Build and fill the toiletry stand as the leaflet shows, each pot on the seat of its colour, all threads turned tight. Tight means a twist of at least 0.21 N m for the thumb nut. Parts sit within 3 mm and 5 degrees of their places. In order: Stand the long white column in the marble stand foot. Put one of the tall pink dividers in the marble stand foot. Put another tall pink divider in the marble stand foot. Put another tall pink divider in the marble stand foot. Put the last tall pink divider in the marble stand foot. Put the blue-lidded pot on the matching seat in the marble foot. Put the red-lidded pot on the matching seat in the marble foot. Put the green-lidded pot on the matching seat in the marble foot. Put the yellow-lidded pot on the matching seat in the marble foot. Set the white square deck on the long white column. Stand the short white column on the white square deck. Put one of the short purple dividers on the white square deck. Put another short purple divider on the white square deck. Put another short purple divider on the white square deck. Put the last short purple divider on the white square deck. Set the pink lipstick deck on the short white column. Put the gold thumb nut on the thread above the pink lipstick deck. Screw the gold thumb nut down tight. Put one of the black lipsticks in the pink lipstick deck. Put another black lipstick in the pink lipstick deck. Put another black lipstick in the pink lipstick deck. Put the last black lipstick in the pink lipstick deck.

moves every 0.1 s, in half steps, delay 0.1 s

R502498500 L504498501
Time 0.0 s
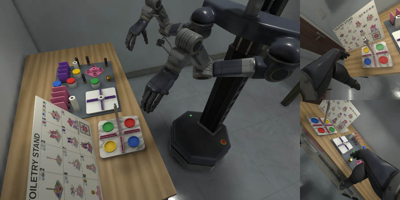C547 R487629478500600500423500436096t515488623i521606624m504606625r487607622l472604602e533633543 L509620363500600500577500564096t515512623i521394624m504394625r487393622l472396602e567623417

hold
R504498499i501500500r500489501l500498501
Ri502500500m501500500r500458494l502476507 L502500499
Rm502500500r502436467l506446496
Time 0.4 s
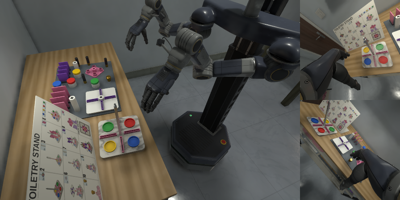C547 R488629478500600500423500436096t515488623i522605624m504606625r487579621l473590608e533633543 L509620363500600500577500564096t515512623i521394624m504394625r487393622l472396602e567623417

Rm502500500r503448447l507438468
Ri501500500r502475456l504461454
Rl502488462
hold
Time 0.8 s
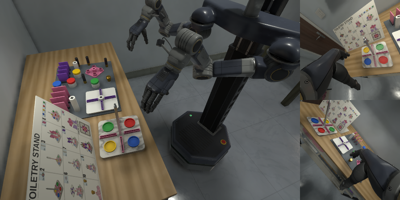C547 R488629478500600500423500436096t515488623i524605624m506606625r490539571l478539563e533633543 L509620363500600500577500564096t515512623i521394624m504394625r487393622l472396602e567623417

Rt500501500i500499500m500499500r500501495l501500494
R482488481495500497500t500509501i500488501m500491500
R451472455488500491500t500511501i500485501m500488500
R433462438484500488500t500515501i500487500m500488500
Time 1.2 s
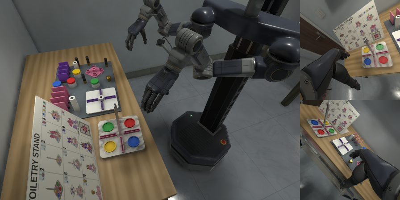C547 R480625472505600494423500436083t515497624i524592625m506597625r490540567l479539560e527630540 L510620363500600500577500564096t515512623i521394624m504394625r487393622l472396602e567623417

R428460433483500487500t500513500i500489500m500488500e435458455
R428458435483500485500t500513500i500488500m500488500
R429458437483500487500t500514500i500487500m500488500
R430460435483502487500t500506500i500495500m500488500
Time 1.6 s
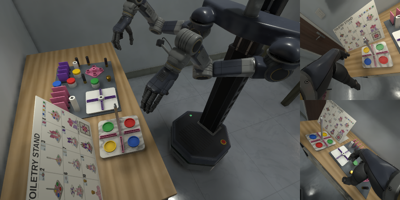C547 R466618459515597483424501436056t515511624i524580625m506584625r490540567l479539560e513621528 L509620363500600500577500564096t515512623i521394624m504394625r487393622l472396602e567623417

R430460435483502487500t500504500i500495500m500495500
R450470453485500492500t500503500m500495500e468470455
R481486479
Rt500501500m500499500
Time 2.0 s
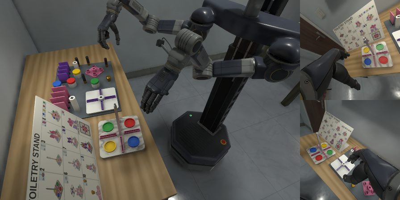C547 R455612448522594474423500436045t515516624i524575625m506576625r490540567l479539560e506615519 L509620363500600500577500564096t515512623i521394624m504394625r487393622l472396602e567623417

Rt500508499i500495499m500495499r500500498l500500499
Rt500501500i500499500m500499500r500500499l500501500
Rt500507499i500497500m500496499r500500499l500500499
Rt500498500i500503500m500502500l500500501
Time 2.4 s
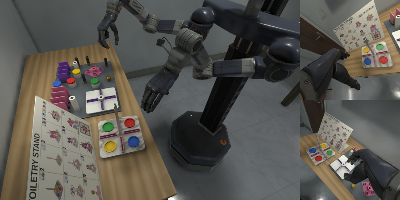C547 R455612448521594474423499436038t515520624i524573625m506574625r490540566l479539559e506615519 L509620363500600500577500564096t515512623i521394624m504394625r487393622l472396602e567623417

R504498499i500502500 L505498497
Rr500500501
hold
hold
hold
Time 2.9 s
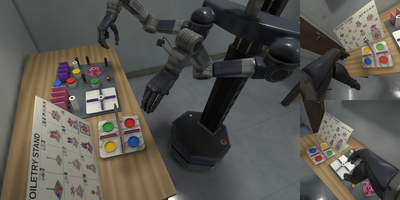C547 R455612448521594474423499436041t515519624i524575625m506575625r490540566l478539560e506615519 L510620363500600500577500564096t515512623i521394624m504394625r487393622l472396602e567623417

L506502493500498500500
L512510476500494500500
L521520456498490500500
L533530434497486497500e502532459
L546538415497482497500e506542444
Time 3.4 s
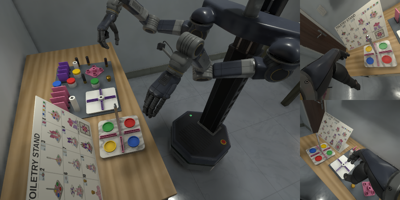C547 R455612448521594474423499436041t515519624i524575625m506575625r490540566l478539560e506615519 L514624354502600499572500570096t515512623i521394624m504394625r487393622l472396602e567627412

L561546398497476497500e512548437
L577552387495474495500e517554430
R504498501 L595558382495470495500e527560424
L613562378495468495500e538564421
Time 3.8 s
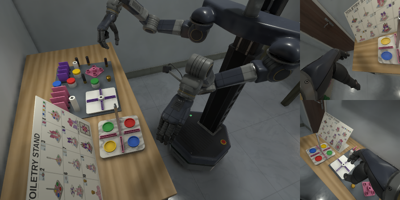C547 R455612448521594474423499436041t515519624i524575625m506575625r490540566l478539560e506615519 L527634333505600496559500581096t515512623i521394624m504394625r487393622l472396602e571639397

L631566378496466493500e550566422
L648568386494466490500e562570425
L663568400494466490500e574570434
L673568417496466491500e582568444
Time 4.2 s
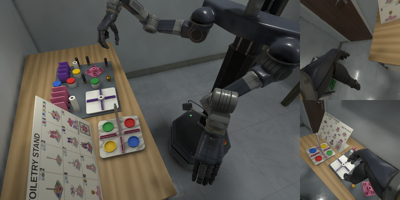C547 R455612448521594474423499436041t515519624i524575625m506575625r490540566l478539560e506615519 L562651304513599495533500594096t515512623i521394624m504394625r487393622l472396602e585655381

L679566435498466491500e589564456
L680564454499466489500e592560469
L676560474500468490500e590554485
L667556492502472492500e587548499
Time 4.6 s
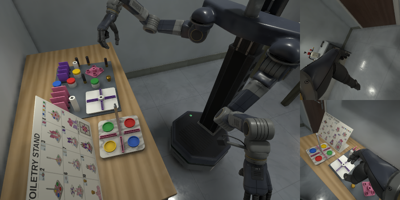C547 R455612448521594474423499436041t515519624i524575625m506575625r490540566l478539560e506616519 L597664294520598498511500599096t515512623i521394624m504394625r487393622l472396602e605668374

L655550508502474492500e582542510
L639544520502476492500e574536518
L623540528503478495500e562530524
L605534532503480495500e551522527
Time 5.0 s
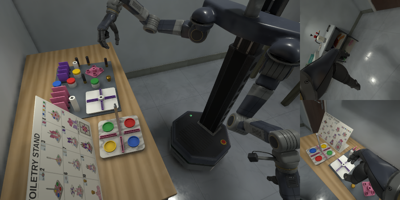C547 R456612448521594474423499436041t515519624i524575625m506575625r490540566l478539560e506616519 L633676297525597505489498599096t515512623i521394624m504394625r487393622l472396602e622677377

L587528532503484497500e541518527
L569522530503488497500e531514524
L551516525502490499500e522510518
L533510518502492499500e516504512
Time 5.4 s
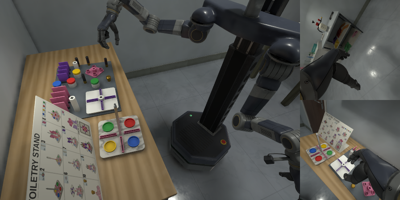C547 R455612448521594474423499436041t515519624i524575625m506575625r490540566l478539560e506615519 L649681304527596510479496598096t515512623i521394624m504394625r487393622l472396602e629680383

L518506511
hold
hold
hold
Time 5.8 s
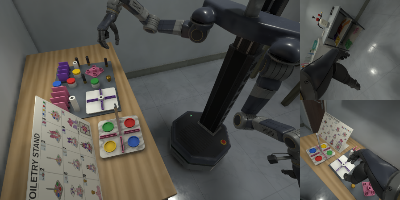C547 R455612448521594474423499436041t515519624i524575625m506575625r490540566l478539560e506615519 L651682305527596511477495597096t515512623i521394624m504394625r487393622l472396602e630680384

hold
hold
L501500502
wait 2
R483510485494512499500
R463524468488524497500
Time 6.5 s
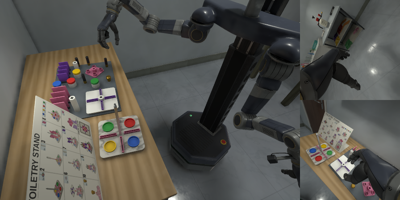C547 R454612447521593471421499439042t515519624i524575625m506575625r490540566l478539560e506616518 L651682306527596511477495597096t515512623i521394624m504394625r487393622l472396602e630680384

R452538461484530496500
R449542458484532498500
R449544458484534500500
R450546459484534500500e499532481 L502498500
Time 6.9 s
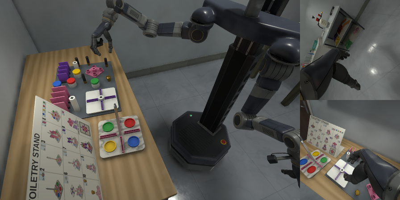C547 R443620438516589458410495457042t515519624i524575625m506575625r490540566l478539560e505624513 L651682306527596511477495597096t515512623i521394624m504394625r487393622l472396602e630680384

R451546457482532498500
R449546458482532498500
R449546456484534498500
R451544457484534498500
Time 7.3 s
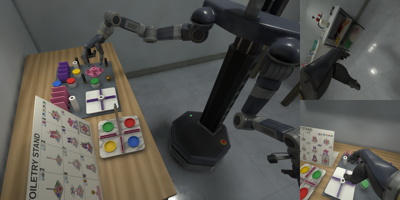C547 R430632427504582443401494484042t515519624i524575625m506576625r490540566l478539560e504631507 L651681306527596511477495597096t515512623i521394624m504394625r487393622l472396602e630680384

R451544457484534500500
R451546457484534500500e496518460
R449546456482534498500
R449546458482534498500
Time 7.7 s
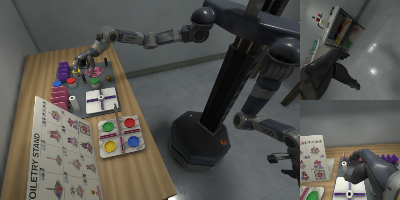C547 R419641418491575434400494507042t515519624i524575625m506576625r490540566l478539560e504635498 L651681305527596511477495597096t515512623i521394624m504394625r487393622l472396602e630680384

R451546457484534498500
R453546457484532498500
R461546466486526499500
R473544477490520500500
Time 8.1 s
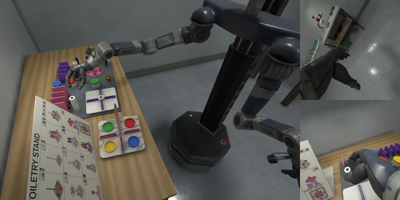C547 R406653407475566429406500533042t515519624i524575625m506576625r490540566l478539560e503638485 L651681305527596511477495597096t515512623i521394624m504394625r487393622l472396602e630680384

R486526488496512501500
hold
hold
hold
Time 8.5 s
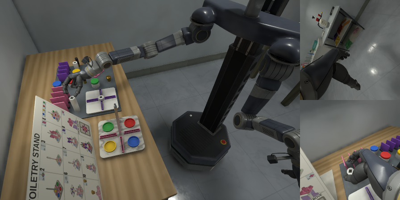C547 R404656405471565429407500538042t515519624i524575625m506576625r490540566l478539560e503638482 L651681305527596511477495597096t515512623i521394624m504394625r487393622l472396602e630680384

hold
hold
R501498502
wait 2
R500498502
hold
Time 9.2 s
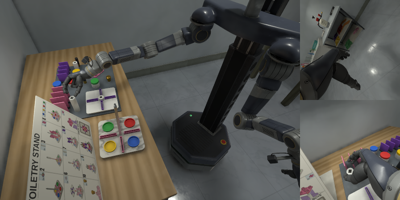C547 R404656406471565429407500538042t515519624i524575625m506576625r490540566l478539560e503638482 L651681305527596511477495597096t515512623i521394624m504394625r487393622l472396602e630680384

hold
R504512501498502500500
R504528499498504500500
R502534499500506500500e503508495
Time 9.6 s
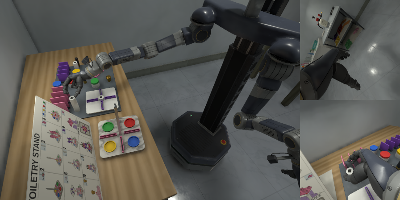C547 R404660406470564429408501540042t515519624i524575625m506576625r490540566l478539560e504640481 L651681305527596511477495597096t515512623i521394624m504394625r487393622l472396602e630680384

R502532499500506502500
R502532499500504502500
R502530499500504500500
R502518500
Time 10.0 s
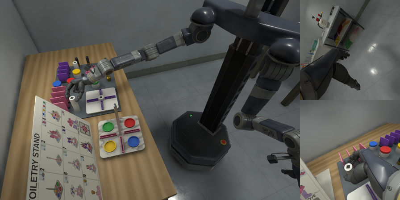C547 R404667405468564431409500542042t515519624i524575625m506576625r490540566l478539560e505642480 L651681305527596511477495597096t515512623i521394624m504394625r487393622l472396602e630680384

hold
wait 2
Rt500505500i500496500m500496500
hold
Ri500496500m500496500
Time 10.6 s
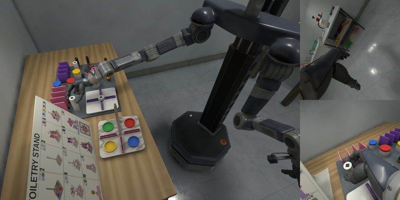C547 R404668405467564431410500543034t515523624i524572625m506572625r490540566l478539560e505642480 L651681305527596511477495597096t515512623i521394624m504394625r487393622l472396602e630680384

Rt500503500i500496500m500496500
Rt500503500i500496500m500496500
Ri500496500m500496500
Rt500503500i500496500m500496500
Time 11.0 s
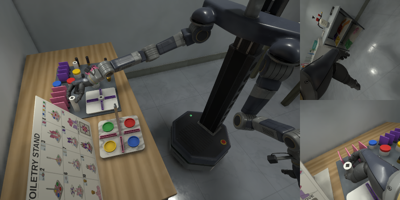C547 R404668405467564431410500543028t515525624i524567625m506568625r490540566l478539560e505642480 L651681305527596511477495597096t515512623i521394624m504394625r487393622l472396602e630680384

Rt500503500i500496500m500496500
Rt500498500i500498500m500501500
Rt500506499i500498499m500498499r500500499l500500499
Rt501513497i499496498m500496498r500500497l501500497
Rt501518495i499493498m500492497
R509482498r500500497
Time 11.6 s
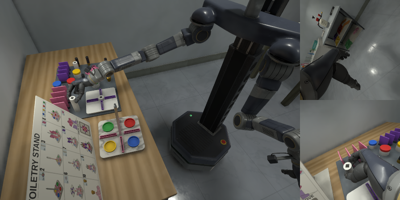C547 R404668405467564431410500543024t515527624i524566625m506567625r490540564l479539558e505642480 L651681305527596511477495597096t515512623i521394624m504394625r487393622l472396602e630680384

R516454494500498500500t501515496i499492498r500500497l501501497
R531432485500494500500
R548422475500490500500r500500497e495486513
R555422468500488500500r500500497l500500498e495484513
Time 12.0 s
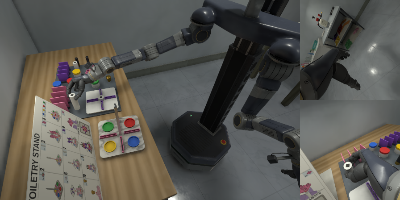C547 R409657402469564430408500540024t515527624i524566625m506567625r490540561l479540555e504641482 L651681305527596511477495597096t515512623i521394624m504394625r487393622l472396602e630680384

R558424467500486500500e492482506
R558424467500486500500r500501497l500500498e491480502
R556424466500486500500e490476498
R558426467500488500500e489474493
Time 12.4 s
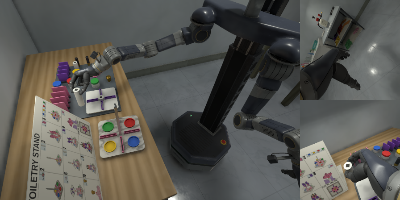C547 R423638394477564427404500530024t515527624i524566625m506567625r490541558l479540553e502636483 L651681305527596511477495597096t515512623i521394624m504394625r487393622l472396602e630680384

R560424466500488500500r500501498l500501499
R561426464498486500500
R563432464500486500500
R567440461500486500500r499502499l500501499e492470482
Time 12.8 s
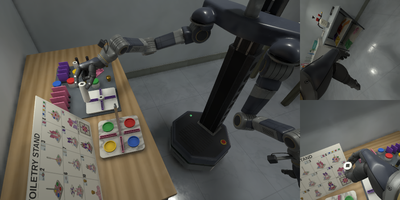C547 R435624387484564425402500521024t515527624i524566625m506567625r490542556l478541552e500630480 L651681305527596511477495597096t515512623i521394624m504394625r487393622l472396602e630680384

R572444458500486500500e493470478
R575450457500488500500e496476474
R577454455500488500500e498476468
R577456455500488500500e498474467
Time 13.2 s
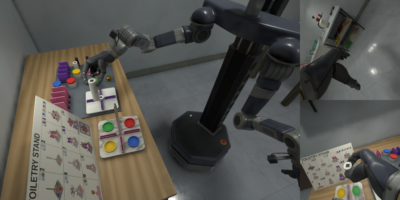C547 R453611376492564424401500511024t515527624i524566625m506567625r490543556l478542551e499624475 L651681305527596511477495597096t515512623i521394624m504394625r487393622l472396602e630680384

R577456455500486500500e500476465
R567470461500488500500e502480467
R550492471500492500500
R531506483
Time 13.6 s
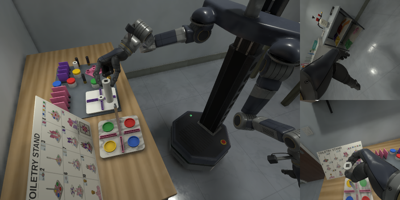C547 R467605368497564423400500503024t515527624i524566625m506567625r490543556l478542551e500621469 L651681305527596511477495597096t515512623i521394624m504394625r487393622l472396602e630680384

R514504493498498500500
hold
R501498504500498500500
hold
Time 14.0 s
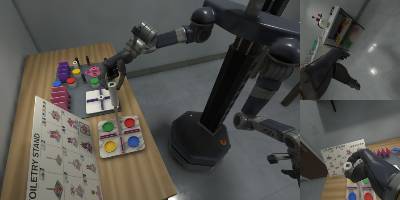C547 R470606366499564423400500502024t515527624i524566625m506567625r490543556l478542551e500621468 L651682305527596511477495597096t515512623i521394624m504394625r487393622l472396602e630680384

hold
R497500503504498501500
R495502503508496502500
R498510501
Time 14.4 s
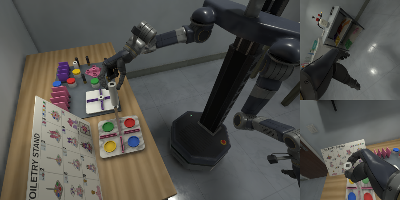C547 R469607366500566425400500500024t515527624i524566625m506567625r490543556l478542551e500620468 L651681305527596511477495597096t515512623i521394624m504394625r487393622l472396602e630680384

R501520502
R501524502
R501524502
R501530502
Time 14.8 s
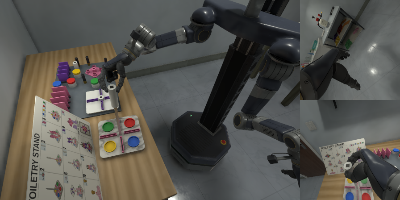C547 R469611366500567426400499499024t515527624i524566625m506567625r490543556l478542551e500624469 L651681305527596511477495597096t515512623i521394624m504394625r487393622l472396602e630680384

R501538502e503522511
R501552502e505528514
R501562502e509538515
R501568502e511542513
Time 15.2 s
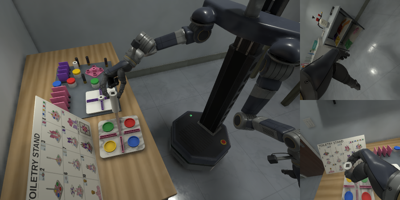C547 R469623366500567425400499499024t515527624i524566625m506567625r490543556l478542551e502631472 L651681305527596511477495597096t515512623i521394624m504394625r487393622l472396602e630680384

R501568502
R501568502
R501566502
R501568502e516536512
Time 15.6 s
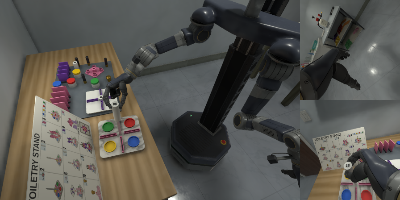C547 R469639366500567425400499499024t515527624i524566625m506567625r490543556l478542551e505641475 L651681305527596511477495597096t515512623i521394624m504394625r487393622l472396602e630680384

R501568502e516532512
R501568502e518534511
R501568502e520534509
R501566502e519532507
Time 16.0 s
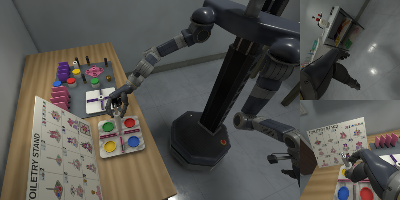C547 R469653366500567425400499499024t515527624i524566625m506567625r490543556l478542551e509648477 L651681305527596511477495597096t515512623i521394624m504394625r487393622l472396602e630680384

R501560502e517528506
R501542502
R501524502
R501512502
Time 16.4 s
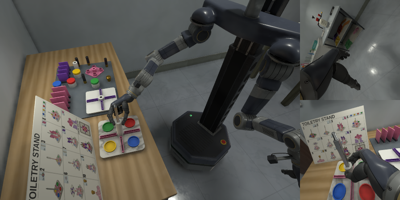C547 R469664366500567425400499499024t515527624i524566625m506567625r490543556l478542551e512653479 L651682305527596511477495597096t515512623i521394624m504394625r487393622l472396602e630680384

R501506502
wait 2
Rt501507498i499496499m500496499
Rt499500500i499500500m500499500
Rt500498500i500502500m500502500
Rt500497500i500503500m500503500
Rt500497500i500504500m500504500
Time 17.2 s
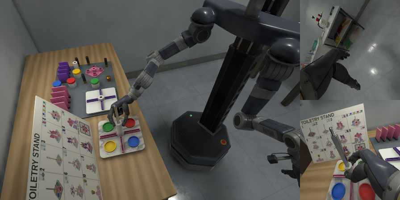C547 R469666366500567425400499499028t516525624i524568625m506569625r490543556l478542551e512654479 L651682305527596511477495597096t515512623i521394624m504394625r487393622l472396602e630680384

Rt500497500m500504500
Rt500497500i500503500r500499502l500499501
Ri500502500r500498506l501498505
Ri500502500m500501500r500499504l500499504
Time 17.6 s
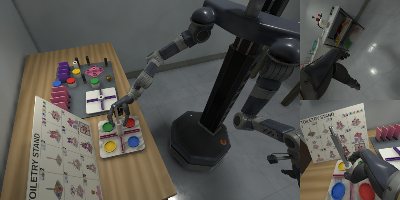C547 R469666366500567426400499499035t516522624i524572625m506572625r490542558l478541552e512654479 L651681305527596511477495597096t515512623i521394624m504394625r487393622l472396602e630680384

Rt500499500r501497504l501498504
R501488513r500498504l501499504
R501472531l501499504
R502462542502496500500r500500502
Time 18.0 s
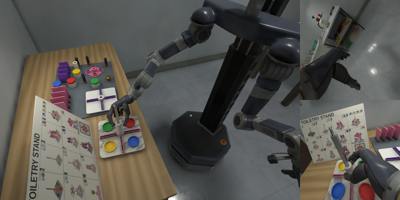C547 R469663369500567426400499499037t515521624i523573625m506573625r490539563l479539558e512654481 L651682305527596511477495597096t515512623i521394624m504394625r487393622l472396602e630680384

R505464538505488503500r500500502
R507470531509480504500l500500501e484474533
R507476522511474505500r500501502e478464530
R508478518513470505500
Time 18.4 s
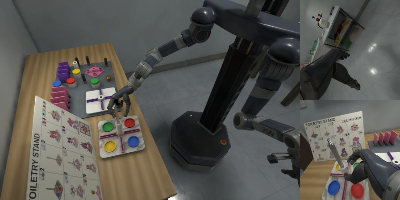C547 R470657376508571430401497485037t515521624i523573625m506573625r490540565l478539559e509649488 L651681305527596511477495597096t515512623i521394624m504394625r487393622l472396602e630680384

R510480517513468505500
R510480517513470507500
R510480517513470507500
R510480517513470505500
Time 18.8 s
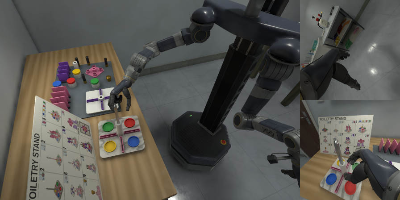C547 R473653379518578440406495465037t515521624i523573625m506573625r490540566l478539560e505642492 L651681305527596511477495597096t515512623i521394624m504394625r487393622l472396602e630680384

R510478517513470505500e484462508
R513480516513470505500e484462506
R513480516513470507500
R510480517513468507500
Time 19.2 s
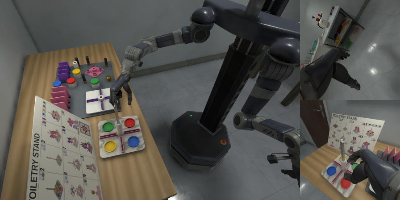C547 R476649384528585455419495442037t515521624i523573625m506573625r490540566l478539560e502634494 L651681305527596511477495597096t515512623i521394624m504394625r487393622l472396602e630680384

R510480517515468506500
R513480516515470506500
R513478516513470507500
R512482511509476504500
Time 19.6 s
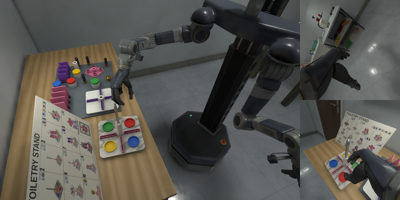C547 R478645388532590472435499424037t515521624i523573625m506573625r490540566l478539560e500628492 L651681305527596511477495597096t515512623i521394624m504394625r487393622l472396602e630680384

R507492506
R501498502
R501500502500500500500
hold
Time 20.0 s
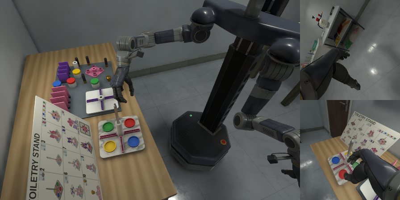C547 R479644389533591475439500421037t515521624i523573625m506573625r490540566l478539560e500627492 L651681305527596511477495597096t515512623i521394624m504394625r487393622l472396602e630680384

B502498500
B508492500
B516483501
B525475501
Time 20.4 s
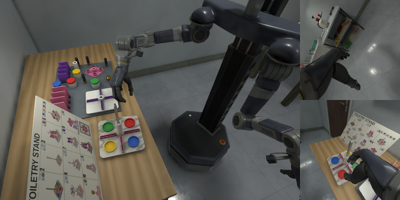C547 R473643389532591475439500421037t515521624i523573625m506573625r490540566l478539560e495627492 L646682306527596511477495597096t515512623i521394624m504394625r487393622l472396602e625680384

R491504504 B532468501
B538462501
B542458502
B544456502
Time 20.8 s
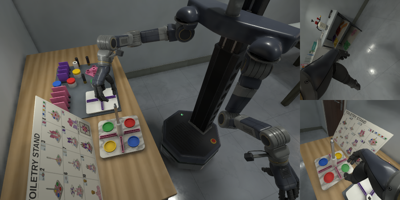C547 R448644390533591475440500420037t515521624i523573625m506573625r490540566l478539560e472627493 L621682308527596511477495597096t515512623i521394624m504394625r487393622l472396602e603680386

B544456502
B543457502
B540459502
B535464501
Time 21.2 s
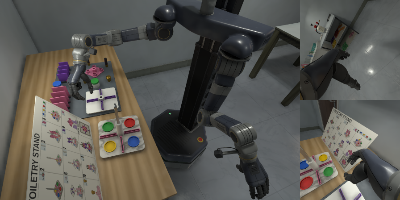C547 R424644392533591476440500420037t515521624i523573625m506573625r490540566l478539560e444627495 L598681311527596511476495597096t515512623i521394624m504394625r487393622l472396602e576680389

B529470501
B523477501
L506502500 B515486501
B506494500
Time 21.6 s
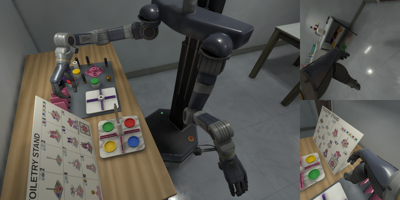C547 R409644393533591475440500420037t515521624i523573625m506573625r490540566l478539560e429627496 L583681312527596511476496597096t515512623i521394624m504394625r487393622l472396602e562680390

hold
hold
hold
hold
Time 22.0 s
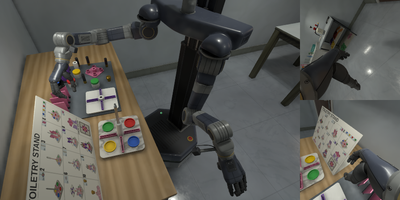C547 R410643393533591476440500420037t515521624i523573625m506573625r490540566l478539560e429627496 L584682312527596511476495597096t515512623i521394624m504394625r487393622l472396602e561680390

hold
hold
hold
hold
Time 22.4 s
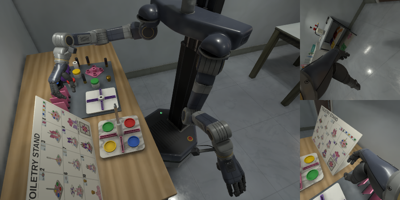C547 R409644393533591476440500420037t515521624i523573625m506573625r490540566l478539560e429627496 L583681312527596511476495597096t515512623i521394624m504394625r487393622l472396602e561680390

hold
E501500
E515496
E539489
E559483
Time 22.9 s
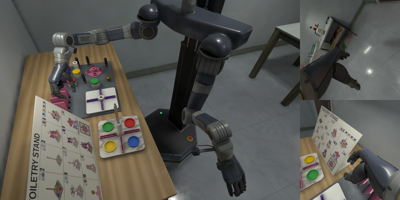C547 R409644393533591476440500420037t515521624i523573625m506573625r490540566l478539560e429627496 L583682312527596511476495597096t515512623i521394624m504394625r487393622l472396602e561680390

E561482
E542488
hold
hold
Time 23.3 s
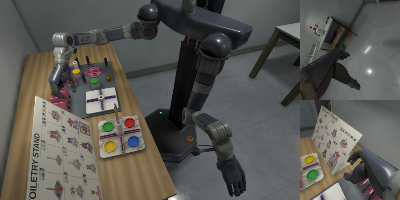C547 R409644393533591476440500420037t515521624i523573625m506573625r490540566l478539560e429627496 L583682312527596511476495597096t515512623i521394624m504394625r487393622l472396602e561680390

hold
hold
hold
hold
R493504503500486507500t500504500i500495500m500496500
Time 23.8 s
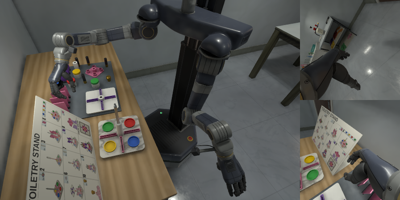C547 R409644393533591476440500420037t515521624i523573625m506573625r490540566l478539560e429627496 L583682312527596511476495597096t515512623i521394624m504394625r487393622l472396602e561680390

R484512504499474513500t500508500i500492500m500492500
R481514505501470514500t500504500i500498500m500498500r500500499
R481514505500470516500t499500500i500498500m500498500r500499500
R481512505500470516500t499502500i500495500m500496500r500499500
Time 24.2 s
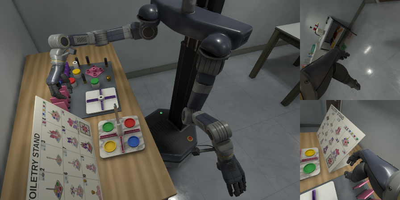C547 R405647394527595482459495409028t515526624i524568625m506569625r490540566l478539560e429628494 L583682312527596511476495597096t515512623i521394624m504394625r487393622l472396602e561680390

R483512506500470516500i500495500m500496500r500500501
R483512506500468516500i500495500m500496500r500501500
R483514506500468516500t500503500i500498500m500497500
R481512505500470516500t500501500i501500500m500501500
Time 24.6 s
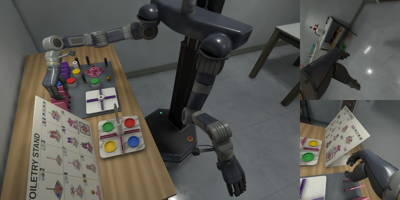C547 R400651395518598489486491401019t515529624i524562625m506563625r490540566l478539560e429628490 L583682312527596511476495597096t515512623i521394624m504394625r487393622l472396602e561680390

R481514505501470514500t501505499i500497499m500497499r500500499l500500499e498488480
R483514506501470514500t500502500i500499500m500499500r500499500l501500500e497484482
R482514508500470516500t500503500i499498500m500498500r500500499e499492478
R482512508500470516500t501508498i499496499m500496499r500500498l500501498e498490476
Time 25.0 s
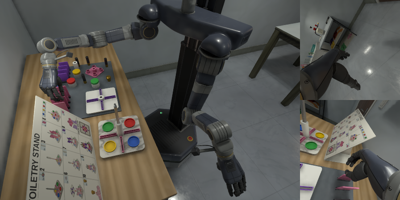C547 R395654396511599492507491401015t515532624i524561625m506562625r490540566l479539559e429626486 L583682312527596511476495597096t515512623i521394624m504394625r487393622l472396602e561680390

R483514506500470516500t500501500i500499500m500499500r500501500l500501500
R486522503501476514500t500498501i500502501m500501501r500500501l500500501
R492528505502484508500i501504501l500500501
R498518503500492504500
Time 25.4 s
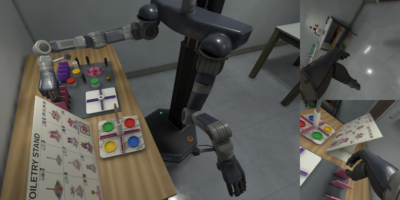C547 R392659397502600494526493404015t515532624i524562626m506562625r490540566l479539559e429625482 L583682312527596511476495597096t515512623i521394624m504394625r487393622l472396602e561680390

R501506503499498502500
R501498503
hold
R502500501
R502512501
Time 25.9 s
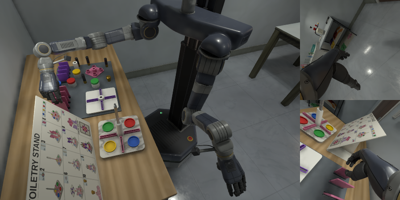C547 R391659397502600493527493404016t515532624i524562626m506562626r490540566l478540559e429626482 L583681312527596511476495597096t515512623i521394624m504394625r487393622l472396602e561680390

R501522503
R501526503
R501528503
R502528501
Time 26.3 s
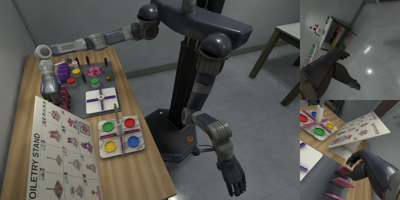C547 R391665397502600493527493404016t515532624i524562626m506562626r490540566l478540559e430629482 L583682312527596511476495597096t515512623i521394624m504394625r487393622l472396602e561680390

R502526501
R502516501
hold
hold
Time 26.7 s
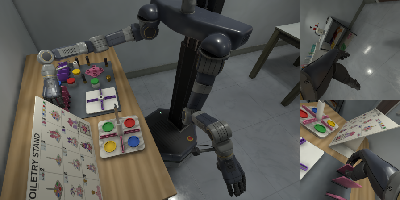C547 R391669397502600493527493404016t515532624i524562626m506562626r490540566l478540559e430631482 L583682312527596511476495597096t515512623i521394624m504394625r487393622l472396602e561680390

Rt500505500i500495500m500495500
Rt500506500
Ri500494500m500494500
Rt500505500i500494500m500494500
Rt500505500i500494500m500494500
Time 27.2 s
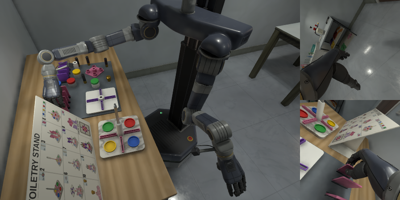C547 R391669397502600493527493404005t515537624i524557626m506557626r490540566l478540559e430631482 L583682312527596511476495597096t515512623i521394624m504394625r487393622l472396602e561680390

Ri499494500m500495500
Rt500505498i499498499m500498498
Rt501512495i498495497m499496496r500500498l501500498
Rt502518493i498493496m499493495r500500497
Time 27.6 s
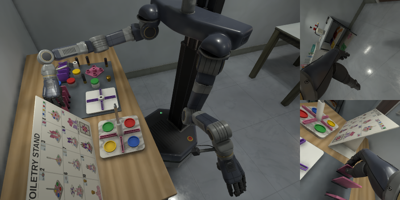C547 R391669397502600493527493404000t515538625i524553627m506554625r490540566l479540559e430631482 L583682312527596511476495597096t515512623i521394624m504394625r487393622l472396602e561680390

Rt502518493i498493496l501500497
R503494502i498491496m500491496r500500497
R506468501r500500497l500500498
R516444500l500500498
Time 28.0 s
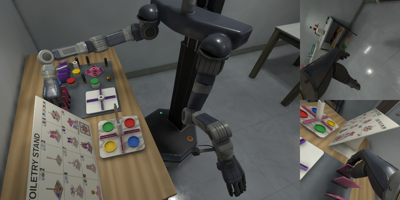C547 R392668397502600493527493404000t515540624i524554626m507554625r490540562l479540556e430630482 L583682312527596511476495597096t515512623i521394624m504394625r487393622l472396602e561680390

R550446497r500500497l500500498e495490525
R586460495e500506539
R603468491m498491496r500500497l500501498
R604468490500502500500
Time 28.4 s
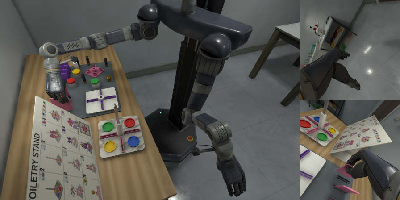C547 R405658396502600493527493404000t515540624i524554626m507554625r491540559l479540554e430630489 L583681312527596511476495597096t515512623i521394624m504394625r487393622l472396602e561680390

R602468489
R601468483r499501499l500501498e499496502
R596468471e496488484
R592468459e494482466
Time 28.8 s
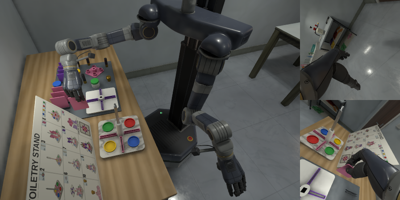C547 R427651393501600493526493404000t515540624i524554626m506553625r490540557l478541552e430630490 L583681312527596511476495597096t515512623i521394624m504394625r487393622l472396602e561680390

R584468445499502497500r500501499e496476449
R577468434e498472436
R572468429
R569472427r500502499
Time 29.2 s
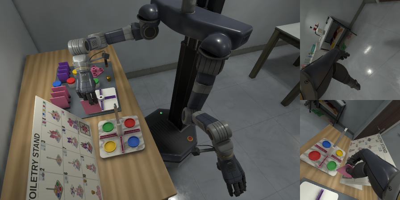C547 R447643377502600493525493403000t515540624i524554626m506553625r490541556l478541551e429624476 L583682312527596511476495597096t515512623i521394624m504394625r487393622l472396602e561680390

R568484429
R562504435e517484436
R542546457499502502500
R517582482
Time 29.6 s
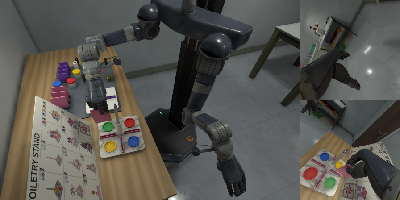C547 R459643364502600494525493403000t515540624i524554626m506553625r490543556l478541551e433621462 L583682312527596511476495597096t515512623i521394624m504394625r487393622l472396602e561680390

R505588499
R498572503
R498540503
hold
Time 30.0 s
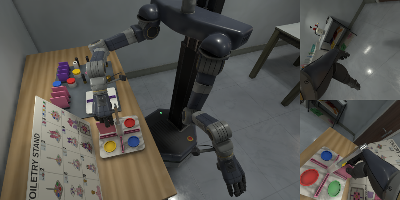C547 R460661363502600494524493403000t515540624i524554626m506553625r490543556l478541551e434631464 L583682312527596511476495597096t515512623i521394624m504394625r487393622l472396602e561680390

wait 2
R501498503
hold
R502500504499498502500
R502502504496496507500
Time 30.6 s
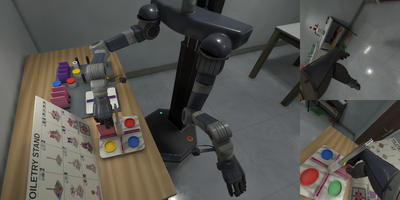C547 R460661363500600493525493403000t515540624i524554626m506553625r490543556l478541551e434631464 L583682312527596511476495597096t515512623i521394624m504394625r487393622l472396602e561680390

R501506505495496509500e497498505
R501510505
R501512503
R501514503
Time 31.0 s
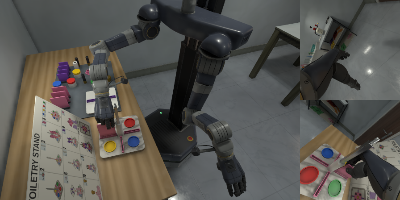C547 R460664363497600491527492404000t515540624i524554626m506553625r490543556l478541551e434632466 L583682312527596511476495597096t515512623i521394624m504394625r487393622l472396602e561680390

R499512502500496500500
R499508502500490500500
R501504503500490500500
R501504503500494500500
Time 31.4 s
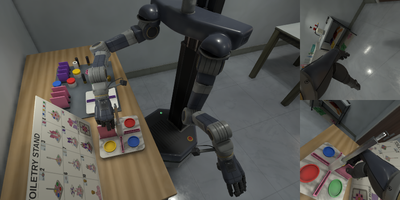C547 R460666363498600491532492405000t515540624i524554626m506553625r490543556l478541551e435633466 L583682312527596511476495597096t515512623i521394624m504394625r487393622l472396602e561680390

R501504503
R501504503
hold
R501500503
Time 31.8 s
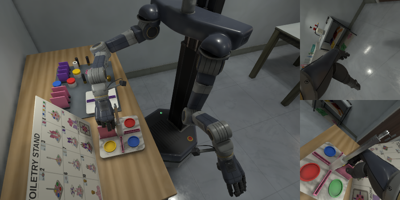C547 R460667363498600491533492406000t515540624i524554626m506553625r490543556l478541551e435634466 L583682312527596511476495597096t515512623i521394624m504394625r487393622l472396602e561680390

Rt500517493m500492496
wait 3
Rt500513495i498493497m499494497
Rt500504499i500498499m500498499
Rt500499500i500501500m500501500
Rt500498500i500502500m500502500
Rt500497500i500503500m500503500
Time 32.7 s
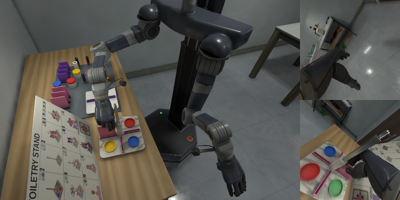C547 R460667363498600491533492406003t515537624i524556626m507555625r490543556l478541551e435634466 L583682312527596511476495597096t515512623i521394624m504394625r487393622l472396602e561680390

Rt500496500i500504500m500504500
Rt500493500i500507500m500507500r500498504l500500503
Rt500496500i500505500l500499503
Rr500498507l501498506
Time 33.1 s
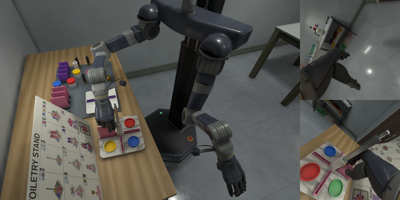C547 R460667363498600491533492406015t515532624i524562626m507561625r490541559l478541553e435634466 L583682312527596511476495597096t515512623i521394624m504394625r487393622l472396602e561680390

Rm499502500r500500504l500499503
Rr500500504
Rr500500502l500500502
Rr500500502
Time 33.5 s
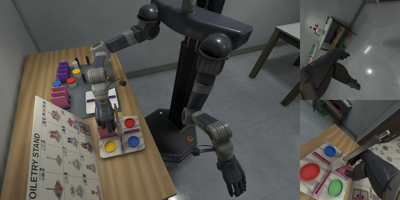C547 R460667363498600491533492406016t515532624i524562626m506563625r490541564l478540557e435634466 L583682312527596511476495597096t515512623i521394624m504394625r487393622l472396602e561680390

Rr500500502
Rl500500502
Rr500499501
R501496503
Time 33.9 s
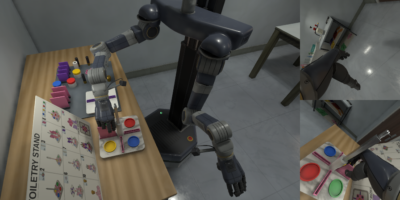C547 R460667363498600491533492406016t515532624i524562626m506563625r490540566l478540559e435634466 L583682312527596511476495597096t515512623i521394624m504394625r487393622l472396602e561680390

R501490503l501499501
R501482503
R501472503
R499458502
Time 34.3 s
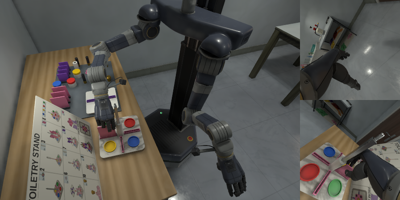C547 R460663363498600491533492406016t515532624i524562626m506563625r490540566l479539560e434632465 L583682312527596511476495597096t515512623i521394624m504394625r487393622l472396602e561680390

R490450508e491470499
R458464528e486480524
R423480547501502498500e485498545
R408490557e487506553
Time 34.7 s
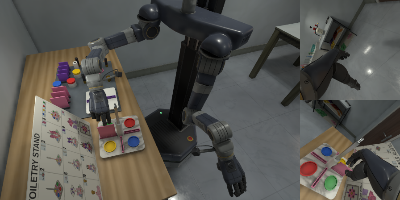C547 R451656368498600491532492406016t515532624i524562626m506563625r490540566l479539560e432628470 L583682312527596511476495597096t515512623i521394624m504394625r487393622l472396602e561680390

R405492558501502498500e490504552
R408492557501502498500e491500546
R408492557501502498500e493498543
R408490557501502498500e496498535
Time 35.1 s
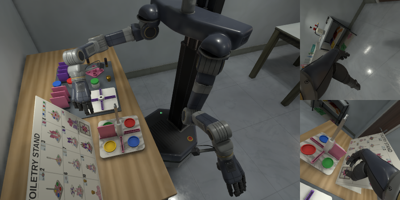C547 R427654382500600492530492405016t515532624i524562626m506563625r490540566l479539560e430629482 L583682312527596511476495597096t515512623i521394624m504394625r487393622l472396602e561680390

R408490557e495492527
R407492554501502498500e496488523
R407490554
R409490555502502501500
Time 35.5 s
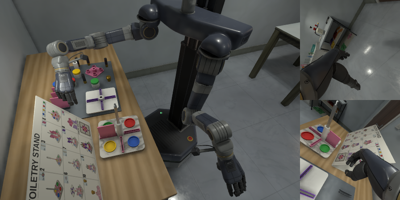C547 R409652393501600492529492405016t515532624i524562626m506563625r490540566l479539560e429627487 L583682312527596511476495597096t515512623i521394624m504394625r487393622l472396602e561680390

R408492557503502499500
R408494557501502498500
R416500552e494470490
R446530533502502501500e498488492
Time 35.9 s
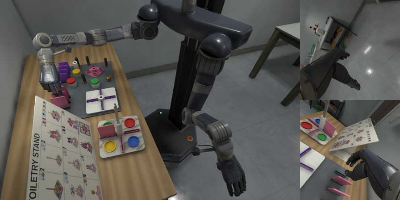C547 R388651405502600492528492404016t515532624i524562626m506563625r490540566l479539560e428622487 L583681312527596511476495597096t515512623i521394624m504394625r487393622l472396602e561680390

R480556514
R498544503
hold
hold
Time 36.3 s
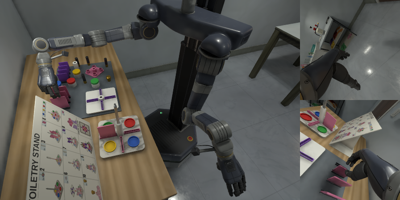C547 R385659407502600493527493404016t515532624i524562626m506563625r490540566l479539560e428625487 L583681312527596511476495597096t515512623i521394624m504394625r487393622l472396602e561680390

hold
R502512501
R502524501
R503528499
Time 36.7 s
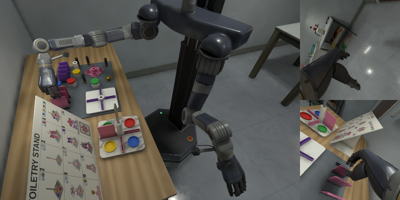C547 R386662407502600493527493404016t515532624i524562626m506563625r490540566l479539560e429626487 L583681312527596511476495597096t515512623i521394624m504394625r487393622l472396602e561680390

R503528499
R502528501
R502526501498500499500
R503514499
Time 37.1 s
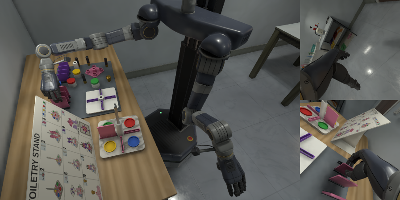C547 R385669407502600493527493404016t515532624i524562626m506563625r490540566l479539560e429629486 L583681312527596511476495597096t515512623i521394624m504394625r487393622l472396602e561680390

hold
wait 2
Rt500505500i500494500m500495500
hold
Ri500494500m500495500
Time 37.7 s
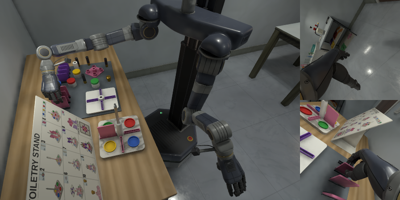C547 R386669406502600493527493404009t515535624i524558626m506559626r490540566l479539560e430630486 L583682312527596511476495597096t515512623i521394624m504394625r487393622l472396602e561680390

Rt500504500i500493500m500495500
Rt500504500i500494500m500495500
Rt500504500m500495500
R503484502t500503499i499496498m500499499
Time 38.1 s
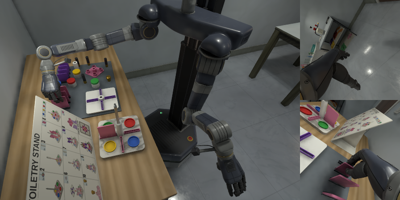C547 R386669406502600493527493404002t515537625i525554627m506555626r490540566l479539560e430630486 L583681312527596511476495597096t515512623i521394624m504394625r487393622l472396602e561680390

R503456502t501509496i498494497m500497497r500500498l500501498
R511438497502508501500t501516493i497491496m500494496r500500497l501500497e493474512
R529436490503524499500t502518493m500493496e494482529
R553452481503532499500t502517494r500500497l501500497e501500538
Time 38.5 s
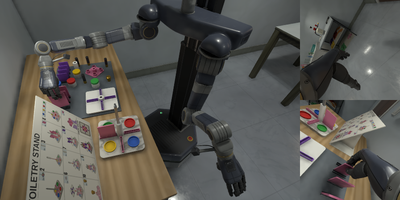C547 R389658405502600494519494402000t515539624i524552625m507554625r490540563l479539557e428626490 L583682312527596511476495597096t515512623i521394624m504394625r487393622l472396602e561680390

R578476470503534499500m499493497r500500497e505512535
R594494463503534499500t502516494i498491497l500500497e505514526
R598498460503534499500r500500497l500500498
R598496460503534499500
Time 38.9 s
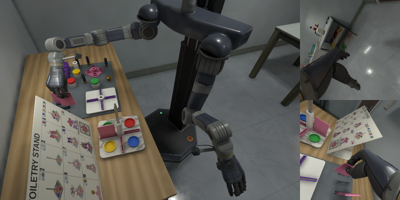C547 R407655398500600496493496400000t515539624i524552626m506554625r491540560l479539554e429628496 L583681312527596511476495597096t515512623i521394624m504394625r487393622l472396602e561680390

R598496460503536499500r500501497l500501498
R598496460503536499500e493482468
R598496460502534497500e494478452
R595496461502534497500t503516494r499501499l500501499e497478435
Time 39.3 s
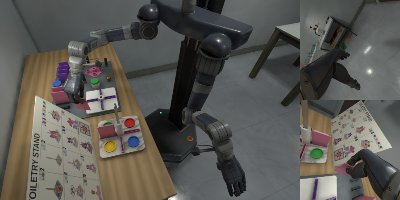C547 R426655390499600498470498405000t515539624i524552626m506554625r491540558l479540553e428625490 L583682312527596511476495597096t515512623i521394624m504394625r487393622l472396602e561680390

R595496461503536499500
R575498472503528499500
R535498488r500501499l500501499
R507498500
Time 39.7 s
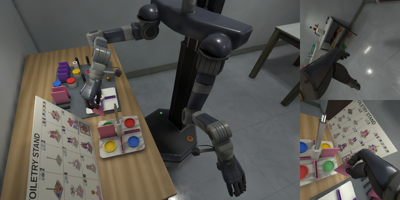C547 R444654382500600500450500413000t515539624i524552626m506554625r490541557l478541552e429622477 L583682312527596511476495597096t515512623i521394624m504394625r487393622l472396602e561680390

hold
Rr500502499
hold
R502498501500502500500 L502498501
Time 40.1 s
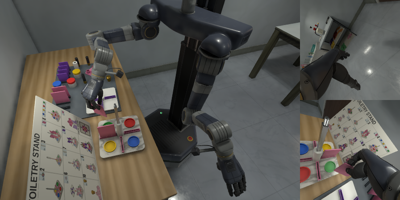C547 R444654383500600500450500413000t515539624i524552626m506554625r490543556l478542551e429622477 L583682312527596511476495597096t515512623i521394624m504394625r487393622l472396602e561680390

R502490501e500490500 L502490501e500490500
R501474503e500474500 L501474503e500476500
R501460503e500462500 L501460503e499464497
R501450503e499458497 L501450503e498458492
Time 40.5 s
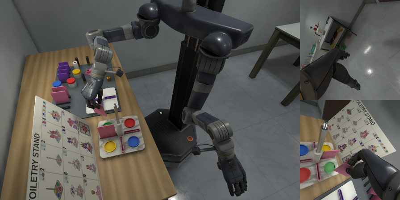C547 R443649383500600500449500414000t515539624i524552626m506554625r490543556l478542551e429617477 L583676312527596511476495597096t515512623i521394624m504394625r487393622l472396602e561676390

R502452501e501458498 L502450501e497458493
R502456501e500460500 L500456500e498458496
R501458503e500460500 L499460502e500460500
R501460503e500460500 L501460503e500460500
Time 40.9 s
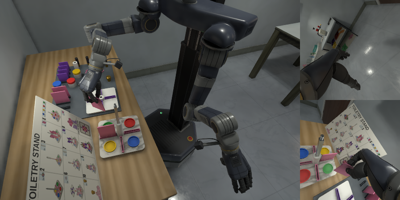C547 R443639382500600500450501414000t515539624i524552626m506554625r490543556l478542551e429607477 L583666312527596511476495597096t515512623i521394624m504394625r487393622l472396602e561666389

R501460503e500462500 L502460504e500460500
R502466501e500464500 L502466501e500462504
R502478501e501472503 L502478501e503468511
hold
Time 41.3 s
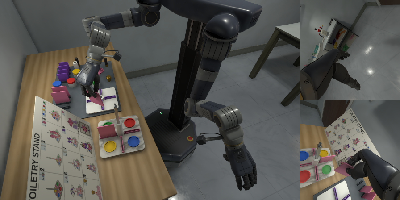C547 R444632382500600500450501414000t515539624i524552626m506554625r490543556l478542551e429599477 L583659312527596511476495597096t515512623i521394624m504394625r487393622l472396602e561658390

hold
L499500502
hold
hold
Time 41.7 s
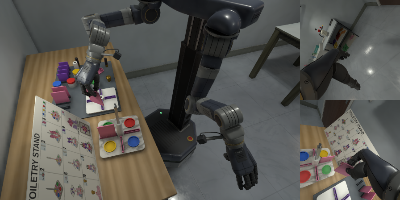C547 R443632382500600500449501414000t515539624i524552626m506554625r490543556l478542551e429599477 L583659312527596511476495597096t515512623i521394624m504394625r487393622l472396602e561658390

R504480477499514502500
R510466448496528502500
R515484423496532502500
R520508407498532503500
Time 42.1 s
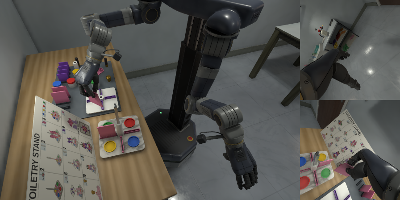C547 R445628374499600499438499421000t515539624i524552626m506554625r490543556l478542551e432596464 L583659312527596511476495597096t515512623i521394624m504394625r487393622l472396602e561658390

R537520410498532503500e551486391
R556524422496532502500e560492399
R575524440496532502500e567496407
R589526460498532503500
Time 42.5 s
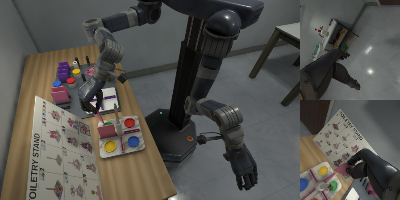C547 R457634354497600498419497441000t515539624i524552626m506554625r490543556l478542551e445594441 L583659312527596511476495597096t515512623i521394624m504394625r487393622l472396602e561658390

R588536473497534505500
R577554480497534505500
R548576489498532503500
R520592498498530503500
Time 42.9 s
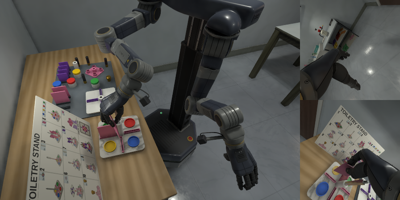C547 R473646348493600498407493464000t515539624i524552626m506554625r490543556l478542551e461599428 L583659312527596511476495597096t515512623i521394624m504394625r487393622l472396602e561658390

R505588503497522501500e536538486
R501570503497512501500e522526494
R500538504499506502500
R501510503500502500500
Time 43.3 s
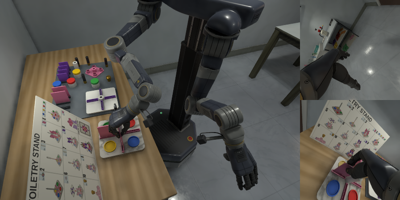C547 R473661348492600498404492475000t515539624i524552626m506554625r490543556l478542551e467606426 L583659312527596511476495597096t515512623i521394624m504394625r487393622l472396602e561658390

hold
R501496503
hold
R500498504502504501500
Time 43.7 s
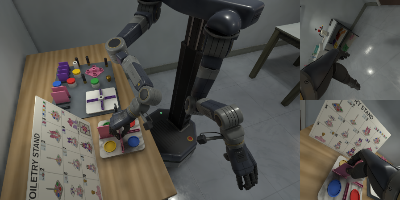C547 R473661348492600498403492475000t515539624i524552626m506554625r490543556l478542551e467606426 L583659312527596511476495597096t515512623i521394624m504394625r487393622l472396602e561658390

R501500503502510504500
R502500501501512505500
R501500503502512504500t504516494
R500506504501508503500
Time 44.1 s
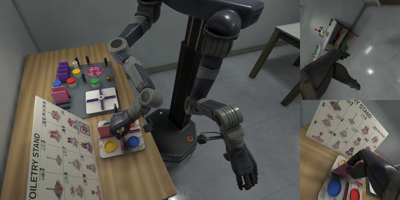C547 R473662348489599500402490482000t515539624i524552626m506554625r490543556l478542551e471606423 L583659312527596511476495597096t515512623i521394624m504394625r487393622l472396602e561658390

R500512504
R501514503500500500500
R499510502
R501508503500494500500
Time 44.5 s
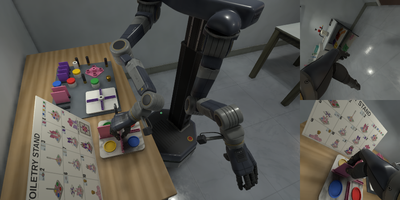C547 R473664348489599501402489484000t516539624i524552626m506554625r490543556l478542551e472607423 L583659312527596511476495597096t515512623i521394624m504394625r487393622l472396602e561658390

R501506505500488500500
R500504504
R499504502
R499504502
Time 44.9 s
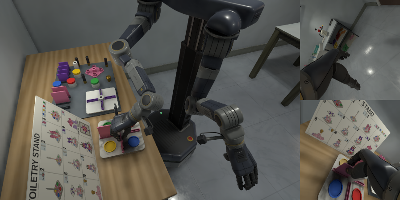C547 R473666349489599500403489479000t516539624i524552626m506554625r490543556l478542551e471608424 L583659312527596511476495597096t515512623i521394624m504394625r487393622l472396602e561658390

R501502503
R501500503
hold
hold
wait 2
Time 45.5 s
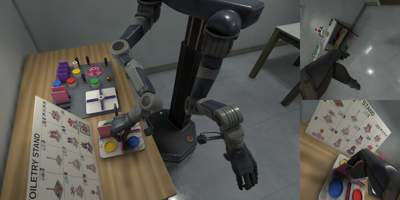C547 R473667348489599500403489479000t516539624i524552626m506554625r490543556l478542551e471608424 L583659312527596511476495597096t515512623i521394624m504394625r487393622l472396602e561658390

R500500504
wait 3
Rt501508497i499495498m500497498
Rt500499500i500499500m500499500
Rt500499500i500502500m500502500
Rt500498500i500503500m500503500
Rt500497500i500505500m500504500
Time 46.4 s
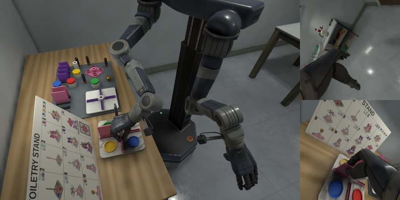C547 R473667349489599500403489479003t515537624i525554626m506555625r490543556l478542551e471608425 L583659312527596511476495597096t515512623i521394624m504394625r487393622l472396602e561658390

Rt500493500i501512500m500507500r500499502l500499501
Rt500495500i499508499r500496504l501497503
Rr500499505l500499504
Rr500499503l500499503
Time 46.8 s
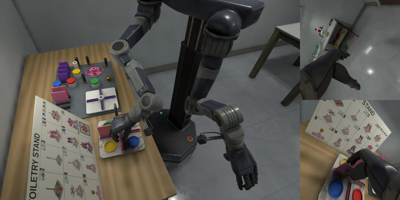C547 R473667349489599500403489479016t515531624i524563626m506562625r490541558l478540553e471608425 L583659312527596511476495597096t515512623i521394624m504394625r487393622l472396602e561658390

Ri500499500r500501505l500501504
Rl501499504
Rl501499504
Rr500500502
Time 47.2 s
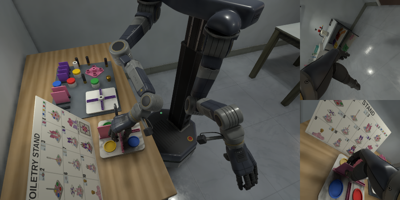C547 R473667349489599500403489479016t515531624i524562625m507562625r490541564l479539558e471608425 L583659312527596511476495597096t515512623i521394624m504394625r487393622l472396602e561658390

hold
Rr500499501
Rr500499501
hold
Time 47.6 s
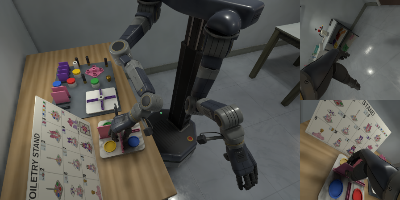C547 R473667349489599500403489479016t515531624i524562625m507562625r490541565l479539559e471608425 L583659312527596511476495597096t515512623i521394624m504394625r487393622l472396602e561658390

hold
hold
hold
R501494503
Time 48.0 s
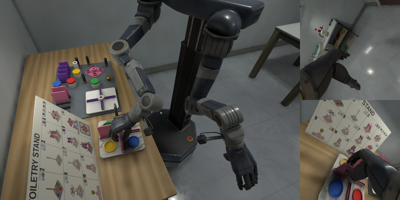C547 R473667349489599500403489479016t515531624i524562625m507562625r490540566l479539559e471608425 L583659312527596511476495597096t515512623i521394624m504394625r487393622l472396602e561658390

R501490503
R501482503
R500474504
R500462504
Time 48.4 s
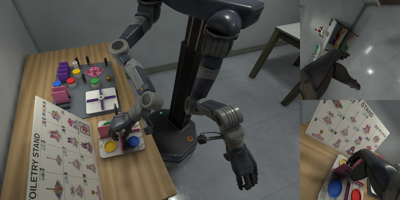C547 R473663349489599500403489479016t515531624i524562625m507562625r490540566l479539559e470607424 L583659312527596511476495597096t515512623i521394624m504394625r487393622l472396602e561658390

R501450503500496500500e487472499
R501428503498488499500
R500410504500478500500
R498400503500472500500
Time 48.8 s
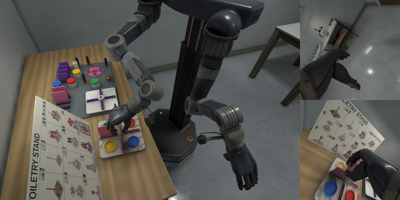C547 R473648349489599499405489470016t515531624i524562625m507562625r490540566l479539559e464600426 L583659312527596511476495597096t515512623i521394624m504394625r487393622l472396602e561658390

R498396503501470498500e462450517
R494400510501468498500e460450520
R485412517500466500500e450456533
R466438531498466499500e438476549 Le500500500
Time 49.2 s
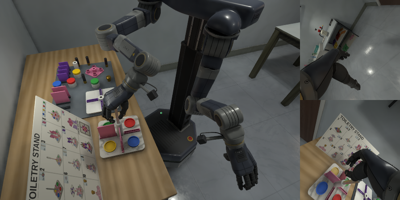C547 R471627350490599496415490448016t515531624i524562625m507562625r490540566l479539559e455589431 L583659312527596511476495597096t515512623i521394624m504394625r487393622l472396602e561659390

R447466543499466497500e426496570
R432494555501466498500 Le501496503
R424516562501466498500
R422524565501468498500
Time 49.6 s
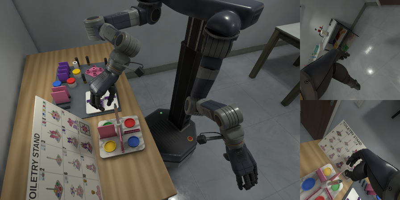C547 R457624361492600494432491428016t515531624i524562625m507562625r490540566l479539559e438590450 L583659312527596511476495597096t515512623i521394624m504394625r487393622l472396602e561658390

R422530565500470500500
R420528564500470500500
R422528565501470498500e473532612
R422526565501470498500e483528606
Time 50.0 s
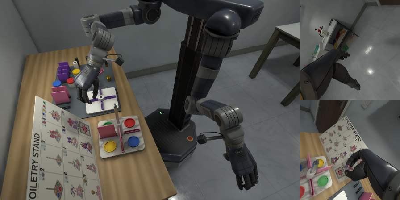C547 R439631375494600493450491414016t515531624i524562625m507562625r490540566l479539559e429599474 L583659312527596511476495597096t515512623i521394624m504394625r487393622l472396602e561658390

R422528565500468500500e494528601
R421528562500468500500
R421528562500470500500
R420528564500470500500
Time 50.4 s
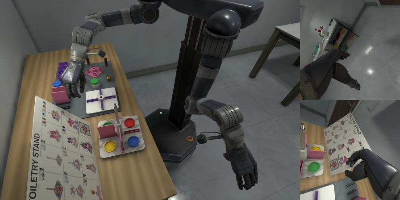C547 R422637389497600492472491404016t515531624i524562625m506562625r490540566l479539559e429605495 L583659312527596511476495597096t515512623i521394624m504394625r487393622l472396602e561658390

R420526564500468500500
R421526562502468501500
R424528562502468501500e506510517
R423528563502468501500
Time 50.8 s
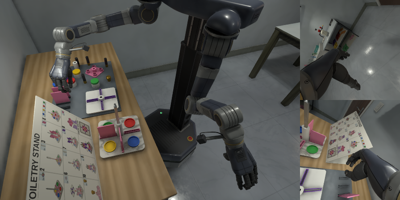C547 R402644404499600492498492400016t515531624i524562625m507562625r490540566l479539559e432610503 L583659312527596511476495597096t515512623i521394624m504394625r487393622l472396602e561658390

R421526562500468500500
R425530560500468500500
R432538555502468501500
R458552536502474501500
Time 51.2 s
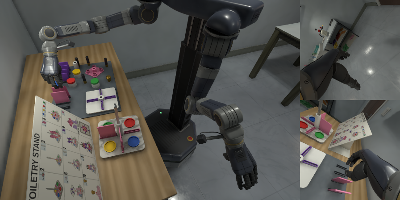C547 R386652417502600492522492403016t515531624i524562625m506562625r490540566l479539559e431611499 L583659312527596511476495597096t515512623i521394624m504394625r487393622l472396602e561658390

R485560514502482501500e498504468
R501540503502490501500
R502512501
hold
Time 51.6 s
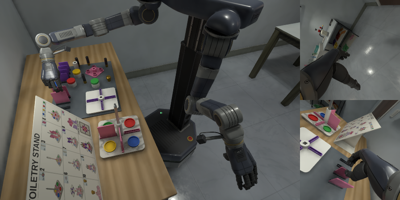C547 R385660417503600493528493404016t515531624i524562625m506562625r490540566l479539559e431612495 L583659312527596511476495597096t515512623i521394624m504394625r487393622l472396602e561658390

hold
R502498501
hold
hold
R503498499
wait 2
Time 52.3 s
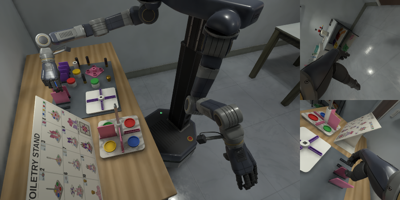C547 R385659417502600493528493404016t515531624i524562625m506562625r490540566l479539559e431612495 L583659312527596511476495597096t515512623i521394624m504394625r487393622l472396602e561658390

hold
R505510503
R507522504
R505526503
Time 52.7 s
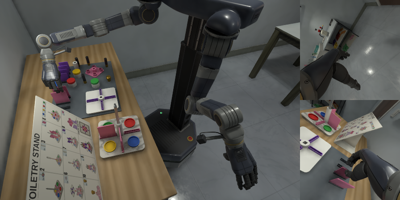C547 R386663418502600493528493404016t515531624i524562625m506562625r490540566l479539559e432613495 L583659312527596511476495597096t515512623i521394624m504394625r487393622l472396602e561658390

R502528501499502502500
R502528501
R502524501
R503514499
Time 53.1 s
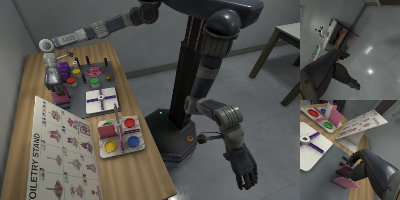C547 R386668418502600493527493404016t515531624i524562625m506562625r490540566l479539559e433616495 L583659312527596511476495597096t515512623i521394624m504394625r487393622l472396602e561658390

hold
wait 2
Rt500504500i500495500m500496500
hold
Rt500504500i500495500m500496500
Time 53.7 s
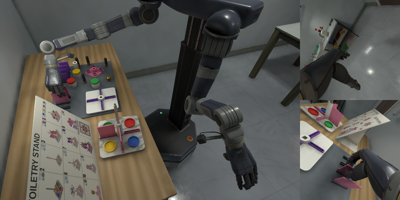C547 R386669417502600493527493404009t516534624i524558625m506559625r490540566l479539559e433616494 L583659312527596511476495597096t515512623i521394624m504394625r487393622l472396602e561658390

Rt499504500i500495500m500496500
Rt499504500i500495500m500496500
Ri500495500m500496500
Rt500504500i500496500m500495500
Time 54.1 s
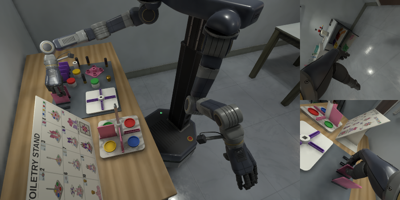C547 R386669417502600493527493404003t515537624i524554626m507555625r490540566l479539559e433616494 L583659312527596511476495597096t515512623i521394624m504394625r487393622l472396602e561658390

Rt500499500i499499499m500495500
Rt501505498i499497498m500499499
Rt501512496i498495498m499498498r500500498l500501498
Rt502519493i498492497m499496496r500500497l501500497
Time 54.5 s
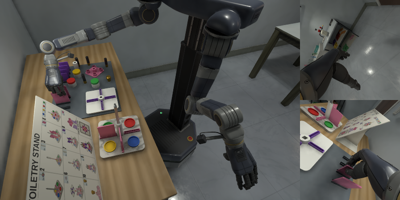C547 R386669417502600493527493404000t515538624i524553625m506554625r490540565l479539558e433616494 L583659312527596511476495597096t515512623i521394624m504394625r487393622l472396602e561658390

Rm499494497
R502484501i498491496m500493496r500500497l501500497
R502454501r500500497
R507436500500508500500l500500498e492476521
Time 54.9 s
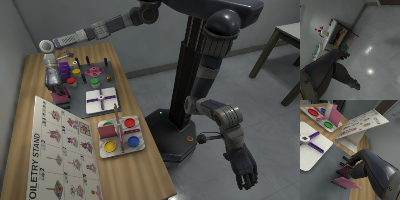C547 R386663417501600493526492404000t515539624i524552625m507554624r491540561l479539555e432615495 L583659312527596511476495597096t515512623i521394624m504394625r487393622l472396602e561658390

R516438496500522500500i498492497m499493497r500500497l500500498
R531456486500534500500
R553482473500536500500r500501497l500501498
R567498465500536500500
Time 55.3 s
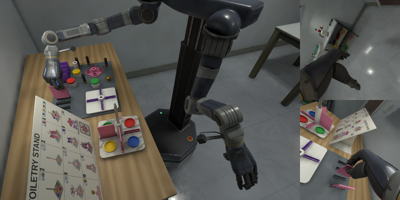C547 R394655413499600493502493400000t515539624i524552625m507554625r491541558l479540553e434615505 L583659312527596511476495597096t515512623i521394624m504394625r487393622l472396602e561658390

R570500465500536500500e509508524
R571500463500536500500r499501499l500501499
R570500465500536500500
R573500464498536499500
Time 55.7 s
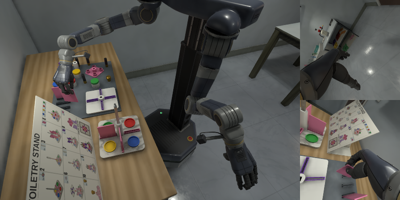C547 R409656405497600494475493403000t515539624i524552625m507554625r490542557l478541552e436616508 L583659312527596511476495597096t515512623i521394624m504394625r487393622l472396602e561658390

R573500464498538499500r500501499l500501499
R570502465501538498500e495508465
R568500464500536500500e495510453
R568500464500536500500e498518441
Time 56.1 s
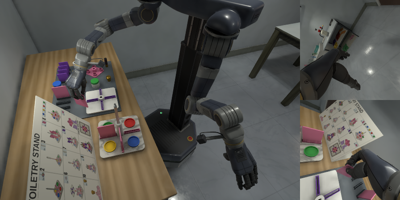C547 R425656397496600494450493414000t515539624i524552625m507554625r490542556l478542551e435619502 L583659312527596511476495597096t515512623i521394624m504394625r487393622l472396602e561658390

R567500465500538500500e501520431
R567500465500538500500e505516421
R570500465500538500500e507512414
R570500465499536502500e511508407
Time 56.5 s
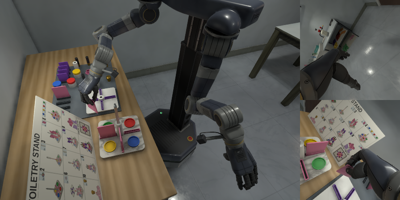C547 R438657390495600496429493429000t515539624i524552625m507554625r490542556l478542551e436622485 L583659312527596511476495597096t515512623i521394624m504394625r487393622l472396602e561658390

R568500464500536500500
R567500465500536500500
R569502466500536500500
R568502464500536500500e544498403
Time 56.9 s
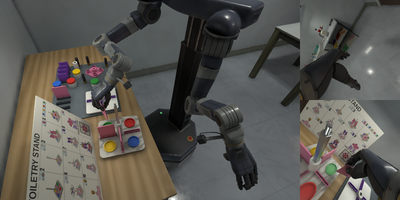C547 R453657381493600497413493451000t515539624i524552625m507554625r490542556l478542551e442624463 L583659312527596511476495597096t515512623i521394624m504394625r487393622l472396602e561658390

R568500464500536500500e550492404
R560506470500532500500e550498423
R543522482500522500500e541506450
R526524492500512500500
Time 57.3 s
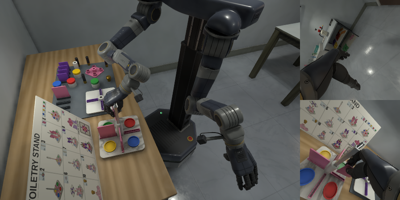C547 R466660374493600499404493474000t515539624i524552625m507554625r490542556l478542551e453624447 L583660312527596511476495597096t515512623i521394624m504394625r487393622l472396602e561658390

R510510499
R502500501
hold
R499498502500500500500
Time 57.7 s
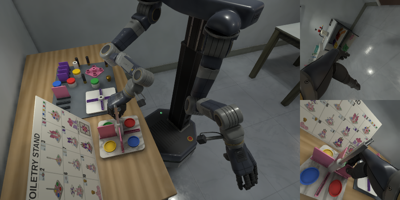C547 R467661374493600499403493475000t515539624i524552625m507554625r490542556l478542551e454625446 L583659312527596511476495597096t515512623i521394624m504394625r487393622l472396602e561658390

R501498503501502503500
R503496502501502505500
R506496501502502508500
R507496500502502508500
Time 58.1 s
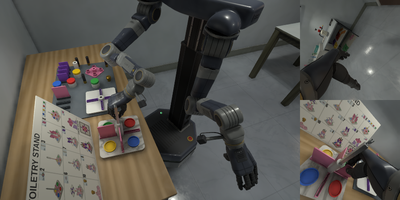C547 R467661374489599501403489476000t515539624i524552625m507554625r490542556l478542551e455624444 L583659312527596511476495597096t515512623i521394624m504394625r487393622l472396602e561658390

R504502500501502505500
R503510502
R501514503500498500500
R500510504500490500500
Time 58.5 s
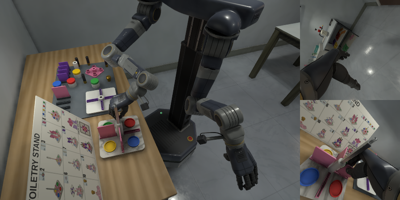C547 R468663373487599501404487475000t515539624i524552625m507554625r490542556l478542551e456624443 L583659312527596511476495597096t515512623i521394624m504394625r487393622l472396602e561658390

R500506504500490500500
R501504503
R501506503500498500500
R501508503t502515494m499492495r500501499
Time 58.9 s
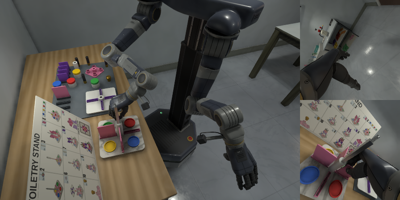C547 R468663374486599500405487472000t515539624i524552625m507554625r490542556l478542551e456625444 L583659312527596511476495597096t515512623i521394624m504394625r487393622l472396602e561658390

R501508503
R501508503
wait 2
R501498503
R501490503500500500500
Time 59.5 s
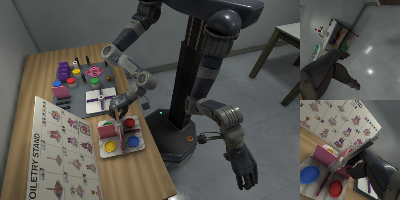C547 R468663374486599501405487472000t515539624i524552625m506553624r490543556l478542551e456625444 L583659312527596511476495597096t515512623i521394624m504394625r487393622l472396602e561658390

R499482502
R498476503498502499500
R497480505497508493500
R494488506496510491500
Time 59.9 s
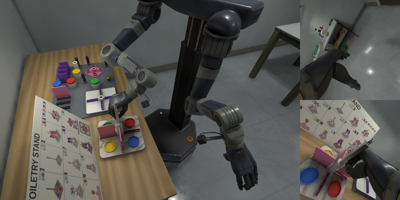C547 R467659374489599499404490475000t515539624i524552625m506553624r490543556l478542551e455624444 L583659312527596511476495597096t515512623i521394624m504394625r487393622l472396602e561658390

R494494506497506493500
R498498503499502497500e496494500
hold
R501498503
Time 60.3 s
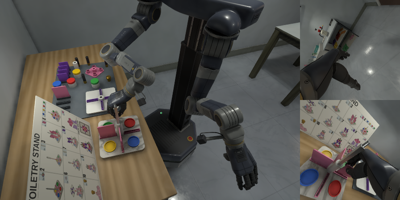C547 R467659374491600499403491477000t515539624i524552625m506553624r490543556l478542551e454624444 L583659312527596511476495597096t515512623i521394624m504394625r487393622l472396602e561658390

Rm499493497
R503502502503502507500
R504506500505504512500
R503512502504504509500
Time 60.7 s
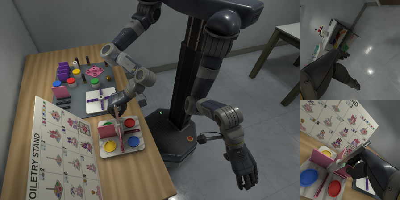C547 R467660374487599501403488478000t515539624i524552625m506554625r490543556l478542551e456623443 L583659312527596511476495597096t515512623i521394624m504394625r487393622l472396602e561658390

R501516503501500503500
R501514503499494502500
R500508504499488502500
R500504504
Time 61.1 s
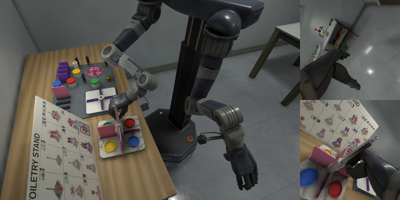C547 R467663374485599501405486473000t515539624i524552625m506554625r490543556l478542551e456625444 L583659312527596511476495597096t515512623i521394624m504394625r487393622l472396602e561658390

R501504503
R501504503
R501502503
R501502503
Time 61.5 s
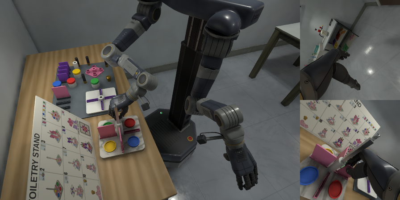C547 R467664374485599501405485473000t515539624i524552625m506554625r490543556l478542551e456625444 L583659312527596511476495597096t515512623i521394624m504394625r487393622l472396602e561658390

hold
hold
R501494503
R501488503
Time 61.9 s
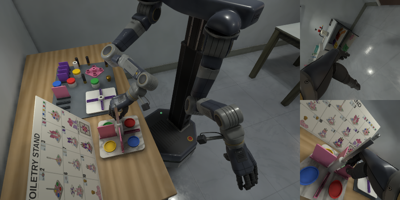C547 R468663374485599501405486473000t515539624i524552625m506554625r490543556l478542551e456625444 L583659312527596511476495597096t515512623i521394624m504394625r487393622l472396602e561658390

R499486502498504496500
R496490502497510493500
R496494502495512492500
R496496502495510492500
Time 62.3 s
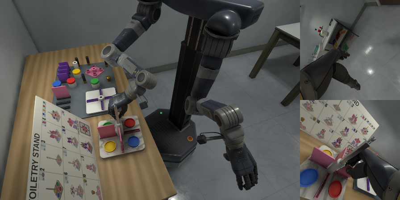C547 R467661374489599499403489479000t515539624i524552625m506554625r490543556l478542551e456625444 L583659312527596511476495597096t515512623i521394624m504394625r487393622l472396602e561658390

R496498502496506495500
hold
R501498503500500500500
hold
hold
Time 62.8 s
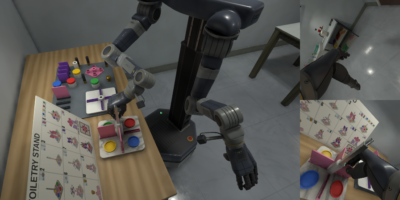C547 R467661374491600498402491482000t515539624i524552625m506554625r490543556l478542551e456625444 L583659312527596511476495597096t515512623i521394624m504394625r487393622l472396602e561658390

hold
hold
R500500504
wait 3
R501504503
R501510503
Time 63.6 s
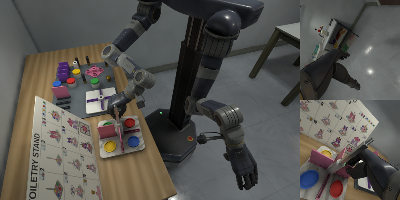C547 R467662374491600498402491482000t515539624i524552625m506554625r490543556l478542551e456626445 L583659312527596511476495597096t515512623i521394624m504394625r487393622l472396602e561658390

R501514503
R501512503
R501508503500494500500e494498506
R501506503500488500500e489496510
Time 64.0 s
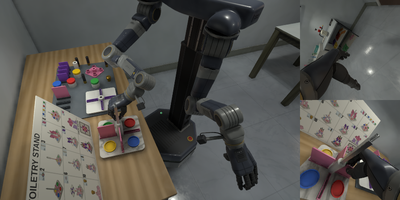C547 R467665374491600498402491481000t515539624i524552625m506554625r490543556l478542551e456626445 L583659312527596511476495597096t515512623i521394624m504394625r487393622l472396602e561658390

R501504503
R500504504
R499504502
R499504502
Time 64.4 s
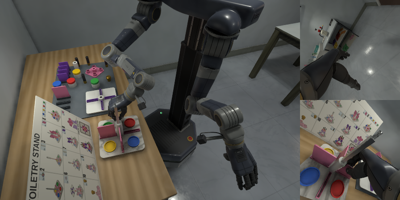C547 R467666374491600498403491477000t515539624i524552625m506553624r490543556l478542551e455627447 L583659312527596511476495597096t515512623i521394624m504394625r487393622l472396602e561658390

R501502503
hold
hold
Rt500508497i498495498m500496498
Rt499500500i500499500m500499500
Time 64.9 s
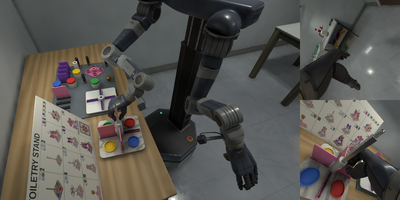C547 R467666374491600498403491477000t515539624i524552625m506553624r490543556l478542551e455627447 L583659312527596511476495597096t515512623i521394624m504394625r487393622l472396602e561658390

Rt500499500i500502500m500502500
Rt500498500i500503500m500503500
Rt500497500i500504500m500504500
Rt500494500i500509500m500506500r500499502l500499501
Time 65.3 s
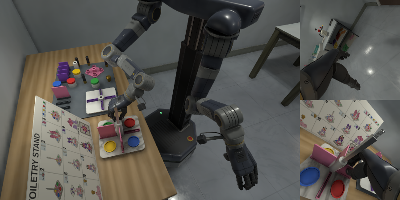C547 R467666374491600498403491477005t514536624i524555625m506556625r490543556l478542551e455627447 L583659312527596511476495597096t515512623i521394624m504394625r487393622l472396602e561658390

Rt501496500i500507500r500496503l501497503
Rm500504500r500498506l500499504
Rm500502501r500499504l500499503
Rr500500503l500500506
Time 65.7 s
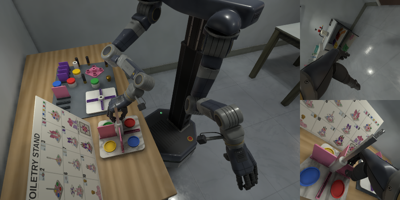C547 R467666374491600498403491477015t515532624i524562625m506561625r490540561l478540554e455627447 L583659312527596511476495597096t515512623i521394624m504394625r487393622l472396602e561658390

Rr500501504
hold
Rr500500503
hold
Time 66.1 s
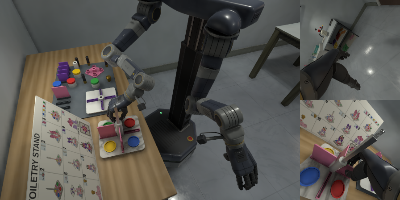C547 R467666374491600498403491477015t515532624i524562625m506562626r490541565l478540559e455627447 L583659312527596511476495597096t515512623i521394624m504394625r487393622l472396602e561658390

Rr500499501
Rr500500501
hold
R501496503
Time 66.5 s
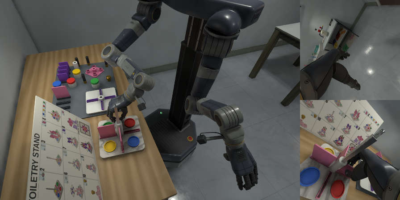C547 R467666374491600498403491477015t515532624i524562625m506562626r490540566l478540559e455627447 L583659312527596511476495597096t515512623i521394624m504394625r487393622l472396602e561658390

R501494503
R501488503
R501478503
R499466502
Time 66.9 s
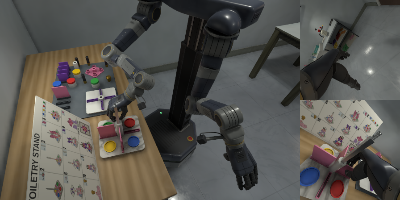C547 R467664374491600498403491477015t515532624i524562625m506562626r490541566l478540559e455626446 L583659312527596511476495597096t515512623i521394624m504394625r487393622l472396602e561658390

R498456503
R483458513500490500500
R457472530500478500500e452490550
R438486542500468500500e439496580
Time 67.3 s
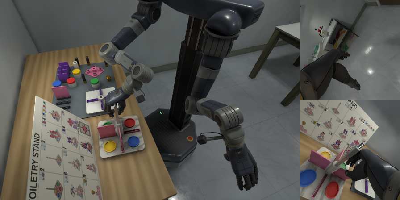C547 R462656377491600497405491469015t515532624i524562625m506562626r490541566l478540559e449623450 L583659312527596511476495597096t515512623i521394624m504394625r487393622l472396602e561658390

R430492547501464498500e443502596
R429494549501464498500e451502606
R430494547500464500500e461498609
R430494547500464500500e471496611
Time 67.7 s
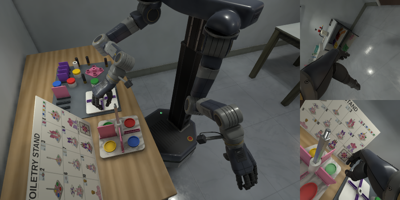C547 R445654388493600495420492441015t515532624i524562625m506562626r490541566l478540559e438623473 L583659312527596511476495597096t515512623i521394624m504394625r487393622l472396602e561658390

R430494547500464500500e480492609
R429494546500464500500e489492605
R429496546500464500500e496488597
R429496546500464500500e499480588
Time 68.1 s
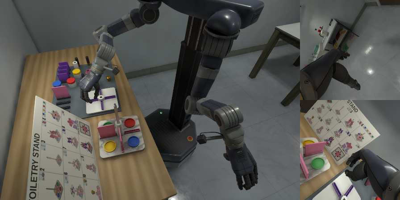C547 R431654396495600494436492423015t515532624i524562625m506562626r490541566l478540559e436621496 L583659312527596511476495597096t515512623i521394624m504394625r487393622l472396602e561658390

R429494546500462500500
R429492546500464500500
R429492546500464500500
R430494547500462500500
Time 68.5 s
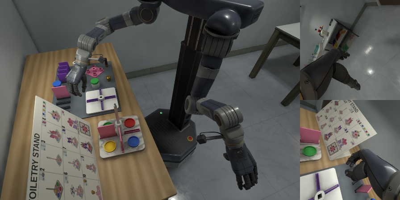C547 R415652406497600493460492409015t515532624i524562625m506562626r490541566l478540559e436616511 L583659312527596511476495597096t515512623i521394624m504394625r487393622l472396602e561658390

R430496547500462500500
R430494544500464500500
R430494544500464500500
R431494545500462500500
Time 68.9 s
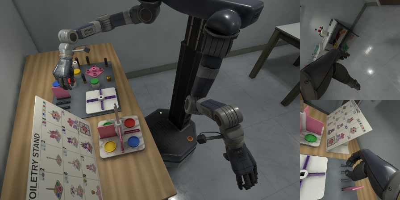C547 R396651418500600492490492401015t515532624i524562625m506562626r490541566l478540559e436614514 L583659312527596511476495597096t515512623i521394624m504394625r487393622l472396602e561658390

R431494545502462501500e481478473
R435498543502462501500e479474462
R440506539500462500500e477474449
R459524527500466500500
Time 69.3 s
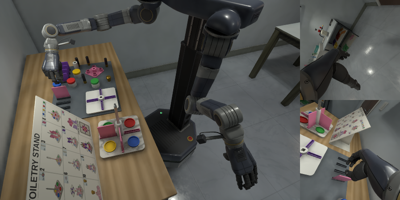C547 R382652427502600493518492402015t515532624i524562625m506562626r490541566l478540559e432609506 L583659312527596511476495597096t515512623i521394624m504394625r487393622l472396602e561658390

R481546512501476503500
R497546505501486503500
R502524504
R503504502500498500500
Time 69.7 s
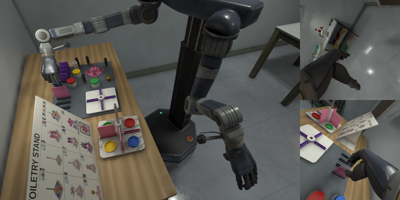C547 R381660427502600493528493404015t515532624i524562625m506562626r490541566l478540559e431610500 L583659312527596511476495597096t515512623i521394624m504394625r487393622l472396602e561658390

hold
hold
R502510501 L502500501
R502522501502502501500
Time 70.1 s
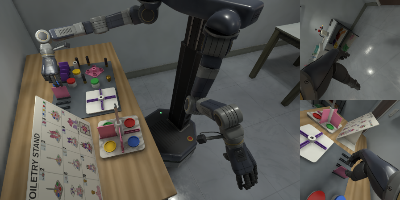C547 R381661427502600493528492404015t515532624i524562625m506562626r490541566l478540559e431611499 L583659312527596511476495597096t515512623i521394624m504394625r487393622l472396602e561658390

R504526500
R504526500
R503526502
R503524502
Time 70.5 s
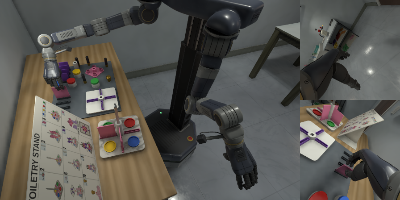C547 R381668427502600494527493404015t515532624i524562625m506562626r490541566l478540559e432613499 L583659312527596511476495597096t515512623i521394624m504394625r487393622l472396602e561658390

R504514500
hold
R502498501
hold
Rt500503501i500495500m500495500
hold
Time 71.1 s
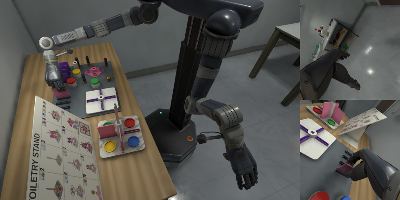C547 R382669427502600493527493404014t515532624i524561626m506561626r490541566l478540559e433614498 L583659312527596511476495597096t515512623i521394624m504394625r487393622l472396602e561658390

Rt500504500i500494500m500494500
Rt500506500i499494500m500494500
Rt500506500i499494500m500494500
Ri500494500m500495500
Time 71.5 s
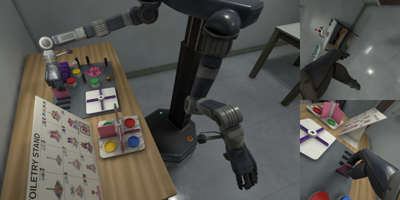C547 R382669427502600494527493404002t515537625i524554626m506554626r490541566l478540559e433614498 L583659312527596511476495597096t515512623i521394624m504394625r487393622l472396602e561658390

Rt500503499i500498499m500498499
Rt501510496i499496498m500496497r500500498l501500499
Rt502517493i498493496m499493495r500500497l501500497
Rt502520492
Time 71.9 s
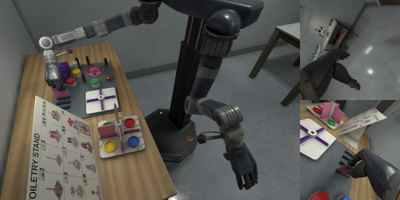C547 R382669427502600494527493404000t515537625i524552626m506552625r490541564l479540558e433614498 L583659312527596511476495597096t515512623i521394624m504394625r487393622l472396602e561658390

R503494502t502520492i498492496m499491496r500500497
R507468500t502519493i497490496r500500497l500500498
R518444497l500500498e496480523
R552446487r500500497l500501498
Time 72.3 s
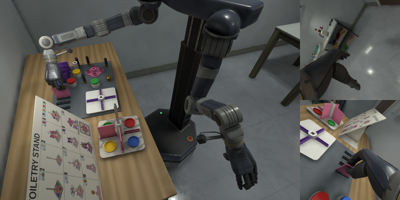C547 R382664427502600493527493404000t515539624i524553626m506552626r491540561l479540556e432612501 L583659312527596511476495597096t515512623i521394624m504394625r487393622l472396602e561658390

R587460479
R603468475r499500497l500501498
R604470473500502500500e517510538
R604470473e512504530
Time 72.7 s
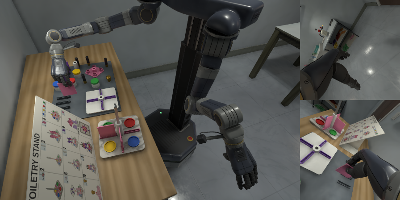C547 R401656422502600494527494404000t515539624i523553626m506552626r490540558l479541553e436615512 L583659312527596511476495597096t515512623i521394624m504394625r487393622l472396602e561658390

R604470473r500501499l500501498e508504521
R604470473e505502512
R602470472e501498505
R601470471r500501499e496494495
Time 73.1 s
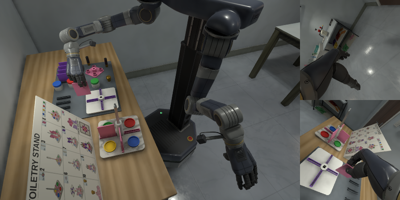C547 R426649415501600494526494404000t515539624i523553626m506552626r490541557l478542551e437615515 L583659312527596511476495597096t515512623i521394624m504394625r487393622l472396602e561658390

R598470465e490492482
R594470456e481486465
R590470446r500502499e477482449
R584470441e474478434
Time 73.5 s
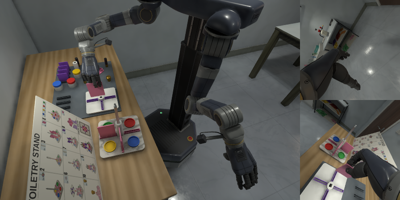C547 R445643407501600494526494404000t515539624i523553626m506552626r490542556l478542551e434612508 L583659312527596511476495597096t515512623i521394624m504394625r487393622l472396602e561658390

R581470434500502500500e475476420
R579472430e480474409
R579470430e486472406
R578470432e494472404
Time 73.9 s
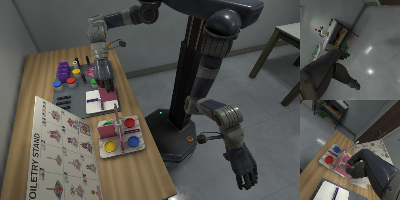C547 R465636390501600494526494403000t515539624i523553626m506552626r490543556l478542551e429606488 L583659312527596511476495597096t515512623i521394624m504394625r487393622l472396602e561658390

R578472432e503472402
R578480432e512478402
R575492435498502499500e520484407
R559530447e524508433
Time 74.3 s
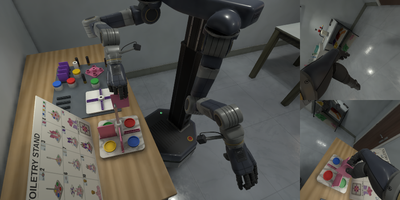C547 R482632375502600494525494403000t515539624i523553626m506552626r490543556l478542551e432600466 L583659312527596511476495597096t515512623i521394624m504394625r487393622l472396602e561658390

R540572463e522534462
R521596484e517550491
R504602500e513554510
R497592505
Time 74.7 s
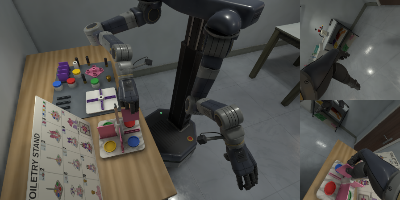C547 R488648369502600494525494403000t515539624i523553626m506552626r490543556l478542551e436609462 L583659312527596511476495597096t515512623i521394624m504394625r487393622l472396602e561658390

R500574504
R502540504
R501512503
hold
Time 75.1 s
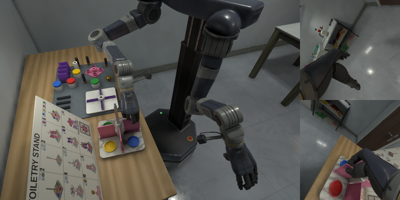C547 R487661369502600494525494403000t515539624i523553626m506552626r490543556l478542551e437615464 L583659312527596511476495597096t515512623i521394624m504394625r487393622l472396602e561658390

hold
R500500504497498505500
R500504504496494507500
R500512504495496504500
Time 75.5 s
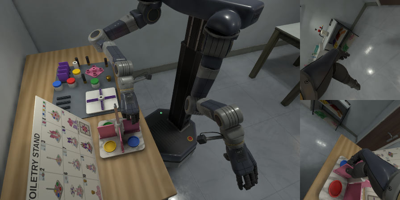C547 R487662369500600493526493404000t515539624i523553626m506552626r490543556l478542551e437616464 L583659312527596511476495597096t515512623i521394624m504394625r487393622l472396602e561658390

R501518503499498502500
R501514503500494500500t501518493
R501508503500488500500
R501504503e496492500
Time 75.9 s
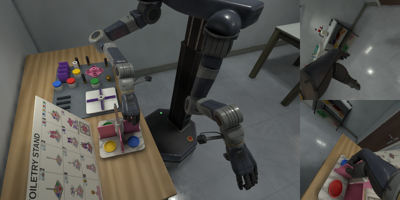C547 R487665370499600492530492405000t515539624i523553626m506552626r490543556l478542551e437617465 L583659312527596511476495597096t515512623i521394624m504394625r487393622l472396602e561658390

R499502502e498494499
R499504502
R501504503
R501502503
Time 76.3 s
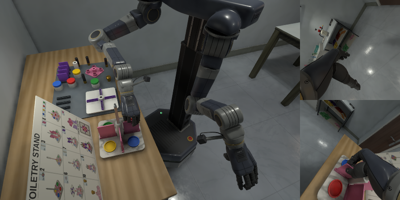C547 R487666370499600492533492406000t515539624i523553626m506552625r490543556l478542551e437616465 L583659312527596511476495597096t515512623i521394624m504394625r487393622l472396602e561658390

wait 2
Rt500509497i499494498m500496498
Rt499500500i500499500m500499500
Rt500498500i500502500m500502500
Rt500498500i500503500m500503500
Rt500497500i500504500m500504500
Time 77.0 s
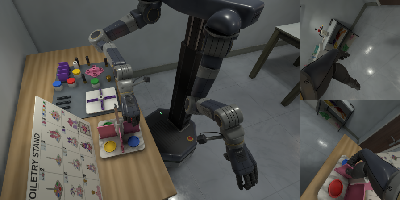C547 R487666370499600492533492406003t515536625i524555626m506554626r490543556l478542551e437616465 L583659312527596511476495597096t515512623i521394624m504394625r487393622l472396602e561658390

Rt500493500i499509500m500509500r500499502l500499501
Rt500495500i500507500r500496504l500500503
Rt500497500r500499505l500499504
Rr500499503l501497504
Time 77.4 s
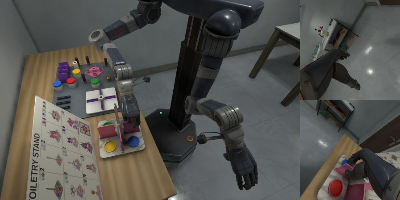C547 R487666370499600492533492406017t515531625i524563626m506562626r490541559l478541554e437616465 L583659312527596511476495597096t515512623i521394624m504394625r487393622l472396602e561658390

Rr500500506l501498505
Rm501500500
Rr500499504
Rr500500502l500500502
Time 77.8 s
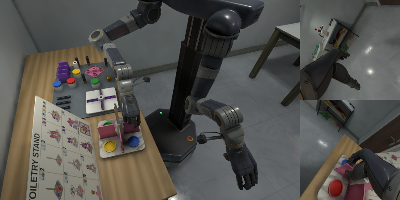C547 R487666370499600492533492406017t515531625i524563626m507563626r490540565l479539558e437616465 L583659312527596511476495597096t515512623i521394624m504394625r487393622l472396602e561658390

hold
hold
R501496503t500493500i500507500m500507500
R501490503t500485500i500515500m500516500
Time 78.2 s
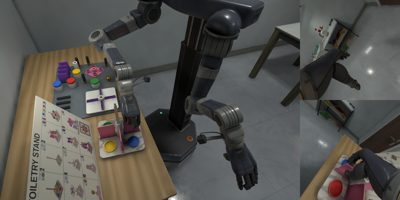C547 R487666370499600492533492406024t515528625i524566626m507566626r490540566l478539560e437616465 L583659312527596511476495597096t515512623i521394624m504394625r487393622l472396602e561658390

R501482503t500479500i500521500m500521500
R501476503i500516499
R500462504
R498454511
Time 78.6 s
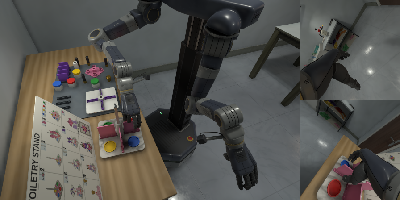C547 R487661370499600492533492406060t515510625i524584625m507584626r490540566l478539560e436614465 L583659312527596511476495597096t515512623i521394624m504394625r487393622l472396602e561658390

R490466545499504502500e482484534
R482484582500510504500e477496570
R475494601500512504500e482506589
R473498605500514504500e488508598
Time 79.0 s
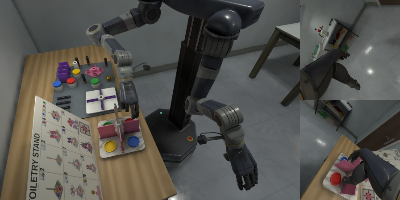C547 R482656387496600491526492404061t515509625i524585625m507585626r490540566l478539560e432613478 L583659312527596511476495597096t515512623i521394624m504394625r487393622l472396602e561658390

R469502603501514505500e495504602
R463504597501514505500e502500606
R448504588502514504500
R432506576504514505500
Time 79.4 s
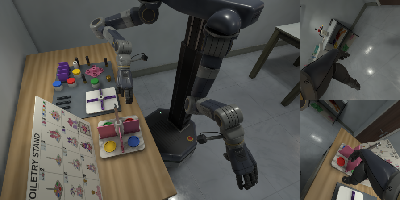C547 R474656405492599492516493402061t515509625i524585625m507585626r490540566l478539560e433613502 L583659312527596511476495597096t515512623i521394624m504394625r487393622l472396602e561658390

R417510558503514507500
R408512545502512504500
R403510538502512504500e514466562
R403510533503514507500e511468548
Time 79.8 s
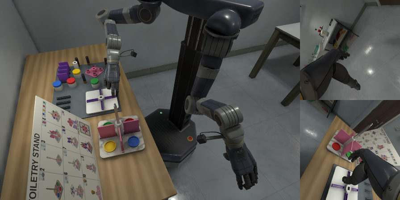C547 R454659416488599495507495400061t515509625i524585625m507585626r490540566l478539560e437608521 L583659312527596511476495597096t515512623i521394624m504394625r487393622l472396602e561658390

R403510533503514507500
R403510533502512504500
R403510533502512504500
R402510535501514505500
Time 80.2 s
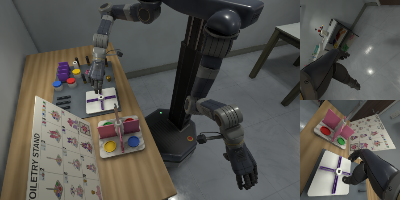C547 R429661425483599499496498400061t515509625i524585625m507585626r490540566l478539560e440603528 L583659312527596511476495597096t515512623i521394624m504394625r487393622l472396602e561658390

R403510533501514505500e507488516
R403510533501514505500e502486508
R403510533501514505500
R403510533501512505500
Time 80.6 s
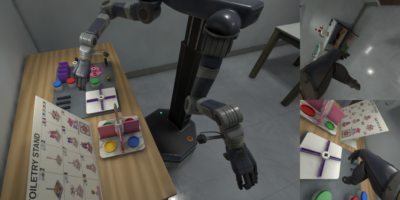C547 R409664431480598501486498401061t515509625i524585625m507585626r490540566l478539560e441601531 L583659312527596511476495597096t515512623i521394624m504394625r487393622l472396602e561658390

R403510533501512505500
R405510534501514505500e493502489
R405510534501514505500e490502485
R404510532501512505500e489508479
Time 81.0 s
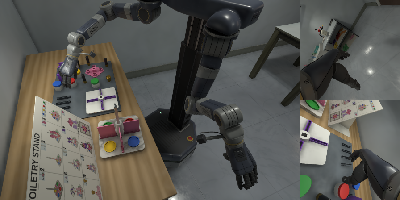C547 R387666439477597505476499403061t515509625i524585625m507585626r490540566l478539560e440602529 L583659312527596511476495597096t515512623i521394624m504394625r487393622l472396602e561658390

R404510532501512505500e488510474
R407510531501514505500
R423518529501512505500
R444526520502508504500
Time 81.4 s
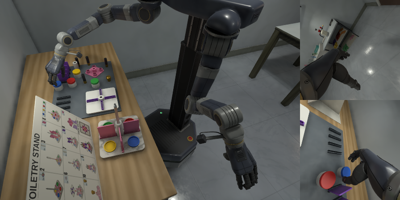C547 R367670446475596508467499405061t515509625i524585625m507585626r490540566l478539560e437605523 L583659312527596511476495597096t515512623i521394624m504394625r487393622l472396602e561658390

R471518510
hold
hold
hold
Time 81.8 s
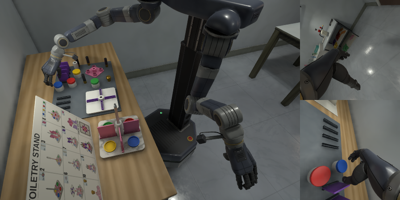C547 R363672447474596509466500406061t515509625i524585625m507585626r490540566l478539560e437607521 L583659312527596511476495597096t515512623i521394624m504394625r487393622l472396602e561658390

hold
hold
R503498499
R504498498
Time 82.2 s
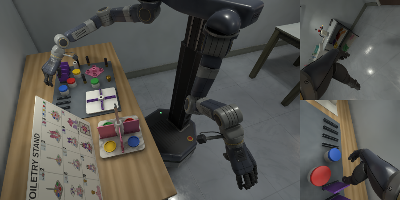C547 R363672447474596509466500406061t515509625i524585625m507585626r490540566l478539560e437607521 L583659312527596511476495597096t515512623i521394624m504394625r487393622l472396602e561658390

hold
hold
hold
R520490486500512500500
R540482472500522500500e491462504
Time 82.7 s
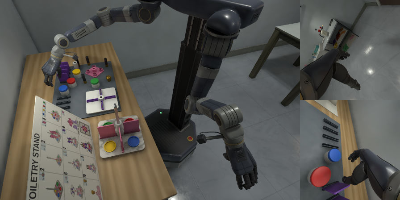C547 R363672447475596510464500407061t515509625i524585625m507585626r490540566l478539560e436605521 L583659312527596511476495597096t515512623i521394624m504394625r487393622l472396602e561658390

R548482466500526500500e488460497
R549490464500528500500e488476488
R542504469499524502500e492496486
R528514480499518502500
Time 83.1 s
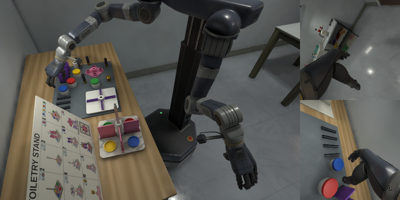C547 R374669439476596514447500415061t515509625i524585625m507585626r490540566l478539560e435600520 L583659312527596511476495597096t515512623i521394624m504394625r487393622l472396602e561658390

R515512490
hold
hold
hold
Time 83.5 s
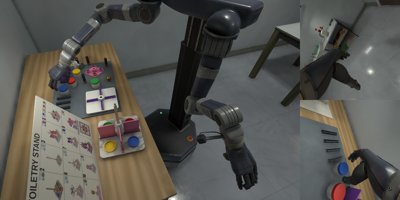C547 R376672437477596516443499418061t515509625i524585625m507585626r490540566l478539560e434601520 L583659312527596511476495597096t515512623i521394624m504394625r487393622l472396602e561658390

hold
R501514503
R501528503501500498500
R501534503
R502530501
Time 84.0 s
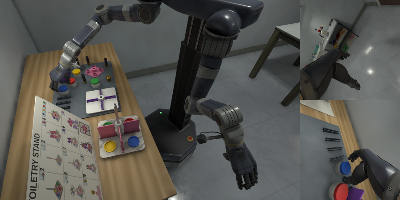C547 R376677437478596516442500418061t515509625i524585625m507585626r490540566l478539560e435604518 L583659312527596511476495597096t515512623i521394624m504394625r487393622l472396602e561658390

R503518502
R503504502500502500500
hold
hold
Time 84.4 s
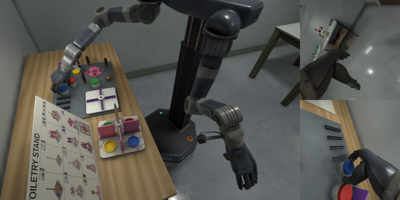C547 R376679438478596516442500419061t515509625i524585625m507585626r490540566l478539560e435606518 L583659312527596511476495597096t515512623i521394624m504394625r487393622l472396602e561658390

Rt500504499i500495500m500495499
hold
Rt500505500i500495500m500495500
Rt500505500i500495500m500495500
Ri500495500m500495500
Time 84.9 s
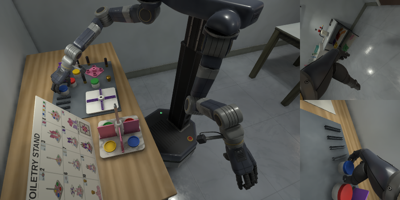C547 R376679438478596516442500419050t515514624i524579625m507579625r490540566l478539560e435606518 L583659312527596511476495597096t515512623i521394624m504394625r487393622l472396602e561658390

Rt500504500i500495500m500495500
Rt500504500i500495500m500495500
Rt500503500i500499500m500499500
Rt501510499i499497500m500497499r500500498l501500498
Rt501517497i499494499m499494498r500500497
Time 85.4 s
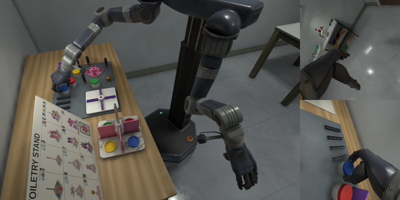C547 R376679438478596516442500419045t515516624i524576625m507576625r490540566l479539559e435606518 L583659312527596511476495597096t515512623i521394624m504394625r487393622l472396602e561658390

R504496500t501517497i499492499m499493498l501500497
R521476492t501518497i499490498m499490498r500500497l501500497
R543456482500498500500t501517497r500500497e499482509
R570458472l500500498e499484506
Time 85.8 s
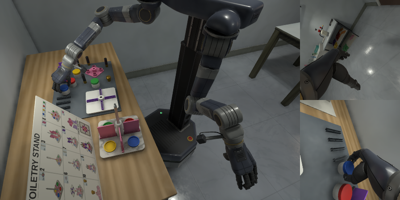C547 R382673435478596516442500418042t515518624i523575625m506575625r491540561l479539556e435604519 L583659312527596511476495597096t515512623i521394624m504394625r487393622l472396602e561658390

R591468464r500500497l500500498e498496499
R601474460500498500500e498506492
R600474457r500500497l500501498e494508483
R599474459e491510472
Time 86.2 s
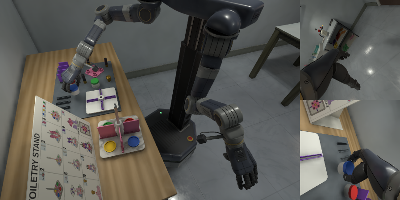C547 R402668427477596516443500418042t515518624i523575625m506574625r491540559l479539554e435605518 L583659312527596511476495597096t515512623i521394624m504394625r487393622l472396602e561658390

R601474460e488508465
R601476460500498500500t500518497r499501498l500501498e487510455
R601476460e485510447
R599474459501498498500e485510435
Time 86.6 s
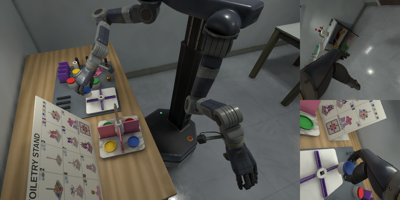C547 R424663418477596515444500417042t515517624i523575625m506574625r490541557l478541551e432607509 L583659312527596511476495597096t515512623i521394624m504394625r487393622l472396602e561658390

R599474459501498498500r500502499l500501499e487508425
R601476460e490510415
R600476461500498500500e496508405
R600476461e502506399
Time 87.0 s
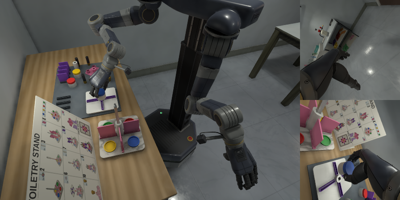C547 R446658408477596515445500417042t515517624i523575625m506574625r490543556l478542551e430609490 L583659312527596511476495597096t515512623i521394624m504394625r487393622l472396602e561658390

R599474459500498500500e511504391
R599474459e521504387
R599476459500498500500e531502386
R592478450e541498387
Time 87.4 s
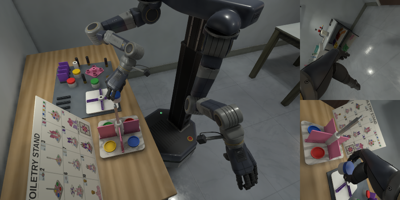C547 R470652397477596515446500416042t515517624i523575625m506574625r490543556l478542551e434610465 L583659312527596511476495597096t515512623i521394624m504394625r487393622l472396602e561658390

R582480437500498500500e549494394
R566484420e552490405
R548490407500498500500e550486420
R531494400e550484432
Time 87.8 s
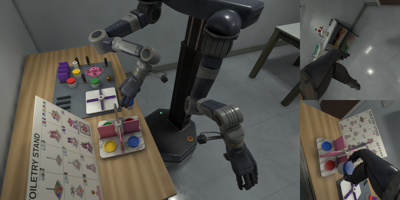C547 R482649381477596515447501415042t515517624i523575625m506574625r490543556l478542551e446607443 L583659312527596511476495597096t515512623i521394624m504394625r487393622l472396602e561658390

R520500396498496499500e548484442
R514512399e552490447
R512528409e552498456
R508562440497498501500e539518477
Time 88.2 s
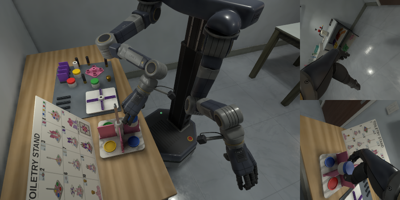C547 R487654357477596515448501415042t515517624i523575625m506574625r490543556l478542550e458605431 L583659312527596511476495597096t515512623i521394624m504394625r487393622l472396602e561658390

R502590473e523536497
R499592495e516542505
R496576502498498499500e508536510
R498542503
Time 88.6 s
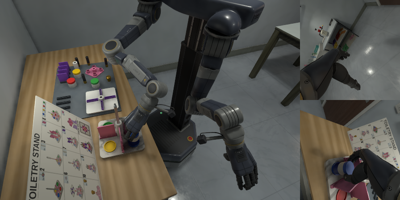C547 R487672355477596515449501414042t515517624i523575625m506574625r490543556l478542551e462613431 L583659312527596511476495597096t515512623i521394624m504394625r487393622l472396602e561658390

hold
R501500503
hold
hold
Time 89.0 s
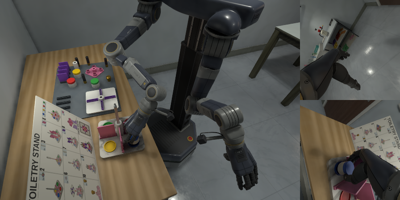C547 R487673355477596514449501414042t515517624i523575625m506574625r490543556l478542550e462614432 L583659312527596511476495597096t515512623i521394624m504394625r487393622l472396602e561658390

hold
R498498503
R497498505
hold
hold
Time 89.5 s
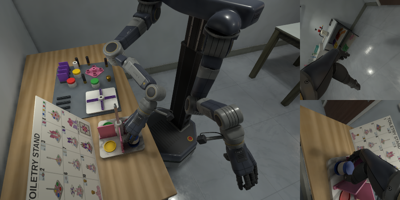C547 R486673355477596514449501414042t515517624i523575625m506574625r490543556l478542550e462614432 L583659312527596511476495597096t515512623i521394624m504394625r487393622l472396602e561658390

hold
R499500502501500503500
R498502499
R498506499
R501512503
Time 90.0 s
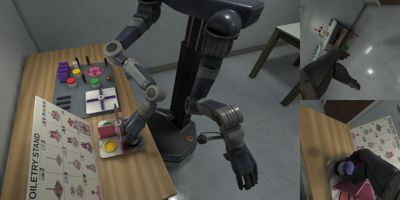C547 R486674355476596515449501414042t515517624i523575625m506574625r490543556l478542550e463614432 L583659312527596511476495597096t515512623i521394624m504394625r487393622l472396602e561658390

R501514503
R501512503
R501508503
R501504503
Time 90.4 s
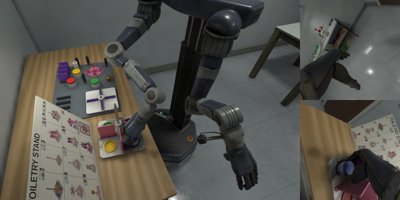C547 R486677355476596515449501414042t515517624i523575625m506574625r490543556l478542550e463615432 L583659312527596511476495597096t515512623i521394624m504394625r487393622l472396602e561658390

hold
R501500503
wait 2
R501490503
R501480503
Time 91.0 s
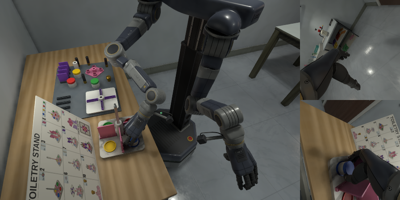C547 R486676355476596515449501414042t514517624i523575625m506574625r490543556l478542550e463615432 L583659312527596511476495597096t515512623i521394624m504394625r487393622l472396602e561658390

R502476501499500497500
R503478502500500496500
R503484502500500496500
hold
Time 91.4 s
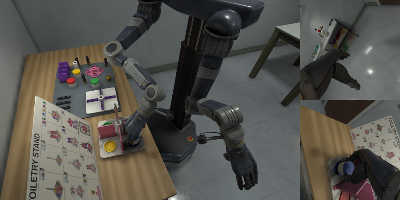C547 R487672355479596515449502414042t514517624i523575625m506574625r490543556l478542550e462614432 L583659312527596511476495597096t515512623i521394624m504394625r487393622l472396602e561658390

hold
hold
R498502503501500503500
R496506502499500506500
R498510503
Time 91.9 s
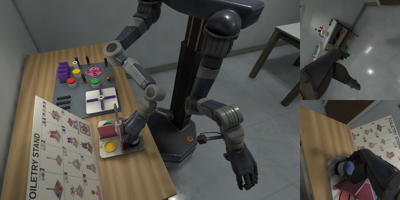C547 R486673355476596515449500414042t514517624i523575625m506574625r490543556l478542550e463614432 L583659312527596511476495597096t515512623i521394624m504394625r487393622l472396602e561658390

R501512503e504500498
R501514503i499491499m501491497e502496497
R501512503e504502498
R499508502500500500500
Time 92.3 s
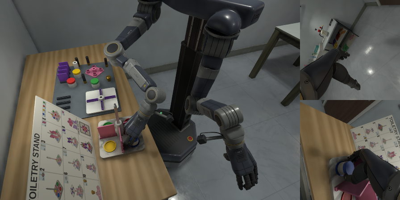C547 R486677355476596515449501414042t514517624i523575625m507574625r490543556l478542550e463615432 L583659312527596511476495597096t515512623i521394624m504394625r487393622l472396602e561658390

R499504502
hold
hold
R501490503
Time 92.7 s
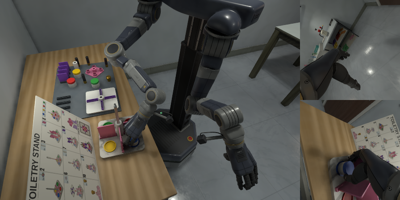C547 R486677355476596515449501414042t514517624i523575625m507574625r490543556l478542550e463615432 L583659312527596511476495597096t515512623i521394624m504394625r487393622l472396602e561658390

R501480503
R501476503500500496500
R502480504500500493500
R501486503
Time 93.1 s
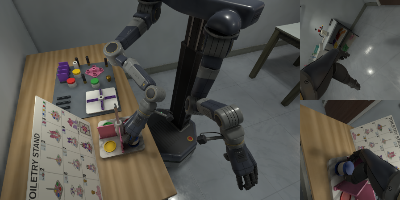C547 R486673355479597515449502414042t514517624i523575625m507574625r490543556l478542550e462614432 L583659312527596511476495597096t515512623i521394624m504394625r487393622l472396602e561658390

hold
hold
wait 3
R502500504
hold
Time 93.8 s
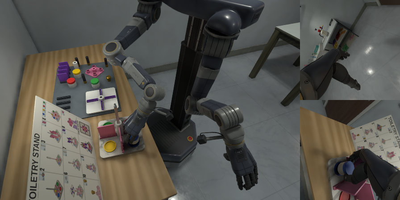C547 R487673355479597515449502414042t514517624i523575625m507574625r490543556l478542550e462614432 L583659312527596511476495597096t515512623i521394624m504394625r487393622l472396602e561658390

R501500503
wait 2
R498500503498500499500t502518496
R496502502496500500500
R496506502
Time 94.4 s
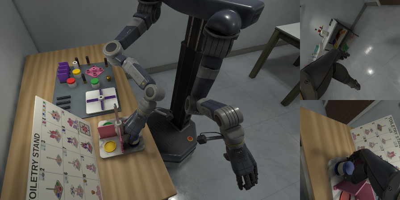C547 R486673355479597514449501414042t515517624i523575626m507574625r490543556l478542550e461614433 L583659312527596511476495597096t515512623i521394624m504394625r487393622l472396602e561658390

R499510502
R501514503
R501512503
R501508503
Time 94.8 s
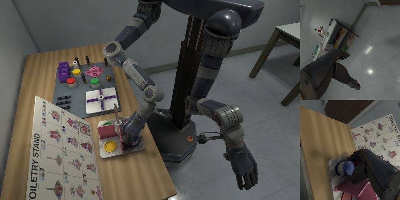C547 R486676355479597513449501414042t515517624i523575626m507574625r490543556l478542550e462616433 L583659312527596511476495597096t515512623i521394624m504394625r487393622l472396602e561658390

R501506503
hold
hold
Rt502514498i500494499m500494498
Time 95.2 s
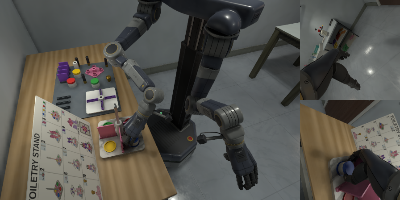C547 R486677355479597513449501414045t515515624i524576626m507575625r490543556l478542550e462616433 L583659312527596511476495597096t515512623i521394624m504394625r487393622l472396602e561658390

Rt500505500i500498500m500498500
Rt500499500i500501500m500501500
Rt500498500i500502500m500502500
Rt500497500i500503500m500503500
Rt500496500i500504500m500504500
Rt500496500i500505500m500505500r500500503l500498504
Rt500498500r500499504l500499503
Rr500498507l501498506
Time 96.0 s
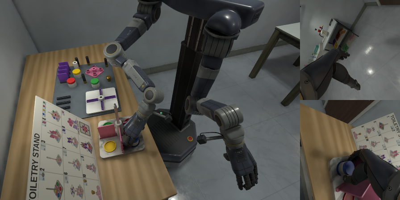C547 R486677355479597513449501414054t515512624i524581626m507580625r490543557l478541552e462616433 L583659312527596511476495597096t515512623i521394624m504394625r487393622l472396602e561658390

Rr500499504l501499503
R501494503r500500504l500500502
R501468503r500500502l500500502
R501436503r500500502e488470493
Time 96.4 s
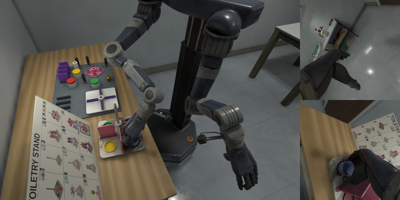C547 R486674355479597513449501414055t515511624i524582626m507581625r490541563l478540557e461615433 L583659312527596511476495597096t515512623i521394624m504394625r487393622l472396602e561658390

R500410504r500500502e485456491
R498400511r500500502l500500502e482456494
R496412537500496500500r500499501e471470510
R497434568502492501500r500499501e454480531
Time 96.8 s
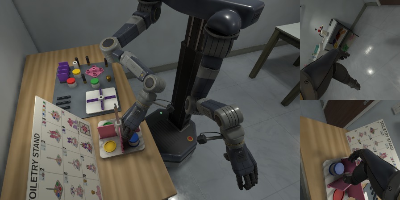C547 R486655358479597512450500413055t515511624i524582626m507582625r490541566l478539559e456607433 L583659312527596511476495597096t515512623i521394624m504394625r487393622l472396602e561658390

R496464593502488501500l501500501
R494488604500486500500
R491500609500486500500
R487504608502486501500e450512573
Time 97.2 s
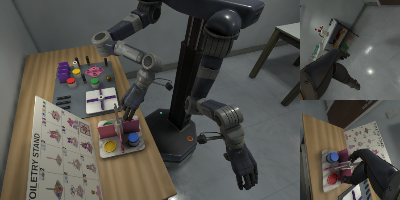C547 R485650376478597510458500409055t515511624i524582626m507582625r490540566l479539560e444609446 L583659312527596511476495597096t515512623i521394624m504394625r487393622l472396602e561658390

R471506604502486501500e448504588
R453510595502486501500e447506608
R435514582500486500500e450498628
R421516570500486500500
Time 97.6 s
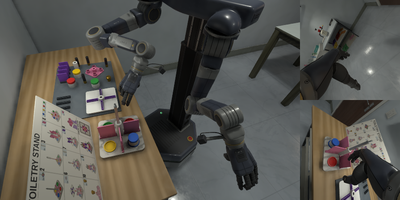C547 R476651397476597508468500405055t515511624i524582626m507582625r490540566l479539560e433609470 L583659312527596511476495597096t515512623i521394624m504394625r487393622l472396602e561658390

R414516563502486501500
R411516559503486499500
R411516556500488500500e504474642
R409516555500488500500e515464632
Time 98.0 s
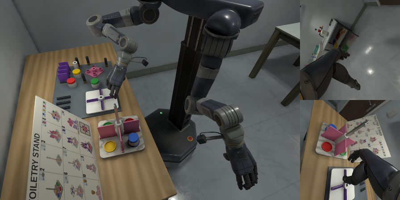C547 R455656412475597505480500402055t515511624i524582626m507582625r490540566l479539560e430605502 L583659312527596511476495597096t515512623i521394624m504394625r487393622l472396602e561658390

R409516555500486500500e525460615
R409516555500486500500e529456601
R410516554500486500500e528450582
R412516555499486502500e527446560
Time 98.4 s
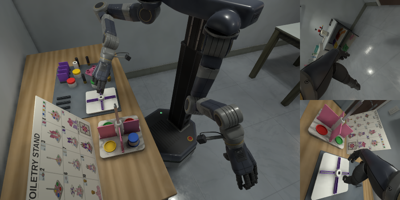C547 R434660424475597503490500400055t515511624i524582626m507582625r490540566l479539560e436596525 L583659312527596511476495597096t515512623i521394624m504394625r487393622l472396602e561658390

R412518555499486502500e522442546
R412516555500486500500
R410514554500488500500
R410514554499488502500
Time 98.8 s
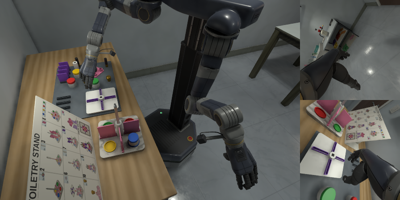C547 R416663435474597501499500400055t515511624i524582626m507582625r490540566l479539560e440584533 L583659312527596511476495597096t515512623i521394624m504394625r487393622l472396602e561658390

R410516554499486502500
R412516555499484502500
R415516554500484500500
R418516552500486500500e500550488
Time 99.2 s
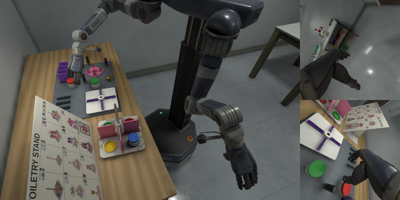C547 R393667448474597497510499401055t515511624i524582626m507582625r490540566l479539560e444598536 L583659312527596511476495597096t515512623i521394624m504394625r487393622l472396602e561658390

R431524543501488503500e492536479
R448530532501490503500e489532475
R474520517
R494504506
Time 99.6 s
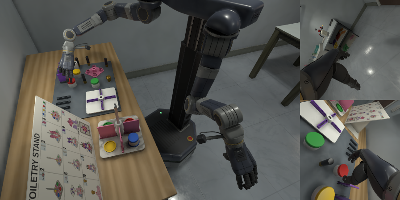C547 R382673455474596495517499402055t515511624i524582626m507582625r490540566l479539560e443604533 L583659312527596511476495597096t515512623i521394624m504394625r487393622l472396602e561658390

hold
R502498501
Rt500497500i500503500m499503500
R503512499
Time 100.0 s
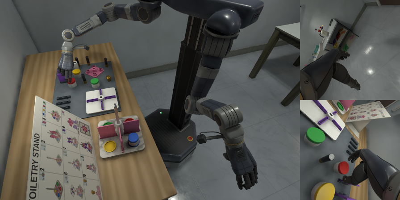C547 R381673455474596495517500402056t515511624i524582626m507582625r490540566l479539560e443604533 L583659312527596511476495597096t515512623i521394624m504394625r487393622l472396602e561658390

R504522500t500498500
R504526500501500503500m500501500
R504526500
R503516502
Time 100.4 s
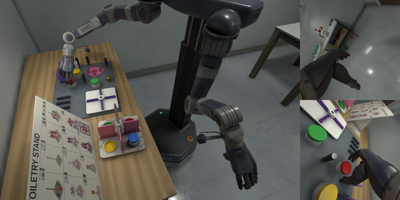C547 R382678455473596495517500402061t515509624i524585626m506584625r490540566l479539560e444608532 L583659312527596511476495597096t515512623i521394624m504394625r487393622l472396602e561658390

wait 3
R503498499
hold
R504498498
R504496498
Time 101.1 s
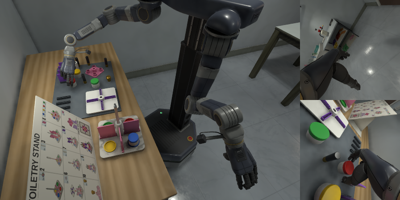C547 R382679455473596495517500401061t515509624i524585626m506584625r490540566l479539560e444608532 L583659312527596511476495597096t515512623i521394624m504394625r487393622l472396602e561658390

hold
hold
hold
Rt500506500i500496500m500495500
hold
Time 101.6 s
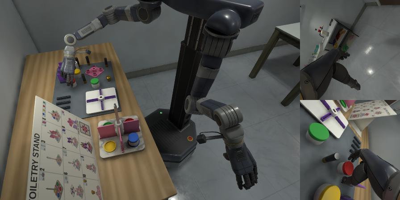C547 R382679455473596495517500401056t515511624i524583626m506582625r490540566l479539560e444608532 L583659312527596511476495597096t515512623i521394624m504394625r487393622l472396602e561658390

Ri500496500m500495500
Rt500504500i500495500m500495500
Rt500504500i500495500m500495500
Ri500495500m500495500
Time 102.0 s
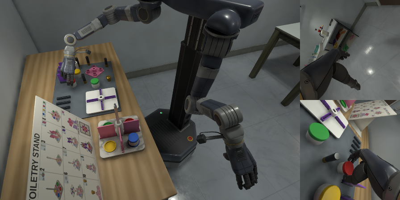C547 R382679455473596495517500401046t515516624i524577626m506577625r490540566l479539560e444608532 L583659312527596511476495597096t515512623i521394624m504394625r487393622l472396602e561658390

Rt500499500i500494500m501500500
Ri500494500m500501500
Rt500504500i500498500m500498500
Rt501513499i499497499m500495499r500500498l500500498
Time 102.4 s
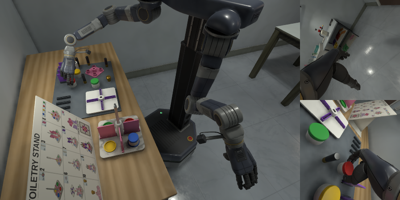C547 R382679455473596495517500401045t514515625i524574626m506576625r490540566l479539560e444608532 L583659312527596511476495597096t515512623i521394624m504394625r487393622l472396602e561658390

Rt502520497i499495499m500491498r500500497
Ri499493499l501500497
R510488494t502519496i499490498m500490497r500500497
R524466484500496500500t501518497r500500497l501500497e496474507
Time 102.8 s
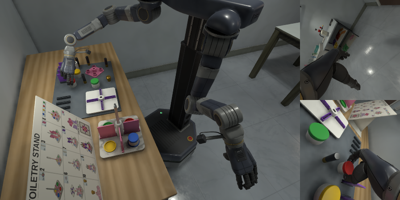C547 R383678454473596495517500401043t515518624i524575626m506575625r490540563l479539557e444608532 L583659312527596511476495597096t515512623i521394624m504394625r487393622l472396602e561658390

R543454470502492501500r500500497e493466508
R565458453500486500500r500500497l500500498e494468506
R580466443500484500500m499491498r500500497l500500498e491470499
R582468440500484500500e488472493
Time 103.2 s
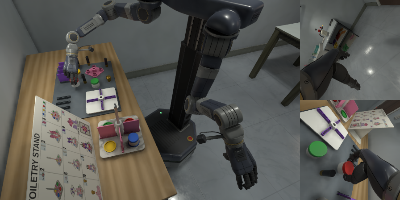C547 R398669443473596493528501404042t515517625i524574625m506575625r491540559l479540554e443600534 L583659312527596511476495597096t515512623i521394624m504394625r487393622l472396602e561658390

R581470441500484500500r500501498l500501498e485474486
R581470441500484500500e482476480
R581470441500482500500e479476473
R581470441498482499500r499501499l500501499e478476471
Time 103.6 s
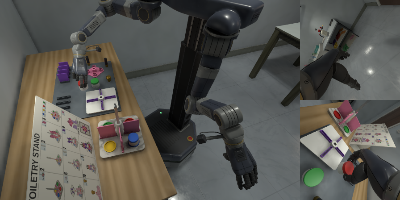C547 R414663431474596490538501408042t515517625i524574625m506575625r491541558l479541552e439594530 L583659312527596511476495597096t515512623i521394624m504394625r487393622l472396602e561658390

R581468441498484499500e477476465
R581468441500484500500e474476457
R581470441500484500500r500501499l500501499e473474451
R581470441498484499500e474472443
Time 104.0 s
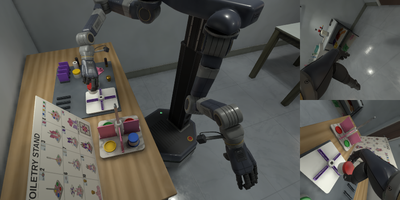C547 R431656418475596487550501413042t515517625i524574625m506575625r490541557l478542552e433588521 L583659312527596511476495597096t515512623i521394624m504394625r487393622l472396602e561658390

R581470441498482499500e476476439
R581468441500482500500e477478433
R581470441500484500500e480480423
R581470441500484500500e484478421
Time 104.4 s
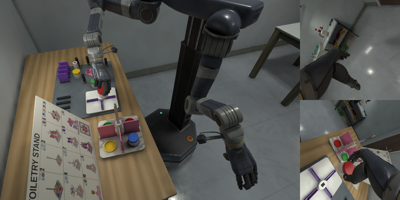C547 R449650404478596484561501420042t515517625i524574625m506575625r490542556l478542551e428582506 L583659312527596511476495597096t515512623i521394624m504394625r487393622l472396602e561658390

R580470443498484499500e490478419
R580468443498484499500
R581474441500482500500
R581486441500480500500e504498407
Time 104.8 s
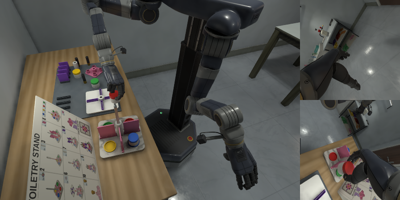C547 R467644391480596481571501429042t515517625i524574625m506575625r490542556l478542551e427578487 L583659312527596511476495597096t515512623i521394624m504394625r487393622l472396602e561658390

R572510450498480499500e508516416
R551552465498478499500e507544437
R530584481498478499500e506566459 Le498504496
R512598495498480499500e507574476
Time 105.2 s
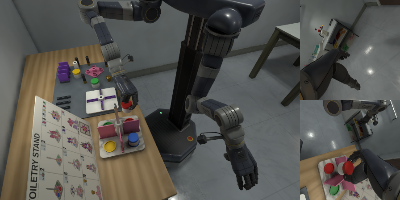C547 R479654382484596478581500442042t515517625i524574625m506575625r490542556l478542551e428586472 L583659312527596511476495597096t515512623i521394624m504394625r487393622l472396602e561657391

R501594503498486499500e508574491
R498580503499490502500
R502558504499494502500t500519496r500501500
R502526504
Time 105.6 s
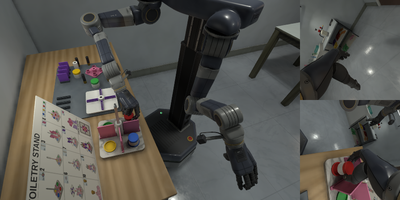C547 R480673382486596477586500449042t515517625i524574625m506575625r490542556l478542551e430599471 L583659312527596511476495597096t515512623i521394624m504394625r487393622l472396602e561658390

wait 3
R501498503
hold
R500498504
hold
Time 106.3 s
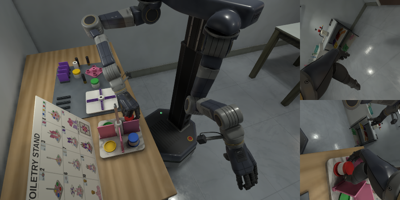C547 R480673382486596476586500449042t514517624i524574625m506575625r490543556l478542551e430600471 L583659312527596511476495597096t515512623i521394624m504394625r487393622l472396602e561658390

hold
hold
R500502504
R499504506
R499506506
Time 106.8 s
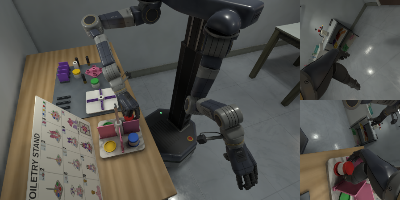C547 R479673382485596476586500449042t514517624i524574625m506575625r490543556l478542551e430600471 L583659312527596511476495597096t515512623i521394624m504394625r487393622l472396602e561658390

R501508503
R502512501
R502512501
R501508503
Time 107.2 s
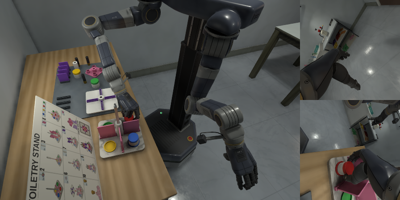C547 R479676383485596477586500449042t514517624i524574625m506575625r490543556l478542551e430602471 L583659312527596511476495597096t515512623i521394624m504394625r487393622l472396602e561658390

R501504503
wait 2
Rt501509499i500496500m500495499
Rt501500500i500499500m500499500
Rt500499500i500502500m500502500
Rt500498500i500503500m500503500
Rt500497500i500504500m500504500
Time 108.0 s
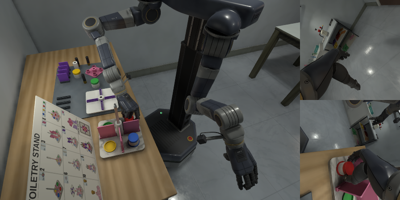C547 R479677383485596476586500449047t514515624i524576626m506577625r490543556l478542551e430603472 L583659312527596511476495597096t515512623i521394624m504394625r487393622l472396602e561658390

Rt500495500i500505500m500505500r500499502l500499501
Rt501497500r500498504l501498505
Ri500503500r500499503l500499503
Rr500499506l501498506
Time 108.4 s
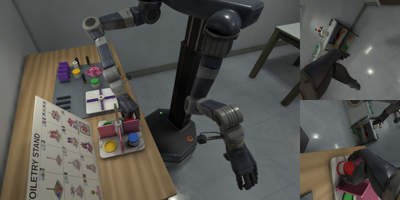C547 R479677383485596476586500449055t514512624i524581626m506581625r490541559l478541554e430603472 L583659312527596511476495597096t515512623i521394624m504394625r487393622l472396602e561658390

Rr500499505
R501482503
R501454503r500500502l500500502e492472505
R490440513502506497500r500500502e489460514
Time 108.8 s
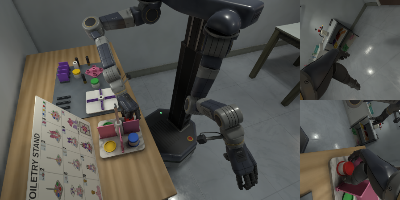C547 R479674383486596476586500449055t515511624i524582626m506582625r490540564l479539558e430600472 L583659312527596511476495597096t515512623i521394624m504394625r487393622l472396602e561658390

R473444533510514492500e486466538
R454462554512518488500e487482565
R439488571513518487500e490496583
R432502579513516487500e497510591
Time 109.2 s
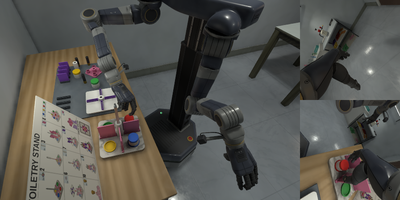C547 R472664391490598484580498440055t515511624i524582626m506582625r490540566l479539559e427595485 L583659312527596511476495597096t515512623i521394624m504394625r487393622l472396602e561658390

R434506580512516488500e504516591
R432504579510518487500e510510585
R432506579513518487500e513506580
R432506579513516487500e517506573
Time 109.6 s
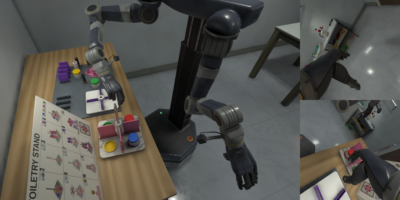C547 R457665409499600493571496429055t515511624i524582626m506582625r490540566l479539559e429597506 L583659312527596511476495597096t515512623i521394624m504394625r487393622l472396602e561658390

R432504579512516488500e520504565
R432506579512518488500e519498558
R432506579512518488500e520502549
R432504579512516488500e518498541
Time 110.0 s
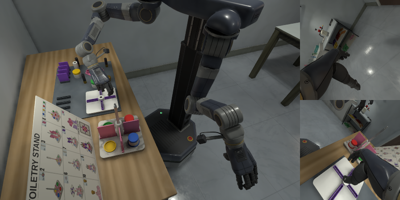C547 R440667429509600502559496419055t515511624i524582626m506582625r490540566l479539559e434598520 L583659312527596511476495597096t515512623i521394624m504394625r487393622l472396602e561658390

R432506579512516488500e516498533
R432506579513518487500e514498527
R432504579513518487500e509498517
R441512572511514490500e506502510
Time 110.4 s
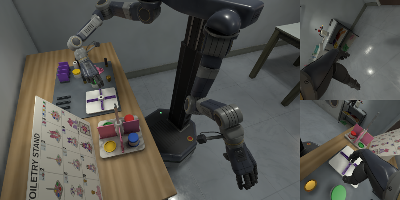C547 R427668445519598508549497413055t515511624i524582626m506582625r490540566l479539559e437597527 L583659312527596511476495597096t515512623i521394624m504394625r487393622l472396602e561658390

R453522556510512492500e502508501
R472520535506508494500e501508498
R489510514
hold
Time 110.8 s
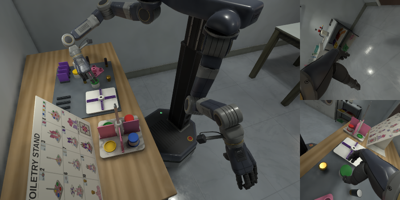C547 R418672455526596511542499409055t515511624i524582626m506582625r490540566l479539559e438599527 L583659312527596511476495597096t515512623i521394624m504394625r487393622l472396602e561658390

hold
hold
hold
hold
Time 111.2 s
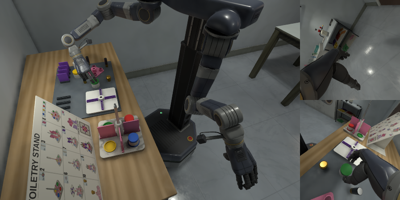C547 R418672455525596511542500409055t515511624i524582626m506582625r490540566l479539559e438599527 L583659312527596511476495597096t515512623i521394624m504394625r487393622l472396602e561658390

R503500499
hold
R503498499
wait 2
R503514499t500497500i500503500m501503500
R503528499
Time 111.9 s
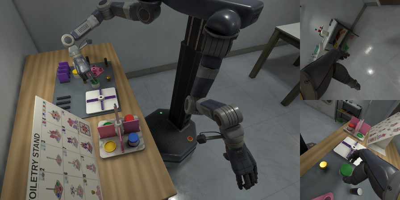C547 R418673455525596511542500409056t515511624i524582626m506582625r490540566l479539559e438600527 L583659312527596511476495597096t515512623i521394624m504394625r487393622l472396602e561658390

R503532499502500501500
R503530499m500501500
R504518500
hold
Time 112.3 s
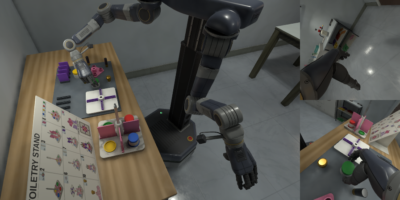C547 R418679455525596512542501409061t515509624i524585626m507585625r490540566l479539559e438603525 L583659312527596511476495597096t515512623i521394624m504394625r487393622l472396602e561658390

hold
hold
Rt500504500i500496500m500496500
Rt500505500m500495500
Ri500495500m500495500
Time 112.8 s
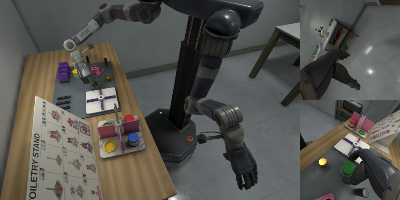C547 R418679455525596512542501409056t515511624i524582626m507582625r490540566l479539559e438603525 L583659312527596511476495597096t515512623i521394624m504394625r487393622l472396602e561658390

Rt500504500i500495500m500495500
Rt500504500i500495500m500495500
Rt500504500i500495500m500495500
Rt500504500i500495500m500495500
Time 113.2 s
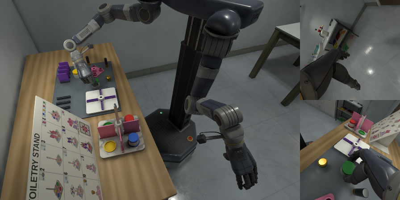C547 R418679455525596512542501409046t515515625i524576626m506576625r490540566l479539559e438603525 L583659312527596511476495597096t515512623i521394624m504394625r487393622l472396602e561658390

Rt500499500i500494500m500499500
Rt500504499i500498499m500498499
Rt501511498i499496499m500496498r500500498l500500498
Rt502519497i499494499m500493498r500500497
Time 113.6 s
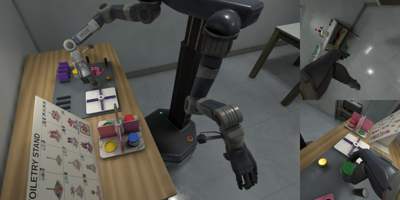C547 R418679455525596512542501409045t515515624i524574625m506575625r490540566l479539559e438603525 L583659312527596511476495597096t515512623i521394624m504394625r487393622l472396602e561658390

Rt502518497i499493499m500492498l501500497
Rt501518497i499491498m500491498r500500497
Ri499490498r500500497l501501498e508520502
Rl501501498e517544503
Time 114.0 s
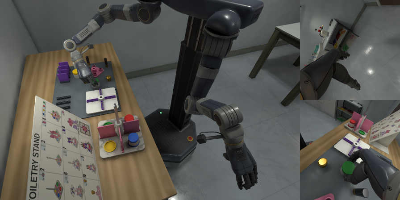C547 R418679455525596512542500409042t515517624i524574625m507574625r491540562l479539556e439605526 L583659312527596511476495597096t515512623i521394624m504394625r487393622l472396602e561658390

Rr500500497l500500498e521554501
Rl500500498e521556496
Rr499500497l500500498e521556492
Re522554487
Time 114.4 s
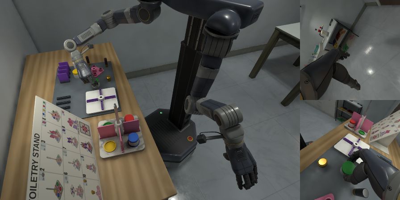C547 R418679455525596512542500409042t515517624i524574625m507574625r490540559l479540553e444617525 L583659312527596511476495597096t515512623i521394624m504394625r487393622l472396602e561658390

Rr500501498l500501498e522552483
Re522552478
R503476499500504500500e514532488
R503440499500508500500r499501499l500501499
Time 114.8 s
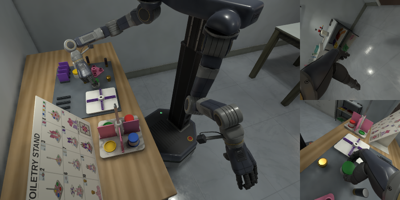C547 R418677455525596512541500409042t515517624i524574625m507574625r491541557l479541552e448628522 L583659312527596511476495597096t515512623i521394624m504394625r487393622l472396602e561658390

R513428475500514500500
R528442437500522500500
R538458413500528500500r500502499
R540466405500528500500e493506480
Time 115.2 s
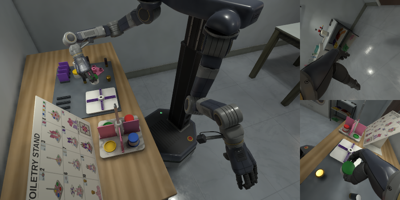C547 R422666446526596508529500404042t515517624i524574625m507574625r490542556l478542551e448628522 L583659312527596511476495597096t515512623i521394624m504394625r487393622l472396602e561658390

R542470406500528500500e488500474
R542472406500528500500e485502470
R543478404498528499500e485504463
R543486404497528501500e484504456
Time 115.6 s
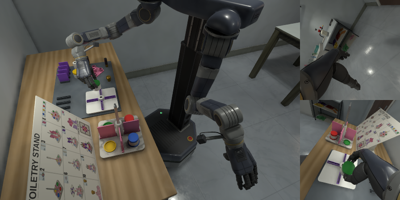C547 R432659421528596502505501400042t515517624i524574625m507574625r490543556l478542551e445628515 L583659312527596511476495597096t515512623i521394624m504394625r487393622l472396602e561658390

R543498404499528502500e485506451
R543512404500528500500e487508443
R543522404498528499500e492510439
R542526406498528499500
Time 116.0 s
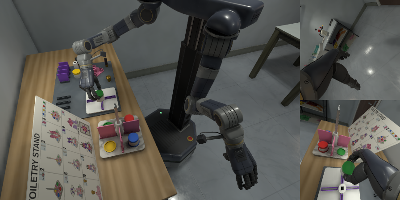C547 R440660402527596497487501401042t515517624i524574625m507574625r490543556l478542551e442629502 L583659312527596511476495597096t515512623i521394624m504394625r487393622l472396602e561658390

R541530408500528500500
R541530408499528502500
R534536423499524502500
R524542444500518500500e511512451
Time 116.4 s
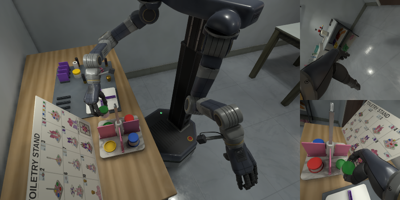C547 R450668379526596491465500406042t515517624i524574625m507574625r490543556l478542551e443632486 L583659312527596511476495597096t515512623i521394624m504394625r487393622l472396602e561658390

R513534470500512500500e507508472
R505516491
hold
hold
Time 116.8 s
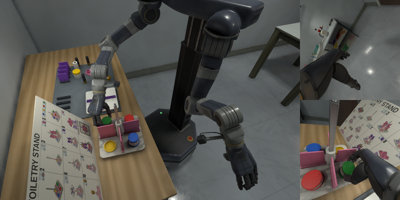C547 R452673375526596489460501408042t515517624i524574625m507574625r490543556l478542551e444633483 L583659312527596511476495597096t515512623i521394624m504394625r487393622l472396602e561658390

hold
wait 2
R498498503
hold
hold
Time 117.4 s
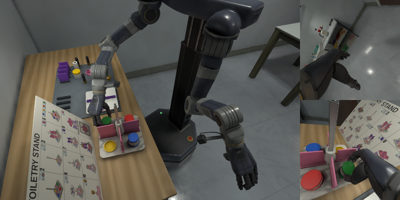C547 R451673375526596489460500408042t515517624i524574625m507574625r490543556l478542551e444633483 L583659312527596511476495597096t515512623i521394624m504394625r487393622l472396602e561658390

hold
R501506503501500503500
R502512504501500505500
R503514502
R502514501
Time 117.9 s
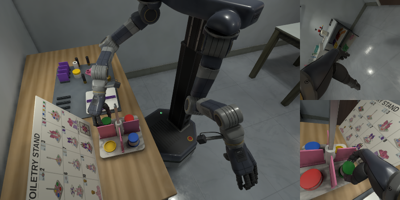C547 R451675375524597490460500408042t515517624i524574625m507574625r490543556l478542551e444634483 L583659312527596511476495597096t515512623i521394624m504394625r487393622l472396602e561658390

R502512501
R502506501
hold
hold
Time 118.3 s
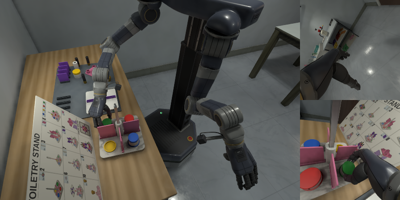C547 R451677375523597490460500408046t515515624i524576625m507576625r490543556l478542551e445635483 L583659312527596511476495597096t515512623i521394624m504394625r487393622l472396602e561658390

Rt501514498i499493499m500493498
Rt500505500i500498500m500498500
Rt500499500i500501500m500501500
R501500503t500498500i500502500m500502500
Rt500497500i500503500m500503500
Rt500496500i500504500m500504500
Rt500496500i500505500m500505500r500498504l500498504
Rt500498500l500499503
Rr500498507l501498506
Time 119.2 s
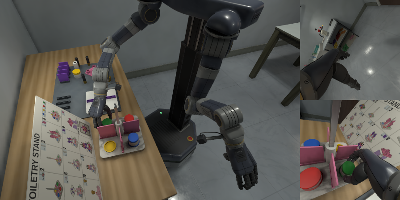C547 R451677375523597490460500408055t515511624i524580625m507581625r490541559l478540553e445635483 L583659312527596511476495597096t515512623i521394624m504394625r487393622l472396602e561658390

Rr500500504
R501492503r500500503l500500503
R501468503r500500502l500500502
R499442506499498502500r500500502l500500502
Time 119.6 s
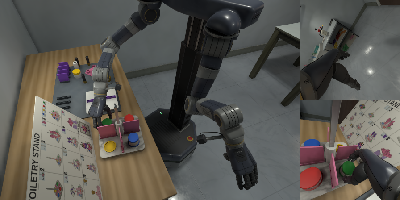C547 R451674375523597490460500408055t515511624i524581625m507581625r490541563l478540557e444634483 L583659312527596511476495597096t515512623i521394624m504394625r487393622l472396602e561658390

R486438524501492505500r500500502e475468511
R470448547505488508500r500500502
R456470570505486508500
R449490582505486508500r500499501
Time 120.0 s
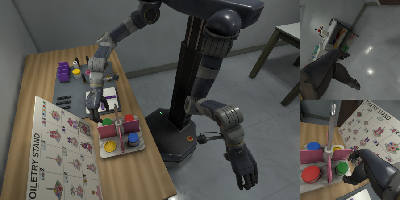C547 R445664385519598494468500405055t515511624i524581625m507582625r490541566l478539559e440629490 L583659312527596511476495597096t515512623i521394624m504394625r487393622l472396602e561658390

R446498587505488508500e501492573
R445498588504488509500e503490574
R445498588504486509500e508490570
R445498586505486508500e512490563
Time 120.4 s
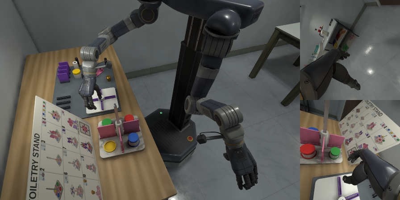C547 R432663404513599498477501403055t515511624i524581625m507582625r490540566l478539559e441627506 L583659312527596511476495597096t515512623i521394624m504394625r487393622l472396602e561658390

R445498586505488508500e515490558
R446500587505488508500e516490556
R446500587504486509500e516488551
R445498586504486509500e515488546
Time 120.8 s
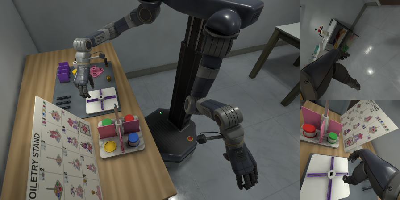C547 R421663421507600502485503401055t515511624i524581625m507582625r490540566l478539559e445625519 L583659312527596511476495597096t515512623i521394624m504394625r487393622l472396602e561658390

R445498586505488508500e515488541
R446498587505488508500e514486536
R446498587504486509500e513486533
R446498587504486509500e511486528
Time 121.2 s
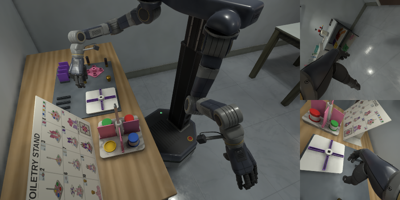C547 R407663443500600505496505400055t515511624i524581625m507582625r490540566l478539559e449623528 L583659312527596511476495597096t515512623i521394624m504394625r487393622l472396602e561658390

R446498584504488509500e509486524
R446498584504488509500e505484519
R446498587505488508500e502484515
R446498587507486509500e499480513
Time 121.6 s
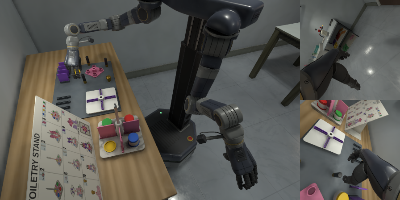C547 R396663459494600507504507400055t515511624i524581625m507582625r490540566l478539559e451620533 L583659312527596511476495597096t515512623i521394624m504394625r487393622l472396602e561658390

R447502585506486510500e497482510
R451510578504488509500e497488505
R470536550502490508500e501504498
R492556518501492505500
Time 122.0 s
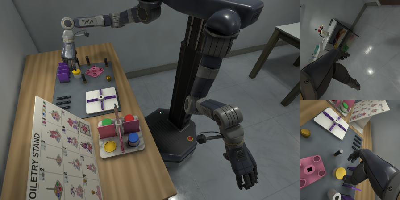C547 R384667478486599509514511402055t515511624i524581625m507582625r490540566l478539559e451618535 L583659312527596511476495597096t515512623i521394624m504394625r487393622l472396602e561658390

R501540503
R503512499
R503500499
hold
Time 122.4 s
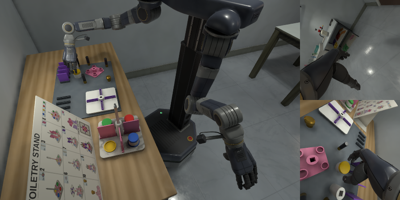C547 R383672478485598509515512402055t515511624i524581625m507582625r490540566l478539559e451620534 L583659312527596511476495597096t515512623i521394624m504394625r487393622l472396602e561658390

R502500501t500498500i499504500m500503500
R503512499
R504526498502500501500i500503500
R504532498
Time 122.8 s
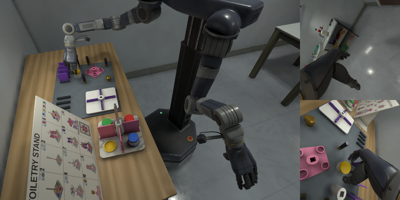C547 R384676478484598510515512402060t515510624i524585625m507584625r490540566l478539559e452621533 L583659312527596511476495597096t515512623i521394624m504394625r487393622l472396602e561658390

R504530498
R504516500
hold
R502498501
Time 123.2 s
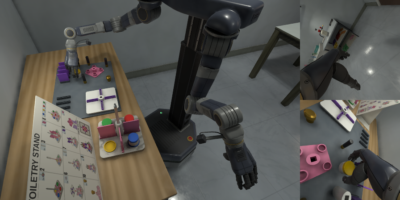C547 R384680478484598510515513402060t515509624i524585625m507584625r490540566l478539559e452623532 L583659312527596511476495597096t515512623i521394624m504394625r487393622l472396602e561658390

hold
Rt500505500i500496500m500496500
Ri500495500m500495500
Rt500505500i500495500
Rt500504500i500495500m500495500
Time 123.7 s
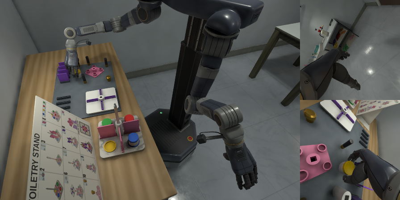C547 R384680478484598510515512402051t515514624i524580625m507580625r490540566l478539559e452623532 L583659312527596511476495597096t515512623i521394624m504394625r487393622l472396602e561658390

Rt500504500i500495500m500495500
Rt500504500i500495500m500495500
Rt500499500i500495500m500495500
Rt500503500i500498500m500499500
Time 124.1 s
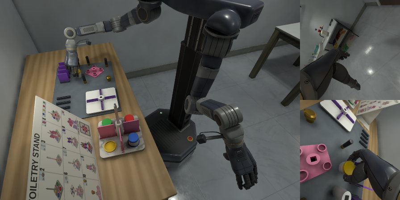C547 R384680478484598510515512402045t515515625i524576626m507576625r490540566l478539559e452623532 L583659312527596511476495597096t515512623i521394624m504394625r487393622l472396602e561658390

Rt501511499i499496500m499497499r500501498l501500499
Rt502519497i499495499m499495498r500500497l501500497
R503492499t502519497i499493499m500493498
R503462499t501519497i499490498m500490498r500500497
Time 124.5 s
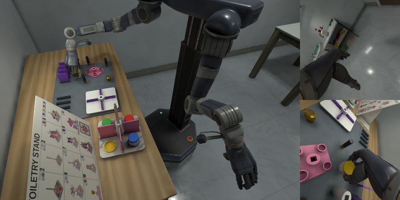C547 R384679478484598510515512402043t515518624i524576626m506576625r490540563l479540557e452623532 L583659312527596511476495597096t515512623i521394624m504394625r487393622l472396602e561658390

R503428499t501517497i499489498r500500497l500500498e491468515
R507406497l500500498e487458518
R512400488500498500500t501518496r500500497l500501498e486460512
R524416463500496500500e485470502
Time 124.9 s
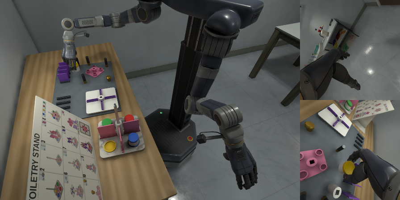C547 R385661477484598510516513402043t515518625i524575626m506575626r490540560l479540554e450615536 L583659312527596511476495597096t515512623i521394624m504394625r487393622l472396602e561658390

R540438436500492500500r500501497l500501498e483480493
R548460419500490500500e481488484
R552472412500490500500e478494478
R555478412500490500500t500518496r499501498l500501498e477496472
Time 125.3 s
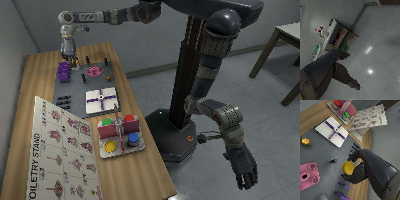C547 R394651460483598509522513403042t515518624i524575626m506575626r490541558l478541553e446612533 L583659312527596511476495597096t515512623i521394624m504394625r487393622l472396602e561658390

R555478412500490500500e474494469
R555478412498490499500e471492462
R555478412498490499500t501518497r500502499e468490456
R555478412500492500500e467488450
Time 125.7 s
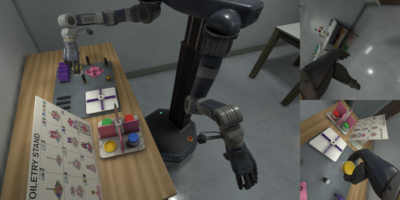C547 R408645437483598508530513406042t514518624i524575626m506575626r490542556l478542551e440610525 L583659312527596511476495597096t515512623i521394624m504394625r487393622l472396602e561658390

R555478412500492500500e467486446
R554478413499490502500e468486439
R554480413499490502500e470486433
R555486412498490499500e473486428
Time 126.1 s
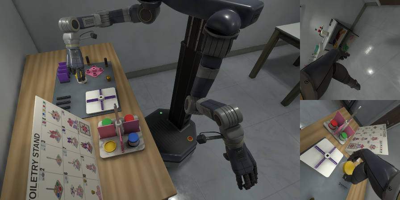C547 R418642420482598507536513408043t514517624i524575626m506575626r490543556l478542551e433607511 L583659312527596511476495597096t515512623i521394624m504394625r487393622l472396602e561658390

R553492411498490499500e478486424
R555500412500490500500
R555506412500490500500
R555510412498490499500
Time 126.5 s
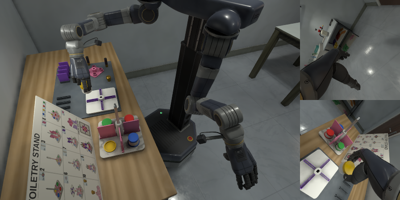C547 R430642399482598506543513411043t514517624i524575626m506575626r490543556l478542551e429605493 L583659312527596511476495597096t515512623i521394624m504394625r487393622l472396602e561658390

R555512412497490501500e500494414
R555512412499490502500e504490414
R552510412499490502500e512492409
R554510413498490499500e520496412
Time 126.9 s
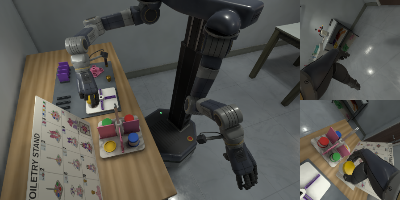C547 R443645377481598504551513415043t514517624i524575626m506575626r490543556l478542551e430603474 L583659312527596511476495597096t515512623i521394624m504394625r487393622l472396602e561658390

R554512413498492499500e526496413
R554512413499492502500e533494408
R553514415499490502500e541498411
R548526419497490501500e546502418
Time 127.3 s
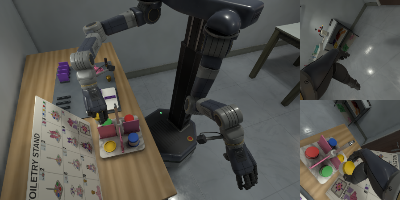C547 R455649357481598503557513419043t514517624i524575626m506575626r490543556l478542551e438602453 L583659312527596511476495597096t515512623i521394624m504394625r487393622l472396602e561658390

R544546430498492499500e549510429
R527572458498494499500e540528456
R510590483e529542482
R500588500e520544498
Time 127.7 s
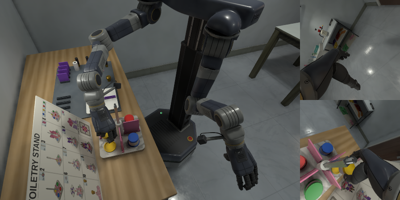C547 R460666348481598502560513421043t514517624i524575626m506575626r490543556l478542551e446607443 L583659312527596511476495597096t515512623i521394624m504394625r487393622l472396602e561658390

R500570504e515534502
R500538504499500502500
R501510503
R501500503
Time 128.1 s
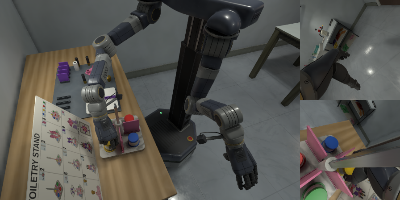C547 R460673348481598502560513421043t514517624i524575626m506575626r490543556l478542551e449612443 L583659312527596511476495597096t515512623i521394624m504394625r487393622l472396602e561658390

hold
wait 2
R501496503
hold
R500496504
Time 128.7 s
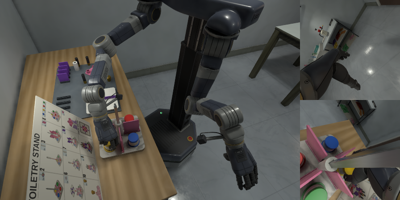C547 R460673348481598502560513421043t514517624i524575626m506575626r490543556l478542551e449612443 L583659312527596511476495597096t515512623i521394624m504394625r487393622l472396602e561658390

hold
hold
hold
R501504503498500499500
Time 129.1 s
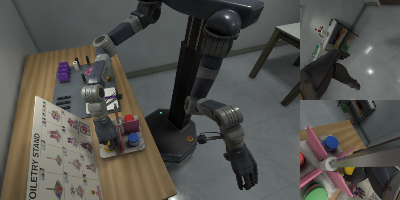C547 R459673348481598501560513421043t514517624i524575626m506575626r490543556l478542551e448612443 L583659312527596511476495597096t515512623i521394624m504394625r487393622l472396602e561658390

R498512503497500498500
R497514505497500498500
R500512504
R501508503
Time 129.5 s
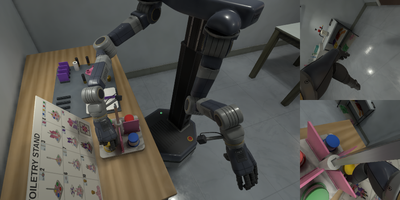C547 R459677348482598500560511421043t514517624i524575626m506575626r490543556l478542551e449614444 L583659312527596511476495597096t515512623i521394624m504394625r487393622l472396602e561658390

R502506501
hold
hold
R500498504
hold
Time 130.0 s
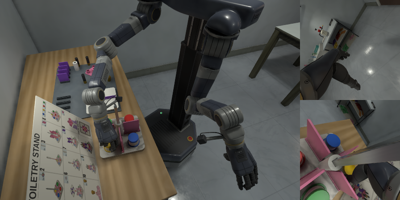C547 R459677348482598500560511421043t514517624i524575625m506575626r490543556l478542551e449615444 L583659312527596511476495597096t515512623i521394624m504394625r487393622l472396602e561658390

Rt501514498i499493499m500493498
Rt500505500i500498500m500498500
Rt500499500i500501500m500501500
Rt500498500i500502500m500502500
Rt500497500i500503500m500503500
Rt500496500i500504500m500504500
Rt500496500i500505500m500505500r500498504l500498504
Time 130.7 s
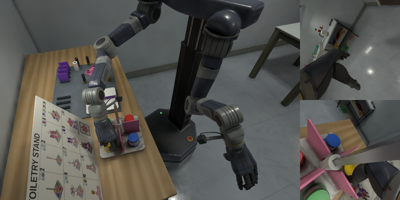C547 R459677348482598500560511421050t514514624i524578626m506578626r490543556l478542551e449615444 L583659312527596511476495597096t515512623i521394624m504394625r487393622l472396602e561658390

Rt501498500r500499504l500499503
Rr500498507l501498506
Rr500500504l501500503
R501494503r500500504l500500503
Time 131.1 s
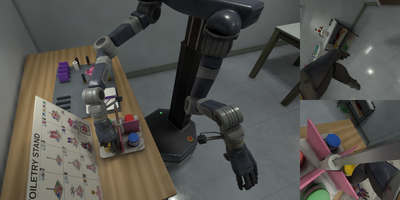C547 R459677348482598500560511421056t515512624i524582626m506582626r490541562l479540556e449615444 L583659312527596511476495597096t515512623i521394624m504394625r487393622l472396602e561658390

R501468503500502500500r500500502l500500502
R501436503499506497500r500500502
R499412502502516492500e482462503
R498402503505526487500r500499501l501500501e480450498
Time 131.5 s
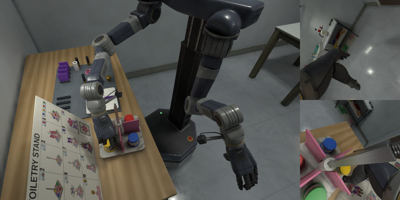C547 R459665348485599501555510417056t515512624i524582626m506582626r490541564l478540558e446610445 L583659312527596511476495597096t515512623i521394624m504394625r487393622l472396602e561658390

R495406509505530484500r500499501
R494420515505528484500
R495452513503518490500r500500501l500499501
R499484506502506497500
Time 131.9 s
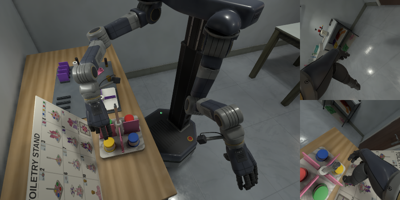C547 R458649350496600506539508408056t515512624i524582626m506582626r490540566l479539559e442603447 L583659312527596511476495597096t515512623i521394624m504394625r487393622l472396602e561658390

hold
hold
hold
hold
R501498503i499501500m500499499
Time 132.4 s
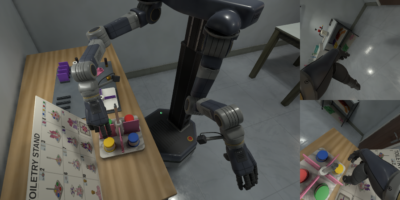C547 R458649350496600507539508408056t515512624i524582626m506582626r490540566l479539560e442602446 L583659312527596511476495597096t515512623i521394624m504394625r487393622l472396602e561658390

Rt500494501i498507501m499489496
Rt500486501i495516501m499470479
Rt500480499i494517499m500464460
Rt500482498i494516497m501475456
Ri496508497m501490473
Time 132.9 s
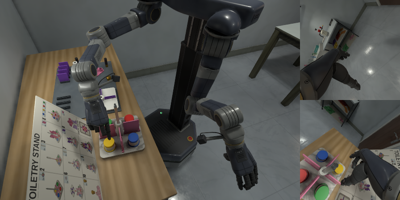C547 R458649350496600507539508408065t515493624i518599626m506545588r490540566l479539560e442602446 L583659312527596511476495597096t515512623i521394624m504394625r487393622l472396602e561658390

hold
Rm500500495
hold
Rt500502500i499499500
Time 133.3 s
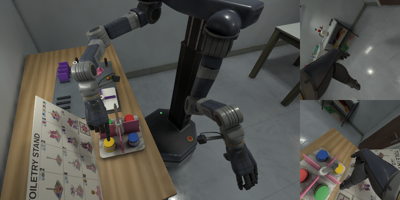C547 R458649350496600507539508408070t515488623i516603625m506544575r490540566l479539560e442602446 L583659312527596511476495597096t515512623i521394624m504394625r487393622l472396602e561658390

R494494518499508495500t500514502i499491501
R485484540498522487500t500517501i500488500
R476492565498530485500t500515501e463518571
R472512583497530482500t500511500i500497498e463532594
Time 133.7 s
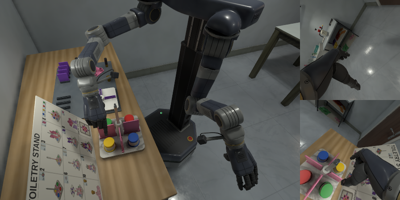C547 R455648360506600505524504403047t515505624i515589626m506544574r490540566l479539560e437605456 L583659312527596511476495597096t515512623i521394624m504394625r487393622l472396602e561658390

R468528593497530482500t500512500i500493499e472544606
R467534594497532482500t500507500i500488500e485550607
R469534596497532482500t500504500e498552613
R469534596497530482500t500503500i500495500e511552611
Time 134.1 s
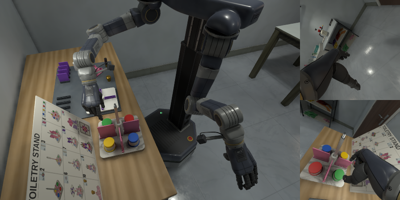C547 R449654378519598500502499400033t515513625i515579625m506544574r490540566l479539560e433616481 L583659312527596511476495597096t515512623i521394624m504394625r487393622l472396602e561658390

R469536596497530482500i500498500e522550608
R468534593497532482500e533548605
R469534596497532482500t500502500i500494500e546546602
R469536596496530484500t500499500i500499500e557544596
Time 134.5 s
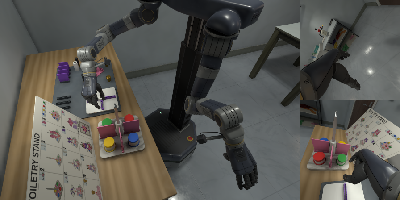C547 R442662398531594490478497403029t515516625i515577625m506544574r490540566l479539560e441627506 L583659312527596511476495597096t515512623i521394624m504394625r487393622l472396602e561658390

R469536596496530484500t500501500e564540589
R469536596499530483500
R472538583499526486500t500501500
R478542564498520487500
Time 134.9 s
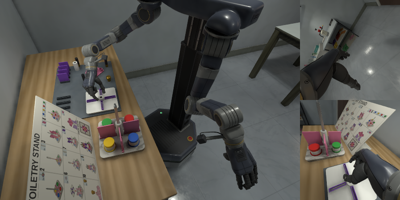C547 R436670418539590479456499410029t515517625i515577625m506544574r490540566l479539560e457636523 L583659312527596511476495597096t515512623i521394624m504394625r487393622l472396602e561658390

R488532540500512493500
hold
hold
R500498500500500500500
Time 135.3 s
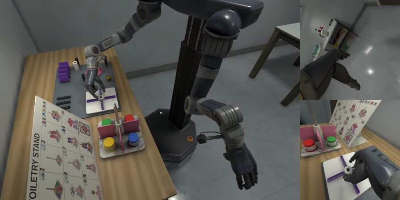C547 R434674423541588477451500413029t515517625i515577625m506544574r490540566l479539560e462638526 L583659312527596511476495597096t515512623i521394624m504394625r487393622l472396602e561658390

hold
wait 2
R502500501
R503500499
hold
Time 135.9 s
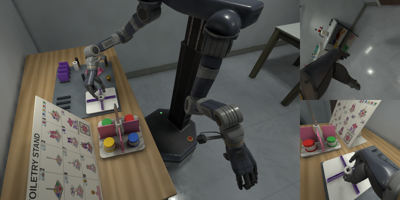C547 R434674423541588477451500413029t515517625i515577625m506544574r490540566l479539560e462638526 L583659312527596511476495597096t515512623i521394624m504394625r487393622l472396602e561658390

hold
R502502501
R502514501
R502526501
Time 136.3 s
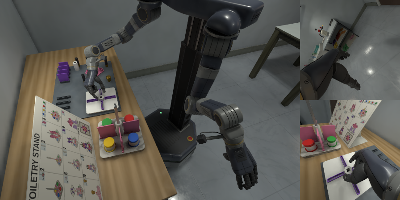C547 R434676422541588477451500413029t515517625i515577625m506544574r490540566l479539560e462639526 L583659312527596511476495597096t515512623i521394624m504394625r487393622l472396602e561658390

R500532500
R500530500502500501500
R501518503
hold
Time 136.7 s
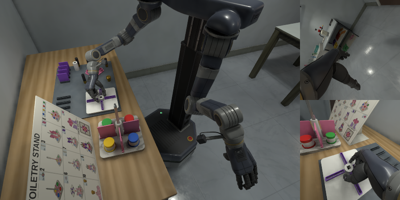C547 R434682422541588477451500413029t515517625i515577625m506544574r490540566l479539560e464640525 L583659312527596511476495597096t515512623i521394624m504394625r487393622l472396602e561658390

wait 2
Rt500505500i500495500
hold
Rt500505500i500495500
Rt500505500i500495500
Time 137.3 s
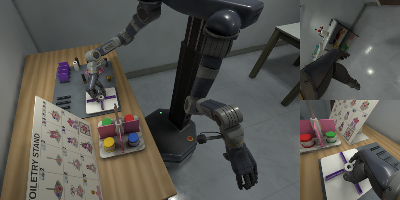C547 R434682423541588477451500413023t515520625i515573625m506544574r490540566l479539560e464640525 L583659312527596511476495597096t515512623i521394624m504394625r487393622l472396602e561658390

Rt500504500i500495500
Rt500505500i500495500
Rt500505500i499500500
Rt500501500i500498500
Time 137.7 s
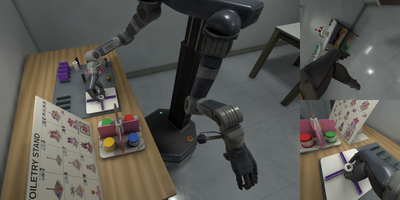C547 R434682423541588477451500413017t515525625i515570626m506544574r490540566l479539560e464640525 L583659312527596511476495597096t515512623i521394624m504394625r487393622l472396602e561658390

Rt500511497i501488497m500500499r500500499l500501499
Rt501521494i503477493m500500497r500500497l501500497
Rt502528490i504471489
Rt503527490m500500497r500500497l501501497
R502478501t503528490m500500497r500500497l501501497e491488504
R502442501i505472489m500500497e479476508
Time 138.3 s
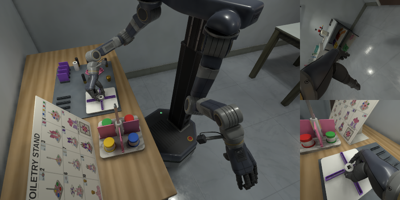C547 R434681423541588478451500413013t515527624i515567625m506544571r490540563l479539556e463640525 L583659312527596511476495597096t515512623i521394624m504394625r487393622l472396602e561658390

R500412500m500500497r500500497l500500498e469468509
R502396501e463464508
R503390499500502500500m500500497r500501497l500500498e459458506
R504390498e457454502
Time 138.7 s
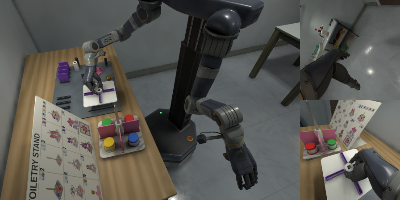C547 R434662423541589477451500413013t515527624i515567625m506544567r490540560l479540554e456632527 L583659312527596511476495597096t515512623i521394624m504394625r487393622l472396602e561658390

R510392487e451452492
R518398473m500501497r499501498l500501499e445450479
R529408455e442450465
R538420439498502499500e442450449
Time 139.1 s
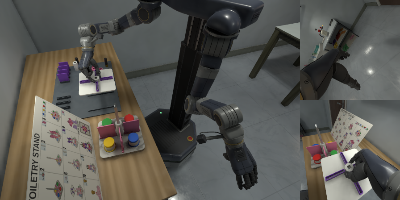C547 R438636417540589477450500413014t515527624i515567625m506545563r490542557l479541552e444620523 L583659312527596511476495597096t515512623i521394624m504394625r487393622l472396602e561658390

R544430430r500501499l500501499e445452435
R547436425e448450423
R549444422500502500500e454452417
R552454417e463454406
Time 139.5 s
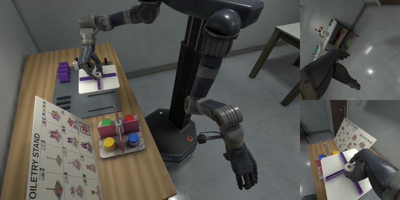C547 R448623400540589477449501414014t515527624i515567625m507545563r490542556l478542551e432609506 L583659312527596511476495597096t515512623i521394624m504394625r487393622l472396602e561658390

R555466414e473460405
R556482413e485468400
R556494410e495476399
R556500410497502501500e505480398
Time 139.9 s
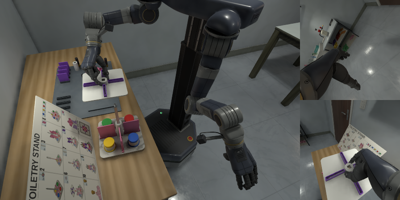C547 R458618382540589477449501414014t515527624i515567625m507545563r490542556l478542551e428601484 L583659312527596511476495597096t515512623i521394624m504394625r487393622l472396602e561658390

R549512422e511492416
R536526443e513502438
R521526468500502500500
R508512491
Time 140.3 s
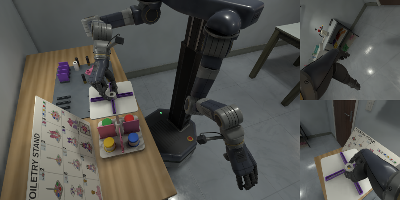C547 R468622366540589476449500414014t515527624i515567625m507545563r490542556l478542551e430601470 L583659312527596511476495597096t515512623i521394624m504394625r487393622l472396602e561658390

hold
R500498504
hold
hold
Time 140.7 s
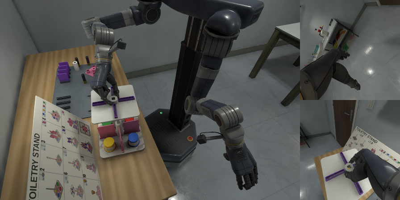C547 R468623365540588476448500415014t515527624i515567625m507545563r490542556l478542551e431601470 L583659312527596511476495597096t515512623i521394624m504394625r487393622l472396602e561658390

R502500501
R503502502
R503510502
R503518502
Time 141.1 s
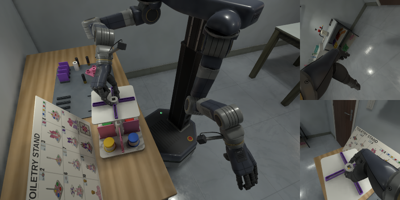C547 R469624365540588476448500415014t515527624i515567625m507545563r490542556l478542551e431602470 L583659312527596511476495597096t515512623i521394624m504394625r487393622l472396602e561658390

R501522503
R501522503
R501526503
R501532503
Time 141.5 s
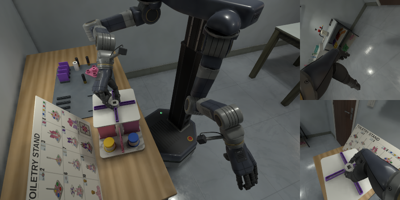C547 R469631365540588476448500415014t515527624i515567625m507545563r490542556l478542551e431605470 L583659312527596511476495597096t515512623i521394624m504394625r487393622l472396602e561658390

R501546503e505522508
R499558502e507526509
R499564502e510534511
R501564503e511536509
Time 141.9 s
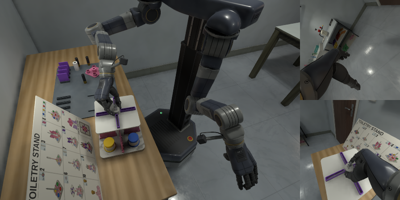C547 R469644365540588476448500415014t515527624i515567625m507545563r490542556l478542551e433612473 L583659312527596511476495597096t515512623i521394624m504394625r487393622l472396602e561658390

R501564503e511534509
R501558503e512530507
R501538503
R501522503
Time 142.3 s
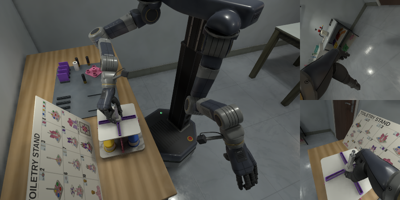C547 R469656365540588476448500415014t515527624i515567625m507545563r490542556l478542551e435618474 L583659312527596511476495597096t515512623i521394624m504394625r487393622l472396602e561658390

R501512503
R501506503
hold
hold
R502502501t501514496i502485496
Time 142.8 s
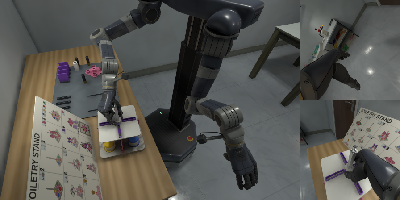C547 R469657365540588476448500415016t515525624i515568625m507545563r490542556l478542551e436619475 L583659312527596511476495597096t515512623i521394624m504394625r487393622l472396602e561658390

Rt499500500i500499500
Rt500499500i500502500
Rt500498500i500503500
Rt500497500i500503500
Rt500491500i500508500m500499503r500499502l500499501
Rt500490500i500506500m500499506r500497503l500499503
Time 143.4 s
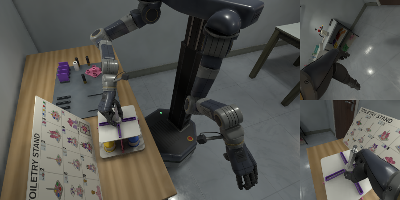C547 R469657365540588476448500415023t515521624i515574625m507544564r490542557l478541552e436619475 L583659312527596511476495597096t515512623i521394624m504394625r487393622l472396602e561658390

Rt500491500r500498506l500499503
Rt500494500i500502500m500500506r500499504l501498506
Rm500500506r500500503l500500503
R494484506t500499500r500500502l500500503
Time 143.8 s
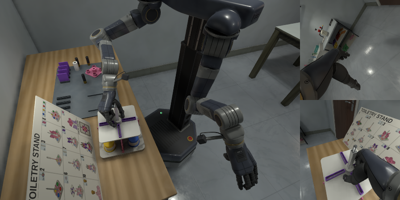C547 R469657365540588476448500415031t515514624i515576625m507544571r490540562l478539557e436619475 L583659312527596511476495597096t515512623i521394624m504394625r487393622l472396602e561658390

R482460515r500500502l500500502
R479456516t500506500i500495500r500500503l501499502
R490476508t500514498i501488498m500500498r500501500l501500500
Rt500504500i500497500m500500501r500500502l501500501
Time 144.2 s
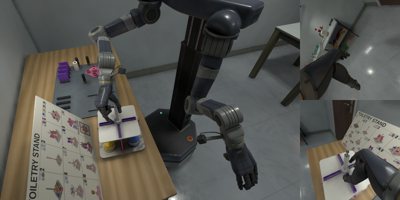C547 R466650367540588476448500415020t515522624i516569625m507544573r490540564l479539558e434616477 L583659312527596511476495597096t515512623i521394624m504394625r487393622l472396602e561658390

Rt500499500i500504500
R501500503
Rt500496501i500506501
Rt500492502i501510502m499501512
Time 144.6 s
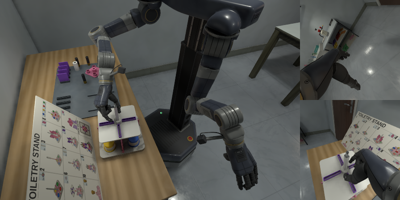C547 R466650367540588476448500415029t515517625i515577626m506544575r490540566l479539559e434616477 L583659312527596511476495597096t515512623i521394624m504394625r487393622l472396602e561658390

Rt500482502i504516502m498509532
Rt500478500i505523499m499538547
Rt500478497i506521497m500559538
Ri505513497m502553518
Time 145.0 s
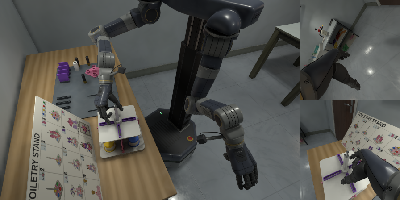C547 R466650367540588476448500415087t515493625i521603625m505587626r490540566l479539559e434616477 L583659312527596511476495597096t515512623i521394624m504394625r487393622l472396602e561658390

Rm502527502
Rt500497499i502502500m501511499
Rm500504500
R489496519501502503500t500508501i500487501m500491500e494492515
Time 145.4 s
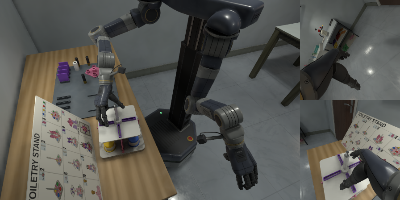C547 R465650367540589476448500415096t515488623i524605625m506606625r490540566l479539559e434616477 L583659312527596511476495597096t515512623i521394624m504394625r487393622l472396602e561658390

R465492547502502504500t500516501i500487501m500488500e489490547
R447494573502504504500t500515501i500488500m500488500e490494576
R442500586502504504500t500512500i500490499m500488500e496498589
R442506589504504505500t500513500i500488500m500488500e503498590
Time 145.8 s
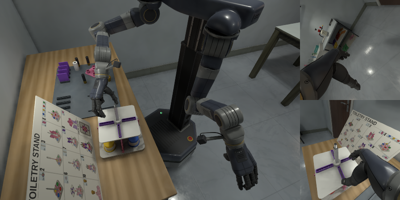C547 R455650381537590476445500416072t515504624i524590625m506592625r490540566l479539559e432615492 L583659312527596511476495597096t515512623i521394624m504394625r487393622l472396602e561658390

R444510587504504505500t500514500i500488500m500488500e510498589
R444510587504502505500i500494500m500489500e515496588
R444510587504502505500t500503500i500495500m500495500e521494587
R444510587504504505500t500502500i500496500m500495500e525492583
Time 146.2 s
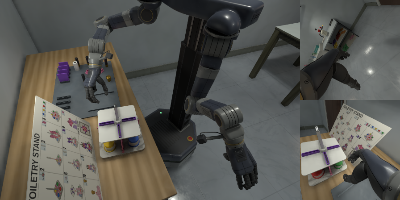C547 R442652400532592478443500418046t515517624i524579625m506578625r490540566l479539559e436615512 L583659312527596511476495597096t515512623i521394624m504394625r487393622l472396602e561658390

R443510587504504505500t500504499m500498499e530490576
R442508586504504505500t500501500m500498500e533490570
R444510587504504505500t501508499i500496499m500496499r500500499l500500499e536490565
R444510587504504505500t500499500i500499500m500500501r500500501l500499500
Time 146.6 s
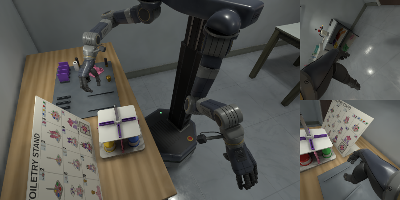C547 R429655420528594479441500420040t515520624i524575625m506575625r490540566l479539559e444613529 L583659312527596511476495597096t515512623i521394624m504394625r487393622l472396602e561658390

R442510586504504505500
R442508586504504505500i500502501r500500501l500500501
R445508586504504505500e535492539
R445510586504504505500e532490536
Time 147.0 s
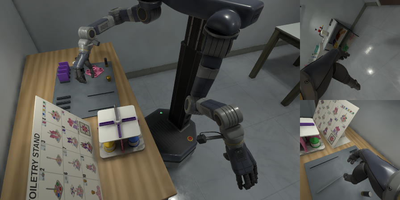C547 R416657439524595481438500422042t515519624i524575626m506575626r490540566l479539560e453612540 L583659312527596511476495597096t515512623i521394624m504394625r487393622l472396602e561658390

R444510587504504505500
R444510587504504505500
R445510586506504506500
R443508585506502506500e517496515
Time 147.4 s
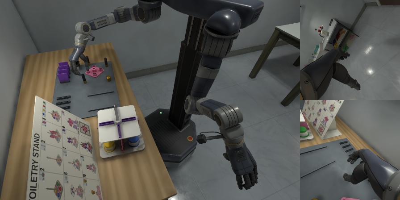C547 R401660461520597484435500424042t515518624i524576626m506575626r490540566l479539560e460613546 L583659312527596511476495597096t515512623i521394624m504394625r487393622l472396602e561658390

R444508587504502505500e512494512
R444510587504504505500e509498508
R444510587504504505500e505500503
R443510585503504507500e498500499
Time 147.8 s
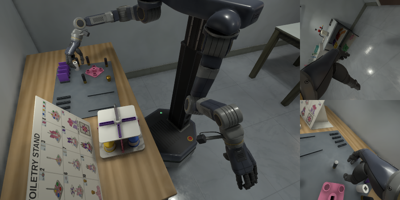C547 R388662480516598486433500426042t515518624i524576626m506575626r490540566l479539560e462612548 L583659312527596511476495597096t515512623i521394624m504394625r487393622l472396602e561658390

R443508585503504507500e493498496
R450514577504504505500e490498494
R462524561505504503500
R477522540
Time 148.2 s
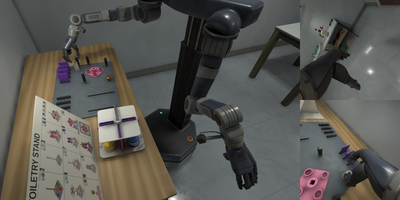C547 R378666495513598488431500427042t515518624i524576626m506575626r490540566l479539560e460612546 L583659312527596511476495597096t515512623i521394624m504394625r487393622l472396602e561658390

R491510515
hold
hold
hold
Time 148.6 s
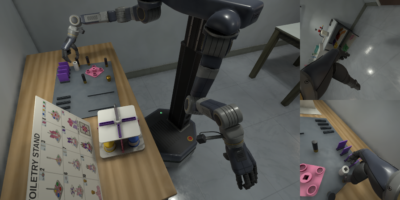C547 R376667497513598488431500428042t515518624i524576626m506575626r490540566l479539560e460613546 L583659312527596511476495597096t515512623i521394624m504394625r487393622l472396602e561658390

hold
R502510501499498502500
R503522499499494502500
R504526498500494500500
R504526498500494500500
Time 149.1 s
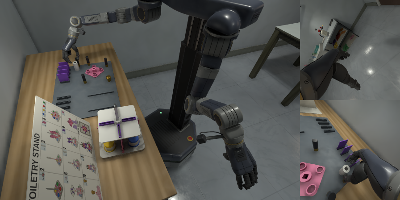C547 R377672497513598488433500425042t515518624i524576626m506575626r490540566l479539560e459615544 L583659312527596511476495597096t515512623i521394624m504394625r487393622l472396602e561658390

R504528500500494500500
R504526500500494500500
R503514499
hold
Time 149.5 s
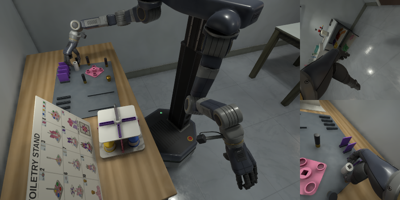C547 R377677497514598489436500423042t515518624i524576626m506575626r490540566l479539560e459618542 L583659312527596511476495597096t515512623i521394624m504394625r487393622l472396602e561658390

hold
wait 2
Rt500504501i500495500m500495500
Ri500494500m500494500
Rt500505500i500494499
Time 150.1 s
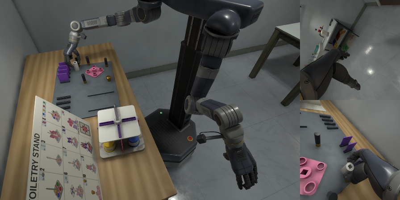C547 R377677497513598489436500423036t515521625i524572626m506572626r490540566l479539560e459618542 L583659312527596511476495597096t515512623i521394624m504394625r487393622l472396602e561658390

Rt500506500i500494500m500494500
Rt500506500i500494500m500494500
Rm500494500
Rt500501500i500494500
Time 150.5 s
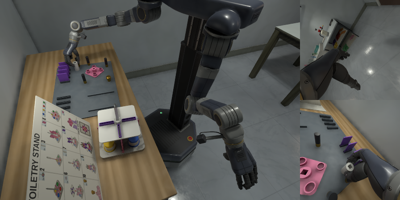C547 R377677497513598489436500423025t515525625i524566626m506566626r490540566l479539560e459618542 L583659312527596511476495597096t515512623i521394624m504394625r487393622l472396602e561658390

Rt500506498i500498499m500497498r500500499
Rt501513496i499495498m500495497r500500497l500500498
Rt502520494i499494497m500493496l501500497
R502492501i499492498r500500497
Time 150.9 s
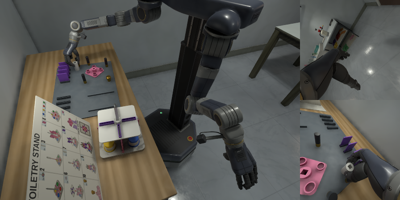C547 R377677497513598489436500423023t515527624i524565625m506565625r490540564l479539558e459618542 L583659312527596511476495597096t515512623i521394624m504394625r487393622l472396602e561658390

R503462499t501517495m499492497r500500497l501501497e501482510
R505428496r500500497e502464520
R516414481499502502500r500500497l500500498e506460525
R530418462r500500497l500500498
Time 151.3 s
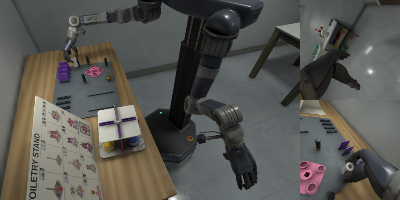C547 R378664495513599488436499423023t515528624i524565626m506565625r490540561l479540555e459612546 L583659312527596511476495597096t515512623i521394624m504394625r487393622l472396602e561658390

R546438441500502500500
R557458424i498491497r500501497l500501498e512484514
R560468415500502500500e506482510
R560468415e499482506
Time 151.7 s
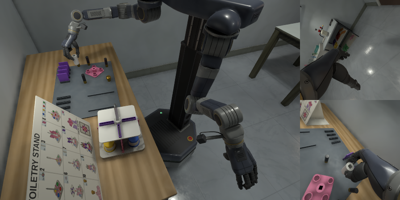C547 R389653479512599489435499424023t515528624i523565625m506565625r490540558l479541553e462607550 L583659312527596511476496597096t515512623i521394624m504394625r487393622l472396602e561658390

R562470416500502500500r499501499l500501498e492480502
R561470417e484480495
R561468417498502499500e475478487
R562468416r500502499e470476484
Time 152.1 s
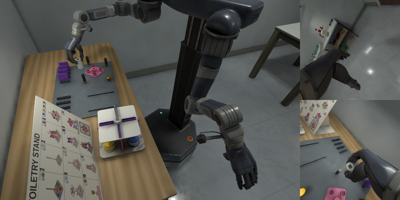C547 R404646458512599489434499425023t515528624i523565625m506565625r490541557l478542551e459602549 L583659312527596511476495597096t515512623i521394624m504394625r487393622l472396602e561658390

R562468416498502499500e464478479
R561468417e455476466
R561468417500502500500e451478461
R559468416e445474448
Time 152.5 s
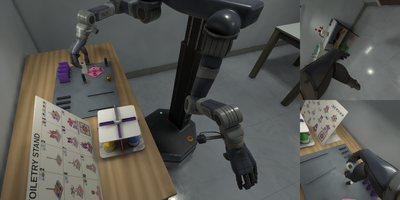C547 R417639439512599488433499426023t515528624i523565625m506565625r490543556l478542551e449597542 L583659312527596511476495597096t515512623i521394624m504394625r487393622l472396602e561658390

R559468416498502499500e443476439
R561468417498504499500e444476434
R562470418e444476418
R562468416e446474410
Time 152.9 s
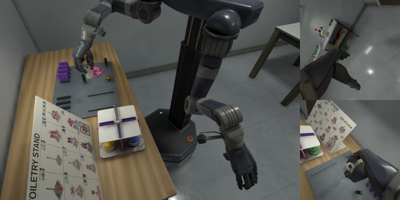C547 R429633423512599488432499427023t515528624i523565625m506565625r490543556l478542551e437591527 L583659312527596511476495597096t515512623i521394624m504394625r487393622l472396602e561658390

R559468416500502500500e451470401
R560470419e458470394
R561468417498502499500e470474389
R561468417498502499500e481472384
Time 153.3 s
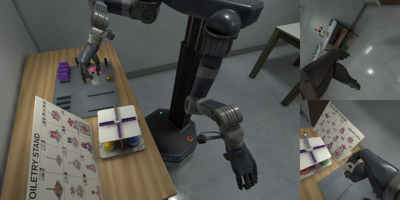C547 R442627404512599488431499428023t515528624i523565625m506565625r490543556l478542551e428585504 L583659312527596511476495597096t515512623i521394624m504394625r487393622l472396602e561658390

R561468417500502500500e489468384
R561470417e500468386
R562470418500502500500t500516496e510472390
R560468419e519474393
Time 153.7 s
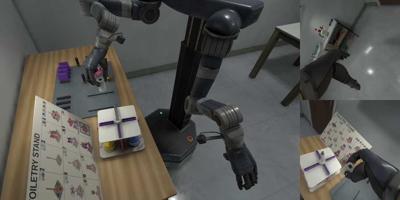C547 R455620385512599488429500429023t515528624i523565625m506565625r490543556l478542551e428577478 L583659312527596511476495597096t515512623i521394624m504394625r487393622l472396602e561658390

R560468419497502501500e529476396
R558472423
R548490438
R533508457500502500500
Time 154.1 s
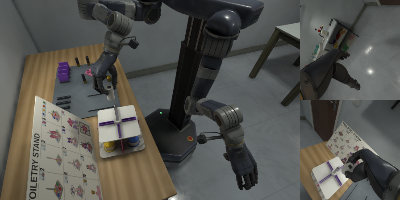C547 R468616367511599487429499430023t514527624i523565625m506565625r490543556l478542551e434574458 L583659312527596511476495597096t515512623i521394624m504394625r487393622l472396602e561658390

R517510480
R505502496
hold
hold
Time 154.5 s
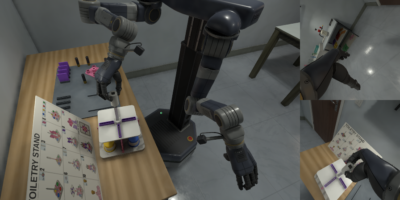C547 R469616365512599487428499430023t514527624i523565625m506565625r490543556l478542551e436575454 L583659312527596511476495597096t515512623i521394624m504394625r487393622l472396602e561658390

hold
hold
R499498506
R496500507498498499500
R497508505
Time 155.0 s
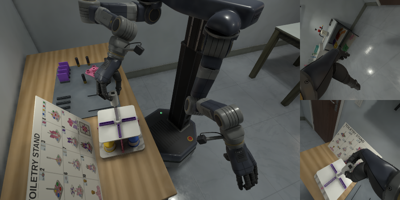C547 R469617365512598487429499430023t514527624i523565625m506565625r490543556l478542551e436575455 L583659312527596511476495597096t515512623i521394624m504394625r487393622l472396602e561658390

R500516504e499504502
R502522504
R501524503
R501530503
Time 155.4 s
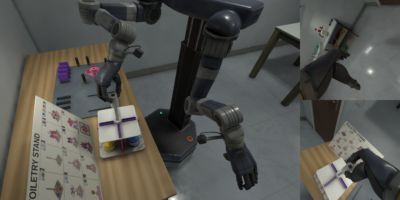C547 R469621365512598487429499430023t514527624i523565625m506565625r490543556l478542551e435577455 L583659312527596511476495597096t515512623i521394624m504394625r487393622l472396602e561658390

R501538503
R501550503e499522497
R501560503e498528499
R501564503e498534499
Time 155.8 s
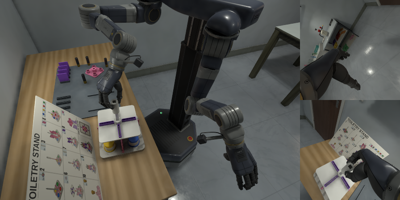C547 R469634365512598487429499430023t514527624i523565625m506565625r490543556l478542551e435582455 L583659312527596511476495597096t515512623i521394624m504394625r487393622l472396602e561658390

R501560503e498530499
R501542503
R500524504
R501512503
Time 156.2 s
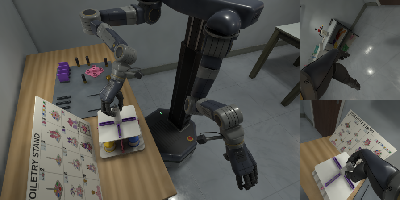C547 R469643365512598487429499430023t514527624i523565625m506565625r490543556l478542551e435587455 L583659312527596511476495597096t515512623i521394624m504394625r487393622l472396602e561658390

R501506503t502517496
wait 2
Rt501509498i500496499m500496499
Rt499500500i500499500m500499500
Rt500498500i500501500m500501500
Rt500497500i500503500m500503500
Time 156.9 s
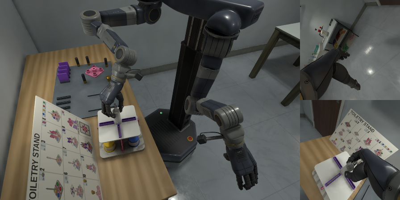C547 R469643365512598487429499430026t514525625i524566625m506566625r490543556l478542551e435588455 L583659312527596511476495597096t515512623i521394624m504394625r487393622l472396602e561658390

Rt500497500i500504500m500504500
Rt500495500i500506500m500506500r500499502l500499501
Ri500505500m500505500r500498504l501497503
Rr500499503l501498505
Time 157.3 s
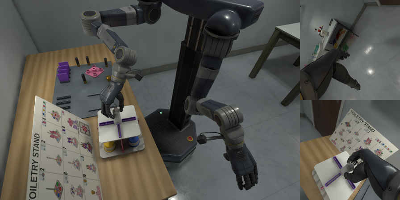C547 R469643365512598487429499430037t514521625i524572625m506572625r490541559l478539553e435588455 L583659312527596511476495597096t515512623i521394624m504394625r487393622l472396602e561658390

Ri500502500r500499506
Rm501501500
Rt501500500r500499505l500501503
Rl500500503
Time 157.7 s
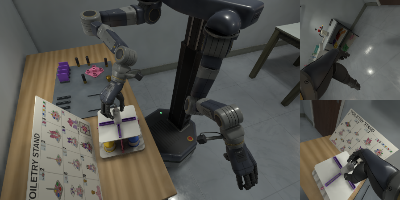C547 R469643365512598487429499430038t515520625i524573625m507573625r490540564l479540557e435588455 L583659312527596511476495597096t515512623i521394624m504394625r487393622l472396602e561658390

Rr500500502l500500502
Rr500500501l500500502
Rl500500501
R497482505t500509500i500492500m500491500
R494454510t500503500i500499500m500499500
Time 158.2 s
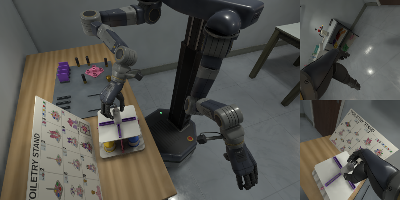C547 R469643365512598487429499430038t515520625i524573625m507573625r490540566l478539559e435587455 L583659312527596511476495597096t515512623i521394624m504394625r487393622l472396602e561658390

R477450526500496500500t500509498i500496499m500496499r500500499l501500499
R452474550500488504500t500505500i500495500m500495500r500500501l501500500e471484569
R436500569500480507500t500504500i500496500m500495500e465492598 Le500498500
R426516577500476507500i500497500m500496500r500500501e469506614
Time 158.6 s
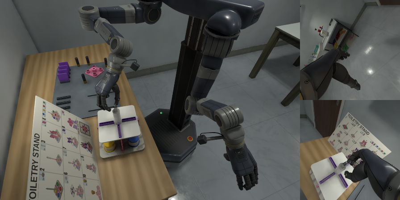C547 R461636373511599487433498425023t515529624i524567625m507567625r490540566l479539559e429584469 L583659312527596511476495597096t515512623i521394624m504394625r487393622l472396602e561658391

R425520579500476507500t500501500e480512616
R426520577502476508500t500508498i499496499m499496499r500500498l500500499e488508614
R428522578501476510500t500501500i500501500m500499500r500500499l500499500e499506611
R428522578499476509500t500506498i500497499m500497499r500500498l500500499e508504607
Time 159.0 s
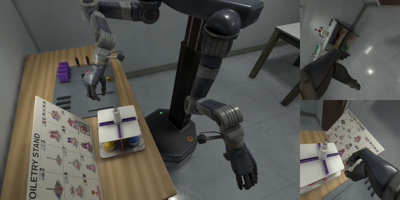C547 R442641392506599490451494413014t515534623i523563625m506562625r490540565l479539559e427586495 L583659312527596511476495597096t515512623i521394624m504394625r487393622l472396602e561658390

R426522577500476507500t500498501i501499501m500500501r500500501l500500501e514500601
R425522576502476508500t500502500i500499500m500499500r500500501e520500591
R426522577501476510500t501507498i499498499m500496498r500501498l500500499e524502582
R426522577501476510500t500498500i500499500m500501500r499500500l500500501e528510575
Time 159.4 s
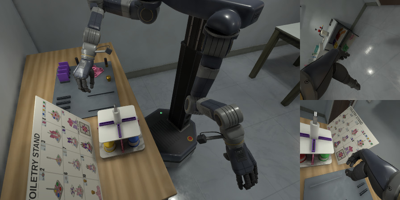C547 R425646409501600491468492406012t516535623i523562625m506561624r490540566l479539559e431586516 L583659312527596511476495597096t515512623i521394624m504394625r487393622l472396602e561658390

R426520577501476510500i500500501m500501501r500500501e529526564
R427522575501476510500t499494502l500500501e530540555
R429522577502476508500e528550542
R427522575502474508500e526552531
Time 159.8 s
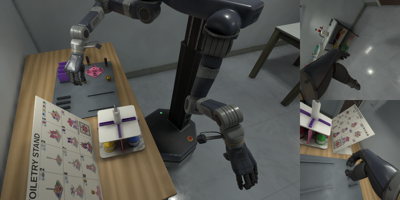C547 R408651426496600491485491402016t515532624i523562626m506562625r490540566l478539560e438594529 L583659312527596511476495597096t515512623i521394624m504394625r487393622l472396602e561658390

R427522575501474510500e521546519
R426522577501476510500e515538509
R426522577501476510500e509532501
R427522575501474510500e501522491
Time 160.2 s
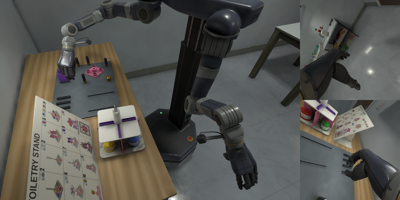C547 R391656443492599490504491401016t515531624i523562626m506562625r490540566l478539560e442603532 L583659312527596511476495597096t515512623i521394624m504394625r487393622l472396602e561658390

R427520575501474510500e492514482
R427520575501476510500e486508473
R436526569502478508500
R448532555502482508500
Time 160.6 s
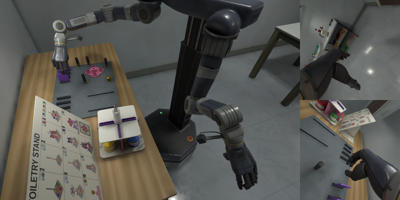C547 R377661457488599489521491403016t515531624i523562626m506562625r490540566l478539560e439606526 L583659312527596511476495597096t515512623i521394624m504394625r487393622l472396602e561658390

R467528536501490505500
R486512515
R500500504
hold
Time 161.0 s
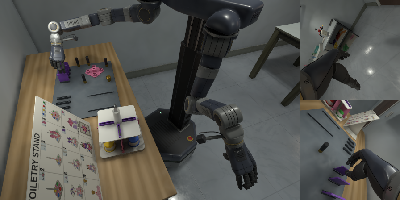C547 R371666464486598488527492404016t515531624i523562626m506562625r490540566l478539560e437607522 L583659312527596511476495597096t515512623i521394624m504394625r487393622l472396602e561658390

hold
R500510496501498503500
R499522495502498504500
R500526496
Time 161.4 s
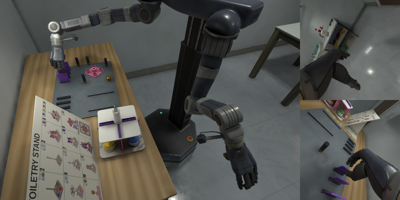C547 R370668463485598489528494404016t515531624i523562626m506562625r490540566l478539560e437608521 L583659312527596511476495597096t515512623i521394624m504394625r487393622l472396602e561658390

R503526499
R502528501
R502526501
R503514499
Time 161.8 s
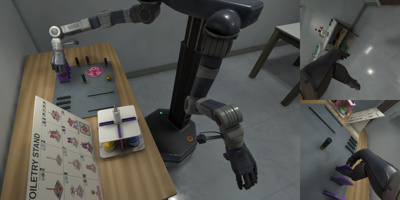C547 R370674463485598489528494404016t515531624i523562626m506562625r490540566l478539560e437611519 L583659312527596511476495597096t515512623i521394624m504394625r487393622l472396602e561658390

R503502499
hold
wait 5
Rt500506500i500495500m500495500
hold
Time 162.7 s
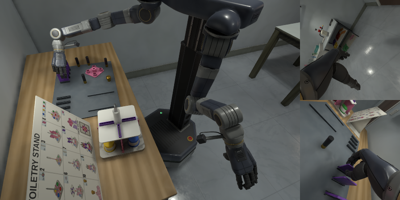C547 R370675463484598489528494404016t515532624i523562626m506562625r490540566l478539560e437612519 L583659312527596511476495597096t515512623i521394624m504394625r487393622l472396602e561658390

R503498499t500506500i500494500m500494500
Rt500505500i500494500m500494500
Rt500505500i500494500m500494500
Rt500503500i500494500m500495500
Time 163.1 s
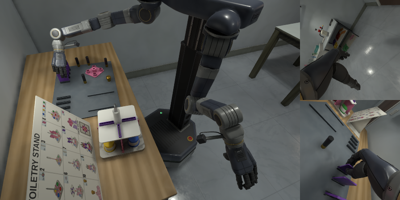C547 R370675463484598489528494404002t515538625i524555626m506555626r490540566l478539560e437612519 L583659312527596511476495597096t515512623i521394624m504394625r487393622l472396602e561658390

Rt501507497i499497498m500498498r500500499
Rt501514494i499495497m499496496r500500497l501500497
Rt502519492i498494496m499494495
Rt502517493i498493497m499492496r500500497
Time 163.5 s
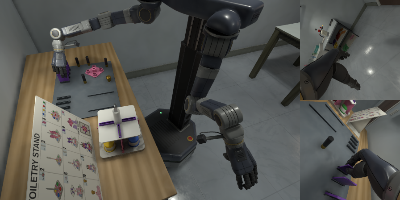C547 R370675463484598489528494404000t515540624i524554625m506554625r490540565l479539558e437612519 L583659312527596511476495597096t515512623i521394624m504394625r487393622l472396602e561658390

R505480499t502516494i498491497r500500497l501500497e496484507
R508452495r500500497
R522438478r500500497
R548444450r500500497l500500498
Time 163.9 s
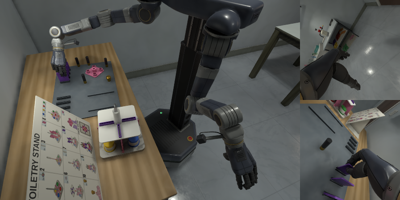C547 R372667461484598489528494404000t515540624i524554626m506554625r491540561l479539555e438608523 L583659312527596511476495597096t515512623i521394624m504394625r487393622l472396602e561658390

R564452431e509488524
R570456425r500501497l500500498e504484516
R570458425e499480509
R569458427e495478501
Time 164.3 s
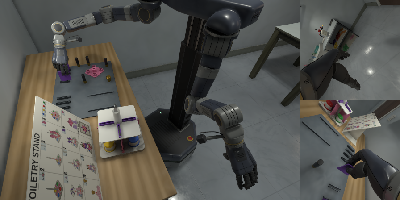C547 R387657444484598490528494404000t515540624i524554626m506554625r491541558l479539553e439604527 L583659312527596511476495597096t515512623i521394624m504394625r487393622l472396602e561658390

R569458427r499501499l500501499e491478495
R569458427498502499500e487476487
R567458426e484470484
R567456426r500501499l500501499e478466471
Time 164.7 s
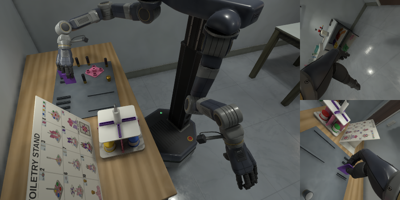C547 R400649430484598490527494404000t515540624i524554626m506554625r490541557l479540552e437598525 L583659312527596511476495597096t515512623i521394624m504394625r487393622l472396602e561658390

R570460425e478470466
R570466425e478470459
R571472423e476464451
R572478422
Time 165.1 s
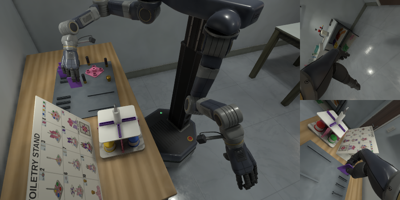C547 R415641413484598489527494404000t515540624i524554626m506554625r490542556l478541551e431590516 L583659312527596511476496597096t515512623i521394624m504394625r487393622l472396602e561658390

R572486422
R572490422500502500500e480472423
R574494423e484470421
R574494423e490472415
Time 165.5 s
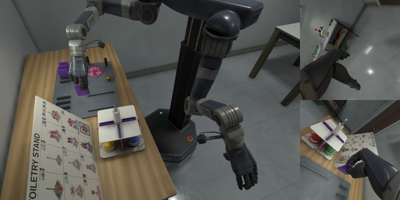C547 R433638393484598490527495404000t515540624i524554626m506554625r490542556l478541551e427583500 L583659312527596511476496597096t515512623i521394624m504394625r487393622l472396602e561657391

R575494421e496476409
R573494420e501482408
R572492422e508488405
R573494425e515490404
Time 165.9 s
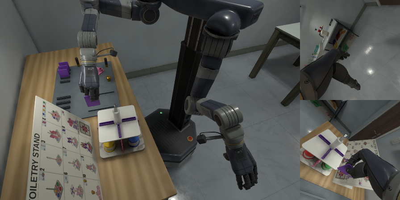C547 R447637377485598490526494404000t515540624i524554626m506554625r490542556l478541551e427579479 L583659312527596511476495597096t515512623i521394624m504394625r487393622l472396602e561658390

R565502434e519498413
R548516450497502501500e516506437
R529520471e511510462
R512512491e505508484
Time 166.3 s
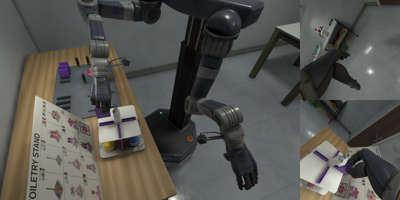C547 R460640363484598490526494404000t515540624i524554626m506554625r490542556l478541551e431579465 L583659312527596511476495597096t515512623i521394624m504394625r487393622l472396602e561658390

Re501502498
R500498504
hold
R498498503498500499500
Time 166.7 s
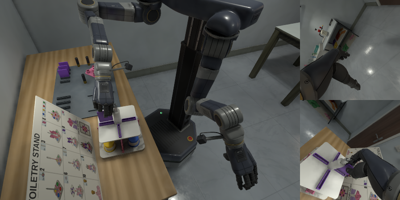C547 R460640363484598489526494404000t515540624i524554626m506554625r490542556l478541551e431579464 L583659312527596511476495597096t515512623i521394624m504394625r487393622l472396602e561659390

R495502504495500497500
R497506505493500496500i497491496r500501500l500501500
R499510506
R498512503
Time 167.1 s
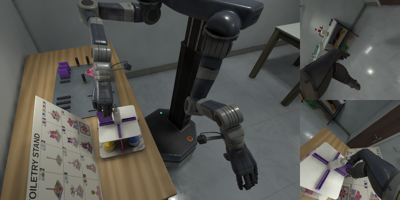C547 R460641363486598486525490404000t515540624i523554625m506554625r490543556l478542551e430581467 L583659312527596511476495597096t515512623i521394624m504394625r487393622l472396602e561659390

R501514503
R502514501500498500500
R501510503499492502500
R501504503499492502500
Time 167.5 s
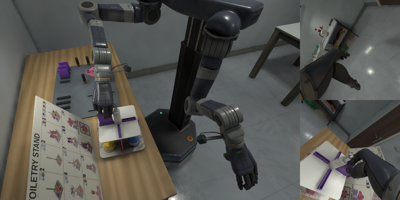C547 R459645363486598486528490405000t515540624i523554625m506554625r490543556l478542551e430583467 L583659312527596511476495597096t515512623i521394624m504394625r487393622l472396602e561659390

R501502503
R501504503
R501504503
R501502503
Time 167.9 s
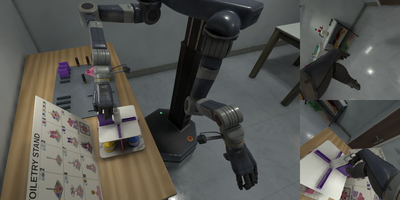C547 R459646363486598485529490405000t515540624i523554625m506554625r490543556l478542551e430584467 L583659312527596511476495597096t515512623i521394624m504394625r487393622l472396602e561659390

hold
hold
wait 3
R500498504
hold
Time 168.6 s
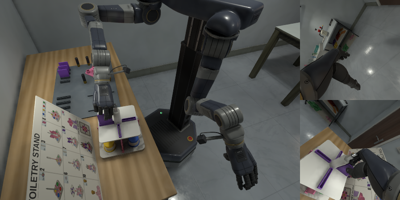C547 R459646363486598485529490405000t515540624i523554625m506554625r490543556l478542551e430584467 L583659312527596511476495597096t515512623i521394624m504394625r487393622l472396602e561659390

hold
hold
R501500503503500499500
R502500501
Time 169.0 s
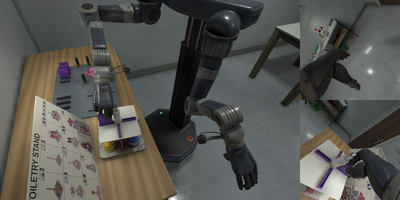C547 R459646363486598486529491405000t515540624i523554625m506554625r490543556l478542551e430584467 L583659312527596511476495597096t515512623i521394624m504394625r487393622l472396602e561659390

R502498501502500501500
hold
hold
hold
hold
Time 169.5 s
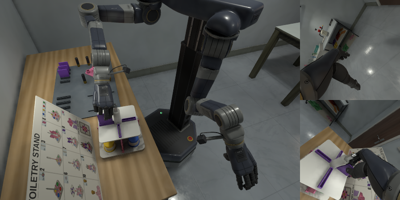C547 R459646363486598487529492405000t515540624i523554625m506554625r490543556l478542551e430584466 L583659312527596511476495597096t515512623i521394624m504394625r487393622l472396602e561659390

R502498501502500501500
hold
hold
R501500503
hold
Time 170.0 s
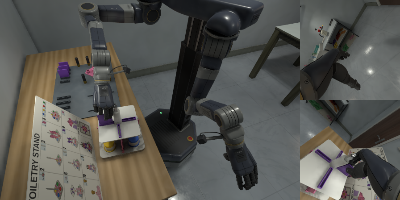C547 R459646363486598488529492405000t515540624i523554625m506554625r490543556l478542551e430584466 L583659312527596511476495597096t515512623i521394624m504394625r487393622l472396602e561659390

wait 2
Rt501508497i500495498m500496498
Rt499500500i500499500m500499500
Rt500498500i500502500m500502500
Rt500498500i500503500m500503500
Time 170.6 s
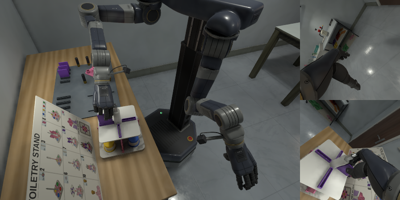C547 R459646363486598488529493405002t515538624i523555626m506554625r490543556l478542551e430584466 L583659312527596511476495597096t515512623i521394624m504394625r487393622l472396602e561659390

Rt500497500i500504500m500504500
Rt500494500i500506500m500506500r500499502l500499501
Rr500498504l501498505
Rm500504500r500499503l500499503
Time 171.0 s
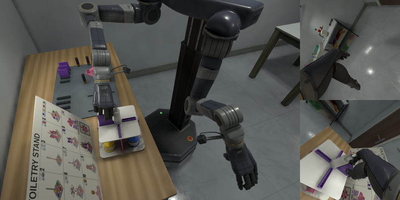C547 R459646363486598488529493405013t515533624i523561626m506560625r490542558l478541552e430584466 L583659312527596511476495597096t515512623i521394624m504394625r487393622l472396602e561659390

Ri501502500r500499506l501499506
Rl500499504
Rr500499505
hold
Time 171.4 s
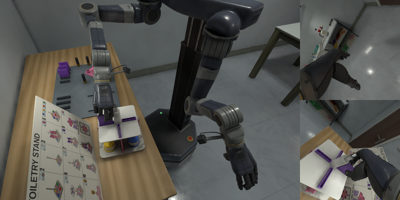C547 R459646363486598488529493405016t515532624i524562626m506562625r490541563l478540558e430584466 L583659312527596511476495597096t515512623i521394624m504394625r487393622l472396602e561659390

Rl501500501
Rr500500501
hold
R501496503l500500501
R501494503e500492500
R501488503
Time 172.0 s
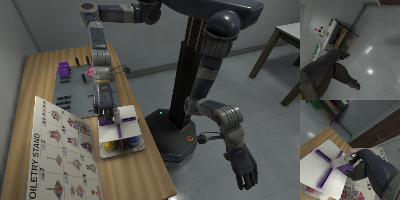C547 R459645363486598488529493405016t515532624i524563626m506562625r490540566l479539560e430583466 L583659312527596511476495597096t515512623i521394624m504394625r487393622l472396602e561658390

R502480501
R501468503
R500456504
R485462521
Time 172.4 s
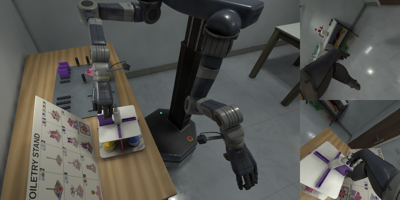C547 R459638363486598488529492405016t515532624i524563626m506562625r490540566l479539560e430580466 L583659312527596511476495597096t515512623i521394624m504394625r487393622l472396602e561658390

R460486551e485496556
R441506572e483506576
R433514581e485516589
R435518582e491522590
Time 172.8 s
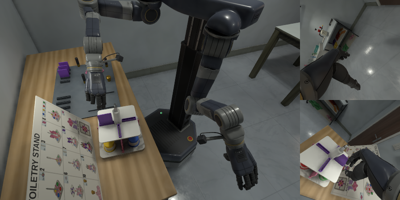C547 R448639377485598488529492405016t515532624i524563626m506562625r490540566l479539560e427581482 L583659312527596511476495597096t515512623i521394624m504394625r487393622l472396602e561658390

R436518581e497526587
R437518579e502530583
R437518579e509532580
R434520580e513530575
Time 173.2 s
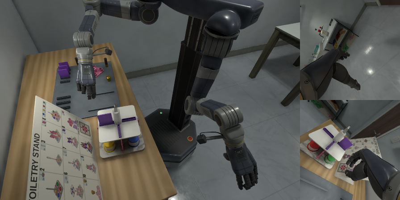C547 R433643394486598487529492405016t515532624i524563626m506562625r490540566l479539560e427587502 L583659312527596511476495597096t515512623i521394624m504394625r487393622l472396602e561658390

R433520581e517530569
R434518580
R437516579
R437518579e523524548
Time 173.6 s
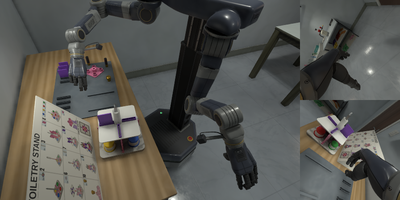C547 R416648414486598487529492405016t515532624i524563626m506562625r490540566l479539560e432595518 L583659312527596511476495597096t515512623i521394624m504394625r487393622l472396602e561658390

R434518580
R436518581
R437518579502500501500e519520527
R435518578e516514521
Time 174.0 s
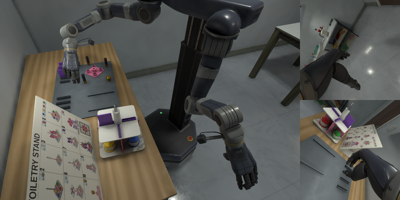C547 R404652430486598488529492405016t515532624i524563626m506562625r490540566l479539560e438600527 L583659312527596511476495597096t515512623i521394624m504394625r487393622l472396602e561658390

R435518578e515514518
R437518579e510514511
R437516579e505514503
R434518580e501506498
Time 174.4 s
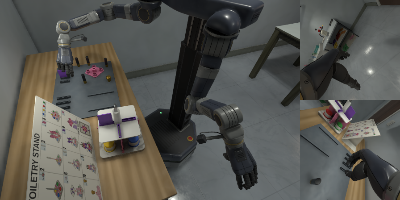C547 R387656449486598488529492405016t515532624i524563626m506562625r490540566l479539560e441603530 L583659312527596511476495597096t515512623i521394624m504394625r487393622l472396602e561658390

R435518578
R437516579
R437518579
R442522570e480496467
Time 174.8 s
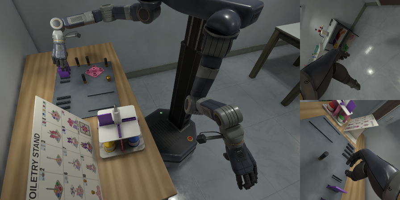C547 R372661467486598487529492405016t515532624i524563626m506562625r490540566l479539560e439605527 L583659312527596511476495597096t515512623i521394624m504394625r487393622l472396602e561658390

R456530555
R472524535502502501500
R491510515
hold
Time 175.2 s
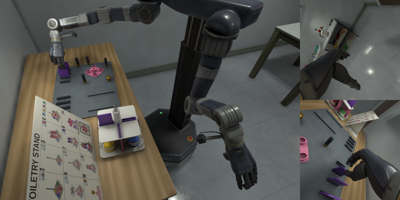C547 R367665473486598488529493405016t515532624i524563626m506562625r490540566l479539560e436605521 L583659312527596511476495597096t515512623i521394624m504394625r487393622l472396602e561658390

hold
hold
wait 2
R502498497
hold
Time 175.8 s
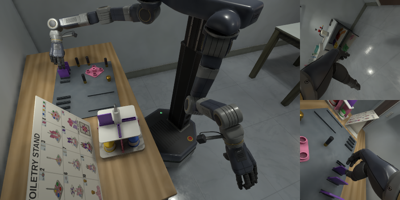C547 R367665473485598488529493404016t515532624i524563626m506562625r490540566l479539560e436605521 L583659312527596511476495597096t515512623i521394624m504394625r487393622l472396602e561658390

hold
hold
R504510500
R508522502
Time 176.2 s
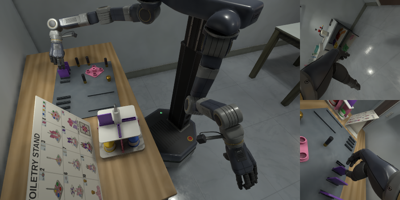C547 R367665473485598488529493404016t515532624i524563626m506562625r490540566l479539560e436605521 L583659312527596511476495597096t515512623i521394624m504394625r487393622l472396602e561658390

R506528501
R503528502
R503528499
R503526499
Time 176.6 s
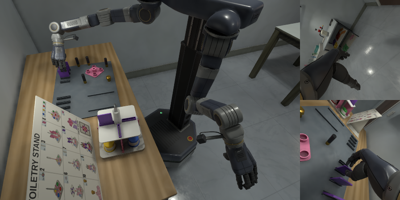C547 R368672473485598488529493404016t515532624i524563626m506562625r490540566l479539560e437609519 L583659312527596511476495597096t515512623i521394624m504394625r487393622l472396602e561658390

R503514499
hold
hold
hold
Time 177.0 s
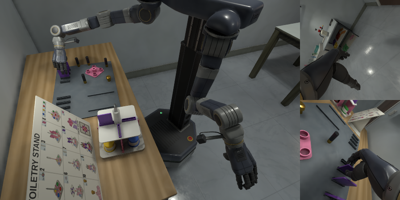C547 R368675473485598488529493404016t515532624i524563626m506562625r490540566l479539560e437610519 L583659312527596511476495597096t515512623i521394624m504394625r487393622l472396602e561658390

R502498501
Rt500504500i500495500m500496500
Rt500505500m500495500
Ri500494500m500495500
Rt500504500i500494500m500495500
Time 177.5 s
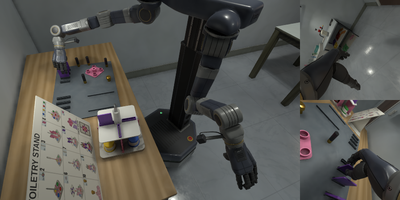C547 R368675473485598488529493404006t515536624i524557626m506557625r490540566l479539560e436610518 L583659312527596511476495597096t515512623i521394624m504394625r487393622l472396602e561658390

Rt500504500i500494500m500495500
Rt500504500i500494500m500495500
R503494499t500501500i499498500m500499500
R507470497t501507497i499496498m500498498r500500499l500500499
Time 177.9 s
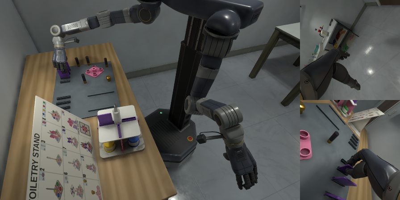C547 R368674473485598488529493404002t515537625i524553627m506554626r490540566l479539560e436610519 L583659312527596511476495597096t515512623i521394624m504394625r487393622l472396602e561658390

R511444490500504500500t502514494i498493496m499495496r500500497l500500497e505472531
R528444468502512501500t503519492i498494496m499493496l501500497
R552456445500518500500r500500497
R561462432500520500500t502517494i498492497m500492497r500500497l501501498
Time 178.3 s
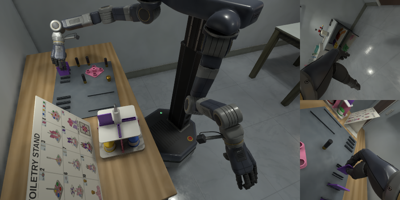C547 R375663464484598491519494402000t515540623i523553625m506554625r490540563l479539557e441606529 L583659312527596511476495597096t515512623i521394624m504394625r487393622l472396602e561658390

R565462425500522500500t502516495l501500498e523482539
R569460422498524499500r500500497l500500498
R569460422498524499500r500500497l500500498
R569462422500524500500e494456506
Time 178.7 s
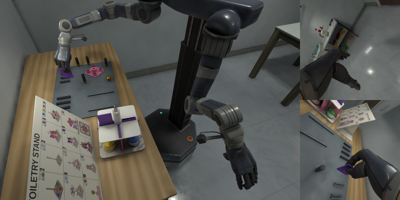C547 R388656449483598493503494400000t515539624i524553626m507554625r491540560l479540554e444601535 L583659312527596511476495597096t515512623i521394624m504394625r487393622l472396602e561658390

R569462422500524500500t502516494m499491496r499501497l500501498e486442496
R568460421498524499500e478434482
R566460423498526499500e473426470
R568462424498526499500r500501499l500501498e469426451
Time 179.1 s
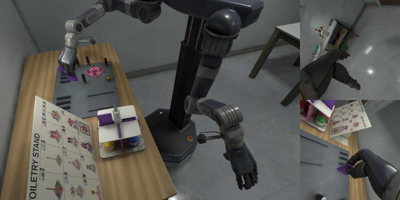C547 R404647430481598497482494402000t515539624i524553626m507553625r490541557l478541552e440586532 L583659312527596511476495597096t515512623i521394624m504394625r487393622l472396602e561658390

R569462422498524499500e468434439
R566460423498524499500e468454432
R565462425498526499500r500502499e468474421
R565460425498526499500e470478410
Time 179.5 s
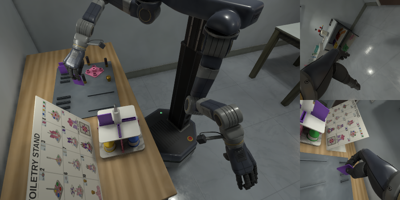C547 R417639415481598500467494406000t515539624i524553626m507553625r490542556l478542551e433575517 L583659312527596511476496597096t515512623i521394624m504394625r487393622l472396602e561658390

R565462425500526500500e472480398
R566462423500526500500e480480386
R566462423500526500500e489476382
R565462425500524500500e501478377
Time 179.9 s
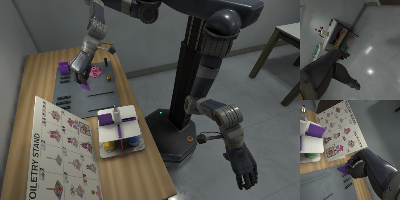C547 R433630396482598504447494415000t515539624i524553626m507553625r490543556l478542551e428570493 L583659312527596511476495597096t515512623i521394624m504394625r487393622l472396602e561658390

R565460425500524500500e512476377
R567462426500524500500e524478377
R565462425499524502500e535482379
R565462425499524502500e546484383
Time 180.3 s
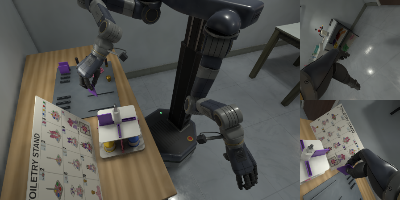C547 R445623381482598507434493425000t515539624i524553626m507553625r490543556l478542551e433565466 L583659312527596511476495597096t515512623i521394624m504394625r487393622l472396602e561658390

R567462426500524500500e556486389
R567462426500524500500e564492396
R564462427500524500500e575494400
R565470425500526500500e587500405
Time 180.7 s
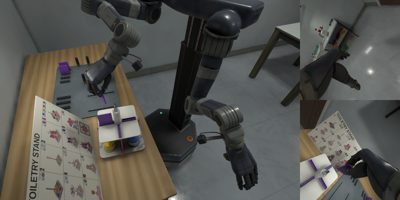C547 R462614362485598511419494441000t515539624i524553626m507553625r490543556l478542551e448562442 L583659312527596511476495597096t515512623i521394624m504394625r487393622l472396602e561658390

R565480425497528501500e597510407
R555514439497530501500e591526421
R538558460499530502500e578544435
R519586479499530502500e554558455
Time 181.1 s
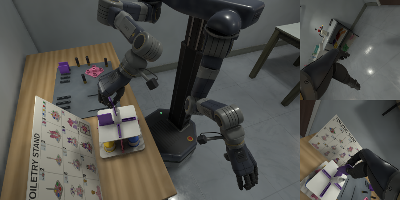C547 R472618350487598514409493459000t515539624i524553626m507553625r490543556l478542551e467568425 L583659312527596511476495597096t515512623i521394624m504394625r487393622l472396602e561658390

R505598496498526499500e532560470
R499594502498520499500e519556483
R500578504499512502500e517544487
R500548504499506502500
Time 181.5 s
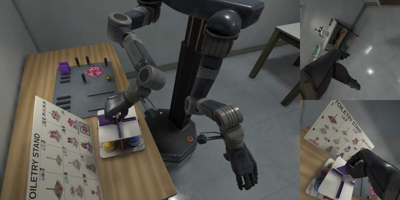C547 R472639349488598516404493474000t515539624i524553626m507553625r490543556l478542551e473579420 L583659312527596511476495597096t515512623i521394624m504394625r487393622l472396602e561658390

R501518503
R501502503
hold
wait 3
R500496507
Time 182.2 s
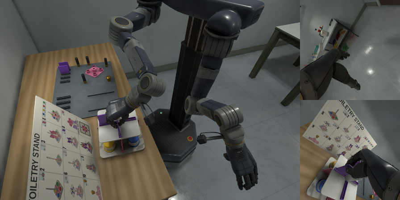C547 R473641349489598515404493474000t515539624i524553626m507553625r490543556l478542551e473581420 L583659312527596511476495597096t515512623i521394624m504394625r487393622l472396602e561658390

hold
hold
Rm499491495
hold
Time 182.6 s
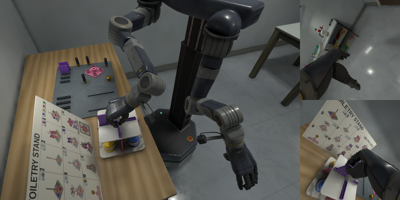C547 R473641350489598515404493474000t515539624i524553626m507553625r490543556l478542551e472580420 L583659312527596511476495597096t515512623i521394624m504394625r487393622l472396602e561658390

hold
R501500503502502504500
R501502503503504507500
R501502503502504508500
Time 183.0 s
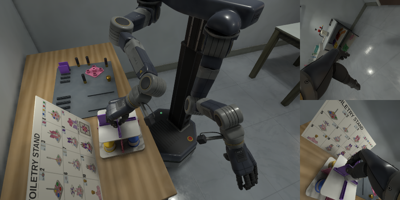C547 R473641349487598517403491476000t515539624i524553626m507553625r490543556l478542551e475581419 L583659312527596511476495597096t515512623i521394624m504394625r487393622l472396602e561658390

R501502503502504508500
R501506503
R500510504
R500512504
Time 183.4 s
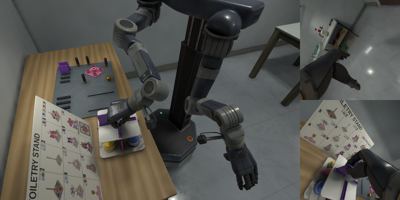C547 R473643350483597518403488477000t515539624i524553626m507553625r490543556l478542551e477583418 L583659312527596511476495597096t515512623i521394624m504394625r487393622l472396602e561658390

R501512503
R501508503500494500500
R502504504500490500500
R500502504
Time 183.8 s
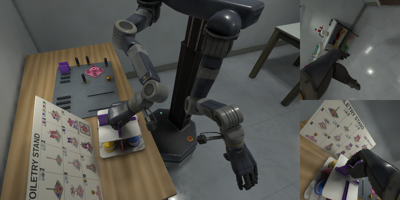C547 R473645350483597518405488473000t515539624i524553626m507553625r490543556l478542551e476584419 L583659312527596511476495597096t515512623i521394624m504394625r487393622l472396602e561658390

R500502504
R501504503
R501504503
hold
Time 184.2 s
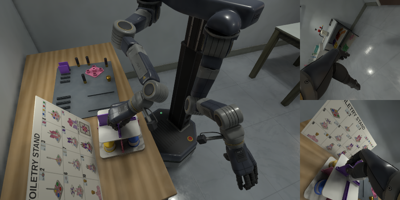C547 R473646350483597518405488473000t515539624i524553626m507553625r490543556l478542551e476584419 L583659312527596511476495597096t515512623i521394624m504394625r487393622l472396602e561658390

hold
hold
hold
R501498503499500502500
R502498504498500503500
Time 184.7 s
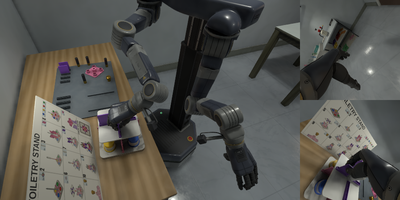C547 R473646350482597517405488473000t515539624i524553626m507553625r490543556l478542551e476584419 L583659312527596511476495597096t515512623i521394624m504394625r487393622l472396602e561658390

hold
hold
hold
Rt501508497i499496498m499495497
Rt500499500i500499500m500499500
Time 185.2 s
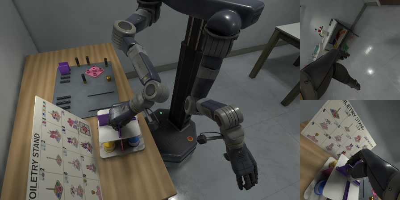C547 R473646350481597517405486473000t515539624i524553626m507553625r490543556l478542551e476584419 L583659312527596511476495597096t515512623i521394624m504394625r487393622l472396602e561658390

Rt500499500i500502500m500502500
Rt500498500i500503500m500503500
Rt500497500i500505500m500504500
Rt500493500i500509500m500508500r500499502l500499501
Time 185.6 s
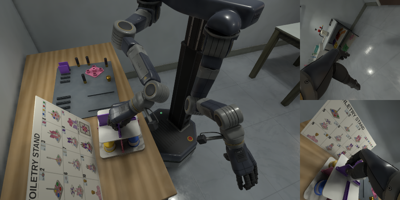C547 R473646350481597517405486473004t515537624i524555626m507555625r490543556l478542551e476584419 L583659312527596511476495597096t515512623i521394624m504394625r487393622l472396602e561658390

Rt500495500r500496504l501498505
Ri499504500m499504500r500499505l500499504
Rm499501500r500499503l501498504
Ri500500499r500501505l500499504
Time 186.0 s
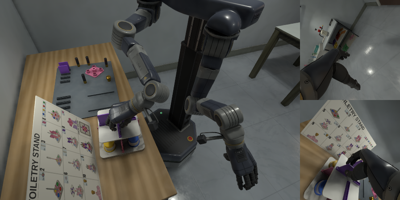C547 R473646350481597517405486473016t515531624i524563626m507562625r490541560l478540555e476584419 L583659312527596511476495597096t515512623i521394624m504394625r487393622l472396602e561658390

Rl501499504
Rl500501503
Rr500500502l500500502
Rl500500501
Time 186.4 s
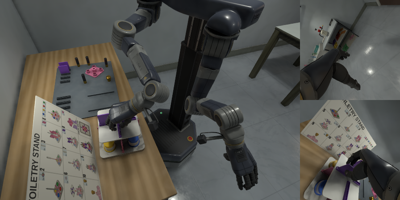C547 R473646350481597517405486473017t515531624i524563625m506562625r490541565l478539559e476584419 L583659312527596511476495597096t515512623i521394624m504394625r487393622l472396602e561658390

Rr500499501
Rr500499501
R501494503
R501486503
R501478503
R500468504
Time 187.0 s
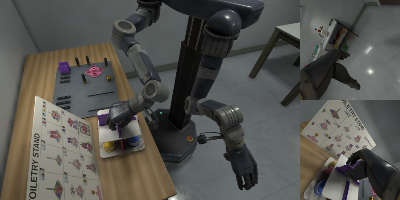C547 R473644350481597517405486473017t515531624i524563625m506562625r490540566l478539559e476583419 L583659312527596511476495597096t515512623i521394624m504394625r487393622l472396602e561658390

R500454504
R500436504500494500500e495460504
R501416503500486500500
R492410514500478500500
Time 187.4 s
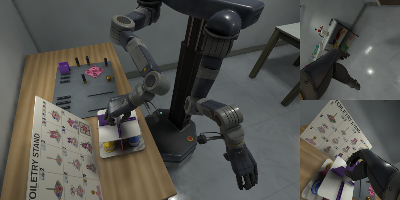C547 R473630349480597516406486468017t515531624i524563625m506562625r490540566l478539559e473575421 L583659312527596511476495597096t515512623i521394624m504394625r487393622l472396602e561658390

R477418535499472497500
R458450554499470497500e414450563
R444492571501472498500
R438518582503474499500
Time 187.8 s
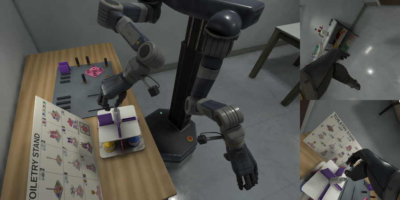C547 R464619360478597511415487449017t515531624i524563625m506562625r490540566l478539559e455565434 L583659312527596511476495597096t515512623i521394624m504394625r487393622l472396602e561658390

R437526583501474498500e414494593
R439528583501476498500e425494600
R439528583501476498500e433500605
R438526582501476498500e443502612
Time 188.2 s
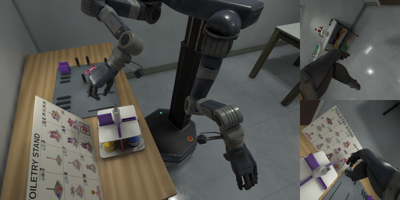C547 R452625375477597508425488435017t515531624i524563625m506562625r490540566l478539559e438563456 L583659312527596511476495597096t515512623i521394624m504394625r487393622l472396602e561658390

R437526583501476498500e453504619
R435526582501476498500e464508623
R435528582501476498500e475514629
R437528583501476498500e481542633
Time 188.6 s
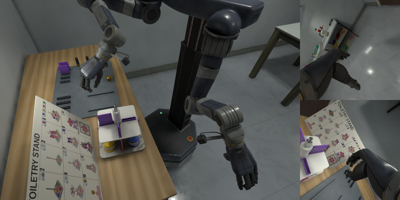C547 R438631393477597504439489422017t515531624i524563625m506562625r490540566l478539559e430565484 L583659312527596511476495597096t515512623i521394624m504394625r487393622l472396602e561658390

R437526583501476498500e495546634
R435526582500478500500e513528624
R435526582500476500500e527512616
R436526581501476498500e534502607
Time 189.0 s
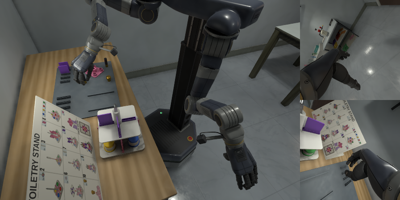C547 R421638413477597500456490411017t515531624i524563625m506562625r490540566l478539559e432572513 L583659312527596511476495597096t515512623i521394624m504394625r487393622l472396602e561658390

R436528581503476499500e538492585
R439526580503476499500
R442524575501478498500
R442522570500478500500
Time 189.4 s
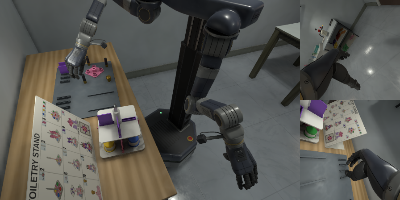C547 R409643428479598498471492405017t515531624i524563625m506562625r490540566l478539559e440570529 L583659312527596511476495597096t515512623i521394624m504394625r487393622l472396602e561658390

R444522571500478500500
R443524573502476501500
R442526575502474501500e521586531
R440526578501474498500e516574516
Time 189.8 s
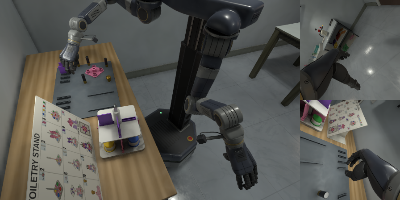C547 R394649446480598494489492401017t515531624i524563625m506562625r490540566l478539559e446587539 L583659312527596511476495597096t515512623i521394624m504394625r487393622l472396602e561658390

R439526580501474498500e508564502
R440526578502474501500e499552490
R437526579502474501500e489532479
R437526579502476501500
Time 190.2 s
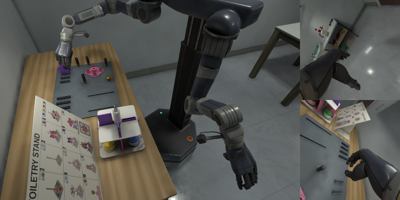C547 R380656464483598491509492401017t515531624i524563625m506562625r490540566l478539559e446599538 L583659312527596511476495597096t515512623i521394624m504394625r487393622l472396602e561658390

R439524575502478501500
R444524571503478499500
R452528562503480499500
R461534549502486501500
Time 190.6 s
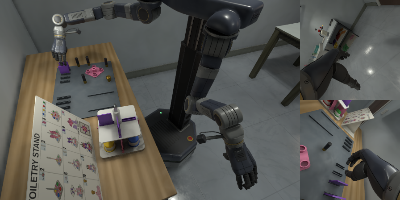C547 R369661478485598488523492403017t515531624i524563625m506562625r490540566l478539559e438602526 L583659312527596511476495597096t515512623i521394624m504394625r487393622l472396602e561658390

R476526532502492501500
R494510515
R501500505
R502498504502500501500
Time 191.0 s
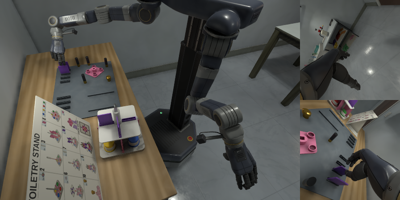C547 R364665483486598488529492405017t515531624i524563625m506562625r490540566l478539559e435603519 L583659312527596511476495597096t515512623i521394624m504394625r487393622l472396602e561658390

R502498501
hold
R503506499
R504518500
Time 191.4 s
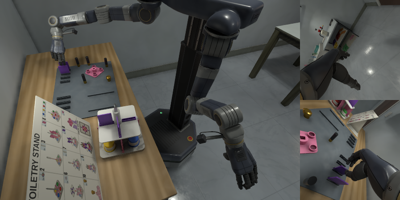C547 R364666483485598488529493405017t515531624i524563625m506562625r490540566l478539559e435603519 L583659312527596511476495597096t515512623i521394624m504394625r487393622l472396602e561658390

R504526500
R504526500502500501500
R504526500
R504526500
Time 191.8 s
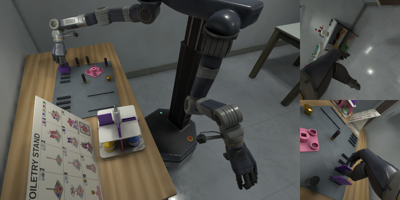C547 R365672483485598489529494405017t515531624i524563625m506562625r490540566l478539559e435606517 L583659312527596511476495597096t515512623i521394624m504394625r487393622l472396602e561658390

R503518499
hold
hold
hold
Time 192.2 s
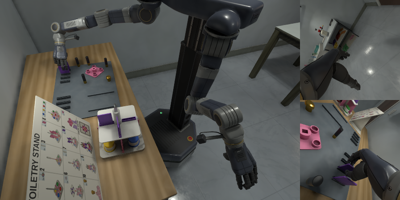C547 R365675483485598489529494404017t515531624i524563625m506562625r490540566l478539559e434607515 L583659312527596511476495597096t515512623i521394624m504394625r487393622l472396602e561658390

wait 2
R504498498
R505498496e501492503
R505498499
hold
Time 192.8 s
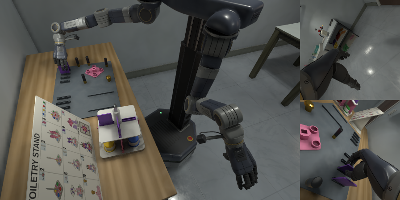C547 R365675483485598489529494404017t515531624i524563625m506562625r490540566l478539559e434606516 L583659312527596511476495597096t515512623i521394624m504394625r487393622l472396602e561658390

hold
Rt500505500i500496500m500495500
hold
Rt500505500i500496500m500495500
Rt500505500i500496500m500495500
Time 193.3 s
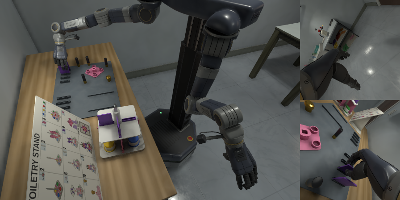C547 R365675483485598489529494404008t515536624i524559625m506558625r490540566l478539559e434606516 L583659312527596511476495597096t515512623i521394624m504394625r487393622l472396602e561658390

Rt500504500i500496500m500495500
Rt500504500i500496500m500495500
Rt499500500i500495500m500499500
Ri500495500
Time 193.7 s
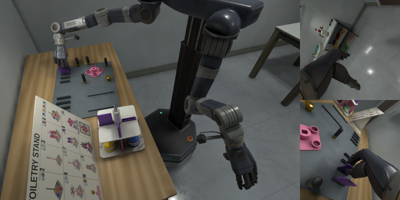C547 R365675483485598489529494404002t515538625i524555625m506554626r490540566l478539559e434606516 L583659312527596511476495597096t515512623i521394624m504394625r487393622l472396602e561658390

Rt500504499i499499500m500498499
Rt501512497i498498499m500495498r500500499l500500499
Rt502518494i498496497m499492496r500500497l501500497
Rt502520492i498493496m499490495
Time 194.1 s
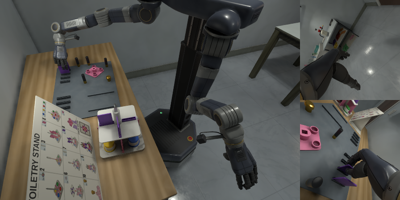C547 R365675483485598489529494404000t515539625i523554626m507554626r490540565l479539558e434606516 L583659312527596511476495597096t515512623i521394624m504394625r487393622l472396602e561658390

Rt502518493i498492497r500500497
Rm499489495r500500497l501501497
Re502510497
Rr500500497
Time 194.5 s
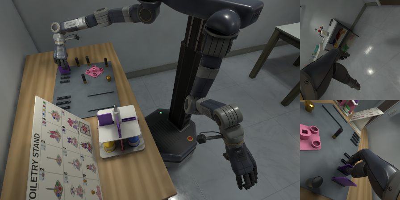C547 R365675483485598489529494404000t515540624i523554625m507553626r491540562l479539555e435607516 L583659312527596511476495597096t515512623i521394624m504394625r487393622l472396602e561658390

R505476496500502500500r500500497l500500498
R509446493500504500500
R523442481500510500500
R538460464500516500500r499501498l500501498
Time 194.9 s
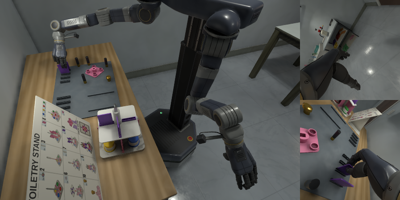C547 R367667481485598490525494403000t515540624i523554625m506553626r491540558l479540553e438605525 L583659312527596511476495597096t515512623i521394624m504394625r487393622l472396602e561658390

R545472455500520500500
R552470445500522500500
R561464432500528500500
R571460424500532500500r500502499l500501499
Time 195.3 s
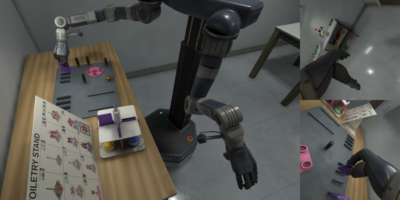C547 R378660469483598494507495400000t515540624i523554625m506553626r490541557l479541551e447606537 L583659312527596511476495597096t515512623i521394624m504394625r487393622l472396602e561658390

R575458421497532501500e523472535
R575460421497532501500
R576460422498532499500
R574460423498534499500
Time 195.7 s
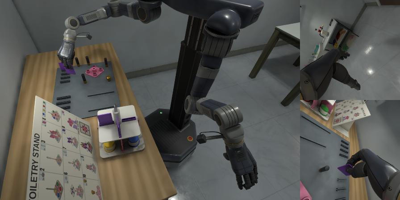C547 R394652452481598498482494402000t515540624i523554625m506553626r490543556l478542551e450598542 L583659312527596511476496597096t515512623i521394624m504394625r487393622l472396602e561658390

R574460423498534499500
R574462423498532499500e462442461
R574464423499532497500t501517494
R574468423499534497500
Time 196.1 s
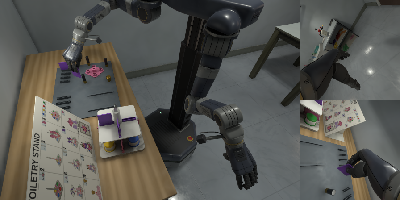C547 R410643435482598502459494409000t515540625i523554625m506553626r490543556l478542551e442586535 L583659312527596511476495597096t515512623i521394624m504394625r487393622l472396602e561658390

R572472422498536499500
R573480420499536502500e440500385
R574488418499534502500e446496363
R574492418500534500500e458498352
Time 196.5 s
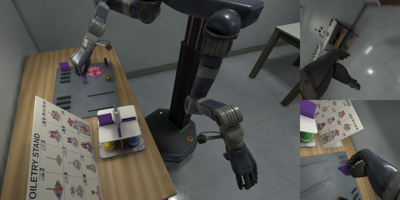C547 R426639417482598506437494422000t515540625i523554625m506553626r490543556l478542551e429585510 L583659312527596511476496597096t515512623i521394624m504394625r487393622l472396602e561658390

R575494421500534500500e476500341
R576494419500534500500e493502335
R576494419500534500500e513504338
R577496420500532500500e531494346
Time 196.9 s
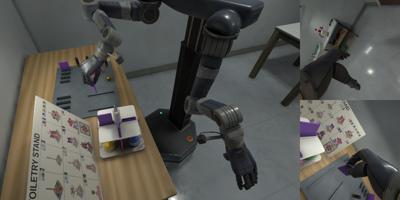C547 R442638399485598511419494442000t515540625i523554625m506553626r490543556l478542551e428586475 L583659312527596511476495597096t515512623i521394624m504394625r487393622l472396602e561658390

R577496420500532500500e549490355 Le499502497
R575494421500532500500e561494366
R575494421500532500500e576478375 Le500502496
R568504433500528500500e576464399
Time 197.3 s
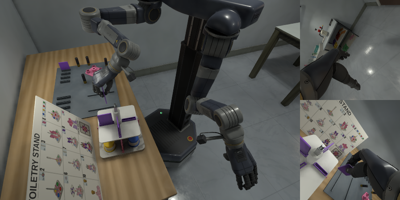C547 R458637381488598515407494464000t515540625i523554625m506553626r490543556l478542551e441582445 L583659312527596511476495597096t515512623i521394624m504394625r487393622l472396602e561658391

R553518450498520499500t500517494i499492497e562484430
R529518471497512501500
R510510492
hold
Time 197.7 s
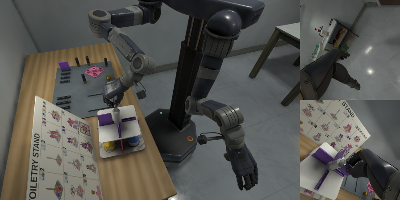C547 R466640373489598515404493474000t515540625i523554625m506553626r490543556l478542551e451581434 L583659312527596511476495597096t515512623i521394624m504394625r487393622l472396602e561658390

R501500503500500500500
hold
hold
R504500505500494500500
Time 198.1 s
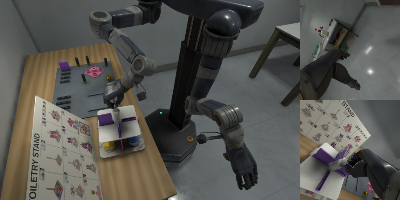C547 R466641373489598515404493474000t515540625i523554625m506553626r490543556l478542551e451581434 L583659312527596511476495597096t515512623i521394624m504394625r487393622l472396602e561658390

R507502509502488501500
R505508508501490503500
R501512503
R499514502
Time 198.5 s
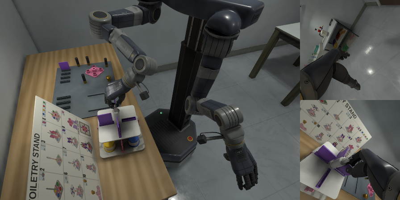C547 R467643374487598515406492468000t515540625i523554625m506553626r490543556l478542551e450582434 L583659312527596511476495597096t515512623i521394624m504394625r487393622l472396602e561658390

R501512503
R501510503500496500500
R501506503500490500500
R500504504
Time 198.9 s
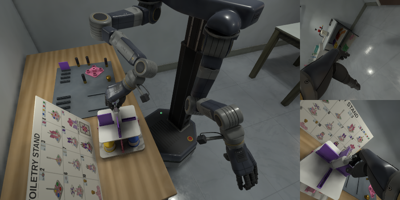C547 R467645373486598515406492466000t515540625i523554625m506553626r490543556l478542551e450583435 L583659312527596511476495597096t515512623i521394624m504394625r487393622l472396602e561658390

R501504503
R501504503
R501502503
hold
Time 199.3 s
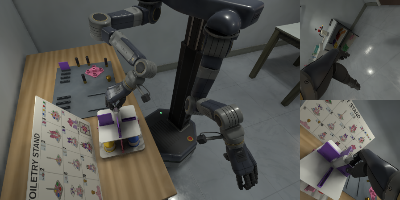C547 R467646374486598515407492464000t515539625i523554625m506553626r490543556l478542551e450584435 L583659312527596511476495597096t515512623i521394624m504394625r487393622l472396602e561658390

hold
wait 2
R500500504
hold
hold
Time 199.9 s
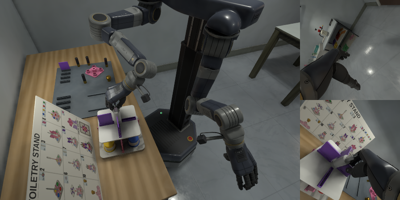C547 R467646374486598515407492464000t515539625i523554625m506553626r490543556l478542551e449584435 L583659312527596511476495597096t515512623i521394624m504394625r487393622l472396602e561658390

hold
Rt500509497i500496498m500495497
Rt499500500i500499500m500499500
Rt500498500i500502500m500502500
Rt500497500i500503500m500503500
Rt500497500i500504500m500504500
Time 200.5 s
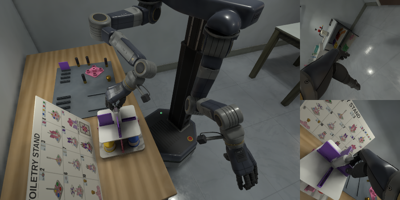C547 R467646374486598515407492464004t515537625i524556625m507555626r490543556l478542551e449584435 L583659312527596511476495597096t515512623i521394624m504394625r487393622l472396602e561658390

R498500503t500493500i500508500m500508500r500499502l500499501
Ri500505500r500497503l500498505
Rt500496499m500505499r500498506l500499504
Rt500499499r500499504l501498504
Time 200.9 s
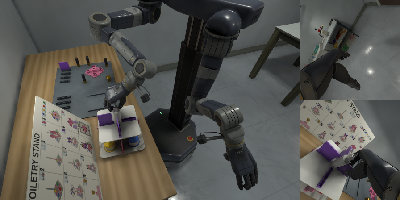C547 R467646374486598515407492464016t515531625i524562625m507562626r490540559l478540554e449584435 L583659312527596511476495597096t515512623i521394624m504394625r487393622l472396602e561658390

Rr500500503l501499504
Rr500500502l501499504
R501498503r500500502
Rr500500502
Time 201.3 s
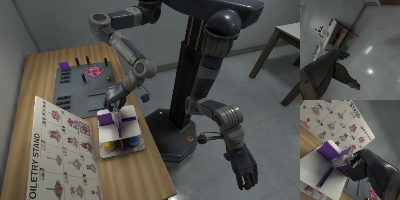C547 R467646374486598515407492464016t515531624i524562625m507563625r490540564l479539559e449584435 L583659312527596511476495597096t515512623i521394624m504394625r487393622l472396602e561658390

Rr500500502l500500501
Rr500500502
R501496503
R501494503
R501486503
R501478503e498482503
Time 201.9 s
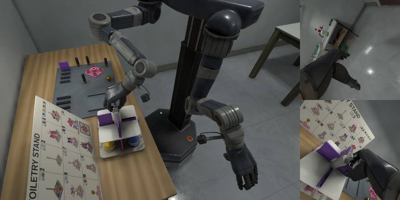C547 R467645374486598515407492464016t515531624i524562625m507563625r490540566l479539559e449583435 L583659312527596511476495597096t515512623i521394624m504394625r487393622l472396602e561658390

R500468504
R500456504
R493448512500494500500
R479446527502482501500
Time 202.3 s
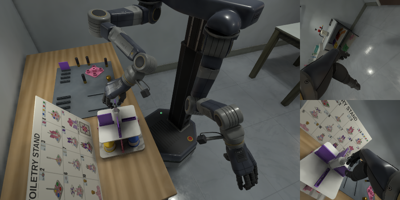C547 R466636375486598514408492462016t515531624i524562625m507563625r490540566l479539559e448578437 L583659312527596511476495597096t515512623i521394624m504394625r487393622l472396602e561658390

R460462548502476501500e449468567
R443492569502474501500e437478591
R433512581501474503500e438490605
R432518583501474503500e446492614
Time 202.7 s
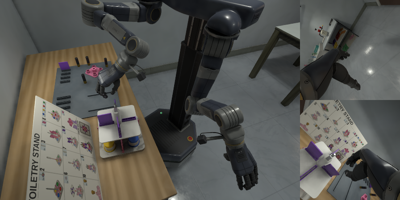C547 R454633388482598512417491445016t515531624i524562625m507563625r490540566l479539559e436573456 L583659312527596511476495597096t515512623i521394624m504394625r487393622l472396602e561658390

R433518581502474504500
R433516581502474504500
R432518583502474501500e479500641
R432518583502474501500e495494646
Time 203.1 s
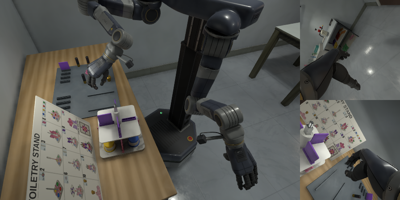C547 R441636403478597510428490431016t515531624i524562625m507563625r490540566l479539559e428572485 L583659312527596511476495597096t515512623i521394624m504394625r487393622l472396602e561658390

R430516582501474503500e511496646
R430516582501474503500e524518647
R433518581501474503500e537530645
R433518581501474503500
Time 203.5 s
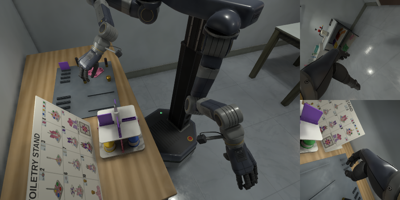C547 R425640421474596506444490418016t515531624i524562625m507563625r490540566l479539559e433575518 L583659312527596511476495597096t515512623i521394624m504394625r487393622l472396602e561658390

R431518580501474503500
R431518580501474503500e558464579
R437514574502474504500e550456553
R446510563501478503500e537478536
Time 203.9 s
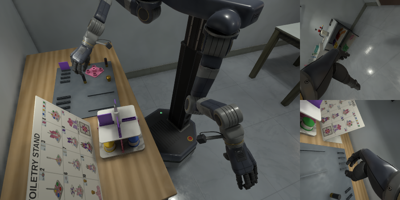C547 R408645441472596501464491407016t515531624i524562625m507563625r490540566l479539559e445569536 L583659312527596511476495597096t515512623i521394624m504394625r487393622l472396602e561658390

R452510558501482503500e528502531
R453512556501482503500e525526533
R453512556501480503500e525570540
R455510557501480503500e526594539
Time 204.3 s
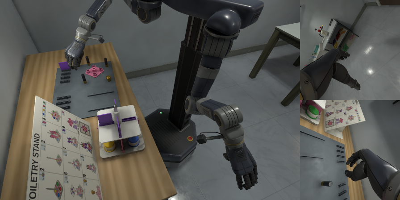C547 R397648453470595498477490403016t515531624i524562625m507563625r490540566l479539559e452576545 L583659312527596511476495597096t515512623i521394624m504394625r487393622l472396602e561658390

R449512563502478504500e525594529
R439516571502474504500e516588512
R435516578502472504500e507572500
R434516580502472504500e492552486
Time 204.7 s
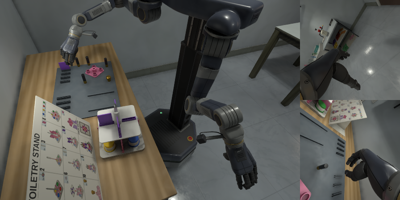C547 R386650466469595493493491401016t515531624i524562625m507563625r490540566l479539559e456595548 L583659312527596511476495597096t515512623i521394624m504394625r487393622l472396602e561658390

R433518581502472504500e476536474
R431518580502474504500e468526464
R437518574502476504500e457514456
R445518565503476502500e454504447
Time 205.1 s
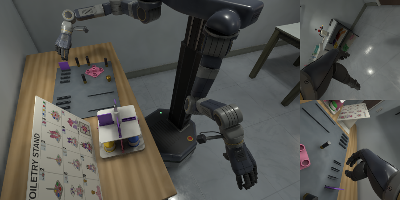C547 R369655485469594487516491402016t515531624i524562625m507563625r490540566l479539559e449601541 L583659312527596511476496597096t515512623i521394624m504394625r487393622l472396602e561658390

R455522557502480504500e448502443
R472544535502484504500
R491558515502486504500
R500538507
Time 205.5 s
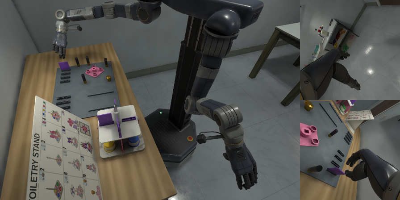C547 R362665493470594483529492405017t515531624i524562625m507563625r490540566l479539559e441604529 L583659312527596511476495597096t515512623i521394624m504394625r487393622l472396602e561658390

R502510504
hold
hold
hold
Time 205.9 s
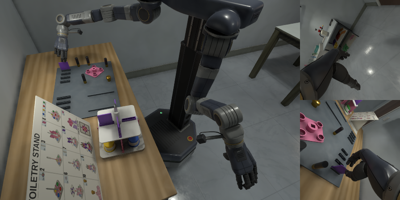C547 R362666494469594484530493405017t515531624i524562625m507563625r490540566l479539559e441605529 L583659312527596511476495597096t515512623i521394624m504394625r487393622l472396602e561658390

hold
R501498498
hold
hold
R503500499
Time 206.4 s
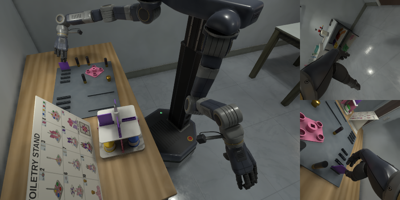C547 R362666493469594484530493405017t515531624i524562625m507563625r490540566l479539559e440605529 L583659312527596511476495597096t515512623i521394624m504394625r487393622l472396602e561658390

R505514499
R505530499
R504538500
R503536499
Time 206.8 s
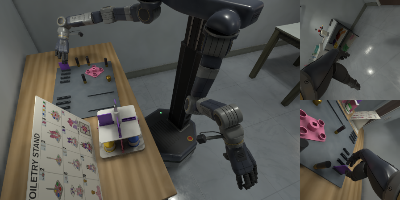C547 R362672493469594484530493405017t515531624i524562625m507563625r490540566l479539559e440608527 L583659312527596511476495597096t515512623i521394624m504394625r487393622l472396602e561658390

R504520498
R503504499
hold
hold
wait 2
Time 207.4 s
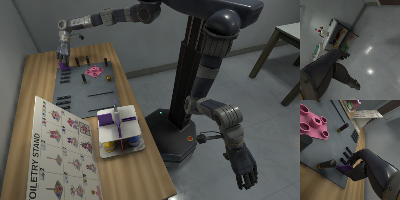C547 R362675493469594484530493405017t515531624i524562625m507563625r490540566l479539559e440609525 L583659312527596511476495597096t515512623i521394624m504394625r487393622l472396602e561658390

Rt500504500i500495500m500496500
hold
Rt500504500i500494500m500495500
Rt500504500i500494500m500495500
Rt500504500i500494500m500495500
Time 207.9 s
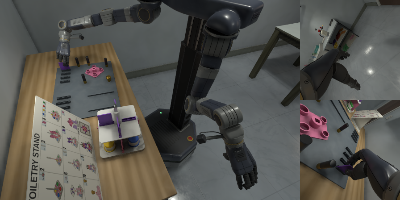C547 R362675493469594484530493405006t515535624i524556626m507557625r490540566l479539559e440609525 L583659312527596511476495597096t515512623i521394624m504394625r487393622l472396602e561658390

Rt500504500i500494500m500495500
Rt500502500i500497499m500495500
Rt500504498i499497498m500499499
Rt501511496i498494497m499497498r500501498l500501498
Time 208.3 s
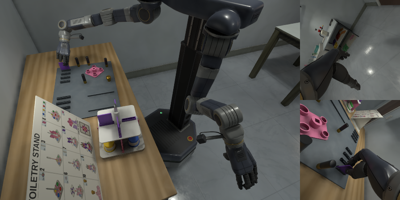C547 R362675493469594484530493405001t515536625i524551626m507552625r490540566l479539559e440609525 L583659312527596511476495597096t515512623i521394624m504394625r487393622l472396602e561658390

Rt502519493i498494497m499496497r500500497l501500497
R505482499i498494497m499495497l501501497
R508452495t502520493i498493497m500494497r500500497l501501497e507474527
R520438482r500500497e518472543
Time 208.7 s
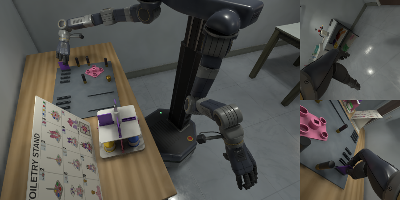C547 R363670492469594484530493405000t514537624i523550625m506552624r490540562l479540556e441607529 L583659312527596511476495597096t515512623i521394624m504394625r487393622l472396602e561658390

R543446458t503518493l500500498e534486553
R561456441r500500497l500500498e540490554
R569456434
R572456429498500499500i499495498r500501497l500501498
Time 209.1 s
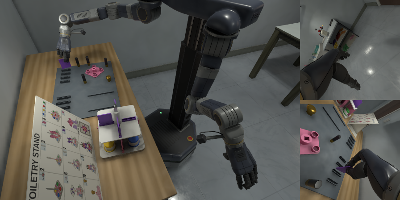C547 R376659479469594484529494405000t514537624i523549625m507552624r490540559l479540553e449604540 L583659312527596511476495597096t515512623i521394624m504394625r487393622l472396602e561658390

R572454426e523482528
R571454428e514474520
R572454429t504519494m499493497r499501499l500501499e510474515
R572456429500500500500e506470513
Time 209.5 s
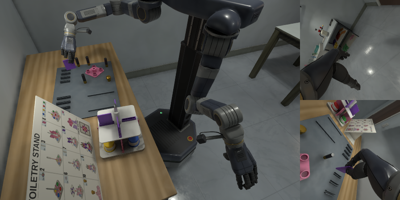C547 R392649463469594484529493405000t514537624i524549625m507552625r490541557l478542552e453599546 L583659312527596511476495597096t515512623i521394624m504394625r487393622l472396602e561658390

R572456429e499464506
R572456429t504519493m499492496r500501499l500500499e490464497
R572454429e486460492
R571456431e482456487
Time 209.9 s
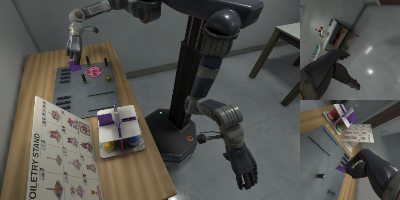C547 R407639447469594485529494405000t514537625i524549625m507552625r490542556l478542551e452590546 L583659312527596511476495597096t515512623i521394624m504394625r487393622l472396602e561658390

R570456430e477448480
R571458428e472448472
R573462427e470444464
R573466427498502499500e469436454
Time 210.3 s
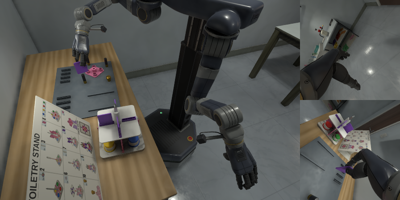C547 R421631433469594484529494405000t514537625i524549625m507552625r490542556l478542551e446577539 L583659312527596511476496597096t515512623i521394624m504394625r487393622l472396602e561658390

R575472428e466446443
R576476427e460480439
R577480425e452510428
R577482425t505519493i499496498r500501500e448530418
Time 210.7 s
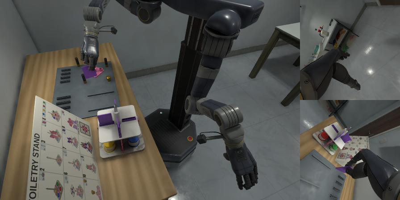C547 R437626416469594484529494404000t514537625i524549625m507552625r490542556l478542551e437571525 L583659312527596511476495597096t515512623i521394624m504394625r487393622l472396602e561658390

R574484426e452532404
R574484426e462508396
R576482427e475482390
R576482427e486476382
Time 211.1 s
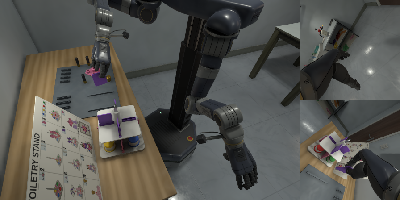C547 R454623399469594484529493404000t515537625i524549625m507552625r490543556l478542551e429572503 L583659312527596511476495597096t515512623i521394624m504394625r487393622l472396602e561658390

R577482425e495474383
R576482427
R576484427i499497498m498491495
R574488426e526486385
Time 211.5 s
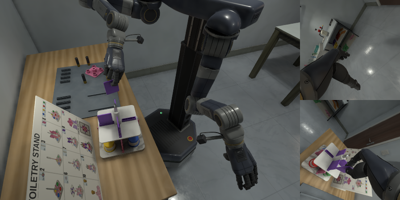C547 R473619380470594485528493404000t515537625i524549625m507552625r490543556l478542551e430568477 L583659312527596511476495597096t515512623i521394624m504394625r487393622l472396602e561658390

R572500429e534490392
R563522440
R542562464
R517588487497500501500e508548463
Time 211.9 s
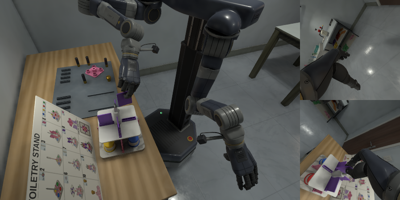C547 R484625369469594485528494404000t515537625i524550625m506552624r490543556l478542551e436570457 L583659312527596511476495597096t515512623i521394624m504394625r487393622l472396602e561658390

R504588500e502546480
R501568505
R501534505500500500500
hold
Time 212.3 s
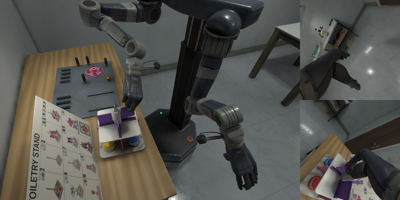C547 R484640368469594484528493404000t515537625i524550625m506552624r490543556l478542551e436578454 L583659312527596511476495597096t515512623i521394624m504394625r487393622l472396602e561658390

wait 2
Rt505520492m500492496
hold
R498500503
hold
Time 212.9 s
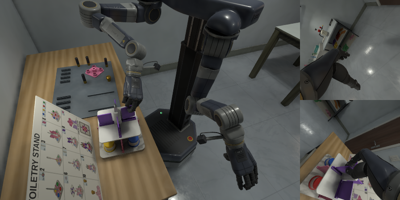C547 R484640368469594484528493404000t515537624i524550625m507552625r490543556l478542551e436578454 L583659312527596511476495597096t515512623i521394624m504394625r487393622l472396602e561658390

R500498504
R500498504
hold
hold
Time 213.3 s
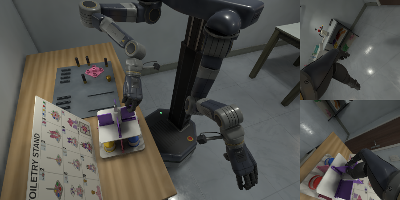C547 R484640369469594484528493404000t515537624i524550625m507552625r490543556l478542551e435578454 L583659312527596511476495597096t515512623i521394624m504394625r487393622l472396602e561658390

R502500501500504500500
R502500501500510500500
R503500502501512503500
R503500502501512503500t505520492m498491495
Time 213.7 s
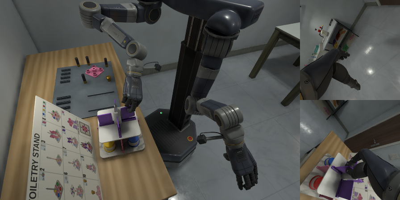C547 R484640368467593487521494402000t515537624i524550625m507552625r490543556l478542551e437578452 L583659312527596511476495597096t515512623i521394624m504394625r487393622l472396602e561658390

R503500502501512503500
R501500503499514502500
R501506503499510502500
R501512503
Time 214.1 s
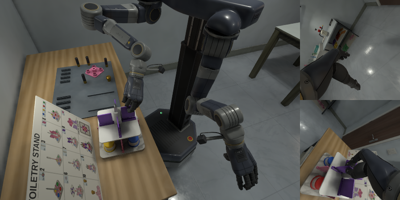C547 R484642369465593490513494401000t515537624i524550626m506552624r490543556l478542551e438579449 L583659312527596511476495597096t515512623i521394624m504394625r487393622l472396602e561658390

R501514503
R501514503
R501512503500496500500
R501508503500490500500e496498507
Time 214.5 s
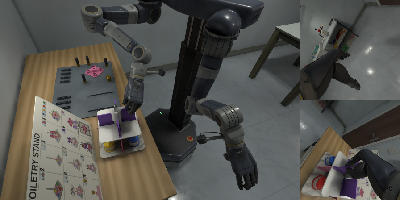C547 R485644368465593489515494401000t515537624i524550626m506552624r490543556l478542551e438581449 L583659312527596511476495597096t515512623i521394624m504394625r487393622l472396602e561658390

R500504504
R500502504
R501502503
R501504503
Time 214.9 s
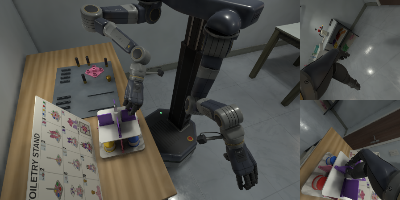C547 R484646369465593488518494402000t515537624i524550626m506552624r490543556l478542551e438581450 L583659312527596511476495597096t515512623i521394624m504394625r487393622l472396602e561658390

hold
hold
Rt504518493m499493496
Rt502508498i499498500m500497499
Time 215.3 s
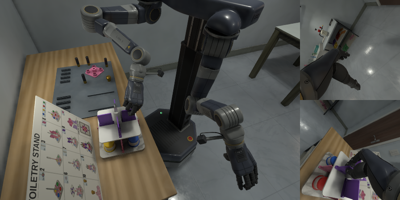C547 R484646369465593488518494402000t515537624i524550626m506552624r490543556l478542551e438581450 L583659312527596511476495597096t515512623i521394624m504394625r487393622l472396602e561658390

Rt500499500i500501500m500501500
Rt500498500i500502501m500502500
Rt500497500i500502501m500503500
Rt500497500i500503501m500504500
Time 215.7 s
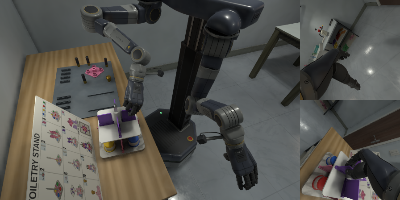C547 R484646369465593488518494402005t515534625i524554627m506555625r490543556l478542551e438581450 L583659312527596511476495597096t515512623i521394624m504394625r487393622l472396602e561658390

Rt500493500i499510500m500508500r500499502l500499501
Rt500497500m500506500r500500504l501498505
Ri500511500r500499504l500499504
Ri500503499m500502501r500497505l500499503
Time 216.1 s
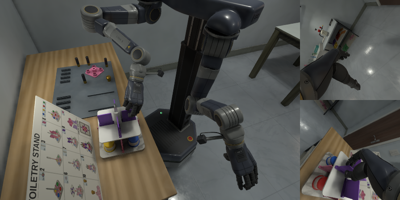C547 R484646369465593488518494402017t515531625i524564627m506561625r490542560l478540555e438581450 L583659312527596511476495597096t515512623i521394624m504394625r487393622l472396602e561658390

Rr500497504l501498503
Rr500499504l501498503
Rr500501503
R501498503500498500500r500500502l500500502
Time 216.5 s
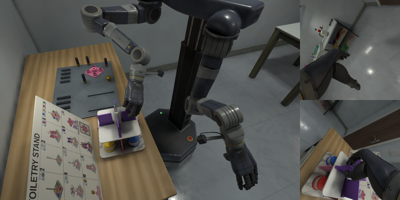C547 R485646369465593488518494402017t515531625i523562626m506562625r490541565l479538558e438581450 L583659312527596511476495597096t515512623i521394624m504394625r487393622l472396602e561658390

Rr500500502
hold
Rl500501501
hold
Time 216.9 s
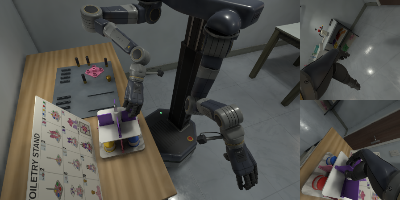C547 R485646369465593488519494402017t515531625i523562626m506562625r490540566l478539559e438581450 L583659312527596511476495597096t515512623i521394624m504394625r487393622l472396602e561658390

hold
hold
hold
hold
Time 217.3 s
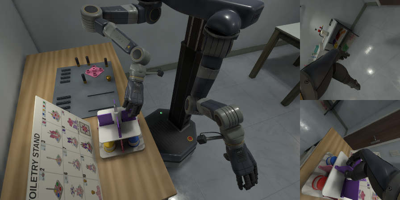C547 R485646369465593488519494402017t515531625i523562626m506562625r490540566l478539560e438581450 L583659312527596511476495597096t515512623i521394624m504394625r487393622l472396602e561658390

hold
R501496503t500499500i500501500m500501500
R501490503t500491500i500509500m500510500
R501482503t500487500i500514500m500514500
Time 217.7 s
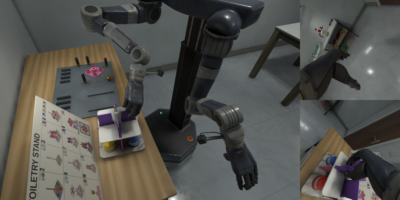C547 R485644369465593488519494402026t515527625i524567626m506567626r490540566l478539560e438581450 L583659312527596511476495597096t515512623i521394624m504394625r487393622l472396602e561658390

R500474504
R499462506
R493454512e496470514
R474470543501492498500e475474555
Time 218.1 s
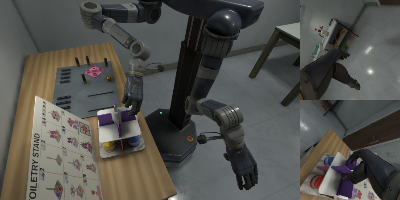C547 R484637370465593488519494402043t515518625i524576626m506576626r490540566l478539560e437576452 L583659312527596511476495597096t515512623i521394624m504394625r487393622l472396602e561658390

R454492577503484495500t500499500e457488600
R442504594504482493500e456494625
R441506595504482493500e468492632
R445508593504482493500e479494637
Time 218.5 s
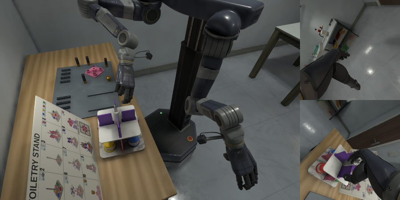C547 R471637390472595486533496406044t515517625i524576626m506576626r490540566l478539560e428573478 L583659312527596511476495597096t515512623i521394624m504394625r487393622l472396602e561658390

R445510593504482493500e496488640
R445510593505482491500
R443508592507482492500
R440508593506482494500
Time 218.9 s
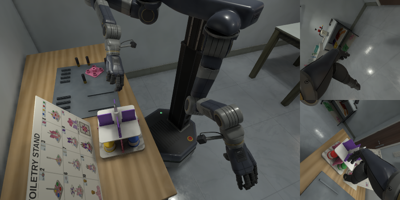C547 R460639408478597486544497410044t515517625i524576626m506576626r490540566l478539560e430572508 L583659312527596511476495597096t515512623i521394624m504394625r487393622l472396602e561658390

R441510591504482493500
R443514592504480493500e542560602
R446518591506480494500e544556582
R447524589508480495500e543552565 Le499498502
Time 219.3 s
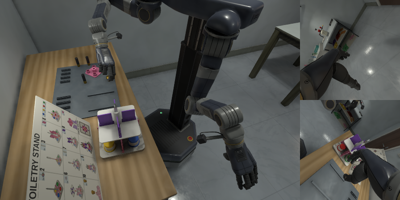C547 R448642428485598486555496417044t515517625i524576626m506576626r490540566l478539560e440583532 L583659312527596511476495597096t515512623i521394624m504394625r487393622l472396602e561658390

R446530587508480495500e538544550
R447538585508480495500e531532537
R449542586509480496500e523528523
R449542586508480498500e519524516
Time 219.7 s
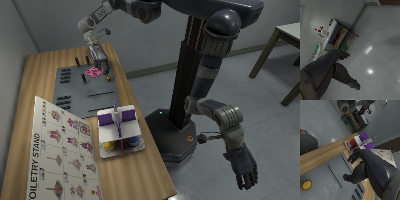C547 R436650447491599489567498426044t515517625i524576626m506576626r490540566l478539560e448592541 L583659312527596511476495597096t515512623i521394624m504394625r487393622l472396602e561658390

R448542583508482498500e511514509
R448542583509482496500e503510502
R448542583509480496500e498510496
R451542583507480497500e493512491
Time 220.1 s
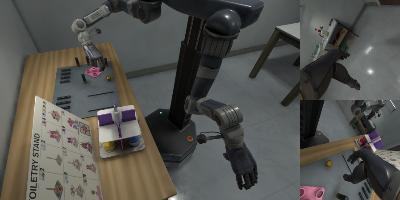C547 R423661468496600493578499438044t515517625i524576626m506576626r490540566l478539560e450595543 L583659312527596511476495597096t515512623i521394624m504394625r487393622l472396602e561658390

R451542583507482497500e492508490
R448542583509482496500e483508481
R450542580509482496500e479508476
R461544565507484497500e480514474
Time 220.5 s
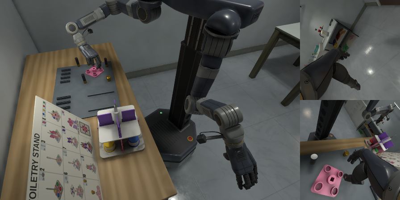C547 R413670485499600497585499447044t515517625i524576626m506576626r490540566l478539560e447598540 L583659312527596511476496597096t515512623i521394624m504394625r487393622l472396602e561658390

R471542548505488499500e485518477
R486526524e491506488
R499508506e496500495
hold
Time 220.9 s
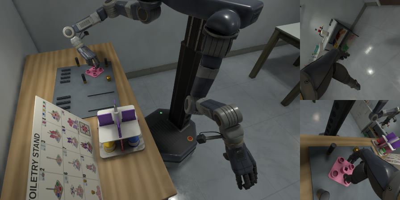C547 R409676491501600499588499452044t515517625i524576626m506576626r490540566l478539560e445600537 L583659312527596511476496597096t515512623i521394624m504394625r487393622l472396602e561658390

hold
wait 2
R501498498
R502498497
hold
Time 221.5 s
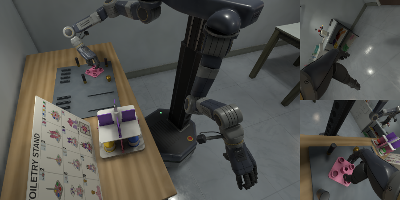C547 R409676491500600500588500452044t515517625i524576626m506576626r490540566l478539560e445600537 L583659312527596511476495597096t515512623i521394624m504394625r487393622l472396602e561658390

hold
hold
R503512499
R503526499499498502500
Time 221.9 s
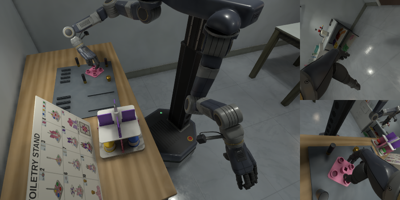C547 R409678491500600500588500452044t515517625i524576626m506576626r490540566l478539560e445600536 L583659312527596511476495597096t515512623i521394624m504394625r487393622l472396602e561658390

R501532498
R500528500
R503516499
R503504499
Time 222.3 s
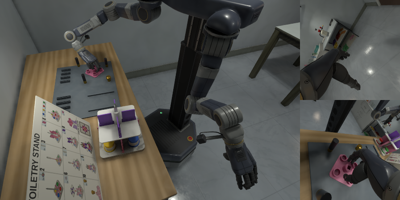C547 R409683490500600499588500453044t515517625i524576626m506576626r490540566l478539560e445604535 L583659312527596511476495597096t515512623i521394624m504394625r487393622l472396602e561658390

hold
hold
R502498501
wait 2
R503498502
hold
R502498501
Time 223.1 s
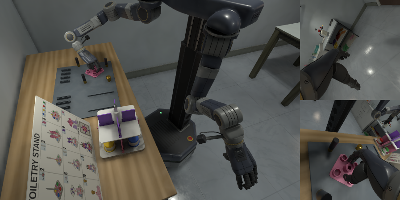C547 R409683491500600499588500452044t515517625i524576626m506576626r490540566l478539560e445604535 L583659312527596511476495597096t515512623i521394624m504394625r487393622l472396602e561658390

hold
Rt500505500i500495500m500495500
Rt500506500i500494500
Ri500494500m500495500
Rt500505500i500494500m500495500
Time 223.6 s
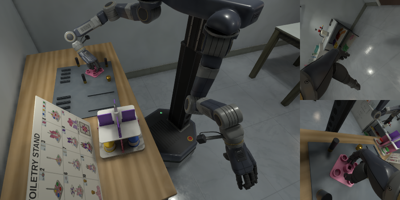C547 R409683491500600499588500453034t515522625i524571626m506572626r490540566l478539560e445604535 L583659312527596511476495597096t515512623i521394624m504394625r487393622l472396602e561658390

Rt500505500i500494500m500495500
Rt500505500i500494500m500495500
Rt500501500i500494500m500494500
Ri500499500m500494500
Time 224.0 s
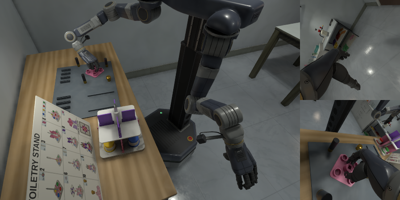C547 R409683491500600499588500453026t515525625i524565626m506565626r490540566l478539560e445604535 L583659312527596511476495597096t515512623i521394624m504394625r487393622l472396602e561658390

Rt500506499i500497499m500498499
Rt501514497i499495498m500498498r500500498l501500498
Rt502517496i499494498m500497498r500500497
Rm500495498l501500497
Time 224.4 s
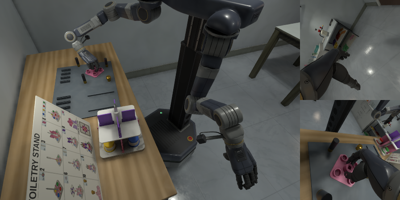C547 R409683491500600499588500453023t515527625i524565626m506566625r490540564l479539558e445604535 L583659312527596511476495597096t515512623i521394624m504394625r487393622l472396602e561658390

R503492499i499492498m500493498r500500497
R503462499500502500500r500500497l501500497e499476509
R504430493500506500500r500500497e502464515
R519422467500510500500t501515496m500493497r500500497l500500498e506464517
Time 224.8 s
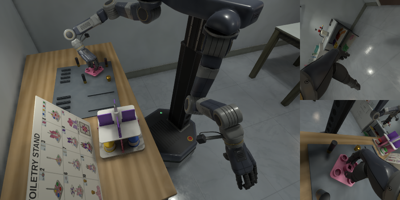C547 R410673489500600499586500450023t515527625i524565626m506565626r490540561l480539555e445600537 L583659312527596511476496597096t515512623i521394624m504394625r487393622l472396602e561658390

R534430439500514500500t501517496i498491498r500500497l500500498e503472511
R539438423500514500500t502518495i498490497m500492497l500500498e498478503
R539442419500516500500t502519495r500501497l500501498e496478500
R542442418500516500500e493478496
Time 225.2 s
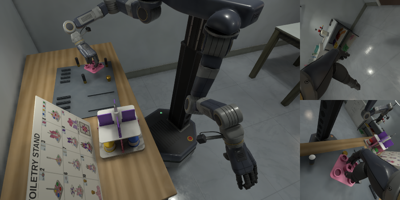C547 R417661474499600500581501441023t515527625i524564626m506565625r491540558l479539553e446594539 L583659312527596511476495597096t515512623i521394624m504394625r487393622l472396602e561658390

R544442419498514499500e491476492
R541442420498514499500e484476484
R541444420500516500500r499501499l500501499e482474480
R542444418500516500500e481474477
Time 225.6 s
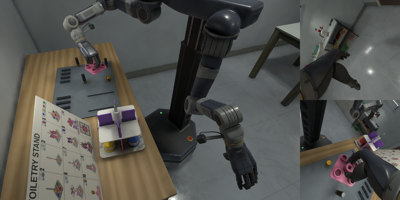C547 R427647454499600500573501432023t515527625i524564626m506565625r490541557l479541551e442588536 L583659312527596511476495597096t515512623i521394624m504394625r487393622l472396602e561659390

R541442420498516499500e480472472
R541442420498514499500r500502499l500501500e477470465
R541444420500514500500e475468460
R542448418500516500500e475464452
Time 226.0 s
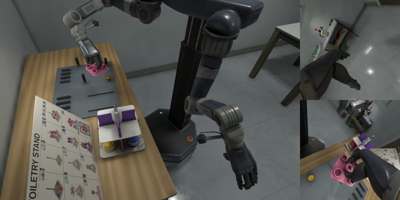C547 R436634435500600501565501424023t515527625i524564626m506565625r490543556l478542551e437580528 L583659312527596511476495597096t515512623i521394624m504394625r487393622l472396602e561658390

R544452414498516499500e476462446
R545458413497514501500e476470439
R545462413499514502500e474488434
R546468411500516500500e475494425
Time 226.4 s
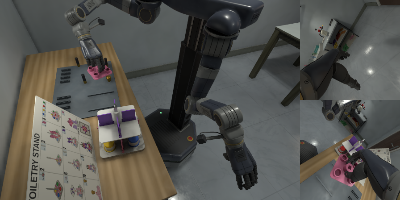C547 R445626415499600500556501417023t515527625i524564626m506565625r490543556l478542551e432574514 L583659312527596511476495597096t515512623i521394624m504394625r487393622l472396602e561658390

R545472408500516500500e477496417
R545470408498516499500e484490414
R547472409498516499500e493474414
R546472411499514502500e501464412
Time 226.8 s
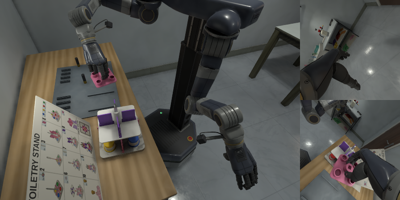C547 R455620394500600501545500411023t515527625i524564626m506565625r490543556l478542551e428570495 L583659312527596511476495597096t515512623i521394624m504394625r487393622l472396602e561658390

R546472411499514502500e508464407
R547472409500516500500e516466407
R547474409498516499500e523470407
R543480412497516501500e530472411
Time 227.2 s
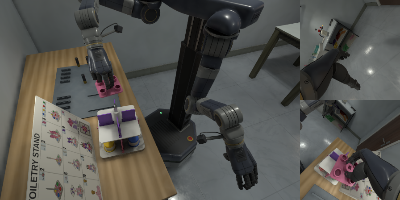C547 R465614374500600501535501406023t515527625i524564626m506565625r490543556l478542551e432563474 L583659312527596511476495597096t515512623i521394624m504394625r487393622l472396602e561658390

R540492421499516502500
R525524454499512502500
R508552486498506499500
R500540504498504499500
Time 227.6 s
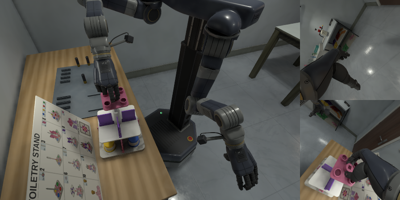C547 R470621364500600501527501404023t515527625i524564626m506565625r490543556l478542551e435562462 L583659312527596511476495597096t515512623i521394624m504394625r487393622l472396602e561658390

hold
hold
R501498503
Rt503519494
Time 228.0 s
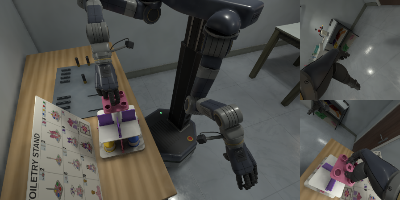C547 R470621365500600500527500404023t515527625i524564626m506565625r490543556l478542551e435563463 L583659312527596511476495597096t515512623i521394624m504394625r487393622l472396602e561658390

hold
R498500503
hold
R500498504
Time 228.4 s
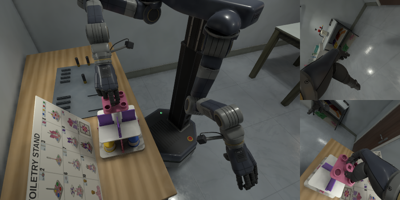C547 R469621365500600500527500404023t515528624i524565626m506565625r490543556l478542551e435563463 L583659312527596511476495597096t515512623i521394624m504394625r487393622l472396602e561658390

hold
hold
R500508504498500499500e499500502
R499518506497502498500
R497524505
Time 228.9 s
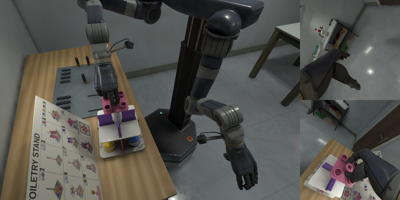C547 R469623365500600500527500404023t515528624i524565626m506565625r490543556l478542551e435563463 L583659312527596511476495597096t515512623i521394624m504394625r487393622l472396602e561658390

R498526503
R501530503
R501532503
R501528503
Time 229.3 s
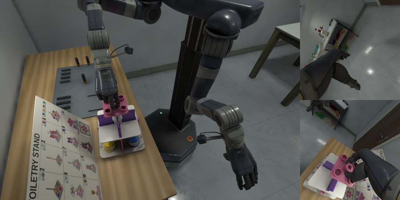C547 R469629365501600499526499403023t515528624i524565626m506565625r490543556l478542551e434567463 L583659312527596511476495597096t515512623i521394624m504394625r487393622l472396602e561658390

R502522504
R501512503e501500498
R501506503
hold
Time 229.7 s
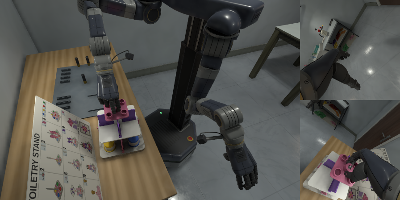C547 R469634365501600499526499403023t515528624i524565626m506565625r490543556l478542551e434568462 L583659312527596511476495597096t515512623i521394624m504394625r487393622l472396602e561658390

hold
hold
hold
Rt501509498i499495499m500495499
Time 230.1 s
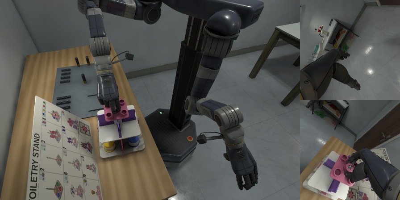C547 R469634365501600499526499403023t515528624i524565626m506565625r490543556l478542551e434568462 L583659312527596511476495597096t515512623i521394624m504394625r487393622l472396602e561658390

Rt499500500i500499500m500499500
Rt500499500i500502500m500502500
R501500503t500498500i500503500m500503500
Rt500497500i500504500m500504500
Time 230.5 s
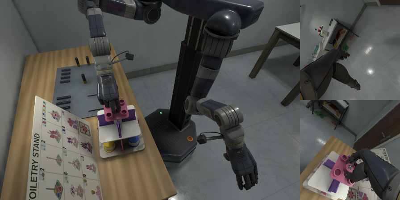C547 R469634365501600499526499403027t515525625i524567626m506568626r490543556l478542551e434568462 L583659312527596511476495597096t515512623i521394624m504394625r487393622l472396602e561658390

Rt500493500i500509500m500508500r500499502l500499501
Ri500507500m500506500r500496503l501498505
Rr500499505l500499503
Rt500499499i500501499r500499503l501499506
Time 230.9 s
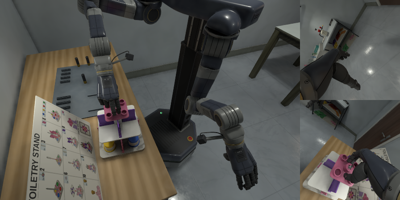C547 R469634365501600499526499403041t515519625i524575626m506574626r490540559l478540554e434568462 L583659312527596511476495597096t515512623i521394624m504394625r487393622l472396602e561658390

Rm500500499r500501505
Rr500499505l501499504
Rr500499505
R501482503r500500502
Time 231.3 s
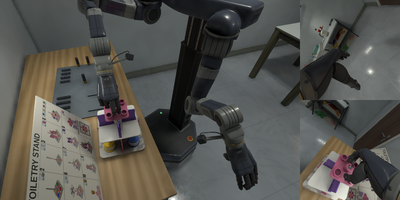C547 R469634365501600499526499403040t515519624i524575625m506574625r490540565l479539559e434568462 L583659312527596511476495597096t515512623i521394624m504394625r487393622l472396602e561658390

R501452503r500500501
R496440519500494500500
R488454548500488500500e487492546
R477480575500484500500e479502571
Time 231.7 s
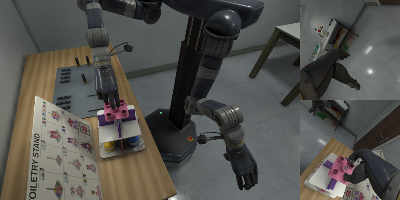C547 R467623372500600499532499405040t515519624i524575625m506574625r490540566l479539559e433565468 L583659312527596511476495597096t515512623i521394624m504394625r487393622l472396602e561658390

R471504592500482500500e475520585
R470520601500482500500e477532593
R470524601500482500500e484536593
R471524599503482499500e492538593
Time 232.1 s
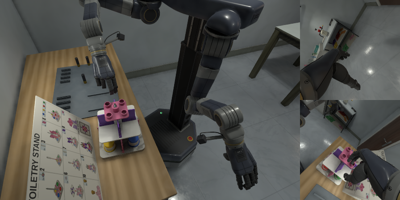C547 R461627391500600498543498410040t515519624i524575625m506574625r490540566l479539559e428570489 L583659312527596511476495597096t515512623i521394624m504394625r487393622l472396602e561658390

R471526599503484499500e500538591
R471528599500484500500e508540593
R471532599500482500500e515542593
R473538596502482501500e520546584
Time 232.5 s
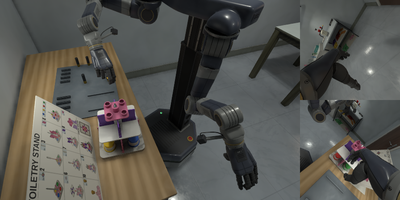C547 R453635415500600499556499417040t515519624i524575625m506574625r490540566l479539559e430579510 L583659312527596511476495597096t515512623i521394624m504394625r487393622l472396602e561658390

R474546591502484501500e525544575
R473552589503484499500e529542568
R475556585503482499500e530540562
R476558583502482501500e533538554 Le500500500
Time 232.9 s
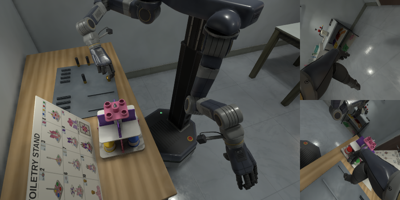C547 R447647435501600499566499425040t515519624i524575625m506574625r490540566l479539559e436589527 L583659312527596511476495597096t515512623i521394624m504394625r487393622l472396602e561659390

R476560583502482501500e535534551
R475560585500482500500e536530545
R475560585500484500500e537530540
R474560582502484501500e532522533
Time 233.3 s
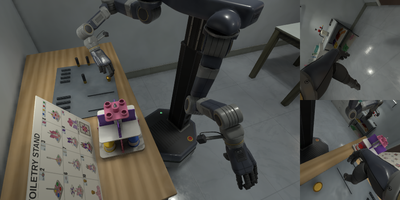C547 R442658451501600499574499433040t515519624i524575625m506574625r490540566l479539559e445596538 L583659312527596511476495597096t515512623i521394624m504394625r487393622l472396602e561658390

R474560582502482501500
R479558574501484503500
R484558558501488503500
R490544536502492501500
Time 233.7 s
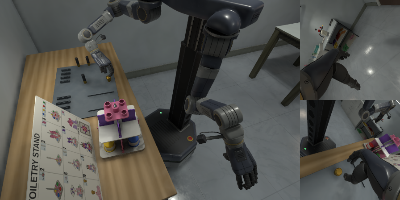C547 R437673468500600499582500442040t515519624i524575625m506574625r490540566l479539559e451602543 L583659312527596511476495597096t515512623i521394624m504394625r487393622l472396602e561658390

R496518514
R501502503
hold
hold
hold
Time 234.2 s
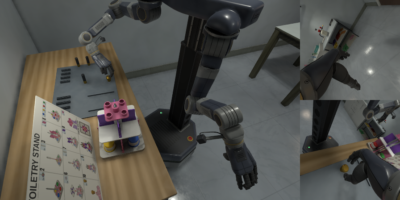C547 R437675469500600500582500443040t515519624i524575625m506574625r490540566l479539559e452603543 L583659312527596511476495597096t515512623i521394624m504394625r487393622l472396602e561658390

hold
R504498498e495494497
hold
hold
hold
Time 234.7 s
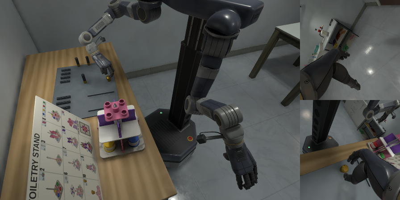C547 R437674469500600500582500443040t515519624i524575625m506574625r490540566l479539559e451602543 L583659312527596511476495597096t515512623i521394624m504394625r487393622l472396602e561658390

R502512501
R503526502
R504532500
R504530500
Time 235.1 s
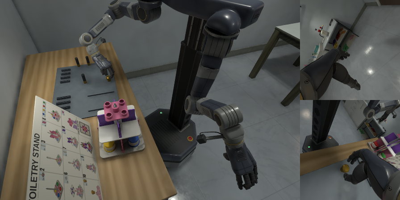C547 R437678469500600500582500443040t515519624i524575625m506574625r490540566l479539559e452605542 L583659312527596511476495597096t515512623i521394624m504394625r487393622l472396602e561658390

R504518500
R502504501500502500500
hold
hold
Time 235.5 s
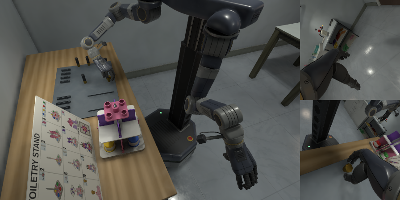C547 R438682469500600500582500442040t515519624i524575625m506574625r490540566l479539559e452607542 L583659312527596511476495597096t515512623i521394624m504394625r487393622l472396602e561658390

Rt500503500i500497500m500496500
Rt500504500i500496500
Ri500496500m500496500
Rt500503500i500496500m500496500
Rt500503500i500496500m500496500
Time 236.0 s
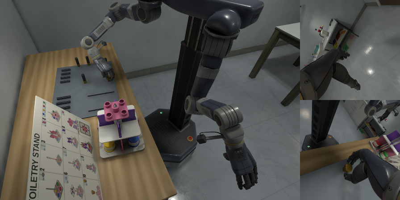C547 R437682469500600500581500442033t515523624i524571625m506570625r490540566l479539559e452607542 L583659312527596511476495597096t515512623i521394624m504394625r487393622l472396602e561658390

Ri500496500m500496500
Rt500503500i500496500m500496500
Rt500498500i500496500m500501500
Rt499500500i499500500m500499500
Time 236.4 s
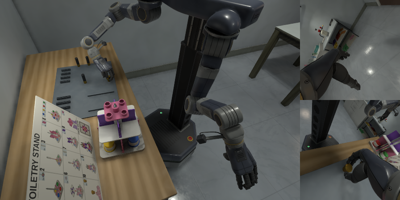C547 R437682469500600500581500442029t515523624i524566625m506567625r490540566l479539559e452607542 L583659312527596511476495597096t515512623i521394624m504394625r487393622l472396602e561658390

R502500501t500507499i499498500m500497499r500500499
Rt501515497i499496499m500493498r500500497l500500497
Rt502515497i499494499
R504494498t502515497i499493498m499492498r500500497l501500497
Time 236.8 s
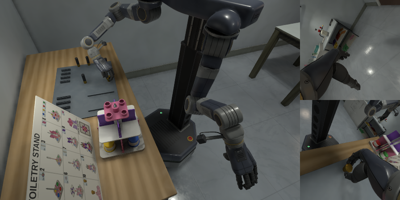C547 R438682469500600500581500442026t515526624i523566626m507566625r490540563l479539557e452607542 L583659312527596511476495597096t515512623i521394624m504394625r487393622l472396602e561658390

R507470483500498500500i499492498r500500497l501501498e487482495
R513446463500496500500l501501498e476474486
R521436438500494500500t501515496r500500497l500500498e465476472
R526438420500492500500t500517496i499492498m500492497r500500497l500500498e455482455
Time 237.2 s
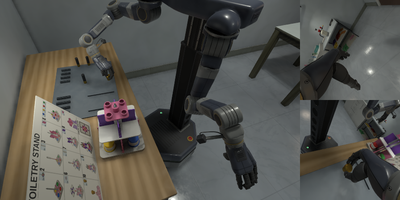C547 R441670458500600500584500445025t516526624i523566625m506565625r490540560l479540554e447602539 L583659312527596511476495597096t515512623i521394624m504394625r487393622l472396602e561658390

R529442412500492500500l500500498e451482445
R530442411500492500500r500501498l500501498e451480438
R530442413498492499500e453480430
R530442413498492499500e456478425
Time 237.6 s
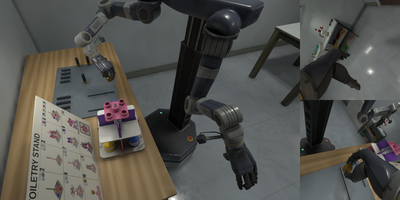C547 R447658438501600500587500450025t515526624i523566625m506565625r491541557l479541552e436598525 L583659312527596511476495597096t515512623i521394624m504394625r487393622l472396602e561658390

R528442414499492502500r499501499l500501499e460478418
R529442412499492502500e465474414
R529442412498492499500e471474411
R529442412498492499500r500501499e478472408
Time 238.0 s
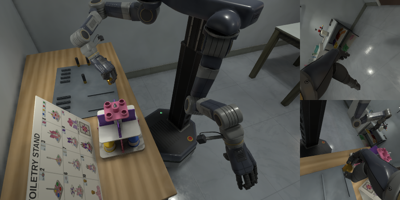C547 R452646421500600500590500455025t515526624i523566625m506565625r490541557l478542551e428592506 L583659312527596511476495597096t515512623i521394624m504394625r487393622l472396602e561658390

R528442414500492500500e485474407
R528442414499492502500e492472404
R528442414497492501500e500472407
R529442415498494499500e508472400
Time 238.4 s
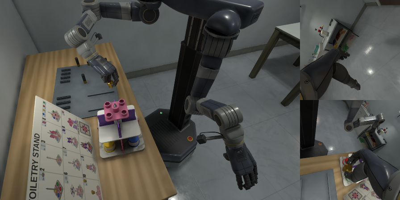C547 R458634401500600500592500461025t515526624i523566625m506565625r490542556l478542551e427585484 L583659312527596511476495597096t515512623i521394624m504394625r487393622l472396602e561658390

R529442415500494500500e516468403
R528444414499492502500e524470400
R528442414499492502500e533470401
R528444414500492500500e543474400
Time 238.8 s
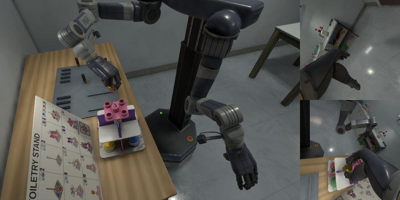C547 R464621381500600500594500466025t515526624i523566625m506565625r490542556l478542551e432578462 L583659312527596511476495597096t515512623i521394624m504394625r487393622l472396602e561658390

R528448414498492499500e553476399
R526462420497492501500e558484406
R516506454499494502500e537504441
R505546487500496500500e510524483
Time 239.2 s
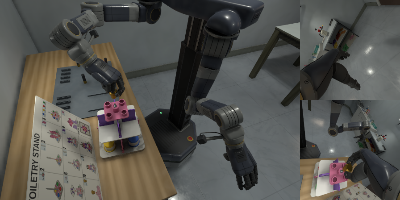C547 R470617365500600501596500473025t515526624i523566625m506565625r490542556l478542551e442575444 L583659312527596511476495597096t515512623i521394624m504394625r487393622l472396602e561658390

R498542503
hold
hold
hold
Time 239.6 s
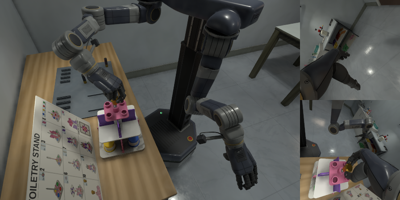C547 R469620365500600500596500473025t515526624i523566625m506565625r490542556l478542551e442578444 L583659312527596511476495597096t515512623i521394624m504394625r487393622l472396602e561658390

hold
hold
R497498505
hold
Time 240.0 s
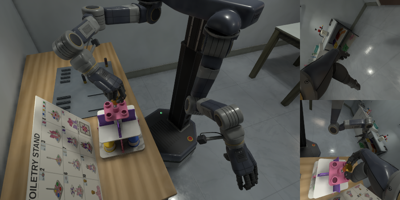C547 R469620365500600500596500473025t515526624i523566625m506565625r490542556l478542551e442578444 L583659312527596511476495597096t515512623i521394624m504394625r487393622l472396602e561658390

hold
R501500505
hold
hold
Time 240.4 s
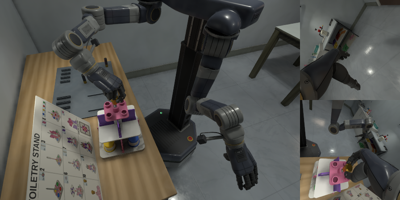C547 R469620365500600500596500473025t515526624i523566625m506565625r490542556l478542551e442578445 L583659312527596511476495597096t515512623i521394624m504394625r487393622l472396602e561658390

R501500503497500501500
R499502502496500502500t500516496r500501500
R499506502
R501512503
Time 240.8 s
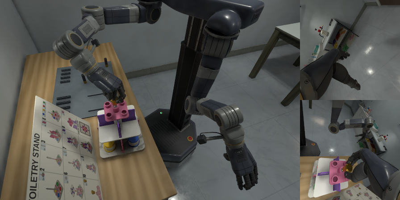C547 R469622365499600499596500473025t515526624i523566625m506565625r490543556l478542551e441579445 L583659312527596511476495597096t515512623i521394624m504394625r487393622l472396602e561658390

R501514503
R500512504
R500508504
R500504504
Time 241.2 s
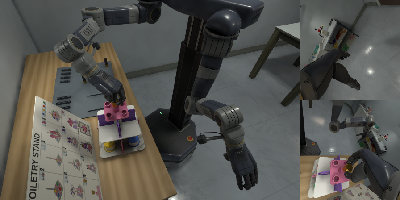C547 R469624365499600499596500473025t515526624i523566625m506565625r490543556l478542551e441580445 L583659312527596511476495597096t515512623i521394624m504394625r487393622l472396602e561658390

R501502503
hold
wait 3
Re501512498
hold
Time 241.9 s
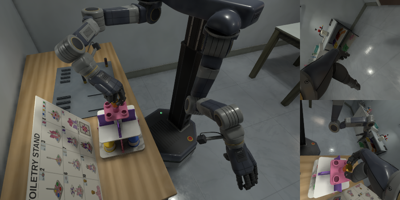C547 R469624365499600499596500473025t515526624i523566625m506565625r490543556l478542551e441581445 L583659312527596511476495597096t515512623i521394624m504394625r487393622l472396602e561658391

hold
hold
R501502503501512498500
R499502502503532499500
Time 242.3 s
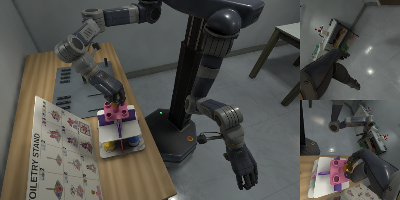C547 R469624365500600499594500466025t514526624i523565625m506565625r490543556l478542551e440582446 L583659312527596511476495597096t515512623i521394624m504394625r487393622l472396602e561658391

R499502502502562501500t500514496i500494498m500493497
R499502502500586500500t500513496e462482568
R499502502498594499500t500513497m500494498
R499500502498592499500t501512497i499495499e486430555
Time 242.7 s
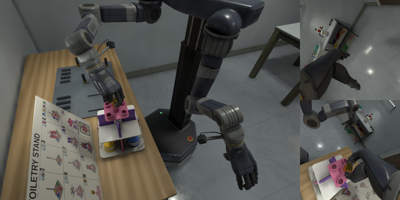C547 R469624365499600500557500418025t513525624i524565625m506566625r490543556l478542551e434578458 L583659312527596511476495597096t515512623i521394624m504394625r487393622l472396602e561658390

R501500503498584499500i499496499
R501500503500576500500e520408514
R501502503500572500500e529418498
R501502503498572499500e523456488
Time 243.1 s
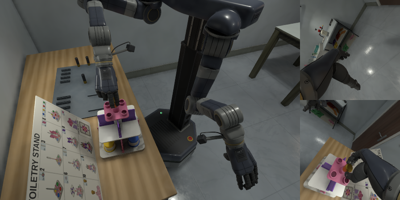C547 R469624365499600500502500400025t513525624i524565625m506566625r490543556l478542551e437558462 L583659312527596511476495597096t515512623i521394624m504394625r487393622l472396602e561658390

R500502504498574499500t502511498e514494476
R501502503501578498500e509520461
R501502503501590498500e518526443
R501502503500598500500e531526428
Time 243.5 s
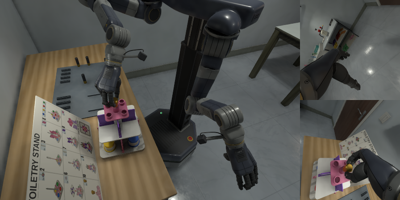C547 R469624365500600500450500413026t514525624i524566625m506566625r490543556l478542551e440559455 L583659312527596511476495597096t515512623i521394624m504394625r487393622l472396602e561658390

R501502503500602500500t503511498
R501502503500602500500
R501502503502602501500t503512497e566516420
R502502504503602499500m500495498e571514428
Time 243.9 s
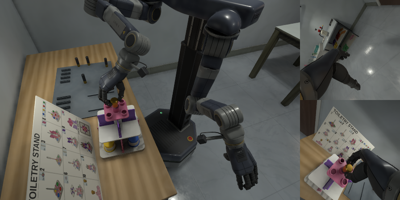C547 R469624365499600499404499472026t514525624i524565625m506565625r490543556l478542551e452563438 L583659312527596511476495597096t515512623i521394624m504394625r487393622l472396602e561658390

R502502504501602498500
R502502504501598498500e567528442
R502502504501586498500e565518453
R502502504501574498500e564506463
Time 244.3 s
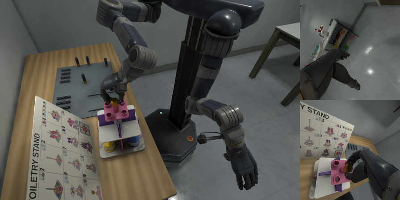C547 R469624365499600499409500542025t514525624i524565625m506566625r490543556l478542551e466566426 L583659312527596511476495597096t515512623i521394624m504394625r487393622l472396602e561658390

R502502504501560498500e559500472
R502500504501532498500
Rt505511498m499493498
hold
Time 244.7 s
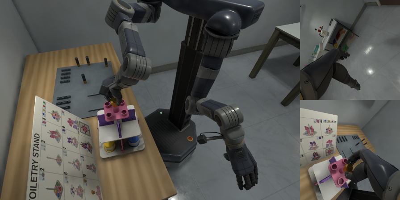C547 R469624365499600500424500565026t514526624i524566625m506566625r490543556l478542551e473566423 L583659312527596511476495597096t515512623i521394624m504394625r487393622l472396602e561658390

hold
Rt502507499i499497500m500496499
R501502503500492500500t499501500i500499500m501500500
R501502503500458500500t499499500i500501500m500502500e478474517
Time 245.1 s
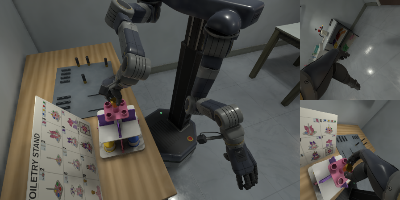C547 R469624365499600500420500560027t515525624i524567626m506567625r490543556l478542551e473566423 L583659312527596511476495597096t515512623i521394624m504394625r487393622l472396602e561658390

R501502503500422500500t499498500i500502500m500503500
R500500504500406500500
R501498505501402498500
R501498505501402498500e430486559
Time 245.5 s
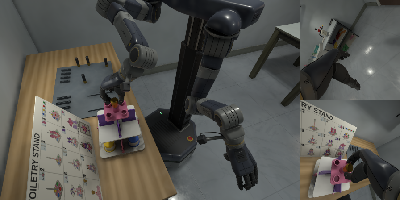C547 R469625365500600500400500501031t515523624i524568626m506569625r490543556l478542551e461557433 L583659312527596511476495597096t515512623i521394624m504394625r487393622l472396602e561658390

R502500504500402500500i500501500m500501500r500499502l500499501e418522560
R501500503500404500500i500502500l501498503e417534565
R499498502500404500500r500498506l501497503
R501498503500404500500l500499505
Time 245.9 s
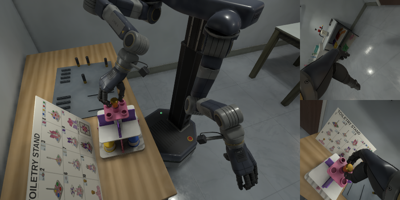C547 R469625365500600500426500433032t515523624i524570626m506570625r490542559l479540554e444561447 L583659312527596511476495597096t515512623i521394624m504394625r487393622l472396602e561658390

R501498505498404499500r500499503e445526572
R501500505498408499500r500500502
R501500503500412500500r500500502l501500502
R499500502500416500500e475556527
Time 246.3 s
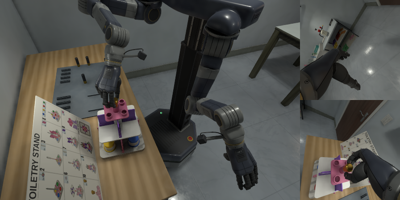C547 R469625365499600500495500400032t515523624i524570626m506570625r490541563l479539558e434569460 L583659312527596511476495597096t515512623i521394624m504394625r487393622l472396602e561658390

R499500502500418500500r500500502l500500502
R499500502500418500500r500500502
R501500503500416500500l500500501e503580476
R501500503500414500500
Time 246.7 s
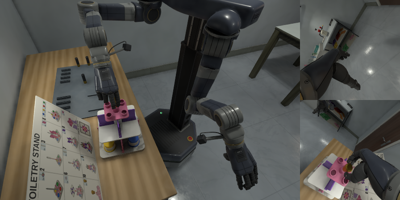C547 R469624365500600500548500412032t515523624i524570626m506570625r490541565l478539559e432584460 L583659312527596511476495597096t515512623i521394624m504394625r487393622l472396602e561658390

R501502503500408500500
R501500503499404502500
R502500504499402502500e552492417
R502500504499408502500e562472416 Le499502497
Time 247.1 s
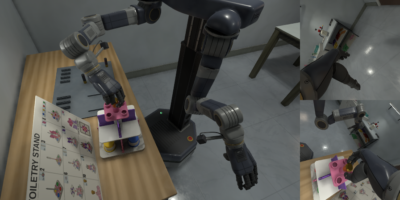C547 R469625365500600500597500474032t515523624i524570626m506570625r490541566l479539559e440589446 L583659312527596511476495597096t515512623i521394624m504394625r487393622l472396602e561658390

R501496503499444502500
R501496503500482500500
hold
Rt501501500
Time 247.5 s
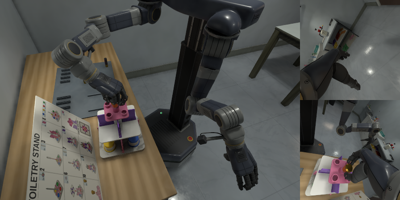C547 R469625365501600500600499490033t515523624i524570626m506570625r490541566l479539559e446586439 L583659312527596511476495597096t515512623i521394624m504394625r487393622l472396602e561658390

hold
hold
hold
R499500502
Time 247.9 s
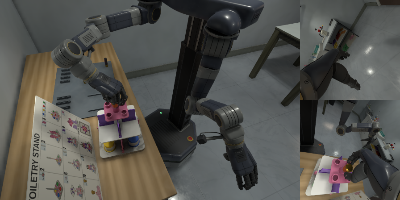C547 R469625365500600500599500490032t515523624i524570626m506570625r490541566l479539559e446586439 L583659312527596511476495597096t515512623i521394624m504394625r487393622l472396602e561658390

hold
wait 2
Rt500505500i500494500m500495500
R501498503499502502500
R501498503499508502500t499502500i500494500m500495500
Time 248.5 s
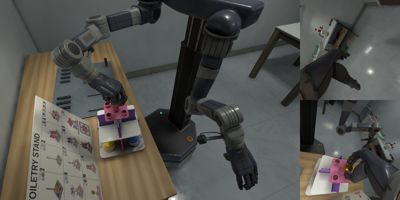C547 R469625365500600500599500489027t516525625i524567626m506567626r490541566l479539559e446586439 L583659312527596511476495597096t515512623i521394624m504394625r487393622l472396602e561658390

R500500504500520500500t499499500i500499500m500495500
R500500504500554500500t500505499i499496499m500498499e459510553
R498500503500588500500t502511497i499495498m500497498r500500498l500500498
R499500506498602499500t503515497i499493498m500496498r500500497l501500497e446498587
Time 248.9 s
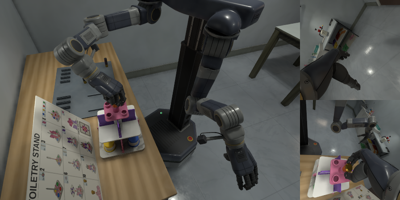C547 R469625364499600500588501452026t514525624i524566626m506565625r490541565l479539559e438588449 L583659312527596511476495597096t515512623i521394624m504394625r487393622l472396602e561658390

R501498505498602499500m500495498e460466576
R502498504498594499500i499492498r500500497l501501497e475444557
R503498502498586499500r500500497
R503498502498582499500t504512497l500500498e502432515
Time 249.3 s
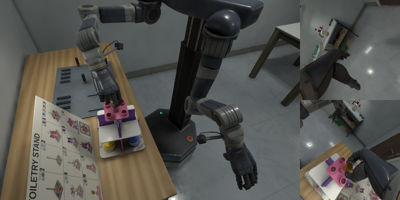C547 R468625365499600500542500409025t514526624i524566626m506565625r490541562l479540556e432577462 L583659312527596511476495597096t515512623i521394624m504394625r487393622l472396602e561658390

R503498502498580499500r500500497l500500498
R503498502498578499500
R505500503500584500500t505512497r500501497l500501498e520490463
R504498500500594500500e522520443
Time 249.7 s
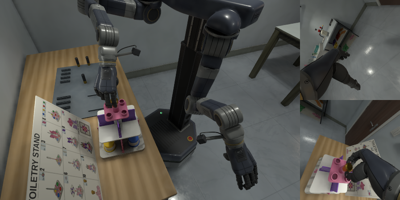C547 R468625365500600500474500404025t514526624i525566626m506565625r491541558l479540553e435567459 L583659312527596511476495597096t515512623i521394624m504394625r487393622l472396602e561658390

R504498500500602500500
R504498500499606502500r499501498l500501498
R504498500499608502500e567488414
R503498499500608500500e577486418
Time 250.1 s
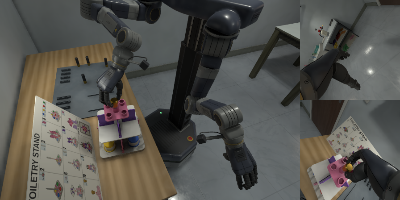C547 R469625365500600500418500442025t514526624i524566626m506565625r490542556l478541551e446567442 L583659312527596511476495597096t515512623i521394624m504394625r487393622l472396602e561658390

R501498498500608500500
R503498499501608503500e580516429
R503500499502602501500t506513497r500501500e581502441
R501498498500586500500e574494453
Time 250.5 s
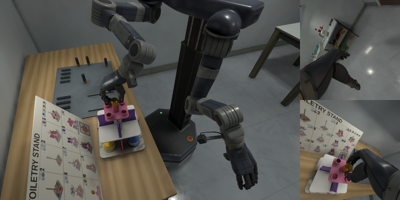C547 R469625365500600500404500528025t514526624i524566626m506565625r490542556l478542551e462568428 L583659312527596511476495597096t515512623i521394624m504394625r487393622l472396602e561658390

R500498500499574502500e568494464
R500498500499558502500e561492471
R498498499500532500500
R498498499
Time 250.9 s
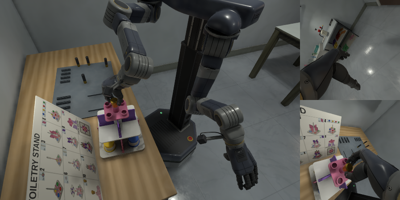C547 R469625365500600500423500564025t514526624i524566626m506565625r490543556l478542551e473566422 L583659312527596511476495597096t515512623i521394624m504394625r487393622l472396602e561658390

hold
hold
Rt504508499i499495499m500497499
R498498499499492502500t501501500i500499500m500499500
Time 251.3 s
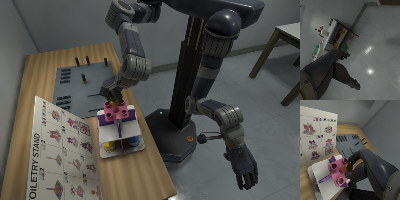C547 R469625365500600500424500565025t514526624i524566626m506565625r490543556l478542551e474567422 L583659312527596511476495597096t515512623i521394624m504394625r487393622l472396602e561658390

R498498499497458501500t500499500i500501500m500501500
R498498499498422499500t500497500i500503500m500503500e454454538
R499498502500404500500t500497500i500503500m500503500
R500498504502400501500
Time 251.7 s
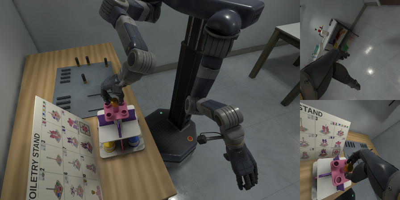C547 R469625365500600500401500511031t514523624i524569626m506569626r490543556l478542551e465559430 L583659312527596511476495597096t515512623i521394624m504394625r487393622l472396602e561658390

R501498505500402500500e429488558
R502498504500404500500t500501500i500501500m500501500r500498502l500499501e421512562
R502500504500404500500t501501500r500498506l501498506e416534567
R501498503500402500500i499500500r500500505l500499504
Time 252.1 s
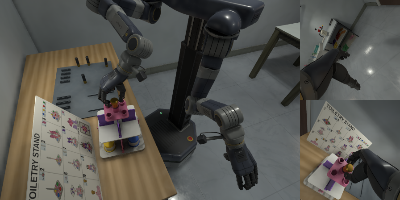C547 R469625365500600500420500440032t514523624i525570626m506570626r490541559l479540554e448560443 L583659312527596511476495597096t515512623i521394624m504394625r487393622l472396602e561658390

R501498503500402500500r500499503l500499503
R500498504500404500500r500500502l501498503e446528571
R500500504501410498500r500500502l501498503
R501500503501414498500r500501503e464542549
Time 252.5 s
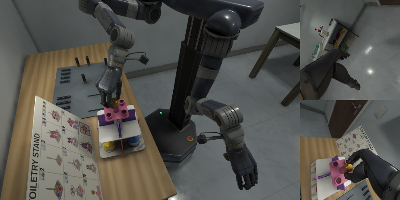C547 R469625365500600501479500402032t515523624i524570626m506570626r490541563l479538558e436567458 L583659312527596511476495597096t515512623i521394624m504394625r487393622l472396602e561658390

R499500502498416499500r500500502
R499498502498418499500r500500502l500501501
R501500503500418500500
R501500503499416502500r500499501l500501501e504578474
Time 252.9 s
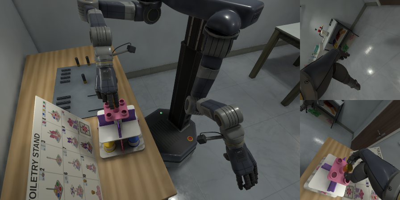C547 R469625365500600500533500406032t515523624i524570626m506570626r490541565l479539559e432580462 L583659312527596511476495597096t515512623i521394624m504394625r487393622l472396602e561658390

R501500503499414502500r500499501
R501502503502408501500
R501500503502404501500r500500501
R502498501499402502500e553494418
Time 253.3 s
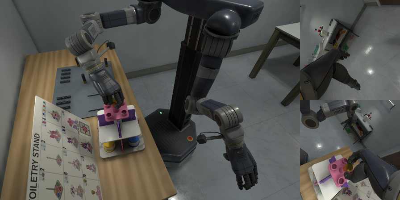C547 R469625365500600501586500448032t515523624i524570626m506570626r490540566l479539559e438590450 L583659312527596511476495597096t515512623i521394624m504394625r487393622l472396602e561658390

R502500501499408502500e562474416
R501498503500442500500
hold
R499498506499498502500
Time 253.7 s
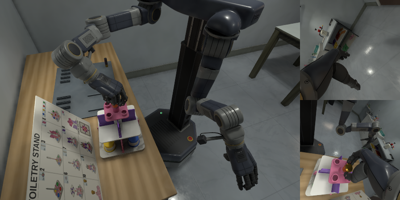C547 R469625365501600500600500491032t515523625i524570626m506570626r490540566l479539559e446586438 L583659312527596511476495597096t515512623i521394624m504394625r487393622l472396602e561658390

hold
hold
Rt500505500i500494500m501495500
R501498503500502500500i500493500
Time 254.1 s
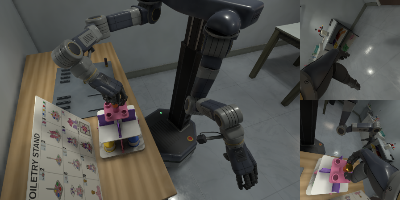C547 R469625365500600500600500490028t515524625i524568626m506568626r490540566l479539559e446586439 L583659312527596511476495597096t515512623i521394624m504394625r487393622l472396602e561658390

R501498503500508500500t500502500i500493500m500494500
R500498504500520500500t500500499i500498499
R498500503500556500500t500506499i499495499m500498499r500500499e458510554
R498500503499590502500t501512498i499494498m500497498r500500497l500500498
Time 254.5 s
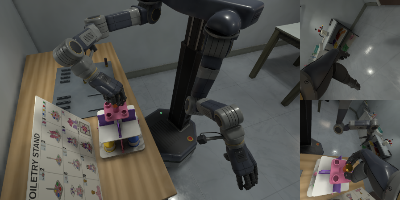C547 R469625365499600500595501469027t515524624i524566626m506565626r490540566l479539559e441587444 L583659312527596511476495597096t515512623i521394624m504394625r487393622l472396602e561658390

R499500506498602499500t502515497i499492498m500495498l501500497e445494588
R500498504498602499500m500494498r500500497e460468576
R501498503498594499500t503512497r500500497l501501497e475446557
R501500503498586499500i498491497r500500497
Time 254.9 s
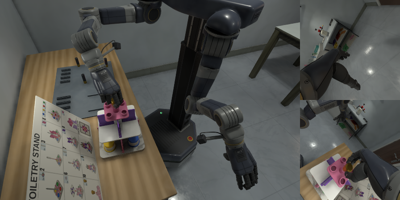C547 R469625365499600500549500413025t514526624i525566626m507566626r490540562l479540556e432581460 L583659312527596511476495597096t515512623i521394624m504394625r487393622l472396602e561658391

R502498504498580499500i498492498r500500497l500500498
R502498504500578500500t504511498r500500497l500500498
R502500504500580500500t504512497l500500498e516460481
R502500504500586500500r500501497l500501498e518498462
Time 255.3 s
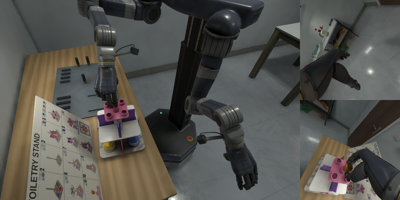C547 R469625365500600500482500402025t514526624i524566626m507566626r490540559l479540553e434569461 L583659312527596511476495597096t515512623i521394624m504394625r487393622l472396602e561658390

R502500504500598500500i499491497l500501498e527504442
R503500502500606500500
R502500501500608500500
R503498502500608500500t504513497r499501499l500501499e569484415
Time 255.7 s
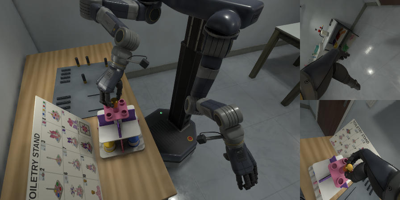C547 R469625365501600499423500436025t514525624i524565626m507565626r490541557l478541551e442569446 L583659312527596511476495597096t515512623i521394624m504394625r487393622l472396602e561658390

R503498502502608501500e577486418
R502498501502608501500
R503500502502608501500e580510431
R503500502502600501500e582496444
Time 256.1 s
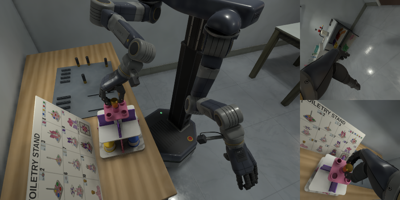C547 R469625365500600500402500521025t514525624i524565625m507565626r490542556l478542551e459568430 L583659312527596511476495597096t515512623i521394624m504394625r487393622l472396602e561658391

R502498501500586500500e575492456
R501500503500576500500e568498464
R502498501500556500500e556500473
R502498501500526500500t506513497i498492498r500501500
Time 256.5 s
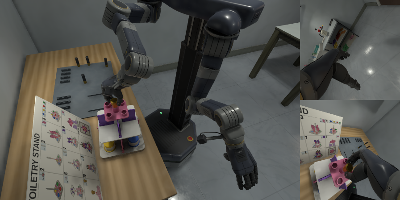C547 R469625365499600500422500563025t514526624i524565626m507565626r490542556l478542551e472567423 L583659312527596511476495597096t515512623i521394624m504394625r487393622l472396602e561658390

hold
hold
Rt502506499i500495499m500497499
R500498500501492498500t499500500i501500500m500501500r500499500
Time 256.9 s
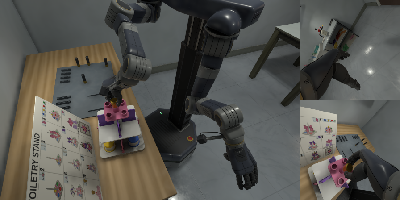C547 R469625365499600500424500565026t515525624i524566626m507566626r490543556l478542551e473567422 L583659312527596511476495597096t515512623i521394624m504394625r487393622l472396602e561658390

R500498500501458498500t499498500i500501500m500502500e480474518
R500498500500420500500t499497500i500502500m500503500
R502500504500404500500t500497500i500503500m500502500
R503500507501402498500
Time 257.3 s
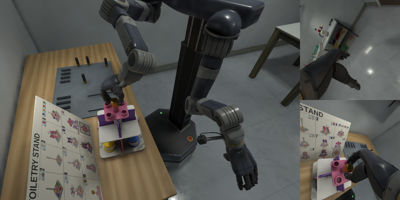C547 R469625364499600500402499520031t514523624i524568626m507569626r490542556l478542551e465559429 L583659312527596511476495597096t515512623i521394624m504394625r487393622l472396602e561658390

R501498505501402498500t500500499i500503500m500502500r500500501l500499501e430486559
R501498505500404500500t500501500r500498503l501497503e425508560
R502500504500404500500i499501499m500501499r500499506l500499504e417534565
R501500503500402500500r500499504l500499503
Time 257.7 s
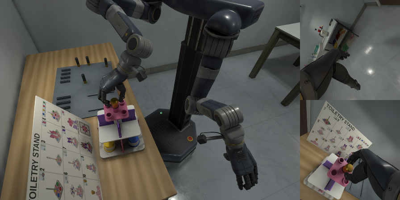C547 R469625365500600500420500440033t514523624i524571625m507571625r490540560l478540554e448560443 L583659312527596511476495597096t515512623i521394624m504394625r487393622l472396602e561658390

R500500504500402500500t501500500r500500503l500499506
R501498505500404500500r500500502l501499504e446526571
R501498503500410500500r500500502l501500504
R501500503501414498500r500500502
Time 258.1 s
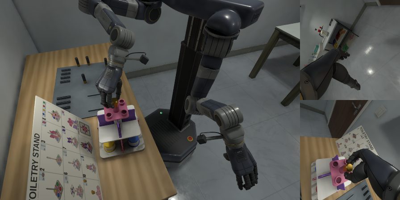C547 R469625365499600500479500402033t515523624i523571625m507571625r490540563l479539559e436567458 L583659312527596511476495597096t515512623i521394624m504394625r487393622l472396602e561658390

R499500502501416498500r500500502e473552533
R499500502498418499500r500500502
R501500503498418499500r500500502
R501500503500416500500e503580476
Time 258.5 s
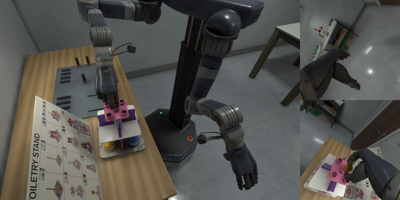C547 R469625365500600500533500406033t515523624i523571625m507571625r490540565l479539559e432580462 L583659312527596511476495597096t515512623i521394624m504394625r487393622l472396602e561658390

R501500503499414502500
R501502503501408503500
R502500501501404503500
R502500501500402500500
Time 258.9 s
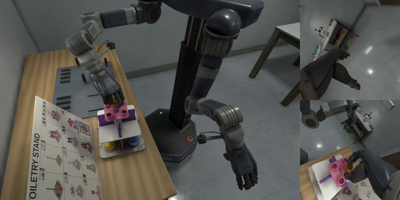C547 R469625365500600500590500457033t515523624i523571625m507571625r490540566l479539559e438590450 L583659312527596511476495597096t515512623i521394624m504394625r487393622l472396602e561658391

R502500504500408500500e560474415
R502498504500442500500
hold
R497498505499498502500
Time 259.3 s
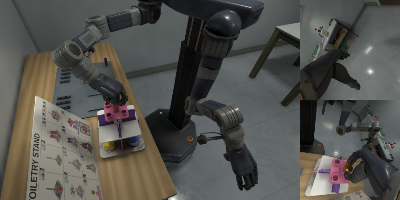C547 R469625365500600500600500491033t515522624i523571625m507571625r490540566l479539559e446586438 L583659312527596511476495597096t515512623i521394624m504394625r487393622l472396602e561658390

R497498505t499501500
Rt499504500i500497500m500496500
Rt500505500
R501500503500502500500i500497500m500495500
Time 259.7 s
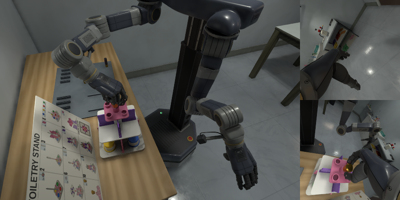C547 R469625365500600500600500490029t515525624i523569625m507568625r490540566l479539559e446586439 L583659312527596511476495597096t515512623i521394624m504394625r487393622l472396602e561658390

R501498503500508500500t500499500i500497500m500495500
R501498503500520500500i500496500m499500500
R501500503499556502500t500501500i500501501m500499500
R498500503499590502500t501508499i500501500m500499499r500500499e441510584
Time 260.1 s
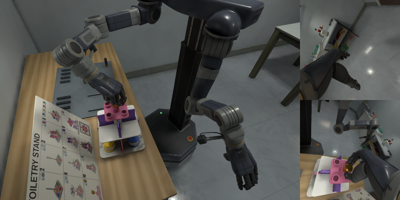C547 R469625364499600500595501469028t514523625i524567625m506566625r490540566l479539559e441588444 L583659312527596511476495597096t515512623i521394624m504394625r487393622l472396602e561658390

R499498506498602499500t502513497i500499499m500496498r500500497l500500497
R501498505498602499500t501513497i499494498m500494498e461466574
R502498504498594499500t501510498r500500497l501500497e474444559
R503498502498584499500i499493499m499493498r500500497l501501498
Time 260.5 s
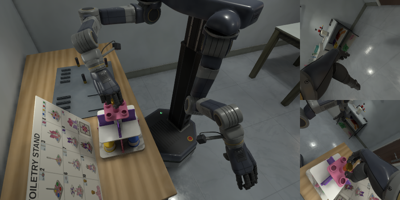C547 R469625365499600500541501409025t514527624i524568625m507566625r490540563l479540556e432581460 L583659312527596511476495597096t515512623i521394624m504394625r487393622l472396602e561658390

R503498502498580499500l501501498e501432517
R503498502498580499500t503510498r500500497l500500498
R502498504498580499500t504511498i499495499m500494498r500500497l500500498e515462483
R502498504500586500500e515508463
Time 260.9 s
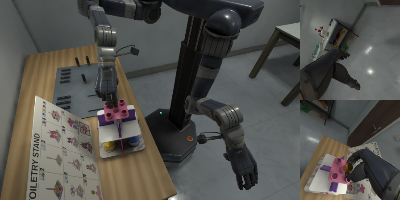C547 R469625365500600500482500402025t514527624i524567626m506566625r490540559l479540554e434569461 L583659312527596511476495597096t515512623i521394624m504394625r487393622l472396602e561658391

R502498501500598500500r500501498l500501498
R502498501500604500500
R502498501499608502500
R502498501499608502500t502511497r500501499l500501498e568490413
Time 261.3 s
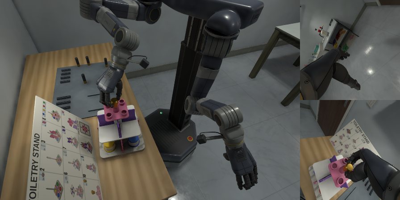C547 R469625365500600499423500436025t514526625i523567626m506565625r490541558l479541552e442568446 L583659312527596511476495597096t515512623i521394624m504394625r487393622l472396602e561658390

R502498501502608501500e574494418
R502498501502608501500
R502500501502608501500r499501499e583504431
R501498503500600500500e580494443
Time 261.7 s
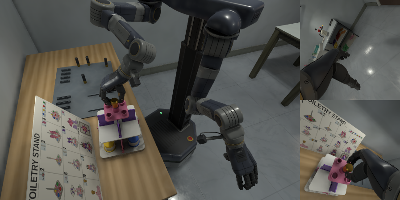C547 R469626365500600500402500521025t513526624i523567625m506565625r490542557l478542551e459568430 L583659312527596511476495597096t515512623i521394624m504394625r487393622l472396602e561658390

R501498503500586500500e572496457
R501500503501576498500e569498462
R501498503500556500500e556496473
R502498501500526500500
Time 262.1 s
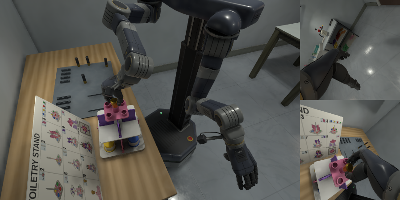C547 R469626365499600500422500563025t513526624i523567625m506565625r490542556l478542551e472567423 L583659312527596511476495597096t515512623i521394624m504394625r487393622l472396602e561658390

Rt505511498r500501499
R501498503
hold
Rt502506499i500497499m500497499
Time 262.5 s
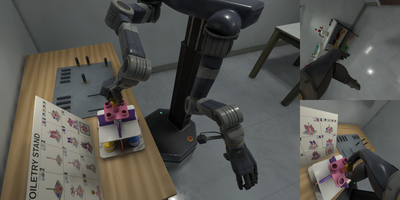C547 R469626365499600500424500565025t514527624i523567626m506566625r490543556l478542550e473567422 L583659312527596511476495597096t515512623i521394624m504394625r487393622l472396602e561658390

Rt499500500i500499500m500500501r500499500
R499498502500478500500t499498500i500501500m500502500
R499498502500438500500t499497500i500503500m500503500e465464528
R501498503501410498500
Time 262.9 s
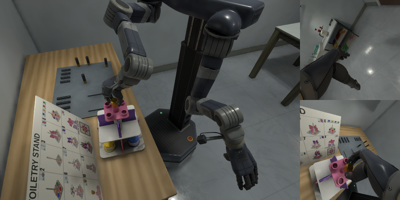C547 R469625364499600499408500538030t513524624i524569626m506569626r490542556l478542550e469563425 L583659312527596511476495597096t515512623i521394624m504394625r487393622l472396602e561658390

R501498505501404498500e446454552
R501500505500404500500e437474556
R501500505500402500500t501500500m500501500r500498503l501498502e421508558
R502498504500402500500
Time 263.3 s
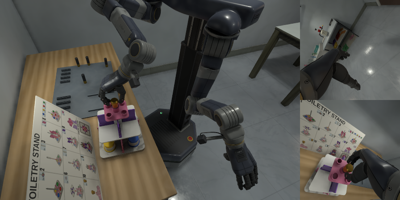C547 R469626365500600500406500465032t513523624i524570626m506569626r490541557l479541551e454558438 L583659312527596511476495597096t515512623i521394624m504394625r487393622l472396602e561658390

R501498503500404500500t502500500r500499505l500498505e422530568
R502498504500404500500l500499504
R502500504500402500500r500500503
R500500504500406500500r500500502l501499502e451532566
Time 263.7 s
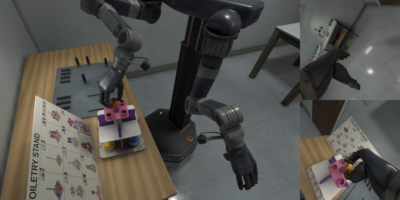C547 R469625365499600500447500415032t515523624i524570626m506570626r490540561l478539556e439564453 L583659312527596511476495597096t515512623i521394624m504394625r487393622l472396602e561658390

R500500504500412500500r500500502l500500502
R501500503501414498500r500500502
R499500502501416498500r500500502l500500502e479560520
R499500502500418500500r500500502
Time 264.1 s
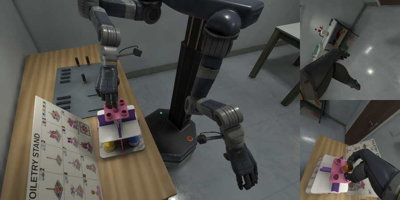C547 R469625365500600500518500402032t515523624i524570626m506570626r490540564l478539558e432575462 L583659312527596511476495597096t515512623i521394624m504394625r487393622l472396602e561658390

R502500501498418499500r500500502l501500502
R501500503500416500500e510572467
R501500503499412502500
R501502503499406502500
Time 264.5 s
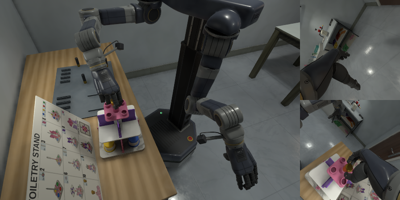C547 R469625365500600500568500427032t515523624i524570626m506570626r490540566l479539559e434589456 L583659312527596511476495597096t515512623i521394624m504394625r487393622l472396602e561658390

R501500503499402502500
R502500504500400500500e559478412
R501498503500424500500
R501494503499464502500
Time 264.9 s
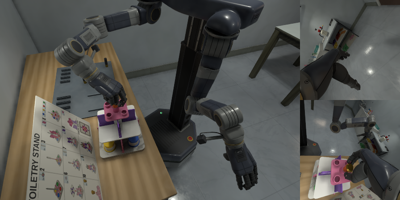C547 R469625365501600500599499489032t515523624i524570626m506570626r490540566l479539560e445587440 L583659312527596511476495597096t515512623i521394624m504394625r487393622l472396602e561658390

R500498504
hold
hold
hold
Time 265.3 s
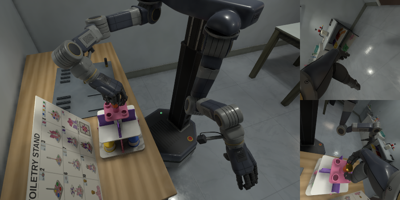C547 R469625365500600500600500491033t515523624i524570626m506570626r490540566l479539560e446586439 L583659312527596511476495597096t515512623i521394624m504394625r487393622l472396602e561658390

Rt500505500i500495500m501495500
R499498502500502500500i500494500m501494500
R500498504500508500500t500505500m500494500
R500498504500520500500t500502499i500498499m500498499
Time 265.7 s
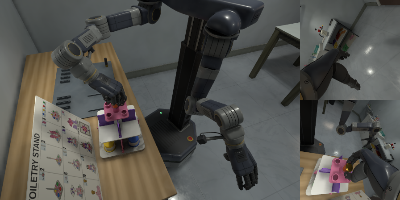C547 R469625365500600500599500486027t514525625i524566626m506566626r490540566l479539560e446587439 L583659312527596511476495597096t515512623i521394624m504394625r487393622l472396602e561658390

R498500503499556502500t501506498i499497499m500497498l500500499e459510550
R498500503499590502500t502511498i499495499m500495498r500500497l500500498
R500498504498600499500t502513497i499494498m499494498l501500497e447496585
R500498504498598499500i499493498r500500497
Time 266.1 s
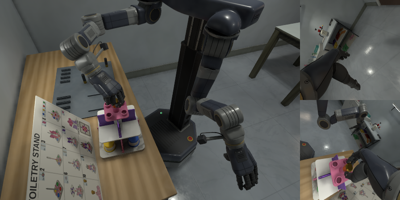C547 R469625365499600500577501436025t515526624i524567626m506566626r490540564l479539558e435587454 L583659312527596511476495597096t515512623i521394624m504394625r487393622l472396602e561658390

R501500503498594499500r500500497l501501497e475462555
R502498504498588499500t502511498r500500497
R502498504498582499500l500500498
R501498503498580499500r500500497l500500498
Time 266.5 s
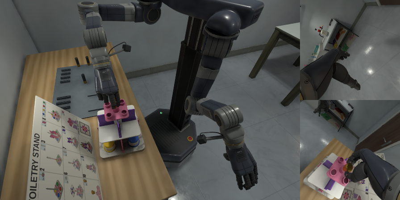C547 R469625365500600500513500401025t514527624i524566625m506566625r490540560l479540555e432577462 L583659312527596511476495597096t515512623i521394624m504394625r487393622l472396602e561658390

R501498503500580500500e514462480
R503500502500586500500r500501497l500501498e516498461
R502500501500594500500
R502500501498602499500
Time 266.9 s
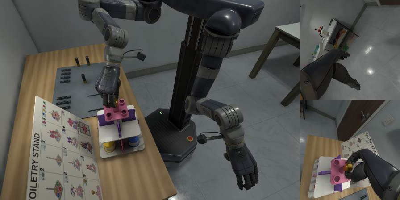C547 R469626365500600500456500410025t514526624i524566625m506565625r490541558l479540552e436572455 L583659312527596511476495597096t515512623i521394624m504394625r487393622l472396602e561658391

R502500501500606500500r500501499l500501499e557480420
R502500501500608500500e568480417
R502498501500608500500e573488420
R501500503500608500500t503512497r499501499l500501499
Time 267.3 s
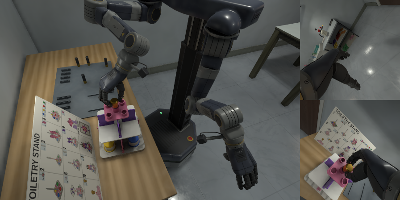C547 R469625365500600499405500470025t514526625i524566625m506565625r490541557l478541552e450569438 L583659312527596511476495597096t515512623i521394624m504394625r487393622l472396602e561658390

R501500503502608501500e582500432
R501500503503602499500e584486445
R501500503500588500500e575490456
R501500503500576500500e567498465
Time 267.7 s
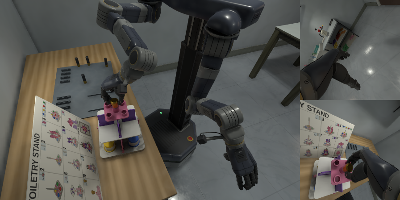C547 R469626365499600500409499543024t514526624i524566625m506565625r490542556l478542551e466568426 L583659312527596511476495597096t515512623i521394624m504394625r487393622l472396602e561658390

R501498503499558497500e556496473
R501498503499530497500
hold
hold
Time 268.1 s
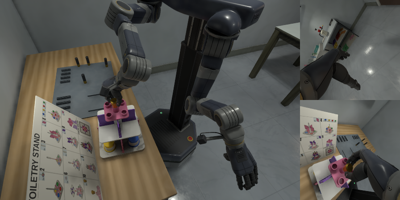C547 R469626365499600500424500565024t514526624i524566625m506565626r490542556l478542551e473567422 L583659312527596511476495597096t515512623i521394624m504394625r487393622l472396602e561658390

Rt504509498i499495499m501496498r500501500
R501500503501492498500t501504499i500498499m500498499
R501498503500458500500t500499500i500501500m500501500r500499500e478474517
R499498502500422500500t499498500i500502500m499502500r500499500
R499500502501404498500t500497500i500503500m500503500e446454547
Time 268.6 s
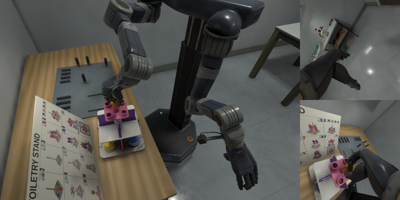C547 R469625365499600500412499547027t514525624i524567625m506567626r490542556l478542551e468562427 L583659312527596511476495597096t515512623i521394624m504394625r487393622l472396602e561658390

R502500504501402498500t500498500
R501500505500402500500t500498500e429488558
R501498505500402500500t500499500m500502500r500500502l500499501e418514563
R502498504500404500500t501500500r500500504l500498504
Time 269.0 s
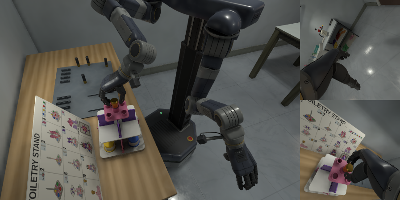C547 R469626365500600500407500464033t514522624i524570625m506570626r490542556l478542551e452558440 L583659312527596511476495597096t515512623i521394624m504394625r487393622l472396602e561658390

R501498503500404500500t501501500m501501500r500499503l501497504
R501500503501404498500r500499506l501498505e440512574
R502500504501404498500l500500503
R501500505498410499500r500500504l500500503e454532561
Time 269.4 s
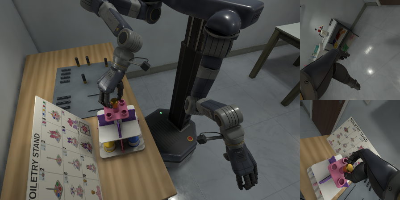C547 R469626365499600501455500411032t515523624i524570625m506571626r490540563l478539556e439562455 L583659312527596511476495597096t515512623i521394624m504394625r487393622l472396602e561658390

R498500503498416499500r500500502
R499500502500420500500r500500502l501499502
R499500502500422500500r500500502l501500502
R501500503500420500500
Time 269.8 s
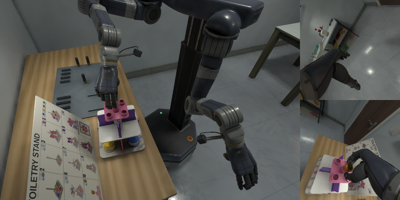C547 R469625365499600500508500400032t515523624i524570625m507571626r490540565l478539558e433573462 L583659312527596511476495597096t515512623i521394624m504394625r487393622l472396602e561658390

R501500503500416500500e500584477
R501500503500412500500
R501500503500406500500
R501500503499402502500
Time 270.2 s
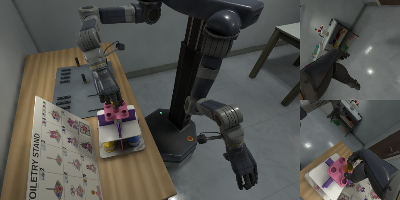C547 R469625365500600500567500426032t515523624i524570625m507571626r490541566l479539560e435588455 L583659312527596511476495597096t515512623i521394624m504394625r487393622l472396602e561658390

R502500501499402502500e552496417
R503500502499406502500e561474413
R501496503499440502500
R500498504500478500500
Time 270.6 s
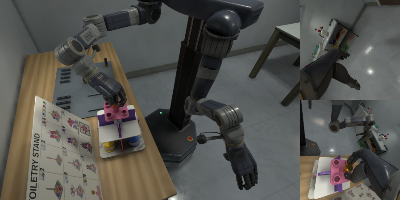C547 R469626365500600500599500486033t515523624i524570625m507571626r490541566l479539560e445586439 L583659312527596511476495597096t515512623i521394624m504394625r487393622l472396602e561658390

hold
hold
hold
hold
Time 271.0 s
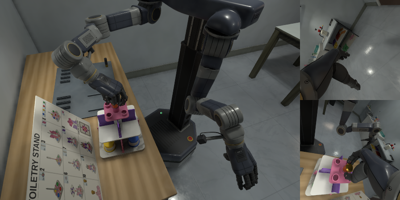C547 R469626365501600500600499491033t515523624i524570625m507571626r490541566l479539560e446586439 L583659312527596511476495597096t515512623i521394624m504394625r487393622l472396602e561658390

Rt500506500i500496500m500494500
R501498503499502502500
R500498504499508502500t500502500i500496500m500494500
R500498504500520500500t500502499i499500500m500499499
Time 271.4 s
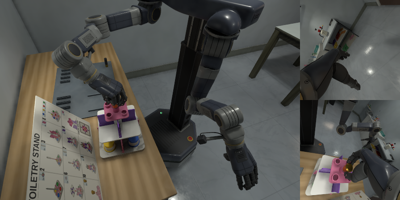C547 R469626365500600500599500489027t515525625i524567625m507566626r490541566l479539560e445586440 L583659312527596511476495597096t515512623i521394624m504394625r487393622l472396602e561658390

R498500503500556500500t501506498i499498499m500497498r500500499e460506548
R498500503500590500500t502512498i499496499m499495498r500500497l500500498
R499498506498602499500t502514497i499494499m499494498e446494587
R501498505498602499500t502512497r500500497l501500497e462464573
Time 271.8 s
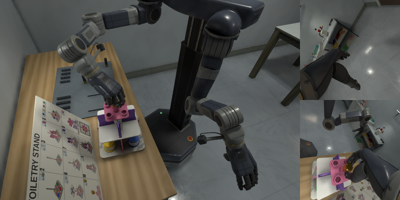C547 R469626365499600500582501443025t514526624i524567625m506566625r490541564l479539559e435586454 L583659312527596511476495597096t515512623i521394624m504394625r487393622l472396602e561658390

R502498504498594499500r500500497e478442552
R502498504498586499500l501501497
R502498504498580499500t503511498r500500497e506424517
R503498502498578499500
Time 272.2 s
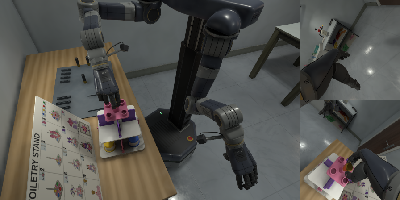C547 R468626365500600500520500402025t513527624i524567626m506566625r490540561l479540555e433571463 L583659312527596511476495597096t515512623i521394624m504394625r487393622l472396602e561658390

R503498502500578500500r500501497l500500498e518456481
R503498502500580500500e514502464
R503500502500592500500e523510446
R503500502500600500500r500501498l500501498
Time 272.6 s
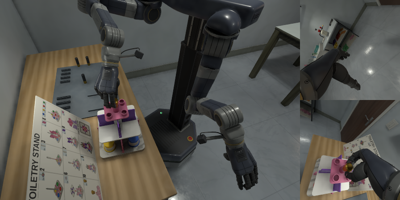C547 R469626365501600500458500409025t513527624i524567626m506566625r490541558l479540553e437567456 L583659312527596511476495597096t515512623i521394624m504394625r487393622l472396602e561658390

R503498499499604502500e558482418
R503498499501608503500
R502498501502608501500t504512497r499501499l500501499e577494413
R500500500500608500500
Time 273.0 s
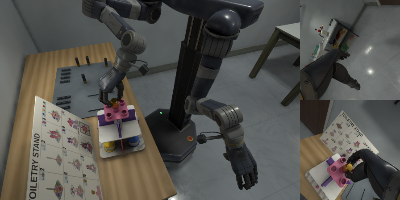C547 R469626365501600500405501468025t513526624i523567626m506566625r490542557l478541551e450564439 L583659312527596511476495597096t515512623i521394624m504394625r487393622l472396602e561658390

R500498500499608502500e576522427
R502498501502602501500e577520436
R500500500502590501500e573510451
R499500502502580501500e569504462
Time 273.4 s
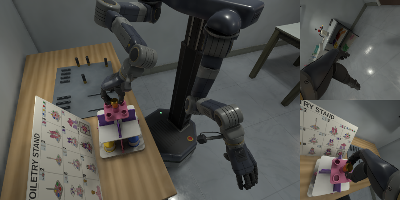C547 R469626365500600500406500534025t513526624i523566626m506566625r490543556l478542551e466568426 L583659312527596511476495597096t515512623i521394624m504394625r487393622l472396602e561658390

R499498502500560500500e559496472
R499498502500530500500
R499498502
hold
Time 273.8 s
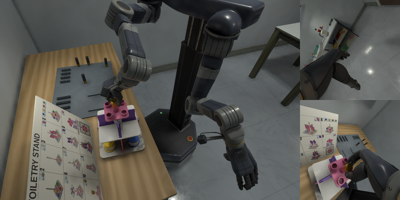C547 R469626365500600500424500565025t513527624i523567626m506566625r490543556l478542551e473567422 L583659312527596511476495597096t515512623i521394624m504394625r487393622l472396602e561658390

hold
Rt503507499i500497499m500497499
R499498502500492500500t500501500i500499500m500499500
R497498501498458499500t500499500i500501500m500501500
R497498501498422499500t500497500i500503500m500503500e455454536
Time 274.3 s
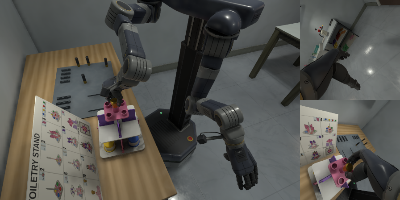C547 R469626365500600499416500554027t513525624i524568626m505567626r490543556l478542551e470565424 L583659312527596511476495597096t515512623i521394624m504394625r487393622l472396602e561658390

R501498503500404500500t500497500i500503500m500503500
R501498505502402501500
R501500505502402501500e433484558
R501500505501402498500t501500500r500499502l500499501e421510562
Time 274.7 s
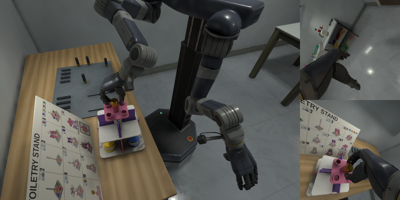C547 R469626365499600500402499483032t513523624i524570626m505570626r490543556l478542551e457557436 L583659312527596511476495597096t515512623i521394624m504394625r487393622l472396602e561658390

R501498503501404498500r500499504l500500503
R501498503500404500500t502500500m501501500l500499504
R502500504500404500500r500499506l501497504
R502500504498404499500l501498505e444526571
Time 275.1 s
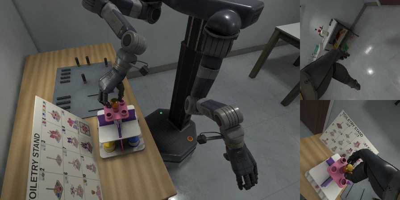C547 R469626365499600501432500426033t514523624i524570626m506570626r490542560l478541554e442561451 L583659312527596511476495597096t515512623i521394624m504394625r487393622l472396602e561658390

R501500503498410499500r500499505
R498500503500416500500r500500502
R499500502500420500500r500500502l500500502e472554532
R499498502500420500500
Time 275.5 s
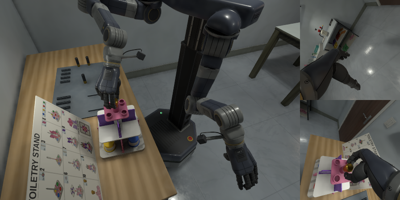C547 R469626365499600500501500400033t515523624i524570626m506571626r490541565l478539559e434570462 L583659312527596511476495597096t515512623i521394624m504394625r487393622l472396602e561658390

R499498502500420500500
R501500503500416500500e499588478
R501502503500412500500l501500500
R501502503500408500500
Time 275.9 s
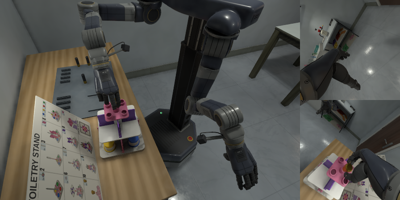C547 R469626365500600500560500420033t515523624i524570626m506571626r490541566l478539560e433586458 L583659312527596511476495597096t515512623i521394624m504394625r487393622l472396602e561658390

R501500503499404502500
R502498504499400502500e552498417
R502500504499406502500e564474412 Le499502497
R502498501499440502500
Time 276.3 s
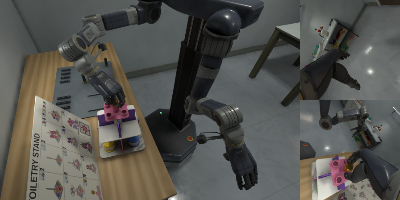C547 R469626365500600500598500481033t515523624i524570626m506571626r490541566l479539560e443587442 L583659312527596511476495597096t515512623i521394624m504394625r487393622l472396602e561658390

R501496503499478502500
Rt500501500
hold
hold
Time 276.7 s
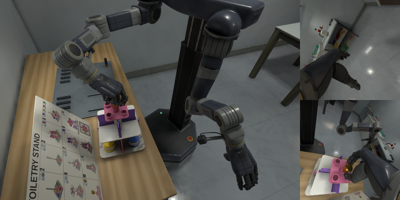C547 R469626365500600499600500491033t515523625i524570626m506571626r490541566l479539560e446586439 L583659312527596511476495597096t515512623i521394624m504394625r487393622l472396602e561658390

hold
Rt500505500i500494500m500494500
R499500502500502500500
R500500504500508500500t500501500i500493500m500494500
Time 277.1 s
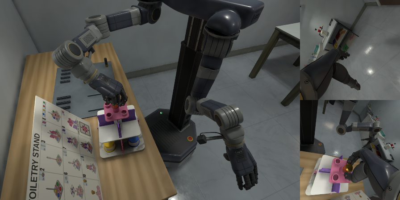C547 R469626365500600500600500490029t515524625i524568626m506568626r490541566l479539560e446586439 L583659312527596511476495597096t515512623i521394624m504394625r487393622l472396602e561658390

R500498504500520500500t500502499i500497499m500498499
R498500503500554500500t501507498i499496498m500497498r500500499l500500499e459506553
R498500503500590500500t502513497i499495498m500495497r500500497l500500497
R499498506500604500500t502514497i499494498l501500497e446492587
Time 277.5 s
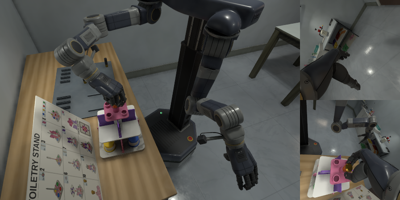C547 R469626365499600500588501452026t514525624i524566625m507566625r490541565l479539559e438587450 L583659312527596511476495597096t515512623i521394624m504394625r487393622l472396602e561658390

R500498504498602499500m500495498r500500497e462466573
R502498504498594499500i499493498r500500497l501501497e477444554
R502498504498586499500m499494498e492428537
R502498504498580499500t503512497r500500497
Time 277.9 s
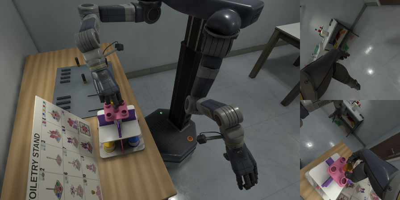C547 R469626365500600500541501409025t514526624i524566625m507566625r490540562l479540555e432575462 L583659312527596511476495597096t515512623i521394624m504394625r487393622l472396602e561658390

R502498504498578499500t504512497r500501497l500500498
R501498503500576500500e517458482
R503498502500580500500r500501497l500500498e515502463
R502498501500592500500e524510444
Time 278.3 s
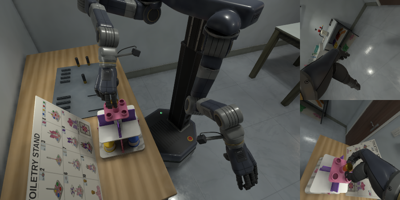C547 R469626365500600500475500403025t514526624i524566625m506566625r490541558l479540553e435567459 L583659312527596511476495597096t515512623i521394624m504394625r487393622l472396602e561658390

R502498501500602500500
R502498501499606502500r500501499l500501499e558484418
R502498501499608502500
R502498501500608500500e575492417
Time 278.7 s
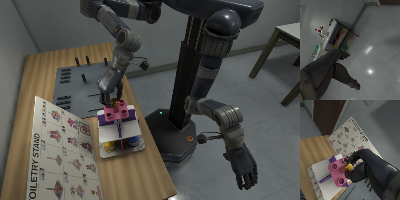C547 R469626365500600499414500449025t514526624i524566625m506565625r490542557l478541551e446565443 L583659312527596511476495597096t515512623i521394624m504394625r487393622l472396602e561658390

R500498500500608500500
R500498500502608501500e578518428
R501498503502602501500t506513498r499501499l500501499e577518436
R501498503502590501500e570512453
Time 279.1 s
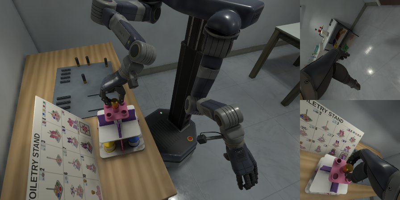C547 R469626365500600499403500526025t513526624i524565625m506565625r490542556l478541551e462567428 L583659312527596511476495597096t515512623i521394624m504394625r487393622l472396602e561658390

R501498503500578500500e565508462
R499498502500562500500e559500472
R499498502501532498500
hold
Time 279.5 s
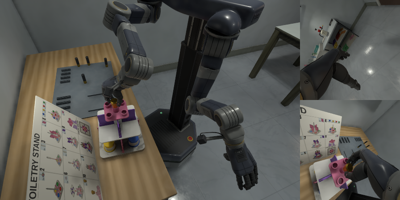C547 R469626365500600500424500564025t514526625i524566625m506566625r490543556l478542550e473567422 L583659312527596511476495597096t515512623i521394624m504394625r487393622l472396602e561658390

R499498502500502500500
hold
hold
Rt503507498i499496499m500497499
R499498502500492500500t500501500i500499500m500499500
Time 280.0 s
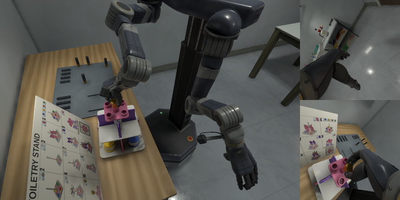C547 R469626365499600500424500565025t514526625i524566625m506566625r489543556l478542550e473568422 L583659312527596511476495597096t515512623i521394624m504394625r487393622l472396602e561658390

R499498502500456500500t500499500i500501500m500501500e476472521
R499498502501418498500t500498500i500503500m500503500
R501500503501402498500t500497500i500504500m500503500e443454550
R501500505501398498500i500503500
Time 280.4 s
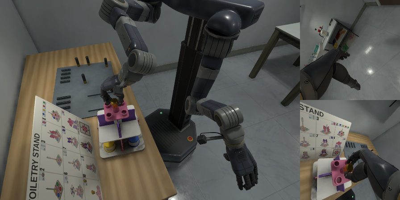C547 R469626364500600500400500509031t514523625i524569625m505569625r489543556l478542550e464560430 L583659312527596511476495597096t515512623i521394624m504394625r487393622l472396602e561658390

R500500507501398498500i500501500m500501500e427486561
R501500505500400500500t500499500r500498504l500498503e417514565
R502498504500400500500
R502498504500400500500t501500500r500499504
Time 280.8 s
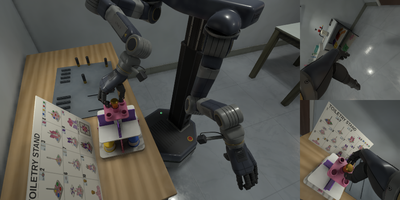C547 R469626365500600500423500436033t514522625i524570625m505570625r490541559l478540553e448559444 L583659312527596511476495597096t515512623i521394624m504394625r487393622l472396602e561658390

R502500504500400500500t501501500m501501500r500500502l501498503e439520575
R501500503500400500500r500500502l502498503e448524572
R501498503498408499500r500500502l501499505
R501498503499418497500r500500502l500501503
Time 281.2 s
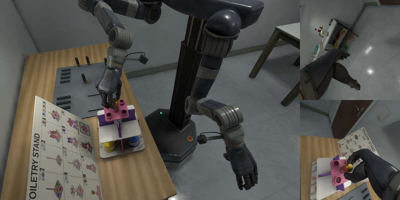C547 R469626365499600500485500401032t515523625i524570625m506571625r490541562l479538557e436565459 L583659312527596511476495597096t515512623i521394624m504394625r487393622l472396602e561658390

R499500502501422498500r500500502l500501503
R499500502500422500500r500500502e483564509
R499500502500424500500r500500502
R501500503500450500500r500500502
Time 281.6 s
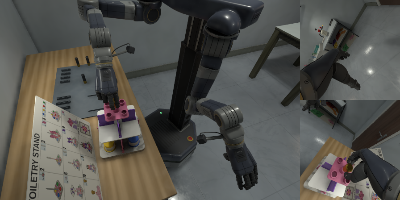C547 R469626365500600500535500406032t515523625i524570625m506571625r490541564l478539559e432578462 L583659312527596511476495597096t515512623i521394624m504394625r487393622l472396602e561658390

R502500504499480502500
Rr500499501
R501498503500500500500r500499501
hold
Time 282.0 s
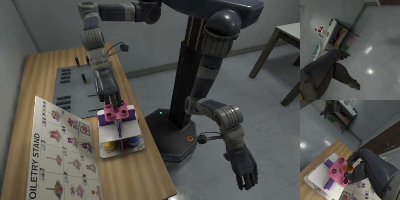C547 R469626365500600500543500410032t515523625i524570625m506571625r490540566l478539559e432580461 L583659312527596511476495597096t515512623i521394624m504394625r487393622l472396602e561658390

R501500503
hold
R501500503500498500500
R501498503500482500500
R501498503500466500500
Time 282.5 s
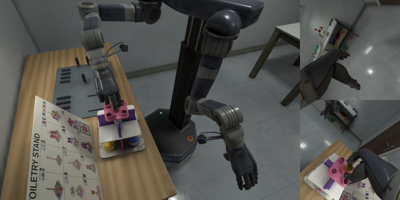C547 R469626365500600500548500412032t515523625i524570625m506571625r490540566l478539559e432582461 L583659312527596511476495597096t515512623i521394624m504394625r487393622l472396602e561658390

R501500503500472500500
hold
hold
hold
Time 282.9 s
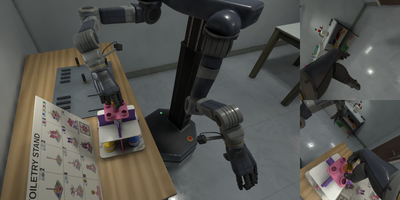C547 R469626365500600500559500419032t515523625i524570625m506571625r490540566l478539559e433584459 L583659312527596511476495597096t515512623i521394624m504394625r487393622l472396602e561658390

hold
Rt500506500i500495500m500495500
hold
R501498503500508500500t500503500i500495500m500495500
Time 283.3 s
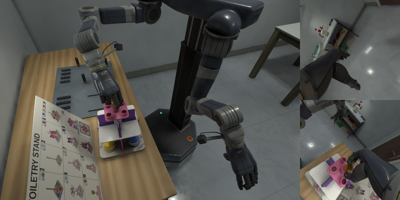C547 R469626365500600500558500419027t515525625i524567626m506568626r490540566l478539559e433584459 L583659312527596511476495597096t515512623i521394624m504394625r487393622l472396602e561658390

R502498501500518500500t500503499i499499500m500499500
R501500503499544502500t500508498i499498499m500497499r500500499
R501500503499568502500t502513497i499496499m500496498r500500497l501500498
R501498503498576499500t502514497i499494499m500495498e504436509
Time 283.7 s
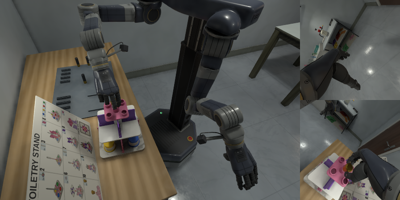C547 R469626365499600500523500403025t514526624i524566625m506566625r490540564l479539558e432579462 L583659312527596511476495597096t515512623i521394624m504394625r487393622l472396602e561658390

R502498501498580499500t503513497r500500497l501500497
R502498501500582500500i499494498m499495498r500500497e517468475
R502498501501588498500l501500498e519506456
R502498501498590499500r500500497l500500498
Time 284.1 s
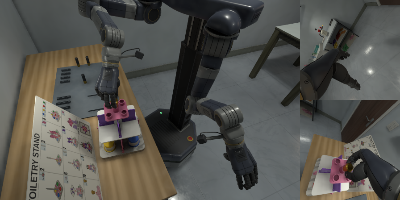C547 R469626365500600500460500408025t514526624i524566625m506566625r490540561l479539556e435571457 L583659312527596511476495597096t515512623i521394624m504394625r487393622l472396602e561658390

R502498501497558501500
R502496501500522500500t504513497r500501497l500500498
hold
Rr500501498l501501498
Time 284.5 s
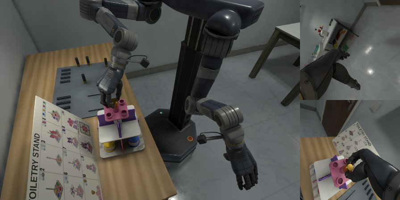C547 R469626365500600500445500417025t513526624i524566625m506566625r490541558l479539554e438570452 L583659312527596511476495597096t515512623i521394624m504394625r487393622l472396602e561658390

R502498501500504500500t505516496i499493498m500494498r500501498
R502498501500528500500t505521494i498490497m500492497l500501499
R503498499500550500500r500501499l500501499
R503498499500538500500t505522493m500492497
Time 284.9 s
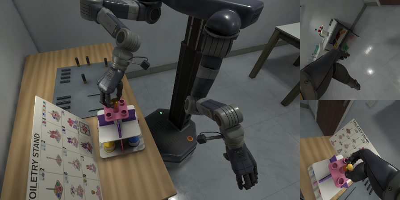C547 R469626365499600500427499431024t513527624i523566625m506566625r490542557l479541552e441569448 L583659312527596511476495597096t515512623i521394624m504394625r487393622l472396602e561658390

Rr499501499l500501499
R500496500499504497500
Rt507521494r500501499
R500498500500506500500
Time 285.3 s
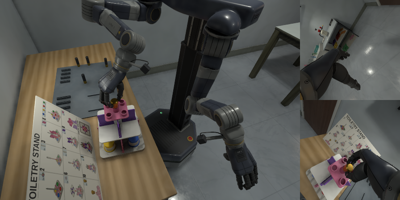C547 R469626365500600500425500434024t513527624i523566625m506566625r490542556l478542551e442569446 L583659312527596511476495597096t515512623i521394624m504394625r487393622l472396602e561658390

R500498500500530500500e518496478
R500498500500550500500
R500498500500538500500
Rt508522493i499490497
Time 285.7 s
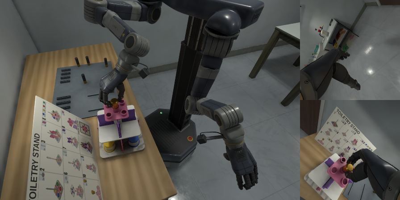C547 R469626365499600499411499455024t512527624i523565625m506565625r490543556l478542551e447569441 L583659312527596511476495597096t515512623i521394624m504394625r487393622l472396602e561658390

hold
hold
R500498500501530498500
R500498500501554498500e538502460
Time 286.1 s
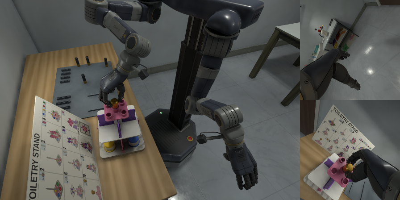C547 R469626365500600500405500468024t513527624i524565625m506565625r490543556l478542551e448569439 L583659312527596511476495597096t515512623i521394624m504394625r487393622l472396602e561658390

R500498500500540500500
R500496500500516500500
hold
hold
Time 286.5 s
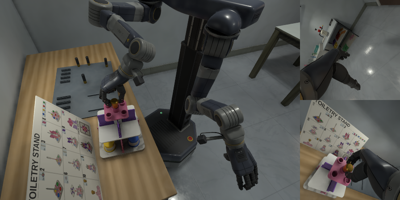C547 R469626365499600500402499480024t512527624i524565625m506566625r490543556l478542551e452569435 L583659312527596511476495597096t515512623i521394624m504394625r487393622l472396602e561658390

R500498500500530500500t510522493i498490497
R500498500500554500500
R500498500501540498500
R499498502501516498500
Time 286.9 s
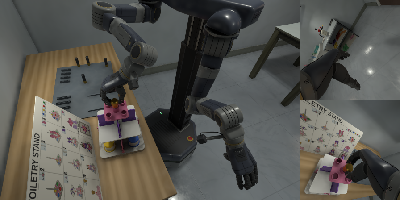C547 R469626365499600500400499505023t512527624i524565625m506566625r490543556l478542551e457571431 L583659312527596511476495597096t515512623i521394624m504394625r487393622l472396602e561658390

Rt512522494m500491497
hold
R499498502498506499500e507492497
R499498502498530499500e527480486
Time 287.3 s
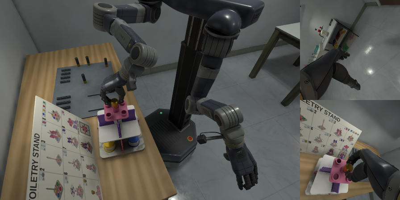C547 R469626365499600499400499507024t512527624i524565625m506566625r490543556l478542551e457571430 L583659312527596511476495597096t515512623i521394624m504394625r487393622l472396602e561658390

R499498502501552498500t513522493i498489497e546482474
R499498502501540498500
hold
Re507494497
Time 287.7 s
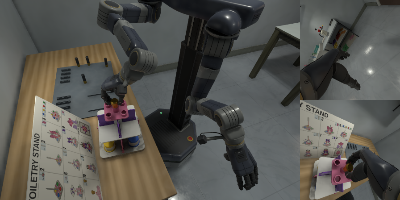C547 R469626365499600500405499530024t512527624i524565625m506566625r490543556l478542551e463568427 L583659312527596511476495597096t515512623i521394624m504394625r487393622l472396602e561658390

hold
R501498503501504498500
hold
hold
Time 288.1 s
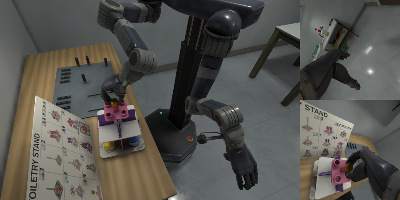C547 R469626365499600500405499531024t512527624i525565625m506566625r490543556l478542551e464567427 L583659312527596511476495597096t515512623i521394624m504394625r487393622l472396602e561658390

R498498503500532500500e525504485
R498498503500556500500e543510474
R501498503501540498500
R500498504501516498500
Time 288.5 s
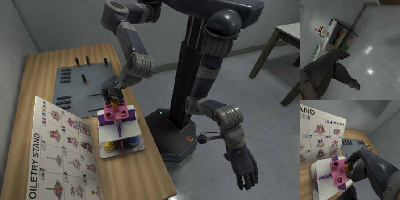C547 R469626364499600500416499554023t516528624i525564625m506567626r490543556l478542551e469569424 L583659312527596511476495597096t515512623i521394624m504394625r487393622l472396602e561658390

Ri497489497m499488496
hold
Rt504515496i498493498m499491497
Rt501505499i499498499m500497499
R502498508500494500500t500499500i500501500m500501500
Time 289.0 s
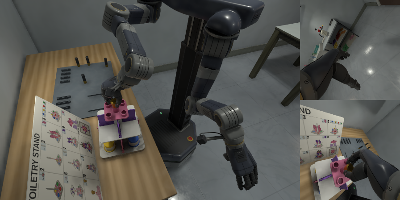C547 R468626364499600500416499555023t519527625i524564625m506567626r490543556l478542551e469569424 L583659312527596511476495597096t515512623i521394624m504394625r487393622l472396602e561658390

R502498508501462498500t500498500i500502500m501503500
R503498507501430498500t500497500i500503500m500504500e456468535
R501500505501414498500t499497500i500503500m500504500
R500500504500412500500m500502500e446468552
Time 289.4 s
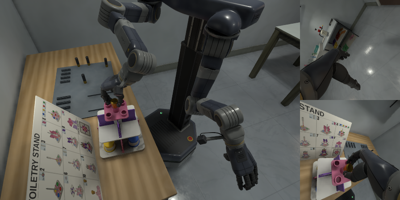C547 R469626365499600500402499521029t519524625i524567625m506570626r490543556l478542551e461563430 L583659312527596511476495597096t515512623i521394624m504394625r487393622l472396602e561658391

R501500503500412500500
R501498503500412500500e444482560
R501498503500412500500i500501500e437504563
R502498504500412500500t498500500m500499500r500497503l501498503
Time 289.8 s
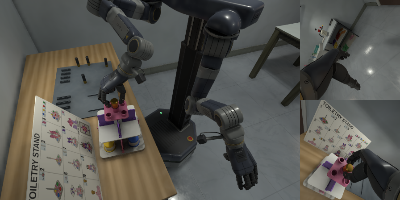C547 R469626365499600500411499454032t519523625i524569625m506572626r490543556l478542551e448560443 L583659312527596511476495597096t515512623i521394624m504394625r487393622l472396602e561658390

R500500504501412498500t497500500i500501500r500498506l500498505
R500498504501412498500r500499505l500499504
R501500503498412499500r500500503l500500502e455534560
R499498502498418499500t499500500r500500502l500500502
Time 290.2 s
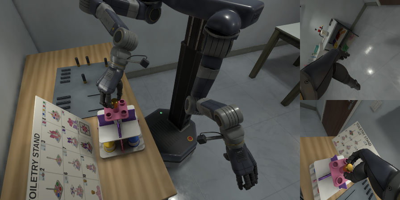C547 R469626365500600500468500405032t516523625i524570625m506571626r490541561l478540555e437566458 L583659312527596511476495597096t515512623i521394624m504394625r487393622l472396602e561658390

R499498502498448499500i499501500r500500502
Rr500500502
R501500503500498500500r500500502l501500502
Rr500500502
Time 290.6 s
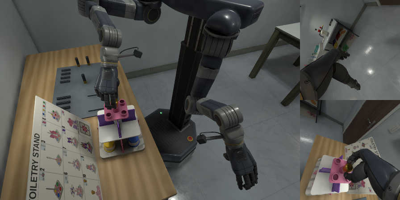C547 R469626365500600499490499400033t515523625i523570625m506571626r490541563l478540557e434570461 L583659312527596511476495597096t515512623i521394624m504394625r487393622l472396602e561658390

R501498503t500504500i500496500m500496500r500500503l501499502
Rt500506500i500495500m500494500
R503500502i500495500m500494500l500500501
Rt499501500i500494500
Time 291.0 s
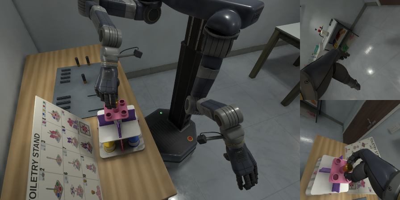C547 R469626365500600500490500401027t515525625i523567626m506567626r490540566l479539560e434570461 L583659312527596511476495597096t515512623i521394624m504394625r487393622l472396602e561658390

Rt500508498i500497499m500496498r500500499
Rt501516496i499494498m500493497r500500497l500500498
R502500504500504500500t502524493i499492497m500490496l501500497
R501498503500526500500t502522493r500500497
R502498501500548500500t503522493i499490497m499489496r500500497l501501497e520470475
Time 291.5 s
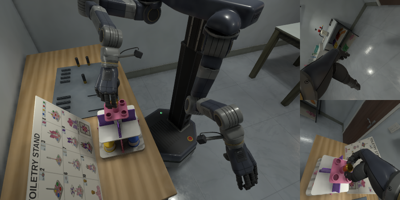C547 R469626365500600500482500402024t514527624i524565625m507566626r491540563l479539557e435569460 L583659312527596511476495597096t515512623i521394624m504394625r487393622l472396602e561658390

R502498501499538502500
R500498500499516502500t507521494r499500497l500500498
Rt509522494i498492498r499500497l500500498
hold
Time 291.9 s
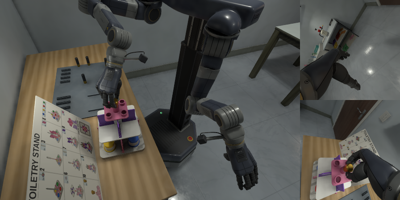C547 R469626365499600500465499406023t510527624i524564625m506566626r490540560l479540554e437565457 L583659312527596511476495597096t515512623i521394624m504394625r487393622l472396602e561658390

R499498502500504500500t510522494r500501497l500501498
R499498502500526500500
R499498502500550500500t511522493r500501498l500501498e525482466
R499498502500542500500
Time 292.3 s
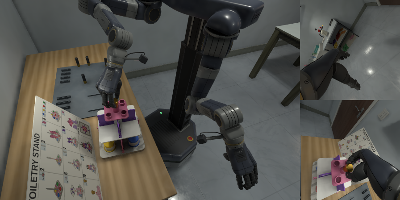C547 R469626365500600500453500412023t509527624i524564625m506566626r490541558l478541552e439563453 L583659312527596511476495597096t515512623i521394624m504394625r487393622l472396602e561658390

Rt515522493i498492497r500501499
hold
Rt517522493m500488495r500501499l500501499
Rt513518495i498493498m500491496
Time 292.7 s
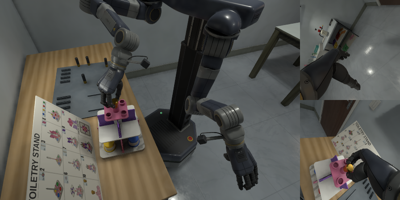C547 R469626365500600500443500418023t508528624i525564625m506566626r490542557l478541551e440563452 L583659312527596511476495597096t515512623i521394624m504394625r487393622l472396602e561658390

Rt505507499i499497500m500496499l501500500
Rt499499500i500501500m499501500r500500501l500499501
Rt500498500i500502500m499502500
Rt500497500i500503500m500503500
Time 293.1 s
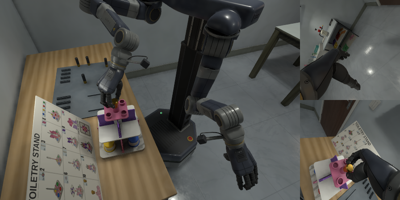C547 R469626365500600500442500418027t508525624i525566625m505568626r490542557l478541552e441563452 L583659312527596511476495597096t515512623i521394624m504394625r487393622l472396602e561658390

R501498503t501497500i500504500m500504500
Rt504493500i499508500m500507500r500498503l501499502
Rt505495500m500505500r500499504l501498503
Rt505497500l501499505
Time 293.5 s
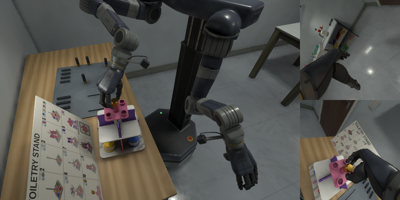C547 R469626365500600500442500419040t512519624i524573625m506574626r490541560l478539554e441563452 L583659312527596511476495597096t515512623i521394624m504394625r487393622l472396602e561658390

Rr500500502
Rt502500500r500500502l500500503
Rr500500502l500499502
Rr500500502l500500502
Rr500500502
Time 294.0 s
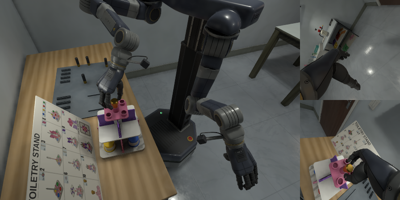C547 R469626365500600500442500419041t514519624i524574625m506574626r490541564l478539559e441563452 L583659312527596511476495597096t515512623i521394624m504394625r487393622l472396602e561658390

Rr500500502l501500501
Rr500500502
hold
Rr500499501
hold
R501498505
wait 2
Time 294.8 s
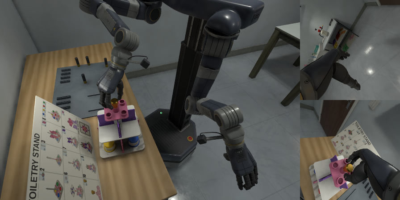C547 R469626365500600500442500419041t514519624i524574625m506574626r490540566l479539559e441563452 L583659312527596511476495597096t515512623i521394624m504394625r487393622l472396602e561658390

hold
R501470503t501501500m501499499
R499442506500496500500t501506500i499497500m500496499e497490512
R486448524499486497500t501503500m500497499e475510539
R469470544499474495500t501505500m500497500e460518567
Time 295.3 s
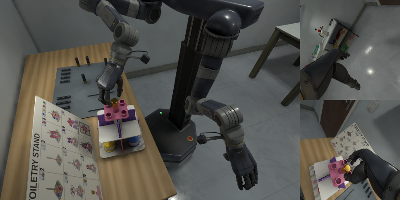C547 R469618366500600500444500417036t515522624i524573625m506572625r490540566l479539559e438562456 L583659312527596511476495597096t515512623i521394624m504394625r487393622l472396602e561658390

R452502565500470496500t501512498i500494499m500494499r500501498l500501498
R445528577500470496500t500503500i500499500m500499500r500501500l500500501
R446538580500470496500t499497501i500501501m500502501r500500501l500500501e462544610
R446540580500472496500t499493501i500503501e474546610
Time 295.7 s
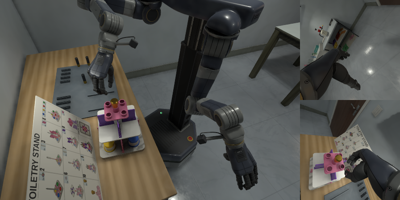C547 R457621382504600500467501406028t515527624i523570625m506569625r490541565l479539559e429570478 L583659312527596511476495597096t515512623i521394624m504394625r487393622l472396602e561658390

R446540580500472496500e484550609
R446538580500470496500
R444538578500470496500
R444540578500470496500
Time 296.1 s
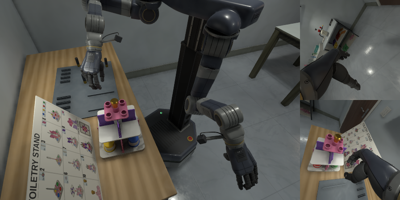C547 R444630399507600501488502401034t515523624i523571626m506571626r490540566l479539560e428582502 L583659312527596511476495597096t515512623i521394624m504394625r487393622l472396602e561658390

R444540578501470498500e518556576
R444538578501470498500e521546566
R446538580502470497500e522548553
R447540578502470497500e522548541
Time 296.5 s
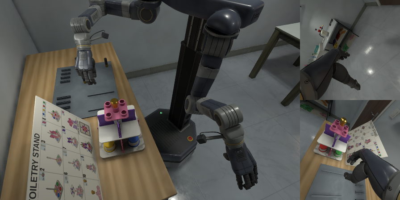C547 R433638415509600503508502400034t515523624i523571626m506571626r490540566l479539560e432594517 L583659312527596511476495597096t515512623i521394624m504394625r487393622l472396602e561658390

R445538577500470496500e519538530
R444540578500470496500e516530521
R444540578501470498500e512524514
R447538578501470498500e507518504
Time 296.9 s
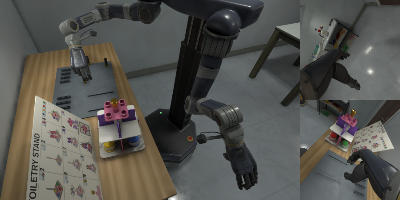C547 R421647432512599505530501405034t515523624i523571626m506571626r490540566l479539560e436602523 L583659312527596511476495597096t515512623i521394624m504394625r487393622l472396602e561658390

R447538578502470497500e502514497
R445538577502470497500e497508489
R445538577501470498500e491506480
R449540574501472498500e485496475
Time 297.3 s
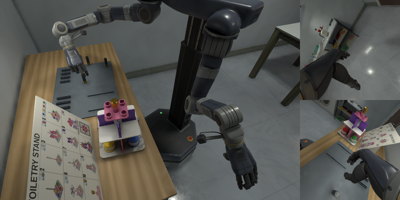C547 R408656450513599508551501414034t515523624i523571626m506571626r490540566l479539560e436604522 L583659312527596511476495597096t515512623i521394624m504394625r487393622l472396602e561658390

R459542562501476498500e484494472
R469540544501482498500e489500472
R484524523
R496506507
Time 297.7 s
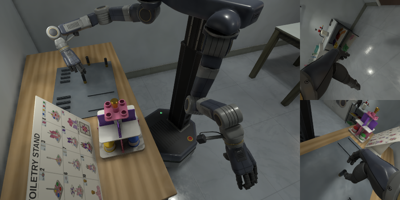C547 R400665462514598511564499423034t515523624i523571626m506571626r490540566l479539560e434604517 L583659312527596511476495597096t515512623i521394624m504394625r487393622l472396602e561658390

hold
hold
hold
hold
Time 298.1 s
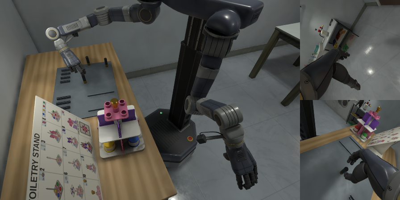C547 R400665462514598511564500423034t515523624i523571626m506571626r490540566l479539560e434604517 L583659312527596511476495597096t515512623i521394624m504394625r487393622l472396602e561658390

R504498498
R504498498
hold
hold
R502516501
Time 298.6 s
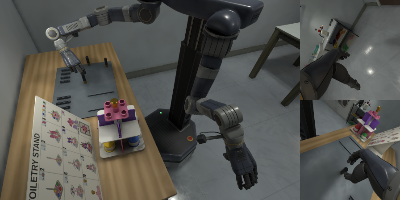C547 R400665461514598511564500423034t515523624i523571626m506571626r490540566l479539560e434604517 L583659312527596511476495597096t515512623i521394624m504394625r487393622l472396602e561658390

R503532499
R503538499499498502500
R502534501
R504520500
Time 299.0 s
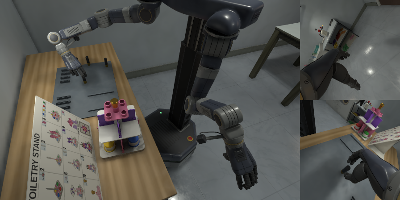C547 R400674461513599511564500423034t515523624i523571626m506571626r490540566l479539560e435608515 L583659312527596511476495597096t515512623i521394624m504394625r487393622l472396602e561658390

R503504499
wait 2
Rt500505500i500495500m500495500
Ri500494500m500494500
Rt500505500i500494500m500494500
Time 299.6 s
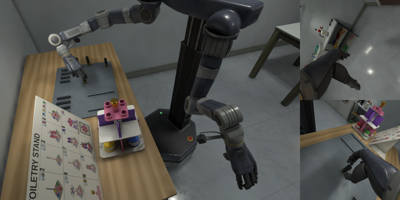C547 R400674461513599511564500423027t515526624i523568626m506568626r490540566l479539560e435609515 L583659312527596511476495597096t515512623i521394624m504394625r487393622l472396602e561658390

Rt500504500i500494500m500494500
Rt500504500i500494500m500494500
Rt500504500i500494500m500494500
Rt500504500i500494499m500494499
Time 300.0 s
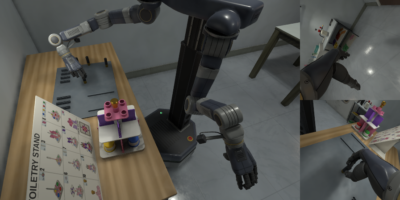C547 R400674461513599511564500423017t515530624i523561626m506562626r490540566l479539560e435609515 L583659312527596511476495597096t515512623i521394624m504394625r487393622l472396602e561658390

Rt500504500i500494499m500494499
Rt500501500i500498500m500499500
Rt501506498i500498499m500499499r500500499l500500499
Rt501511497i499496498m500497498r500500497l500500497
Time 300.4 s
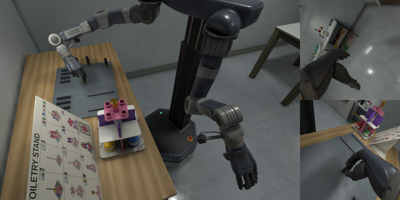C547 R400674461513599511564500423014t515530625i524559626m506558626r490540566l479539560e435609515 L583659312527596511476495597096t515512623i521394624m504394625r487393622l472396602e561658390

Rt501513496i499494498m500495497l501500497
R505494499r500500497
R514470488i499493498m500494498r500500497l501501497e498482508
R524444475
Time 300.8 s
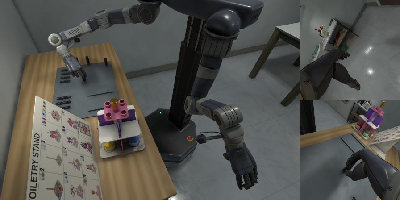C547 R401671460513599511564500423011t515532624i524559626m507558625r491540562l479539556e435607516 L583659312527596511476495597096t515512623i521394624m504394625r487393622l472396602e561658390

R539434458r500500497
R552436440r500500497l500500498
R558438434500498500500e491480492
R558438434t502511497i498493498r499501497l500500498e490476489
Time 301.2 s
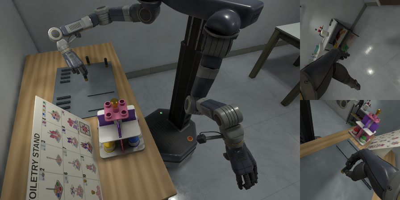C547 R411657448512599511565500424011t515532624i525558626m507558626r491540559l479540553e434603518 L583659312527596511476495597096t515512623i521394624m504394625r487393622l472396602e561658390

R558438434e489478484
R559438435e487478478
R559440435r500501499l500501499e485478470
R558440434498498499500e485478466
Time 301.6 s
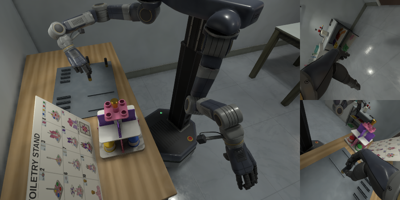C547 R422645435512599511565501424011t515532624i524558626m507558625r490541557l479540552e431597513 L583659312527596511476495597096t515512623i521394624m504394625r487393622l472396602e561658390

R558440434e483474458
R559442432r500501499l500501499e484468453
R561448432
R563452428
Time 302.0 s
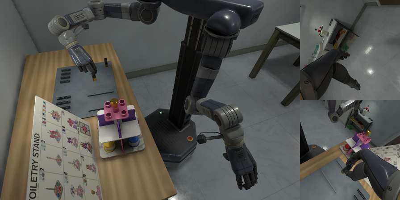C547 R436631418512599511566500425011t515532624i524558626m507558625r490542556l478542551e428591503 L583659312527596511476495597096t515512623i521394624m504394625r487393622l472396602e561658390

R564462427500498500500e490478431
R565468425e493474426
R567470426e498478429
R567470426e502480422
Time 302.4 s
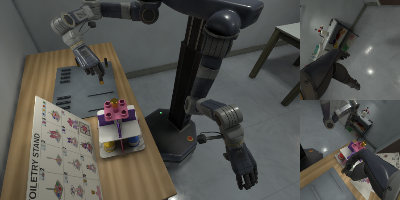C547 R451623401512599512567501426011t515532624i524558626m507558625r490542556l478542551e426586488 L583659312527596511476495597096t515512623i521394624m504394625r487393622l472396602e561658390

R565472425e507478421
R565474425498498499500e513478419 Le498500499
R568472424e518478418
R566474428
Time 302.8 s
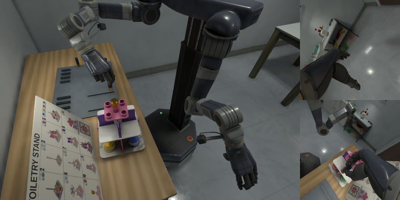C547 R466617383513598512567500426011t515532624i524558626m507558625r490542556l478542551e429580470 L583659312527596511476496597096t515512623i521394624m504394625r487393622l472396602e561658390

R553494443
R537510461
R518510481
hold
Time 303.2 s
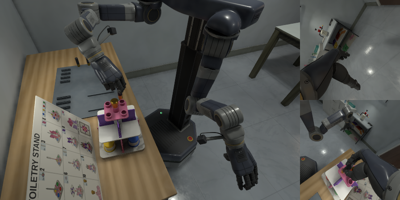C547 R474618373513598512567500426011t515532624i524558626m507558625r490542556l478542551e433580459 L583659312527596511476495597096t515512623i521394624m504394625r487393622l472396602e561658390

R500500504
hold
hold
hold
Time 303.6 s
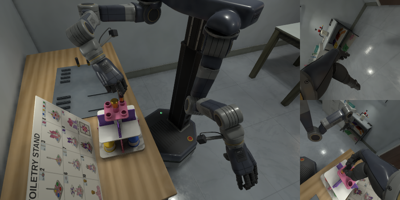C547 R474618373513599511567500426011t515532624i524558626m507558625r490542556l478542551e433581459 L583659312527596511476495597096t515512623i521394624m504394625r487393622l472396602e561658390

R500498504
R499498506
hold
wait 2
R501502503497500501500
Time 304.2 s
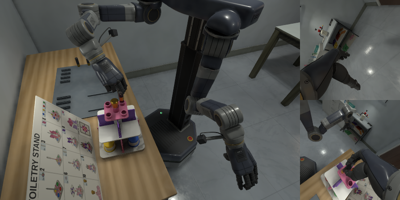C547 R474618374513599511567500426011t515532624i524558626m507558625r490542556l478542551e433581460 L583659312527596511476495597096t515512623i521394624m504394625r487393622l472396602e561658390

R501504503
R501508503497500501500
R501512503
R501514503e499506502
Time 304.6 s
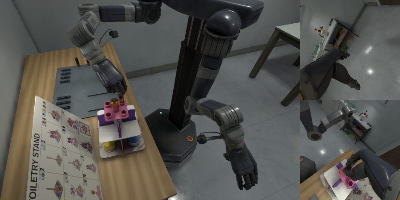C547 R474620374512599510567499426011t515532624i524558626m507558625r490542556l478542551e432582461 L583659312527596511476495597096t515512623i521394624m504394625r487393622l472396602e561658390

R501514503e500504500
R501514503e500504500
R501512503
R501508503
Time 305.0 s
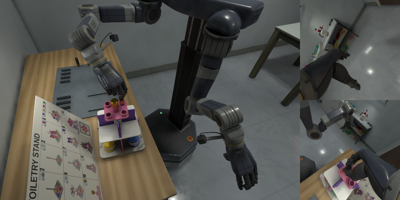C547 R474623374512599510567499426011t515532624i524558626m507558625r490542556l478542551e432583461 L583659312527596511476495597096t515512623i521394624m504394625r487393622l472396602e561658390

R501506503
hold
R501500503
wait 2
Rt501506499i499496499m499498499
Rt499500500i500499500m500499500
Rt500499500i500502500m500502500
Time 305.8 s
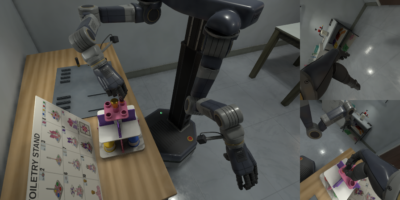C547 R474624374512599510567499426012t515531625i524559626m506558626r490542556l478542551e432583461 L583659312527596511476495597096t515512623i521394624m504394625r487393622l472396602e561658390

Rt500497500i500503500m501503500
Rt500497500i500504500m500504500
Rt500492500i500510500m500510500r500499502l500499501
Ri500511500m500511500r500499506l501497503
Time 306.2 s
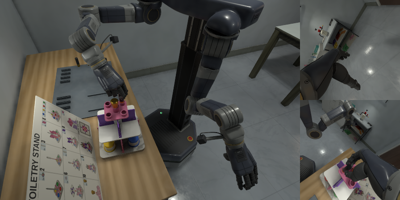C547 R474624374512599510567499426026t515525625i524566626m507565626r490541557l478541551e432583461 L583659312527596511476495597096t515512623i521394624m504394625r487393622l472396602e561658390

Rt500495500i500508500r500499505l500499504
Rm500504500l500499503
Rr500500502l500500505
Ri499500499m499500500r500500502
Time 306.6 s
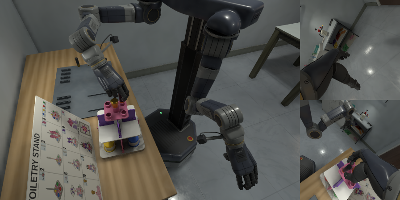C547 R474624374512599510567499426035t515522625i524572626m507572626r490541561l478540555e432583461 L583659312527596511476495597096t515512623i521394624m504394625r487393622l472396602e561658390

Rl501499504
R501482503r500500502l501500502
R501454503r500500502
R497444517500498500500r500500502
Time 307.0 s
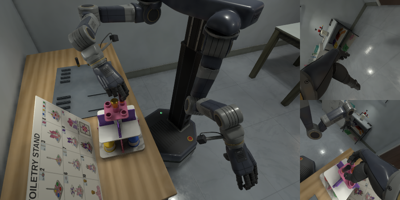C547 R474618374512599510568499426035t515522625i523571625m506571626r490541564l479539559e432581461 L583659312527596511476495597096t515512623i521394624m504394625r487393622l472396602e561658390

R488456544500496500500r500500502e489482535
R477482570500496500500e480490560
R469510588501496498500e477510577
R464528595501496498500e480526586
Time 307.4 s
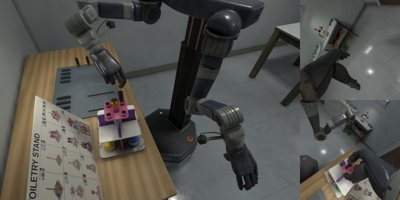C547 R469615387512599510569499428035t515522625i523572625m506571626r490541566l479539559e428580473 L583659312527596511476495597096t515512623i521394624m504394625r487393622l472396602e561658390

R466532596500494500500e486528587
R468530597e492530588
R469530596503496499500e499530588
R467530594e506528587
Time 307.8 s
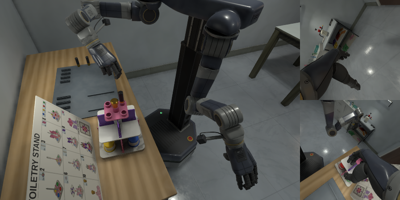C547 R462622408512599511572499430035t515522625i523572625m506571626r490541566l479539559e427586494 L583659312527596511476495597096t515512623i521394624m504394625r487393622l472396602e561658390

R467532594500496500500e513528592
R467530594500494500500e519526586
R469530596502494501500e525526580
R469532596e530520578
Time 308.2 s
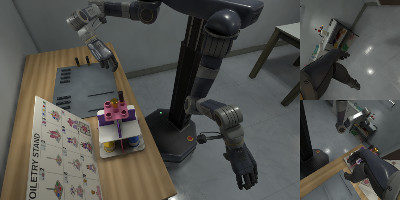C547 R454629429511599511574499433035t515522625i523572625m506571626r490541566l479539559e431593514 L583659312527596511476495597096t515512623i521394624m504394625r487393622l472396602e561658390

R467532594503496499500e535522574
R467530594503494499500e538522569
R468530593e542516567
R468530593502496501500e543514560
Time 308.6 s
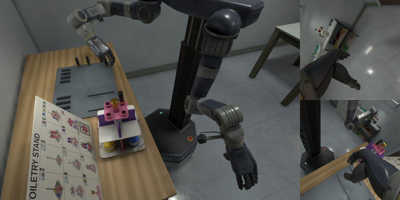C547 R446636450511599512576499435035t515522625i523572625m506571626r490541566l479539559e440597531 L583659312527596511476495597096t515512623i521394624m504394625r487393622l472396602e561658390

R467530594502496501500e545514554
R468530593502496501500e545514550
R468530593502496501500e541510541
R468530593502494501500e537498536
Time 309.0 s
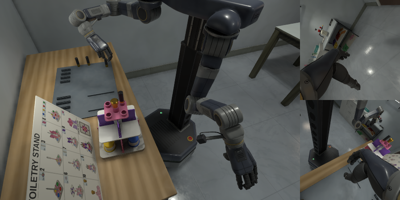C547 R438644474511599513578500438035t515522625i523572625m506571626r490541566l479539559e450601542 L583659312527596511476495597096t515512623i521394624m504394625r487393622l472396602e561658390

R467532594e534472537
R467530594501496498500e525460529
R468528593500496500500e518458520
R469532591502494501500e512458514
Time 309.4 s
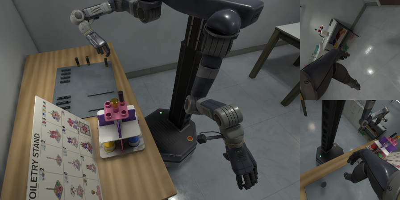C547 R431651492511599513580499440035t515522625i523572625m506571626r490541566l479539559e457594549 L583659312527596511476495597096t515512623i521394624m504394625r487393622l472396602e561658391

R469536591e510470511
R475546569502496501500e502480504
R489560535e491502495 Le499500497
R498552508e492514493
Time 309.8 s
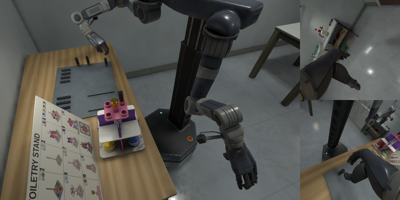C547 R426661507510598514582500442035t515522625i523572625m506571626r490541566l479539559e458590550 L583659312527596511476495597096t515512623i521394624m504394625r487393622l472396602e561658390

R503526499
hold
hold
hold
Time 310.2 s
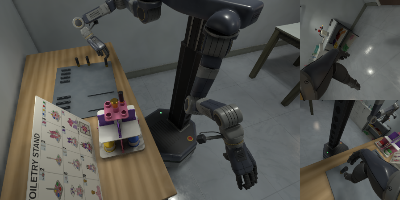C547 R426665507510598514582500442035t515522625i523572625m506571626r490541566l479539559e457591550 L583659312527596511476495597096t515512623i521394624m504394625r487393622l472396602e561658390

hold
hold
R502498497
hold
R503498499
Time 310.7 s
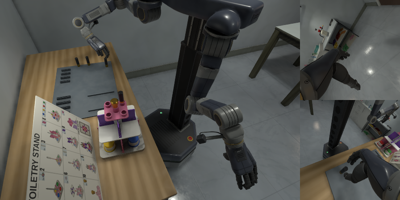C547 R426665507510598514582500442035t515522625i523572625m506571626r490541566l479539559e457591550 L583659312527596511476495597096t515512623i521394624m504394625r487393622l472396602e561658390

hold
hold
R506514501499498502500
R508530502
R506538501500500500500
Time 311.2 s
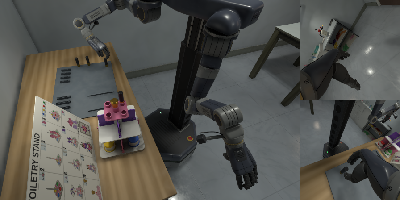C547 R427668507509599514582500443035t515522625i523572625m506571626r490541566l479539559e458593550 L583659312527596511476495597096t515512623i521394624m504394625r487393622l472396602e561658390

R503536502
R503522499
hold
hold
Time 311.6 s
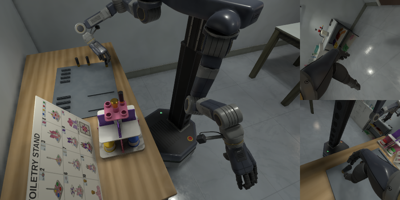C547 R427673507510599514582500443035t515522625i523572625m506571626r490541566l479539559e457597549 L583659312527596511476495597096t515512623i521394624m504394625r487393622l472396602e561658390

hold
Rt500506500i500496500m500494500
hold
R502500501t500506500m500494500
Rt500505500i500496501m500494500
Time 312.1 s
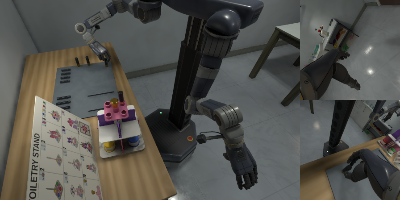C547 R427673507510599514582500443024t515528625i523568625m506565626r490541566l479539559e457597549 L583659312527596511476495597096t515512623i521394624m504394625r487393622l472396602e561658390

Rt500505500i500496501m500494500
Rt500505500i500495500m500494500
Rt500505500i500493500m500494500
Rt500500499i500493499m500499499
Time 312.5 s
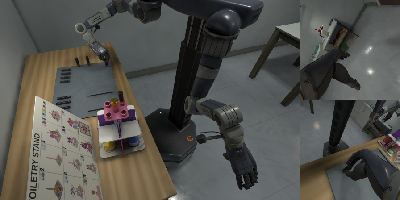C547 R427674507510599514582500443015t515531625i523562626m506560626r490541566l479539559e457597549 L583659312527596511476495597096t515512623i521394624m504394625r487393622l472396602e561658390

Ri500494500
Rt500503499i500498499m500497499
Rt501509498i500498499m500495499r500500499
Rt501513497i500497498m500494498r500500497l500500497
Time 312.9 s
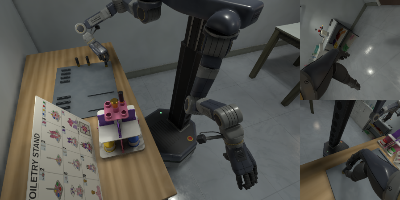C547 R427674507510599514582500443013t515531624i524559626m506559626r490541565l479539559e457597549 L583659312527596511476495597096t515512623i521394624m504394625r487393622l472396602e561658390

R503478499e499484502
R504442498500504500500t501510498i499496499r500500497e505466508
R510422480500508500500i499495499m500494498r500500497l501500498e507462509
R522426448500510500500t501510498l501501498e501470503
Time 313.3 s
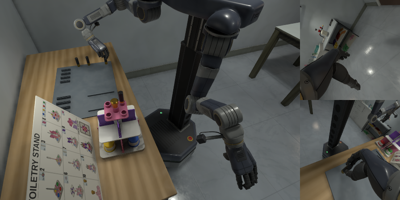C547 R428663505510599514580500440012t515532625i524559626m506559626r490541562l479539556e458591551 L583659312527596511476496597096t515512623i521394624m504394625r487393622l472396602e561657391

R530436422500510500500r500500497l501501498e494474499 Le499506495
R530440413500512500500t500511497m499494497l500500498e486476492
R531442412500512500500t501512496m499493497r499500497l500500498e483480490
R533442413498512499500t501513496i498494498l500500498e481478484
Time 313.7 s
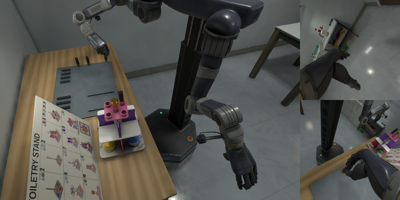C547 R434650486511598514575501434012t516532625i524559626m506559626r490541559l479540554e456585549 L583659312527596511476496597096t515512623i521394624m504394625r487393622l472396602e561658390

R533444413498512499500m500493497r500501498l500501498e474478477
R533444413500512500500r500501498e474478477
R533444413500512500500i499494498l500501499e469478470
R533442413498512499500e468474467
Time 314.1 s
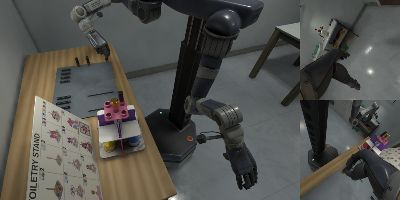C547 R441637467512598513569501427011t516533625i523559626m506559626r490541557l479541552e450580543 L583659312527596511476495597096t515512623i521394624m504394625r487393622l472396602e561658390

R532442414497512501500r500502499l500501499e469470463
R532444414497512501500e466466452
R531444412498512499500e465466449
R531446412500512500500e462482443
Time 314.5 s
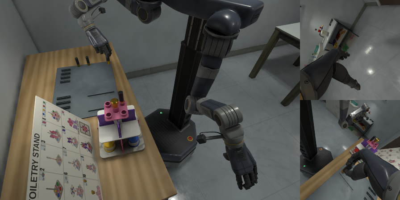C547 R448624447513599511562500422011t516533625i524559626m506559626r490543556l478542551e442572533 L583659312527596511476495597096t515512623i521394624m504394625r487393622l472396602e561658390

R533448413500512500500e458510438
R532452410498512499500e456520432
R533458408498512499500e459512420
R536464405500512500500e463510410
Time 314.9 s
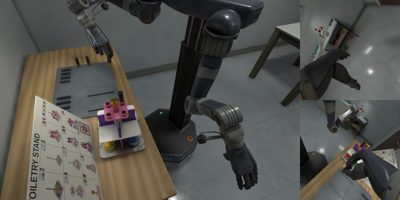C547 R456613424515598510554500416011t516533625i524559626m506559626r490543556l478542551e433574518 L583659312527596511476495597096t515512623i521394624m504394625r487393622l472396602e561658390

R537468403499512502500e469506407
R537470403499512502500e481482407
R537470403498512499500e491466409
R536470405498512499500
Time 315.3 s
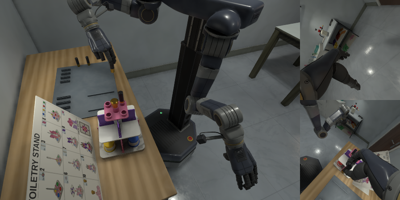C547 R463607404515598509547500412011t516533625i524559626m506559626r490543556l478542551e428570497 L583659312527596511476495597096t515512623i521394624m504394625r487393622l472396602e561658390

R536470405499512502500t500512496m500492496
R534470404499512502500e514466406
R534470404497512501500e522466408
R536470405498512499500e528472410
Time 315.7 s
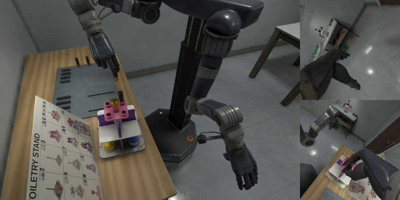C547 R470601382516599507539500408012t516532624i524559626m507558625r490543556l478542551e431563476 L583659312527596511476495597096t515512623i521394624m504394625r487393622l472396602e561658390

R536476405500514500500e533480408
R536488405499514502500e537488410
R528522426497514501500e527502435
R515568460497514501500e507522469
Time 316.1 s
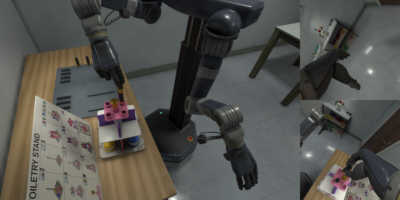C547 R478602360516599505528500404012t516532624i524559626m507558625r490543556l478542551e439560457 L583660312527596511476495597096t515512623i521394624m504394625r487393622l472396602e561658390

R503590488497512501500e492532493
R498586503498508499500e488532500
R497560505
R500526504
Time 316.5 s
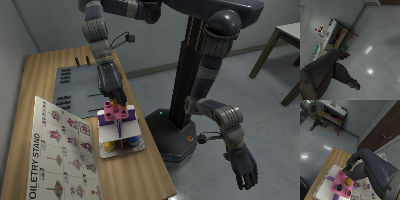C547 R478617359517598504524500403012t516532624i524559626m507558625r490543556l478542551e437566456 L583659312527596511476495597096t515512623i521394624m504394625r487393622l472396602e561658390

hold
hold
hold
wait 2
R499498506
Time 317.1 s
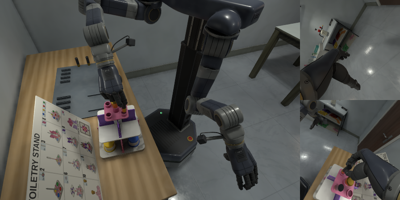C547 R478618359517598504524500403012t516532624i524559626m507558625r490543556l478542551e437567456 L583659312527596511476495597096t515512623i521394624m504394625r487393622l472396602e561658390

hold
hold
hold
R499502502498502503500
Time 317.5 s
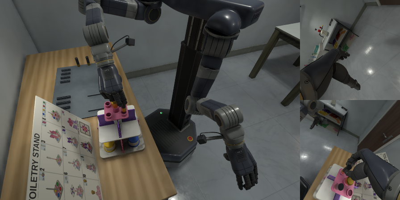C547 R478618360517598504524500403012t516532624i524559626m507558625r490543556l478542551e437567457 L583659312527596511476495597096t515512623i521394624m504394625r487393622l472396602e561658390

R497504501496502502500
R498508503497500501500
R500512504i499495499m499491496
R501516503
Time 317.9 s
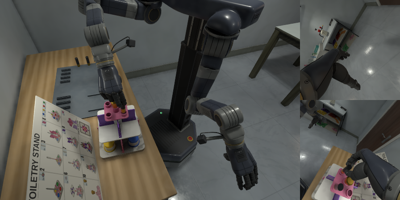C547 R477620360516599502523499403012t516532624i524559626m507558625r490543556l478542551e436567457 L583659312527596511476495597096t515512623i521394624m504394625r487393622l472396602e561658390

R501516503
R500518504
R498522503
R495524504
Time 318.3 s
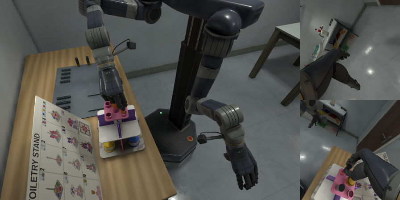C547 R478622359516599502523498403011t516533624i524560626m506558625r490543556l478542551e436569457 L584659312527596511476495597096t515512623i521394624m504394625r487393622l472396602e561658390

R495516504t500511497i499493497m499492496
hold
hold
hold
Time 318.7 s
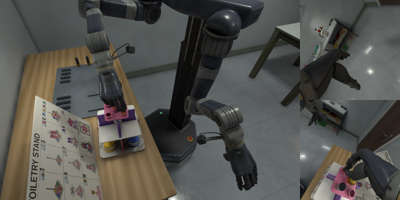C547 R477624359516599502523498403011t515533624i524560626m506556624r490543556l478542551e436570457 L583659312527596511476495597096t515512623i521394624m504394625r487393622l472396602e561658390

R502498504
hold
R498502503498500499500
R498504503497500498500
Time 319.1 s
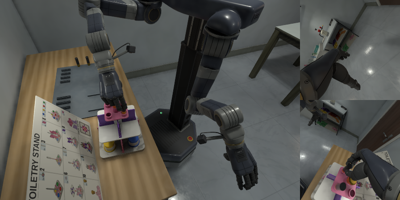C547 R477624359516599502523498403011t515533624i524560626m506556624r490543556l478542551e435570457 L583659312527596511476495597096t515512623i521394624m504394625r487393622l472396602e561658390

R498504503
R501504503
R501504503
hold
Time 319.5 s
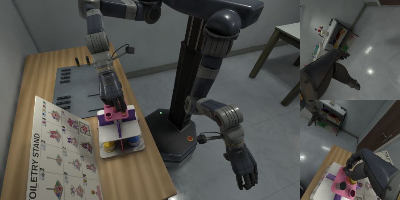C547 R477626359516599501523497403010t515533624i524560626m506556624r490543556l478542551e435571458 L583659312527596511476495597096t515512623i521394624m504394625r487393622l472396602e561658390

hold
hold
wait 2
R502500504
hold
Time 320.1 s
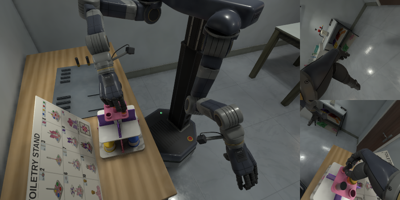C547 R477626360516599501523497403010t515532624i524560626m506556624r490543556l478542551e435571458 L583659312527596511476495597096t515512623i521394624m504394625r487393622l472396602e561658390

Rt501512497i498493498m500495498
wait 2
Rt501506499i499496499m500497499
Rt500499500i500499500m500499500
Rt500498500i500501500m500501500
Rt500497500i500503500m500503500
Rt500497500i500504500m500505500
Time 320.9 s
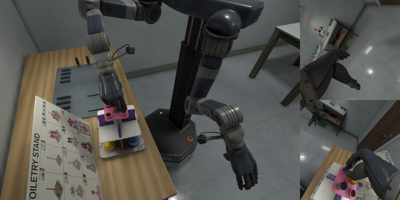C547 R477626360516599501523497403013t515531625i524561626m506557625r490543556l478542551e435571458 L583659312527596511476495597096t515512623i521394624m504394625r487393622l472396602e561658390

Rt500493499i500508499m500511500r500499502l500499501
Rt500496499i500506499r500497503l501497503
Rt500497500r500498506l500499504
Ri500501500r500499504l500499503
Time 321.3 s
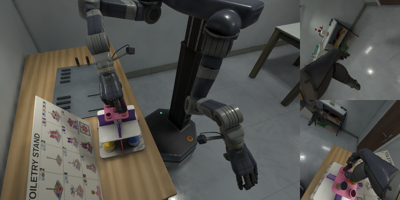C547 R477626360516599501523497403028t515525624i524569625m506567625r490541559l478540553e435571458 L583659312527596511476495597096t515512623i521394624m504394625r487393622l472396602e561658390

Rm501501501r500500503l500499506
R501482503r500500502e503488499
R502450501e506474501
R497426510500502500500r500500502e506464510
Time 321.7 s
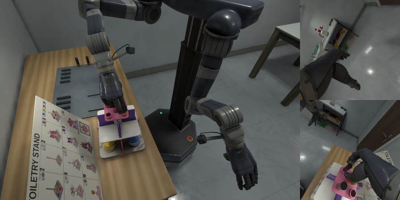C547 R477621359516599501523497403029t515525625i524569625m507569625r490541563l478539559e436568458 L583659312527596511476495597096t515512623i521394624m504394625r487393622l472396602e561658390

R490416524r500500502e500464523
R477440547e490474545
R462490575r500500502e475496574
R450524591501502498500e469518588
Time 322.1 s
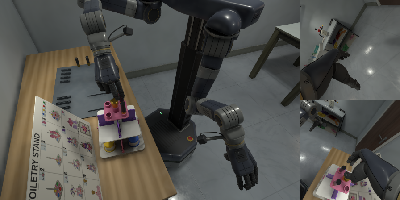C547 R472610369516599501522497402029t515525625i524569625m507569625r490541565l478539559e433563469 L583659312527596511476495597096t515512623i521394624m504394625r487393622l472396602e561658390

R448532595e473524593
R451532594e482524594
R452532593e488528595
R452532593502500501500e495530595
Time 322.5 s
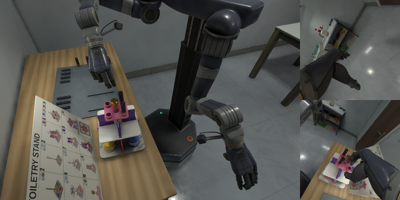C547 R461617390517599500521497402029t515525625i524569625m507568625r490541566l478539559e429568491 L583659312527596511476495597096t515512623i521394624m504394625r487393622l472396602e561658390

R452532593e502532594
R452534593e510534589
R452534593e517534589
R452532593503502499500e523536583
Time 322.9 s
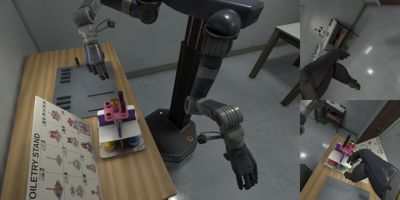C547 R451624408517599501521497402029t515525625i524569625m507568625r490541566l478539559e431575512 L583659312527596511476495597096t515512623i521394624m504394625r487393622l472396602e561658390

R453532591e528538582
R453532591e534534576
R450532591e539532572
R450532591e539532563
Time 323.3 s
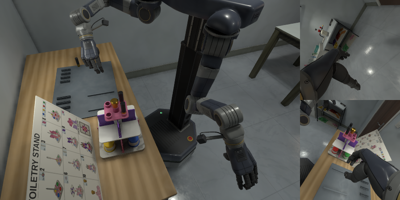C547 R440631428517599501520498402029t515525625i524569625m507568625r490541566l478539559e439584530 L583659312527596511476495597096t515512623i521394624m504394625r487393622l472396602e561659390

R451532590502502501500e540530554
R453534591e542526551
R452534593e540526542
R452532593e534522532
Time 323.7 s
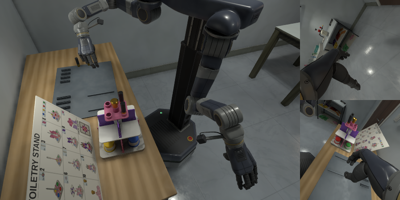C547 R429639448517599501519498402029t515525625i524569625m507568625r490541566l478539559e448590542 L583659312527596511476495597096t515512623i521394624m504394625r487393622l472396602e561658390

R453532591e532518528
R451532590502502501500e525518520
R451532590e520516514
R453532591e516510512
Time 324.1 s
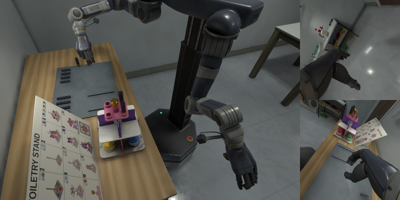C547 R416647471517599501518498402029t515525625i524569625m507568625r490541566l478539559e455595548 L583659312527596511476495597096t515512623i521394624m504394625r487393622l472396602e561658390

R453532591502500501500
R451532590
R451530590503500499500e494506494
R453532591e492502490
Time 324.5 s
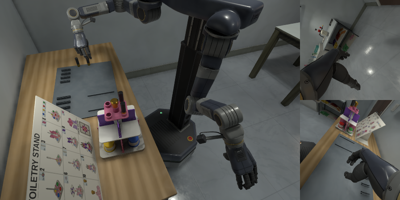C547 R406654489517599501518498402029t515525625i524569625m507568625r490541566l478539559e456597548 L583659312527596511476495597096t515512623i521394624m504394625r487393622l472396602e561658390

R451532590502502501500e481504484
R458534579
R467538564
R480532542
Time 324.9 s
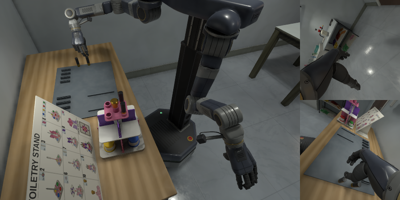C547 R396663509517598502517499401029t515525625i524569625m507568625r490541566l478539559e452600544 L583659312527596511476495597096t515512623i521394624m504394625r487393622l472396602e561658390

R493516517
hold
hold
R502496501502500501500
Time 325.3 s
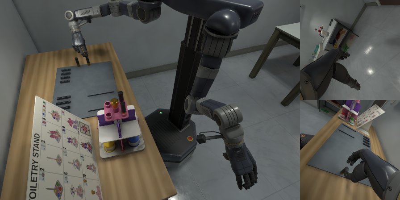C547 R394665511517598502517499401029t515525625i524569625m507568625r490541566l478539559e451601543 L583659312527596511476495597096t515512623i521394624m504394625r487393622l472396602e561658390

hold
R501506498t500497500i500503500m500503500
R500522496502500501500
R500534496t500498500
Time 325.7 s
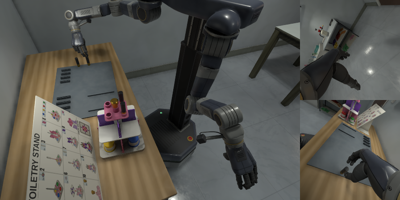C547 R394667511517599503517500401033t515523625i524571625m507571625r490541566l478539559e451602542 L583659312527596511476495597096t515512623i521394624m504394625r487393622l472396602e561658390

R502538497
R503528499
hold
R503500499
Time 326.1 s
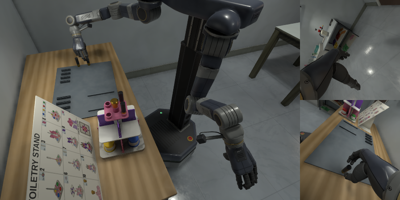C547 R394673511517599503517501401034t515522625i524572625m507571626r490541566l478539559e450605541 L583659312527596511476495597096t515512623i521394624m504394625r487393622l472396602e561658390

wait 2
R502498501
Rt500506500i500496500m500495500
hold
Rt500506500i500495500m500494500
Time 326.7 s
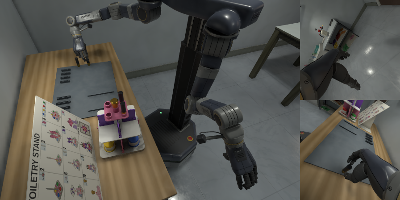C547 R394673511517599503517501401030t515525625i524570625m507569626r490541566l478539559e450605541 L583659312527596511476495597096t515512623i521394624m504394625r487393622l472396602e561658390

Rt500505500i500495500m500494500
Rt500505500i500495500m500494500
Rt500504500i500495500m500494500
Rt500505500i500495500m500494500
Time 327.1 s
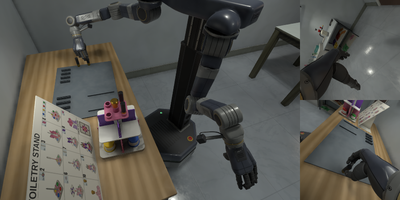C547 R394673511517599503517501401017t515531625i524564625m507562626r490541566l478539559e450605541 L583659312527596511476495597096t515512623i521394624m504394625r487393622l472396602e561658390

Rt500500499i500495500m500499499
Ri500495500
Rt500500499i499495500
Rt501506499i499499499m499497499
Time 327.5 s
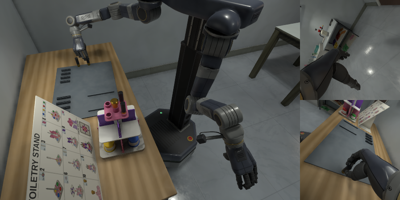C547 R394673511517599503517501401015t515530624i524558626m507561625r490541566l478539559e450605541 L583659312527596511476495597096t515512623i521394624m504394625r487393622l472396602e561658390

Rt501511498i499499499m499495499r500500498l501501498
Rt501510498r500500497
Ri499497499l501501497
Rt500508498i499496499m500494498r500500497e503520495
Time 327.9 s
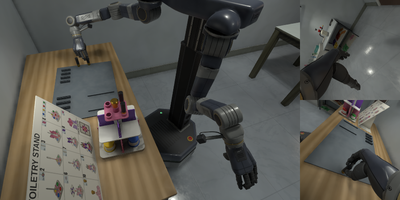C547 R394673511517599503517501401012t515533624i524560625m506560626r491541563l479540557e450605541 L583659312527596511476495597096t515512623i521394624m504394625r487393622l472396602e561658390

Rr500500497l500500498e505534491
Rt500509498l500500498e503532490
Rr499500497l500500498e503532488
R502496497t500510497l500501498e504532486
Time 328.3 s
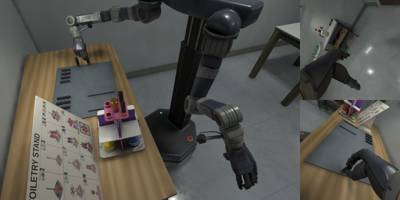C547 R394673511517599503517500401012t515532625i523559625m506559626r491540561l479540555e452613539 L583659312527596511476495597096t515512623i521394624m504394625r487393622l472396602e561658390

R509476485500502500500i500496498r500501497l500501498e510520499
R516452470500504500500l500501498e517504515
R529442447500508500500m500494497r500501498l500501498e524504521
R539444426500512500500t500510497i499496499e528510519
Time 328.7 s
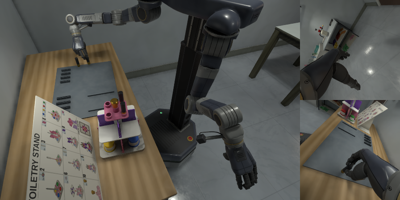C547 R396667506517599503514501401012t515533624i524559625m506560626r490541558l478541552e456615541 L583659312527596511476495597096t515512623i521394624m504394625r487393622l472396602e561658390

R543448416500514500500t500511497m500493497r499501499e525514513
R541450415500514500500t500512497i499495499l500500499e517512507
R542450413498514499500r500501499e510508503
R542450413498514499500r500501499e503504499
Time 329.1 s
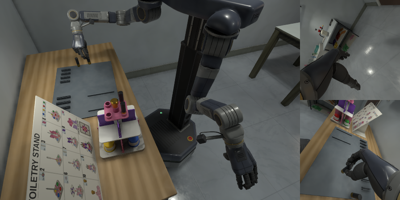C547 R406654485517599502503501400011t515533625i524559625m507560625r490542556l478542551e460618543 L583659312527596511476495597096t515512623i521394624m504394625r487393622l472396602e561658390

R543450416498514499500e495500497
R543450416498514499500e490496494
R543450416500512500500e481492489
R543450416500512500500e474488485
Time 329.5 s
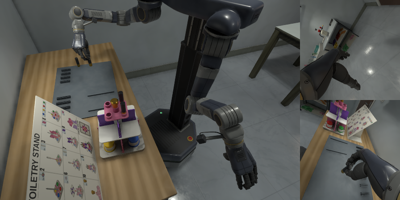C547 R414644468517599500494501400011t515533625i524559625m507560625r490543556l478542551e458617542 L583659312527596511476496597096t515512623i521394624m504394625r487393622l472396602e561658390

R541450415498514499500e469484482
R541450415498514499500e462478478
R544454414500514500500e458476473
R544458414500514500500e452472463
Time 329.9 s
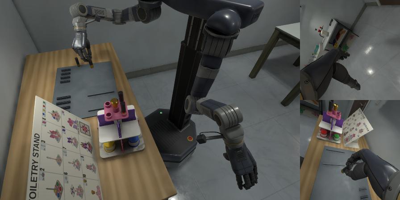C547 R424633447517599498483501402011t515533625i524559625m507560625r490543556l478542551e449612537 L583659312527596511476495597096t515512623i521394624m504394625r487393622l472396602e561658390

R544464410498514499500e450470454
R545470408498514499500
R545474408500514500500e449480433
R545476408499514502500
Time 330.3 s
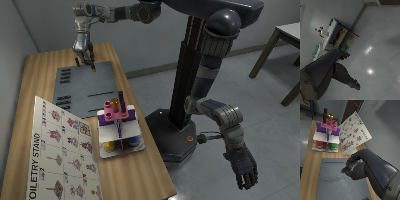C547 R433626426517599497473501404011t515533625i524559625m507560625r490543556l478542551e438605524 L583659312527596511476495597096t515512623i521394624m504394625r487393622l472396602e561658390

R547478409497514501500
R547478409498514499500
R546478406500514500500e464458400
R546480406500514500500t499511496m499492496e472454398
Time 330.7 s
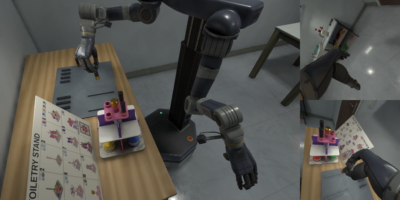C547 R443621405516599495463501407011t515533625i524559625m507560625r490543556l478542551e429598504 L583659312527596511476495597096t515512623i521394624m504394625r487393622l472396602e561658390

R545480408498514499500e483460399
R545478408497514501500e493462394
R547478409499514502500e504462388
R546480411500514500500e512466393
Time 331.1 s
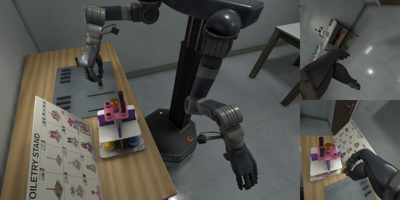C547 R453617384515599493453501412011t514533624i524558625m506559625r490543556l478542551e427589480 L583659312527596511476495597096t515512623i521394624m504394625r487393622l472396602e561658390

R538494425500512500500
R527512446499508502500
R515512474497504501500
R506504494
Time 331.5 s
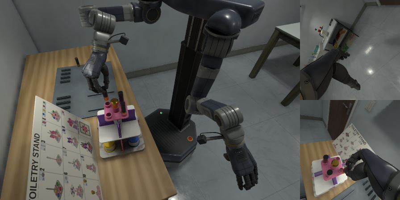C547 R459617371515599492448501415011t514533624i524558625m506559625r490543556l478542551e430586466 L583659312527596511476495597096t515512623i521394624m504394625r487393622l472396602e561658391

hold
hold
R500506504499500502500
R501514505496500502500
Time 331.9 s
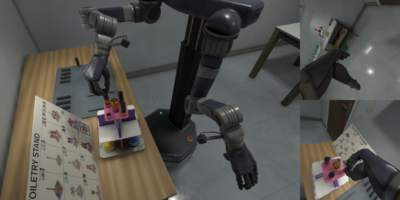C547 R459618371514599491448500415011t514533624i524558625m506559625r490543556l478542551e430587466 L583659312527596511476495597096t515512623i521394624m504394625r487393622l472396602e561658391

R501518505496500502500
R501516503
R501516503
R501516503
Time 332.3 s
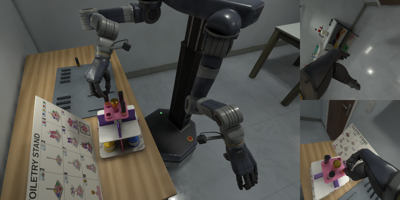C547 R460621371513599490448498415011t514533624i524558625m506559625r490543556l478542551e430590467 L583659312527596511476495597096t515512623i521394624m504394625r487393622l472396602e561658391

R501512503
R501506503
hold
hold
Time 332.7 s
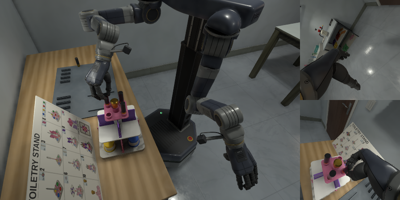C547 R460624371513599490448498415011t514532624i524559625m506559625r490543556l478542551e430591467 L583659312527596511476495597096t515512623i521394624m504394625r487393622l472396602e561658391

Rt500506499i499498500m500496499
Rt500499500i500499500m500499500
Rt500498500i500501500m500502500
Rt500498500i500503500m500503500
Rt500497500i500505500m500504500
Rt500493500i500510500m500508500r500499502l500499501
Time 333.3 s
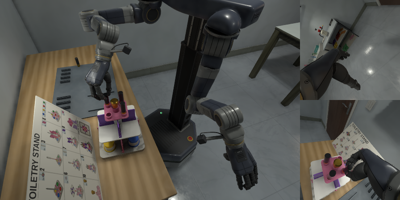C547 R459624371513599490448498415017t514530624i524561626m506562625r490543556l478542551e430591467 L583659312527596511476495597096t515512623i521394624m504394625r487393622l472396602e561658391

Rt500493500i500510500m500509500r500497503l501497503
Rr500498506l501498505
Rt501497500r500499504
Rt501499500r500500503
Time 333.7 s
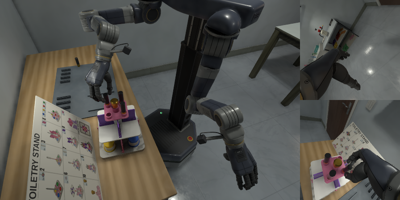C547 R460624371513599490448498415033t514523624i524571626m506571625r490540561l478539555e430591467 L583659312527596511476495597096t515512623i521394624m504394625r487393622l472396602e561658391

Rr500501504l500501503
hold
R498486508r500500502e499484502
R493460517r500500502l500500501
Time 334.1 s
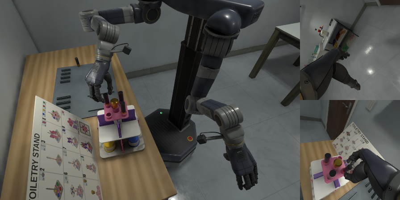C547 R459624371513599490448498415034t515522624i524571626m506571625r490541564l478540558e430589468 L583659312527596511476495597096t515512623i521394624m504394625r487393622l472396602e561658390

R479460539500500500500r500499501
R459486569
R447508589l501499501e485520600
R443512596500502500500e491522609
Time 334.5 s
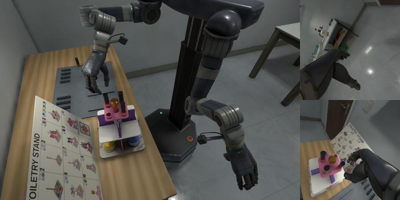C547 R453619382513599490447498415034t515522624i524571626m506571625r490540566l478540558e427590482 L583659312527596511476495597096t515512623i521394624m504394625r487393622l472396602e561658390

R444514595e500526609
R447514594e510528608
R446512591501500498500e519526605
R446512591501502498500
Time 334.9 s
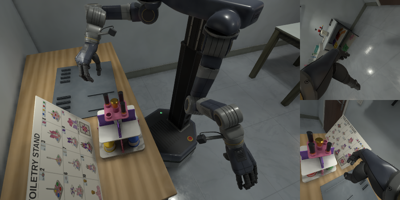C547 R439622405513599490447498415034t515522624i524571626m506571625r490540566l479539559e429596507 L583659312527596511476495597096t515512623i521394624m504394625r487393622l472396602e561658390

R445512593
R445512593
R445514593e547526581
R445516593e549520573
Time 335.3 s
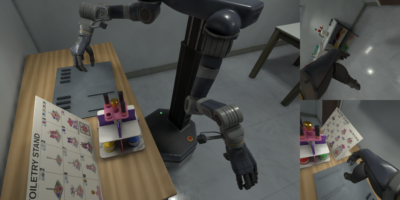C547 R426625425513599489446498416034t515522624i524571626m506571625r490540566l479539559e439603527 L583659312527596511476495597096t515512623i521394624m504394625r487393622l472396602e561658390

R446520591503502499500
R447526589
R448532588500502500500
R449536586e549526539
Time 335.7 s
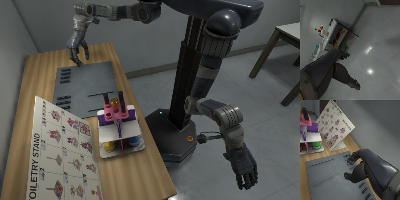C547 R414631445514598490445499417034t515522624i524571626m506571625r490540566l479539559e450610539 L583659312527596511476495597096t515512623i521394624m504394625r487393622l472396602e561658390

R449540586e544520531
R449542586e539524521
R452544585e533520515
R450542584502502501500e526518511
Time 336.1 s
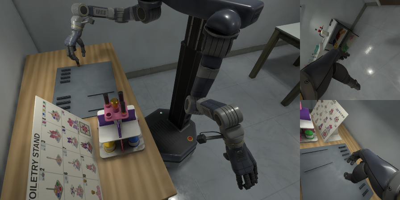C547 R402641465514598489445499417034t515522624i524571626m506571625r490540566l479539559e460615545 L583659312527596511476495597096t515512623i521394624m504394625r487393622l472396602e561658390

R450542584e518514506
R450542584500502500500e511508504
R450542584e504504500
R451542583e496504495
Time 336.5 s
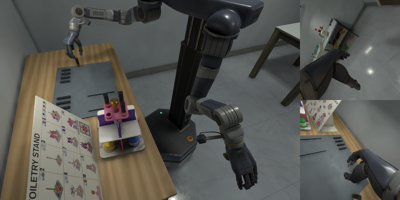C547 R392649481514598489443499418034t515522624i524571626m506571625r490540566l479539559e463617546 L583659312527596511476495597096t515512623i521394624m504394625r487393622l472396602e561658390

R450542584e488500493
R450542584502502501500e483496490
R455542576
R467546560
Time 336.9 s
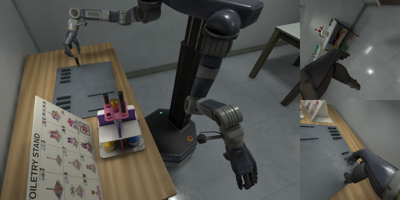C547 R380659500514598489443499418034t515522624i524571626m506571625r490540566l479539559e460617543 L583659312527596511476495597096t515512623i521394624m504394625r487393622l472396602e561658390

R480536537
R494516515
hold
hold
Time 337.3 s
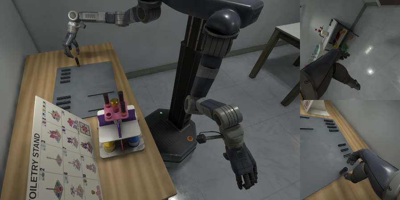C547 R376666506514598489443499418034t515522624i524571626m506571625r490540566l479539559e458618541 L583659312527596511476495597096t515512623i521394624m504394625r487393622l472396602e561658390

hold
hold
R503496499
hold
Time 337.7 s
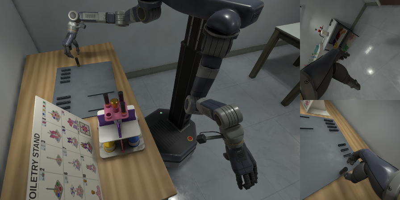C547 R376665506514599490442500418034t515522624i524571626m506571625r490540566l479539559e458618541 L583659312527596511476495597096t515512623i521394624m504394625r487393622l472396602e561658390

R503496499
hold
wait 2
R503514499501500498500
R504532498
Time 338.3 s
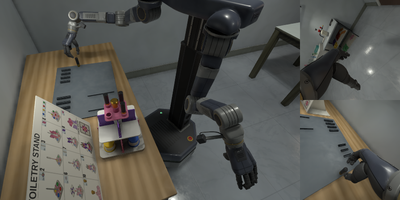C547 R376666506514598490442500418034t515522624i524571626m506571625r490540566l479539559e458618541 L583659312527596511476495597096t515512623i521394624m504394625r487393622l472396602e561658390

R504538498
R504534500
R504520500
hold
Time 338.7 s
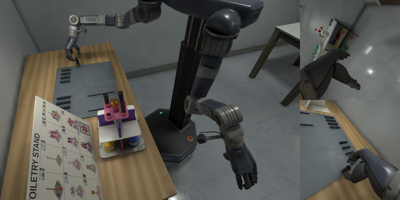C547 R377673506515598490443500418034t515522624i524571626m506571625r490540566l479539559e458621539 L583659312527596511476495597096t515512623i521394624m504394625r487393622l472396602e561658390

hold
hold
Rt500505500i500494500m500495500
hold
Rt500505500i500494500
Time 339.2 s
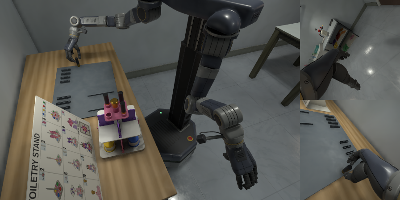C547 R377674506515598490442500418025t515526624i524566626m506567625r490540566l479539559e458621539 L583659312527596511476495597096t515512623i521394624m504394625r487393622l472396602e561658390

Rt500504500i500494500m500495500
Rt500504500i500494500m500495500
Rt500504500i500494500
Rt500504500i500494500m500495500
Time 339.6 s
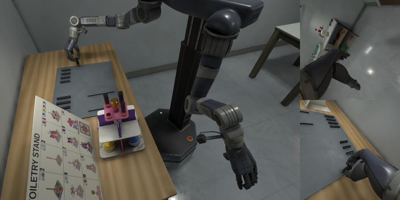C547 R377674506515598490442500418015t515531624i524560626m506562625r490540566l479539559e458621539 L583659312527596511476495597096t515512623i521394624m504394625r487393622l472396602e561658390

Rt500505500i500494500m501495500
Rt499500500i500499500
Rt500504499i499497499m500499499
Rt501509497i499496498m499498498r500500499l500500499
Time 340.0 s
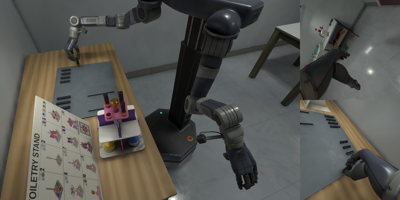C547 R377673506515598490442500418013t515530625i524558626m507559626r490540566l479539559e458621539 L583659312527596511476495597096t515512623i521394624m504394625r487393622l472396602e561658390

Rt501513496i499494498m499497498r500500497l500500497
R506484490l501500497e499492506
R511460469500496500500i498493498m500495498r500500497e500484512
R520446447500492500500r500500497l501501498
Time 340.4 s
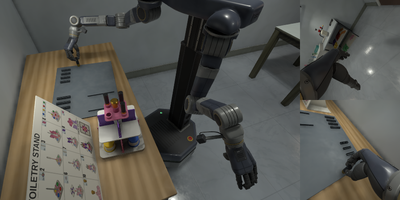C547 R378670503515598490443500418011t515533624i524557626m506560625r490540563l479539556e458620541 L583659312527596511476495597096t515512623i521394624m504394625r487393622l472396602e561658390

R528450421500488500500l501501498
R533456406500488500500r500500497l500500498
R535458402498486499500t502511497r500500497l500500498e488494493
R536460405498486499500m500494498l500500498e481490489
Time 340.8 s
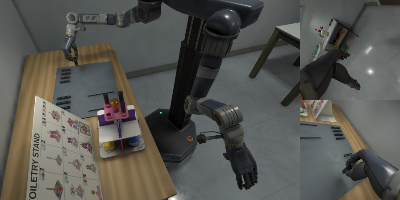C547 R384660484516598492452500412011t515532624i524557626m506560625r490540560l479540554e457619540 L583659312527596511476495597096t515512623i521394624m504394625r487393622l472396602e561658390

R536460405500486500500t502512497r500501498l500501498e477490484
R534458404500486500500e470488480
R534458404500488500500e466486475
R534458404500488500500r500501499l500501499e465486470
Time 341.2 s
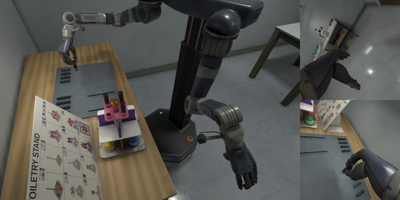C547 R392650460517598494462501408011t515532624i524557626m506559625r490541558l479541552e451616536 L583659312527596511476495597096t515512623i521394624m504394625r487393622l472396602e561658390

R533458406497486501500e460480465
R534460404497486501500e459480459
R536460405500486500500r499501499e456476453
R536458405500486500500e455474446
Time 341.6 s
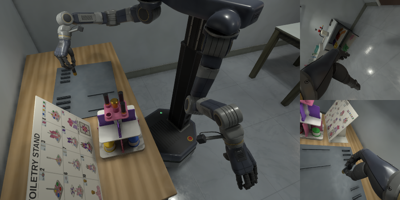C547 R399642441517598496471501404011t515532624i524557626m506559625r490542557l478541551e442611527 L583659312527596511476495597096t515512623i521394624m504394625r487393622l472396602e561658390

R533458406500488500500e458470442
R533458406497488501500e461472437
R533458406497486501500e463472429
R534458404500486500500e468472425
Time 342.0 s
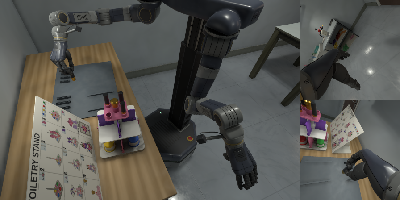C547 R406633419517598497481500402011t515532624i524557626m506559625r490542556l478541551e433604513 L583659312527596511476495597096t515512623i521394624m504394625r487393622l472396602e561658390

R536460405500486500500e471466420
R535460407500486500500
R533460406499488502500
R536458405497488501500
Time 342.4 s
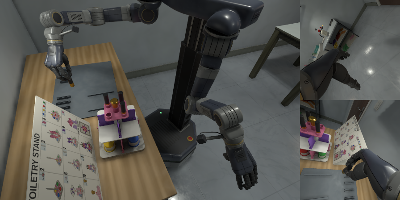C547 R414623395517598499493501400011t515532624i524557626m506559625r490542556l478541551e427597494 L583659312527596511476495597096t515512623i521394624m504394625r487393622l472396602e561658390

R535458407498486499500e497462407
R540462410500486500500
R551466414499486502500
R566472423499486502500
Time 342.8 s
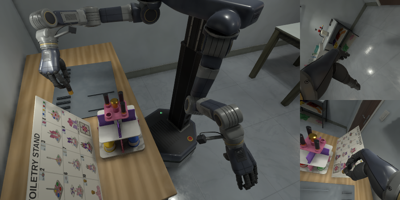C547 R422616377518598501503501400011t515532624i524557626m506559625r490542556l478541551e428590474 L583659312527596511476495597096t515512623i521394624m504394625r487393622l472396602e561658390

R581482434499486502500e516484433
R592490447497486501500e514486448
R598494456498486499500
R601498462500488500500
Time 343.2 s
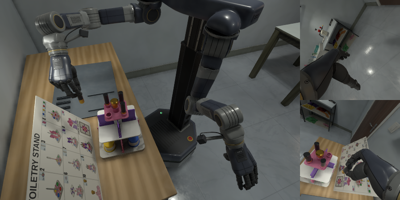C547 R442613364517598503514500401011t515532624i524557626m506559625r490542556l478541551e432587462 L583659312527596511476495597096t515512623i521394624m504394625r487393622l472396602e561658390

R601500462500488500500
R589506467498488499500e519500460
R568520475498490499500
R540522487
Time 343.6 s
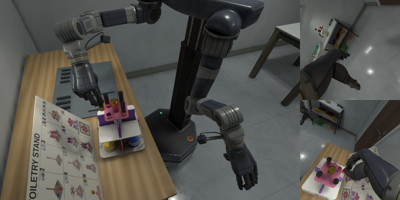C547 R462617356517598504523500403011t515532624i524557626m506559625r490542556l478541551e436587453 L583659312527596511476495597096t515512623i521394624m504394625r487393622l472396602e561658390

R515512498
hold
hold
hold
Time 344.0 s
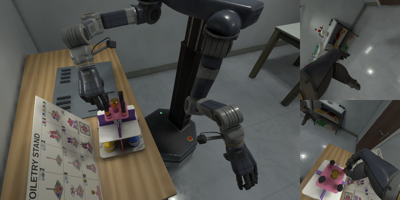C547 R463617355517598504523500403011t515532624i524557626m506559625r490542556l478541551e436588452 L583659312527596511476495597096t515512623i521394624m504394625r487393622l472396602e561658390

hold
hold
R499498506
hold
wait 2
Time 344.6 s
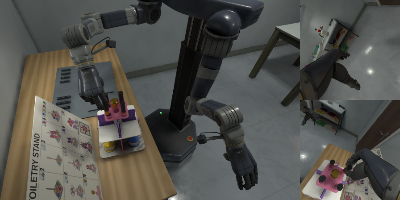C547 R463617356517598504523500403011t515532624i524557626m506559625r490542556l478541551e436589453 L583659312527596511476495597096t515512623i521394624m504394625r487393622l472396602e561658390

R504500505
R506504506497498501500
R504508505
R501512503
R501514503
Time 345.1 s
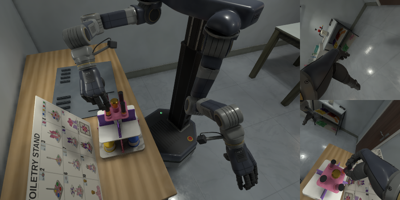C547 R463619356517599503523499403011t515532624i524557626m506559625r490542556l478541551e436590453 L583659312527596511476495597096t515512623i521394624m504394625r487393622l472396602e561658390

R501516503
R500516504
R500514504
R501508503
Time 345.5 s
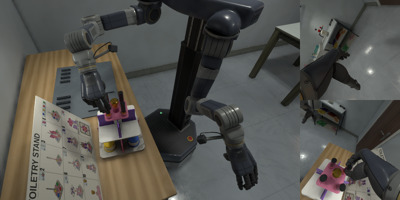C547 R463623356517599503523499403011t515532624i524557626m506559625r490542556l478541551e436592454 L583659312527596511476495597096t515512623i521394624m504394625r487393622l472396602e561658390

R501504503
R501502503
hold
hold
Rt501506499i500497499m500497499
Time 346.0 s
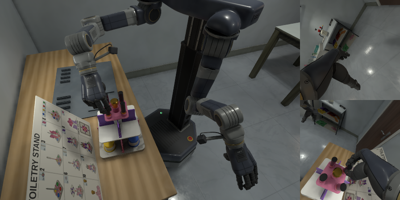C547 R463624356517599503523499403011t515532625i524557626m506559625r490542556l478541551e436593454 L583659312527596511476495597096t515512623i521394624m504394625r487393622l472396602e561658390

Rt499500500i500499500m500499500
Rt500499500i500502500m500502500
Rt500498500i499503500m500503500
Rt500497500i500504500m500504500
Rt500492500i500511500m500508500r500499502l500499501
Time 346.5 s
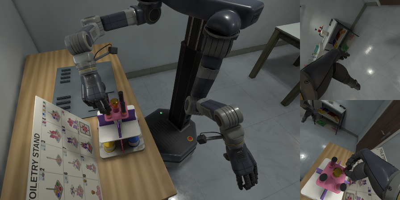C547 R463624356517599503523499403016t515530625i524560626m506562625r490542556l478541551e436593454 L583659312527596511476495597096t515512623i521394624m504394625r487393622l472396602e561658390

Rt500495500i500509500m500506500r500497503l500499504
Rr500499506l500499503
Ri500501500l501499506
Rt500501500i500500499r500500503l501499504
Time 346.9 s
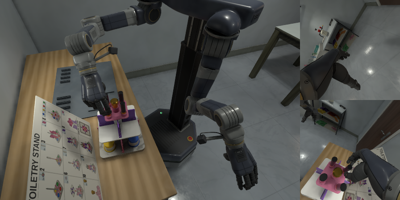C547 R463624356517599503523499403029t515525625i524569626m506568625r490540562l478540555e436593454 L583659312527596511476495597096t515512623i521394624m504394625r487393622l472396602e561658390

Rr500500502l501499504
Rr500500502l500500502
Rr500500502
Rr500500502l500500501
hold
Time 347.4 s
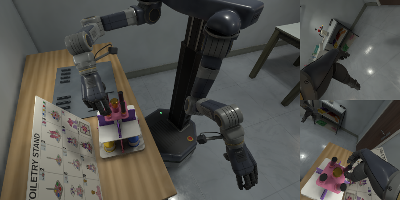C547 R463624356517599503523499403028t515525625i524569625m506568625r490540565l478539560e436593454 L583659312527596511476495597096t515512623i521394624m504394625r487393622l472396602e561658390

Rr500500501
hold
R501484503500502500500t500492500i500507500m500508500
R501456503498504499500t500484500i500516500m500516500
R504440516500508500500e494462506
R513444540500516504500i500509500e482456534
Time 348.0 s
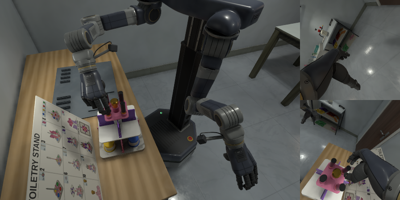C547 R464616357517598502520499402054t515513625i524582625m506581626r490540566l478539560e435588455 L583659312527596511476495597096t515512623i521394624m504394625r487393622l472396602e561658390

R521464566500522507500
R525488587500524507500
R528504598500522507500
R529508601502522508500
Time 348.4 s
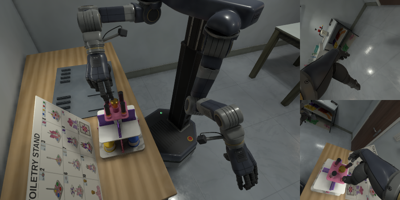C547 R469612374512599499503499400060t515509625i524584625m506584626r490540566l478539560e429583469 L583659312527596511476495597096t515512623i521394624m504394625r487393622l472396602e561658390

R530508599503522507500e487478565
R531508597503520507500e491474562
R531508597503520507500e494478557
R532508598503522507500e498474550
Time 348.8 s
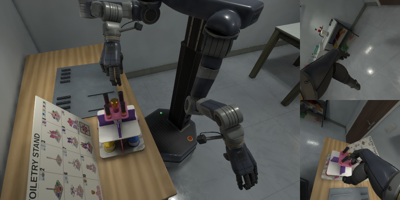C547 R475614396506600499486500401060t515509625i524584625m506584626r490540566l478539560e427578483 L583659312527596511476495597096t515512623i521394624m504394625r487393622l472396602e561658390

R532508598502522508500
R531508597502522508500
R523506574501516505500
R512504535502508501500
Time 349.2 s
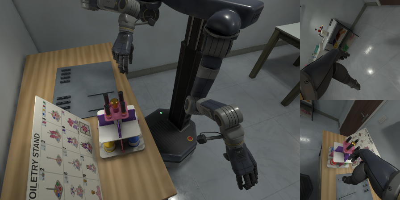C547 R480616414500600499472499404060t515509625i524584625m506584626r490540566l478539560e428573492 L583659312527596511476495597096t515512623i521394624m504394625r487393622l472396602e561658390

R502502508503502499500
hold
hold
R503498502
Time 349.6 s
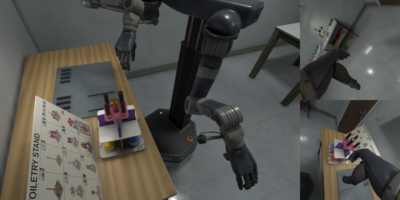C547 R480617416500600500470500405060t515509625i524584625m506584626r490540566l478539560e428573492 L583659312527596511476495597096t515512623i521394624m504394625r487393622l472396602e561658390

hold
hold
hold
hold
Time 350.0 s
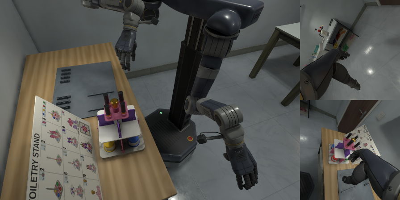C547 R481616416500600500470500405060t515509625i524584625m506584626r490540566l478539560e428573492 L583659312527596511476495597096t515512623i521394624m504394625r487393622l472396602e561658390

hold
hold
hold
hold
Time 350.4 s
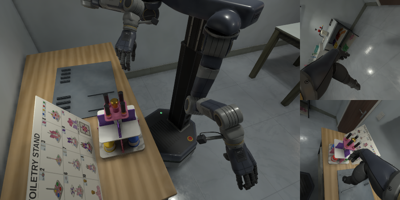C547 R481616416500600500470500405060t515509625i524584625m506584626r490540566l478539560e428573492 L583659312527596511476495597096t515512623i521394624m504394625r487393622l472396602e561658390

hold
hold
hold
hold
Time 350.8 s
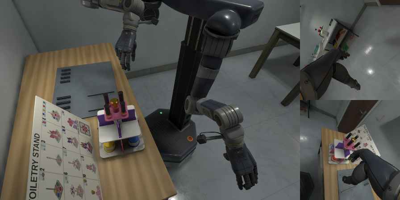C547 R481616416500600500470500405060t515509625i524584625m506584626r490540566l478539560e428573492 L583659312527596511476495597096t515512623i521394624m504394625r487393622l472396602e561658390

done
